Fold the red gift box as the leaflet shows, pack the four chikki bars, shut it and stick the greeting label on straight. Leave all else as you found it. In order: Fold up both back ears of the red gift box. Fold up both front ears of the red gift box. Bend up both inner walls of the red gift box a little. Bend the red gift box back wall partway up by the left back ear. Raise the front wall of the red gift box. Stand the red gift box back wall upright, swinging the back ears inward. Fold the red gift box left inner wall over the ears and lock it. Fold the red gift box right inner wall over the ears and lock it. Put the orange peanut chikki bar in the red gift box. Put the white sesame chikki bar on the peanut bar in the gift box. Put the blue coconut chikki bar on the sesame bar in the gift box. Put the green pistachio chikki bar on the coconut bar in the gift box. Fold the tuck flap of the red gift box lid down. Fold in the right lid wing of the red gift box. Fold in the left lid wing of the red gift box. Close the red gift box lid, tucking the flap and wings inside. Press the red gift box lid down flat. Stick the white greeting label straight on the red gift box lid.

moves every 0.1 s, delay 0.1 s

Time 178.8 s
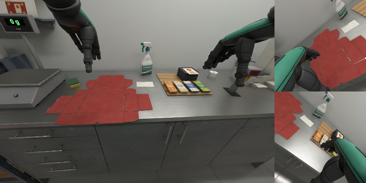C533 R562528322501600500485500599096t515488623i521606624m504606625r487607622l472604602e625516249 L467524329500600500514500401096t515512623i521394624m504394625r487393622l472396602e401507265 E493526

hold
E510496
E534488
E568475
E601463
E621456
E625454
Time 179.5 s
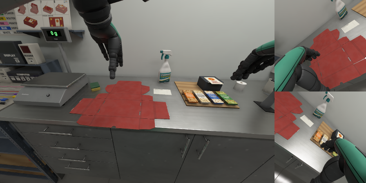C529 R580530307501600500506500600096t515488623i521606624m504606625r487607622l472604602e627518222 L490526334499600500493500400096t515512623i521394624m504394625r487393622l472396602e411509284 E505521

E610460
E580471
hold
hold
hold
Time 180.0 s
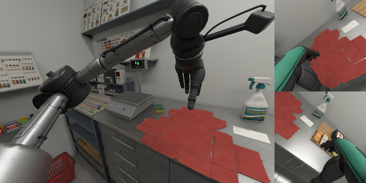C516 R609535256501600499555500584096t515488623i521606624m504606625r487607622l472604602e608523159 L544531325499600500444500417096t515512623i521394624m504394625r487393622l472396602e452514321 E535510

hold
hold
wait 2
R499497500e498495498 L500496499e504505503
R499489499e493481494 L499488499501500500500e511510505
R499479499e488467490 L499480498e516510505
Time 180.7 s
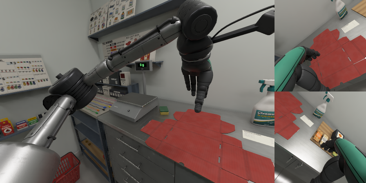C516 R610535254500600499557500582096t515488623i521606624m504606625r487607622l472604602e606523157 L547531323499600500442500418096t515512623i521394624m504394625r487393622l472396602e455515323 E536510

R499474499501500499500e485459490 L499475499e518508503
R499476499e486459491 L499477500e519506500
R500482500500500500500e488462493 L500483501e516506499
R501491501e491472495 L502492501e516511499
R502499502 L502500501e514513499
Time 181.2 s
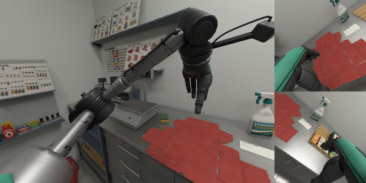C514 R613535257501600500557499582096t515488623i521606624m504606625r487607622l472604602e602515156 L549531327500600500442500418096t515512623i521394624m504394625r487393622l472396602e466530328 E536510

R501502501
L501500501
R499498500500500500500
hold
hold
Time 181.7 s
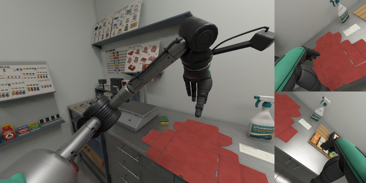C514 R613537258501600499557500582096t515488623i521606624m504606625r487607622l472604602e601514156 L550533328500600500442500419096t515512623i521394624m504394625r487393622l472396602e470535328 E536510

R498500501501500502500
R494502504503500506500
R490503507506501511500e501505498
R485503510508501515500e502506497
R480502512511502519500e503510497
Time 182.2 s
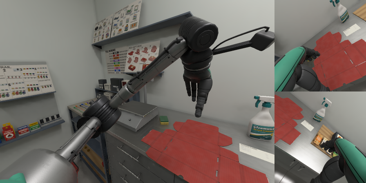C514 R611538259492600503557502582096t515488623i521606624m504606625r487607622l472604602e602515156 L550533328500600500442500419096t515512623i521394624m504394625r487393622l472396602e470535328 E536510

R476500515513502524500e504513497
R473497517514503529500e505515497
R471491518515504534500e506517498
R469485519516506540500e506519498
R470479519516507545500e507523499
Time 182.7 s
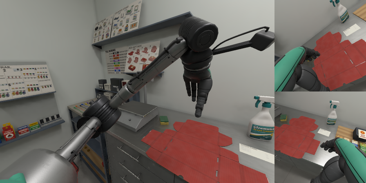C514 R596537268451583525559511580096t515488623i521606624m504606625r487607622l472604602e604521155 L550533328500600500442500419096t515512623i521394624m504394625r487393622l472396602e470535328 E536510

R474470518515507550500e508525500
R481463517514508555500e508527501
R490458516512508560500e508528503
R502457515510508564500e508529505
R515459514507507569500e508529507
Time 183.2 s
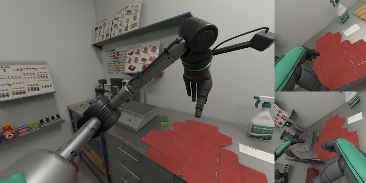C514 R583518278412507548546542578096t515488623i521606624m504606625r487607622l472604602e608533155 L550533328500600500442500418096t515512623i521394624m504394625r487393622l472396602e470535328 E536510

R528465514503506573500e509532509
R538477515499504576500e508532513
R544493518496503577500e507531515
R548508521494503575500e506527515
R548512519493509563500
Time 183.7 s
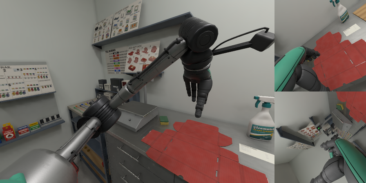C514 R600500286473422556481562576096t515488623i521606624m504606625r487607622l472604602e611548160 L550533328500600500442500418096t515512623i521394624m504394625r487393622l472396602e470535328 E536510

R546507511492518541500e504501508
R543503500489524524500e502490502
R540506492484525516500e501487499
R534513486480523513500e499484496
R527523481476521513500
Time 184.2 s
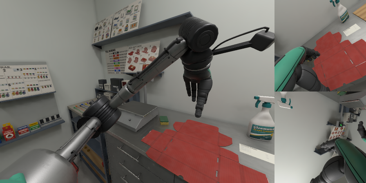C514 R626505291547437562465552578096t515488623i521606624m504606625r487607622l472604602e613549163 L550533328500600500442500419096t515512623i521394624m504394625r487393622l472396602e470535328 E536510

R520527476474518513500
R513536475473514519500e499492498 Le500501501
R508544478477511532500e503496504
R501550487484510547500e507500512
R492551498492511557500e509504520
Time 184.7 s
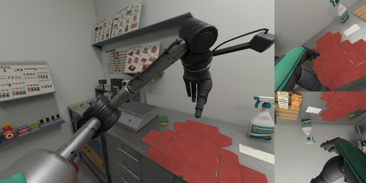C514 R637527279579495561460571558096t515488623i521606624m504606625r487607622l472604602e613544163 L550533328500600500442500418096t515512623i521394624m504394625r487393622l472396602e470535328 E536510

R485544506497513559500e510507524
R481537509497515555500e509506523
R478528510496514550500e508504522
R476521509495514545500e506503519
R476517507494513540500e505504518
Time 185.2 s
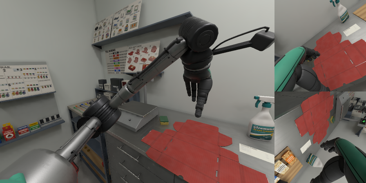C514 R627549280558571540429518568096t515488623i521606624m504606625r487607622l472604602e617546174 L550533328500600500442500419096t515512623i521394624m504394625r487393622l472396602e470535328 E536510

R477511506493512536500e504502517
R478509505492510532500e503503514
R480504505492508528500e503501514
R483502504493507524500
R486502503493506519500
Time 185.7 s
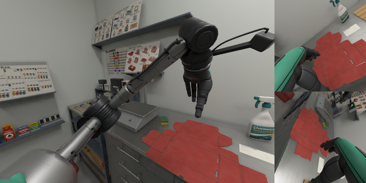C514 R616556282517596522441492580096t515488623i521606624m504606625r487607622l472604602e618548180 L550533328500600500442500419096t515512623i521394624m504394625r487393622l472396602e470535328 E536510

R489500502494505515500
R491500502495504511500
R494500501497502507500
R497499500
R499499500500500501500
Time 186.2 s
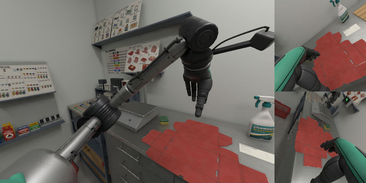C514 R609556283494599512450486586096t515488623i521606624m504606625r487607622l472604602e619548184 L550533328500600500442500419096t515512623i521394624m504394625r487393622l472396602e470535328 E536510

hold
R500500500
hold
L495503502500504500500e490500502
L488508506500512499500e470502505
L481512510501518498500e454505506
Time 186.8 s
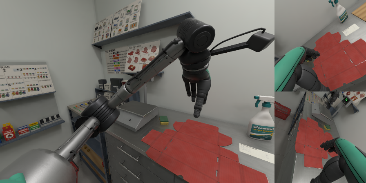C514 R609556283493599512450486586096t515488623i521606624m504606625r487607622l472604602e618548184 L548534329500600501436500423096t515512623i521394624m504394625r487393622l472396602e465536329 E536510

L479513511501519497500e454509504
L479514511500519497500
L481513511500520497500
L481514511501520498500
L481514511501520498500
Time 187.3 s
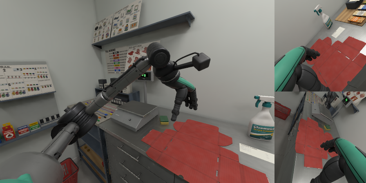C514 R609556283493599512450486586096t515488623i521606624m504606625r487607622l472604602e619548184 L539541334505600501416505447096t515512623i521394624m504394625r487393622l472396602e448541330 E536510

L480513511500519498500e474520495
L480513511500519497500e474518493
L480514512501519497500
L480514512501520498500
L481514511500520498500
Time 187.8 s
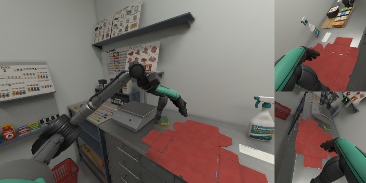C514 R609556283493599512450486586096t515488623i521606624m504606625r487607622l472604602e619548184 L528549341510600500402510482096t515512623i521394624m504394625r487393622l472396602e431551326 E536510

L482513511500520498500
L481513512501519498500
L480513512501519498500
L485511509501515498500
L492505504500508499500
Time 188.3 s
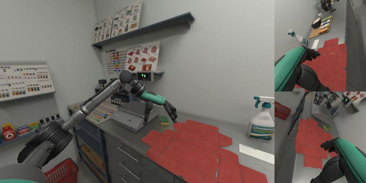C514 R609556283493599512450486586096t515488623i521606624m504606625r487607622l472604602e619548184 L520555346514599498402514513096t515512623i521394624m504394625r487393622l472396602e426555323 E536510

L498501501
hold
hold
B502503499
B507510498
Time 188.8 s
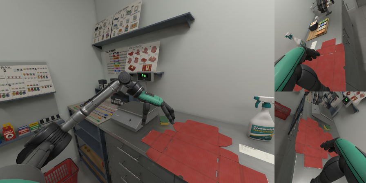C514 R609556283493599512450486586096t515488623i521606624m504606625r487607622l472604602e619548184 L519556346514599497403514517096t515512623i521394624m504394625r487393622l472396602e425555323 E536510

B515522495
B522533493
B529542491
B533548490
B537553488
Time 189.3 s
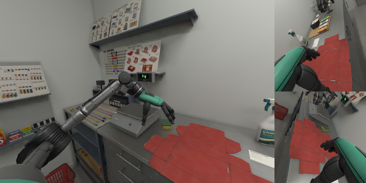C514 R609556283493599512450486586096t515488623i521606624m504606625r487607622l472604602e619548184 L519556346514599497402514517096t515512623i521394624m504394625r487393622l472396602e425555323 E536510

B537554488
B536551488
B532546490
B527540491
B520531493
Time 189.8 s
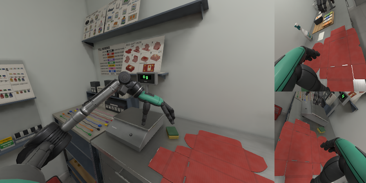C514 R609556283493599512450486586096t515488623i521606624m504606625r487607622l472604602e620548181 L519556346514599497402514517096t515512623i521394624m504394625r487393622l472396602e426555319 E536510

B513519496
hold
hold
hold
hold
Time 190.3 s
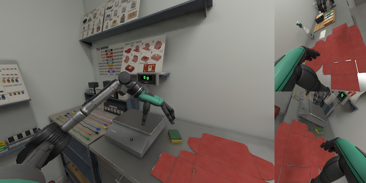C514 R609556283493599512450486586096t515488623i521606624m504606625r487607622l472604602e619548184 L519556346514599497402514517096t515512623i521394624m504394625r487393622l472396602e425555323 E536510

hold
hold
E489508
E464526
E429552
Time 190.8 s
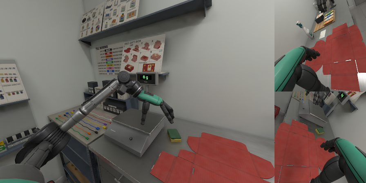C514 R608556285493599512449486585096t515488623i521606624m504606625r487607622l472604602e620548186 L517556347514599497402514515096t515512623i521394624m504394625r487393622l472396602e424555321 E535511

E396576
E373593
E365599
E373594
E396576
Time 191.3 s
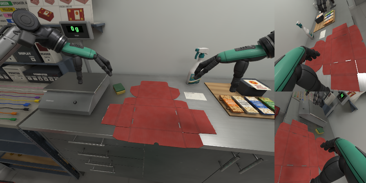C541 R553545340487599505409486539096t515488623i521606624m504606625r487607622l472604602e621537266 L443545336513599506412514455096t515512623i521394624m504394625r487393622l472396602e383544260 E499537

E432550
hold
hold
hold
hold
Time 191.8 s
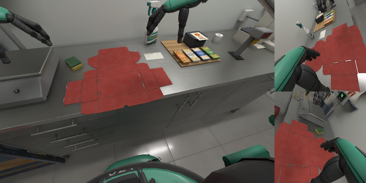C551 R526542351486599502402486516096t515488623i521606624m504606625r487607622l472604602e608534296 L420542321511599509425514436096t515512623i521394624m504394625r487393622l472396602e378541234 E486547

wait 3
Li499500500m500504500
Li498500500m500524497r500516501l500505502
Li496500500m501550480r500544493l502529507
Li495500500m502555456r502562465l506558491
Lm502534457r503548448l507558463
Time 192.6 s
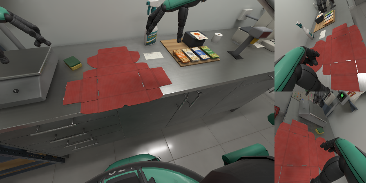C551 R526542351486599502402486516096t515488623i521606624m504606625r487607622l472604602e608534296 L419542321511599509425514435083t515512623i518395624m505434614r487426619l473415608e378541234 E486547

Lm501512474r502519457l505532455
Lr501503481l501507467
Lm500501495
Lr500500498
Ri499500500m500496500 Lr500500496l500500498
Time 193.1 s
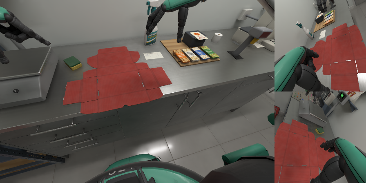C551 R526542351486599502402486516096t515488623i521606624m504606625r487607622l472604602e608534296 L419542321511599509425514435071t515512623i515396624m506456576r490460570l479461561e378541234 E486547

Ri498500500m500476497r500484501l500495502
Ri496500500m501449480r500456492l502471507
Ri495500500m502445456r502438465l506442491
Rm502466457r503453448l507442463
Rm501488474r502479458l505468455
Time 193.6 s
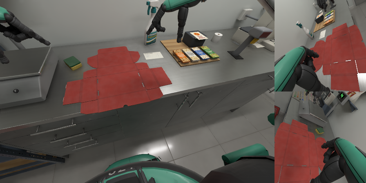C551 R526542351486599502402486516072t515488623i516605624m506546586r489543589l478546593e608534296 L419542321511599509425514435071t515512623i515396624m506456575r490460566l478461559e378541234 E486547

Rm500497492l501493467
Rm500499495
R500501501t500501501i500498501r500501496l500500495 L500501501t500498501i500502501
R497512508500498500500t500507501i500493501 L503512510500502500500t500493501i500507501
R494527518500495500500t500511501i500488501 L507526521500505500500t500488501i500512501
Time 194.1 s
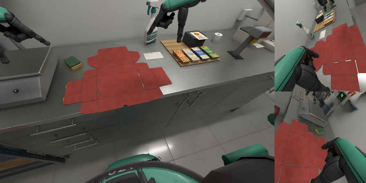C551 R526542351486599502402486516070t515488623i515602625m506543575r490540568l478539560e608534296 L419542322511599509425514436069t515511623i515398625m506456575r490460566l478461559e378541234 E486547

R492537525500493499500t500514501i500488497r500500499 L509537530500507500500t500486501i500512497
R491539527500493499500i500489492 L510539533500508501500i500511492
R491538526500493500500i500490487 L510539532500508501500i500510487
R491538525501493500500t500501497i500496492 L510537530500507501500t500499497i500504492
R492538524501493499500t500505493i500497493 L509537529501507501500t500495493i500503493
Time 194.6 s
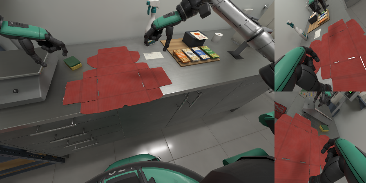C551 R521563365487599500401487503044t515504624i515582614m506543575r490540566l478539559e598542303 L425563338512599506416513447043t515496624i515418614m506456575r490460566l478461559e386549248 E486547

R491537525501493499500t500507490 L509537530501507501500t500494491
R491538526500493500500t500504493e473508515 L509538531500507501500t500497493
R491538526500493500500t500504492 L509538532500507501500t500497492
R492538526501493499500t500503497i500498499 L509537531501507501500t500496495i500501499
R491536524501494499500t500505501i501494499m500500498r500500498l501500499 L509535530501507501500t500494501i501505499m500500498r500500498l501500499
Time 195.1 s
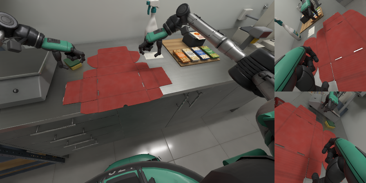C551 R517581376487599498401487491035t516512613i515580611m506543575r490540566l478539559e586546310 L429581352512599504410512457036t516489614i515420611m506456575r490460566l478461559e395553260 E486547

R494525516501496499500t500501497i500501500m500500499r500500499l501500500 L507525520501505501500t500499498i500499500m500500499r500500499l501500500
R497510506 L503510509501502500500t500500497
Rm500500501r500500501l500500501 Lm500500501r500500501l500500501
Li500499500
hold
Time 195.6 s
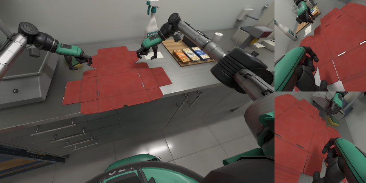C551 R514589382488599498402488486034t516513610i515581610m506543574r490540566l479539560e575547314 L431589359512599504408512463033t516486610i516419610m506456574r490460566l479461560e403554269 E486547

L500500500
hold
hold
R501516498 L501516497e498504496
R502531497 L501531495
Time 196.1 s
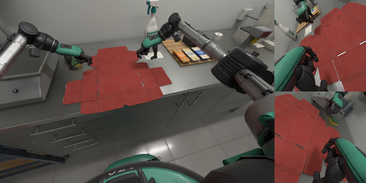C551 R515591382488599498402488486034t516513610i515581610m506544574r490540566l479539560e575548314 L431591359511599505408512463034t516486610i516419610m506456574r490460566l479461560e403554268 E486547

R502533497500499500500 L501533496
R500523499 L501523499
R500516500 L501515500
R500512500 L500512499
R500506500 L500507499
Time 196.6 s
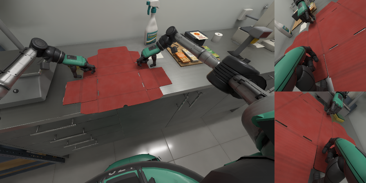C551 R515603381488599498402488485034t516513609i515581610m506544574r490540566l479539560e574553312 L432603358512599505408512463034t516486610i516419610m506456574r490460566l479461560e404558267 E486547

R500504499 L500504499
hold
hold
R495503502 L503503504500499500500t501502501
R490503503 L507503507
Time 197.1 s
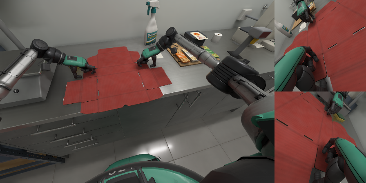C551 R515603381488599499402488485033t515514609i515581610m506544574r490540566l479539560e574553313 L432603358511599505408512462033t515486609i516419610m506456574r490460566l479461560e404559267 E486547

R486503504t500499501 L509503509
R488503504 L508503509
R491503503 L506504507
Rt498501501
Lt498497500
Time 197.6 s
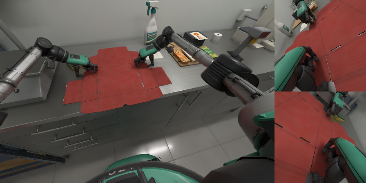C551 R511603383489599499402489485037t517511610i515581610m506544574r490540566l479539560e569552315 L434603361510599505408511461037t517490610i516419610m506456574r490460566l479461560e407558271 E486547

Rt498503500 Lt497496500
Rt497504500 Lt497495500
hold
Rt497505500 L504505503t497494499
R495504501 L504504503500500498500
R495500501499499503500t498506499 L505500503500500497500t498494499
R494494501499499506500t498506499 L505494503501500495500t498494499
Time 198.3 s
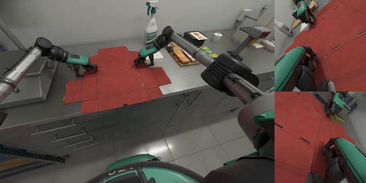C551 R511603383489599499402489485037t516511610i515581610m506544574r490540566l479539560e569552315 L434603361510599505409512461036t516489610i516419610m506456574r490460566l479461560e407558270 E486547

R494489500499499508500 L506488503503501493500t499493498
R493484498498499509500t500507497 L507483502504501492500
R492481496498499511500t501508497 L509481500504500490500
R489480495498500513500t501509496 L511480500505500487500t501492497
R487481495498500516500t502509496 L514481502506501484500
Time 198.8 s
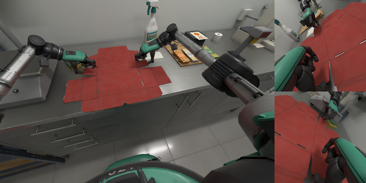C551 R510596383475597497404475485037t513510611i515581610m506544574r490540566l479539560e570552314 L435596362522597510411524462036t512489610i516419610m506456574r490460566l479461560e405558268 E486547

R484482495497499518500e502505498 L516481503506501482500t503492497
R481485494496499520500t505508498e499507498 L519484504506501482500t504492498
R480488494496499519500e497511497 L520488505506501482500t505495499
R477492493497499515500t506501501 L523492506505500486500t506498501
R473495492498499509500t506498502 L527495506503500491500t506501502
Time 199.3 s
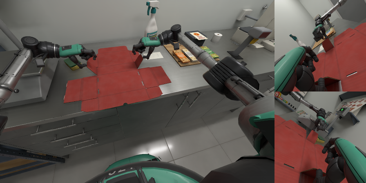C551 R503585381448585493416448486027t514521606i515581610m506544574r490540566l479539560e571554313 L442585364548585521421552467027t514480606i516419610m506456574r490460566l479461560e406562267 E486547

R470499491t506495503 L531499507t505504503
R469501492499500501500t503495503 L532502508500500499500t503505503e510501507
R471507492t501496502 L530507508t501504502
R473516492t500496501 L526516506t500504501
R479525493t499497501 L521525505500500500500
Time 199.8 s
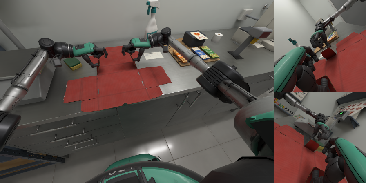C551 R487587376445583491418444487033t519515609i515581610m506544574r490540566l479539560e566559312 L458587368552583522424556468032t519485609i516419610m506456574r490460566l479461560e413565270 E486547

R485529496501501499500t498497500 L515529504t499503500
R491529498501501498500 L509529503499500502500
R493524499501500497500t498498500 L506524502499500503500t498502500
R497514499 L503514501
R498507499500500498500t499499501 L501507500t499501501
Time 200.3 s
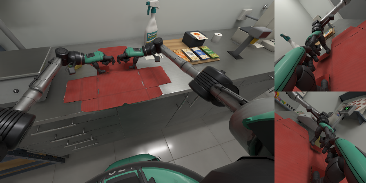C551 R482597375447585492417447486034t517513609i515581610m506544574r490540566l479539560e562562312 L463597370549584521422554468034t517487608i516419610m506456574r490460566l479461560e418567272 E486547

R499490501e507495502 L500490502499500501500
R502470503499500499500e513488504 L497471502498500501500t501502502
R512453505500500495500e517479506 L488453498498500504500
R522451501501500491500e521476505 L480451489497499509500t499500500
R533465486502503489500t499501500 L479465471496497511500t499499499
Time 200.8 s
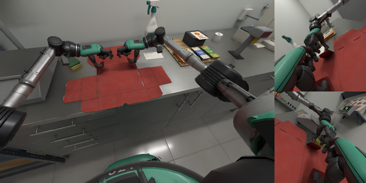C551 R487582376455589493412454487035t517512610i515581610m506544574r490540566l479539560e569554313 L458583367542589518418546465035t516488610i516419610m506456574r490460566l479461560e411561271 E486547

R539484469501505489500 L482484453495495510500e455500463
R542496459500506489500 L485497443494494510500
R541497457500506489500 L487498442494494509500
R539502457500503490500 L489503443495497509500
R537509458500499491500 L490509444495501508500
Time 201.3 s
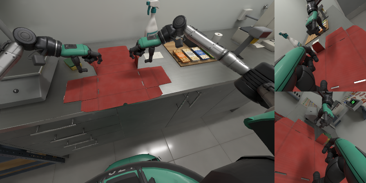C551 R508579358473596499404473494034t516513610i515581610m506544574r490540566l479539560e598551301 L450579342524596514415528454034t516487609i516419610m506456574r490460566l479461560e391560250 E486547

R535516458500495492500e536487471 L491516445495505507500
R534520458500493492500 L492521445496507507500
R533522457500492492500 L493522446496509507500
R531521459500492493500 L493521449496509506500
R520514474500494495500 L496514467497506503500
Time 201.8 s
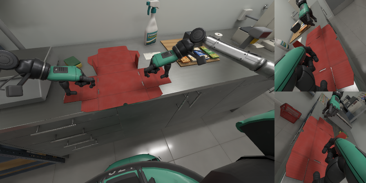C551 R526588337486599499402486484034t516513610i515581610m506544574r490540566l479539560e615544286 L446588314512599506408514463034t516487609i516419610m506456574r490460566l479461560e382557230 E486547

R508506490 L498506487
hold
hold
hold
hold
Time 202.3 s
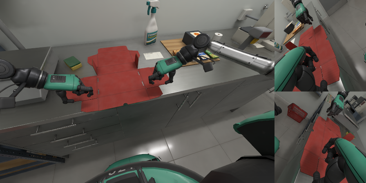C551 R528590334488599498403488481034t516513610i515581610m506544574r490540566l479539560e616543284 L445590310512599504407513465034t516487609i516419610m506456574r490460566l479461560e381557227 E486547

R501499499
hold
L500500500
hold
hold
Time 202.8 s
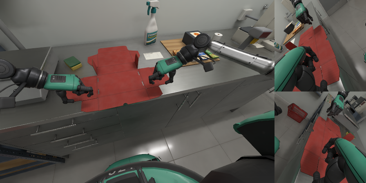C551 R528590334488599498403488481034t516513610i515581610m506544574r490540566l479539560e616543284 L445590310512599504407513465034t516487609i516419610m506456574r490460566l479461560e381557227 E486547

R500520502 L498519505500500501500
R499538505 L496538509
R499540505 L497539508
R499526503 L498526504e502505500
R500512500 L500512501
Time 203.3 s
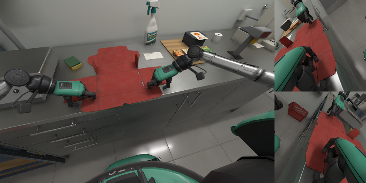C551 R528603335488599498403488481034t516513609i515581610m506544574r490540566l479539560e614548285 L444603313511599504407512465034t516487609i516419610m506456574r490460566l479461560e383561228 E486547

L501505499
R496504498t500499501 L504504501
R492503498499500501500 L508504502t501501502
R489503497 L511504503
R490503497 L511504503
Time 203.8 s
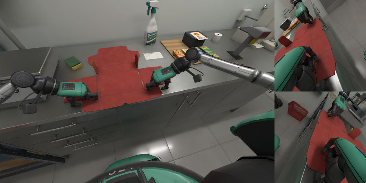C551 R526603335488599498403488481034t514514608i515581610m506544574r490540566l479539560e613549286 L446603314510599504407511465033t515486608i516419610m506456574r490460566l479461560e384561230 E486547

R493503498t501499502 L508504502t501501503
R494504498
hold
Rt502502501 Lt501497501
Rt502503501 Lt501496501
hold
R496504499t502504501 L504506500t501495501
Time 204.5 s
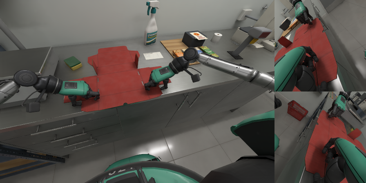C551 R525603335489599499402489481036t515511610i515581610m506544574r490540566l479539560e613549287 L447603315509599505407510464037t515489610i516419610m506456574r490460566l479461560e384562231 E486547

R496500498498500503500 L504501500500501496500
R495494498498500506500t502505500 L505495500501501494500t501494500
R495489498498500508500t502506499 L506490501502500493500
R495485498498500509500 L506486501503500492500t501492498
R493482497498500511500t501508497 L508481500504500489500
R491480496498500513500t501509497e503495497 L510480500505500486500t501490496
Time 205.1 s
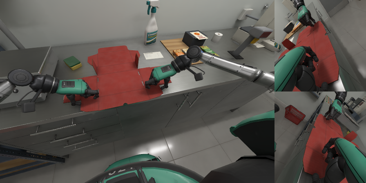C551 R525599334481598496404481482038t516509611i515581610m506544574r490540566l479539560e614548285 L448599315517598507408518465038t516491612i516419610m506456574r490460566l479461560e383561229 E486547

R489480495497499516500t501510496 L513480501505500484500t502489496
R486481494496499519500t501511496 L516481502506501482500t502488495
R483484494495499520500t501511496 L520483502506501481500t503487495
R480488493495499519500 L523488504505501481500
R476492494496500515500t502504500 L526493506504501485500
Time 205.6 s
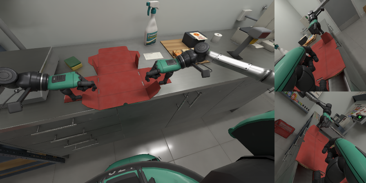C551 R519586334454588492413453483029t515518606i515581610m506544574r490540566l479539560e616548284 L453586316542589518417546469028t514481606i516419610m506456574r490460566l479461560e384564226 E486547

R473494493497500510500t502500502 L528496507502501490500t503500502
R470498492t502496503 L531499507t503505503
R468502491t501493503 L531500508t501506503e508507516
R469508492500500500500t500493502 L529508507500500500500t500506503e508507515
R473515492t499494502 L526516506t499506502
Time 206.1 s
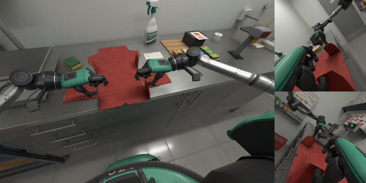C551 R507584329445583489419444485029t518519608i515581610m506544574r490540566l479539560e613552285 L466584319552583519422556471028t518481608i516419610m506456574r490460566l479461560e388569230 E486547

R479524494t499495501e490512507 L520525505t499505501
R485529496t499497501 L514528504t499504501
R490528498501500498500t499498501 L509529503500499502500t499503501
R494524498501500497500 L506524502499499504500
R497514499t499499500 L503515501t499501500
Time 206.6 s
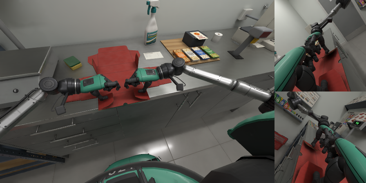C551 R496596327446584490418445484034t516513610i515581610m506544574r490540566l479539560e607559289 L476596322551584519421554470033t517486609i516419610m506456574r490460566l479461560e393574235 E486547

R498507499500500499500 L502509500
R499490501499500499500 L501492501
R502470502499500499500t503497501 L498472501499501500500t502504502
R511453505501500496500 L489454498498500504500t502503501
R523451505502500491500t501500500 L477451493497500509500t501501500e482468505
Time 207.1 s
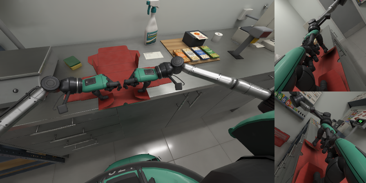C551 R497590326450586490415449484036t516512610i515581610m506544574r490540566l479539560e609554289 L475590321547587518419550470035t516488610i516419610m506456574r490460566l479461560e391570236 E486547

R536467510502500489500t500501500 L463467491497500511500t499499499e481468496
R546486516501500489500t499502500 L452485492496500510500t499498499
R550498521501500489500 L446497494495500510500
R550501524501500489500 L445499496496500510500
R545505528501500490500 L448504502496500510500
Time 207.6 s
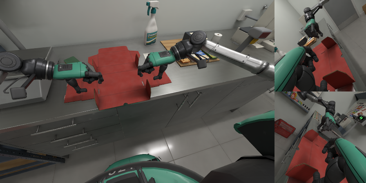C551 R518579335467594494407467483034t516513610i515581610m506544574r490540566l479539560e614544286 L453579318530595512412532466034t516487609i516419610m506456574r490460566l479461560e382557231 E486547

R539510532502500490500e496498507 L450510509496500509500
R531518538502499491500e488504516 L454517518497500508500
R526523543501499491500 L456522525497500508500
R522525545501500492500 L457524528497500508500
R521524542501500492500 L460523526498500507500
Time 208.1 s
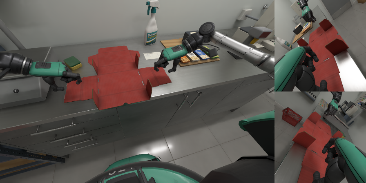C551 R535585352481598496404480481034t515513610i515581610m506544574r490540566l479539560e610545291 L430585323518598507408519465034t516487609i516419610m506456574r490460566l479461560e382556234 E486547

R513516527 L475515516499500505500
R505506510 L490506506
L499500500
hold
hold
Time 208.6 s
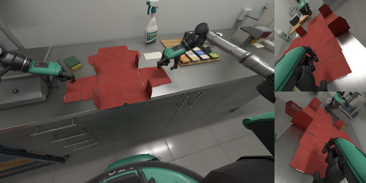C551 R541592363487599497403487481034t515513610i515581610m506544574r490540566l479539560e603548298 L419592330511599504407512465034t516487609i516419610m506456574r490460566l479461560e385557240 E486547

hold
R499501501 L500500501
R499501501 L500500501
hold
hold
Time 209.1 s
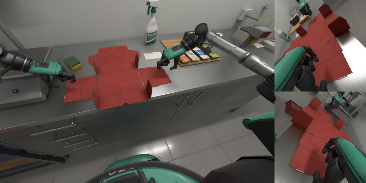C551 R541592363487599497403487481034t515513610i515581610m506544574r490540566l479539560e603548298 L419592330511599504407512465034t516487609i516419610m506456574r490460566l479461560e385557240 E486547

R500517502 L501516500e500502498
R499532503 L502532500
R499533503 L502533500
R499520502501500500500 L501521500
R500510500 L500510499
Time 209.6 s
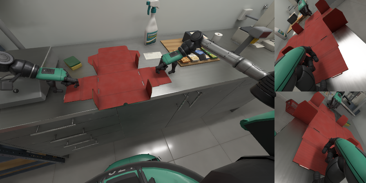C551 R540602364487599497403487481034t515513610i515581610m506544574r490540566l479539560e601552298 L420601330511599504407512465034t516487609i516419610m506456574r490460566l479461560e386559240 E486547

L500504499
R496505498 L504503501
R492505498t501498501 L507503503t502501502
R490505497t501498502 L510503503
R490504497 L509503502
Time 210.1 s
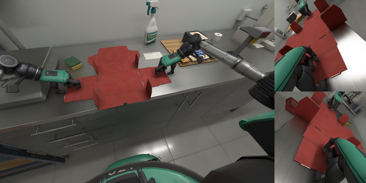C551 R539603364488599498403488481033t514514608i515581610m506544574r490540566l479539560e601552298 L421603331510599505407511465033t515486609i516419610m506456574r490460566l479461560e386560241 E486547

R492504498 L507504501
Rt502500502 L506504501
L505505501
Rt503502501 Lt502497500
hold
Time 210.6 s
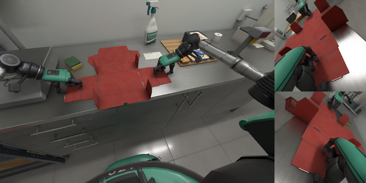C551 R538603364489599499402489481037t515511610i515581610m506544574r490540566l479539560e601552299 L422603332510599505407511464036t515489610i516419610m506456574r490460566l479461560e387560241 E486547

Rt503503500 Lt502496500
Rt503504500 L505504501t502496500
R495501498498499503500 L505499501500500497500
R495495498498499505500t503504500 L506494501501500495500t502495500
R494490498498500508500t503505500 L506489501502500492500
R494485497498500509500t501506499 L507484500503500491500t501493498
R493481496498500512500t500508498e503497498 L508480500504500489500t500492497
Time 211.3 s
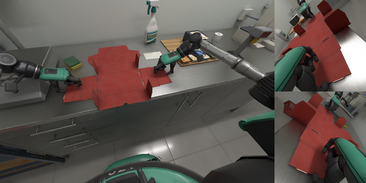C551 R537599363481598496404481482039t517509612i515581610m506544574r490540566l479539560e602552297 L423599331517598507408519464038t516491612i516419610m506456574r490460566l479461560e386561239 E486547

R491479496497500514500t500509497 L510479501505501487500t500491496
R488479496497499517500t501510496 L513480502506501484500t501490496
R485481495496499519500t501511495 L516481503506501482500t501490495
R480483494496499520500t501511495 L520483504506501481500t502490496
R477487494495499519500t501509497 L523487506505501481500t502493498
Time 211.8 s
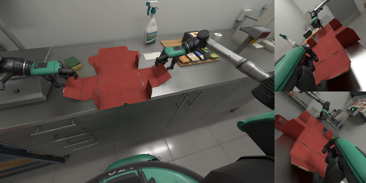C551 R534588363458591493411458483033t516515608i515581610m506544574r490540566l479539560e602552297 L426588333538591516415541468031t516484607i516419610m506456574r490460566l479461560e386562239 E486547

R475491494496499514500 L524491507504501486500e506510501
R475491494498500508500t502500501 L524491507502500492500t502500502
R480484495500500502500t501497502 L519484505500500498500t500502502
R485476496501500496500t500496503 L513477505499500503500t500503503
R476479497502499490500t499496503 L509482518503498509500t499504502
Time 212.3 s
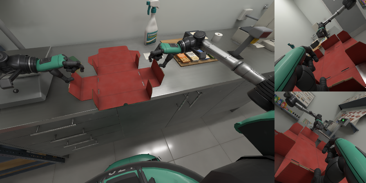C551 R523580359446584490418445484028t518519607i515581610m506544574r490540566l479539560e602555296 L437580335551584520422554470028t517481607i516419610m506456574r490460566l479461560e388565239 E486547

R462488498503497485500t498495502e483487520 L507494533507497514500t499505502
R453494500504497482500 L506501542510496515500t498504501
R452494500504497481500 L505503545510496516500
R453495499504497481500 L506503544510495516500
R454494498505497481500 L507501544511495516500
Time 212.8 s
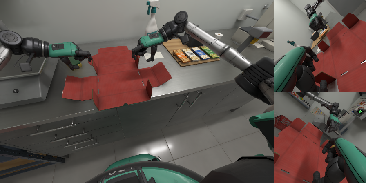C551 R504576359472596493407472477034t516514610i515581610m506544574r490540566l479539560e592549306 L440578354528591532412537471034t515487610i516419610m506456574r490460566l479461560e393561252 E486547

R454495498505497481500 L507502543511496516500e516487527
R456495498505498482500 L506502541510496516500
R471497499503499489500 L503501526507497511500
L501500510
R501500500501500500500 L499500501
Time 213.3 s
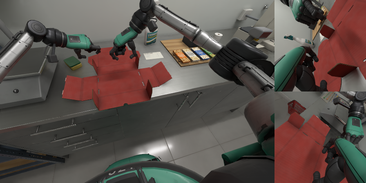C551 R486574358500600499404499473034t516514610i515581610m506544574r490540566l479539560e571541316 L442579372505589545407520470034t515487610i516419610m506456574r490460566l479461560e401555265 E486547

R502499499
R499502499t499497504i499502505 Lt501497497i500503497
R493512497500500499500t500493510i500508513 L500504500t501495497i500505497
R488524494500500497500t500489514i500511514 L500508499t501495497i501505498
R485530491501500496500t499491510e492507501 L501510499t501496499i501504500
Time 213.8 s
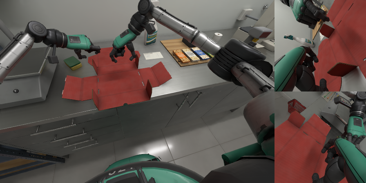C551 R484577358500600500404500473042t515508617i515587621m506544574r490540566l479539560e570542316 L441580372504589546407520470028t516483607i516423608m506456574r490460566l479461560e400555265 E486547

R485531491501500496500t501494505e492507500 L500509499t500498499i500502499
R485530491501500497500t500498501i500501500e491508500 L501509499t501491498i501509497m500500498r500499498l500500498
R485530492501500497500 L500509500t500498500i500501500m501500500r500499500l501500500
R488527493501500498500 L500509500t501495499i501506499m500500499r500500499l500500499
R491523495501500498500 L500509500t500503501i500497502m500500501r500500501l500500501
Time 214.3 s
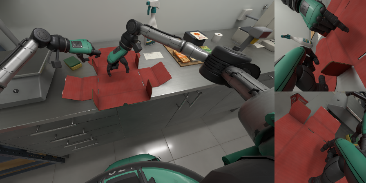C551 R477594353507600502404507472053t515501624i515594625m506544574r490540566l479539560e564547316 L442586372504589546407520470018t517476606i517430607m507456574r490459566l479461559e401558264 E486547

R496517498 L500508500t500502501i500498501
R499512499 L500508500
R500511499 L500508500
R500512499 L501508499
R501512500 L500506500
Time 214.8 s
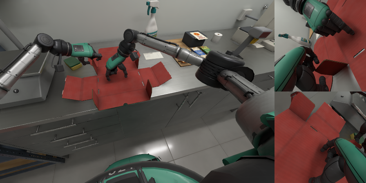C551 R475599352506600502404507473052t515501624i515592625m506544574r490540566l479539560e563550316 L441590372504589546407520470021t517478607i517428608m506456574r490459566l479461560e401559264 E486547

hold
hold
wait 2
Ri501502501
Lm500500501
Lt500497500i500503500
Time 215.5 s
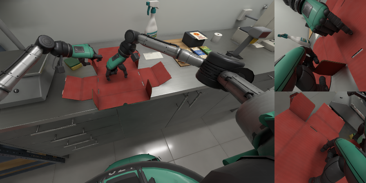C551 R475599353505600502404505473052t515501624i515592625m506544574r490540566l479539560e564551316 L441590372504589546407520470021t517478607i517428608m506456574r490459566l479461560e401560264 E486547

Lt500495500i500505500
Li500505500
Ri501503499 Lt501497500i501505500
Li501505500
Lt501499500i501505500
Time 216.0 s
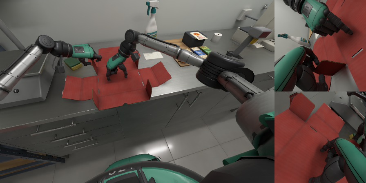C551 R475599353504600502404505473052t515501624i515592626m506544574r490540566l479539560e564550316 L441590372504589546407520470014t517474607i517433608m506456574r490459566l479461560e401560264 E486547

Lt500498500i500505500
Ri500503500 Lt500497500i500505500
Lt500496500i500505500
Lt500496500i501505500
Lt500496500i501505500
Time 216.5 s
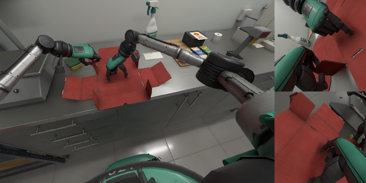C551 R475599353504600502404505473053t515501624i515593625m506544574r490540566l479539560e564550316 L441590372504589546407520470006t518470607i518441608m506456574r490459566l479461560e401560264 E486547

Ri501504500 Lt500496500i501505500
Lt500496500i500505500
hold
Lt500497500i500500499
Lt500496499
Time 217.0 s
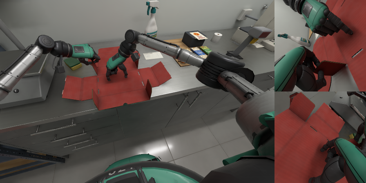C551 R475599353504600502404505473053t515501624i515593626m506544574r490540566l479539560e564550316 L441590372504589546407520470000t518464607i519448608m506456574r490459566l479461560e401560264 E486547

Lt500499498i500503498
Lt501494495i502509496m500500497r500500498l500500498
Lt502488492i503513492r500500497l501500497
Ri500504499 Lt502486491i502513491m500500497
Lt501488493i500511492m500500497r500500497l501499497
Lt502489494i501511493m500500497r500500497
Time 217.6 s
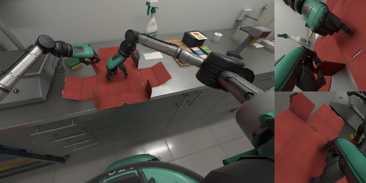C551 R475599353504600502404505473053t515501624i515593626m506544574r490540566l479539560e564550316 L442590372504589546407520470000t517463606i520449607m506456572r490459564l479461557e401560264 E486547

Lt502493497i501507496m500500497l500500498
Lt502495497i501505496m500500497r500500497l500500498
Lm500500497l500500498
Ri500504500 Lm500500497r500499497l500499498
Lm500500497l500499498
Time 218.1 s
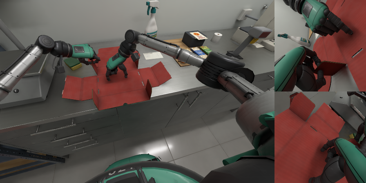C551 R475599353505600502404505473053t515501624i515593625m506544574r490540566l479539560e564550316 L441590372504589546407520470000t518463606i520449607m506456567r490460559l479460554e401560264 E486547

hold
Lt501494498i500506497m500499498r499499498l500499499
hold
hold
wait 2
L497501502
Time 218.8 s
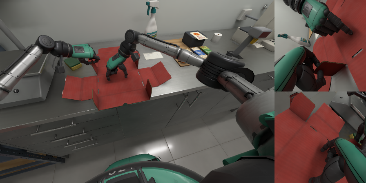C551 R475599353505600502404505473053t515501624i515593625m506544574r490540566l479539560e564550316 L441590372504589546407520470000t517463606i519449608m506455563r490458556l478459551e401560264 E486547

hold
Ri501504500 Lt502493496i502507495r500499499
Lt502491495i502509494
Lt502489494i502510493
L499501501t502487493i503512492
L501497492t502486492i503513491
L504492482t502490495i502510494l500499499
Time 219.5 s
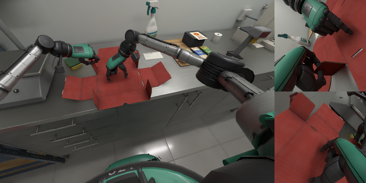C551 R475599353504600502404505473053t515501624i515593626m506544574r490540566l479539560e564550316 L441590372504589546407520470000t518463606i519449608m506455563r490457556l478459551e400560263 E486547

L506493475t502492496i502508495
L507496472t502491495i502510493
Ri499502499 L508500471t503489494i503511492
Ri499501499 L508505471t503488493i503512490
Ri498501500 L508511472t503486492i503514489e487502479
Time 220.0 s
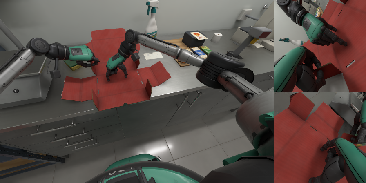C551 R475599353504600502404505472054t515501624i516595625m506544574r490540566l479539560e564551316 L444587361504588547407520470000t517463606i519449608m506455563r490457555l478458550e394561255 E486547

L507515473
Ri499500500 L506520476t504485491
Ri499499500 L505521479i503514489
L503516487
L501509495
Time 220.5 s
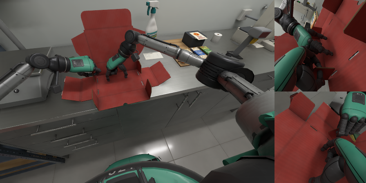C551 R475599353504600502404505472054t515501624i515595625m506544574r490540566l479539560e564551316 L448592349504588547407520470000t516463606i520449608m506455563r490457555l478458550e389563245 E486547

Ri499498500
hold
hold
hold
Ri499497501 L499501502t504489494i502511492
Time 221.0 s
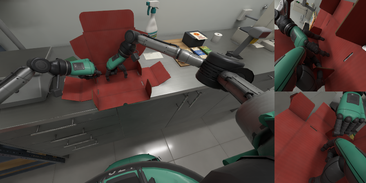C551 R475599352504600502404505472054t515501624i515595625m506544574r490540566l479539560e564551316 L448594348504588547407520470000t516463607i519449608m506455563r490457555l478458550e389563244 E486547

L498497504t502496498i501504497
L498494506t500501500i500499500
L498493507t500502500
Ri500497501 L498492508t500503500i500498500
L497492509t500503500i499498500
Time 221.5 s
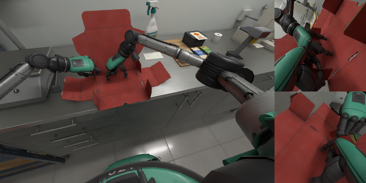C551 R475599352504600502404505472053t515501624i515594625m506544574r490540566l479539560e564551316 L448591350504588547407520470000t516465607i520448608m506455563r490457555l478458550e389563246 E486547

L497491511t500505500i499493500m500500502r500501502l500501501
Ri500496500 L496489513t500510500i498487500m500501506l501502503
L496488514t500513501i498483500m500503505r500501505l501502506
L495488515t499511500i498485500m500501507l501501503
L496484514t501507500m500500506r500501506l501502503
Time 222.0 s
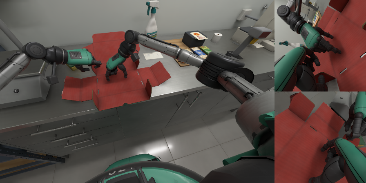C551 R475599352504600502404505472053t515501624i515594625m506544574r490540566l479539560e564551316 L446585355504588546407520470017t516477607i517432608m506457568r490459559l478460555e391561250 E486547

L498481511t501502500r500501505l501502503
L500479502498501499500t501500500r500501505
L503481491495501498500m500500501r500500502
Ri499495501 L506491473492502498500r500500501l500500501
L511501458489502497500l500499501e486496482
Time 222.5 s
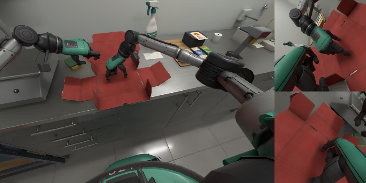C551 R475599352504600502404505472053t515501624i515594625m506544574r490540566l479539560e564551316 L446575355506590542407521470024t517481607i516426608m506457574r490460566l479462558e392557254 E486547

L513507451486503496500e485497477
Ri500495501 L513508449486503496500l500499501
L513507450486503495500
L514508449485503495500
Ri500495501 L514508450485503496500
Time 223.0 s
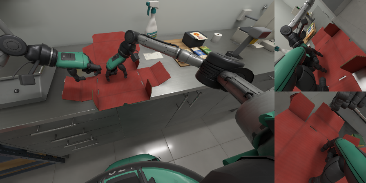C551 R475599352504600502404505472053t515501624i515594625m506544574r490540566l479539560e564551316 L455578326515597519407521470024t517481607i516426608m506457574r490460566l479461560e384556241 E486547

L513508453486503496500
L508505470491502497500
L503503489
L500501500
hold
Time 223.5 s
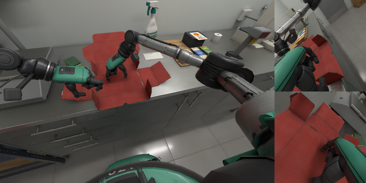C551 R475599352504600502404505472053t515501624i515594625m506544574r490540566l479539560e564551316 L459580312519598507407520470024t517481607i516426608m506457574r490460566l479461560e382556235 E486547

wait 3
L500500502
Ri500494501
L500501502
hold
hold
L499507500500499500500i500501499
L499514499500498500500t500496499i501505498m500500499r500500499l500500499
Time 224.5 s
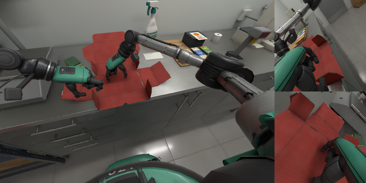C551 R475599352504600502404505472053t515501624i515593626m506544574r490540566l479539560e564551316 L459580312519598507407521470024t517481607i516426608m506457574r490460566l479461560e382556235 E486547

L499519499t500499500i500501500m500500501r500500501l501500500
L498519501t500495499i501505499m500500499r500500499l500500499
L498520502t500500501i500499501m500500501r500500501l500500501
L499518502t500501500e500501498
L500512501t500502500
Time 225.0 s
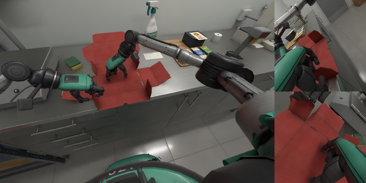C551 R475599352504600502404505472053t515501624i515593626m506544574r490540566l479539560e564551316 L459590311520598507407521468020t517478607i517429607m506457573r490460566l478461560e382558232 E486547

L499506501
hold
Ri500494500
Lt500497500i500503500
Lt500495500i500505500
Lt501495500
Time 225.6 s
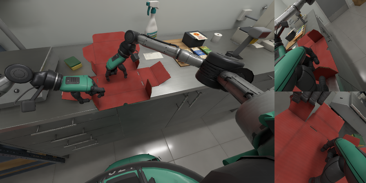C551 R475599352504600502404505472053t515501624i515593625m506544574r490540566l479539560e564551316 L458590311519598508407521468019t516477606i517430608m507457571r490460566l478461560e382557232 E486547

Li501505500
Li501505500
Ri501494501 Lt500498500i500505500
Lt500497500i500505500
Ri501494502 Lt500496500i500505500
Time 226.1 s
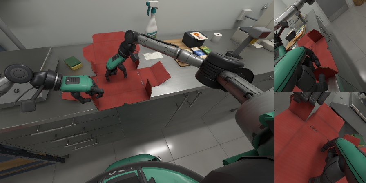C551 R475599352504600502404505472053t515501624i515593625m506544574r490540566l479539560e564551316 L458590311519598508407521468010t517472606i518438608m507457571r490460566l478461560e382557232 E486547

Lt500496500i500505500
Lt500496500i500505500
Lt500497500i500505500
Lt500497500i500505500
Lt500497500i500505500
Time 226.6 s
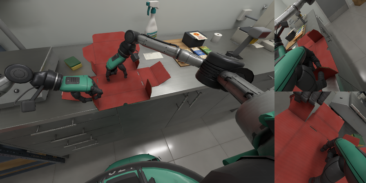C551 R475599353504600502404505472053t515501624i515593626m506544574r490540566l479539560e564551316 L458590311519598508407521468000t517466606i519446608m507457571r490460566l478461560e382557232 E486547

Lt500496500i500503500
Ri500494500 Lt500496500i500501500
Lt500496500i500500499
Lt501500499i501503498r500500499
Lt501497497i501507496m500499501r500500497l501500498
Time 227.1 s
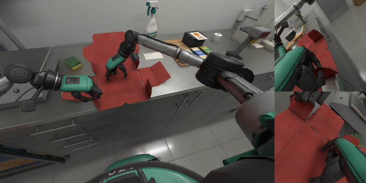C551 R475599353504600502404505472053t515501624i515593625m506544574r490540566l479539560e564551316 L458590311519598508407521468000t517463607i519447608m507457571r490460566l478461560e382557232 E486547

Lt501493495i502509495m500499498l501500497
Lt501492495i502509495m500500497r500500497
Lt501491496i502509495m500500497r500500497l501500497
L500504501499500500500m500500497r500500497
Lt501491496m500500497r500500497l500500498
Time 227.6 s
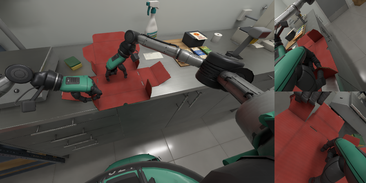C551 R475599352504600502404505472053t515501624i515593625m506544574r490540566l479539560e564551316 L458590311519598508407521468000t518463606i519449607m507456567r490460562l479461556e382557232 E486547

Lm500500497r500500497l500500498
Ri501494501
Lm500499498r500499497l500499498
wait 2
L497498511r499499499l500499498
Ri500493502 L494494521
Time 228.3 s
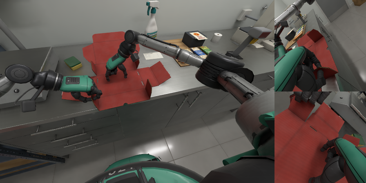C551 R475599353504600502404505472053t515501624i515593625m506544574r490540566l479539560e564551316 L458590311519598507407521468000t518463606i519449607m507455563r490459557l479460553e382557232 E486547

L491492530
L491496532r500498499
L490500533
Ri503494501 L490505533
L491510532
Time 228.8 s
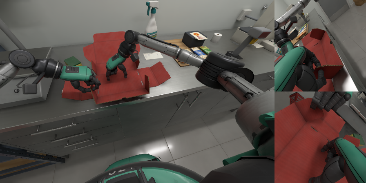C551 R475599353504600502404505473053t515501624i513593626m506544574r490540566l479539560e564551316 L454587324519598507407521468000t519463606i519449608m507455563r490457556l478459551e387560244 E486547

Ri503494500 L492513528
L494511519
hold
hold
hold
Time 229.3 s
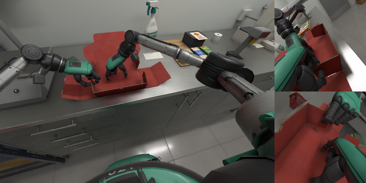C551 R475599353504600502404505473053t515501624i515594625m506544574r490540566l479539560e564551316 L452591333519598506407520468000t520463606i519449608m507455563r490457556l478459551e390561248 E486547

R502507500 L500500500t499493496i502507496
R501504500500499496500i503493501 L500497498t499498499i500502499
R500500499 L501495496t500501500i500499500
R500497499500498497500 L501493494t500501500
R501495499 L502492493t500502500i500498500
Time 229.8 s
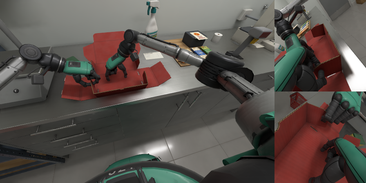C551 R475599352506600502404507472051t515501624i517590626m506544574r490540566l479539560e563550316 L452589331519598507407520468000t519464606i519448608m507455563r490457556l478459551e389560246 E486547

R501493501i500498501 L503491491t500503500i500497500
R503494502500499500500i498504500 L504490489t500506501i499493500m500500502r500501501l500501501
R505496503500499501500i498506499 L504488487t499510501i498487500m500501506r500500503l501502503
R508498503500500502500 L504485486t498514501i498483500m500502507r500501504l501501505
R509499504499500502500 L504482486t497514502i498482500m499501507r500503505l500501504e493490494
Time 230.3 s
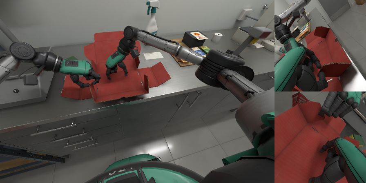C551 R476597353507600502405507470052t515501624i516590626m506544574r490540566l479539560e563549316 L454585326519598507407520468007t519471607i518441608m507456565r490458557l478460552e387559244 E486547

R510501505499500502500 L505483488500498500500t496514506i498485502m499500505r500502506
R510501506499500502500 L506487491499495500500t497508504l500500502
R510501505499500502500 L509491492499491500500t499503500i499496502m500500502r500499503
R510500504499500502500 L511495493499487501500m500500501r500500502l501500502
R509501504500500502500 L513499492498484501500t500499498
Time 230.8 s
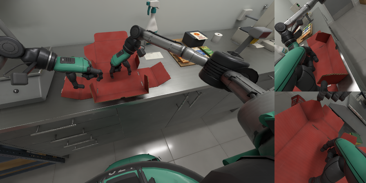C551 R481597355503600500405503470053t515501624i515593625m506544574r490540566l479539560e568550315 L457577320518598508411520459034t515487611i515420610m506457574r490459565l478461557e384555239 E486547

R508501504500500502500 L514501493498482502500l500500502
R506501503 L514502493498482502500l500500502
R505501503499500501500 L513502494499482501500
R503502502 L512503494499483501500
R503503502500500501500e503498500 L512503494499483501500
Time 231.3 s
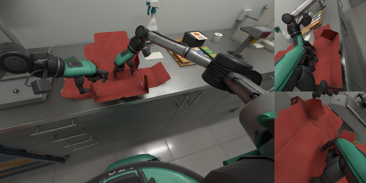C551 R484597357500600500404500470053t515501624i515593625m506544574r490540566l479539560e569551314 L463578318513599509425516435033t515487609i515420610m506457574r490460566l478461560e383554238 E486547

R502504501 L513502495498483502500
R502505501 L513502495498483502500
R501506500 L513502495499483502500
R500505500 L512502495499484501500
R500504499 L512502495499484501500
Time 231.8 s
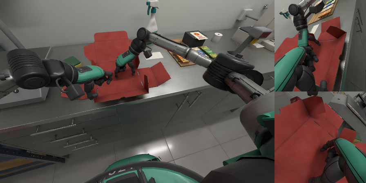C551 R485600358499600500404499470053t515500624i515593625m506544574r490540566l479539560e570551314 L470579315507599510450512414033t515487609i515420610m506457574r490460566l478461560e386557244 E486547

R500505499 L512503494498483502500
R500507500 L513503495498483502500
R501508500 L512502496499484502500
R501508500 L508501498499490501500e511502515
hold
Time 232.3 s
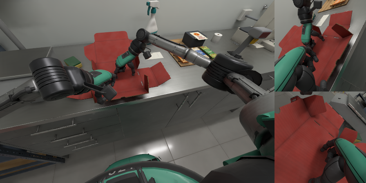C551 R485600358500600500405500470055t515499624i515593625m506544574r490540566l479539560e569551315 L475580313502600509474509404033t515487609i515420610m506457574r490460566l478461560e392561252 E486547

Rt500503501
hold
Ri499501501 L500503501501500500500
L499517503505499499500
Rt500504500 L497533504509498498500
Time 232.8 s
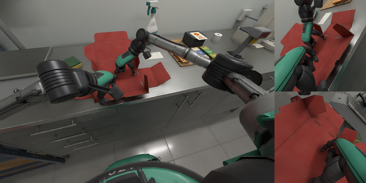C551 R485600358500600500404500470054t515499624i515593626m506544574r490540566l479539560e569551315 L476581313502600510478510403033t515487609i515420610m506457574r490460566l478461560e393561254 E486547

L496541504512497497500
Rt501511501i501490501m500500498r500500498l500500498 L496540504512498497500
Rt501521501i501480500m500500497r500500497l501500497 L495530512508499498500
Rt501525501i501476500m500500497 L494518520505500499500
Rt501522500i501481500m500500497r500500497l501501497 L495500522505501499500e498496502
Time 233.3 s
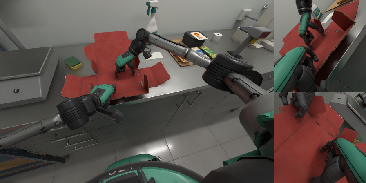C551 R485599358499600501404500470046t515504625i515586626m506544572r490540564l479539558e569551315 L474598317505596526482527405033t515487609i515420610m506457574r490460566l478461560e391568242 E486547

Rt501512500i501494500m500500497r500500497 L496487519506503499500
Rt501505500i501503500m500500497l501500498 L496478519506505498500
Rt501500500i500507500m500500497r500500497l500500498 L495477520505506498500
Rt500497500i500509500m500500497l500500498 L495481524500507500500
Rt500496500i500510500m500500497r500501498 L495487526495508502500
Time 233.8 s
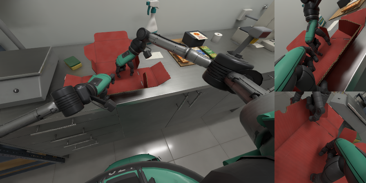C551 R485599358499600501404500471036t515510625i515578626m506544567r490540560l479540554e570551315 L472591327509594534475535410034t516488610i515420610m506457574r490460566l478461560e389564243 E486547

R501510500t500495500i500510500m500500499l500501500 L498492521490506503500
Rt501495499i500506499m500500501r500501501l500501501 L501496513487504504500t499498499
Ri500504499m500500503r500500502l500500502 L504498508485503506500t499497499
Rt502495500m500500504r500500503l500499502 L504499507485502506500t499497498
Ri500504500l501499502 L504499507485502506500e514487526
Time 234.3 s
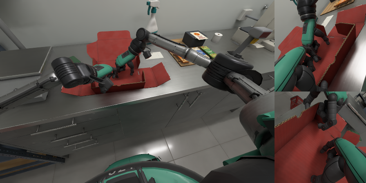C551 R485599358500600501405500470045t512507624i515589626m506544568r490541561l478540555e569551315 L472589333504599512465512407034t516488610i515420610m506457574r490460566l478461560e393557255 E486547

Rm500500503r500500502l501500502 L504500507484503506500t499497498
Rt504497500r500500502 L504500507484503506500
Rm500500502l500500502 L504500507486502506500
L503499505491501504500
Rt504497500r500500501 L502499503496501502500
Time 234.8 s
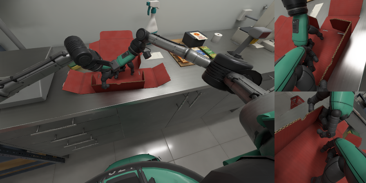C551 R485600358500600501405500470049t511504624i514591626m506544572r490541564l479540557e569551315 L473589335495599489462488408033t516487609i515420610m506457574r490460566l478461560e399553265 E486547

Rm500500501
hold
L501500501498500501500t498500504i500498504
L501503502493500503500t497505512i500492512
L501506502487501506500t496509515i500491514
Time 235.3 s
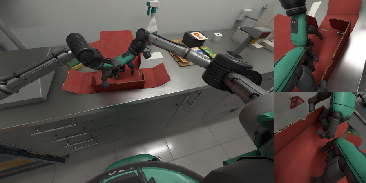C551 R485600358500600501405500470049t511504624i514591626m506544573r490541564l479540558e569551315 L473589335494599486462485409036t515488611i515418613m506457574r490460566l478461560e400553266 E486547

L501509502483502508500t498506511
Ri501501500 L501509502482502509500t497501504i500495503
L501510502483501508500t504495501i500497501
L501511502484501508500t505496500i500498500
L501511502488501506500t506497500
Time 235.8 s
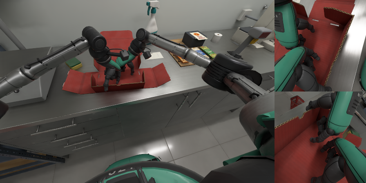C551 R484600358500600501405500470049t511504624i515592626m506544573r490541564l479540558e569551315 L473593334482590460464456418053t516500624i515407625m506457574r490460566l478461560e410550275 E486547

L501509502493501503500t502497500
Lt499497500
hold
Lt497496500
Lt496496500i501498500
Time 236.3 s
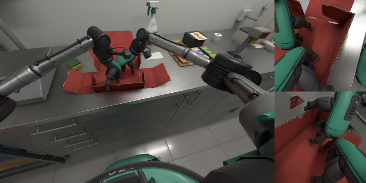C551 R485600359500600500404500471048t511505624i515592626m506544573r490541564l479540558e569551315 L473594335479587456464451421052t520500624i514408625m506457574r490460566l478461560e414549278 E486547

L500509500
R501510498 L501510499t496496501m501500501
R502511498500499501500 L503511498495499502500t496496501i502497501
R504511496500498501500 L506511496495498502500t496496501
R506511495499496500500t505495500i500502499m500500502r500500502l500500501 L508511494494498502500m500499500
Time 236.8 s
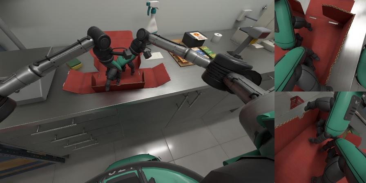C551 R485600359499600500405500470048t511505624i515592626m506544573r490541564l479540558e569551315 L474594334480587456466451420053t517501624i513408625m507457575r490460566l478461560e414550278 E486547

R508511494499495500500t506494500 L510511493494498502500t498494501i505496500
R509511493500495500500t508492501m500500501r500499501 L511511492494497502500i506496500
R509511493500496501500t509492501i500501500 L512511492494497502500i507496500
R509511493500496501500t510492500 L511511492493497501500t500495500m499500500
R509511493500496501500t510493500 L511511493493498501500t501496500i508495500
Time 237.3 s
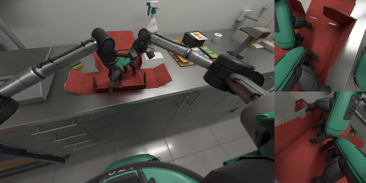C551 R488600356500600500407500463053t511501624i515594625m506543574r490540566l478539559e571552315 L478594331483588455472452417051t514498625i513409626m506456575r490460566l478461560e415551279 E486547

R509511493500495501500t510495499 L511511493493498501500t501497500
R508510493500495501500t510497500 L511511493493497501500
R508510493500495501500 L511511493493497501500t501499500i507493499m500501500
R508510493500496501500t507501501 L511511492493497502500i506491499
R507510493500496501500t506503501i502499501 L510511493494498502500t501499500
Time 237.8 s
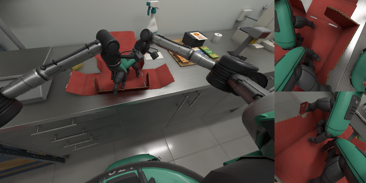C551 R491600354500600500410500457060t517494624i514595625m506543574r490540566l478539559e574552314 L483594328486588454477452415049t515498624i517411625m506457575r490460566l478461560e416551279 E486547

R505510494500497501500t504505501 L507510495494499501500t501499500i504490499m500500499
Rt504506501i502497501 Li503489499
Rt504507501 Lt500500501i503488499
Rt504508501 Li503487499m501500500
Rt503509501i502496501
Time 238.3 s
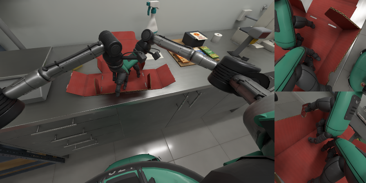C551 R492600353499600500410499456060t517494624i514595625m506543574r490540566l478539559e575552313 L484594327487588454478452415050t516499625i517410626m506456574r490460566l478461560e417552279 E486547

Rt503510501 Lt500499500i502486498
R502510498500499500500t503511501i502496500 L501511499i503485498
R501508498t503512501 Lt499500500i501492499
R501502498t503513501i502495500 Lt499496501i500502500m500500499r500500499l500500499
R500494499500501501500t503513501i502494501 Lt499491501i500507500m500500497r500500497l501500497
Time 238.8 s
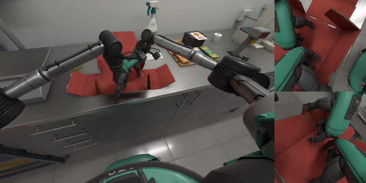C551 R492600353500600500410500455058t516497624i515595625m506543574r490540566l478539559e574552314 L484594327487587453478452415051t516500625i515411626m507457574r490460566l478461560e417552279 E486547

R498491503500506501500 Lt499487500i501511500
R497490508501512500500t500503501 Lt499488500i501508500m500500497r500500497l501499497
R498495512502516499500t497494500i500501500 Lt499491500i501501500m500500497r500500497l501500497
R498500513501517500500t497493500i499503500e506496499 L499506499496500501500t499496500i500493500m500500497l500500498
R498506511500513500500t497494499i498504499 Lt499498500i500491500m500500497r500500497l500500498
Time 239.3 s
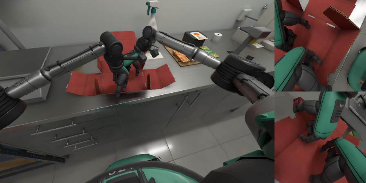C551 R491597356501600500404501472047t517505625i517590626m506543574r490540566l479539559e576551313 L484595327487586451478449417044t516498625i515421626m507456569r490460561l479460555e417552279 E486547

R499509508500509500500 Lt499499500i500490500m500500497r500499498l500499499
R499513504i499501500 Lt499500500i500489500m500500499r500498499
R500513502 L500505499499501500500i500488500m500500502r500499501l500500501
R500509501 L501504500503505499500t499500500r500500502l500501502
R500509501500500499500t500501500 L501503501507510497500i500488500m500500503r500501503l500501502
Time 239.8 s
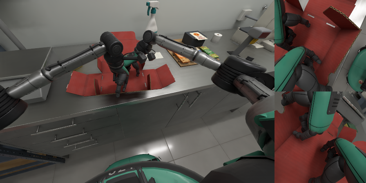C551 R491600359500600500401500483054t515500624i515592626m506543574r490540566l479539559e577551313 L484595327486586451477449417046t517500624i515421626m507456568r490459560l479460555e417552279 E486547

Ri500501500 L502501502510513495500t499500500i500488500m500500503l500500502e485501493
L501500503511513494500r500500502
L500499504512514494500t498499501l501500502
Rt500502501i500502500 L499498504512514494500m499500501r500500501
L498498505509512496500t496495501i500498500m499500503r500500502l500501502
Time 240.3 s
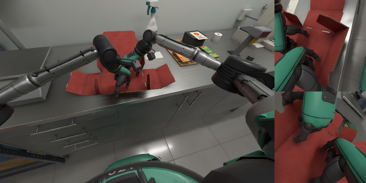C551 R491600359500600500401500483053t515500624i514593626m506543574r490540566l479539559e577551313 L486593328486596475453471417058t520506624i515409626m507456571r491459563l479461558e409553274 E486547

L495499506505508498500t494492501l500500502
R501510500 L491499509499503501500t493492500m500500502r500500502
L487500512494499503500t493492500
L485500513491498505500t493493500
Ri501502499 L485502513490497506500t493495500
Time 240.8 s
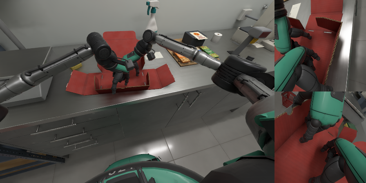C551 R491600359500600501401501483053t515500625i514593626m506543574r490540566l479539559e577551313 L481592332483595473450468419052t517499624i515407626m506457574r491460566l479461560e409551275 E486547

L487505511490498507500t493495500
Ri502502499 L489508509489498507500t493496500
L492511507489499506500
L495512505490500505500t494497500
Ri501501501 L497511502493500504500
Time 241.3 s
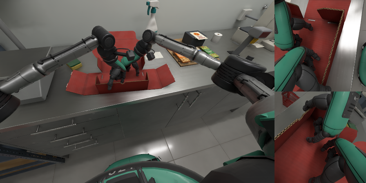C551 R491600359501600501401501483054t515500625i515594624m506543574r490540566l479539559e577551313 L477593335476587458456452424051t513499624i516409626m506457574r491460566l479461560e415549279 E486547

Rt501501500i501500501 L496511500496500503500t497497500i499497499
Lt499497500
Ri501499501 Li499496499
R501506501t501497500i501502501 Lt500498501i499495500
R501490501499500500500t501491499i501509499 Lt501498501
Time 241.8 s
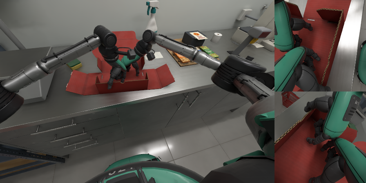C551 R491600359501600501401501483054t515501624i515594626m506543574r490540566l479539559e576551313 L477593336475587457456450425051t512499624i516410625m506457574r491460566l479461560e417548281 E486547

R500471501t502484498i502514497 Li499494500
R498453502500501501500t500488498i501513496e503480504 Lt501496501i499493499
R499452502500501501500t499495499i500506497e502479504 Li498492498
R499460500499501502500e502484503 Lt501496500i498491498
R503472501497502503500 Li498491498r499500500
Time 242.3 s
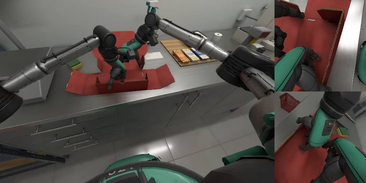C551 R491582359500600500401500485074t515486623i516606623m506543574r490540566l479539559e578545314 L477594335475587457456450425053t514501625i516409625m506457574r491460566l479461560e417548280 E486547

R509482503493504505500i500503499 Li497491499
R514489503489507508500t500501500i499501499
R517496502487508509500i499500500
R518500502487509510500 Li497490498
R517502503487509510500 Li497489498
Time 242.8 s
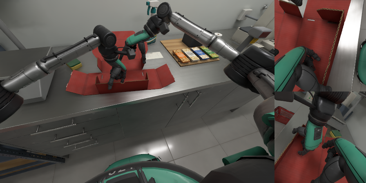C551 R497575358485597484401485498072t515488623i515606623m506543574r490540566l479539559e584546311 L477593335475587457456450425051t515499624i515409626m506457574r490460566l479461560e417548280 E486547

R516502502487508509500
R516502502487508509500 Li497488497
R517502502488508509500 Lt499497501
R517503502488508509500 Li497487497
R516503502487508509500 Li497487497
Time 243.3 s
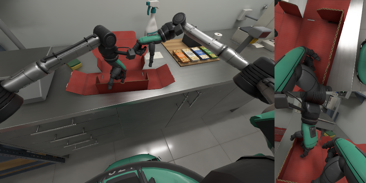C551 R506575358466588467406471518072t515488623i515606624m506543574r490540566l479539559e592550306 L477593335475587457456450425052t515500624i515409625m506457574r490460566l479461560e417548280 E486547

R516503502487509509500
R516503502488509509500e515504488 Li497486497
R516502501488508509500e514503488
R516503501487508509500e512504488
R516503501487508509500 Li497486497
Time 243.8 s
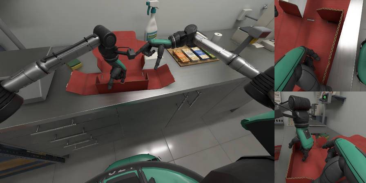C551 R513575357447572455416463539072t515488623i515606624m506543574r490540566l479539559e599553300 L477593335475587457456450426052t515500625i515408626m506457574r490460566l479461560e417548281 E486547

R515504502489507509500 Li497485496
R510503502493505506500
hold
R499501502499500500500
Lt500496500i498484497
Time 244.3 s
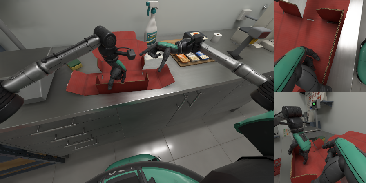C551 R517575357438563453422460549072t515488623i515606624m506543574r490540566l479539559e603554296 L477594335475587457456450426052t515500625i515408625m506457574r490460566l479461560e417548281 E486547

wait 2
Lt499498500
hold
Rt511505502i502507497m500500506r500500501 Li497483495
Rt540533500i508521490m499509531r500498515l501499507
Rt556566485i510534478m498552551r496524547l496508532 Li497482495
Rt542584467i512534473m499603524r490574549l483544544 Lt498499500
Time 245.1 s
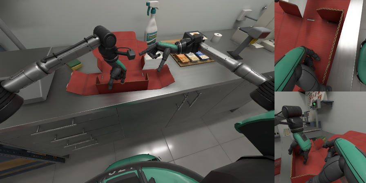C551 R517575357438563452422461549067t530496625i518612621m506543585r491539570l479539561e602554297 L477594335475587457456450425051t515499624i515408626m506457574r490460566l479461560e417548281 E486547

Rt516566467i511521480m501602490r488603513l471578519
Ri509509489m501556477r491581483l475573491 Li497482495
Rt495514491i505503495m501518483r496539476l489539481
Rt495507497m500505493r499513487l499512489
Rt497505497l500505494 Li497481495
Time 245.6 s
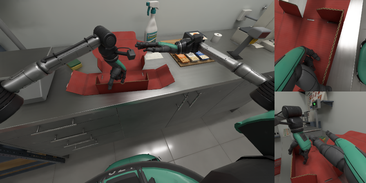C551 R517575357438563452422461549049t571584589i534644596m505651605r477645597l450619587e602554297 L477594335475587457456450425052t515499624i515408626m506457574r490460566l479461560e417548281 E486547

R498501504499501500500
R493501510495505500500
R488502517491508500500
R484502521489511501500t500500499 Li498481494
R483502521488512501500
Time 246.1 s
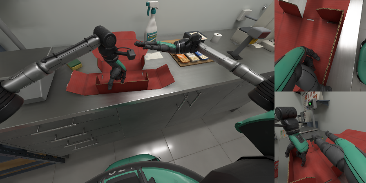C551 R515575360436560452425464556046t568588587i534644597m505654602r477648594l450623582e601555298 L477594335475587457456450425052t515499624i515408626m506457574r490460566l479461560e417548281 E486547

R484502521488512501500 Lt498499500i498480494
R484502521489511500500
R485502521489511500500
R485501519490511500500
R490502513493507501500
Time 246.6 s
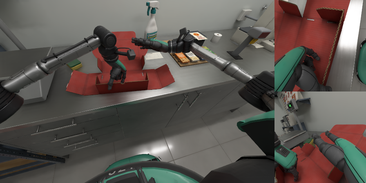C551 R506575370425549455440478577046t568587586i534643597m505654602r477648594l450623582e596556301 L477594335475586457456450426053t515500624i515407625m506457574r490460566l479461560e417548281 E486547

hold
R499501504500501500500
R500501503
Re503496500 Li497480496
Li497481496
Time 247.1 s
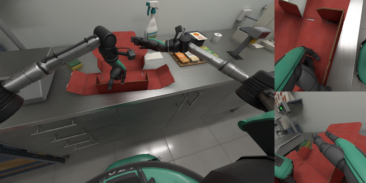C551 R504575372423547457444481580046t568587586i534643597m505654602r477648594l450623582e595556302 L477594335474586457456450425053t515500624i515407625m506457574r490460566l479461560e417548281 E486547

hold
Li498481494
R499503502 Lt498499501
R500511500499500500500
R500518497 Li498480495
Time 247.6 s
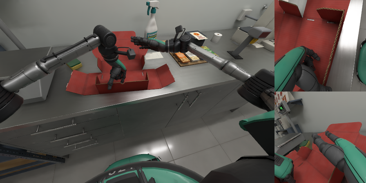C551 R504575372423547457444481580046t568587586i534643597m505654602r477648594l450623582e596555302 L477593335475587457456450425054t515501624i515408626m506457574r490460566l479461560e417548281 E486547

R501521494 Lt498496500
R502518491501499500500 Li498480494
R504514488505495499500 Lt499496500
R506509485508491499500
R509507484510489499500 Li498479491
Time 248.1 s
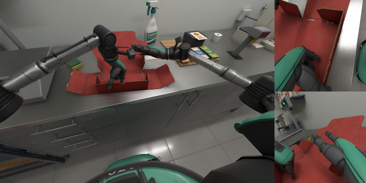C551 R505583366425550456440478577046t568587586i534643597m505654602r477648594l450623582e598558299 L477593335475587457456450425052t515500624i515408627m506457574r490460566l479461560e417548281 E486547

R510508485511488499500
R510509487512487499500 Li498480490
R510509489513486499500l500500501 Li498482493
R510510490513486500500
R510511491513486500500e497500502 Lt498496500i498482496
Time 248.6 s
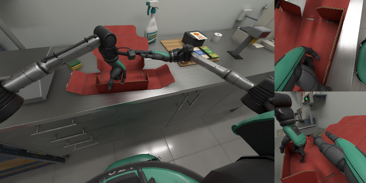C551 R512587357437561453424462552046t568587586i534643597m505654602r477648594l450626579e599560297 L477594335474586456456449426055t515501624i515406622m506457574r490460566l479461560e417548281 E486547

R509512492513486500500l501498504 Li498483497
R509513492513487499500l500497504 Lt498495501
R507515493514488499500l500497505 Li498483498
R507516495515489499500 Li497483498
R507517496515489499500l500496505
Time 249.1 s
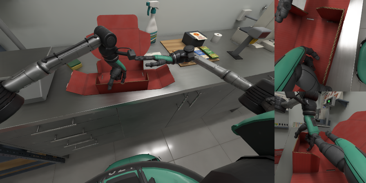C551 R517592354445572458416451525046t568587586i534643597m505654602r477648594l451626579e598560297 L477594335474586456456449426054t515500625i515406624m506457574r490460566l479461560e417548281 E486547

R506518496513490499500
R504514498507494499500l498497503 Lt498496500
R501509500501498499500 Li498483496
Rl497498502 Li498484496
Lt499497500
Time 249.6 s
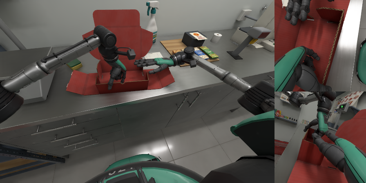C551 R519596352448579466415447506046t568587586i534643597m505654602r477648594l452624582e598562297 L477593335474587457456450425052t515499624i515407625m506457574r490460566l479461560e417548281 E486547

R499507502498500498500l498498502
R501509499502499498500l498496503
R502511497506498498500 Li498483496
R503513496509497499500l500495505
R502513498509497499500 Lt499498500
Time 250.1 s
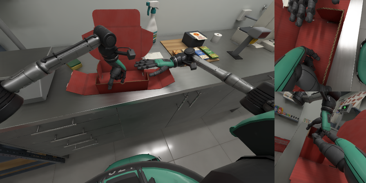C551 R520598351449582473415447499046t568587586i534643597m505654602r477648594l449623581e600562295 L477593335475587457456450425052t515499624i515408626m506457574r490460566l479461560e417548281 E486547

R501510500506498499500 Li498482495
Rl501497505
Rl502497505
hold
hold
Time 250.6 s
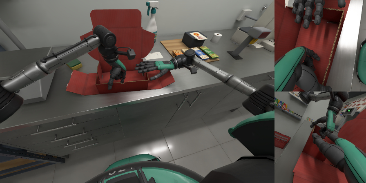C551 R521600350449583477416447494046t568587586i534643597m505654602r477648594l450623582e601562294 L477593335475587457456450425052t515499624i515408626m506457574r490460566l479461560e417548281 E486547

Lt500499501i498481494
R499505502l501498504
R499508503503499498500
R500512503507499499500e502498499 Li498481494
R500514504509499499500l501497504 Lt499497500
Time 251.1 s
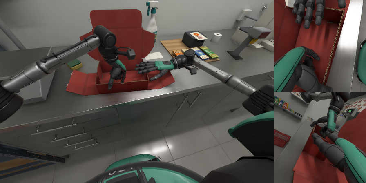C551 R521601351450584480415448491046t568587586i534643597m505654602r477648594l451624582e601562294 L477593335475587457456450425054t516501625i515407625m506457574r490460566l479461560e417548281 E486547

R500514505509499499500
R499513506509499499500 Lt499496500
R499513506508499499500
R499512504i502501498
R499511501501500498500 L497511501t499499500
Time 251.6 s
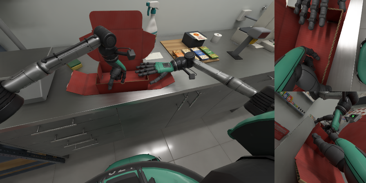C551 R521604353448585494417448480048t568587586i532647592m505654602r477648594l451624582e602563293 L477594335474586457456450426051t515498625i515407625m506457574r490460566l479461560e417548281 E486547

Ri504500499 Li497481496
Ri504499500
Rl500497504 Lt500501500
Ri505498501
Ri505498501l500497504
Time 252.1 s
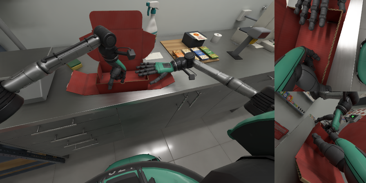C551 R521604353448585495417448480049t568587586i533648591m505654601r477648594l451624581e602563293 L477593336475587457456450425051t515498625i515408626m506457574r490460566l479461560e417548281 E486547

R500510500i505497501 Lt500501500
R500510499i504497501 Li497480493
Ri504498500 Lt500501500
R499511498i505498499
Ri505499499
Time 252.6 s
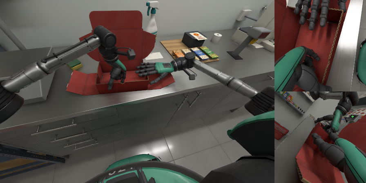C551 R521604353448585495417448480049t568587586i535648590m505654601r477648594l450624582e602563292 L477594335475587457456450426053t515500624i515407625m506457574r490460566l479461560e417548281 E486547

Li497480494
Ri501498502m500504495
Ri500497503m501504494l500496503 Li498480495
Ri499497504l500496503
Ri499498504m500501499l500497503 Lt498498500
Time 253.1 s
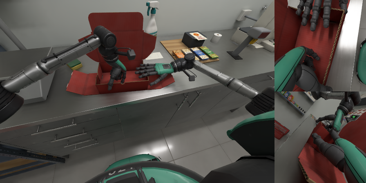C551 R521605352448585496417448479048t568587586i537645592m506656599r477648594l451624582e603563292 L477594335475587457456450425054t516501624i515407625m506457574r490460566l479461560e417548281 E486547

R500509502i499498504l500498501
R500510503i499498504l500499499
R500511503l499500498
R499511502i500498504l499501498
Rl499501497 Li498480494
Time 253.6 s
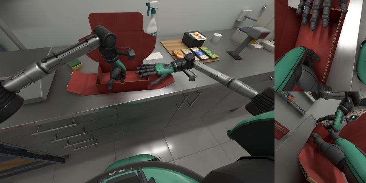C551 R521605352448585495417448479050t568587586i534647591m505657597r477648594l451624581e602563292 L477593335475587457456450425053t514499624i515407626m506457574r490460566l479461560e417548281 E486547

Rl499501497
Ri502495507l499501497 Lt501500500
Ri502494508l499501497
Ri503493509l499501497 Li498480493
hold
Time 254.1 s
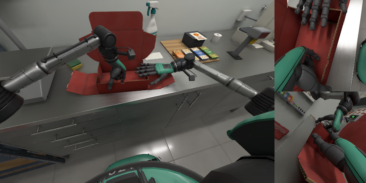C551 R521605352448585494417448480051t568587586i533649589m505657597r477648594l450626579e602563292 L477593335475587457456450426053t515499624i515407626m506457574r490460566l479461560e417548281 E486547

Ri503492509l500501497
Ri503493509
Ri503493508 L497509501t500502500i498478494
L497505501497501502500t500506500i498474493
L498499501498502502500
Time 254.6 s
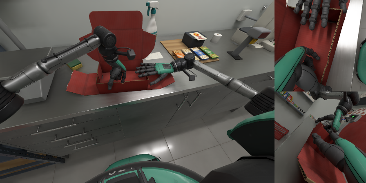C551 R521605352448585494417448481049t568587586i534646593m505657597r477648594l449626577e602563292 L477594335474586456456449426054t515500624i515406624m506457574r490460566l479461560e417548281 E486547

L498489503500501501500t500503500
Ri502495506l501501498 L497480503502501499500
Rl501500498 L492473502505502497500i501510504
L486475499507504495500i501518507
Ri500494507l500500499 L477482496509507492500i501517506
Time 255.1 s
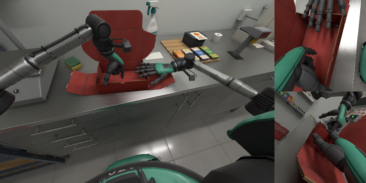C551 R521605352448585494417448480050t568587586i536646592m505657597r477648594l450627577e602563291 L474583335476590464451457425065t515505624i514392622m506457574r490460566l479461560e412545278 E486547

Rl500500499 L471487494511509490500i501509503e460503473
Ri500495507 L468490494512510490500e459504467
Rl500500499 L468491494511511490500
Ri500495507l500500499 L467491495511511489500
Rl500500499 L466495496510511489500
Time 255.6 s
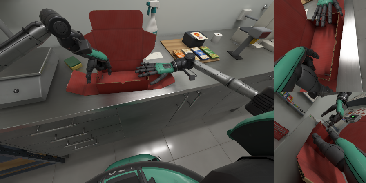C551 R521605352448585494417448480050t568587586i535647591m505657597r477648594l450627577e603563291 L460578333487598485434480428061t515505624i515401625m506457574r490460566l479461560e397547265 E486547

L464499499509511489500
Ri500492510l501500499 L463503502508512489500
L462507504508512489500
Ri500492510 L460509505507513489500
L459510506507513488500
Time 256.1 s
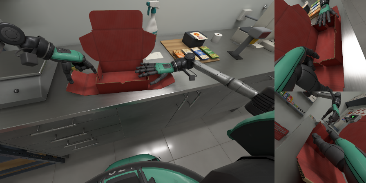C551 R521605352447585494417447480049t568587586i534646593m505657597r477648594l450627577e603563291 L442578333505600503419506442061t515505624i515401625m506457574r490460566l479461560e385551247 E486547

L459510507507513488500
Rl501500498 L459511507507513489500
L464509506506512490500
Rl501501498 L480506504503507494500
Ri500492510 L494503502
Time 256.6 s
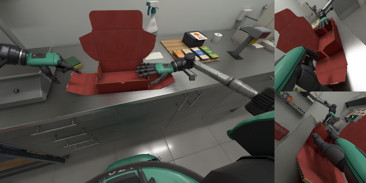C551 R521605352447585494417447480050t568587586i534647592m505657597r477648594l450626578e603563291 L423583336527596511412529463061t515505624i515401625m506457574r490460566l479461560e385555242 E486547

hold
hold
Ri500491510l500501497
Rl500501497 L500502502t500496500i500504500
Rl500501497 L500507502t500492499i500510498
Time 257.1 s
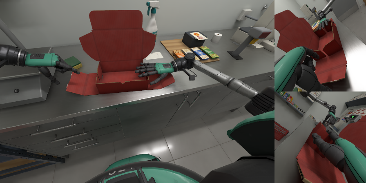C551 R521605352448585494417447480049t568587586i534645595m505657597r477648594l450627577e603563291 L423583336527596511412529464061t515505624i515401625m506457574r490460566l479461560e385556243 E486547

Rl500500498 L500512501t500489495i500512493
L500515501t500488488i500512486e500502498
Rl500500499 L500515501t500492490i500505492e500502499
Ri501495506 L500516501t500497494i500504492e501503499
Rl500500499 L501518502t500498497i500502498
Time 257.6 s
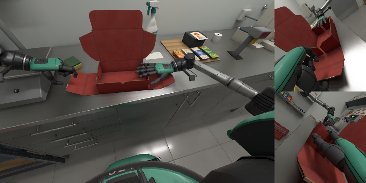C551 R521605352448585494417448480048t568587586i534644595m505657597r477648594l450627576e603563291 L423590336527596511412529463036t515489614i515418613m506457574r490460566l479461560e385557242 E486547

Ri501496505l500500499 L503522502t500495498i500505498m500500499r500500499l500500499
Ri501496505l500500499 L508522502t500499498i500499500m501500500r501500500l500501500
Rl501500500 L518517503501500499500t500497499i500502500m500500499r500500499l500500499
Ri501496506 L525507504502500496500t500495499i501505499m500500497r500500497l501500497
L523494504503500493500t500493499i501507498
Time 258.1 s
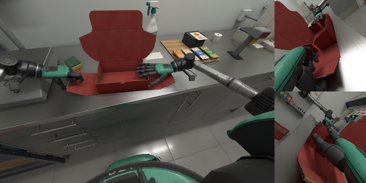C551 R521605352448585494417448480049t568587586i534646593m505657597r477648594l450627577e603563291 L428598336528595512412530464031t515485611i515421611m506456574r490460565l478461559e387561242 E486547

L518482503504500490500t500503498i500497499m500500501r500500502l500500501
Rl500500499 L516474504504501488500m500500503r500500502l500500502
Ri501493509 L517470505504503488500t500506498r500500502
Rl500500498 L519467506504504488500t501503499r500500501l500500501e503500508
Ri501492509 L522466508504505489500
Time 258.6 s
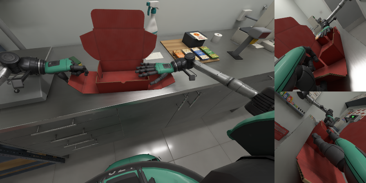C551 R521604352447585494417447480050t568587586i535647592m505657597r477648594l450626578e603563291 L439585339547586518419550470035t515489609i515420610m506456574r490460565l479461559e389563244 E486547

Ri501492509 L528470511503506491500
R500511500i500493509l500501498 L534474513501507494500t500498500
L541483513500507497500t500497499
L543490512500506499500t500497500
Ri501493509 L539497509t500497500
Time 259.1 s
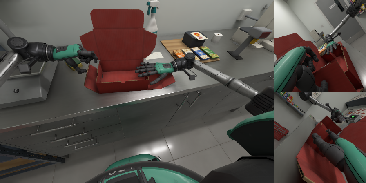C551 R521604352448585494417447480050t568587586i534647592m505657597r477648594l450627577e603563291 L454573343556581515421558479035t516488609i515420610m506456574r490460566l478461560e394563253 E486547

L524500505e506500508
Ri501492510 L493499499500499499500t499499500e494498494
L464497494501497498500t499499500e485497483
Ri501491510 L449499490500496499500e481497477
Ri501491510 L446501488500495500500e482496475
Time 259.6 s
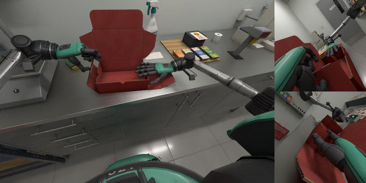C551 R521604352448585494417448480050t568587586i534647592m505657597r477648594l450627577e603563291 L453572343557580516422560479033t515486609i515420610m506456574r490460566l478461560e395563254 E486547

Ri501492509 L446504488500495500500t500500501e483495475
L446504487500495501500t500501501
Ri501495506 L447504486499496502500
L447501484499496502500t500501500
Ri501495506 L447499483
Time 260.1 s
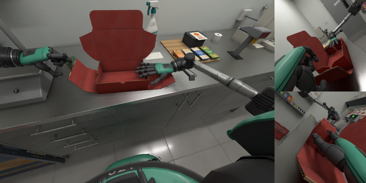C551 R521605352448585494417448480049t568587586i534645594m505657597r477648594l450627577e603563291 L422573334554581521424558472033t515486610i515420610m506456574r490460566l478461560e386560239 E486547

L454498484499499501500
L473498491
Rl500500499 L491500498499500501500
Ri501495506
hold
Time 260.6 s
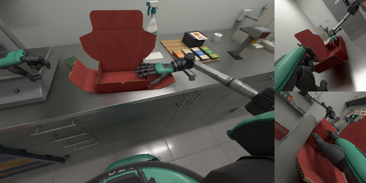C551 R521605352448585494417448480049t568587586i534645594m505657597r477648594l450627577e603563291 L410573329553582521423557471034t515487609i515420610m506456574r490460566l478461560e384558236 E486547

hold
Rl500499500
Ri501495506 L502500502e498497499
Ri501496506
L501500501
hold
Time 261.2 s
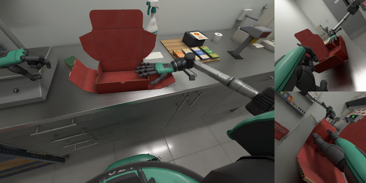C551 R521604352448585494417448480050t568587586i534648591m505657597r477648594l450627577e603563291 L410572329553582521423557470034t515487609i515420610m506456574r490460566l478461560e383557236 E486547

hold
R501512499l501500499
R501512498i501493509l501500498
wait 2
Ri501492509l500501498
hold
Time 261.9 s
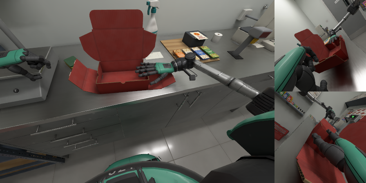C551 R521604352448585494417447481050t568587586i534647592m505657597r477648594l450626578e603562291 L410572329553582521423557471034t515487609i515420610m506456574r490460566l478461560e383557236 E486547

hold
Lt500502503i500497505m500500504
Ri502495506l500500499 Lt503508510i502489512m499495522
Rl500500499 Lt500516514i503480514m499472544
Ri502496505l500500499 Lt500521510i505480508m500446544
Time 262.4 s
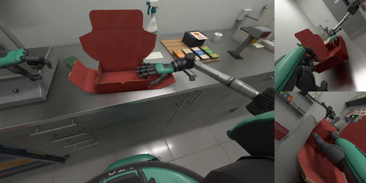C551 R521605351448585494417448480049t568587586i534645594m505657597r477648594l450627577e603563291 L410572329553582521423557471044t517492617i516411620m506455589r490460566l478461560e383557236 E486547

Rl500500499 Lt499517503i506491502m501449526
Rl500500499 Lt499508499i505496499m502464506
Rl500500499 Lt499504499m501484500
Rl500500499
Rl500499499 Lt500501500
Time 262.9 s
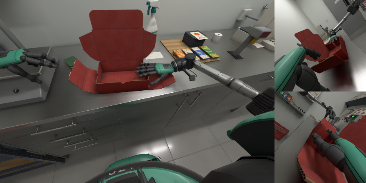C551 R521605351448585494417448480050t568587586i534646592m505657597r477648594l450627577e603563291 L410572329553582521423557471096t515511623i523397625m506396625r490460566l478461560e383557236 E486547

Ri502494508
Rl500499500 Lt500492502i501502501m500502500
Rl500499500 L501503502t500487502i501508501m500508500
Ri502492510l500500499 L503506502t500485501i500511500m500511500
L504508502t500489500i500510500m500511500
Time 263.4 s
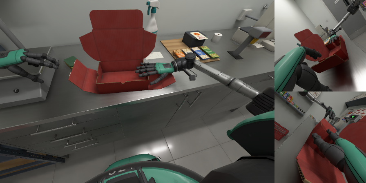C551 R521604352448585494417447480050t568587586i534647592m505657597r477648594l450626578e603562291 L410574330553582521423557471082t515500625i524405626m506401626r490460566l478461560e383557236 E486547

Ri502492510 L504507502t500491499i500509499m500512500
Rl500500498 L503507503t500489500i500510500m500512500
L503507503t500487500i500510500m500512500
Rl500501498 L503507503t500495500i500511500m500512500
Ri501492509 L503507502t500497500i500505500m500505500
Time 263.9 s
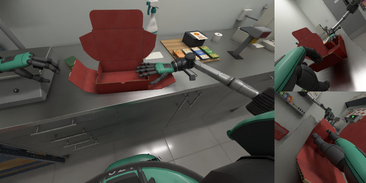C551 R521604352447585494417447481050t568587586i535646593m505657597r477648594l450626578e603562291 L412577330553582521423557470052t515485625i524419626m506418626r490460566l478461560e384558236 E486547

Rl500501498 L503507502t500498500i500505500m500505500
Rl500501498 L504507502t500497500
L504507502t500498500
Ri501495506 L504507502t501489498i500506499m500506498r500500498l501500498
L503507502t500499500i500500499m500501500r500499500l501500500
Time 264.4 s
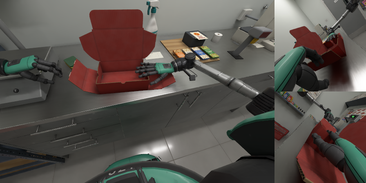C551 R521604351448585494417448480049t568587586i534645595m505657597r477648594l450627577e603563291 L414581330553582521423557470039t515480624i524426625m506426625r490460566l478461559e385560236 E486547

Ri501495506l500500499 L503507502i500499500m500499500r500500501
Ri501495506l500500499 L504507502r500500501l500500501
Rl500500499 L505508503
Rl500500499 L507506503
Rl500500499 L510503503
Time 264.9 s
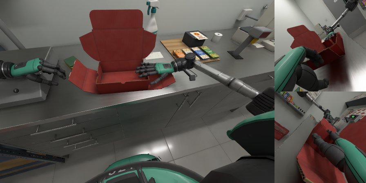C551 R521604352448585494417448480049t568587586i534646594m505657597r477648594l450627577e603563291 L416584331553582521423557470041t515481624i524425625m506425625r490460566l479461560e385561236 E486547

Rl500500499 L517499504500501499500
Ri501495506l500500499 L524496506
Rl500500499 L528493507501501498500
Rl500500499 L530492507501502497500e504502506
L531493507501502496500
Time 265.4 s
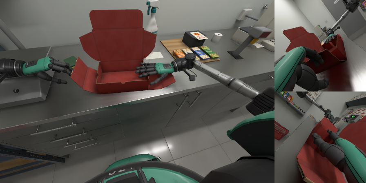C551 R521604351448585494417448480049t568587586i534646593m505657597r477648594l450627577e603563291 L426582333555581521424559472041t515481624i524425625m506425625r490460566l479461560e387563237 E486547

Rl500499500 L531494508501502496500
L530497507501502495500
L529498508502502495500
L528501507502503495500i500499500
Ri501496506 L528502507502503495500
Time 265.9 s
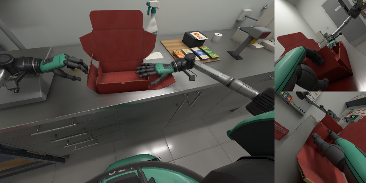C551 R521605352448585494417448480049t568587586i534646593m505657597r477648594l450627577e603563291 L443580337563575520428566478041t515481624i524426625m506425625r490460566l479461560e391568243 E486547

L527503507501502495500i500498500e509507509
Rl501499500 L525503507501501496500
Rl501500499 L522504506501501497500
Ri502493509 L520505505500502498500
L515507505499503502500
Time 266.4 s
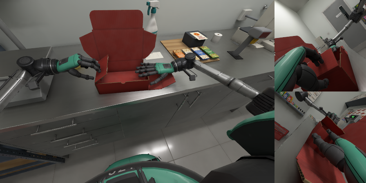C551 R521604352447585494417447480050t568587586i534648591m505657597r477648594l450626578e603563291 L454581340568570520432571481042t515482624i524425625m506425625r490460566l479461560e395570247 E486547

Ri502492509 L511508505498504507500
Ri501492509l500500498 L508510505497505512500
Ri501493508 L507511505497505514500i500501500
L505509504498503511500t500498500
Ri501496505
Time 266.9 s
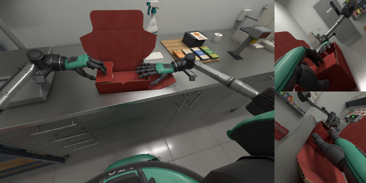C551 R521605352448585494417448480049t568587586i534644595m505657597r477648594l450627577e603563291 L458584341558581512421559484044t515484625i524424625m506425625r490460566l479461560e398568253 E486547

R500510499 Lt500493499i500502500m500502500r500500499l500500499
Ri501496506 L502503502t500491499i500503500m500503500r500500497l500500497
Rl500500499 L503504502499500501500
Rl500500499 L504506503498502506500m500504499r500500497l501500497
Rl500500499 L506510504498503512500r500500497l501499498
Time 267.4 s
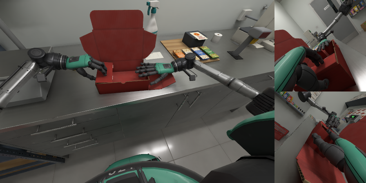C551 R521604352447585494417447480050t568587586i534647591m505657597r477648594l450626578e603563291 L458585341555583511419556484041t515482624i524426625m506425625r490460563l478461557e398567254 E486547

Rl500500498 L507512505497503516500t500495499m500502499l501499498
L507512505497503517500t499497500i500499500r500499498l500499498
Rl500501498 L507512504497502517500t499498500m500499501e502485513
Ri502493508 L507511503497501517500t499498500m500499501l500500501
Rl500501497 L506508503497500518500r500500501
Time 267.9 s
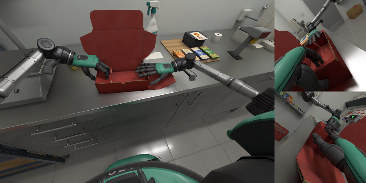C551 R521604352447585494417447481050t568587586i534647592m505657597r477648594l450626578e603563291 L460590343527596504405528486043t515484624i524426625m507425625r490459560l479460554e399559262 E486547

Rl500501497 L505507502498500517500t500495500
Ri501492509 L503505502499500511500t500493500m500501500
Rl500501497 Lt500492500i500501500m500502500r500499499l500500499
Rl500501497 L501503502t500491499i500502500r500499498l500500498
Rl500501496 Lt500493499
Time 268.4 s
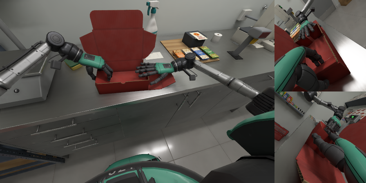C551 R521604352447585494417447481049t568587586i534646593m505657597r477648594l450626578e603563291 L460591343512599502402512485043t515483625i524426625m507425625r490459561l478460555e400556265 E486547

Ri501493508l500502496 Lt500494499i500501499m500501499
Ri501493507l501502496 Lt500496500i500499500
Ri501493507l501501497 Lm499500500r500501501l501500501
Ri501493506l501501497 Lt500493499i500501500m499501500r500501502
Ri501494505 Lt501486498i499505500m500504500r499500501
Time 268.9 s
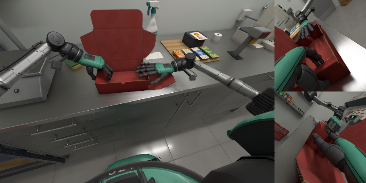C551 R521604352447585494417447481049t568587586i534646594m505657597r477648594l450627577e603563291 L460591343511599502402512486044t515484625i524425625m506425625r490459560l479460554e400556265 E486547

Ri502495504l500501498 L500503501t501479496i499508498m500508498
Ri502496504 L499502501499500501500t501479496
Rl499499501 L499502500t501477495i499508498m500508498r500500499
Rl500498502 L498501501500500501500t501481495i499508499m500507498
Ri500496505l500498502 L498501501500500501500t501480495m500507499
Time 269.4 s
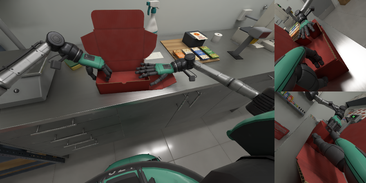C551 R521605351448585494417448480048t568587586i535644594m505657597r477648594l450628574e603563291 L459592342510599502402510486028t515476624i523433624m506433623r490458560l479460555e400556265 E486547

Ri500497505l500498502 L498502501t501478494i500506499m500506499l500500499
Rl499498502 L497502500t501477494i500507499m499507499
Rl499498502 L496502500499499501500t501475493i500508499m499508498r500500499
Ri501497504l499498502 L496502500t502474492i499509498m499509497
L496502501t502474491i499512497m500512496
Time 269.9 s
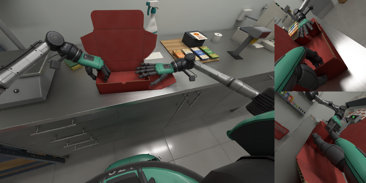C551 R521605351448585495417448480049t568587586i534646593m505657597r477648594l450627577e603563291 L458592342507600502401507486020t515471624i523436625m506435624r490457559l479460554e399555265 E486547

L496502501499500500500t502473490i499513496m500513495
L495502501499500501500t502472490i499514496m500514495r500501500l500499499
L494503500t502471489i498515495m499515494
L493503500499499501500t502470488i498516495m499516494r500501499
Rl499498501 L493503500
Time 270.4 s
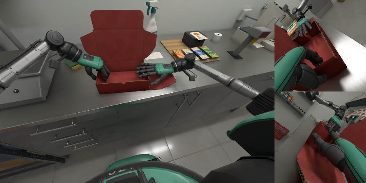C551 R521605351447585495417448479049t568587586i534646592m505657597r477648594l450627577e603563291 L457592342505600502401505486016t515469624i524437625m506437625r490457558l478459553e399555265 E486547

L493503501499499501500t503469486i497516494m500516492
Ri501496505
L495502501t503468485i497517493m499517491l500500499
hold
Lt503467484i498518493m499518491r500500499
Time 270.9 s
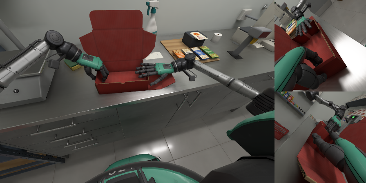C551 R521605351447585495417448479049t568587586i534646593m505657597r477648594l450627577e603563291 L456592342504600502401504486015t515467624i523438625m506438625r490457557l478459552e399554265 E486547

hold
Rl500499501 Lt504465483i497519492
Ri500496506 Lt504465482m498519490
Ri500495506 L496502500t503467484i497518493m497518491l501499499
Ri500494508 L496504501t502471487i498515494m497515492r500501499
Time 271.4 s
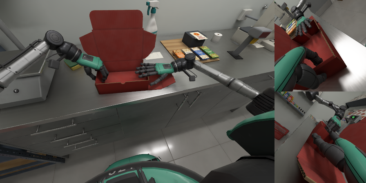C551 R521605351447585495417448480050t568587586i534648591m505657597r477648594l450626578e603563291 L456592342504600502401504486013t516467623i523439625m509438624r490456556l478459552e399554265 E486547

Rl500499501 L496506501t502474489i499513495m496514493
Ri501494507 L496507501t502477491i499512496m498512494
Rl500499500 L495509501t502478492i499511496m499511495
Ri501493508 L495511501t502479492i499510496
Ri501495506l500499500 L495512501m500510496
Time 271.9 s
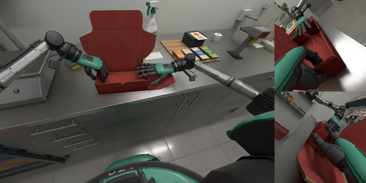C551 R521605352447585495417447480049t568587586i534644595m505657597r477648594l450626578e603563291 L456592342504600502401504486013t515467624i523439625m507439624r490456556l478458551e399555265 E486547

Rl500500499 L495513501i499509497m499509496
Rl500500499
Rl500500499
Ri501494507 Lt502480493m499508497
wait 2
Ri501494507 L495514501498499500500t502481493i499508497
Rl500500499 L496515501498499501500t502482494i499507498m499507497
Rl500500499 L496516501497499502500t501483494
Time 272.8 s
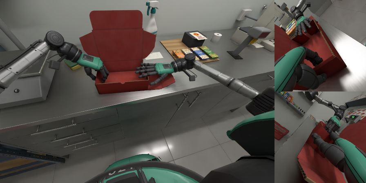C551 R521605352447585495417448480049t568587586i534645594m505657597r477648594l450626578e603563292 L456593343503600503401503486014t516467623i524439624m506439624r490456555l478458550e399555265 E486547

Ri501494508l500500499 L497517501497499502500
L497518501497499503500m500506498
L497519501497499503500
Ri502492509 L497519501497499502500
L498520501497499502500t501484495
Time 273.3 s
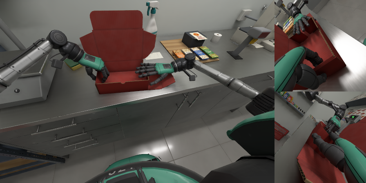C551 R521604352447585494417447480049t568587586i534646594m505657597r477648594l450626578e603563292 L456593343498600502401498486012t516467623i523440624m506440623r490457554l478458550e400554267 E486547

Ri502493508 L498521501497499503500
Rl500501498 L498522501
Ri502494506 L498521501497499501500t501484495i499504499l500500501
Ri502494507
Ri502495506
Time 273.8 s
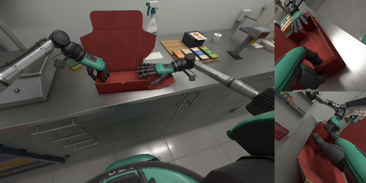C551 R521605352448585494417448480049t568587586i534644595m505657597r477648594l450627577e603563292 L456594343494600502401494486011t516468623i523442624m506442623r490457553l478458551e400553268 E486547

hold
Rl500501498
hold
L498520500496499500500t502479493i499505498m500504498r500500503
Ri502492510 L498520501496499504500t503468485i498511495m499510495
L498520501496499507500t504463482i498513494m499512494
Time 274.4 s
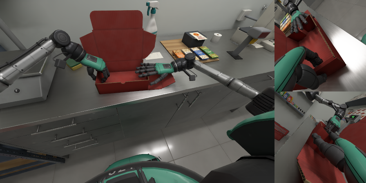C551 R521604352448585494417447481050t568587586i534647592m505657597r477648594l450626578e603563292 L456594343491600502401491486009t516467623i522444623m506444622r490457553l478458551e401553268 E486547

L498519501496499506500t504462481i498513494m499512494
Rl500501497 Li499512495
hold
Rl500501497
hold
Ri501492509
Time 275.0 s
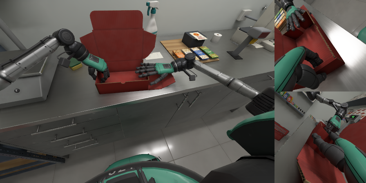C551 R521604352448585494417448481049t568587586i534645594m505657597r477648594l450627577e603563292 L456594343485599501402485486005t516465623i523446623m506445622r490457552l478458551e401552269 E486547

hold
Ri501493508
hold
Ri501495506
hold
Ri502495506 L498518500497499498500
L497519500497500497500
L496519500497500496500
L495519500497499496500
L494519500497499496500
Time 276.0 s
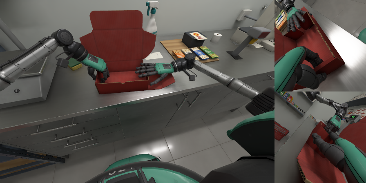C551 R521604352448585494417447480050t568587586i534647591m505657597r477648594l450627577e602563292 L456594343487599502402487486005t516465623i523446623m506446622r490457553l478458551e401552269 E486547

L493520500497499496500
Ri501492510
Rl500501497
hold
Ri501491510
hold
Ri501492509
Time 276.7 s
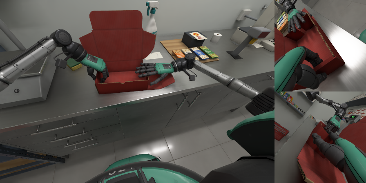C551 R521605352448585494417447481049t568587586i534645595m505657597r477648594l450627577e602563292 L455594343488599503401489487005t516465623i523446623m505446622r490457553l478458551e400553268 E486547

L493520500
Ri502495506l500500498
Ri502495506
L494518500496497498500
Rl500500499 L494516500496497499500
L495513500496498500500
L495511500496498500500
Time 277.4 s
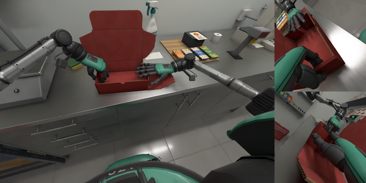C551 R521605352448585494417447480049t568587586i535646593m505657597r477648594l450627577e602563292 L455594343487599502402487486004t516465623i523445623m505446622r490457553l478458551e400552268 E486547

L496509500496498500500
L496507500e499498500
L497507500497499499500
Ri500494508
hold
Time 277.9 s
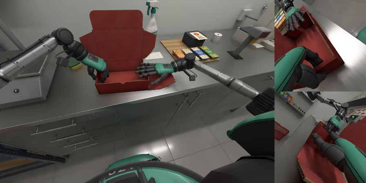C551 R521604351448585494417447480049t568587586i535646593m505657597r477648594l450627577e603563291 L455594342485599500402485487004t516464623i523445623m505445622r490457554l478458551e401551269 E486547

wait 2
Ri500492510 L497509500
L497511501
L497513501497498500500
Ri500492510l499501497 L497515501
Rl499501497 L497517500
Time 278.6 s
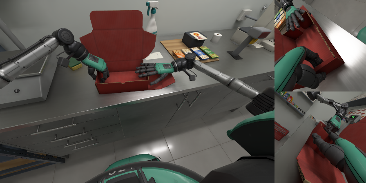C551 R521604352447585494417447480050t568587586i534647592m505657597r477648594l450626578e603563292 L455594343484599501402484486004t516464623i523445623m505445622r490457553l478458551e401551269 E486547

Ri501492510l499501497 L497519500497499499500
L497521500
Ri501492509l500501497 L497522500
Rl500501496 L497523500496499499500
hold
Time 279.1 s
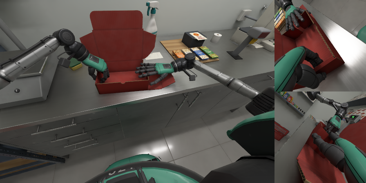C551 R521604352448585494417447480049t568587586i533645595m505657597r477648594l450626578e602563292 L455594343483599501402484486003t516464623i523446623m505446622r490457553l478458551e401551270 E486547

Ri502494506
Ri502495505l500501497 L497522500
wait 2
Rl500500498
Ri503496505l501500499
Lt504468484i498509496m500509496
Ri503497504 Lt503474488i498506497m500506497
Rl500500499 L498523500t502478491i499504499m500504499
Lt502481493i499503499m500502499
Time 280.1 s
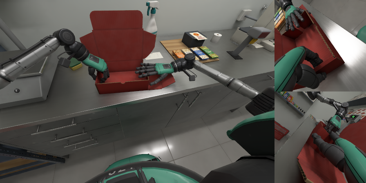C551 R521605352448585494417448480050t568587586i534647592m505657597r477648594l450627577e603563292 L455594343483599501402483486004t516465623i522446623m506446622r490457553l478458551e401551270 E486547

L499523500t501483494i500502500m500501500
Lt501484495i500501500
Ri502493508l500500499 L499522500t501484495m500500501
L498521500496499499500t501485495i500500499m500499500
Ri502494508 L498521500i500499500m500499500
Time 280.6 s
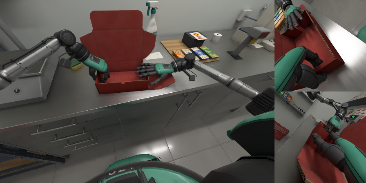C551 R521605352448585494417448480049t568587586i535646593m505657597r477648594l450627577e603563292 L456595343483599501402483486006t516467624i522446623m506446622r490458551l478458551e401551270 E486547

Rl500500499 Lt501485495
Rl500500499
Rl500500499
Lt501485495
Ri501494508
hold
Lt501485496
hold
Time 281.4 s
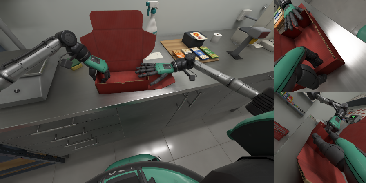C551 R521604352448585494417447480050t568587586i535647592m505657597r477648594l450626578e603563292 L456595343482598501403483486008t516468624i522445623m506445622r490458551l478458551e402551270 E486547

Ri501493509l500501498
Rl500501497
Ri501492509
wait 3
Ri501496505
hold
Ri501496505
Rl499500498
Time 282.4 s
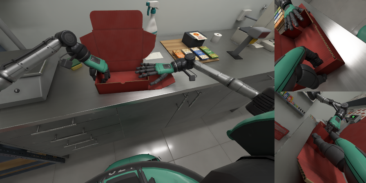C551 R521605352448585494417448480049t568587586i534646593m505657597r477648594l450627577e603563292 L456595343483598501402483486008t516468624i522445623m506445622r490458551l478458551e401551270 E486547

Ri501495506
hold
Rl500500499
Ri502496505
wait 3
Rl501500499
Ri501494508
hold
Ri501493509l500500499
hold
Ri501492510
hold
Ri501492510
Rl500501498
Ri501492510
Rl500501497
Ri501491510l500501497
Rl500501497
Ri502492508l500501497
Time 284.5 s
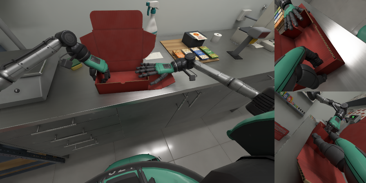C551 R521604352448585494417448480048t568587586i534644596m505657597r477648594l450627577e603563292 L456595343483598501402483486008t516468624i522445623m506445622r490458551l478458551e402551270 E486547

hold
Ri502496505
Ri502496505l500500498
Ri502496505
Ri501495506
Rl500500499
Rl500500499
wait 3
Ri501496505
Rl500500499
Rl500500499
Rl500500499
Rl500500499
Rl500500499 L497520500
Rl500500499 L496521500
Rl500500499 L496522500
L496523500
Rl500500499 L496524500
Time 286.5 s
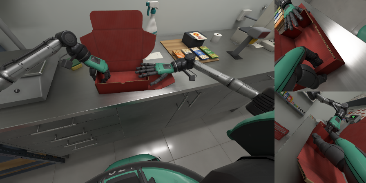C551 R521605352448585494417448480050t568587586i534646593m505657597r477648594l450627577e602563292 L456596343482598502402483486008t516469624i522445623m506445622r490458551l478458551e401551270 E486547

Rl500500499 L496525500
Ri502495506l500500499 Lm500499501
Rl500500499 Lt501484495
Rl500500499
hold
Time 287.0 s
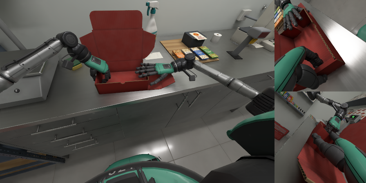C551 R521605352448585494417448480049t568587586i534646593m505657597r477648594l450627577e602563292 L456596344482598502403482486010t516470625i522445623m506444623r490458550l478458551e402552270 E486547

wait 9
Ri503495507
hold
hold
Rl500500498
Rl500501498
Ri501493509
hold
Rl500501497
Ri501492509
hold
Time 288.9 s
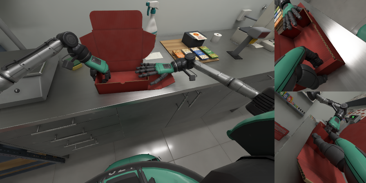C551 R521604352448585494417447480049t568587586i535646593m505657597r477648594l450626578e602563292 L456596344482598502403482486011t516470625i522445623m506444623r490458550l478458551e402552270 E486547

hold
hold
Ri501496505
hold
Ri501496504
Ri501496505
hold
Rl500500499
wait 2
Rl500500499
Rl500500499
Ri502494507l500500499
Rl500500499
Ri502494507l500500499
hold
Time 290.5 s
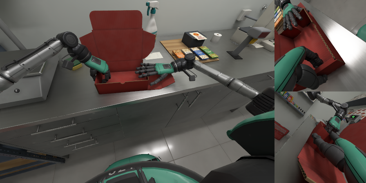C551 R521605352448585495417448480050t568587586i534647592m505657597r477648594l450627577e602563292 L456596344482598502403482486011t516470625i522445623m506444623r490458550l478458551e402552270 E486547

hold
Rl500499500
Ri501496505
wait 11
Ri502496505
hold
Ri502495506
hold
hold
hold
hold
hold
Ri502495506
Ri501494507
hold
hold
hold
hold
Ri502495506
hold
Ri501494507l501500499
hold
Rl500500499
Rl500500499
Rl500500499
Rl500500499
Ri501494507l500500499
Rl500500499
Rl500500499
hold
hold
Rl500500498
Rl500500498
Rl500500498
hold
hold
hold
hold
hold
Rl499500498
hold
hold
Rl500500498
hold
hold
hold
hold
hold
hold
R499511501
Rl500501498
R499512500
hold
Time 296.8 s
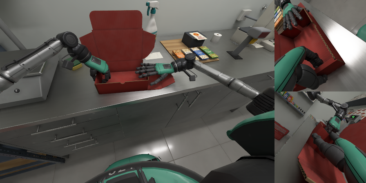C551 R521605352448585494417448480049t568587586i534645595m505657597r477648594l450627577e603563292 L456596344482598502403482486011t516471625i522445623m506444623r490458550l478458551e402552270 E486547

R499512500i502493507
R499512499i503493507l501500498
Ri503494507
Rl501500499
Ri504494507l501500499
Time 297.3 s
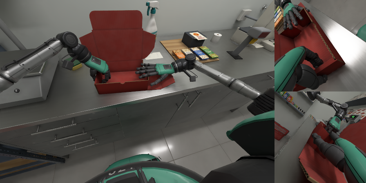C551 R521605351447585494417447481049t568587586i533645595m505657597r477648594l450627577e603563291 L456596343482598502403482486011t516471625i522445623m506444623r490458550l478458551e402552270 E486547

hold
R498513501
Rl501501498
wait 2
Rl501501497
hold
Rl500501497
Rl500501497
Ri503491510l500501497
Rl500501497
Rl500501497
Rl500501497
Ri503494507l500501497
Rl500501497
Ri503494507l500501497
hold
Ri503492509
hold
Rl499501497
hold
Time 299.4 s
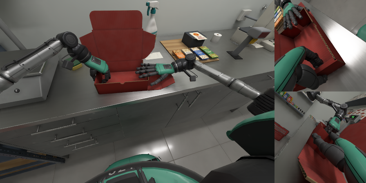C551 R521604351447585494417447481049t568587586i534645594m505657597r477648594l450627577e603563291 L456596343482598502403482486011t515471625i522445623m506444623r490458550l478458551e402552270 E486547

hold
Ri503494506
hold
Ri503495506l500500498
Ri503496505
hold
Rl500500499
Rl501500499
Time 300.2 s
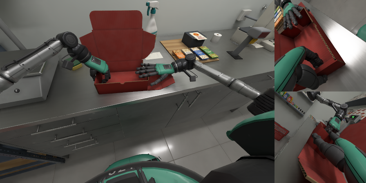C551 R521604351447585494417447481050t568587586i535647591m505657597r477648594l450627577e603563291 L456596344482598502403482486011t515471625i522445623m506444623r490458550l478458551e402552270 E486547

Rl501500498
Ri502492509
hold
Ri502492510
Ri502492509
Ri502493508l500501497
Ri502493508
Ri502493507
Ri502493507
Ri502493507l499501497
Ri502493507l499501496
Ri502494506
Ri502494506
Ri502495505
Ri502495504l500501496
Ri502496503
Ri503496503l500501496
Ri503497503l501501497
Ri503497503l501501497
Ri503497502
Rl500501497
Ri503497502l500501497
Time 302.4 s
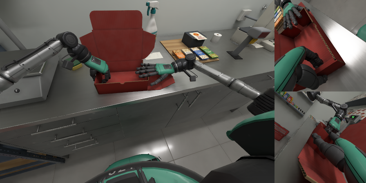C551 R521605351447585494417447481051t568587586i535649589m505657597r477648594l450627577e603563291 L456597343482598502403482486011t515471625i522445623m506444623r490458550l478458551e402552270 E486547

hold
Rl500501498
Ri502497503
Ri502497503
Ri502497502l500500498
Ri503497502
hold
Rl500500499
Rl500500499
Ri502497503l500500499
Ri502497503l500500499 Lt502477492i500502499m500503498
Rl500500499 L495521500t504465485i499508497m499508496r500499507l501501501
Rl500500499 L495520500t505459480i498511495m499511494r500499506l501501500
Rl500500499 L496519500496499496500t505457479i498510495m499509495l501500500
Rl500500499 L496518500496498495500
Rl500500499 L496517500i499507497m500506497
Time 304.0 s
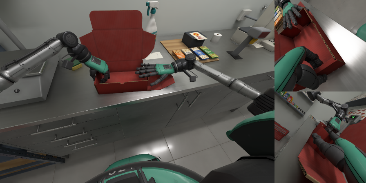C551 R521605351447585494417447480051t568587586i535649588m505657597r477648594l450627577e603563291 L456596343481598502403482487004t516470624i521451620m505451619r490458550l478459551e402551270 E486547

Rl500500499 L496516500
Rl500500499 L496516500496498495500
Rl500500499 Lr499499505
Rl500500499
Rl500500499
Rl500500499
Rl500500499
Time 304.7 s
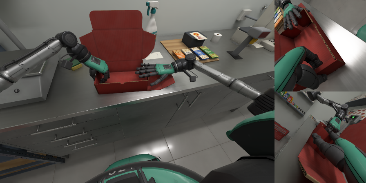C551 R521605351447585494417447480051t568587586i535649588m505657597r477648594l450627577e603563291 L456596343482598502402482487004t515470625i521451621m505451620r490458551l478458551e402552270 E486547

Rl500500499
Rl500500499
Rl500500499
Rl500499500
Rl500499500 Lt503468488i500505498m500504498r500500502
Rl500499499 L496514500t501490497i500501499m500501499r500500501
L496512500t500501500i500499500m500499500
L496510500t500501500i500498500m500498500r500500501
Ri502497503 L495507500t500501500i500498501m500497501r500500501
Ri502497503 L495505500i500498500
Ri502497503 L495503500t500498499i500498501m500497501r500501502l500501501
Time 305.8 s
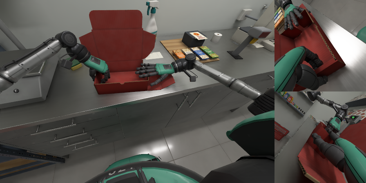C551 R521604350447585494417447480051t568587586i535649588m505657597r477648594l450627577e604562290 L456596342484599500402484487010t515474625i521449621m504449620r491458550l478458551e402552269 E486547

Ri502497503 Lr500501502
R499512499499500496500i501496503 Lt501497499m500498501r500501503l500500501
R499512498 Lr500501504l501500501
R499511498498500497500i501495505l499499500
R499508498i501495505l499498502 Lr499501505
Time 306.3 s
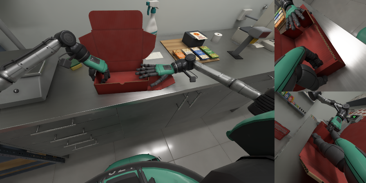C551 R521606350448585494417448480050t568587586i535647590m505657597r477648594l451628575e604562290 L456596342485599499402485486011t515473624i521448622m504446622r491458551l478459552e402552269 E486547

R499507498i501497504l499497503 Lt500497500r499501505
R499507498497500497500i501497505l499497503 Lr499501505
Ri501497505l499497503 Lr500501505
R499508498i501496506l499497503 Lr500502505
R499509498498501497500i500496506l499497503 Lr500502505
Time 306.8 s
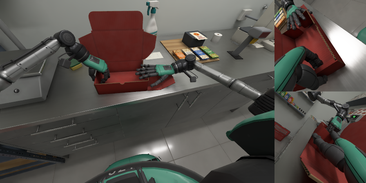C551 R521605349448585492417448481049t568587586i534645593m505657597r477648594l450627576e604562290 L456595342485599500402485486010t515472625i521448622m504446622r490458553l478459553e401552269 E486547

R499509498i501496506
R499510498498500497500i502496505 Lt501497499
Ri502497504l500498502
Rl500498502 Lr500502506
Ri503497504l500498502 Lt501496499
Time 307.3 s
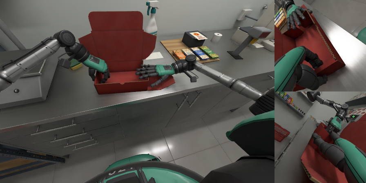C551 R522605348448585492417447482050t568587586i533647592m505657597r477648594l450627577e604562290 L456595342485599500402485486010t516472624i521448622m504446622r490458553l478459553e401552269 E486547

hold
Ri503495507
Lt500495498
Ri503493509l500499501
R499512500499500496500i503493509l500499500 L496511501
Ri503492509l500499499 L496513501
Ri503492509 L496516501t501494499
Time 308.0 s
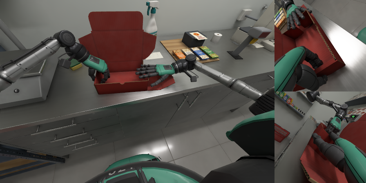C551 R522604349448585491417447482050t568587586i534647591m505657597r477648594l450626579e604562290 L456595343485599500402485486010t516472624i521448622m504446622r490459553l478459553e401552269 E486547

Ri503493508l499500499 L496518501
L496520501
Ri503495505 L495521501t500492498
Ri503495506 Lt500491498
Rl499499499 L493518500t500489498
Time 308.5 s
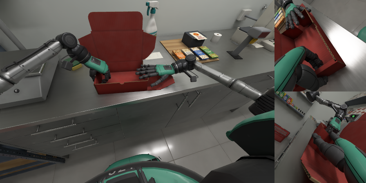C551 R521605349448585491417447482049t568587586i535645594m505657597r477648594l450627578e604562290 L456598343484599501402484486013t516475624i521448622m504446622r490459554l478459553e401552269 E486547

Lt501488498r500501504
Rl498499499 Lt500490499i502492503m502494503r500502511l501502507
Ri501492510 Lt501487497i502495502m502497502r500502508l501502505
Lt501482495i501499501m501501500r500501502l500500501
Lt502478493i500502499m500506498r500500497l500500498
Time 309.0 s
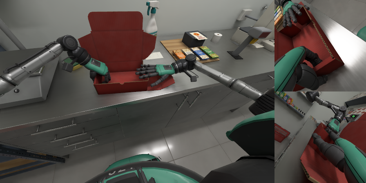C551 R522605348448585491417447482050t568587586i535647592m505657597r477648594l450626578e604562290 L456599342484599499402484486012t516471624i522446623m506443623r490458563l479461557e402553269 E486547

Ri501493509l498500498 L498507501t503467486i499508497m499511495r500500497
Ri500493509l498500498 Lt505461481i498510495m499512493r500500497l501499498
L499505501t505460481i498510496m499510495r500499498l501499498
L500504501r500499498
Ri501491511 Lt505461481r500500498l500500498
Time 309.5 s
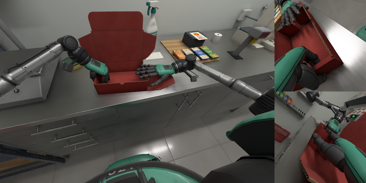C551 R522604348448585490417447482050t568587586i534647591m505657597r477648594l450626578e604562290 L456600342484599498402484487004t515469624i521451621m502450621r490455561l479459554e402553269 E486547

L501504502r500500498l500500498
Ri501490511l499500498 Lm503510494
Rl499500498 Ll500500498
Rl499500497
hold
R500509500i500494507m500497504r500497503l500498503
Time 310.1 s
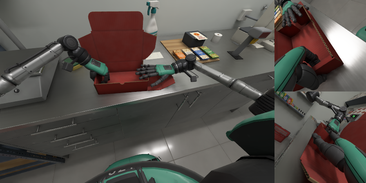C551 R522605348448585491417447482048t568587586i534643596m505657597r477648594l450627577e604562290 L456600342484599498402484487003t515469624i520451622m504450621r490455560l478458554e403553269 E486547

R500502500i500496505m500499501r500499501l501497505
R501493500t498502500m500498502r500499501l501496506
R501486500t501500500i501501499m500499501r500500501l501496506
R502480501t501500500i501503496l501497504
R504476502500501499500i500503496
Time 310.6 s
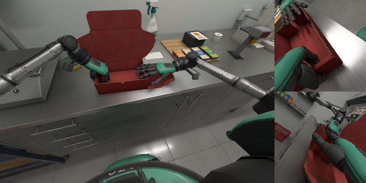C551 R522599348450586491416449482046t569588586i534642597m505655600r477646596l451621585e606560289 L456600342485599498402485486003t515468624i521450622m504450621r490455560l478458553e402553268 E486547

R508475503500502498500i500501499l500500499e509485499 L499504500t503462481i500511495r500501498l500500498
R516474506500503497500e511482497
R525474509500505496500e512480495
R532472511500506495500
R536470511500507494500 Li496509496m501509495r500501498
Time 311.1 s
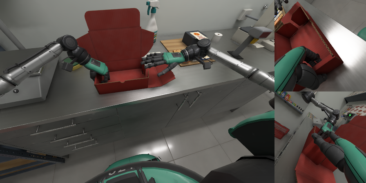C551 R532586351455589494412455488046t569588586i534643596m505655601r478646597l451621584e612551287 L456600342485599498402485486003t516469624i524451622m504450621r490455559l478458551e402553268 E486547

R538469512500508493500
R535472511500507493500
R522483507
R508494503
R500500501499500500500
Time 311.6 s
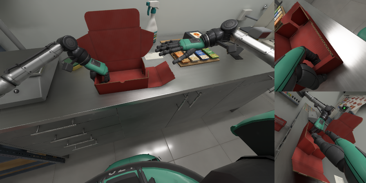C551 R546575356462593499408462496046t569588586i534643596m505655601r478646597l451621584e616544284 L456600342485599498402485486004t516469624i522450622m508450622r490455558l478458551e402553268 E486547

hold
hold
Rl500500501
Rt504488508i496495507m500490510r500498502
Rt501459526i489483517m498450526r503471521l502490510
Rt478428537i485473522m499407508r508422518l513454520
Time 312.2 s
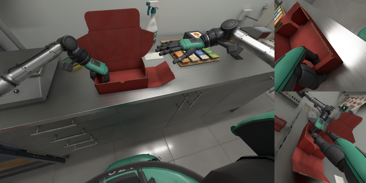C551 R546575356462593498408462496047t570586588i533642598m505652603r478645597l451622585e616544285 L456600342485599498402485486004t516469624i522450622m508450622r490455558l478458551e402553268 E486547

Rt447416528i488472519m501406468r511402480l524424498
Rt451441513i492478512m502442450r509429449l524432469
Rt466467499r504473455l522468457
Rt486487497l508495474
Rm500500496r500499496l500500492
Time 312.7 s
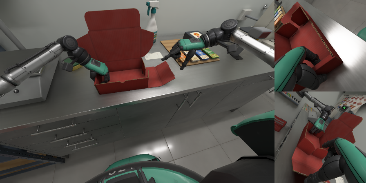C551 R546575356462593498408462496067t522493625i516607623m506544579r490540573l478539570e616544285 L456600342485599498402485486004t516469624i522450622m508450622r490455558l478458551e402553268 E486547

Rt497498499r500500496l500500497 L499504500500500500500
L500505500500500502500
Rr500500498 L500506500500499505500
L500507500499499506500
L500508500499499505500
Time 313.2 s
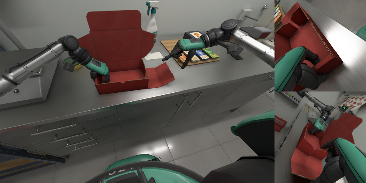C551 R546575356462593498408462496071t515488623i516604624m506544575r490540566l478539560e616544285 L456600342481598498403481486004t516469624i522450622m508449622r490455558l478458551e403552270 E486547

hold
Rr500501500
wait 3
Lt503461481i498509495m497511493r500501498
hold
hold
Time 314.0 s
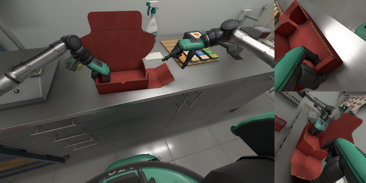C551 R546575356462593498408462496071t515488623i516604624m506544575r490540566l478539560e616544285 L456600342478598497403478486004t516469624i521450622m507449621r490456557l478458551e404552270 E486547

L499507500500500501500
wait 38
Lt503462482i500510496
hold
hold
hold
Li499509496
hold
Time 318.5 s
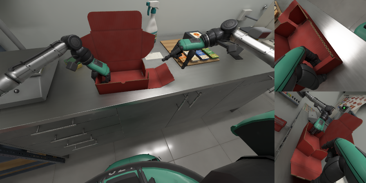C551 R546575356462593498408462496071t515488623i516604624m506544575r490540566l478539560e616544285 L456600342478597497404478486003t515468624i521450622m506450621r490456557l478458551e404552270 E486547

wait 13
R489503499500499500500t500509502i500496501
R478505497500498501500t500515501i500491501
R472507496500497502500t500515500i500488501
R473507497500497502500t499512494i499493499
R472507497500497502500t500511487
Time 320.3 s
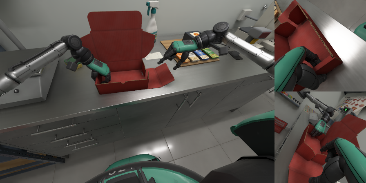C551 R537577354461592497408460493050t515503624i516591627m506544575r490540566l478539560e614546286 L456600342478597497404478486003t515468624i521450622m506450621r490456557l478458551e404552270 E486547

R473507497500498502500t500504494i500494491
R475507497500498501500t500502495i500491485e493505508
R477507497500498501500t500502495i500497492
R480507498500498502500t500503494i500498492
R481508498t500506497i500496500m500500499r500500499l500500499
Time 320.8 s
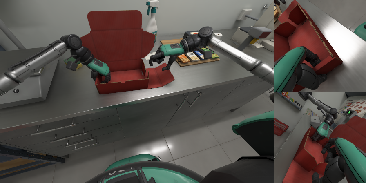C551 R525580352459591495410458489036t515512612i515583614m506544575r490540566l478539560e610550290 L456600342478597497404478486003t515468624i521450622m506450621r490456557l478458551e404552270 E486547

R483510498500499502500t500501498i500498497r500499500l501500500
R484511498500499502500i500500498r500499500
R486511499499499502500
R486510499t500499500
R485509499500499501500r500501500
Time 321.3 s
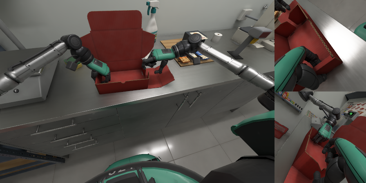C551 R516585350456589493411455488033t515514609i515580610m506544574r490540566l479539560e606555292 L456600342478597497404478486003t515468624i521450622m506450621r490456557l478458551e404552270 E486547

R483507499
R480504500500499501500
R477501499
R475500497500496502500
R475500493500493503500e485505511
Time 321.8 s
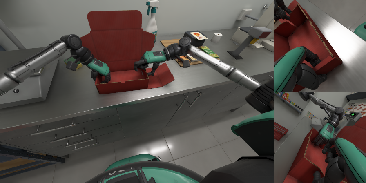C551 R505588349454588492413453485034t515513609i515580610m506544574r490540566l479539560e600559296 L456600342478597497404478486003t515468624i521450622m506450621r490456557l478458551e404552270 E486547

R477500488499491503500
R480499484499491503500
R485500482499492503500
R489500482499493502500
R493500483499493502500
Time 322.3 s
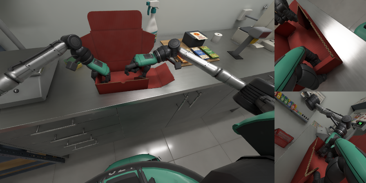C551 R496587340452586484418449473034t515513609i515580610m506544574r490540566l479539560e595562298 L456600342478597497404478486003t515468624i521450622m506450621r490456557l478458551e404552270 E486547

R495499485499494502500
R497500487500496502500
R499500490500497501500
R500501494
hold
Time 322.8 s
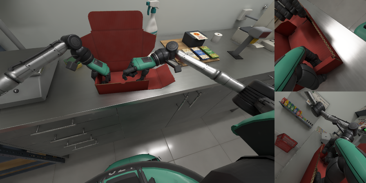C551 R495587334451585480422447467034t513513609i515580610m506544574r490540566l479539560e595563298 L456600342478597497403478486003t515468624i521450622m506450621r490456557l478458551e404552270 E486547

hold
hold
R500494509500503499500t503499500
R502488518500506498500t504499501
R506480524500508498500
R511477524501508497500
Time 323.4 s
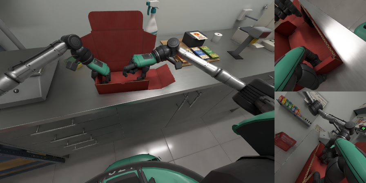C551 R496584338451586483419448471035t516513610i515580610m506544574r490540566l479539560e595562298 L457600342478597497403478487003t515468624i521450622m506449621r490456557l478458551e404552270 E486547

R523480522501508496500t500501500e512483499
R536486520501508496500t499501499e519482493
R545492519501508496500t498501499e522484488
R548495519501508495500e521486487
R549500519501507495500t499500500e518487488
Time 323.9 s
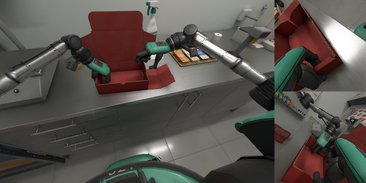C551 R512576349455589491413454482034t516513609i515580610m506544574r490540566l479539560e602554297 L456600342478597497403478486003t515468624i521450622m506449621r490456557l478458551e404552270 E486547

R548505519500506495500e515489489
R546514517500505496500
R545522516500504497500
R544527515500502497500
R541526513500502497500
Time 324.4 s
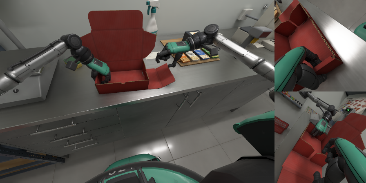C551 R538583359461592496409461491034t515513609i515580610m506544574r490540566l479539560e610550291 L456600342478597497403478486003t515468624i521450622m506449621r490456557l478458551e404552270 E486547

R526518508
R510507504
hold
hold
hold
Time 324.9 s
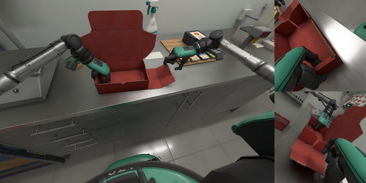C551 R545587361462593496408462491034t515513609i515580610m506544574r490540566l479539560e610550290 L457600342478597497403478486003t515468624i521450622m506449621r490456557l478458551e404552270 E486547

hold
R499516497500501500500
R496531494500502500500
R487531493
R478518495
R474504496500500502500e497502502
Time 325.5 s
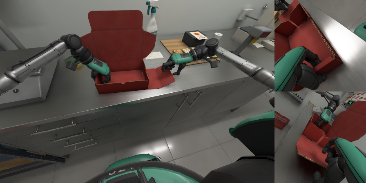C551 R543596359462593497408462493034t515513609i515580610m506544574r490540566l479539560e610553288 L456600342478597497403478486003t515468624i521450622m506450621r490456557l478458551e404552270 E486547

R476493496500500505500
R481480496499500508500
R485472495499500510500
R485466496499500511500
R481466496499500511500
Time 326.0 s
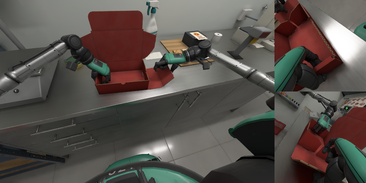C551 R532591356453588496412453493034t515513609i515580610m506544574r490540566l479539560e610554288 L456600342478597497403478486003t515468624i521450622m506450621r490456557l478458551e404552270 E486547

R474467497499500509500
R468470497500500507500
R462477496500500504500e493500509
R458484494t501501500m500500501
R457492494500500501500
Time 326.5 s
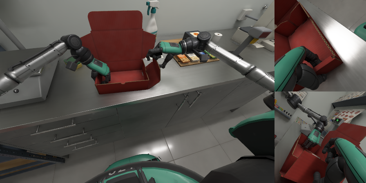C551 R516574353442581495419442494034t515513609i515580610m506544574r490540566l479539560e607554292 L456600342478597497403478486003t515468624i521450622m506450621r490456557l478458551e404552270 E486547

R464497495
R492499500500499503500
R523498504499497505500
R545499506499496506500
R554500507499496506500e513494488
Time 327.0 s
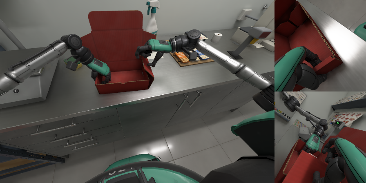C551 R509572352439579494421439492034t516514609i515580610m506544575r490540566l479539560e605556293 L457600342478597497403478486003t515468624i521450622m506449621r490456557l478458551e404552270 E486547

R557504507499497505500
R558506507500497505500e507502490
R558508507500497504500t499500500e501510492
R558509507499498504500e497512496
R558508507e496509500
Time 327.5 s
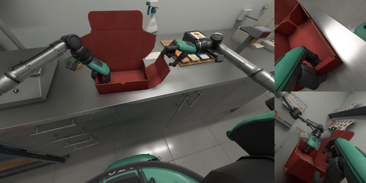C551 R537573355432573490428431489034t516514609i515580610m506544575r490540566l479539560e610556287 L456600342478597497403478486003t515468624i521450622m506449621r490456557l478458551e404552270 E486547

R553506507499499502500e495504505
R534504505e497500505
R513502503
R502501501
hold
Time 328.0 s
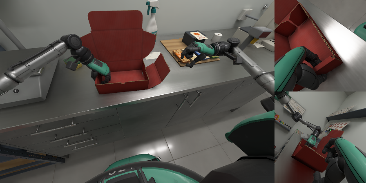C551 R558575358430570489431429489034t515514609i515580610m506544575r490540566l479539560e608558288 L456600342478597497404478486003t515468624i521450622m506450621r490456557l478458551e404552270 E486547

hold
hold
Rt500499501i500501502
Rt501495507i501507509m500500511
Rt502488513i502516514m499512533
Rt500480512i506521511m499541546
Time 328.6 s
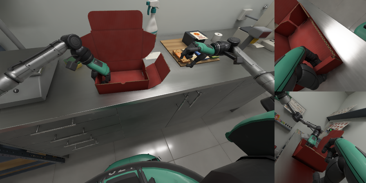C551 R558575358430570489430429489039t516510614i515586617m506543582r490540566l479539560e608558288 L456600342478597497404478486003t515468624i521450622m506449621r490456557l478458551e404552270 E486547

Rt498481506i506513505m501555537
Rt501487501i506504501m502548516
Rt500494499i503503499m501526502
Ri502503499m500511499
Rt499499500
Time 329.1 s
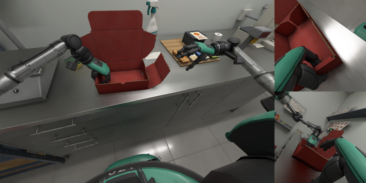C551 R558575358430570489431429489096t516489623i523604624m506603625r490540566l479539560e608558288 L456600342478597497404478486003t515468624i521450622m506449621r490456557l478458551e404552270 E486547

Rm500502500
hold
hold
R498503501t500505501i500491501m500494500
R497505501t500510501i500485501m500488500
R496506501t500512501i500485501m500487500
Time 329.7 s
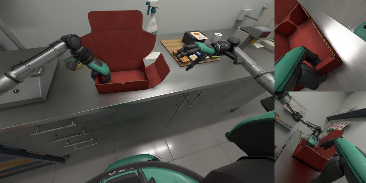C551 R558576358430570489431429489096t515489623i524603625m506605625r490540566l479539560e608558288 L456600342478597497404478486003t515468624i521450622m506449621r490456557l478458551e404552270 E486547

R497506501t500513500i500487500m500487500
R497507501t500512500i500487500m500488500
R497507500t500513500i500488500m500488500
R497506500t500513500i500495500m500488500
R497506501t500510500i500495500m500495500
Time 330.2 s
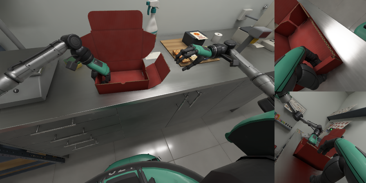C551 R556579357430570489431429489055t515511624i524578625m506582625r490540566l479539560e607560288 L456600342478597497404478486003t515468624i521450622m506449621r490456557l478458551e404552270 E486547

R497506501t500503500i500497500m500495500
R497506501t500502500
R497506500t500506499i500497499m500495499r500500499l500500499
R496506501t500501500i501500500m500499500r500499500l499500500
R496506501t500505500i500498500m500498500r500500499l500500499
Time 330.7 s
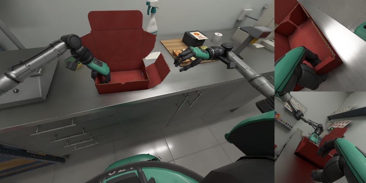C551 R555582357430570489431429489039t515520624i524574625m506574625r490540566l479539559e607561288 L456600342478597497404478486003t515468624i521450622m506449621r490456557l478458551e404552270 E486547

R497506501t500498501i500501501m500501501r500500501l500500501
R497507500l501500500
R496507500
R494506500t500499500
R492504500
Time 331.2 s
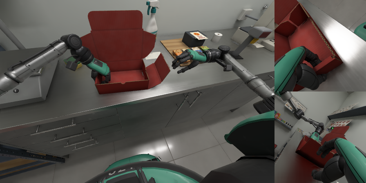C551 R553585357430570489431429489041t515519625i524575626m506575625r490540566l479539560e606562288 L456600342478597497404478486003t515468624i521450622m506449621r490456557l478458551e404552270 E486547

R487500499
R482496498
R476493498
R472492497e501499499
R470492497e501499499
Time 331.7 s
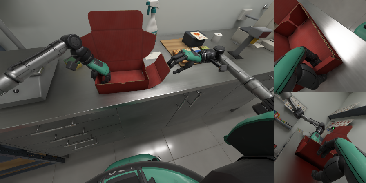C551 R546584356430571489430429488041t515519625i524575626m506575625r490540566l479539559e606563287 L456600342478597497404478486003t515468624i521450622m506449621r490456557l478458551e404552270 E486547

R471493497
R471494496
R471494496
R471496497
R471498497i500501500
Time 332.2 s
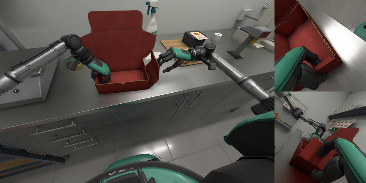C551 R531581353430571489430429488041t515519625i524574626m506575625r490540567l479539559e605564287 L456600342478597497404478486003t515468624i521450622m506450621r490456557l478458551e404552270 E486547

R472500497
R473501497
R476502498e494503504
R478503498e495503504
R481504499e495503503
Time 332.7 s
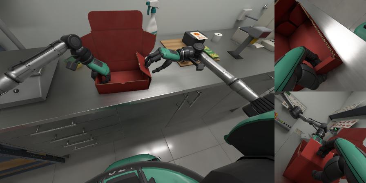C551 R516581351430570489431429488041t515519625i524575626m506575625r490540567l479539559e601567289 L456600342478597497404478486003t515468624i521450622m506449621r490456557l478458551e404552270 E486547

R484506499500500499500
R488506499501500494500
R491509499501500489500m501501500
R492512499502500484500
R491515499502500482500
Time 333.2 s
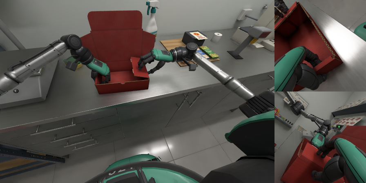C551 R511583350435576490425435488043t515517625i524575626m506575625r490540567l479539559e600566291 L456600342478597497404477486003t515468624i521450622m506450621r490456557l478458551e403552270 E486547

R491514500502500481500t500503500
R492513500502500480500
R492511499503500480500t501504499i500498499
R493510499503500480500t501508499i500496499m499498500r500500499l500500499
R493509500503500480500t501510499m499497500r500500497l500500498
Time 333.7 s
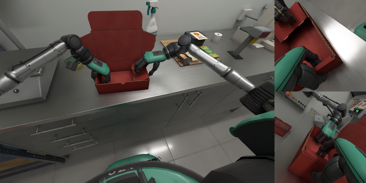C551 R509589350464593494408463485046t514515625i524575625m507576625r490540567l479539559e599561296 L456600342478597497404477486003t515468624i521450622m506450621r490456557l478458551e404552270 E486547

R494508500502500481500l500500497
R495505500501500488500t501510499r500500497
Rt501511499i499498500m500499499r500500497l500501498
R498503500500500499500t501512498m500498499r500500497l501501498
Rt501511499m500499500r500500497l501501498
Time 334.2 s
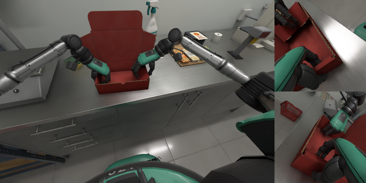C551 R508591350488599498402487484042t515516624i524572625m506573625r490540562l479539556e595557301 L456600342478597497404477486003t515468624i521450622m506450621r490456557l478458551e404552270 E486547

Rt501509499r500500497l500501498
Rt501507499i500501500m500501500r500501498l500500498
Rt501510499i501500500m500500499l500500499
R499503501t502518497i500496500m500496499r499502500
R500503501500500499500t502520497i500495499m500495499l500500501
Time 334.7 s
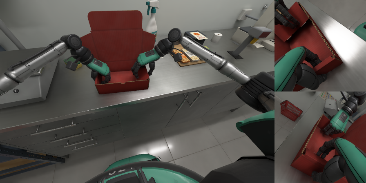C551 R508591350488599498402488484041t514516624i524572625m506573624r490541559l479540553e595557301 L456600342478597497404477486003t515468624i521450622m506450621r490456557l478458551e404552270 E486547

R500504500t502521496i499493499m500494499
R500504500500500499500t502520496i499494499m500495499r500500501
R500504500499500499500t502520496i499494499
R500503500499499499500t502519496m500497499
R500504501500499499500t502522495i500493499m500494499
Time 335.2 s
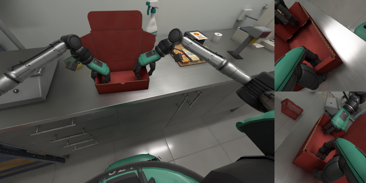C551 R510592350490600499402490484029t514523623i523567624m506567623r490542560l478540554e596557300 L456600342478597497404477486003t515468624i521450622m506450621r490456557l478458551e403552270 E486547

R500505501500500499500t503523494i500492498m500493498
R501505501499501499500t503524493i500492498r500500499
R501505501499501499500t503524493
R502506501499500499500t503525492m500495498l500500499
R503506501499500499500t503525492i499493498m500494498
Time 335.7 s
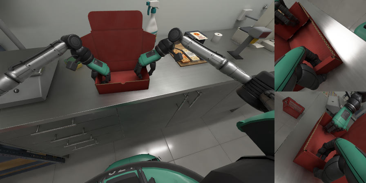C551 R511592350493600500402493484022t515526623i524563624m506563623r490543559l478540554e596557301 L457600342478597497404478486003t515468624i521450622m506449621r490456557l478458551e404552270 E486547

R503507501499500499500t503525492i499492498m499493498
R504507501499501499500t502525491m499492497r500499500
R504508501499501499500t503528490i498487496m499488496
R505508501t503529490i498486496m500487495r500499500l501501499
R505508501498500499500t503529489i498486496m500486495r500499500
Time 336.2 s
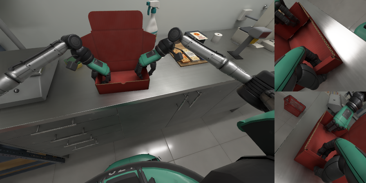C551 R512593351496600501401496483019t515529623i523563624m506563624r490544558l478540553e596556301 L457600342478597497403478486003t515468624i521450622m506449621r490456557l478458551e404552271 E486547

Rt503530488i498485495m500486494
R504508501498501500500r500499500
Rt504531487i498485494m499486493
hold
Rt504532486i498484494m499485493r500498499l500500499
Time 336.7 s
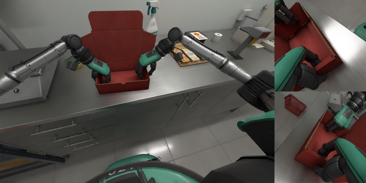C551 R512593351496600501401497483017t515531623i524562625m506563624r490544557l479541552e596556301 L457600342478597497403478486003t515468624i521450622m506449621r490456557l478458551e404552271 E486547

Rt503525490i498488495m499488494r500499500
R503510501498501501500t501509498i499496499m500496499l501500500
R503512501498501502500t500499500i500501500m500501500r500500501l500500501e503500497
R503514501t500499500i500501500
R503516501498501502500
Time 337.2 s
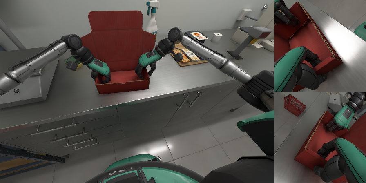C551 R512593351495600501401496483019t515529623i524563625m507563624r490544556l479541552e596556301 L457600342478597497403478486003t515468624i521450622m506449621r490456557l478458551e404552271 E486547

R503518501497501502500
R503519501t500500501i500501500m500502501r500496510l501498507
R503521500496500501500t501506500i500499500m500500501
R503523500496500502500t501512497i499496499m499497499r500498508l501499503
Rt501515496i499494499m499495498r500500505l501501498
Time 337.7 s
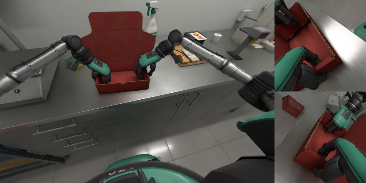C551 R511593351492600502402492483024t515526624i524565625m507565625r490542555l478539557e597556301 L457600343478597497404478486003t515468624i521450622m506449621r490456557l478458551e404552271 E486547

Rt501512497i499496499m500497499r500501503
Rt501511498i500498500m500499500r500500502l501501498
Rt501510498r500500502l500500498
Rt500509498i500499500l500500498
Rt500508499i500500499m500501501l500500498
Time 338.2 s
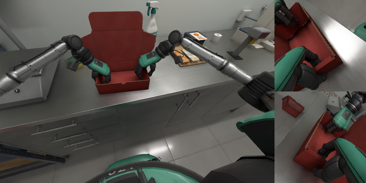C551 R511594351492600503402492483022t515525624i523562625m506562624r490543554l478540555e597557301 L457600343478597497403478486003t515468624i521450622m506449621r490456557l478458551e404552271 E486547

Rt501511498i500499499m500499500r500499504l500501498
R505521500496501498500t502524493i499493498m500494498r500499505l501501499
R505520500496501495500t504538485i498486495m500487494
R504520500496502494500t505542481i498484494m499485492r500500504l500500499
R504519500496502495500t505542481i498484494m499486493r500500503
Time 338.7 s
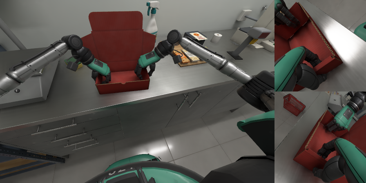C551 R511594351497600503402498483017t515527624i523559624m506559623r490543553l478541553e596556302 L457600343478597497403478486003t515468624i521450622m506449621r490456557l478458551e404552271 E486547

R504518500496501495500l500501498
R504518500496501494500
R504517500496501494500r500500503
R503516500497502495500
R503515500497502495500
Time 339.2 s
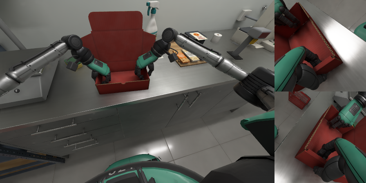C551 R512595351508600505402509483011t515530624i523556623m506556622r490543553l478542551e593555304 L457600343478597497403478486003t515468624i521450622m506449621r490456557l478458551e404552271 E486547

R503514500497501495500
R503514500496501497500
hold
hold
R502515499
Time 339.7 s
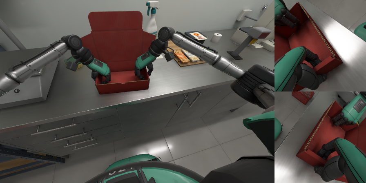C551 R512595351516599506403516484008t515532623i523555623m506556622r490543552l478542551e591554305 L457600343478597497403478486003t515468624i521450622m506449621r490456557l478458551e404552271 E486547

R502516499
R503517499496501502500
R503518500
R503519500
R503521500
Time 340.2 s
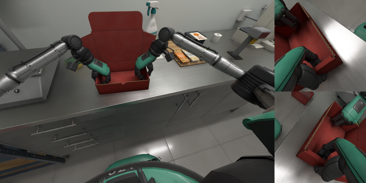C551 R512595352515599506403516484008t515532623i523555623m506555621r490543552l478542551e592554305 L457600343478597497403478486003t515468624i521450622m506449621r490456557l478458551e404552271 E486547

R503522500
R504523500
R504523500495501502500
hold
Rr500501504
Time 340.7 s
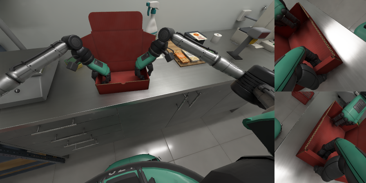C551 R512595352515599506403516483007t515532623i523554622m506554621r490543552l478542551e591554306 L457600343478597497403478486003t515468624i521450622m506449621r490456557l478458551e404552271 E486547

hold
hold
Rt504532486i498493497m500495497
Rt503529488i498495498m500496498
Rt503526490i499496498m500498499
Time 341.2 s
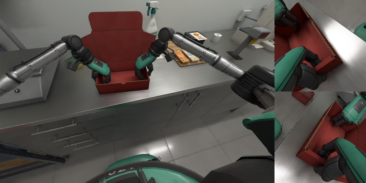C551 R512595352515599506403516483007t515532623i522554622m506554621r490543552l478542551e591554306 L457600343478597497403478486003t515468624i521450622m506449621r490456557l478458551e404552271 E486547

Rt503524491i500497499
Rt502523492i500498499m500499500
Rt502522492
Rm499500500
Rt502521493i500499500
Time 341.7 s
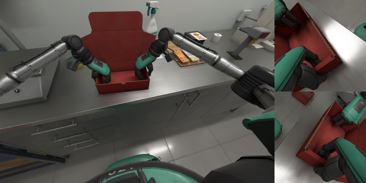C551 R512596352515599506403516483008t515531623i522553622m506554621r490543552l478542551e592554305 L457600343478597497403478486003t515468624i521450622m506449621r490456557l478458551e404552271 E486547

hold
Rm501500500
Rt502521493
hold
Rt503525491i499498499m500499499
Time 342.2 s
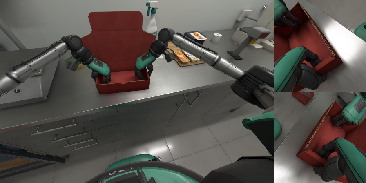C551 R512596352515599506403515483008t515531624i522553622m506554621r490543552l478542551e592555305 L457600343478597497403478486003t515468624i521450622m506449621r490456557l478458551e404552271 E486547

Rt504536483i499492496m499493496
Rt505537482
Rt505540480i498489495m499491496
R505521500
Ri498490496
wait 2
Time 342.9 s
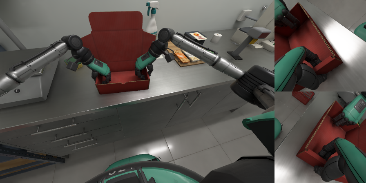C551 R512596352515599506403516483004t515531623i521550621m504550620r490543552l478542551e592555305 L457600343478597497403478486003t515468624i521450622m506449621r490456557l478458551e404552271 E486547

R505520500
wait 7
R505521500t504536484i499494497m501496498
Rt504532487i500496498m501497499
R505522500t503530489i500497499m501498500
Rt503528490i500498499m501499500
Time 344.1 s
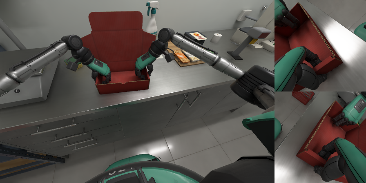C551 R512596352515599506403516483004t515531624i522550622m505550620r490543552l478542551e592555305 L457600343478597497403478486003t515468624i521450622m506449621r490456557l478458551e404552271 E486547

Rt503527490
Rt503526491i500499500m500500499
Rt503525491m499500500
hold
hold
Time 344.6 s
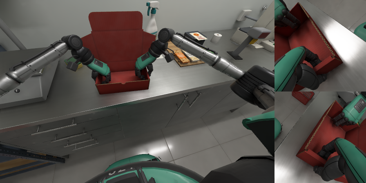C551 R512596352515599506403516483005t515531624i522551622m505551621r490543552l478542551e592555305 L457600343478597497403478486003t515468624i521450622m506449621r490456557l478458551e404552271 E486547

Rt502524491m501500500
R506523500t501513497i500499500r500500502 Lt503463482
R506524500495502503500t500500501i500499500m499500500r500500501
R506524500t500499500i500501500m500501500r500500501
R508523500m499501500r500500501
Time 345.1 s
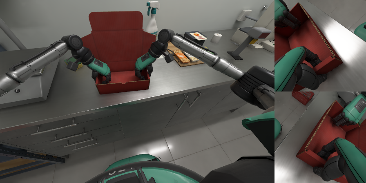C551 R512597352514599506403515483009t515527625i522550622m505551621r490542550l478542551e592555305 L457600343478598497403478486003t515468623i521450622m506449621r490456557l478458551e405552271 E486547

R509521500496502503500m500501500
R510521500i500502500m500502500
R511521500496502503500t501506499
Rr500500505
Rt501508498r500501506
Rt501509498r500501507
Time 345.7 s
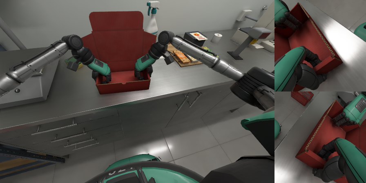C551 R511598352513599506402514483013t515525625i522553622m505554621r490542547l478542551e592556305 L457600343478598497403478486003t515468623i521450622m506449621r490456557l478458551e405552271 E486547

Rt501510498r500501508
R511520500495502503500t501511498
Rr501501509
Rt501512497r501502509
R510520500t501505498i501510502m500509502r500502513l500499501 L499507501t501480494i500505498m500506497r500501499
R509518500496502502500t500499498i501518502m500517503r499502519l501498505 L500506501t500499500i500501500m500501500r500500501
R507517500t500497498i501518502m501518503r499502523l501499503 L500505501t500501500i500499500m500499500r500500501
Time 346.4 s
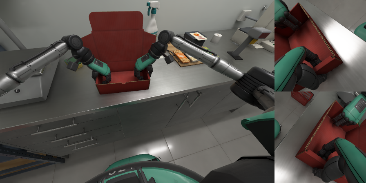C551 R511597351513599506402514483023t515524624i523562624m505562623r491542552l478541552e592555305 L457600343478598497403478486005t515469624i522450622m506449621r490456557l478458551e405552271 E486547

R506515501497501502500t500497499i501512501m501512502r499503523l501499505 L500504502t500501499i500498500m500498500r500500499
R501504502t500495501i501510502m501507502r500501507l501499504 L500503502t500501499i500497500m500497500r500500499
R499501502499501501500t500495501i501512502m500507502r500500503l500498505 L501502501500500500500t500501499i500496501m500497500
R497500501500501500500t500497501i501513503m500506502l500499504 L501500501t500506500i501485503m500487502r500502503l500501503
R497499501i501511502m500505502r500498497 L502499501500501500500t500512501i501476504m500480503r500501503
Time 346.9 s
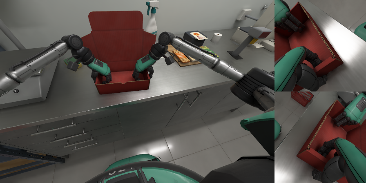C551 R511599351512599505402513483039t515519624i524572624m506574625r490544573l479539559e592556304 L457600342478597497404478486010t515473623i521448621m506446621r490456557l478458551e404552270 E486547

R497497500500500500500i501509502m500502501r500497495l500500501 L502497501t500513501i502470504m500479504r500503506l501502506
R497496500501500500500m500499500l500500499 L501495500500500498500t500506501i502471502m500482503r500501503l500501503
R498492500500500500500i500501500m500498499r500499497 L501491499500499497500t500500501i502475501m500487502r500503504
R501487500499500500500i499495499 L500486499500499495500t500497500i502482500m500497501r500501503l500500502
R502482499498501500500i499494499r500500498 L499481500501499495500i501501501m500503500r500501503
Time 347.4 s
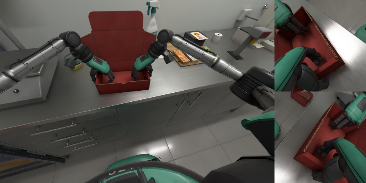C551 R510596350512599505402513483045t515518624i524581626m506576626r490541568l478539560e591555304 L458596342481598497403480486053t515483625i524412625m506419626r490460563l478460556e404551270 E486547

R503481498497502501500r500499499 L499480500501499494500i500513501m500505500r500500502e494493498
R502485498r500499499 L499484500500499496500i499515501l501500502
R502492500 L499492500500499498500m500502500
hold
hold
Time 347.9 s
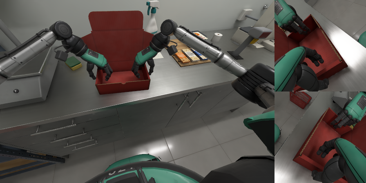C551 R511589350511599502402512484042t515518624i524576626m506576625r490540566l478539559e592553305 L457589342487599498402487484042t515482624i524424626m506424626r490460566l479460559e402549269 E486547

hold
hold
L501500499
R500500499 L500500498
R500500498 L500500498
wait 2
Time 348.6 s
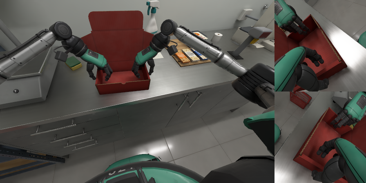C551 R511589350512599502402512484042t515518624i524576626m506576625r490540566l478539559e592553305 L458589342487599498402487484042t515482624i524425626m506425626r490460566l479460559e401549269 E486547

hold
R501493500499500501500t500495500i500505500m500505500 L499482499500500497500
R502486500499500502500t500489500i500511500m500511500 L497465497501499495500
R502481500500500502500t500488500i500511500m500511500 L489460493502497494500
R502482499500500503500 L479468489501494494500
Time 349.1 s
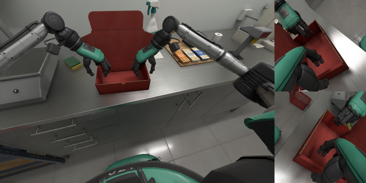C551 R511585350510600501402510484056t515512624i524583626m506583625r490540566l478539559e592552304 L457580341492600499402492483042t515482624i524425626m506425626r490460566l479460559e400548268 E486547

R502481499e504492501 L466476484502490495500
R503482499499499502500 L456482481502487495500
R505482499499499502500 L452485479502485495500e468495456
R507483499500500503500 L452485479502485496500
R511484499500501502500 L453485478502485496500
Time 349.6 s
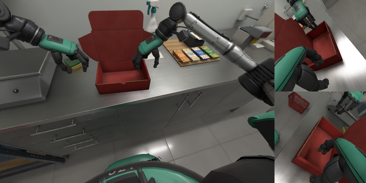C551 R513576349506600501402506483067t515506624i524587626m506587625r490540566l478539559e594549305 L438569332501600503407502463042t515482624i524425626m506425626r490460566l479460559e387546252 E486547

R514486498499501502500 L453486478502485496500
R515486498 L452486479502485496500
R516487498500501501500 L452486479502486496500
R517486498500501501500 L452485479502486496500
R518486498 L452485479503485496500
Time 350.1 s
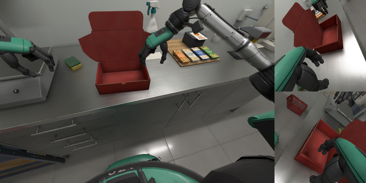C551 R521568349502600500401502485067t515506624i524587626m506587625r490540566l478539559e600546301 L411561320507599509422511438042t515482624i524425626m506425626r490460566l479460559e376539224 E486547

R518486498500501501500 L453485478503485496500
R517487497500501502500 L453485478502486496500
R517487497 L452485479502486495500
R516488498499501501500 L455486481502486496500
R510491499 L471491487501491498500
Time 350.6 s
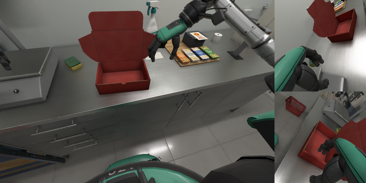C551 R530561348500600500401500487067t515506624i524587626m506587625r490540566l478539559e605543297 L387553310511598517442520421042t515482624i524425626m506425626r490460566l479460559e376528203 E486547

L489497495500497499500
R501500501 L499501500
L501501501500500500500
hold
hold
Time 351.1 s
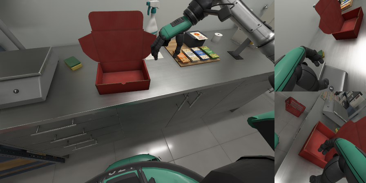C551 R531561348500600500401500487067t515506624i524587626m506587625r490540566l478539559e606543297 L384553308512598517444521419042t515482624i524425626m506425626r490460566l479460559e377527201 E486547

hold
hold
L500499501
hold
hold
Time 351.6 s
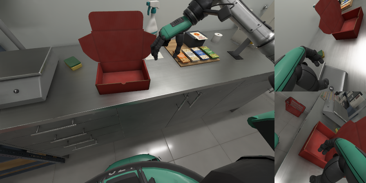C551 R531561348500600500401500487067t515506624i524587626m506587625r490540566l478539559e606543297 L384552308511598517444521419042t515482624i524425626m506425626r490460566l479460559e377527201 E486547

L500500500
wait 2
B500498501
B501491504
B501480508
B502469512
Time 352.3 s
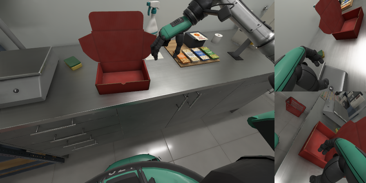C551 R531560348500600500401500487067t515506624i524587626m506587625r490540566l478539559e606543297 L384553308512598517444521420042t515482624i524425626m506425626r490460566l479460559e377527202 E486547

B503460516
B504452520
B504445522
B504441524
B504438526
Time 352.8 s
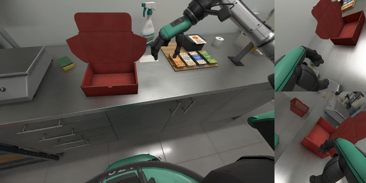C551 R531561348500600500401500487067t515506624i524587626m506587625r490540566l478539559e606543297 L384553308512598517444521420042t515482624i524425626m506425626r490460566l479460559e377527201 E486547

B505437526
B505438525
B505441524
B504446523
B503452520
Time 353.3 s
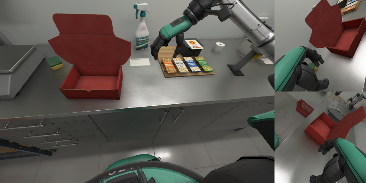C551 R531561348500600500401500487067t515506624i524587626m506587625r490540566l478539559e603543295 L384552308511598517444521419042t515482624i524425626m506425626r490460566l479460559e373527201 E486547

B502461516
B502470512
B502481508
hold
hold
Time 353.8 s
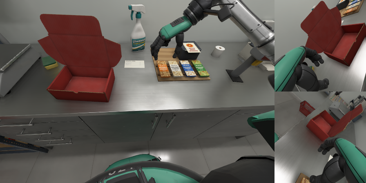C551 R531561348500600500401500487067t515506624i524587626m506587625r490540566l478539559e604543297 L384552308511598517444520419042t515482624i524425626m506425626r490460566l479460559e375527201 E486547

hold
hold
hold
hold
hold
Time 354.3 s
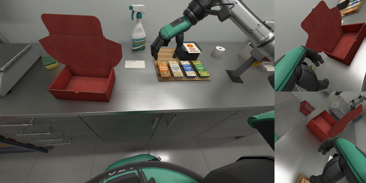C551 R531561348500600500401500487067t515506624i524587626m506587625r490540566l478539559e605543297 L384552308511598517444521420042t515482624i524425626m506425626r490460566l479460559e377527201 E486547

hold
hold
hold
hold
R507509516500501500500
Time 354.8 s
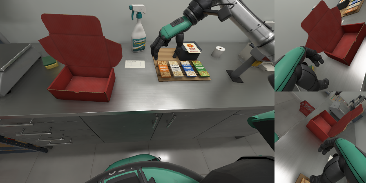C551 R531561348500600500401500487067t515506624i524587626m506587625r490540566l478539559e606543297 L384553308511598517444521419042t515482624i524425626m506425626r490460566l479460559e377527201 E486547

R512518532500502500500
R515523541500503500500
R515523541500503500500
R515523540501503500500
R514521537501503500500
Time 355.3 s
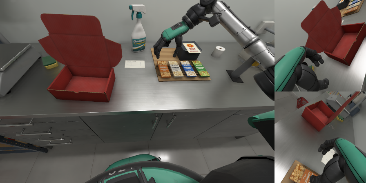C551 R537570364500600499400500491067t515506624i524587626m506587625r490540566l478539559e600545301 L384553308511598517444521419042t515482624i524425626m506425626r490460566l479460559e377527201 E486547

R509513524
hold
R500500501
hold
R500503500
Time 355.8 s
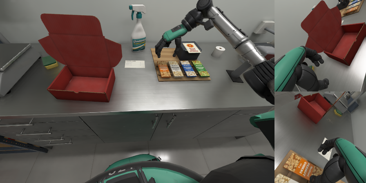C551 R540575373500600500400500493067t515506624i524587626m506587625r490540566l478539559e595547305 L384553308511598517444521419042t515482624i524425626m506425626r490460566l479460559e377527201 E486547

R500519500
R500537499500499500500
R500544499500498500500
R500539499e500510497
R500531499
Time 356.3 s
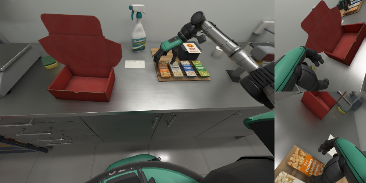C551 R540591372500600500400500491067t515506624i524587626m506587625r490540566l478539559e595552303 L384553308511598517444521419042t515482624i524425626m506425626r490460566l479460559e377527201 E486547

R501524499
R500514500
hold
R500500500
hold
hold
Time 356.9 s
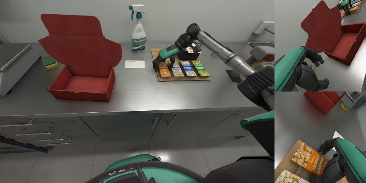C551 R540597372500600500400500491066t515506624i524587626m506587625r490540566l478539559e595554302 L384553308511598517444521419042t515482624i524425626m506425626r490460566l479460559e377527201 E486547

hold
R500499500
hold
hold
R500499500
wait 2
Rt500506500i500496500m500495500
hold
R501500500t500506500i500496500m500495500
Rt500499500i500496500m500495500
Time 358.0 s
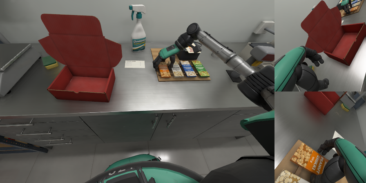C551 R540597372500600500400500491060t515510624i524584626m506584625r490540566l478539559e595554302 L384553308511598517444521419042t515482624i524425626m506425626r490460566l479460559e377527201 E486547

Rt500498500i500495500m500495500
Rm500495500
Ri500495500m500495500
Ri500495500m500495500
Ri500494500m500499500
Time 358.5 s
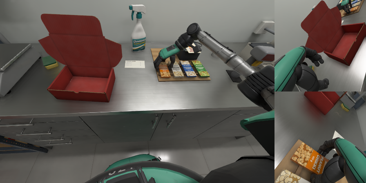C551 R540597372500600500400500491053t515509624i524577626m506576626r490540566l478539559e596554302 L384553308511598517444521419042t515482624i524425626m506425626r490460566l479460559e377527201 E486547

Ri500494500m500501500
Rt500505500i500499499m500498499
Rt501512500i500497499m500495499r500500498l501500499
Rt501517499i499495499m500492498r500500497l501500497
Rt501517499i499492499r500500497
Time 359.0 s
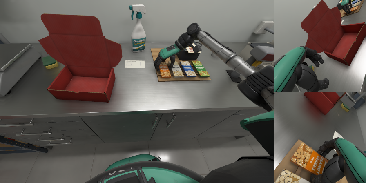C551 R540597372500600500400500491051t515509624i524575625m506575625r490540566l479539559e595554302 L384553308511598517444521419042t515482624i524425626m506425626r490460566l479460559e377527201 E486547

Ri499491499m500492498r500500497l501500497
Rr500500497
Rr500500497l501501498
Rr500500497l500500498
R501500500
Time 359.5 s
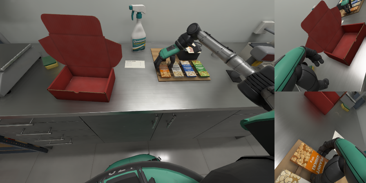C551 R540597372500600500400500491049t515510625i524574626m506574625r490540561l479540555e596554302 L384553308511598517444521419042t515482624i524425626m506425626r490460566l479460559e377527201 E486547

Rr500501497l500500498
hold
R501500500
R501490500r500501498l500501499
R500474500500499500500
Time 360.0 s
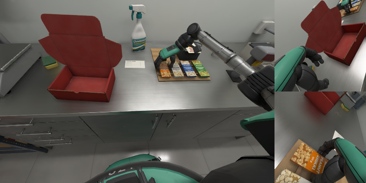C551 R540597372500600500400500491049t515510625i524574626m506574625r490541558l479540552e596554302 L384553308511598517444521419042t515482624i524425626m506425626r490460566l479460559e377527201 E486547

R498462498500500500500
R495460496500501500500r499501499l500501499
R490465491500504500500
R483472485500507500500
R476481478500511500500e514494491
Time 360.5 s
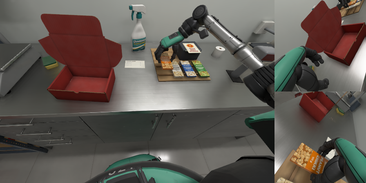C551 R537580370500600500400500495049t515510625i524574626m506574625r490542556l478541551e597549303 L384553308511598517444521419042t515482624i524425626m506425626r490460566l479460559e377527201 E486547

R469488472500513500500
R465492467499515500500
R463495465499516501500
R463495465500517501500
R462495465500517501500
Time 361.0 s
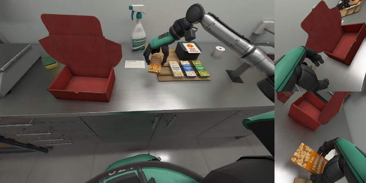C551 R521575354500600500402500520049t515510625i524574626m506574625r490542556l478541551e603548298 L384553308512598517444521419042t515482624i524425626m506425626r490460566l479460559e377527201 E486547

R462495465499517501500
R462495465499517501500
R462495465499516500500
R462495465499516500500
R463496468500516500500
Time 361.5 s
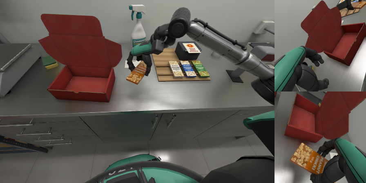C551 R500572334500600500414500550049t515510625i524574626m506574625r490542556l478541551e599549301 L384553308511598517444521419042t515482624i524425626m506425626r490460566l479460559e377527201 E486547

R466497472500516500500e471503520
R466497478500516500500
R466499484499516500500
R465501490499517500500
R464504496500518500500
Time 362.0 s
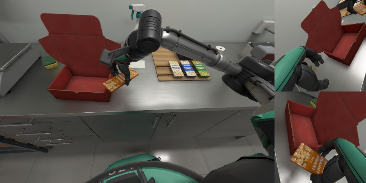C551 R484571324500600500430500571049t515510625i524574626m506574625r490542556l478541551e584551309 L384552308511598517444521419042t515482624i524425626m506425626r490460566l479460559e377527201 E486547

R463505502500519500500
R464506507500519500500
R465506510500519500500
R466507511501518500500
R466507511501518500500
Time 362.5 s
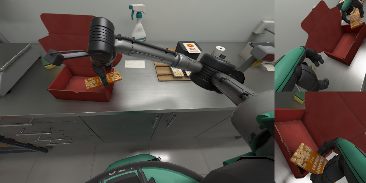C551 R466575326500600499457501590049t515510625i524574626m506574625r490542556l478541551e559552315 L384552308511598517444521419042t515482624i524425626m506425626r490460566l479460559e377527201 E486547

R466507512500518500500e458488501
R467507512500518500500e460482500
R467507512500518500500e459486495
R467506512501518501500e457492490
R467507512500517501500e456487489
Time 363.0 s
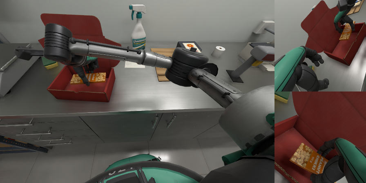C551 R448579332500600499488501599049t515510625i524574626m506574625r490542556l478541551e537548314 L384553308511598517444521419042t515482624i524425626m506425626r490460566l479460559e377527201 E486547

R474505509500513500500e466487490
R487502505500507500500e482491495
hold
hold
R501499500501500501500
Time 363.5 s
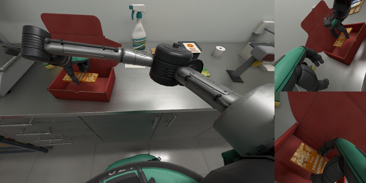C551 R440580335501600499504501600049t515510625i524574626m506574625r490542556l478541551e523543310 L384552308512598517444521419042t515482624i524425626m506425626r490460566l479460559e377527201 E486547

hold
hold
R500516501e502499501
R501533501e503498502
R501538502e502499501
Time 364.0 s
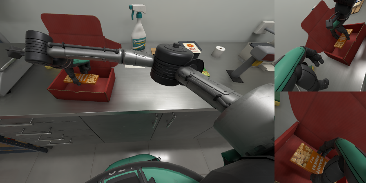C551 R439587335500600500504500600049t515510625i524574626m506574625r490542556l478541551e524543311 L384552308511598517444521419042t515482624i524425626m506425626r490460566l479460559e377527201 E486547

R501532501e501503500
R500525500
R500520499
R500510500
hold
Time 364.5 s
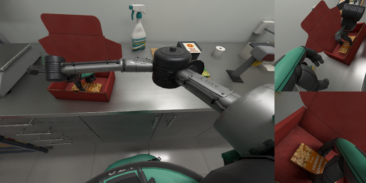C551 R439599336500600500504500600049t515510625i524574626m506574625r490542556l478541551e524545310 L384553308511598517444521419042t515482624i524425626m506425626r490460566l479460559e377527201 E486547

hold
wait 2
Rt501512499i499494499m499494499r500501500
Rt500504500i500498500m500498500
Rt500499500i500501500m500501500r500499500
Rt500499500i500502500m500502500r500499500
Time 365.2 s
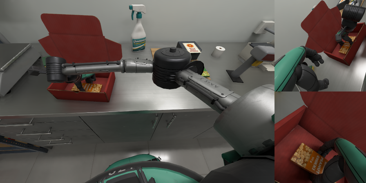C551 R440599336500600500504500600051t515509625i524574626m506574625r490543556l478541551e524545310 L384552308511598517444521419042t515482624i524425626m506425626r490460566l479460559e377527201 E486547

R500500500t500499500i500502500m500503500
Rt500498500i500503500m500503500
Rt500495500i500508500m500508500r500500501l500499501
Rt500494500i500515500m500513500r500498503l500499503
Rt500497500i500514499m500514500r500499506
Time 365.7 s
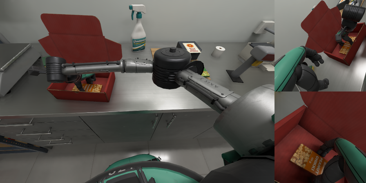C551 R440599336500600500504500600061t515505625i524581626m506581625r490541557l478541551e524545310 L384552308511598517444521419042t515482624i524425626m506425626r490460566l479460559e377527201 E486547

Rt500501500i500506500m500511500r500499504l501499506
Rt500503500i500499500l501500504
Rt500503500i500497500r500501504
Rm500500499r500500504l500500502
R500499500i500499500m500499500r500501503
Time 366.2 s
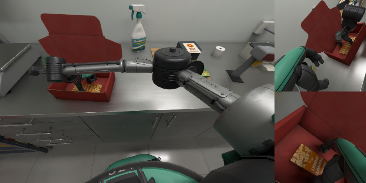C551 R440599336500600500504500600071t515505625i524588625m506593625r490540563l479540557e524545310 L384552308511598517444521419042t515482624i524425626m506425626r490460566l479460559e377527201 E486547

R500496500m500496500r500500502
R500480499m500495501l501500501
R500463498
R501453498e501470505
R503455497500499500500l500499501e502468505
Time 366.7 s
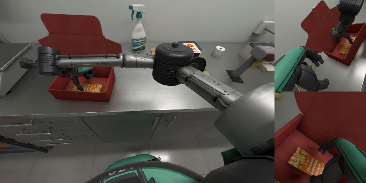C551 R439589335500600500504500600068t515506625i524588626m506588625r490540566l479540559e524543311 L384552308511598517444521419042t515482624i524425626m506425626r490460566l479460559e377527201 E486547

R509463496500495500500e512475507
R517473493499491500500
R526483491499487499500
R532491489500484499500
R535495489500482500500
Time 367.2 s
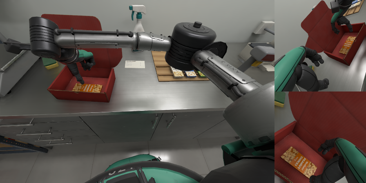C551 R449575332500600500486500599067t515506625i524588626m506588626r490540566l479539560e538532317 L384553308512598517444521420042t515482624i524425626m506425626r490460566l479460559e377527201 E486547

R535496488500481500500
R535496488499481500500
R535496488499481500500
R536496488499481499500
R536496488500481499500
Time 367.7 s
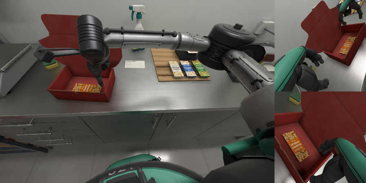C551 R467573326500600500454500589067t515506625i524588626m506588626r490540566l479539560e563534318 L384553308512598517444521420042t515482624i524425626m506425626r490460566l479460559e377527201 E486547

R537497491500481500500
R539497494500481500500
R540497500499482500500
R539498505499483500500
R537500512499485500500
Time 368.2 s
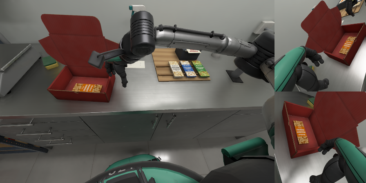C551 R487571324500600500428500569067t515506625i524588626m506588626r490540566l479539560e590535310 L384553308512598517444521420042t515482624i524425626m506425626r490460566l479460559e377527201 E486547

R537500517500486500500
R539501524500486500500
R541502528500486500500
R543502531500486500500
R543502531500486500500
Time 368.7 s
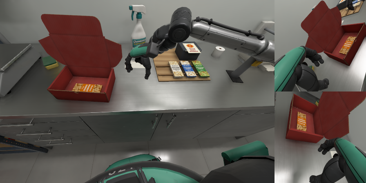C551 R505572335500600500414500551067t515506625i524588626m506588626r490540566l479539560e605535299 L384553308512598517444521420042t515482624i524425626m506425626r490460566l479460559e377527201 E486547

R543502531500486499500
R543502531500486499500
R544502531501486500500e507496492
R543502531501486500500
R543502531501486500500
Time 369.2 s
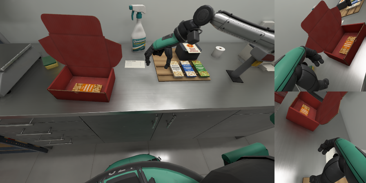C551 R527573351499600500404499528067t515506625i524588626m506588626r490540566l479539560e612534291 L384552308512598517444521419042t515482624i524425626m506425626r490460566l479460559e377527201 E486547

R543502530500486499500
R543502530500486499500
R543502530500486499500
R542502531500486500500
R540502529501487499500
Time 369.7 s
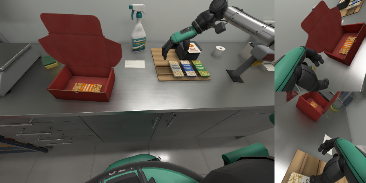C551 R551574369499600499400499501067t515506625i524588626m506588626r490540566l479539560e607536297 L384552308511598517444521419042t515482624i524425626m506425626r490460566l479460559e377527201 E486547

R525502518501491499500
R509500507
hold
R500499499
R500503499
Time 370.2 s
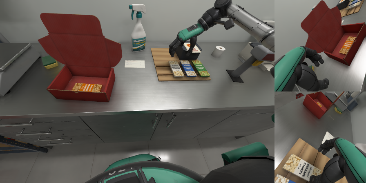C551 R557574373499600500400499493067t515506625i524588626m506588626r490540566l479539560e604536300 L384552308511598517444521419042t515482624i524425626m506425626r490460566l479460559e377527201 E486547

R501520500
R501537500500499500500e500508499
R501544500500498500500e499510499
R500539500
R500532499500499500500
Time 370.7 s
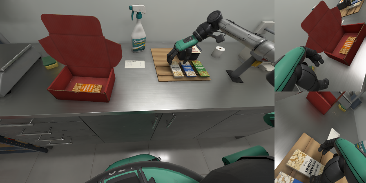C551 R558589373500600500400500492067t515506625i524588626m506588626r490540566l479539560e603539300 L384553308511598517444521419042t515482624i524425626m506425626r490460566l479460559e377527201 E486547

R499524500
R500513500
R500505500
hold
hold
Rt500502500i500498500m500497500
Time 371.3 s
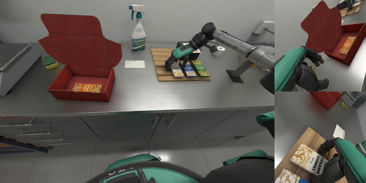C551 R558597373500600500400500491067t515506625i524588626m506588626r490540566l479539560e603543300 L384552308511598517444521419042t515482624i524425626m506425626r490460566l479460559e377527201 E486547

Rt500504500i500496500m500495500
R501499500i500495500m500495500
Rt500504500i500495500m500495500
Rt500504500i500495500m500495500
Rt500504500i500495500m500495500
Rt500504500i500495500m500494500
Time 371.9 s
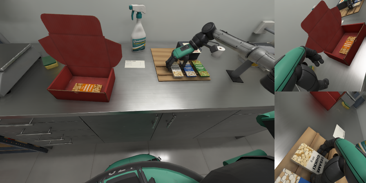C551 R558597373500600500400500491056t515510625i524581626m506581626r490540566l479539560e603543300 L384552308511598517444521419042t515482624i524425626m506425626r490460566l479460559e377527201 E486547

Rt500499500i500495500m500494500
Rt500502500i500499500m500499500
Rt500509500i500498500m500498499r500500499l500501498
Rt501516498i499497499m500496498r500500497l501500497
Rt501516498i499494499m500494498l501500497
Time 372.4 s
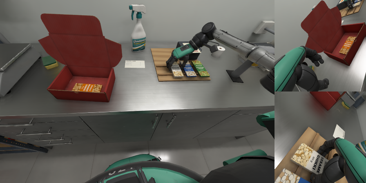C551 R558597373500600500400500491051t515512625i524578626m506577626r490540566l478539559e603543300 L384552308511598517444521419042t515482624i524425626m506425626r490460566l479460559e377527201 E486547

Rt501516498i499492499m500491498r500500497l501501497
Ri500491499m500490498r500500497l501500497
Rr500500497l500500498
R501500500r500500497l500500498
hold
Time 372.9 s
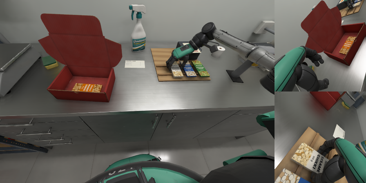C551 R558597373500600500400500491049t515513625i524577625m507577625r490540561l479539555e603543300 L384552308511598517444521419042t515482624i524425626m506425626r490460566l479460559e377527201 E486547

R502500500r500501497l500501498
hold
hold
R501497500r500501498l500501499
R501481499
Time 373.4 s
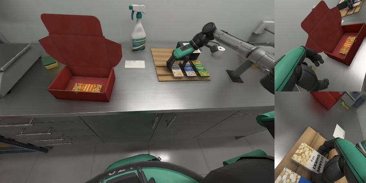C551 R558597373500600500400500491049t515513625i524577625m507577625r490541558l479540552e603543300 L384553308511598517444521419042t515482624i524425626m506425626r490460566l479460559e377527201 E486547

R500464499
R496457497500501500500r499501499l500501499
R492462494500503500500
R483470488500506500500e510489492
R474478482500508500500e513490488
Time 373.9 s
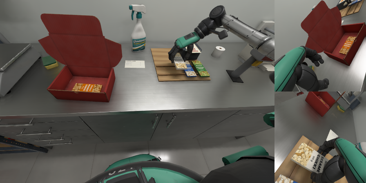C551 R556580372500600500400500494049t515513625i524577625m507577625r490542556l478542551e605539299 L384553308511598517444521419042t515482624i524425626m506425626r490460566l479460559e377527201 E486547

R465486475500511500500
R459492471499513500500
R456495469499515501500
R455495469500515501500
R455495468500515501500
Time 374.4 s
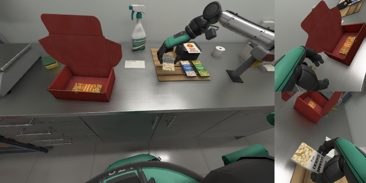C551 R535575356501600500402501519049t515513625i524577625m507577625r490542556l478542551e612535292 L384553308512598517444521419042t515482624i524425626m506425626r490460566l479460559e377527201 E486547

R456495468500515501500
R456495468499515501500
R455496469499514501500e493497509
R455496469500514500500
R455496469500515500500
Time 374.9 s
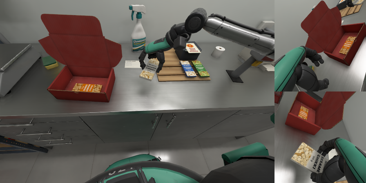C551 R514573342500600500409500541049t515513625i524577625m507577625r490542556l478542551e611535293 L384553308511598517444521419042t515482624i524425626m506425626r490460566l479460559e377527201 E486547

R455496468499515500500
R456496469499515501500
R458496473500514501500
R460497479500514500500e462498528
R461498485500516500500e456497528
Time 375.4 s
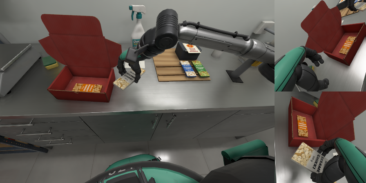C551 R492572327500600500422500563049t515513625i524577625m507577625r490542556l478542551e598536305 L384553308511598517444521419042t515482624i524425626m506425626r490460566l479460559e377527201 E486547

R460500491500517500500e451498526
R459502498500518500500e447499523
R459502504500519500500e444498518
R460503508500520500500e444499513
R461503510500520501500e445499508
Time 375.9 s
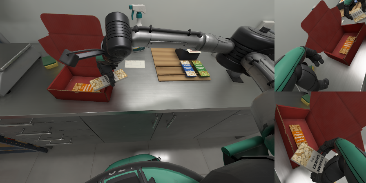C551 R472572324500600500446500584049t515513625i524577625m507577625r490542556l478542551e572534317 L384553308511598517444521419042t515482624i524425626m506425626r490460566l479460559e377527201 E486547

R463504512500520501500e449499505
R464504512500519500500
R464504512500519500500
R464504512501519500500
R466509512501518500500
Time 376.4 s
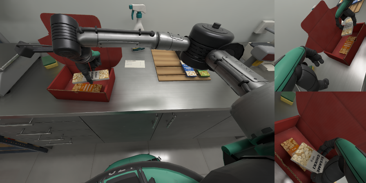C551 R451574331500600500481500598049t515513625i524577625m507577625r490542556l478542551e540534317 L384552308511598517444521419042t515482624i524425626m506425626r490460566l479460559e377527201 E486547

R470514511500516500500
R479524509500512501500
R487532508501509501500e481511492
R493536507501506501500
R495532505500504500500
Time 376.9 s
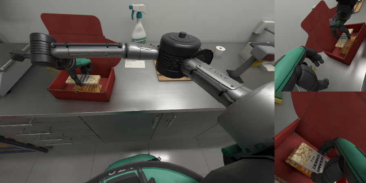C551 R440585335500600500501500600049t515513625i524577625m507577625r490542556l478542551e527537312 L384552308511598517444521419042t515482624i524425626m506425626r490460566l479460559e377527201 E486547

R498528502
R499521501
R500512500
R501504500
hold
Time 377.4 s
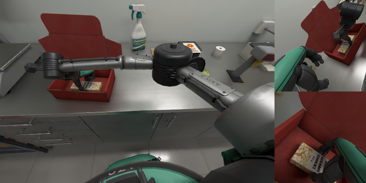C551 R439597336500600500503500600049t515513625i524577625m507577625r490542556l478542551e524543310 L384552308511598517444521419042t515482624i524425626m506425626r490460566l479460559e377527201 E486547

hold
R500501499
R500504500
hold
hold
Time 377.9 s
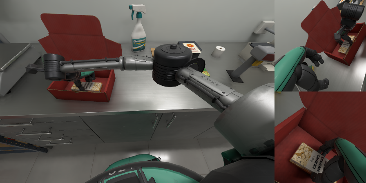C551 R439597336500600500503500600049t515513624i524577625m507577625r490542556l478542551e524543310 L384552308511598517444521419042t515482624i524425626m506425626r490460566l479460559e377527201 E486547

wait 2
Rt501508499i499496499m500496499
Rt500501500i500501500m500499500
Rt500499500m500501500
Rt500499500i500502500m500502500
Rt500498500i500502500m500503500
Rt500498500i500503500m500503500
Rt500493500i500509500m500509500r500500503l501498502
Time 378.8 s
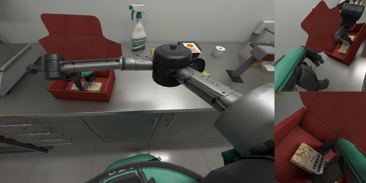C551 R439598336500600500503500600055t515509624i524579625m507580626r490542556l478542551e524544310 L384552308511598517444521419042t515482624i524425626m506425626r490460566l479460559e377527201 E486547

Rt500493500i500508500r500499503l500499503
Rt500496500r500498507l501498506
Rt500501500r500500504l500499504
Rr500500504
Rr500500502l500500502
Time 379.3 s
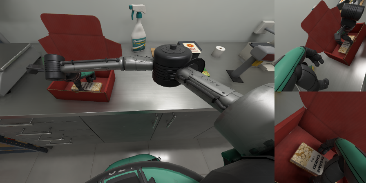C551 R439598336500600500503500600068t515505624i524588625m507588626r490541562l478540557e524544310 L384552308511598517444521419042t515482624i524425626m506425626r490460566l479460559e377527201 E486547

R500499500r500500502
Rt500501500r500500502
R500488499l501500501
R500470498l501500501
R501457498r500499501e501477504
R502455498e502469504
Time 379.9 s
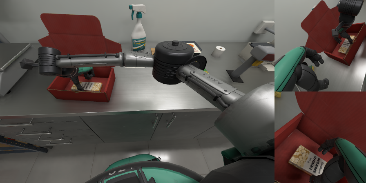C551 R439590335500600500503500600067t515506624i524588625m507588626r490541565l479540559e524542311 L384552308512598517444521419042t515482624i524425626m506425626r490460566l479460559e377527201 E486547

R508461496500496500500e512470507
R516471493500491500500e524480510
R525482491500487500500l500499501e535491512
R532489489500484500500e544496512
R535493488500482500500
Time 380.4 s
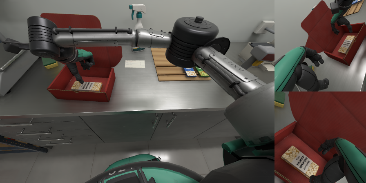C551 R447575332500600501490499599067t515506624i524588625m507588625r490540566l479539560e533530315 L384552308512598517444521420042t515482624i524425626m506425626r490460566l479460559e377527201 E486547

R536496488499481499500
R535497488499481499500
R535497488499481500500e550508500
R536496488500481500500
R538496488500480499500
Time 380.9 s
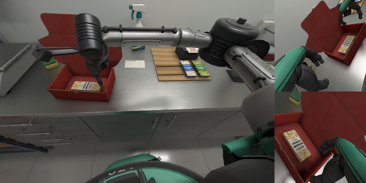C551 R467572326499600500454499589067t515506624i524588625m507588626r490540566l478539560e563532318 L384552308512598517444521420042t515482624i524425626m506425626r490460566l479460559e377527201 E486547

R539496490500480499500
R540497494499481500500
R540498499499483500500
R540498503499484500500
R540499509500485500500e547498472
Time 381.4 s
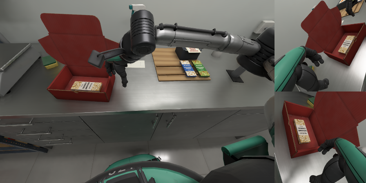C551 R485571323500600500430500572067t515506624i524588625m507588626r490540566l478539560e585533312 L384552308512598517444521420042t515482624i524425626m506425626r490460566l479460559e377527201 E486547

R540500514500487500500e544497470
R542501519500488500500
R545502523499488500500
R547502526500488500500
R547501526500488500500
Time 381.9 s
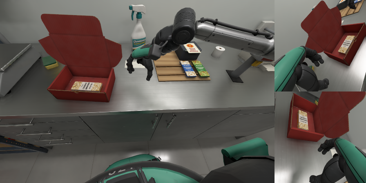C551 R509572334499600500414499552067t515506624i524588625m507588626r490540566l478539560e610533294 L384553308512598517444521420042t515482624i524425626m506425626r490460566l479460559e377527201 E486547

R547501525500488499500
R547501526500488499500
R548502526500488499500
R548502525500487500500
R547502525501487500500
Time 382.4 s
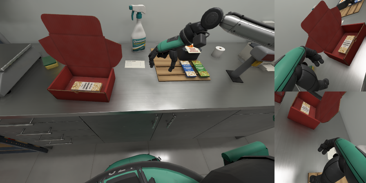C551 R534573347500600500405500532067t515506624i524588625m507588626r490540566l478539560e617533285 L384553308512598517444521420042t515482624i524425626m506425626r490460566l479460559e377527201 E486547

R547502525501488500500
R547502526500488499500
R547503525500487499500e495498509
R546502525500487499500e492499513
R547501526501488499500
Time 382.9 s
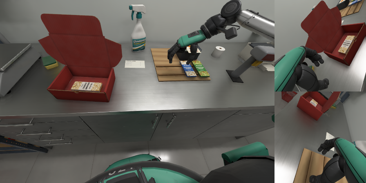C551 R558573361500600500401500510067t515506624i524588625m507588626r490540566l478539560e616532287 L384552308511598517444521419042t515482624i524425626m506425626r490460566l479460559e377527201 E486547

R546502525500488499500
R547502525500488499500
R536502520500490499500
R518501510
hold
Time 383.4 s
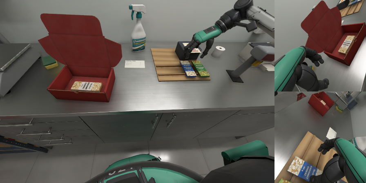C551 R576574371499600499400499493067t515506624i524588625m507588626r490540566l478539560e608534295 L384552308511598517444521419042t515482624i524425626m506425626r490460566l479460559e377527201 E486547

R500499500501500499500
hold
hold
R500520500500499500500
R499539500500498500500
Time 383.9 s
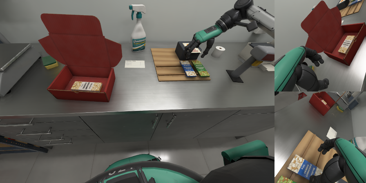C551 R577577372500600500400500492067t515506624i524588625m507588626r490540566l478539560e609534296 L384552308511598517444521419042t515482624i524425626m506425626r490460566l479460559e377527201 E486547

R498546499
R498539500500499500500
R499531500500499500500e497506502
R499524500
R500513500
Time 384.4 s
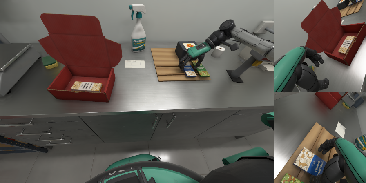C551 R576596372500600500400500490067t515506624i524588625m507588626r490540566l478539560e607540296 L384553308511598517444521419042t515482624i524425626m506425626r490460566l479460559e377527201 E486547

hold
hold
hold
Rt500505500i500495500m500495500
hold
Rt500505500i500495500m500495500
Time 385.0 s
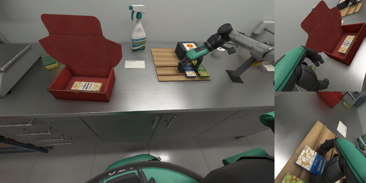C551 R576597371500600500400500490063t515508624i524585625m507585626r490540566l478539560e607540296 L384553308511598517444521419042t515482624i524425626m506425626r490460566l479460559e377527201 E486547

Rt500504500i500495500m500495500
Rt500504500i500495500m500495500
Rt500504500i500495500m500495500
Rt500499500i500499500m500494500
Rt499500500m500499500
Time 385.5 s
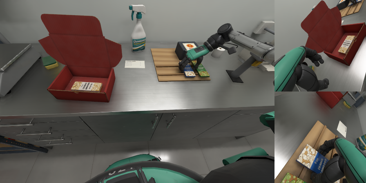C551 R576597371500600500400500490052t515511624i524579625m507577626r490540566l478539560e607540296 L384553308511598517444521419042t515482624i524425626m506425626r490460566l479460559e377527201 E486547

Rt500506500i499497500m500498499l500501499
Rt501514499i499495500m499496499r500500497l501500497
Rt501517498i499493499m499494498l501501497
Rt501515498r500500497
Rt501515498i500491499m500492498r500500497l501501497
R501500500
Rr500500497l500500498
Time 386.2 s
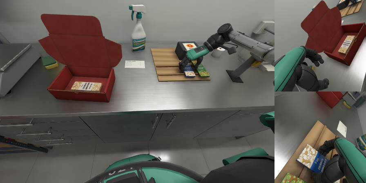C551 R576597371500600500400500490049t515514624i524578625m506578625r490540562l479540555e607540296 L384553308511598517444521419042t515482624i524425626m506425626r490460566l479460559e377527201 E486547

Rr500501497l500500498
R501500500
Rr500501497l500501498
hold
R501500500
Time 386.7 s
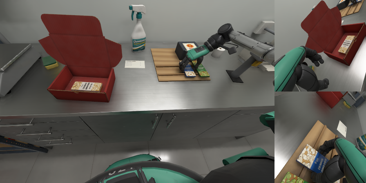C551 R576597372500600500400500490049t515514624i524578625m506577625r490541558l478541552e607540296 L384553308511598517444521419042t515482624i524425626m506425626r490460566l479460559e377527201 E486547

R502491495r500501499l500501499
R502476487
R500463480
R497460477500501500500r499501499
R490465477500503500500
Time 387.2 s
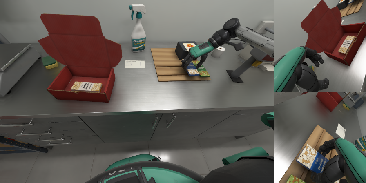C551 R577587366500600500400500490049t515513624i524578625m506577625r490542556l478542551e613536289 L384553308511598517444521419042t515482624i524425626m506425626r490460566l479460559e377527201 E486547

R480474479500506500500
R468483480499509501500
R459490479499511501500
R453494479499512501500
R450495478500513501500
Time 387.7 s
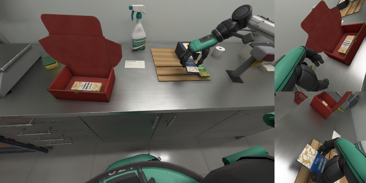C551 R565577356500600500400500502049t515513624i524578625m506577625r489542556l478542551e619533282 L384553308511598517444521419042t515482624i524425626m506425626r490460566l479460559e377527201 E486547

R449495478500513501500
R450495478500513501500
R450496479500513501500
R449496479500514501500
R449495478500514500500e493498514
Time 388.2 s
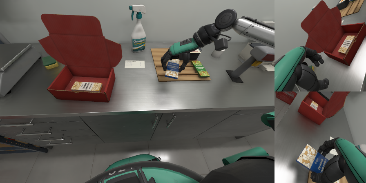C551 R537575343500600500404500528049t515513624i524578625m506577625r489542556l478542551e619533281 L384553308511598517444521419042t515482624i524425626m506425626r490460566l479460559e377527201 E486547

R450495478500513500500e490499518
R461495483500510501500
R479498491499506501500
R495499498
hold
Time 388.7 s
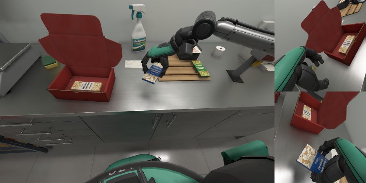C551 R519573335500600500410500543049t515513624i524578625m506577625r489542556l478542551e615533287 L384552308511598517444521419042t515482624i524425626m506425626r490460566l479460559e377527201 E486547

hold
hold
R480498491500505500500
R460496482500510500500
R448495477500513500500
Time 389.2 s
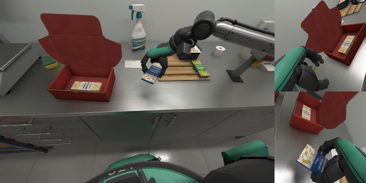C551 R516573334500600500411500546049t515513624i524578625m506577625r489542556l478542551e614533289 L384552308511598517444521419042t515482624i524425626m506425626r490460566l479460559e377527201 E486547

R449495479500514500500
R452496482500513500500
R454497485500513500500e454499535
R456498490500515500500e450497532
R456499495501516500500e446497528
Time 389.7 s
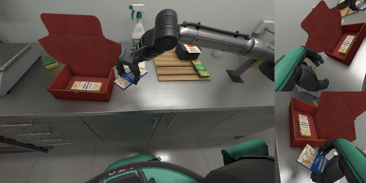C551 R489571324500600499426501567049t515513624i524578625m506577625r489542556l478542551e590534310 L384552308511598517444520419042t515482624i524425626m506425626r490460566l479460559e377527201 E486547

R455500501500518500500e443498524
R455501505500519500500e440498519
R457502509500520500500e442498514
R459502511501520501500e445498509
R460503512501519500500e446498504
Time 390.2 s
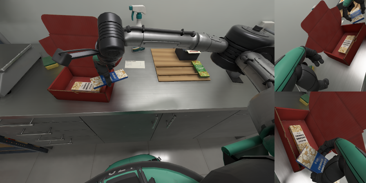C551 R469572325500600499449501586049t515513624i524578625m506577625r489542556l478542551e566534318 L384553308511598517444521419042t515482624i524425626m506425626r490460566l479460559e377527201 E486547

R461502512500519500500e447498500
R461502512500519500500e446497495
R461504512500519500500
R463506512501518501500
R468513511501516501500e457499487
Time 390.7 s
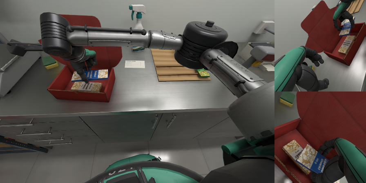C551 R446574331500600499484501599049t515513624i524578625m506577625r489542556l478542551e533533315 L384553308511598517444521419042t515482624i524425626m506425626r490460566l479460559e377527201 E486547

R477523509500513500500e467502488
R486531508500509500500e478509491
R492535507500506501500e488515494
R496534505500504501500
R498528503
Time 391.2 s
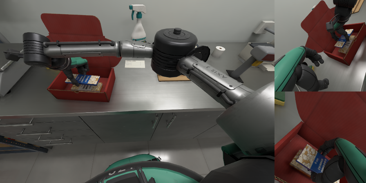C551 R437587335500600500502500600049t515513624i524578625m506577625r489542556l478542551e521537310 L384552308511598517444521419042t515482624i524425626m506425626r490460566l479460559e377527201 E486547

R500522501
R500512500501500500500
hold
hold
hold
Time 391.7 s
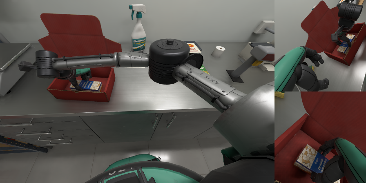C551 R436595336500600500503500600049t515513624i524578625m506577625r489542556l478542551e521540309 L384552308511598517444521419042t515482624i524425626m506425626r490460566l479460559e377527201 E486547

Rt500512498i499494499m500495499
Rt500504500i500498500m500498500
Rt500499500i500501500m500501500
Rt500499500i500501500m500501500
Rt500498500i500502500m500502500
Rt500498500i500502500m500502500
Rt500495500i500506500m500507500r500499501l500499501
Rt500495500i500507500m500508500r501497503l500500503
Rr500498506l501498505
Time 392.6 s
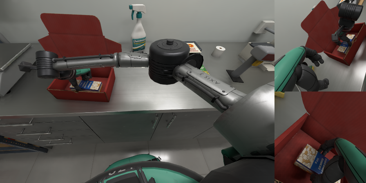C551 R436595335500600500503500600060t515508624i524584626m507583625r490542557l478541552e521540309 L384552308511598517444521419042t515482624i524425626m506425626r490460566l479460559e377527201 E486547

Rr500499505l501499503
Rr500500503l501498504
R500499500r500500502
Rr500500502l501499503
Rr500500502l500500502
R500495500r500500502
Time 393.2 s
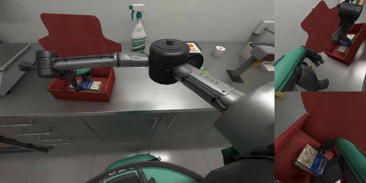C551 R436595336500600500503500600067t515506624i524587626m507588625r490540564l479539559e521540309 L384552308511598517444521419042t515482624i524425626m506425626r490460566l479460559e377527201 E486547

R500478499r500500502
R501460498
R505455496500498500500e507478505
R511461495500495500500e515480508
R522473492499489500500e530487513
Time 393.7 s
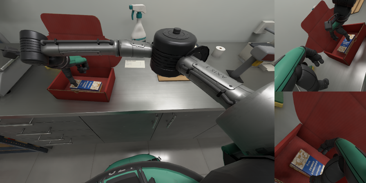C551 R437580335500600501502499600067t515506624i524587626m507588625r490540566l478539559e522534311 L384552308512598517444521420042t515482624i524425626m506425626r490460566l479460559e377527201 E486547

R532484490499484500500e544494516
R539492488500481500500
R541495487500480499500
R541496486500480499500
R540496487499480500500
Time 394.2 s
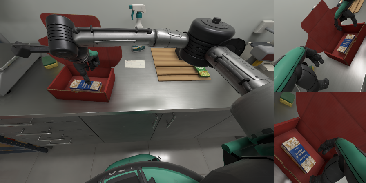C551 R457573329500600501469499595067t515506624i524587626m507588625r490540566l478539559e549531318 L384552308512598517444521420042t515482624i524425626m506425626r490460566l479460559e377527201 E486547

R541497487499480500500
R542497487499479499500e558500494
R544497489499479499500e558498488
R545496492500480500500
R546497497500481500500
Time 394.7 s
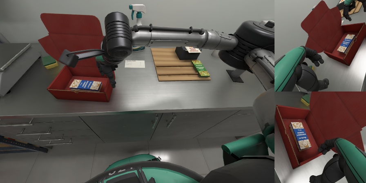C551 R478571323500600501437499578067t515506624i524587625m507588625r490540566l478539559e579532315 L384553308512598517444521420042t515482624i524425626m506425626r490460566l479460559e377527201 E486547

R546499502499483500500
R546500509499486500500
R546500515499488500500
R549501519500488500500
R551501523500489500500
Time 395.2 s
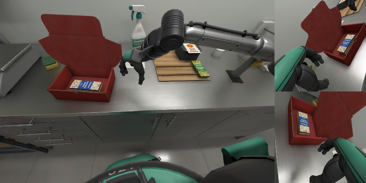C551 R502571328500600500420500559067t515506624i524587625m507588625r490540566l478539559e605533299 L384553308512598517444521420042t515482624i524425626m506425626r490460566l479460559e377527201 E486547

R552501524500489500500
R553502524500489499500
R553502524500488499500
R552502524500488500500
R552501524500489500500
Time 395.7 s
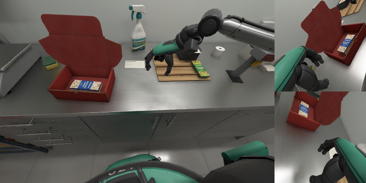C551 R526572340500600500410500544067t515506624i524587626m507588625r490540566l478539559e617532285 L384553308512598517444521420042t515482624i524425626m506425626r490460566l479460559e377527201 E486547

R553501524500489499500
R553502524500488499500
R552502523501488499500
R552502523501489500500
R552502524500489500500
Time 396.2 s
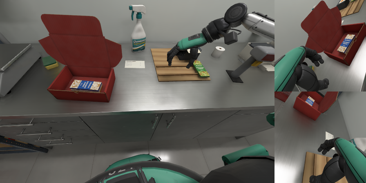C551 R553573352500600500403500525067t515506624i524587626m507588625r490540566l478539559e620532279 L384553308511598517444521419042t515482624i524425626m506425626r490460566l479460559e377527201 E486547

R552502524500488499500e494500513
R552502524500488499500
R552501524501489499500
R551502523500489499500
R550502523500489498500
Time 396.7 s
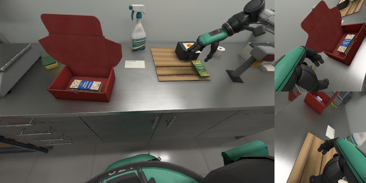C551 R583574366499600500400499503067t515506624i524587625m507588625r490540566l478539559e615532287 L384553308511598517444521419042t515482624i524425626m506425626r490460566l479460559e377527201 E486547

R547502522500489498500
R531502514500493499500
R512501506500497499500
R502500501
hold
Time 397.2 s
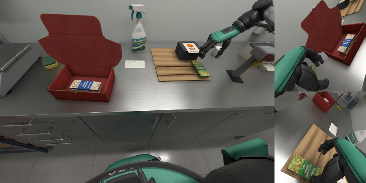C551 R596575372499600500400499493067t515506624i524587626m507588625r490540566l478539559e607533297 L384553308511598517444521419042t515482624i524425626m506425626r490460566l479460559e377527201 E486547

R500500499
R500515500500499499500
R500535500
R500544500500498500500e498511501
R500541500
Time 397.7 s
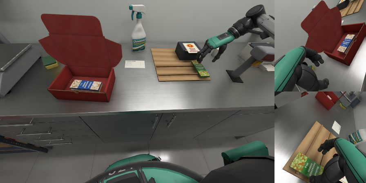C551 R596584372500600500400500492067t515506624i524587625m507588625r490540566l478539559e607535298 L384553308511598517444521419042t515482624i524425626m506425626r490460566l479460559e377527201 E486547

R500533500
R500526500
R500515500
hold
hold
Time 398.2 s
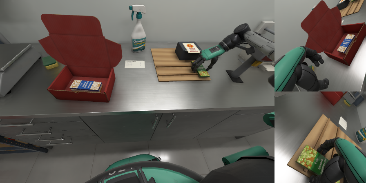C551 R596597372500600500400500490067t515506624i524587625m507588625r490540566l478539559e605540299 L384553308511598517444521419042t515482624i524425626m506425626r490460566l479460559e377527201 E486547

hold
Rt500505500i500496500m500495500
Ri500495500
Rt500505500m500495500
Rt500505500i500495500m500495500
Ri500495500m500495500
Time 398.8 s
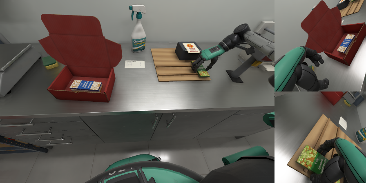C551 R596597372500600500400500490058t515510624i524583625m507583625r490540566l478539559e605540298 L384553308511598517444521419042t515482624i524425626m506425626r490460566l479460559e377527201 E486547

Rt500504500i500495500m500495500
Rt500499500i500499500m500495500
Rt500504500i499498500m500498500
Rt501510499i499496499m500497499r500501498l501500498
Rt501517498i499493499m500495498r500500497
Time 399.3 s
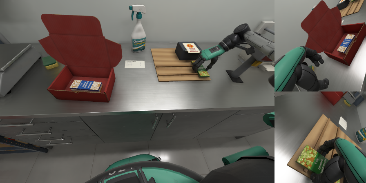C551 R596597372500600500400500490052t515512624i524579626m507578626r490540566l478539559e605540299 L384553308511598517444521419042t515482624i524425626m506425626r490460566l479460559e377527201 E486547

Rr500500497l501500497
Rt501516498i500492499m500492498r500500497
Rr500500497l501500498
Rr500500497l500500498
Ri499492499r500500497l500500498
hold
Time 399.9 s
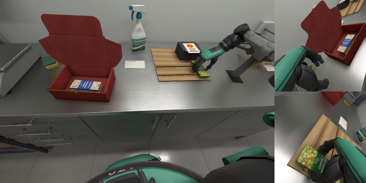C551 R596597372500600500400500490049t515514624i524578625m507578625r490540559l479539554e605540298 L384553308511598517444521419042t515482624i524425626m506425626r490460566l479460559e377527201 E486547

Rr500501497l500501498
hold
R500493497
R501478489r500501499l500501499
R501465481
R497460476
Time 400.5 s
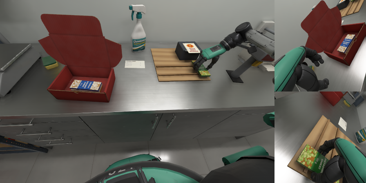C551 R596592369500600500400500490049t515514624i524578625m507578625r490541557l478541552e610537293 L384553308511598517444521419042t515482624i524425626m506425626r490460566l479460559e377527201 E486547

R490464477500502500500r499501499l500501499
R480473479499505500500
R468482481499507501500
R457490481499509501500
R451494481500511501500
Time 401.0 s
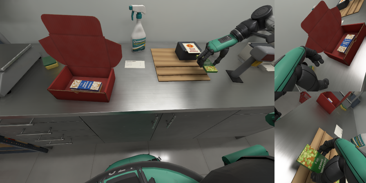C551 R588578360501600500400501496049t515514624i524578625m507578625r490542556l478542551e618533282 L384553308511598517444521419042t515482624i524425626m506425626r490460566l479460559e377527201 E486547

R448496481500512501500
R447496481500512501500
R447496481500512501500
R447495481500512501500
R447496481500511501500
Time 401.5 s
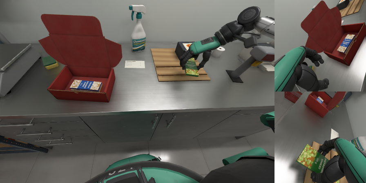C551 R563576350501600500401501517049t515514624i524578625m507578625r490542556l478542551e623531274 L384553308511598517444521419042t515482624i524425626m506425626r490460566l479460559e377527202 E486547

R447496481500511501500
R448496481500511501500
R456496484500510501500
R474497491500506501500
hold
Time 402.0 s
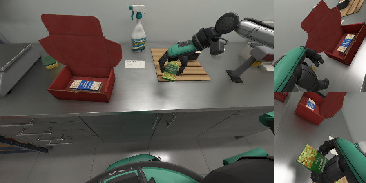C551 R537574340501600500406501535049t515514624i524578625m507578625r490542556l478542551e621532277 L384553308511598517444521419042t515482624i524425626m506425626r490460566l479460559e377527201 E486547

hold
hold
hold
R479499492500504500500
R458497485500509500500
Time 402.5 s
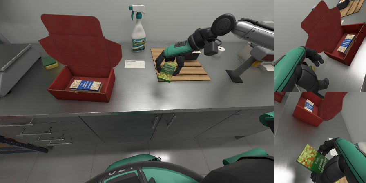C551 R535574339500600500407500537049t515514624i524578625m507578625r490542556l478542551e621532278 L384553308511598517444521419042t515482624i524425626m506425626r490460566l479460559e377527201 E486547

R446495480500511500500
R447495481500512500500
R447496481500512500500
R448496481500512500500
R449496481500511501500e461506539
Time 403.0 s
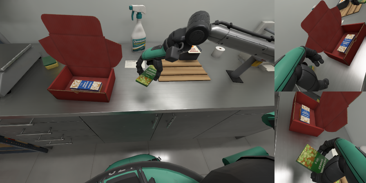C551 R508572329500600500417500556049t515514624i524578625m507578625r490542556l478542551e607538297 L384553308511598517444521419042t515482624i524425626m506425626r490460566l479460559e377527201 E486547

R451496484500512501500e457503537
R453497488500513500500e451502535
R454498493500514500500e446503532
R454499498500516500500e443501528
R454501503500518500500
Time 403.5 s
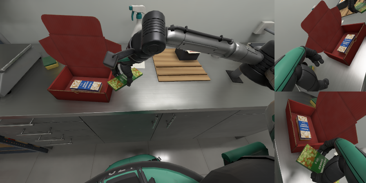C551 R486571323500600500430500571049t515514624i524578625m507578625r490542556l478542551e587539311 L384553308511598517444521419042t515482624i524425626m506425626r490460566l479460559e377527201 E486547

R455501508500519500500
R457502510500520500500
R459502511501520500500
R460501512501519500500
R460502512500519500500
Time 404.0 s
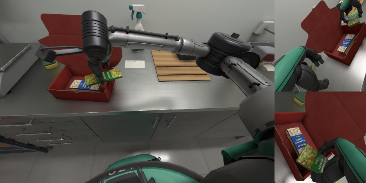C551 R463572326500600500458500591049t515514624i524578625m507578625r490542556l478542551e557538318 L384553308511598517444520419042t515482624i524425626m506425626r490460566l479460559e377527201 E486547

R460502513500519501500e448493494
R461504512501519501500
R464508512501518500500
R472518510500515500500e462495487
R480526510500512501500e473493490
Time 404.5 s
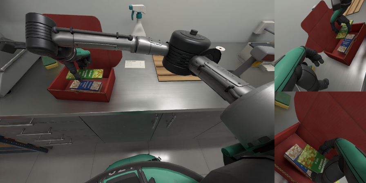C551 R443574332500600500490500599049t515514624i524578625m507578625r490542556l478542551e530536314 L384553308511598517444520419042t515482624i524425626m506425626r490460566l479460559e377527201 E486547

R489531509501508501500e484500493
R494533506500505501500e490509495
R497528503
R500523501500501500500
R501512500
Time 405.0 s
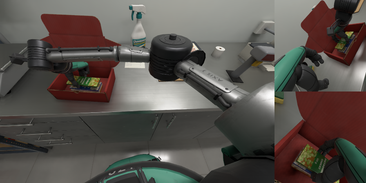C551 R436590336500600500503500600049t515514624i524578625m507578625r490542556l478542551e521539310 L384553308511598517444521419042t515482624i524425626m506425626r490460566l479460559e377527201 E486547

R501505500
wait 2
Rt500508500i500496500m499496500
Rt499500500i500500501m500500501
Rt500499500i500501500m500501500
R500500500t500499500i500502500m500502500
Rt500498499i500502499m500502499
Rt500498500i500503500m500503500
Rt500494500i500507500m500508500r500500503l501498502
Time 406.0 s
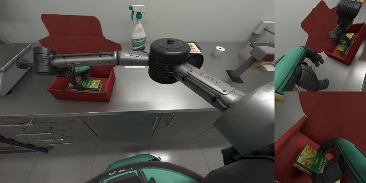C551 R436592336500600500504500600054t515511624i524580625m507580625r490542556l478542551e521539310 L384553308511598517444521419042t515482624i524425626m506425626r490460566l479460559e377527201 E486547

Rt500495500m500507500r500499504l500499503
Rt500497500r500498508l501498506
Rl500500504
Rl500500502
R500499500r500500502l500500502
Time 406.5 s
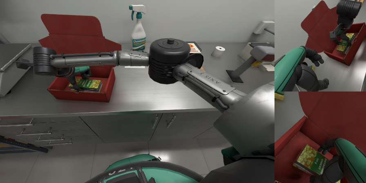C551 R436592336500600500504500600067t515506624i524587625m507588625r490540563l478540556e521539310 L384553308511598517444521419042t515482624i524425626m506425626r490460566l479460559e377527201 E486547

Rr500500502
hold
R501487499l501500501
R501467498
R506456498501498501500
R515460497502494502500l500499501e522477511
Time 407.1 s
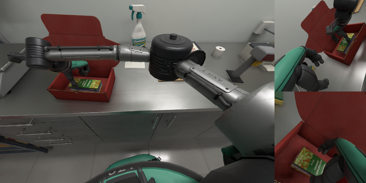C551 R437582335499600500503500600067t515506624i524587625m507588625r490540566l479540559e522535311 L384553308512598517444521419042t515482624i524425626m506425626r490460566l479460559e377527201 E486547

R527470498503490504500e542481517
R538479499503485506500e557490518
R545487499504482508500e569500515
R547488498505481508500
R548489497505482508500
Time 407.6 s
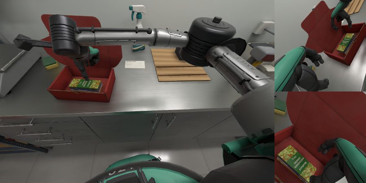C551 R452572335489599506481492598067t515506624i524587625m507588625r490540566l478539560e544531318 L384553308512598517444521420042t515482624i524425626m506425626r490460566l479460559e377527201 E486547

R547489498504482508500
R547489499504481508500
R547489499505481508500e576502475
R548489499505481508500
R547489499505481508500
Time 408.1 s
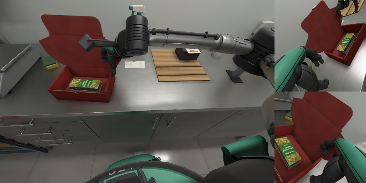C551 R476566334472596508452479585067t515506624i524587625m507588625r490540566l478539560e583533313 L384553308512598517444521420042t515482624i524425626m506425626r490460566l479460559e377527201 E486547

R547489499504481508500
R547490499504481508500
R537491500504486507500
R519495501502493504500
hold
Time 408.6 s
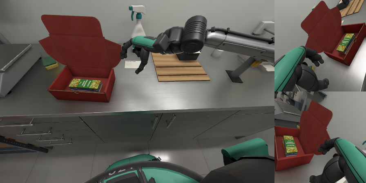C551 R496561334458591506434466566067t515506624i524587625m507588625r490540566l478539560e612532291 L384553308511598517444521420042t515482624i524425626m506425626r490460566l479460559e376527202 E486547

hold
hold
hold
hold
B497504494
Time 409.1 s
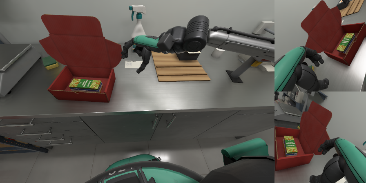C551 R497561334458591505433466566067t515506624i524587625m507588625r490540566l478539560e614532290 L384553308511598517444521419042t515482624i524425626m506425626r490460566l479460559e377527202 E486547

B491512484
B484521472
B479528463
R498497495 B476534455
B474537452
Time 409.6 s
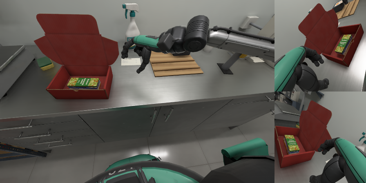C551 R497561334458591505433466566067t515506624i524587625m507588625r490540566l478539560e614532293 L384553308511598517444520419042t515482624i524425626m506425626r490460566l479460559e378527201 E486547

B475536452
B477533455
B480528461
R501501502 B484522471
B490513483
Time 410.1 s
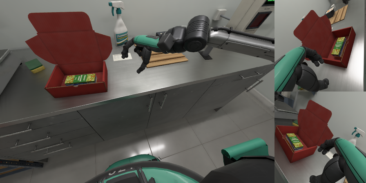C551 R497560334458591505433466566067t515506624i524587625m507588625r490540566l478539560e614532290 L384553309512598517444521420042t515482624i524425626m506425626r490460566l479460559e377527202 E486547

hold
hold
hold
hold
hold
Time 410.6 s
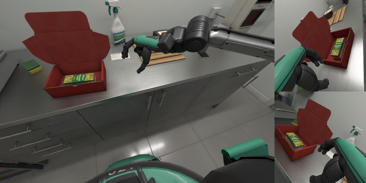C551 R497561334458591505433466566067t515506624i524587625m507588625r490540566l478539560e613532289 L384553308511598517444520419042t515482624i524425626m506425626r490460566l479460559e376527201 E486547

hold
hold
hold
E501499
E515493
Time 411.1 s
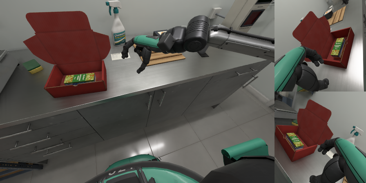C551 R497561334458591505433466566067t515506624i524587625m507588625r490540566l478539560e614532289 L384553308511598517444521419042t515482624i524425626m506425626r490460566l479460559e377527201 E486547

E540481
E562470
E566468
E548476
hold
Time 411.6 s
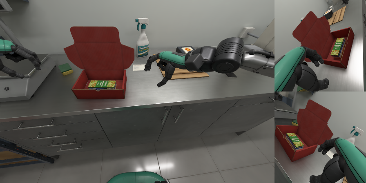C545 R520563331460591514450466579067t515506624i524587625m507588625r490540566l478539560e624534261 L404555331515598514428521434042t515482624i524425626m506425626r490460566l479460559e373529229 E499541

hold
hold
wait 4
Lt500503501i500496501m500498500r500500501
Lt500512502i499486502m500490501r500502512l501502506
Lt500523500i498478500m499480501r498488541l501500526
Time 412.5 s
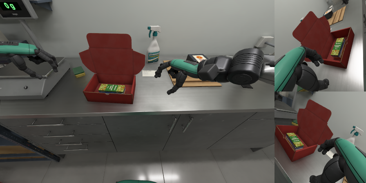C543 R526563330461591516454466582067t515506624i524587625m507588625r490540566l478539560e626535254 L411556337516598513424521438045t515483625i524422627m506424626r490460567l479461559e374530236 E502539

Lt500526498i498478498m498475500r497459553l497477545
Lt500519497i498484497m498479499r497435540l491444539
Li499491498r500452516l492441518
Lm500495499r501471500l496458497
Lr500489498l500484494
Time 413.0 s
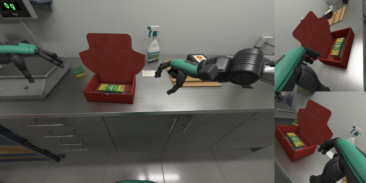C543 R526563330461591516454466582067t515506624i524587625m507588625r490540566l478539560e626535254 L411556337516598513424521438096t515512623i521395624m504394626r488402624l471407608e374530236 E502539

L502499500501499499500t500498501i500506501m500502500r500498498l501502501
L512495503505495496500t500492501i500512501m500508500r500508499l501504502
L524490507510491493500t500489501i500513501m500512500r500511500l500505502
L531487509513489492500t500487501i500505500m500511500r500510500l500504502
L532487509514489491500t500495501m500499500r500505500
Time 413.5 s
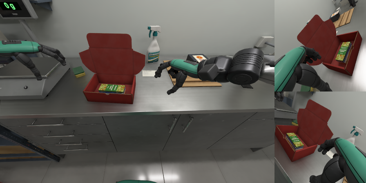C543 R526563330461591516454466582067t515506624i524587625m507588625r490540566l478539560e626535254 L417553339520595524431531435084t515504624i521407625m504403625r488405622l472405607e374528233 E502539

L532488509514488491500t500493501i500505501m500499500r500503500
L531489509514488491500t500507498i500502500m500502500
L530489509514489491500t500501499
L528489508513490492500m500505500
L525491507511492493500t500498500
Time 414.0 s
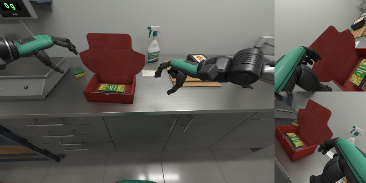C543 R526563330461591516454466582067t515506624i524587625m507588625r490540566l478539560e626535254 L433546345526582550451556433078t515501625i521409626m504407626r488409622l472407608e374524228 E502539

L521493505508494494500t500498500i500501500m500501500e501496507
L518494503507496495500t501483500i500510500m500504499e500506508
L515495503506496496500t500499500i500501500m500501500e499515509
L515494504507494495500t500502499i500498500e499518511
L518494507508493494500m500498500
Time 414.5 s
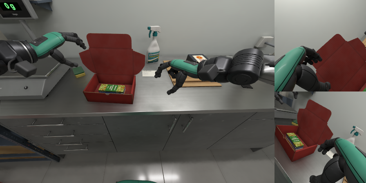C543 R526563330461591516454466582067t515506624i524587625m507588625r490540566l478539560e626535254 L443542349527571565465570438069t515495625i521412626m504410625r488409622l472407608e374527232 E502539

L522492508510492494500m500499500
L526490510511491493500i500499500
L529489513512490492500
L527490518511491493500
L521494525509493495500
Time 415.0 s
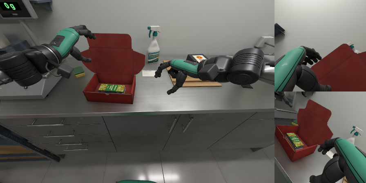C543 R526563330461591516454466582067t515506624i524587625m507588625r490540566l478539560e626535254 L456537355523555581483584448073t515497624i521409626m504409625r488409622l472407608e376541248 E502539

L513498534505496497500
L508500541e519520534
L505501545e519513532
L503501544501500500500e520510530
L502505536e517509523
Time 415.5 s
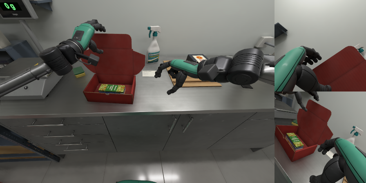C543 R526563330461591516454466582067t515506624i524587625m507588625r490540566l478539560e626535254 L461537376522551583487586451073t515497624i521409626m504409625r488409622l472407608e386551266 E502539

L501510522
L500516509
L499518502
L499514500
L500507500
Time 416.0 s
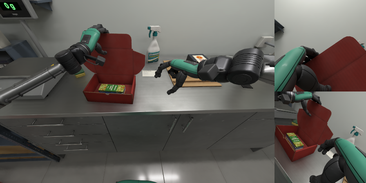C543 R526563330461591516454466582067t515506624i524587625m507588625r490540566l478539560e626535254 L461544382522550584487587452073t515497624i521409625m504409625r488409622l472406607e389556269 E502539

hold
Ll500503501
Li500502500
L499504496
L499506487
L498510481
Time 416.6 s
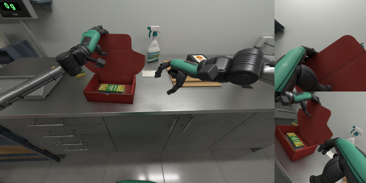C543 R526563330461591516454466582067t515506624i524587625m507588625r490540566l478539560e626535254 L461544381522550584487587452074t515497624i521408625m504409625r488409622l472406607e388556268 E502539

L498515481i500503500
L498522483i500505501l500505502
L498529484l500507503
L499534484i500508501l501511504
L498537483i500509501l500513505e493503483
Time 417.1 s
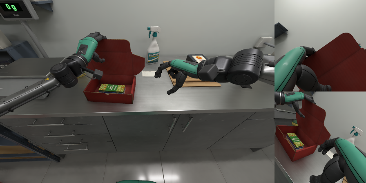C543 R526563330461591517454465582067t515506624i524587625m507588625r490540566l478539560e625535255 L460550369520548585486588454074t515497624i521407625m504409625r488409622l472401605e383557260 E502539

L498535485i500507501l500513505
L499529485
L499526489i500509501m500503500l499501500
L499518495i500510501m500505500r500502500l500496499
Li500510501m500507500l500494498
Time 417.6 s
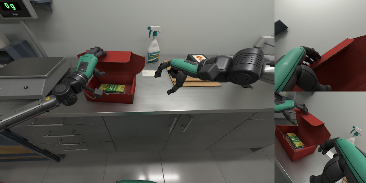C543 R526563330461591516454466582067t515506624i524587625m507588625r490540566l478539560e626535254 L459560362521548585488588454077t515497624i521407625m504403625r487407622l472412609e382559253 E502539

Lm500509500r500503500
Li500510501m500510501r500503500
Lm500511501r500503500
Lm500512500
Li500507500m500513500
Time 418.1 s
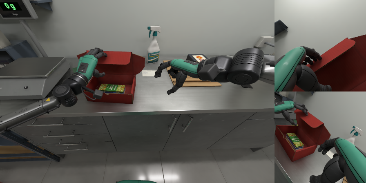C543 R526563330461591516454466582067t515506624i524587625m507588625r490540566l478539560e626535254 L459561362522548585488588454075t515497624i521411626m504404625r488409621l473407608e382559253 E502539

Lm500513500
Lm500514500
Li500504500m500515499
Lr500499500
L500508502i500503500m500516499
Li500502500m500516499e503509498
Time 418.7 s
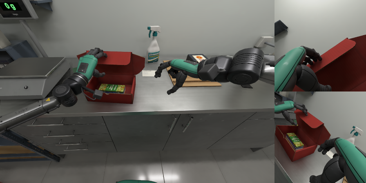C543 R526563330461591516454466582067t515506624i524587625m507588625r490540566l478539560e626535254 L459560362522548585488588454073t515498624i521413626m504406625r488410622l473407608e382559253 E502539

L501507502i500501500m500516499e505516495
Lm500517499e507519495
R499499505500500501500t500505500i500496500m500496500 L494500502497501500500t500494501m500503501r500504500l500507501e502510491
R497498516502500504500t500506500i500495500m500495500 L475494499495505500500i500498500m500497501r500505500l500508501e488484483
R495495527504500506500i500495500m500495500 L458486498492508499500t500494500m500496500r500505500l500507501
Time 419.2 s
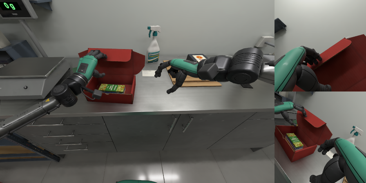C543 R526563331460590516455465582062t515508624i524585625m507586625r490540566l478539560e625535254 L458562361523550583487586451065t515495624i521413626m504416625r488411621l473412609e384565250 E502539

R494496532505501507500t500502500i500499500m500499500 L450483498491509498500m500497500r500505500l500503500
R493495531504501507500t501512499i499494499m500495499r500501498l501500499 L453483499491509498500t500497500r500505500l500502500
R495496526504501507500t500502500i500499500m500499500r500501500l501500500 L464487499493508498500t499500500i500499500r500501500l500499500
R497496521503500506500t500512499i500493500m500493499r500500498l500500499 L475489499494507499500t500493500i500504500m500503500r500501500
R498498519503500505500t499496501i500501501m500500501r500500501l500500501 L479492499495506499500m500503500r500501500
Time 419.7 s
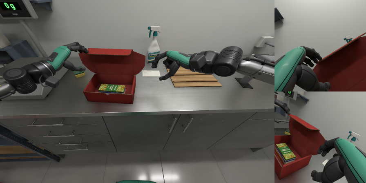C543 R523560346450584523460454580048t515517624i524580625m507580625r490540565l479539559e622537262 L436554360536559572482580443064t515490625i521411626m504411625r488417621l473416609e374542238 E502539

R497497519503501504500t500496500i500501500 L479492502495506499500t501494500r500501500
R496497520503501505500 L478495506495506498500t500495500i499505500m500503500l500503500
R495496521503500505500t500497500 L480496509494507498500t500495500i500505500m500504500r500501500l500502500e501499506
R496498520503500505500e493502511 L481497510494507498500t500494499i500505500m500505500e501503510
R498498517503501504500 L484500511495506498500t500505500i500502500r500502500e502506511
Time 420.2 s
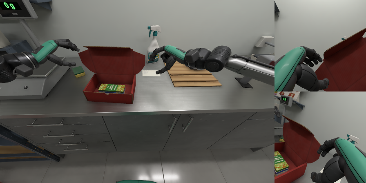C543 R520558356443578526464448577052t515513624i524580625m507580626r490540566l479539560e619539267 L426551361546565561477575438048t515481624i521418626m504417625r488418622l473417609e374539237 E502539

R498496515503501504500 L489499511496506498500r500501500
R498498513502501503500 L492502511495506498500
R498498514502500503500 L493501512495506498500
R498497516502500504500 L491503514495507497500
R496497522503500505500 L488504520493510496500
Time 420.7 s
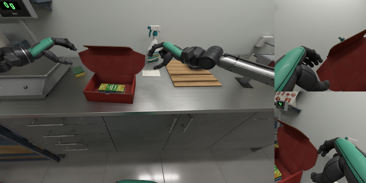C543 R518557364439573530468443575052t515513624i524580625m507580626r490540566l479539560e616540271 L422552367555567549472571435051t515486624i521420626m504419625r488419622l473417609e376545245 E502539

R496497527503501505500 L486505526491513496500
R496498530 L486506530490514496500
R498498530501501502500 L489506531491512496500
R499498529e483501517 L495503531494508497500
R498499525e483504515 L501500530497504499500
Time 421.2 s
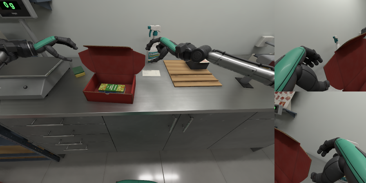C543 R516556377434568532472439574052t515513624i524580625m507580626r490540566l479539560e609541279 L417556379569568525463563432052t515486624i521420626m504419625r488419622l473417609e389553269 E502539

R496498518e485503513 L505498528499501500500
R493500512 L506499526
R488499509 L512499520
R482499505 L523499511
R482499502 L523501503
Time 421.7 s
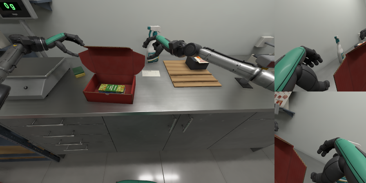C543 R510556386434568532473439574052t515513624i524580625m507580626r490540566l479539560e600542286 L423556392570568522461562432052t515486624i521420626m504419625r488419622l473417609e405544289 E502539

R489499500 L512501499
L503499499
hold
hold
hold
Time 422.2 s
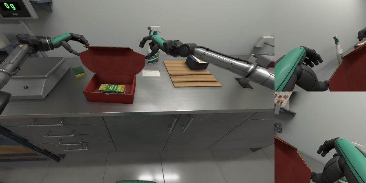C543 R508556386434568533473438574052t515513624i524580625m507580626r490540566l479539560e599541288 L427556393570568522461562431052t515486624i521420626m504419625r488419622l473417609e404546288 E502539

L499500499
R499500499 L498500499
hold
hold
hold
R496500487500499500500 L501501486
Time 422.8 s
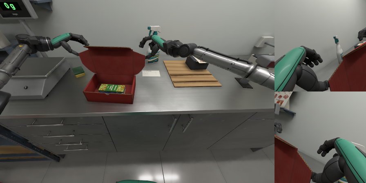C543 R508556386434568533473438574052t515513624i524580625m507580626r490540566l479539560e599541287 L426556393570568522461562431052t515486624i521420626m504419625r488419622l473417609e404546287 E502539

R491501473e512501491 L503501473
R485501467 L507502465
R481502470 L513501467t500501500
R478502477t502500500 L519502473499501500500
R476503484 L523503479
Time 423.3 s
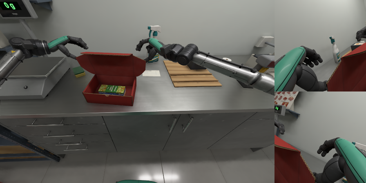C543 R503556375434568532472438574052t514513624i524580625m507580626r490540566l479539560e603545284 L429556381569568523462562431052t514486624i521420626m504419625r488419622l473417609e392554274 E502539

R476503490 L525504484t501501500
R478504493 L522505488
R486502496 L513503493
R494501498 L505501497t501501500
hold
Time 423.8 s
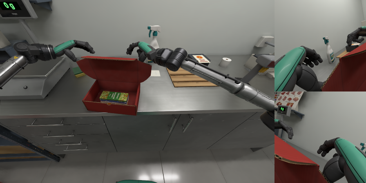C543 R492558369434568532472438574052t515514624i524580625m507580626r490540566l479539560e597554286 L439558373569569522461561431052t515487624i521420626m504419625r488419622l473417609e387556266 E502539

Lt501500500
R502500501 L498499501t501503500i500497500m500497500r500497500l500497500
R510499507t500499500 L486496505500501500500t501509500i500493500m500493500r500493500l500493500
R520498514 L473493509500502500500t501510500
R525496518 L465490506t501508500
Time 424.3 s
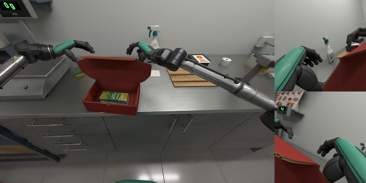C543 R494558371434568532472438574052t515513624i524580625m507580626r490540566l479539560e599551285 L436557375570569521460561432062t515492625i521415626m504415625r488414622l473411609e388555268 E502539

R526497519 L464490497500501500500t500504500
R526496518e508465501 L468493479500501500500t499499500
R527496518e506466501 L475496463t499497500
R527495519t500501500e503486499 L484502451
R527497519 L491504448500500501500
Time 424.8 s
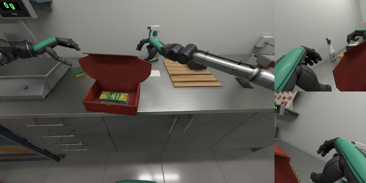C543 R507557381434568532472438574052t515513624i524580625m507580626r490540566l479539560e602539285 L420554366570568520460562432068t515495624i521413626m504412625r488412622l473410609e381551256 E502539

R526497518 L503507453499498503500
R525498517 L515509461497496507500
R516499511 L527513470495493511500
R506500504 L534515475494490514500e500433476
L536516478493489515500e507438485
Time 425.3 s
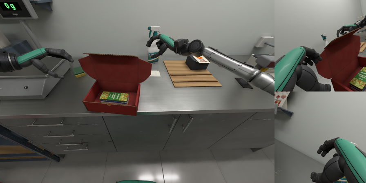C543 R518556389434568532472439574052t515514624i524580625m507580626r490540566l479539560e601546285 L424558347562575523459556428067t515495624i521413626m504412625r488412622l473410609e374531237 E502539

L535515479493489515500
R500500500 L535515480494489516500
L535514481495489516500
L536514481495489516500
L535514482495489515500
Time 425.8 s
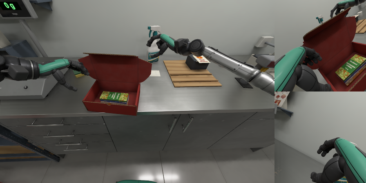C543 R518556389434568532472438574052t515514624i524580625m507580626r490540566l479539560e601546285 L441567336535591523462536415067t515495624i521413626m504412625r488412622l473410609e383497235 E502539

L529513485496492512500
L523510489497494508500e543469519
L518508493498495506500e524486514
L517508493498496506500e511496513
L524512492498496506500e506503520
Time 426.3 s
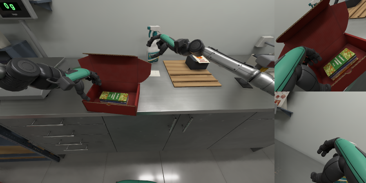C543 R518556389434568532472438574052t515514624i524580625m507580626r490540566l479539560e600546285 L455573330514597520470523408067t515495624i521413626m504412625r488412622l473410609e406474247 E502539

L533516493498496506500e507508531
L538521495498498504500e504517542
L539523498e500526546
L529525501e492535543
L516528501e486541536
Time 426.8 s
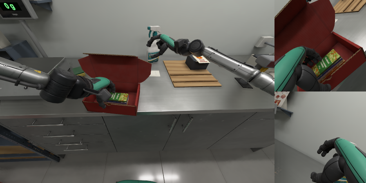C543 R518556389434568532472438574052t515514624i524580625m507580626r490540566l479539560e600546285 L472583327504599516472517405067t515495624i521413626m504412625r488412622l473410609e408483268 E502539

L506522507e483537524
L503514512e488529516
L503506516e492521510
L504501518e493516507
L503500518e494515506
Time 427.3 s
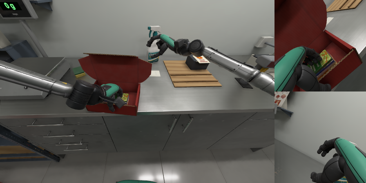C543 R518556389434568532472438574052t515514624i524580625m507580626r490540566l479539560e601546285 L475591332505599516473517405067t515495624i521413626m504412625r488412622l473410609e404495276 E502539

L503500519t500498500e496515507
L503500519t500497500e497514507
L502499520e500509506
L502499519t499496500
L503499519e504504506
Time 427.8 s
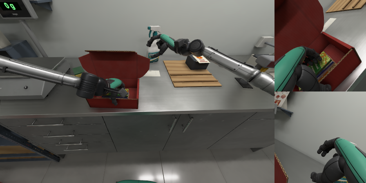C543 R518556389434568532472438574052t515514624i524580625m507580626r490540566l479539560e601546285 L476591342505599516473517405068t516496624i521413626m504412625r488412622l473410609e403502280 E502539

L503499513e502506505
L501500506t499496500
hold
hold
R495501499500496500500 L500503499
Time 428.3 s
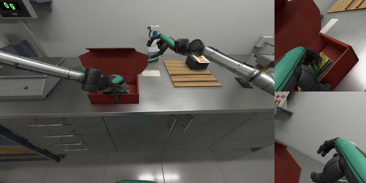C543 R518556389434568532472438574052t515514624i524580625m507580626r490540566l479539560e601546285 L477591347505599516473517405066t515494624i521413626m504412625r488412622l473410609e404504281 E502539

R490501499500493500500 L500507499t499498500
R487503498500492500500 L500509499500501500500
R486501497500493500500 L500510499
R487501497 L500513498
R489501498500498500500 L499515497t500499501m500500501
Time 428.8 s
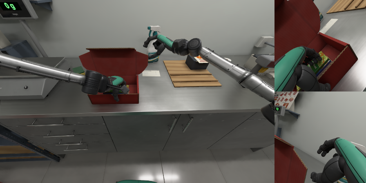C543 R513556388431568525465438570052t515514624i524580625m507580626r490540566l479539560e596550288 L477593347505598518473519406066t515493624i521413626m504412624r488412622l473410609e403505282 E502539

R492502494 L499516498
R495503489e511494494 Lm500502502
R496503485e515492491 Lt500500499
R495502483t501499500e514493492 Lt500500499m500503502
R492503482 Li501503500m500503503
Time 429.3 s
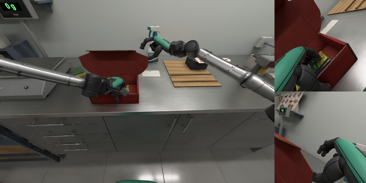C543 R509557383431568524463438569051t514514624i524580625m507580626r490540566l479539560e599549287 L477594347506598521473522406067t515493625i521411625m504411624r488412622l473410609e402507283 E502539

R491503483
R493502490t503499500 Lm501504503
Lt500500501
Rt504499500
Li500502500
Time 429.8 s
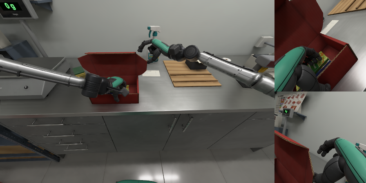C543 R507557375431568524463438569052t513513624i524580625m507580626r490540566l479539560e603546284 L477593347506598521473522406067t515494624i521412625m504411624r488412622l473410609e402507283 E502539

R498501501t505499501
R494503494 Lm500504503
R489505487 Lt501499499
R481505487t505500500
R475503492t505499500e495481507 Lm501505503
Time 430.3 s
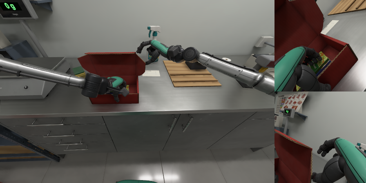C543 R505558372431568524463438569051t514514625i524580625m507580626r490540566l479539560e604544283 L477593347505597522473522406067t515494625i521413625m504411625r488412622l473410609e402507283 E502539

R473501499e488489511 Li500500501m501505503
R476500504t505499500e486498511
R485500505 Lt499500500m501506503
R494501505 Li499500500
R498501504
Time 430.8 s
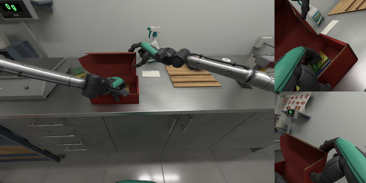C543 R494559370431568524463438569053t516512624i524580625m507580626r490540566l479539560e600540288 L477594348505597522473522406067t516494624i521413626m504411625r488412622l473410609e402508283 E502539

Rt502501500 Li500499499
R499501503
Lt499500501m501506502
R502501503t501498500i500503500m500503500 L499514498t499498501i500503500m500506501r500503500l500502500
R512501503t501493500i500509500m500508500e508502494 L499509498t500499500i500506500m500506500r500505500l500504500
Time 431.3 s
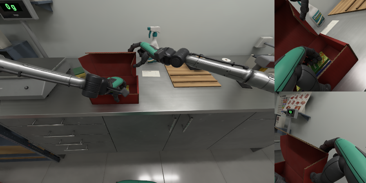C543 R494559370431568524463438569054t517512624i524581625m507581626r490540566l479539560e600540288 L477593347505597522473522406067t515494625i521413625m504411626r488413622l473411609e402507283 E502539

R525501503t501492500i500509500e513508489 L498503499t500501500r500505500l499503500
R535501504t500493500i500507500 L498496499t500502500i500505500m500505500r500504500l499500499
R540498504i500501500 L498489498496498501500t500502500i500504500m500505500r500503500l499497498
R542499497t499500500i500498500 L495478494498494500500m500505500l499497498
R541499486t498502500i500497500 L490470491499490500500t500495500i500502500m500501500l499500498
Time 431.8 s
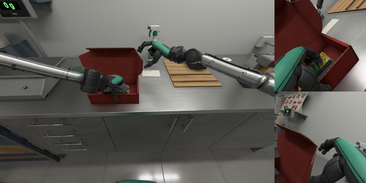C543 R509558371431568524463438570071t517503624i524590625m507588626r490540566l479539560e606545281 L476590346505598517475518405063t515496625i521420625m504416625r488419622l474418611e403504280 E502539

R529502470 L482469490500490500500t501480499i500509499m500504499
R516504459 L476472490500492501500t500497500i500499500m500502500l499497498
R505507455499500499500e524482470 L469477493t500497500i500497500l499499499
R498507459498501498500e519476476 L466482495500498500500
R493506471498502496500e510480487 L471488498500500498500
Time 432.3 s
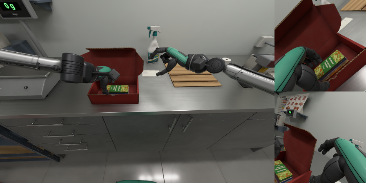C543 R520560354432569525463439570068t515505624i524588625m507588626r490540566l479539560e618545266 L465576342502598518487518403052t515488625i521420625m504420625r488419622l472417609e395498269 E502539

R489505482497502495500e503490497 L479492500500502498500
R488505489497503495500 L484494502501502498500
R489505491497504495500 L486494502501502498500
R484506491496506492500 L481492503503503496500
R476508490494508489500 L472489506504506492500
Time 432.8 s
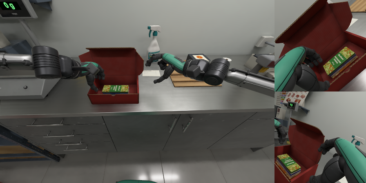C543 R516563346440576525463445575068t515505624i524588625m507588626r490540566l479539560e621541263 L455572341507598519485520403052t515487625i521420625m504420625r488419622l472417609e386503257 E502539

R470509491493510486500 L467489508506508489500
R469509492493511485500 L467489511507509488500
R470510492494511485500 L470490511507510488500
R471511492494511486500 L472490512507510488500
R471511492493511485500 L474491512507510488500
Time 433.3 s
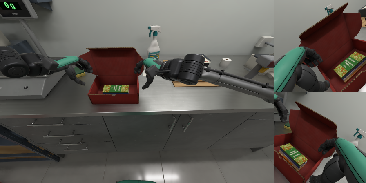C543 R501569341467591525467464588068t515505624i524588625m507588626r490540566l479539560e606546281 L439566346532591528475536410052t515487625i521420625m504420625r488419622l472417609e374530239 E502539

R469511493493511484500e450492539 L472491511506509488500e499533491
R466512494493511485500e447492535 L471491511506509489500e500522495
R465513496494509487500e445493529 L470491511507509489500e502520499
R465515499496507490500e449496522 L470490513507509488500
R467515503498505493500 L470490514507509488500
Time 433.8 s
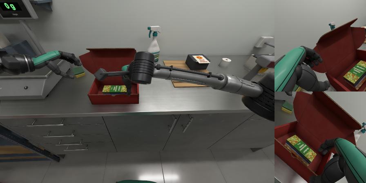C543 R485576338493598518477481595068t515505624i524588625m507588626r490540566l479539560e580543297 L425561352554578531471552420052t515487625i521420625m504420625r488419622l472417609e375544238 E502539

R465516508 L475490518506508489500
R463517512499501499500 L482492523505506492500
R468521512 L489492530503503495500
R478525511 L495492537502501498500
R489525508e490509499 L500492541
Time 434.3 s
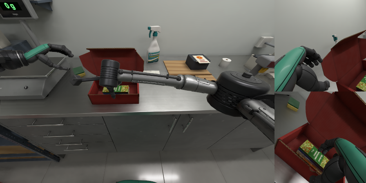C543 R470584342497599516479484596068t515505624i524588625m507588626r490540566l479539560e563546300 L417558363567568530470561427052t515487625i521420625m504420625r488419622l472417609e380557249 E502539

R497523505e497507499 L504493543
R500519503 L510496537
R501516500 L517500529
R500512499 L521502517
R501513497 L522502507
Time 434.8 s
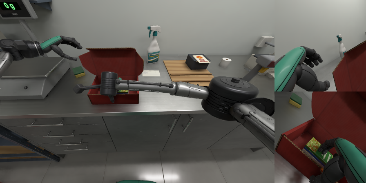C543 R468594344496598517479482596068t515505624i524588625m506588625r490540566l479539560e560549299 L423556382567568530469561427052t515487625i521420625m504420625r488419622l472417609e391558270 E502539

R501514498m500499501 L517502501e499501498
L508502501
Rm500496502
Ri500498500
Ri500497500m500495502
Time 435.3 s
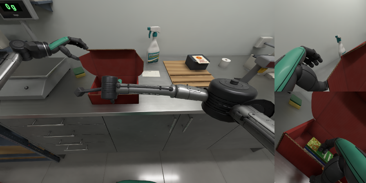C543 R468595345496598520479479596069t515505624i523589625m506590624r490540566l479539560e560551300 L428557383566568531470562427052t514486625i521420625m504420625r488419622l472417609e392559272 E502539

hold
Rm500494502
L499501504t501501499
Ri501497501m501494503
Rm501493503
hold
Lt500500501
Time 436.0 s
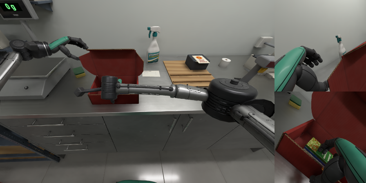C543 R468594345496598521479479595068t515505624i524587626m506589625r490540566l479539560e560551300 L428557383566568531470562427052t515487624i521420625m504420625r488419622l472417609e392559272 E502539

Rm500493502 L500501501
L503502493
Ri499498500m500492502 L507503484
Ri499499499 L510504478
L512504477t502500500
L515505477
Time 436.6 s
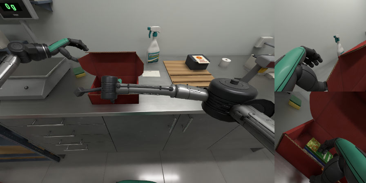C543 R468594345496598521479479595067t515506624i523586625m506589625r490540566l479539560e560551300 L431557376566568531470562427052t513487625i521420625m504420625r488419622l472417609e387561264 E502539

R501513499i500502500 L518506479t504500500
Rm501492502 L523506484499501499500
L526504491t505501500
L525502500t505501500
Rm501491501 L521500506t505501500e502498507
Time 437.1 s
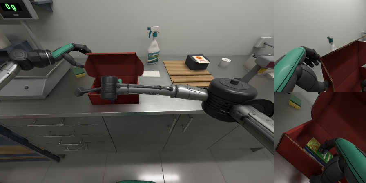C543 R468594345496598521479478595068t515506624i523587625m506589626r490540566l479539560e560551300 L442559368566568530470562427051t513486624i521420625m504420625r488419622l472417609e385561258 E502539

L513500506t505501500e501498506
hold
Rm500491501 L501501502
Lt503499501
R501512499 L499500502t502499501
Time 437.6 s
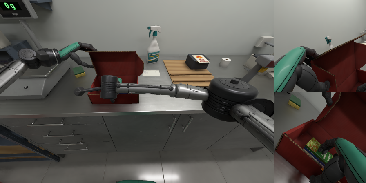C543 R468594345496598521479478595067t515506624i523587625m506588625r490540566l479539560e560550299 L446558369567568530470562427053t516488624i521419625m504420625r488419622l472417609e385560259 E502539

R501507499 L494500501i500501501
R501502499 L488500500t501498500
R501496500m500491501 L485500500
R501490499 L485499502i500502500
R503478496m500495500e504488502 L486499503t499498500
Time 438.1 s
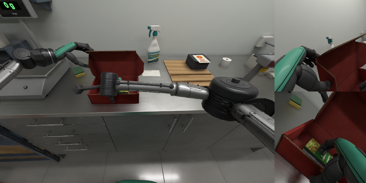C543 R468592344497598518479482596064t515506624i523587625m506582626r490540566l479539560e560550299 L442558368567568530470562427053t517487625i521419626m504420625r488419622l472417609e385560257 E502539

R507468493m500504499e507483502 L488498505
R516466490m500507499 L488498506
R525470489m500507499 L490498505t499499499i500502499
R533479488500499501500 L493499503t499500500i500501500
R538485490501498502500 Lt499501500i500499500
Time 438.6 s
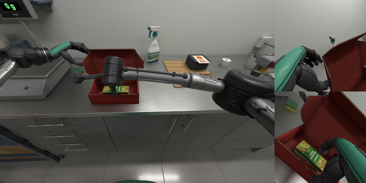C543 R476578340496598517479482596066t515506624i523587625m506587625r490540566l479539560e566544300 L435558371567568530470562427050t516485624i521421625m504420625r488419622l472417609e386561259 E502539

R540488494502496504500e547498487
R539487498503494507500
R538487504504492511500 L501500500
R536487508506490514500
R534488510507489515500
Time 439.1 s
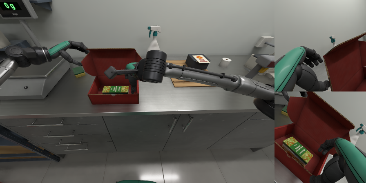C543 R494571340481596522472474592067t515506624i523587625m506587625r490540566l479539560e591544292 L435558371567568530470562427051t515486625i521420626m504420625r488419622l472417609e386560259 E502539

R531488510507489514500
R530488510507489514500
R530489510506489514500e533496464
R530489510506489515500e528493466
R529489511506490515500e522491471
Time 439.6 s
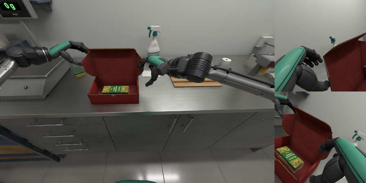C543 R510564346451583526463454581067t515506624i523587625m506587625r490540566l479539560e616545271 L435558371567568530470562427052t515486625i521420626m504420625r488419622l472417609e386561259 E502539

R524491511506492512500
R518492511505493509500
R514493510504494508500
R513493515503495508500e501499499
R510493523503496506500e494513507
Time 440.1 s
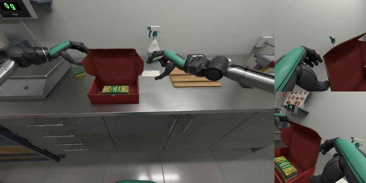C543 R519560352434571525463441572067t515506624i523587625m506587625r490540566l479539560e620541264 L435558371567568530470562427052t515486625i521420626m504420625r488419622l472417609e386560259 E502539

R504494532502497504500e486520517
R497495541e479517526
R490497542e474511532
R484497537e474507530
R479497528e476502525
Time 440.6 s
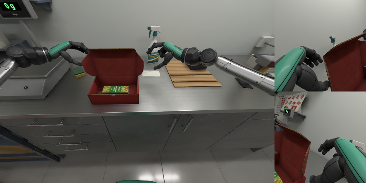C543 R516557371431568523463439570067t515506624i523587625m506587625r490540566l479539560e609548277 L435558371567568530470562427052t515486625i521420626m504420625r488419622l472417609e386560259 E502539

R474499518e479496522
R476499510
hold
R496499501
R500500499
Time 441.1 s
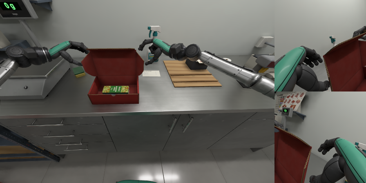C543 R508557376431569524463439570067t515506624i523587625m506587625r490540566l479539560e603547283 L435558371567568530470562427052t515486625i521420626m504420625r488419622l472417609e386560259 E502539

hold
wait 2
L500499499
L501499498
hold
hold
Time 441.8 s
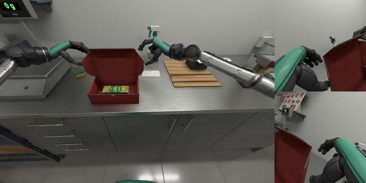C543 R508557376431569524463439570067t515506624i523587625m506587625r490540566l479539560e603547283 L435558371567568530470562427052t515486625i521420626m504420625r488419622l472417609e385560259 E502539

hold
R494499497500501501500t500504500i500495500m500496500 L502499504500501500500
R488499494t500505500i500494500m500495500 L506498507
R485499493500501500500t500505500m500495500 L511498504500501500500
R485500493t500504500i500497500m500496500 L513499499500501500500
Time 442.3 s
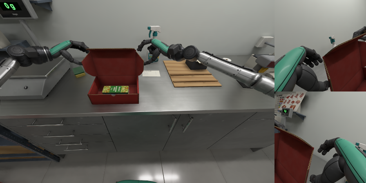C543 R505557374431568525464438570059t515509624i523582625m506584625r490540566l479539560e603544284 L437557372567568529469562428052t515487625i521420626m504420625r488419622l472417609e387561262 E502539

R484500493t501504500i500498500m500498500l500500499 L515501495
R484501492t501514499i500493500m500494499r500500497l500500498 L515502493
R485502490t502522497i499489499m500490498l501500497e498497502 L513502491
R488503489t502518497m500492498r500500497 L510503490
R492507485t502511498i500491499m500493499r500500497l501501497 L506507487
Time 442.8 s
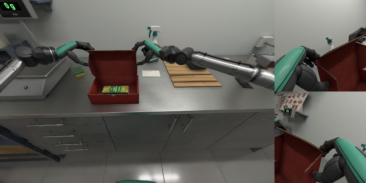C543 R498558371432568525464438570041t514520624i523577625m506576624r490540564l479539558e602540285 L443558370567568529469562428053t514488625i521420626m504420625r488419622l472417609e386561260 E502539

R497510483t502503500r500500497 L503510484t503498500
R499513481t502500501i501495500m500498501r500500497l501500498 L502513482
R500515482t501498501r500500497l500500498 L501514482
R500517482t501497501i500498500m500501501r500501498 L501515483t503499500e492497482
R500517484t501496501i500499500l500501499 L501514484t503499499
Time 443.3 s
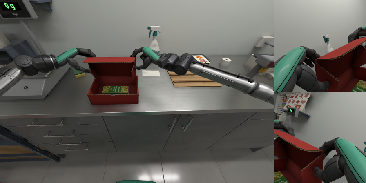C543 R497563362431568525465438570028t514527623i524571625m506570624r490540560l479540554e605551281 L445564361567568529469562428052t514487624i521420626m504420625r488419622l472417609e382561251 E502539

R499512490t502496501m500501501r500501501l500500501 L501509490
Ri500499500m500501501r500500502l500500502
Rt502498500r500500503l500500503
Rt502498500m500501500r500500503 L500500500
R500503498i500499500l501500502 L500501498t503498501
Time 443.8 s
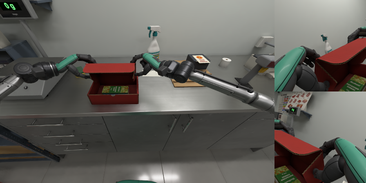C543 R497567359431568525465438570034t514523624i524572625m506571625r490541561l478540555e605554279 L445567358567568529469562428052t515487623i521420626m504420625r488419622l472417609e381561248 E502539

R500509493r500500502 L499508493
R500517489500501500500 L499517488
R500523487t502499501l500499501 L500522486
R500522489 L500522488500501500500
R500515493 L500514493t501500500
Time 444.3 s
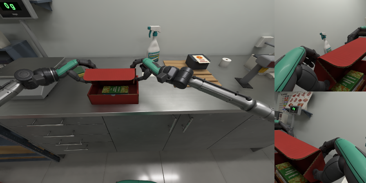C543 R497573355431568526465438570036t514521624i524573626m506572625r490541564l479539558e606561275 L444574354567568529469562428051t516486624i521420626m504420625r488419622l472417609e381563243 E502539

Rt501500500
Rr500500501
Lt501500500
R503501500t501500500 L500500500
R513496501t501496500i500502500m500503500l500500501 L499502503502500499500t500500501
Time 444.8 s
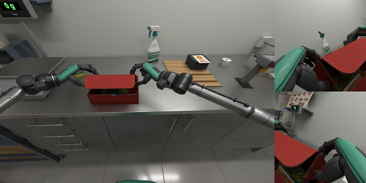C543 R497575353431568526465438570037t513521624i524573626m507573625r490541565l479539558e606562274 L444576352567568529468562428052t516486624i521420626m504420625r488419622l472417609e381564242 E502539

R525490501t502490500i500509500m500510500r500499501 L497504507505500498500
R529486502499501499500t502487500i500513500m500514500 L496504508507500497500
R525484502499501498500t501489500i500511500 L497505507506500497500t500499500
R510483505497504493500t500494500 L497506506504499498500t500499499i500502500
R496482508494507488500e493488514 L498507504503500498500
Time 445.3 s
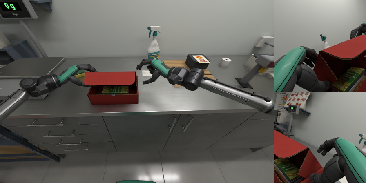C543 R508570355433570526465440572064t515507624i524586626m507586625r490540566l478539559e613551272 L443578356570563534471569434053t516487625i521418626m504420625r488419622l472417609e386573243 E502539

R487481509493508486500 L498508502502500499500i500503499
R485480509494509485500 L499508501
R485481509493509485500 L500509501t499500500
R485482510493510484500 L501510501i500506500
R485482510493510484500 Lt497503500i499507500
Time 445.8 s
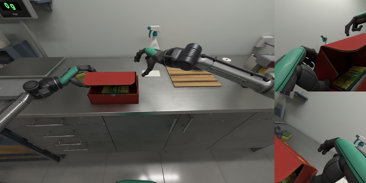C543 R503561359454585526463456582066t515506624i524587626m507587625r490540566l478539559e605545282 L442580357571561536472571436051t517484624i521416625m504419626r488419622l472417609e388575244 E502539

R484483511494509485500 Lt496505500
R482482510493509485500 L500506501t495507500i499507500
R480483508493510484500
R478486503494509486500 Lt494508500i500507500
R476492498496506489500 Lt494509500i500507500
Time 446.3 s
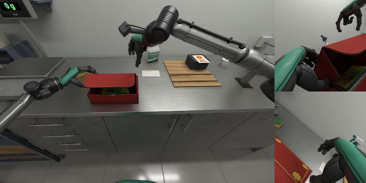C543 R495552363486597519470477593066t515506624i524587626m507587625r490540566l478539559e582531297 L442581357571561536472571436048t517482624i521418625m504419626r488419622l472417609e388575243 E502539

R474498490498503493500 Lt493510500i499508500m499501499
R470504483499502497500e477493506 Lt493511501
R466508477e478495505
R462509475 L500507501t492512500m501500500
R460510473 Lt492513499
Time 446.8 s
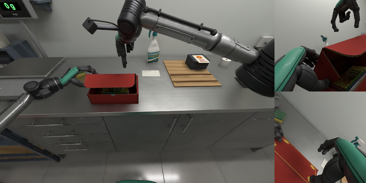C543 R480553355495598517473482595066t515506624i524587626m507587625r490540566l478539559e568527300 L442580357571561536472571435048t517483625i520420626m503420625r488419622l472417609e388575244 E502539

R462512474
R476517482 Lt492514499i500506499
R491523492 Lt491514499
R499527498 Lt491515499
R500528500e503510500 Lt491516499
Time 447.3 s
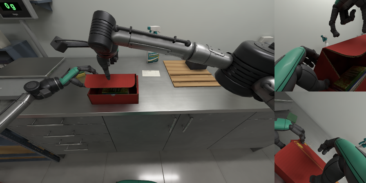C543 R468561345495598517473482595066t515506624i524587626m507587625r490540566l478539559e562531301 L442580357571561536472571435048t516483624i521420625m504420625r488419622l472417609e388575244 E502539

R500526506 Lt491516499i501506500
R499523512 Lt490517499
R499521517 Li501503500
R499519517 Lt490518499i500502500
R500517513 Lt490519498
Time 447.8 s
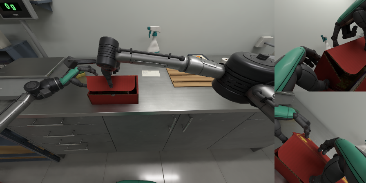C543 R468572348495598517473483595068t515505624i524587626m507587625r490540566l478539559e561535302 L442580357571561536472571435046t516483625i522424625m504420625r488419622l472417609e388575244 E502539

R500518506 Li500498500
R499519500t499504500 Lt490520498i500496500
R499518497t499505500 Lt490521498i500496500
R500514497 Lt491521498
Rt499508501i500497500m500496500r500500499 Lt491522498
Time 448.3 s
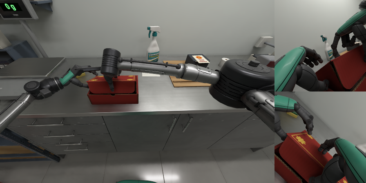C543 R468580350494598518473481594072t516502624i524589625m506589625r490540566l478539559e561539302 L442580357571561536472571435048t515484624i521421625m504420625r488419622l472417609e388575244 E502539

R499506502t499510501i499496500m500494500r500500498l501501498 Lt491522497
Rr500500497
Rl501500497 Lt492522497
Ri500496500r500501498l500500498 Lt492520497
Rt500508500 Lt492519497
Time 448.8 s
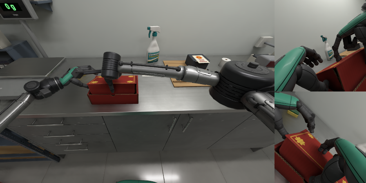C543 R468580349494598519473480594070t516504625i524588625m506589625r490540563l479539556e562539301 L443580357571561536472571435049t515485624i521420625m504420625r488419622l472417609e388575244 E502539

Lt493517498
Lt493515498
Lt494513498
Lt494513498
Rt500509500m500496500r500500499
hold
Lt493514500
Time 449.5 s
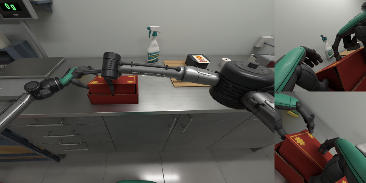C543 R468580349494598519473480594070t516504625i524588625m506589625r490541562l479540556e562539301 L443581357571561536472571435047t516483621i521420625m504420625r488419622l472417609e388575244 E502539

hold
hold
R499503497494499498500l500501499
R499500490489499496500r499501499e496493501
R499500482490499497500m500494500e497493501
R499503477495499498500t499507500i500494501m500492500r500501498l500500499
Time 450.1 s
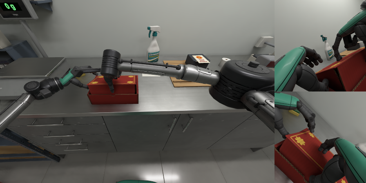C543 R468579347497599511472488595065t516510625i524589625m506590625r490541561l478541555e561537301 L442580356571561536472571435048t516483621i521420625m504420625r488419622l472417609e388575243 E502539

R499506475501499500500t499495500i500498501m500498501r500498504l501498504 L496501499
R500509475504499501500m500498501 L490492496500500501500e493491495
R500509481504500501500i500499500l501498503 L488487496500500502500e490487495
R501507490501500500500m499495500r500500502l500500502 Lt493508499e494490498
R501505497i499497500m499494500 Lt494501499
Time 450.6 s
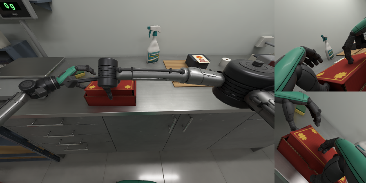C543 R468580337495599516471483594069t515507625i524590626m507592626r490539564l479538558e564539301 L440578355570562536471570435059t514494622i521420625m504420625r488419622l472417609e386572242 E502539

Ri499496500m499493500r500501501 L497496501t495498500
Rm499492500r500501501 Lt496496500
R500500500500500500500i499496500 L500500500500500500500t496495500
Ri499496500m499491500 Lt496494500
Lt497494500
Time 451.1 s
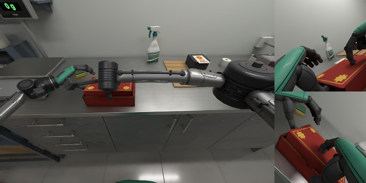C543 R468581336494598517471482594066t515506625i523587625m506588626r490540566l479539560e564539301 L440578355570561536472570435059t512494621i521420625m504420625r488419622l472417609e386573241 E502539

Rm500494499 Lt499494501
Lt500494500
Lt501495501
Lt501494500
Ri501500500 Lt502493500
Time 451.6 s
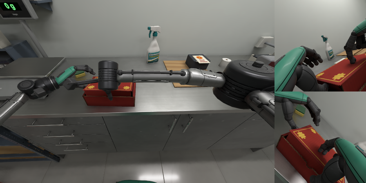C543 R468580337494598518471482594065t515506625i523586625m506587625r490540566l479539560e564539300 L440579355570562536471570435056t512491623i521420625m504420625r488419622l472417609e386573241 E502539

L500497500t502492500
R501507496498500499500m501496500 L494490499499501504500t503491501
R502513494497500499500 L487481498498503509500t503491501
R502517495 L481476497497506513500t503490500
R504520498m499495501 L478475498496508516500t501488500
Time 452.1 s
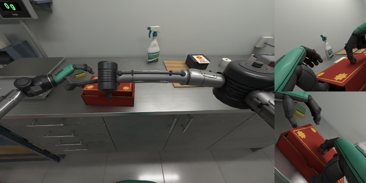C543 R468580336493598518471481594067t515506625i525589625m507588624r490540566l479539560e564539301 L438576354568566533466568435055t515491624i521420625m504420625r488419622l472417609e384569242 E502539

R505524499496501497500 L476476499496508518500t499487499
R505528500i497491501m497491502 L474476499496508518500t497488499
R505531499i497487501m497487502 L473475499495508518500t495489498
R506533499i496483502m496483502 L474474499495508518500t494491498
R506533499i495478502m496479502 L479479500496505514500t493493498
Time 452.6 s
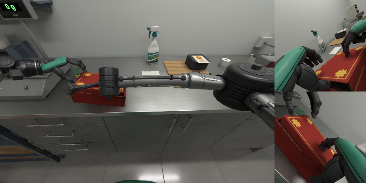C543 R467581336490597523471475592079t515506625i526601623m509599624r490540566l479539560e565541301 L429569352550585519439550438049t519484625i521420625m504420625r488419622l472417609e379555250 E502539

Ri497475503m498478502 L490488500497503507500
Ri499473502m499479501 L495495501t497494499
Ri499471502m499478501 Lt496496499
Ri499469501m500477500 Lt496498499
Ri500468500m500477500
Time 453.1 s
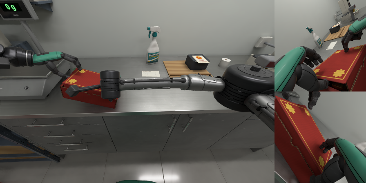C543 R468582337491596525472474592075t515506625i522599624m505593625r490540566l479539560e565541301 L425566352543589515433543440046t516482624i521420625m504420625r488419622l472417609e379554252 E502539

Ri500467499m500477499 Lt495500499
Ri499465498m500477498 Lt495500499
R502529494i499464498m500477498 Lt495501499
Ri498463497m500477498 L495496502t494501499
Ri498462496m500477497 L495501502t494502499
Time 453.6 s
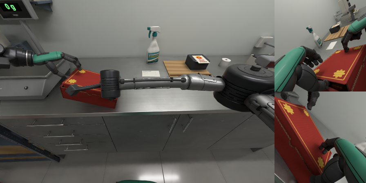C543 R468582338490596525472473592072t515506625i524596625m506589626r490540566l479539560e565541301 L425566352543589515433543440048t516483624i521420625m504420625r488419622l472417609e379554252 E502539

Ri497461496 L496506501
L496510501t494501500
R502528492 L498512501t495501500e499499498
L499514501
R503526493m499481498 L501515501
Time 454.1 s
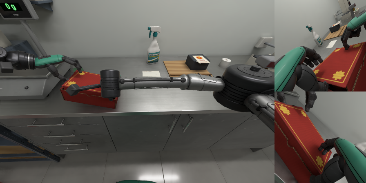C543 R468582338491597524472474593068t515506625i524591625m506586625r490540566l479539560e565541301 L425570352543589515433543439052t513487624i521420625m504420625r488419622l472417609e380554251 E502539

L502515502t498498501
Rm500487499 L503515502
Rm500491500 L503514502t499497501
Ri499474496m501495501 L503511502
R502524495492499496500i499476496m501498501 L504509502t499498501
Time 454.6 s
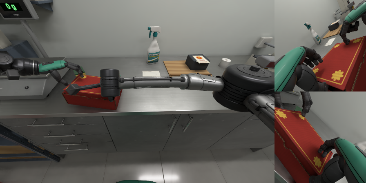C543 R468583337492597522472476593060t516504625i523582625m506576624r490540566l479539560e565541301 L424577352544589515433543440051t513487623i521420625m504420625r488419622l472417609e380556251 E502539

Rt499503500i499478497m501501502 L504508502t500498501
Rt499504500i499480498m500503503 L503508502t500497501
Rt499505500i500482498m501506503 L503507502
Ri500483499m501508503 L503505502
Rt498505500i500484499m501509503 Lt500497501
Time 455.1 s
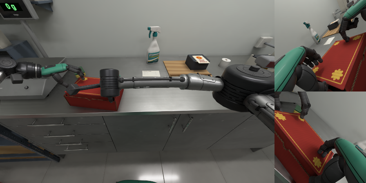C543 R468583337492597521473477593060t516504624i523581625m506577624r490540566l479539560e565541301 L424581352544589515433543440050t514485623i521420625m504420625r488419622l472417609e381557250 E502539

Rt498505500i500485499m500511503 Lt501497502
Ri500485499m500512503
Rt498504500i500486499m500512502
R501521499i500487499m500503500
R502516499t498504500i501488499m500498499 Lt502497501
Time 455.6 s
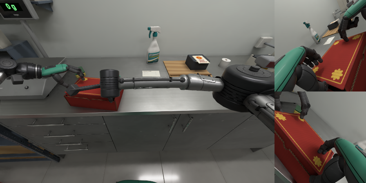C543 R468583337492597521473477593066t515506624i523582626m506591627r490540566l479539560e565542301 L424581352544589515433544440050t514485624i521420625m504420625r488419622l472417609e381558251 E502539

R502511499i501489500m500497499 L504501502
R501507500i501489500 L503500502
R501502499i501490500m500499499
R501498499i501491500e497493501 L503500500
R500496499i501492500 L501500500
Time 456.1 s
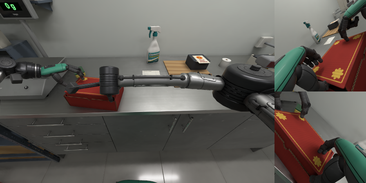C543 R469582336493598519472480594064t515506624i523583626m506588626r490540566l479539560e565541301 L424580352544589515433543440049t516485624i521420625m504420625r488419622l472417609e381557250 E502539

R500497498t497503500i501494500 L497500500t500498500
Ri501496500 L493500500
R500500499i500499500 L489500500t499500500
Rt499502500i500501500 L487499501t497502500
Rt501500500i499502499 L486499501t497504500
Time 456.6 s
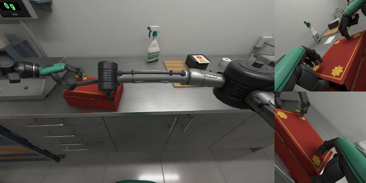C543 R469581335495599516471483594061t513508624i525580626m506588625r490540566l479539560e564539301 L421580352543589515433543440046t518482624i521420625m504420625r488419622l472417609e380557249 E502539

Rt502498500i499504499 L489499501t496504500
Ri499505500 L493499500t496505500
Rt501498500i500505500
Ri500504500 Lt498503500
hold
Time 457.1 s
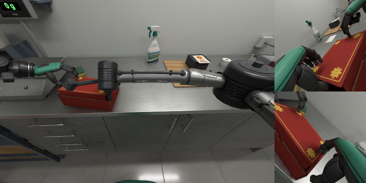C543 R469581335495599516471484594065t515507624i524586625m506588625r490540566l479539560e564539300 L417580352543589515433542439051t515486624i521420625m504420625r488419622l472417609e380557250 E502539

R500500500500501501500
R502499502498505504500
R504498503495510508500
R505498504494513510500
R505498504494514510500
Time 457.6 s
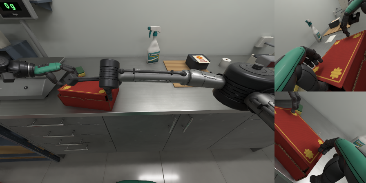C543 R469581336489599512481486597066t515506624i524587625m506588625r490540566l479539560e565540300 L417580352543589515433542439051t515487624i521420625m504420625r488419622l472417609e380557250 E502539

R505498505494514510500 Lt499502500
R504498505494513511500
R504499504493514511500
R505499504493515511500e503506498
R504500504494513510500
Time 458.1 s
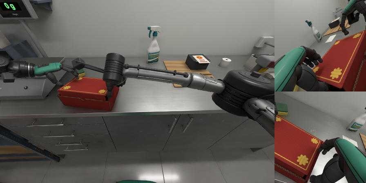C543 R471580338473596505508497600066t515506624i524587625m506588625r490540566l479539560e566545299 L417580352543589515433542439052t515487624i521420625m504420625r488419622l472417609e380557250 E502539

R503501503496510508500 Lt499501500
R500504502497507505500
R499506501498504503500
R497509500
R497510500
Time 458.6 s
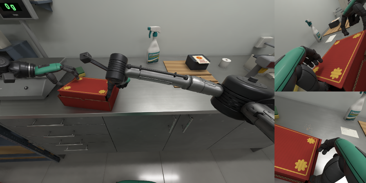C543 R471582340463593504521505598066t515506624i524587625m506588625r490540566l479539560e567548299 L417581352543589515433542439052t515487624i521420625m504420625r488419622l472417609e380557250 E502539

R497507500500500500500 Lt499500500
R499502500
Rt501500500
hold
R500500500
R500503499t502500500 Lt500499500
R500507499
R499510499
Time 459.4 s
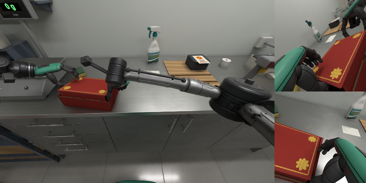C543 R470585340463593503522505598067t514506624i524588625m506588625r490540566l479539560e566550299 L417581352543589515433542439052t514487624i521420625m504420625r488419622l472417609e380557250 E502539

R499511500
R499515500
R499518500 L499500501t502499500
R498518499 L497500502
R498518499t500502501i498501501 L494500503
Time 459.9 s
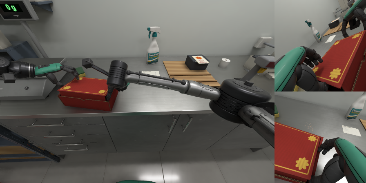C543 R470586341462592504521504598068t516505624i525587625m506588625r490540566l479539560e566551299 L417580352543589515432542440051t513487624i521420625m504420625r488419622l472417609e380557251 E502539

Rt499502501 L493500503t503500500
Rt497502501i496501501 L494501502
L494500503
Rt496501500i496501500 L493500503t502498500
Rt495501500 L491501503
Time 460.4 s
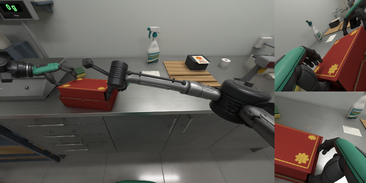C543 R470586340461592505521504598067t518506625i526587626m506588625r490540566l479539560e567551299 L414580353542589515432542440052t515488624i521420625m504420625r488419622l472417609e380557252 E502539

Ri495501499 L490501504
Rt495501500 L489501504t499500500
Rt494501500 L489501504
Rt493502500 L492501503
Rt492502500i498500501
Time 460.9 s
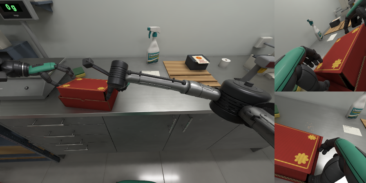C543 R470586340461592504521505598068t518505624i523588625m506588625r490540566l479539560e566551299 L409580353542589515432542439051t516486624i521420625m504420625r488419622l472417609e381557253 E502539

hold
Rt491502500
Rt490502500
Ri499499500
Rt489503500 L499502503
Ri500499500 L498503505
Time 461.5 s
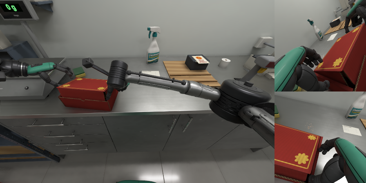C543 R470586341461592504522505598067t518505625i522588625m506588625r490540566l479539560e566551299 L409580353542589515432542439051t515486624i521420625m504420625r488419622l472417609e381557253 E502539

Rt489503499
Rt488503499
Ri500499501
Rt487504499i501499501
L499500502
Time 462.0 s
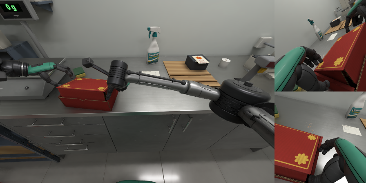C543 R470586341461592504522505597068t518505625i523588625m506588625r490540566l479539560e566551299 L409580354542589515432542440051t515486624i521420625m504420625r488419622l472417609e381557254 E502539

R502518501t486504499 L498490501
R506518503 L497478499
R512518504499498498500t485504499i501499500e512502498 L498471497e493485496
R516517506499497498500 L501471497499499501500
R520515508t501501500 L509476497499498502500
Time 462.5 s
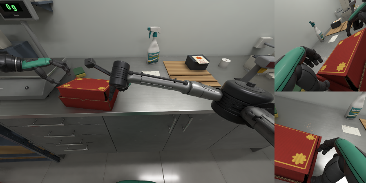C543 R473587341462592505521504598064t505508624i526586626m506588625r490540566l479539560e571551298 L408571352542590515432542439051t515486624i521420625m504420625r488419622l472417609e379552252 E502539

R521504510499497499500t509498501i499501500 L517482497499497503500
R524499507t510497501 L527491495498496504500
R524498506500497500500t507498500 L535497494497494505500
R524499507 L540501494496493506500
R524500509500498500500 L542503495496493507500
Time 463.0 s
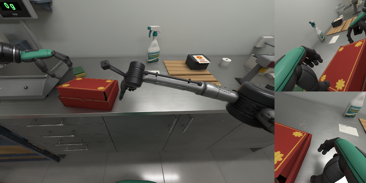C543 R484590344463593502517505598066t514506625i524587626m506588625r490540566l479539560e579551295 L418564350535592514434535434051t515486624i521420625m504420625r488419622l472417609e377548249 E502539

R524501509500498500500e521496492 L542503496497493507500
R524500509500497500500e520495492 L542504496497493507500
R524500508e520496491 L542504495496493507500
R524500508500498500500 L543503495496493507500
R524500508500498500500 L543503495496493506500
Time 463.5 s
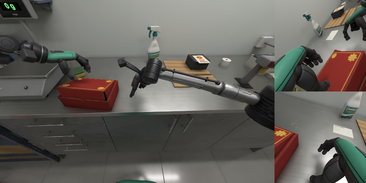C543 R496590349463593501513505599066t515506624i524587626m506588625r490540566l479539560e589550291 L439566348521597511439522424051t515486624i521420625m504420625r488419622l472417609e379548252 E502539

R524500508500497500500 L543503495497493506500
R522500507 L542503496497493507500
R518500506500498500500 L542502496497493507500
R515500505 L542502496496493507500
R512500504 L541503495496493507500
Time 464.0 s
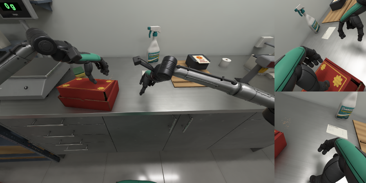C543 R508590353463593499509505599066t515506624i524587626m506588625r490540566l479539560e598549286 L463568346507600506448509415051t515486624i521420625m504420625r488419622l472417609e390555271 E502539

R508500503 L527502497498495505500
L511500498
R500500500500499500500
L499500499
hold
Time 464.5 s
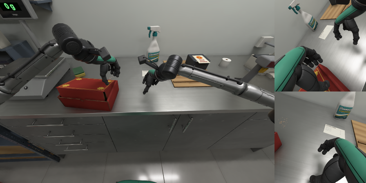C543 R510590354463593499508505600066t515506624i524587626m506588625r490540566l479539560e599549285 L472568345501600503453503412051t515486624i521420625m504420625r488419622l472417609e395556277 E502539

hold
hold
hold
L501499498
hold
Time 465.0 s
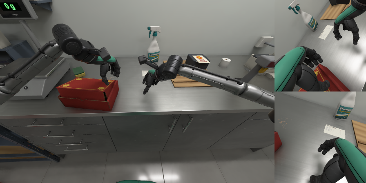C543 R510590354463593498508505600066t515506624i524587626m506588625r490540566l479539560e599549285 L472568345501600503453503412051t515486624i521420625m504420625r488419622l472417609e395556277 E502539

hold
hold
R521491503506500497500t500506500i500496499m500495500 L482501495500502500500e485494486
R542483507512500493500t500512500i500491499m500489500 L464501490500504500500
R553478508515500491500t500513500i500488500m500488500e531485475 L454501487500505500500
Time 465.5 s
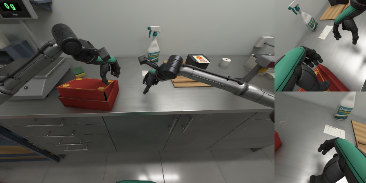C543 R516588355466594503508499600061t515509624i524585625m506585625r490540566l479539560e604548281 L467569343501600503452503413051t515486624i521420625m504420625r488419622l472417609e390554271 E502539

R552478507515499490500t500511500i500487500m500488500 L455501487500505500500
R552479508515499490500t500510500i500488500m500489500 L455501489499505500500
R552480509515500491500i500495500m500495500 L456502489499505500500
R552480509515500491500t500502500i500496500m500496500 L458503490499504500500
R552480508515500491500i500501500m500499500 L463505491500504500500
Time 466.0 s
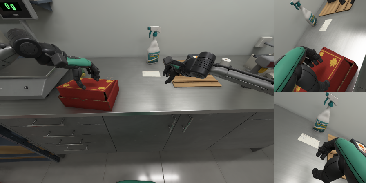C543 R543577361481594529505471596029t515525624i524569625m506569625r490540566l479539560e618542267 L444570337502600503444503417051t515486624i521420625m504420625r488419622l472417609e377544251 E502539

R553480508515500491500t501505499i499496499m500496499r500500499l500500499 L475512493
R552482509515499491500t500501500i500499500m500499500r500499500l501500500 L488519496
R552486512514500492500t500504499i500498500m500498499r500500499e512493473 L497522498
R551491516514500493500t501511497i499495499m500495498r500500498l500501498e509494478 L499522498
R550497520514500496500t500499500i500501500m500501500r500500501l500500501 L499521497i500499500
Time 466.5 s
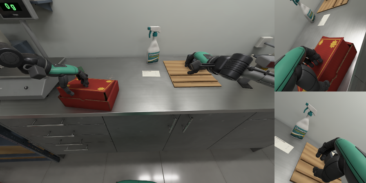C543 R567568367493586550498449586025t515527624i524567625m506566625r490540566l479539559e625540255 L436576335502600503442504419051t515486624i521420625m504420625r488419622l472417609e375539243 E502539

R548504523514500498500r500500501l500500501 L499518497
R547509527513501499500t499493502m500504502 L499515498i499499500
R546513530513500500500 L500513499
R545514531513500500500 L500512499
R543515530512500500500 L499510499
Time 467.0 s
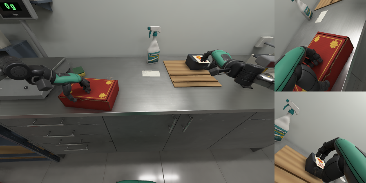C543 R595570382496570571496429570027t515526624i524568625m506568625r490540566l479539560e625545253 L436585333502600503442504419051t515486624i521420625m504420625r488419622l472417609e374538241 E502539

R536513525510500501500 L499506499
R529511520508501501500 L499506499m499499501
R526508518508501500500
R523508515506501500500 Li500500501
R515509508503501501500e476532509
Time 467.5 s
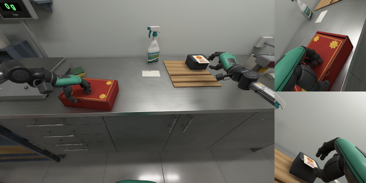C543 R609574394495559581496419559027t515526624i524568625m506568625r490540566l479539560e616564258 L435586333503600505442505419051t515486624i520419625m504420625r488419622l472417609e374537241 E502539

R505502503e488515504
R500501501501501500500e496505500 Li501500500m500499501
hold
Lm500499501
hold
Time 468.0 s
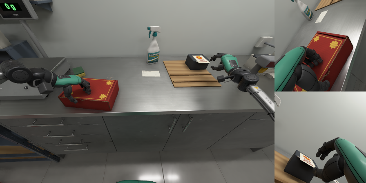C543 R614577396496556582497417556027t515526624i524568625m506568625r490540566l479539560e610572260 L435586333503600505442505419051t515486624i521420625m504420625r488419622l472417609e374537241 E502539

hold
Lm499498501
R498499502
hold
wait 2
L503507500
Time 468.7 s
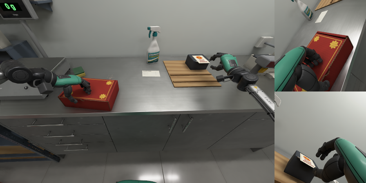C543 R613576396496556582497417556027t515526624i524568625m506568625r490540566l479539560e610572260 L435586333502600505442505419051t515486624i521420625m504420625r488419622l472417609e374537241 E502539

L508508502
L515509503498499501500m500497501
L522509503497498501500i502497501m500495502
L527509504497498501500i502494501
L529509505i502492501m501493502
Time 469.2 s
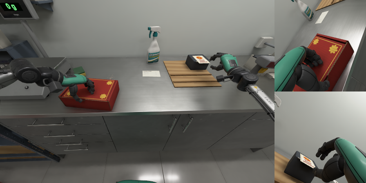C543 R613576396496556583497417556027t515526624i524568625m506568625r490540566l479539560e611572260 L443586335502600505444505417047t515486624i521426625m503423625r488419622l472417609e376544247 E502539

L530510505498498501500i502490501
L530510505i501490501m501492502
L529510505497498501500i501491501
L528509506497498501500i501492501
L529509506497498501500
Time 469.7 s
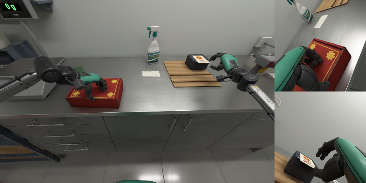C543 R613576396496556583497417556027t515526624i524568625m506568625r490540566l479539560e611572260 L455586338502600505447505415052t515487624i521420625m504420625r488419622l472417609e381553256 E502539

L530510506497498501500i501494501e519516524
L530511506497498501500m501495502
L530511505497498501500i500497500m501497501r500502500l500501500
L530511505497499501500t500493500i500502500m500501500r500505500l500505500
L528511505497499501500t500491500i500503500m500502500
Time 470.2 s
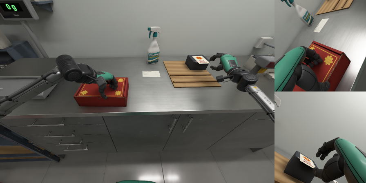C543 R613576396496556583497417556027t515526624i524568625m506568625r490540566l479539560e610572261 L469586341502600506452506413054t515488624i520419626m504419625r488420622l472418609e389561267 E502539

L523511504497499501500i501503500m500502500
L518510503
L512505501
L506498500t501493499i501500500
L503489500t501495499m500499500
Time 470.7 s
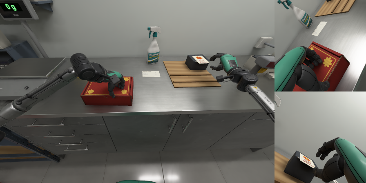C543 R613576396496556582497417556027t515526624i524568625m506568625r490540566l479539560e610572260 L476586343502600504453505412050t514486625i520422625m504421625r488424622l472422609e396564273 E502539

L501480501t501498500i501499500
L497471502500502500500t500504500i501498500r500495500l500495500
L492468503501504499500
L480472508502510498500
L470480513503515496500
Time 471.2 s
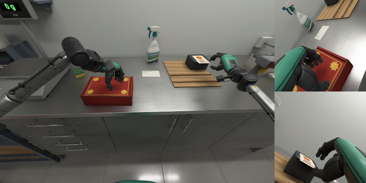C543 R613576396496556582497417556027t515526624i524568625m506568625r490540566l479539560e610572260 L475574343502600504449505414051t515486624i521420625m504420625r488420622l472418609e397561276 E502539

L464485516503518495500
L463486517504518495500
L463485517504518495500
L464486516504519495500
L464486517504519495500
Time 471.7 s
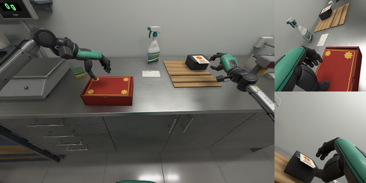C543 R613577396496556582497417556027t515526624i524568625m506568625r490540566l479539560e610572260 L457566351513599508426515435051t515487624i521420625m504420625r488419622l472417609e390556270 E502539

L464487517504518496500
L463487517504518496500
L465487516504517496500
L478492510503511498500
L492497504501505500500
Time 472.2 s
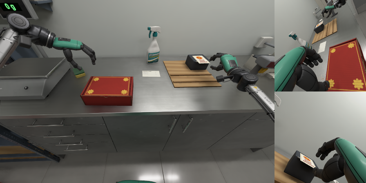C543 R613577396496557582497417556027t515526624i524568625m506568625r490540566l479539560e610572260 L439559360524597510411526463052t515487624i521420625m504420625r488419622l472417609e393554275 E502539

hold
L501500499500500500500
hold
L500500500
R499501501
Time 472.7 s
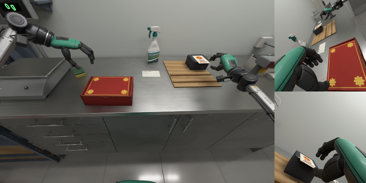C543 R613577396496556582497417556027t515526624i524568625m506568625r490540566l479539560e610572260 L439559360524597509410526464052t515487624i521420625m504420625r488419622l472417609e393554275 E502539

R499509508502500500500
R499518516505500500500
R498523519505500500500
R497519519504500500500
R498510518
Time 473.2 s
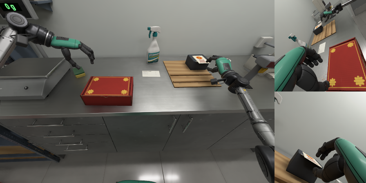C543 R613583402496552585497415552027t515526624i524568625m506568625r490540566l479539560e598580267 L439559360524597509410526464052t515487624i521420625m504420625r488419622l472417609e393554275 E502539

R498504518
R500500518
R499500516
R499499510500500500500
hold
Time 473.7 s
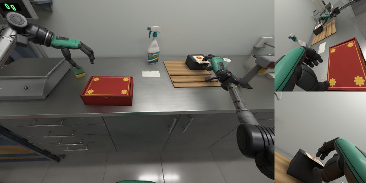C543 R612585411495551586497414551027t515526624i524568625m506568625r490540566l479539560e589574280 L439559360524597509410526464052t515487624i521420625m504420625r488419622l472417609e393554275 E502539

hold
hold
hold
hold
R501500499
hold
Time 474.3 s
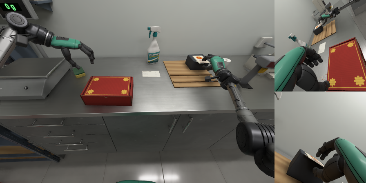C543 R612585411495551586497414551027t515526624i524568625m506568625r490540566l479539560e588573281 L439559360524597509410526464052t515487624i521420625m504420625r488419622l472417609e393554275 E502539

hold
hold
Rt500505500i500496500m500495500
R500499501
Rt500505500m500494500
R500498501t500504500i500496500m500494500
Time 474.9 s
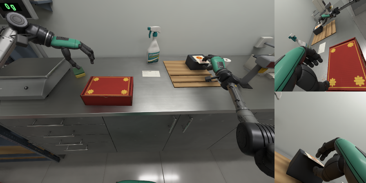C543 R612585411496551586497414551020t515529624i524565625m506564626r490540566l479539560e588573281 L439559360524597509410526464052t515487624i521420625m504420625r488419622l472417609e393554275 E502539

Rt500504500m500494500
Rt500504500i500496500m500494499
Rt500504500i500496500m500494499
Rt500504500i500496500m500495500
Rt500504500i500496500m500496500
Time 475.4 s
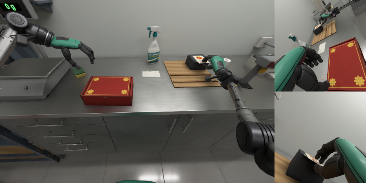C543 R612585412495551586497414551007t515535624i524559625m506555625r490540566l479539560e588573281 L439559360524597509410526464052t515487624i521420625m504420625r488419622l472417609e393554275 E502539

Rt500504500i500496500m500497500
Rt500505500i500496500
Rt499500500i500495500m500499500
Rt500503499i500499500
Rt501508497i499499499m499496498r500500499l500500499
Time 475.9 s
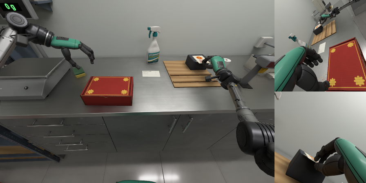C543 R612585412495551586497414551000t515538625i524553625m507552626r490540566l479539560e588573281 L439559360524597509410526464052t515487624i521420625m504420625r488419622l472417609e393554275 E502539

Rt501513495i499497498m499494497r500500497l500500497
Rt501513495m499493496l501500497
Rt501506499i499500500m500495498r500500497
Rt501504499m500497499r500500497l501500498
R500499500
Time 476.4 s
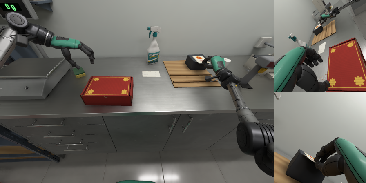C543 R612585412495551586497414551000t515543623i523552624m506550625r490540563l479539557e588573281 L439559360524597509410526464052t515487624i521420625m504420625r488419622l472417609e393554275 E502539

R501494498t500505498r500501498l500501499 L498500500
R501486495i500498499l500501499 L496500499
R501479490t500506498m500496498 L495499499
R501475486501500500500t501507498i500497499r500501499l500501499 L495499498
R501472484t501509497i500497499m500495497r500501498l500501498 L495499498
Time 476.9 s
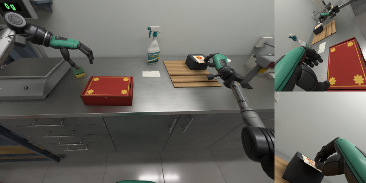C543 R613580409496551586497414551000t515543623i523553624m506550625r490541560l479540555e592575277 L437559359524597509410526464052t515487624i521420625m504420625r488419622l472417609e393554275 E502539

R500469483501500500500t501509497i499496499m499495497 L496500499
R496466482501500500500t501510496i499495498m499494497r499501498l500500498 L496500499
R491464481t501511496m499494497r499501498l500500498 L495500499500501500500
R483466479l500501499 L495500498
R476470478501500500500t500508497i499497499m500496498r500501498l500501498 L495499499
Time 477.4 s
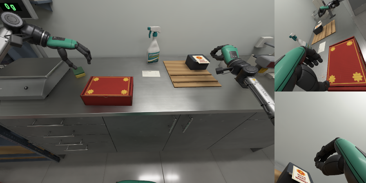C543 R610562400496549587497413549000t516544623i523552625m506550625r490542557l478541552e613565262 L435559359524597509410526465052t515487624i521420625m504420625r488419622l472417609e392554274 E502539

R465482478500500501500t500501500i499500500m500499499l500501499e529456481 L495499499
R455492479i499500500r500500501l501499501e518468487 L495499499
R449500480499501501500t500501499i500499500r500499502l501499503e509483493 L495500499
R446503481499501501500r500499503l501499503e503494498 L495500499
R445503481499501501500r500499502 L496500499
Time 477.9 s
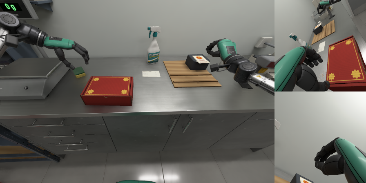C543 R592555389496549587499413549000t516543624i523554625m506551625r490543557l479541552e622552256 L433559358524597509410526465052t515487624i521420625m504420625r488419622l472417609e391553274 E502539

R445501481500501501500r500499502l500499501 L496499499500501500500
R444502481500501501500m499498500 L496500499
R444502481l500500501 L495499499
R444502481499501501500e488511517 L495500499
R445502481m500498499e484512520 L495500499
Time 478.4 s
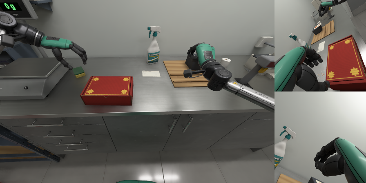C543 R564556379497549587502413549000t516543623i523553625m506550625r490541560l478540554e620555259 L430559358524597509410526466052t515487624i521420625m504420625r488419622l472417609e391553273 E502539

R445501481500501501500e481515522 L495500499
R445502481500501501500e477518523 L495499499e497496498
R444502481500501501500e472520524 L495500499
R444501481500501501500e468520525 L495499499
R445502481500501501500e464519525 L496500499500501500500
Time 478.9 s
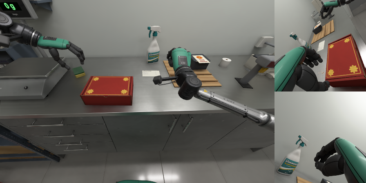C543 R533558367498550587505414550000t516543623i523553625m506550625r490541560l478540555e605565272 L427559357524597509410526466052t515487624i521420625m504420625r488419622l472417609e390552272 E502539

R445502481499501501500e460519524 L496500499
R445501481500501501500t500503500e456517522 L496499499
R445502480500501501500e453515521 L495500499
R444502480500501501500e451513518 L495500498
R444502481499501501500e448511516 L495500498
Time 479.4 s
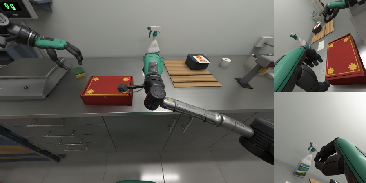C543 R508559358499550587507414550000t516543624i523553625m506550625r490541560l478540555e588572281 L426559357524597509409526467052t515487624i521420625m504420625r488419622l472417609e390552272 E502539

R445501481500502501500e447508512 L495499499
R449502482e450506509 L496500499500501500500
R467501488
R488500495
R500499499 L501498500
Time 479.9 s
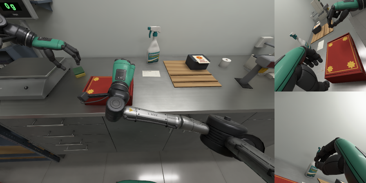C543 R483560349501550586510414550000t516543624i523553625m506550625r490541560l478540555e564576287 L424559356524597509409526467052t515487624i521420625m504420625r488419622l472417609e390551271 E502539

hold
hold
hold
R499500501 L499500500
L499500500
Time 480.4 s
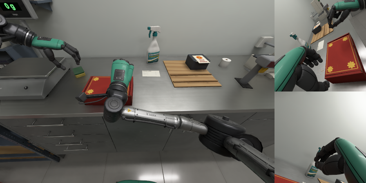C543 R483560348500550586510414550000t516543624i523553625m506550625r490541560l478540555e563576287 L423559356524597509409526467052t515487624i521420625m504420625r488419622l472417609e389551272 E502539

hold
L500499499
hold
hold
Re498506496
Re494517487
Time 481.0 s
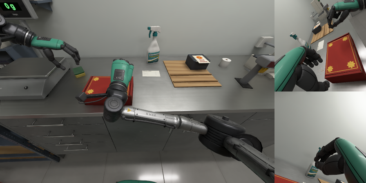C543 R483560349500550586510414550000t516543624i523553625m506550625r490541560l478540555e563577286 L423559356524597509409526467052t515487624i521420625m504420625r488419622l472417609e389551271 E502539

Re490525480
R500500499500500501500e487526477
Re486525475
R501500499e486523474
R517497496t500499500i500501500m501502500r500500501l501500501e503518478
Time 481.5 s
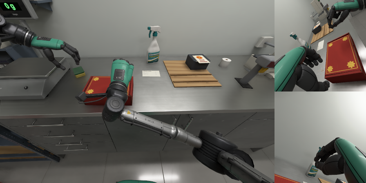C543 R483560349500551586510414551000t516543624i523553625m506550625r490541560l478540555e558587277 L423559356524597509409526467052t515487624i521420625m504420625r488419622l472417609e389551271 E502539

R538493491t499491500i501508500m501510500r500500502l501499502e527511484
R551491491t499485500i501512500m500515500r500501503l501498503e543505487
R553493495500500500500t499485500i500512500m500514500r500501503l500498503e546500487
R553496504500499499500m500509500r500500502l500500502e547496487
R553499512e549492487
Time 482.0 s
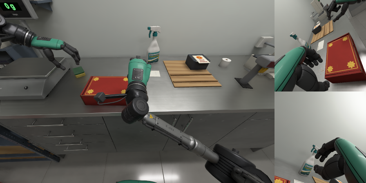C543 R503557346499551586510414550022t515529624i524565625m506565625r490542564l479538558e576592267 L423559356524597509409526467052t515487624i521420625m504420625r488419622l472417609e389551271 E502539

R552501519500499499500r500499501l500501501e548488486
R552502522500499499500e545484486
R552503523500499499500r500499501e543482484
R552504523500499498500r500499501e540480484
R551503523500498498500e536479484
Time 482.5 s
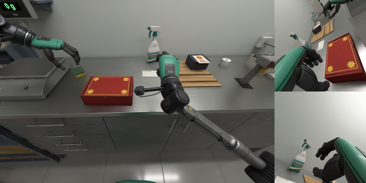C543 R527558356499551586507414551026t515526624i524567625m506568625r490541565l478539559e595586262 L423559356524597509409526467052t515487624i521420625m504420625r488419622l472417609e389551271 E502539

R551503523e533479484
R551503523500499499500e528478485
R551502523500499499500e524479486
R551503522500498499500e521480487
R551504522500498499500e517483489
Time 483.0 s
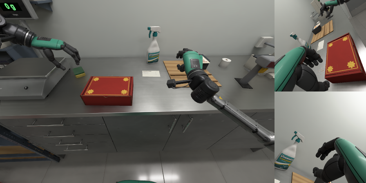C543 R553559368498551586503414551026t515526624i524567625m506568625r490540566l478539559e611575254 L423559356524597509409526467052t515487624i521420625m504420625r488419622l472417609e389551271 E502539

R552503523e513485492
R551502523501499499500e509488496
R551503523501498498500e506491499
R551503523e503495502
R549505522500499499500e499499505
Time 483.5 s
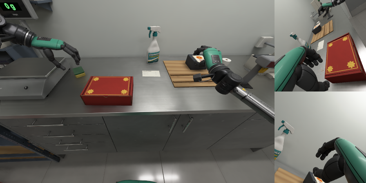C543 R579561381496550586499414550026t515526624i524567625m506568625r490540566l478539559e618567251 L423559356524597509409526467052t515487624i521420625m504420625r488419622l472417609e389551271 E502539

R545508520500499499500e494505507
R540515519e488512510
R536522518
R532530516
R529533515500500500500
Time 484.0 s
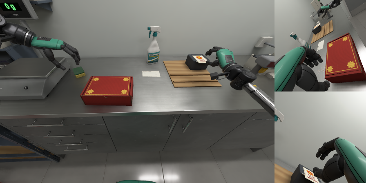C543 R601567392495551586497414551026t515526624i524567625m506568625r490540566l478539559e614571255 L423559356524597509409526467052t515487624i521420625m504420625r488419622l472417609e389551271 E502539

R524533516
R519529518
R510522521
R503514524
R499507524
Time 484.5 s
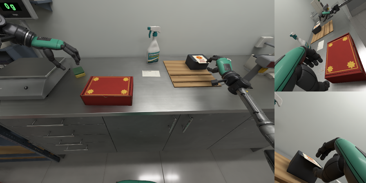C543 R612583401494551586497414551026t515526624i524567625m506568625r490540566l478539559e600578266 L423559356524597509409526467052t515487624i521420625m504420625r488419622l472417609e389551271 E502539

R499503522
R499500519
R499499518
R499499512
hold
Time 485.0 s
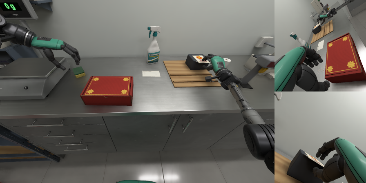C543 R612585413495551586497414551026t515526624i524567625m506568625r490540566l478539559e590569282 L423559356524597509409526467052t515487624i521420625m504420625r488419622l472417609e389551271 E502539

hold
hold
hold
hold
R500500503t500504500i500496500m500496500
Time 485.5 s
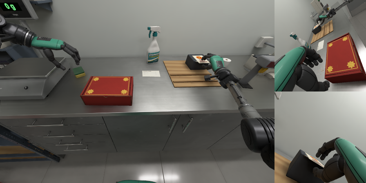C543 R612585413495551586497414551026t515526624i524567625m506568625r490540566l478539559e590569283 L423559356524597509409526467052t515487624i521420625m504420625r488419622l472417609e389551271 E502539

R500501505m500495500
Rt500504500i500496500m500495500
R500500501t500504500i500495500m500495500
Rm500495500
Rt500503500i500495500m500495500
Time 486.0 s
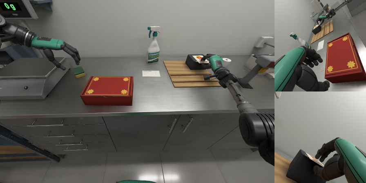C543 R612585415495551586497414551013t515532624i524560625m506560625r490540566l478539559e589566285 L423559356524597509409526467052t515487624i521420625m504420625r488419622l472417609e389551271 E502539

Rt500504500i500495500m500495500
Ri500495500m500495500
Rt500504500i500495500m500495500
Rt500504500i500495500m500495500
Rt500504500i500496500m500499500
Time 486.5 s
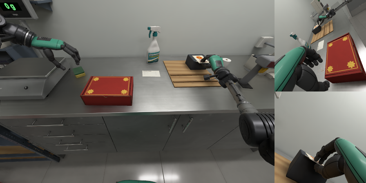C543 R612585415495551586497414551003t515536624i524554626m507554626r490540566l478539559e589566285 L423559356524597509409526467052t515487624i521420625m504420625r488419622l472417609e389551271 E502539

Rt500505500i500499500
Rt500504499i499497499m499496498
Rt501509497i498494498m499493497r500501498l501500498
Rt501514494i497491496m499491495r500500497
Rr500500497l501500497
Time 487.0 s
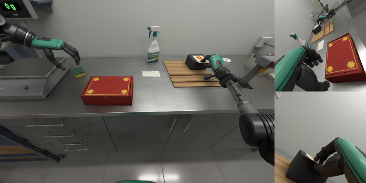C543 R612585415495551586497414550000t515538624i524552626m506553626r490540564l479539558e589566285 L423559356524597509409526467052t515487624i521420625m504420625r488419622l472417609e389551271 E502539

R500501500r500500497
R501497500r500500497l500500498
R501492499t502511496r500500497l500500498
R501487498r500500497l500500498
R501484496m500493497l500501498
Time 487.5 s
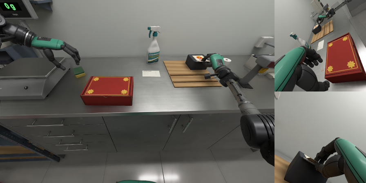C543 R612582415495551586497414551000t515540623i523551625m506552625r490540560l479540555e590567284 L423559356524597509409526467052t515487624i521420625m504420625r488419622l472417609e389551271 E502539

R501481494501500500500r500501497l500501498
R500481493
R500488495t501506498i500496498m499498499l500501498
Rr499501499
Ri499496499
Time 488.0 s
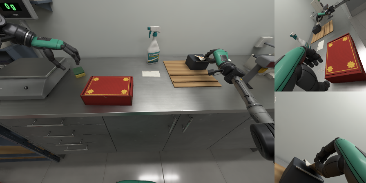C543 R612575412495550586497414550000t515540623i523550625m506550624r490541557l478541552e595569279 L423559356524597509409526467052t515487624i521420625m504420625r488419622l472417609e389551272 E502539

R499499501r500501499l500501499
R500497499
R501488491
R502479483501500500500t500506498r499501499
R500473477
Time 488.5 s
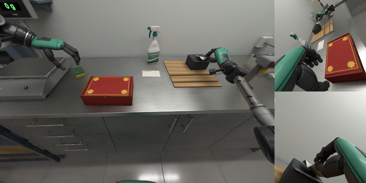C543 R612572410495550586497413550000t515540623i523550625m506550624r490542556l478542551e597570277 L423559356524597509409526467052t515487624i521420625m504420625r488419622l472417609e389551271 E502539

R496472475
R488472474
R480475474t501508498i499495498m500497499
R471481475t501510497m500496499
R463487477500500500500i499494497m500496498
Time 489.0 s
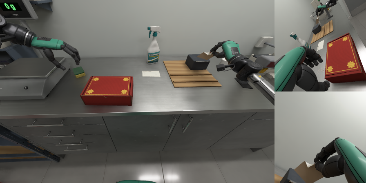C543 R605558396495549587497413549000t514541623i523550625m506550625r489543555l478542551e616564260 L423559356524597509409526467052t515487624i521420625m504420625r488419622l472417609e389551271 E502539

R456494479500501501500t501511496i499493497m500495497
R452498481e507494491
R450501482500501501500m500495498
R450501482500501501500
R449502482499501501500
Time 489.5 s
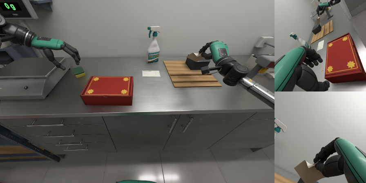C543 R580557385496549587500413549000t515541623i524548624m507550625r489543555l478542551e619562255 L423559356524597509409526467052t515487624i521420625m504420625r488419622l472417609e389551271 E502539

R450501482499501501500
R450500482e491509508
R450501482500501501500t501509497i498496499e489511511
R450500482500501501500t501510497
R450502482499501501500t501509497
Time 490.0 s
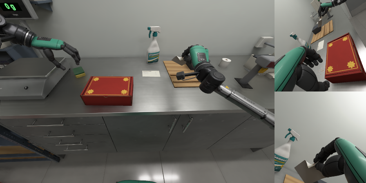C543 R558557377497550587502413550000t514541623i524549625m507549625r489543555l478542551e615566258 L423559356524597509409526467052t515487624i521420625m504420625r488419622l472417609e389551271 E502539

R450501482500501501500t501510497i498495498
R450502482500501501500t501509497m499496498e474519516
R450501482500501501500t501507497i499496498m499497498e472518517
R449500481500501501500e468517518
R449502481500502501500t501507498e465518517
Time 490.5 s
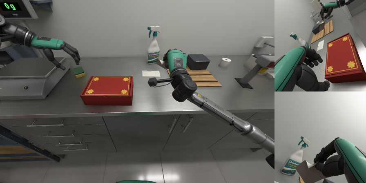C543 R529558366498550587505414550000t514541623i524549625m506550625r489543555l478542551e600577268 L423559356524597509409526467052t515487624i521420625m504420625r488419622l472417609e389551271 E502539

R450501482m500497499
R450502482499501501500
R450501482499501501500
R451502482e458510513
R452502483500501501500e459507511
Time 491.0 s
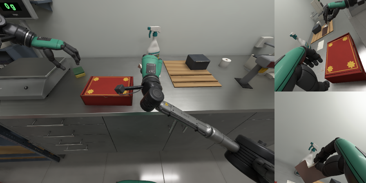C543 R507559357499551586508414550000t514541624i524549625m507550625r489543555l478542551e583584273 L423559356524597509409526467052t515487624i521420625m504420625r488419622l472417609e389551271 E502539

R455503485500501501500e460505509
R458504488e462504506
R461507491t502508497m499495498e465502504
R463509494500500501500t501507498m499496498e467501503
R465511497e469500502
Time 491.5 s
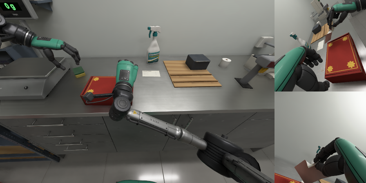C543 R485562350500551586509414550000t515541624i524549625m506550625r489543555l478542551e563587277 L423559356524597509409526467052t515487624i521420625m504420625r488419622l472417609e389551271 E502539

R466513499t501507497e471499501
R467514500e474495503
R471513501e479489508
R482508501t502508497e488490508
Rt502510497i498495498m500496498
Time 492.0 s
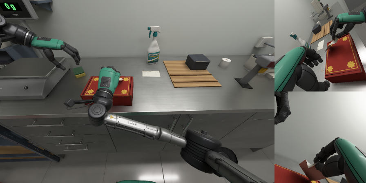C543 R468568350500550586510414550000t514541623i524549625m506549625r489543555l478542551e549585279 L423559356524597509409526467052t515487624i521420625m504420625r488419622l472417609e389551271 E502539

Rt502508497i498496498
Rt502507498i498496499m500497499
hold
hold
R498500499498496494500i499495498m500497498
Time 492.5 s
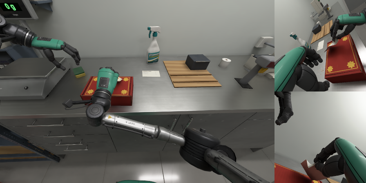C543 R468569350500550586510414550000t514541624i523549625m506549625r489543555l478542551e548584280 L423559356524597509409526467052t515487624i521420625m504420625r488419622l472417609e389551271 E502539

R496501498497492488500
R496501497497489486500
R497502497498489487500
R497503497499490488500
R497504498499492488500
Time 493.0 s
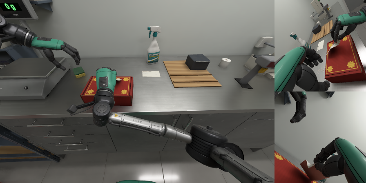C543 R466570349497554584483417553000t515541624i524549625m506549625r489543555l478542551e554582282 L423559356524597509409526467052t515487624i521420625m504420625r488419622l472417609e389551271 E502539

R498505498500492489500
R498505498500492490500e513494506
R499506498501493490500e513493506
R499505498501493490500
R499503498
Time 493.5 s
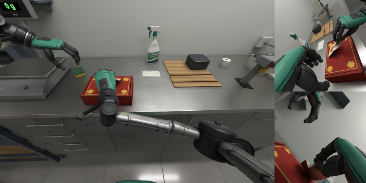C543 R465572348497554584463421549000t515541624i524549625m506549625r489543555l478542551e559580284 L423559356524597509409526467052t515487624i521420625m504420625r488419622l472417609e389551271 E502539

R500502499500498498500
hold
hold
R500499500
hold
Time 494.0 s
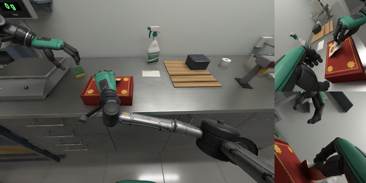C543 R465573347496554584458422547000t515541624i524549625m506549625r489543555l478542551e561579285 L423559356524597509409526467052t515487624i521420625m504420625r488419622l472417609e389551271 E502539

hold
hold
R501500499500499500500 L517505505500502504500t500495500i500505500m500504500r500505500l500505500
R502500499500498500500 L534510509499505507500t501489499m500502500
R503500499499498500500 L544513512499506508500t500497500i500501500r500502500l500503500
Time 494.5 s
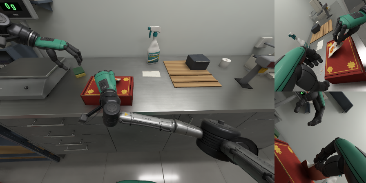C543 R465573347495554584458423547000t515541624i524549625m506549625r489543555l478542551e562579285 L430561358520598507407521470044t515482624i521424625m504423625r488423622l472421609e392552275 E502539

R503500499499498500500 L544513512499506508500t500496500i500503500m500501500r500502500l500501500
R501501498500498500500 L544513511500506508500t501485497i499510498m500506499r500501500
R500503498 L543513511500506508500t500500501i500501500m501500500
R500504498 L542513511500506507500t500505501m500501501
R501504498 L542513511499506507500m500499501
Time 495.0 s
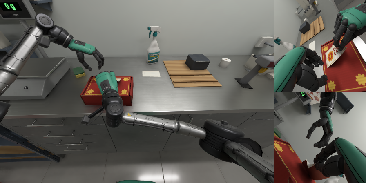C543 R465574346493554584456423546000t515541624i524549625m506549625r489543555l478542551e564579284 L451568364507600504402507480037t515477624i521426625m504424625r488424622l472422609e404552286 E502539

R501505498 L538514508500507506500
R500505498 L532515504500508505500
R500504498 L524517499500509503500
R499503498 L519518496500509501500
R500502498 L510512496501506500500
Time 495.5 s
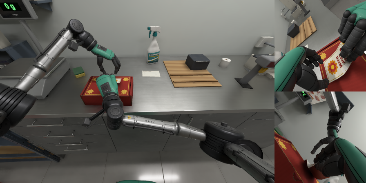C543 R465576346493554584457423546000t515541624i524549625m506549625r489543555l478542551e564580283 L465575366500600503400500493042t515481624i521425625m504425625r488424622l472422609e414552292 E502539

L504505498
hold
hold
hold
R500502500 L500504501
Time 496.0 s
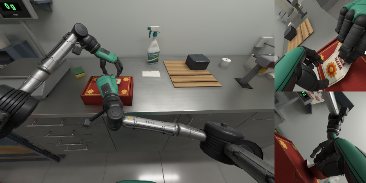C543 R465577345493554584456423546000t515541624i524549625m506549625r489543555l478542551e564581283 L467578365500600504400500497042t515481624i521425625m504425625r488424622l472422609e415554292 E502539

R500504499500499500500 L501508501
R500505499 L501511501e499501499
R500504499500499500500 L501510501
R500503499500499500500 L500508501
L500508500
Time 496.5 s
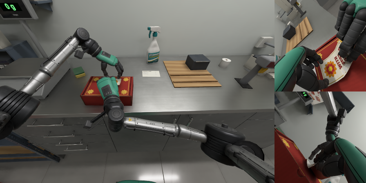C543 R465579345492554584456423546000t515541624i524549625m506549625r489543555l478542551e565581283 L467583366500600504400500497042t515481624i521425625m504425625r488424622l472422609e415555292 E502539

R500500500 L500507500
L500507500
L500507500
L500506500
L500506500t499500500
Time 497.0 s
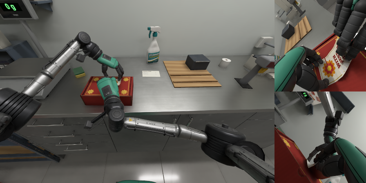C543 R465579345492554584456423546000t515541624i524549625m506550625r489543555l478542551e565581283 L467585366500600504400500497042t516482624i521425625m504425625r488424622l472422609e415556292 E502539

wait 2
Rt501504499i499497499m500498500
Rt500499500i500499500m500499500
Ri500501500m500501500 Li499500501
Rt500498500i500502500m500502499
Rt500497500i501506501m500503499
Rt501497500i501505500m500503500 L499506501i500499500
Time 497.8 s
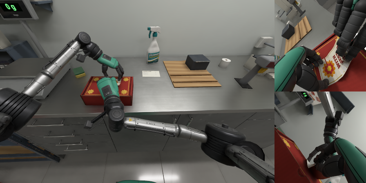C543 R465579345492554584456423545000t514539624i523549625m507551625r489543555l478542551e565581283 L468585366500600504400500497042t515482624i521426626m504425625r488424622l472422609e415556292 E502539

Rt501490500i501515499m500511500r500499504l500498503
Rt501488500i500514500l500499503 Lt499499500
Rt502487501i500510499r500498507l500499503 Li500499500
Rt502488501m500503501r500499504l501498504
Rt501497501 Li500499500
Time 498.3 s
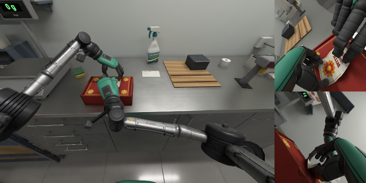C543 R465579345492554584456423545018t515529624i524562625m507562625r490541560l478541554e565581283 L467585367500600504400500497042t515482624i521425625m504425625r488424622l472422609e415556292 E502539

Rt500504500r500500502l501499503
R500500500t499507500
Rr500500502l501500502
R500501497r500500502 Lt499498500
R500501491t500501500l500500502
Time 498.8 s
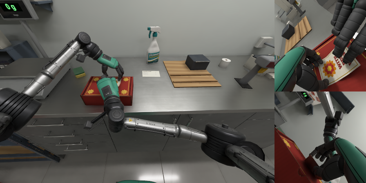C543 R465579345492554584456423545018t515530624i524563625m507563626r490540564l479539558e565581283 L467585367500600504400500497042t515482624i521425625m504425625r488424622l472422609e415556292 E502539

R500501487
R500501486499501501500e499503498
R500500488496503504500
R500497489492506508500
R500495491490509510500
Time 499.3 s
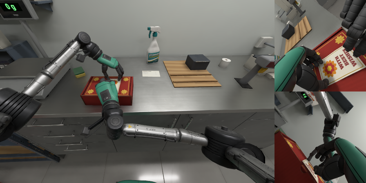C543 R465579338492557582460423549017t515531624i524563625m507563626r490540566l478539560e563584281 L467585366500600504400500497042t515482624i521425625m504425625r488424622l472422609e415556292 E502539

R501495492489510512500
R501495493488510513500
R502494494487510513500
R502495495490509510500
hold
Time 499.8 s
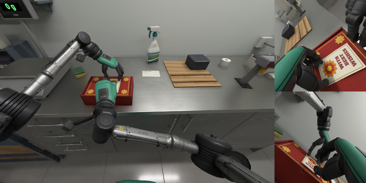C543 R466577334491570571484429568017t515531624i524563625m507563626r490540566l478539560e556588277 L467585366500600504400500497042t515482624i521425625m504425625r488424622l472422609e415556292 E502539

Li501500501
hold
hold
L500506500499500501500t500499500
R499501503498500500500t500502500i500497500m500496500 Li500499500
R501503513492499499500t500504500i500495500m500494500e498495506
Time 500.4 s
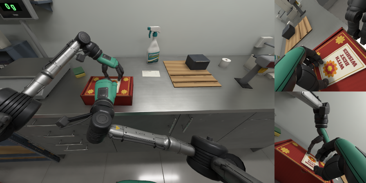C543 R466577333492573568490432572016t515531624i524562625m507562626r490540566l478539560e553589276 L468585367501600504400501497041t514481624i521426626m504425625r488424622l472422609e415556292 E502539

R502505524485498498500t500504500i500495500m500494500 L499506500
R503506530482498497500t500504500i500495500m500494500
R502507530482498498500t500504500i500495500m500494500 Lt501500500i500498500
R502507527484498498500t500504500i500494500m500494499e495485514
R502508524487499499500t500504500i500494499e500482517
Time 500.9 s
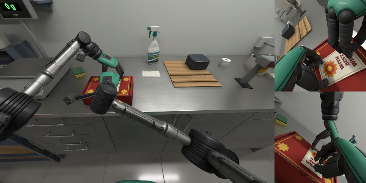C543 R467580344493588547485453587002t515537624i524555626m507553626r490540566l478539560e550585279 L468585366500600504400500497040t514481624i521425625m504425625r488424622l472422609e415556292 E502539

R502509520492500499500t500504500i500496500e502486512
R501510515t500504500
R500509509t500502499i499499499m500498499 Lt501501501
R500509503t501507497i498496498m499496498r500500499l501500499
R500508496t501512495i498494497m499494497r500500497l501500497
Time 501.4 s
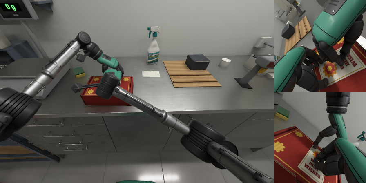C543 R468585351494592538484461591000t515541624i524550625m507551625r490540566l478539560e550580284 L467585367500600504400500497040t514480624i521425625m504425625r488424622l472422609e415556292 E502539

R500506491t501513496i498493498m499493497 Lt502502500i500499501
R500505488t501511496i498493497r500500497l501500497
R500504487r500500497l501501497
R500504487i498493497
R500504487t502508496m499493496r500500497l500500498 Lt501501500
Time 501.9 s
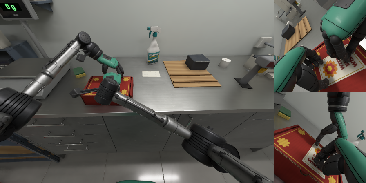C543 R468586346494592539484461591000t515546622i524551625m506551625r490540561l479540555e551582282 L468585366500600504400500497041t515482625i521426626m504425625r488424622l472422609e415556292 E502539

Rt501500499i499497499m499497499r500501497l500500498 Li500498500
R499503497t501497500i500498499m499499499
Rt501502499i499496499m499497499l500501499 Li500497500
Rt501508497i498493498m499494497r500501499
R501503499l500501499
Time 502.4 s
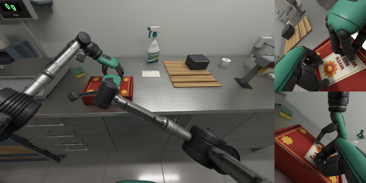C543 R468586343494592538484461591000t515545622i524551626m505550625r490541558l479540553e551583281 L467585366500600504400500497041t515482624i521425625m504425625r488424622l472422609e415556292 E502539

R508503500r500501499l500501499
R515502501i498494497r500501498
R516502506l500501499
R512502511t502508497i498493497m501495497
R506502516 Lt500501500
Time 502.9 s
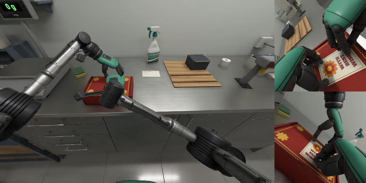C543 R473586345494592538484461591000t515546622i524551625m504549624r490543556l478542551e555584281 L467585367500600504400500497041t515481624i521425625m504425625r488424622l472422609e415556292 E502539

R501502518e501494507
R494502515m501495497e495493507
R488502509t501509497
R483502504
R480502500e487492506
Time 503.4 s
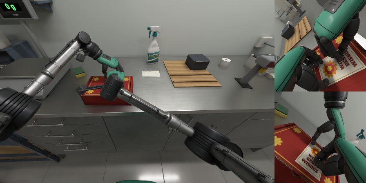C543 R469586351494592538484461591000t516547622i525551626m507550624r490543556l478542551e551581283 L467585366500600504400500497041t515482624i521425625m504425625r488424622l472422609e415556292 E502539

R480502498m499494497e491487509 Li500498501m500499500
R482502497e493485511
R487502492e498488509
R493503487e503491507
R500503485e508494505
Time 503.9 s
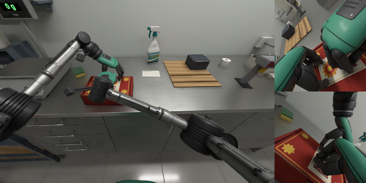C543 R462586347494592539484461591000t516547622i525551626m507550625r490543556l478542551e549575288 L468585366501600504400501497042t515482624i521425626m504424625r488424622l472422609e415556292 E502539

R505503486499499500500e511497503
R511503492e514500501 Li500497500m500501500
R514503497 L499505501
R511503500 L497498500
R506503501 L494492500
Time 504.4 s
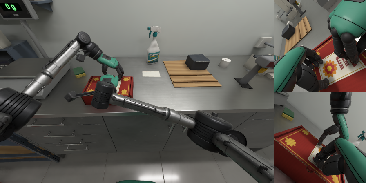C543 R466586343494592538483461591000t516547622i525551626m507550625r490543556l478542551e555574289 L467585366500600503400500497042t515482624i521423626m504425625r488424622l472422609e415556292 E502539

L487491500i500500501
L483496500i500502500
L486504500t500499500
L492508500
L497508497
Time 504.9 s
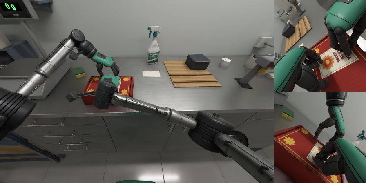C543 R466586343494592538483461591000t516547622i525551626m507550624r490543556l478542551e555574289 L461584366500600503400500497042t515482624i521424626m504425625r488424622l472422609e413555291 E502539

L499506494
L500504490
L500504489
L500504492i501500500
hold
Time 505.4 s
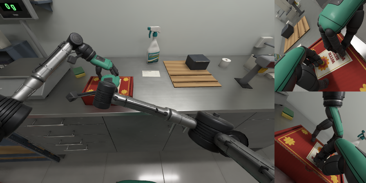C543 R466586343494592538483461591000t516547622i525551626m507550624r490543556l478542551e555574289 L461585362500600504400500497041t515481624i520425625m504425625r488424622l472422609e409558288 E502539

hold
hold
R502492499t500503499i498496498m499498499r500500501 L499491499t500506500i501494500m500494500r500494500l500495500
R503480497t499487503i501510501m501513502r500500503l500500502 L497478499500500501500t500511500i501487500m500488500r500490500l500490500
R507472494500498500500t499468503i500527501m500525502r500498508l501497505 L492470496501497499500i500489500m500490500
R514474491499496499500t499464502i501529500m500529501r500499506l501497507 L485472490500494498500i500495500
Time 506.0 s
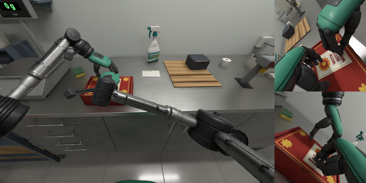C543 R468580341494592538482462591011t515535624i525561627m507562626r490542559l478541553e555573289 L459578361500600504400501495060t515490624i522414625m504415625r488416622l472413609e407556287 E502539

R526478489497492499500t500473500i498520499m499522499r500499503 L473477482500490497500i499500500e470496479
R535481487496489498500t500487499i498512499m500513499r500500502l500500504e539496499 L465480477501486496500
R541483486495487498500i499506499r500500502l500500502e546496496 L459482473501484495500
R543482485495486498500m500503500 L459481472500483494500
R544482485495486498500r500500502 L458482472500483494500
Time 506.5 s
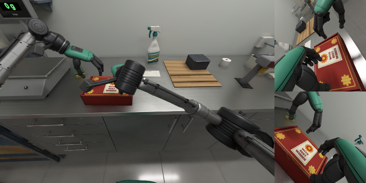C543 R483571336490595531467468589061t515508624i524585625m506585626r490541564l478539559e569571289 L444568351506600507404507474063t515492624i521414625m504414625r488414622l472412609e393554275 E502539

R544482485495486498500r500499501 L458482473500483494500
R543483485494486498500r500499501 L458482472501483495500
R542483485494487498500 L459482473501484495500
R538484487495488499500 L465484476500486495500
R533487489496490499500 L471486480500488496500e490424448
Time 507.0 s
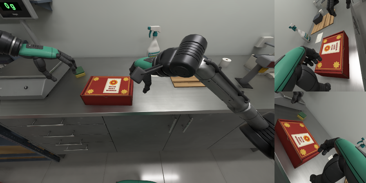C543 R506561328487597519444477579063t515508624i524586625m506585626r490540566l479539560e594567281 L421558336514598512418518445063t515492624i521414625m504414625r488414622l472412609e374537242 E502539

R528489491497491499500e524491486 L475488483500489497500e500428455
R518493495498494499500 L481492489500492498500e504458472
R507497498 Le502486490
hold
hold
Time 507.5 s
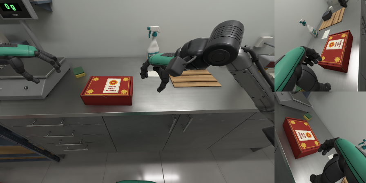C543 R514558325487598516437479575063t515508624i524586625m506585626r490540566l479539560e601565277 L414555331515598514425520437063t515492624i521414625m504414625r488414622l472412609e375518229 E502539

hold
hold
L501499499
R501499500
hold
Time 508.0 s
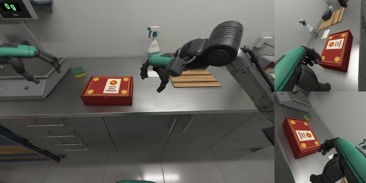C543 R514558325487598516437480575063t515508624i524586625m506585626r490540566l479539560e601565277 L414555331515598513425520437063t515492624i521414625m504414625r488414622l472412609e375518229 E502539

L500500500
hold
hold
R500500499
hold
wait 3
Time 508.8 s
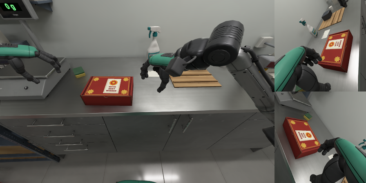C543 R514558325487598516437480575063t515508624i524586625m506585626r490540566l479539560e601565277 L415555331515598513425520437063t515492624i521414625m504414625r488414622l472412609e375518229 E502539

hold
hold
hold
hold
hold
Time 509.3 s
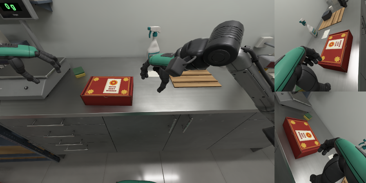C543 R514558325487598516437480575063t515508624i524586625m506585626r490540566l479539560e601565277 L414555331515598513425520437063t515492624i521414625m504414625r488414622l472412609e375518229 E502539

done
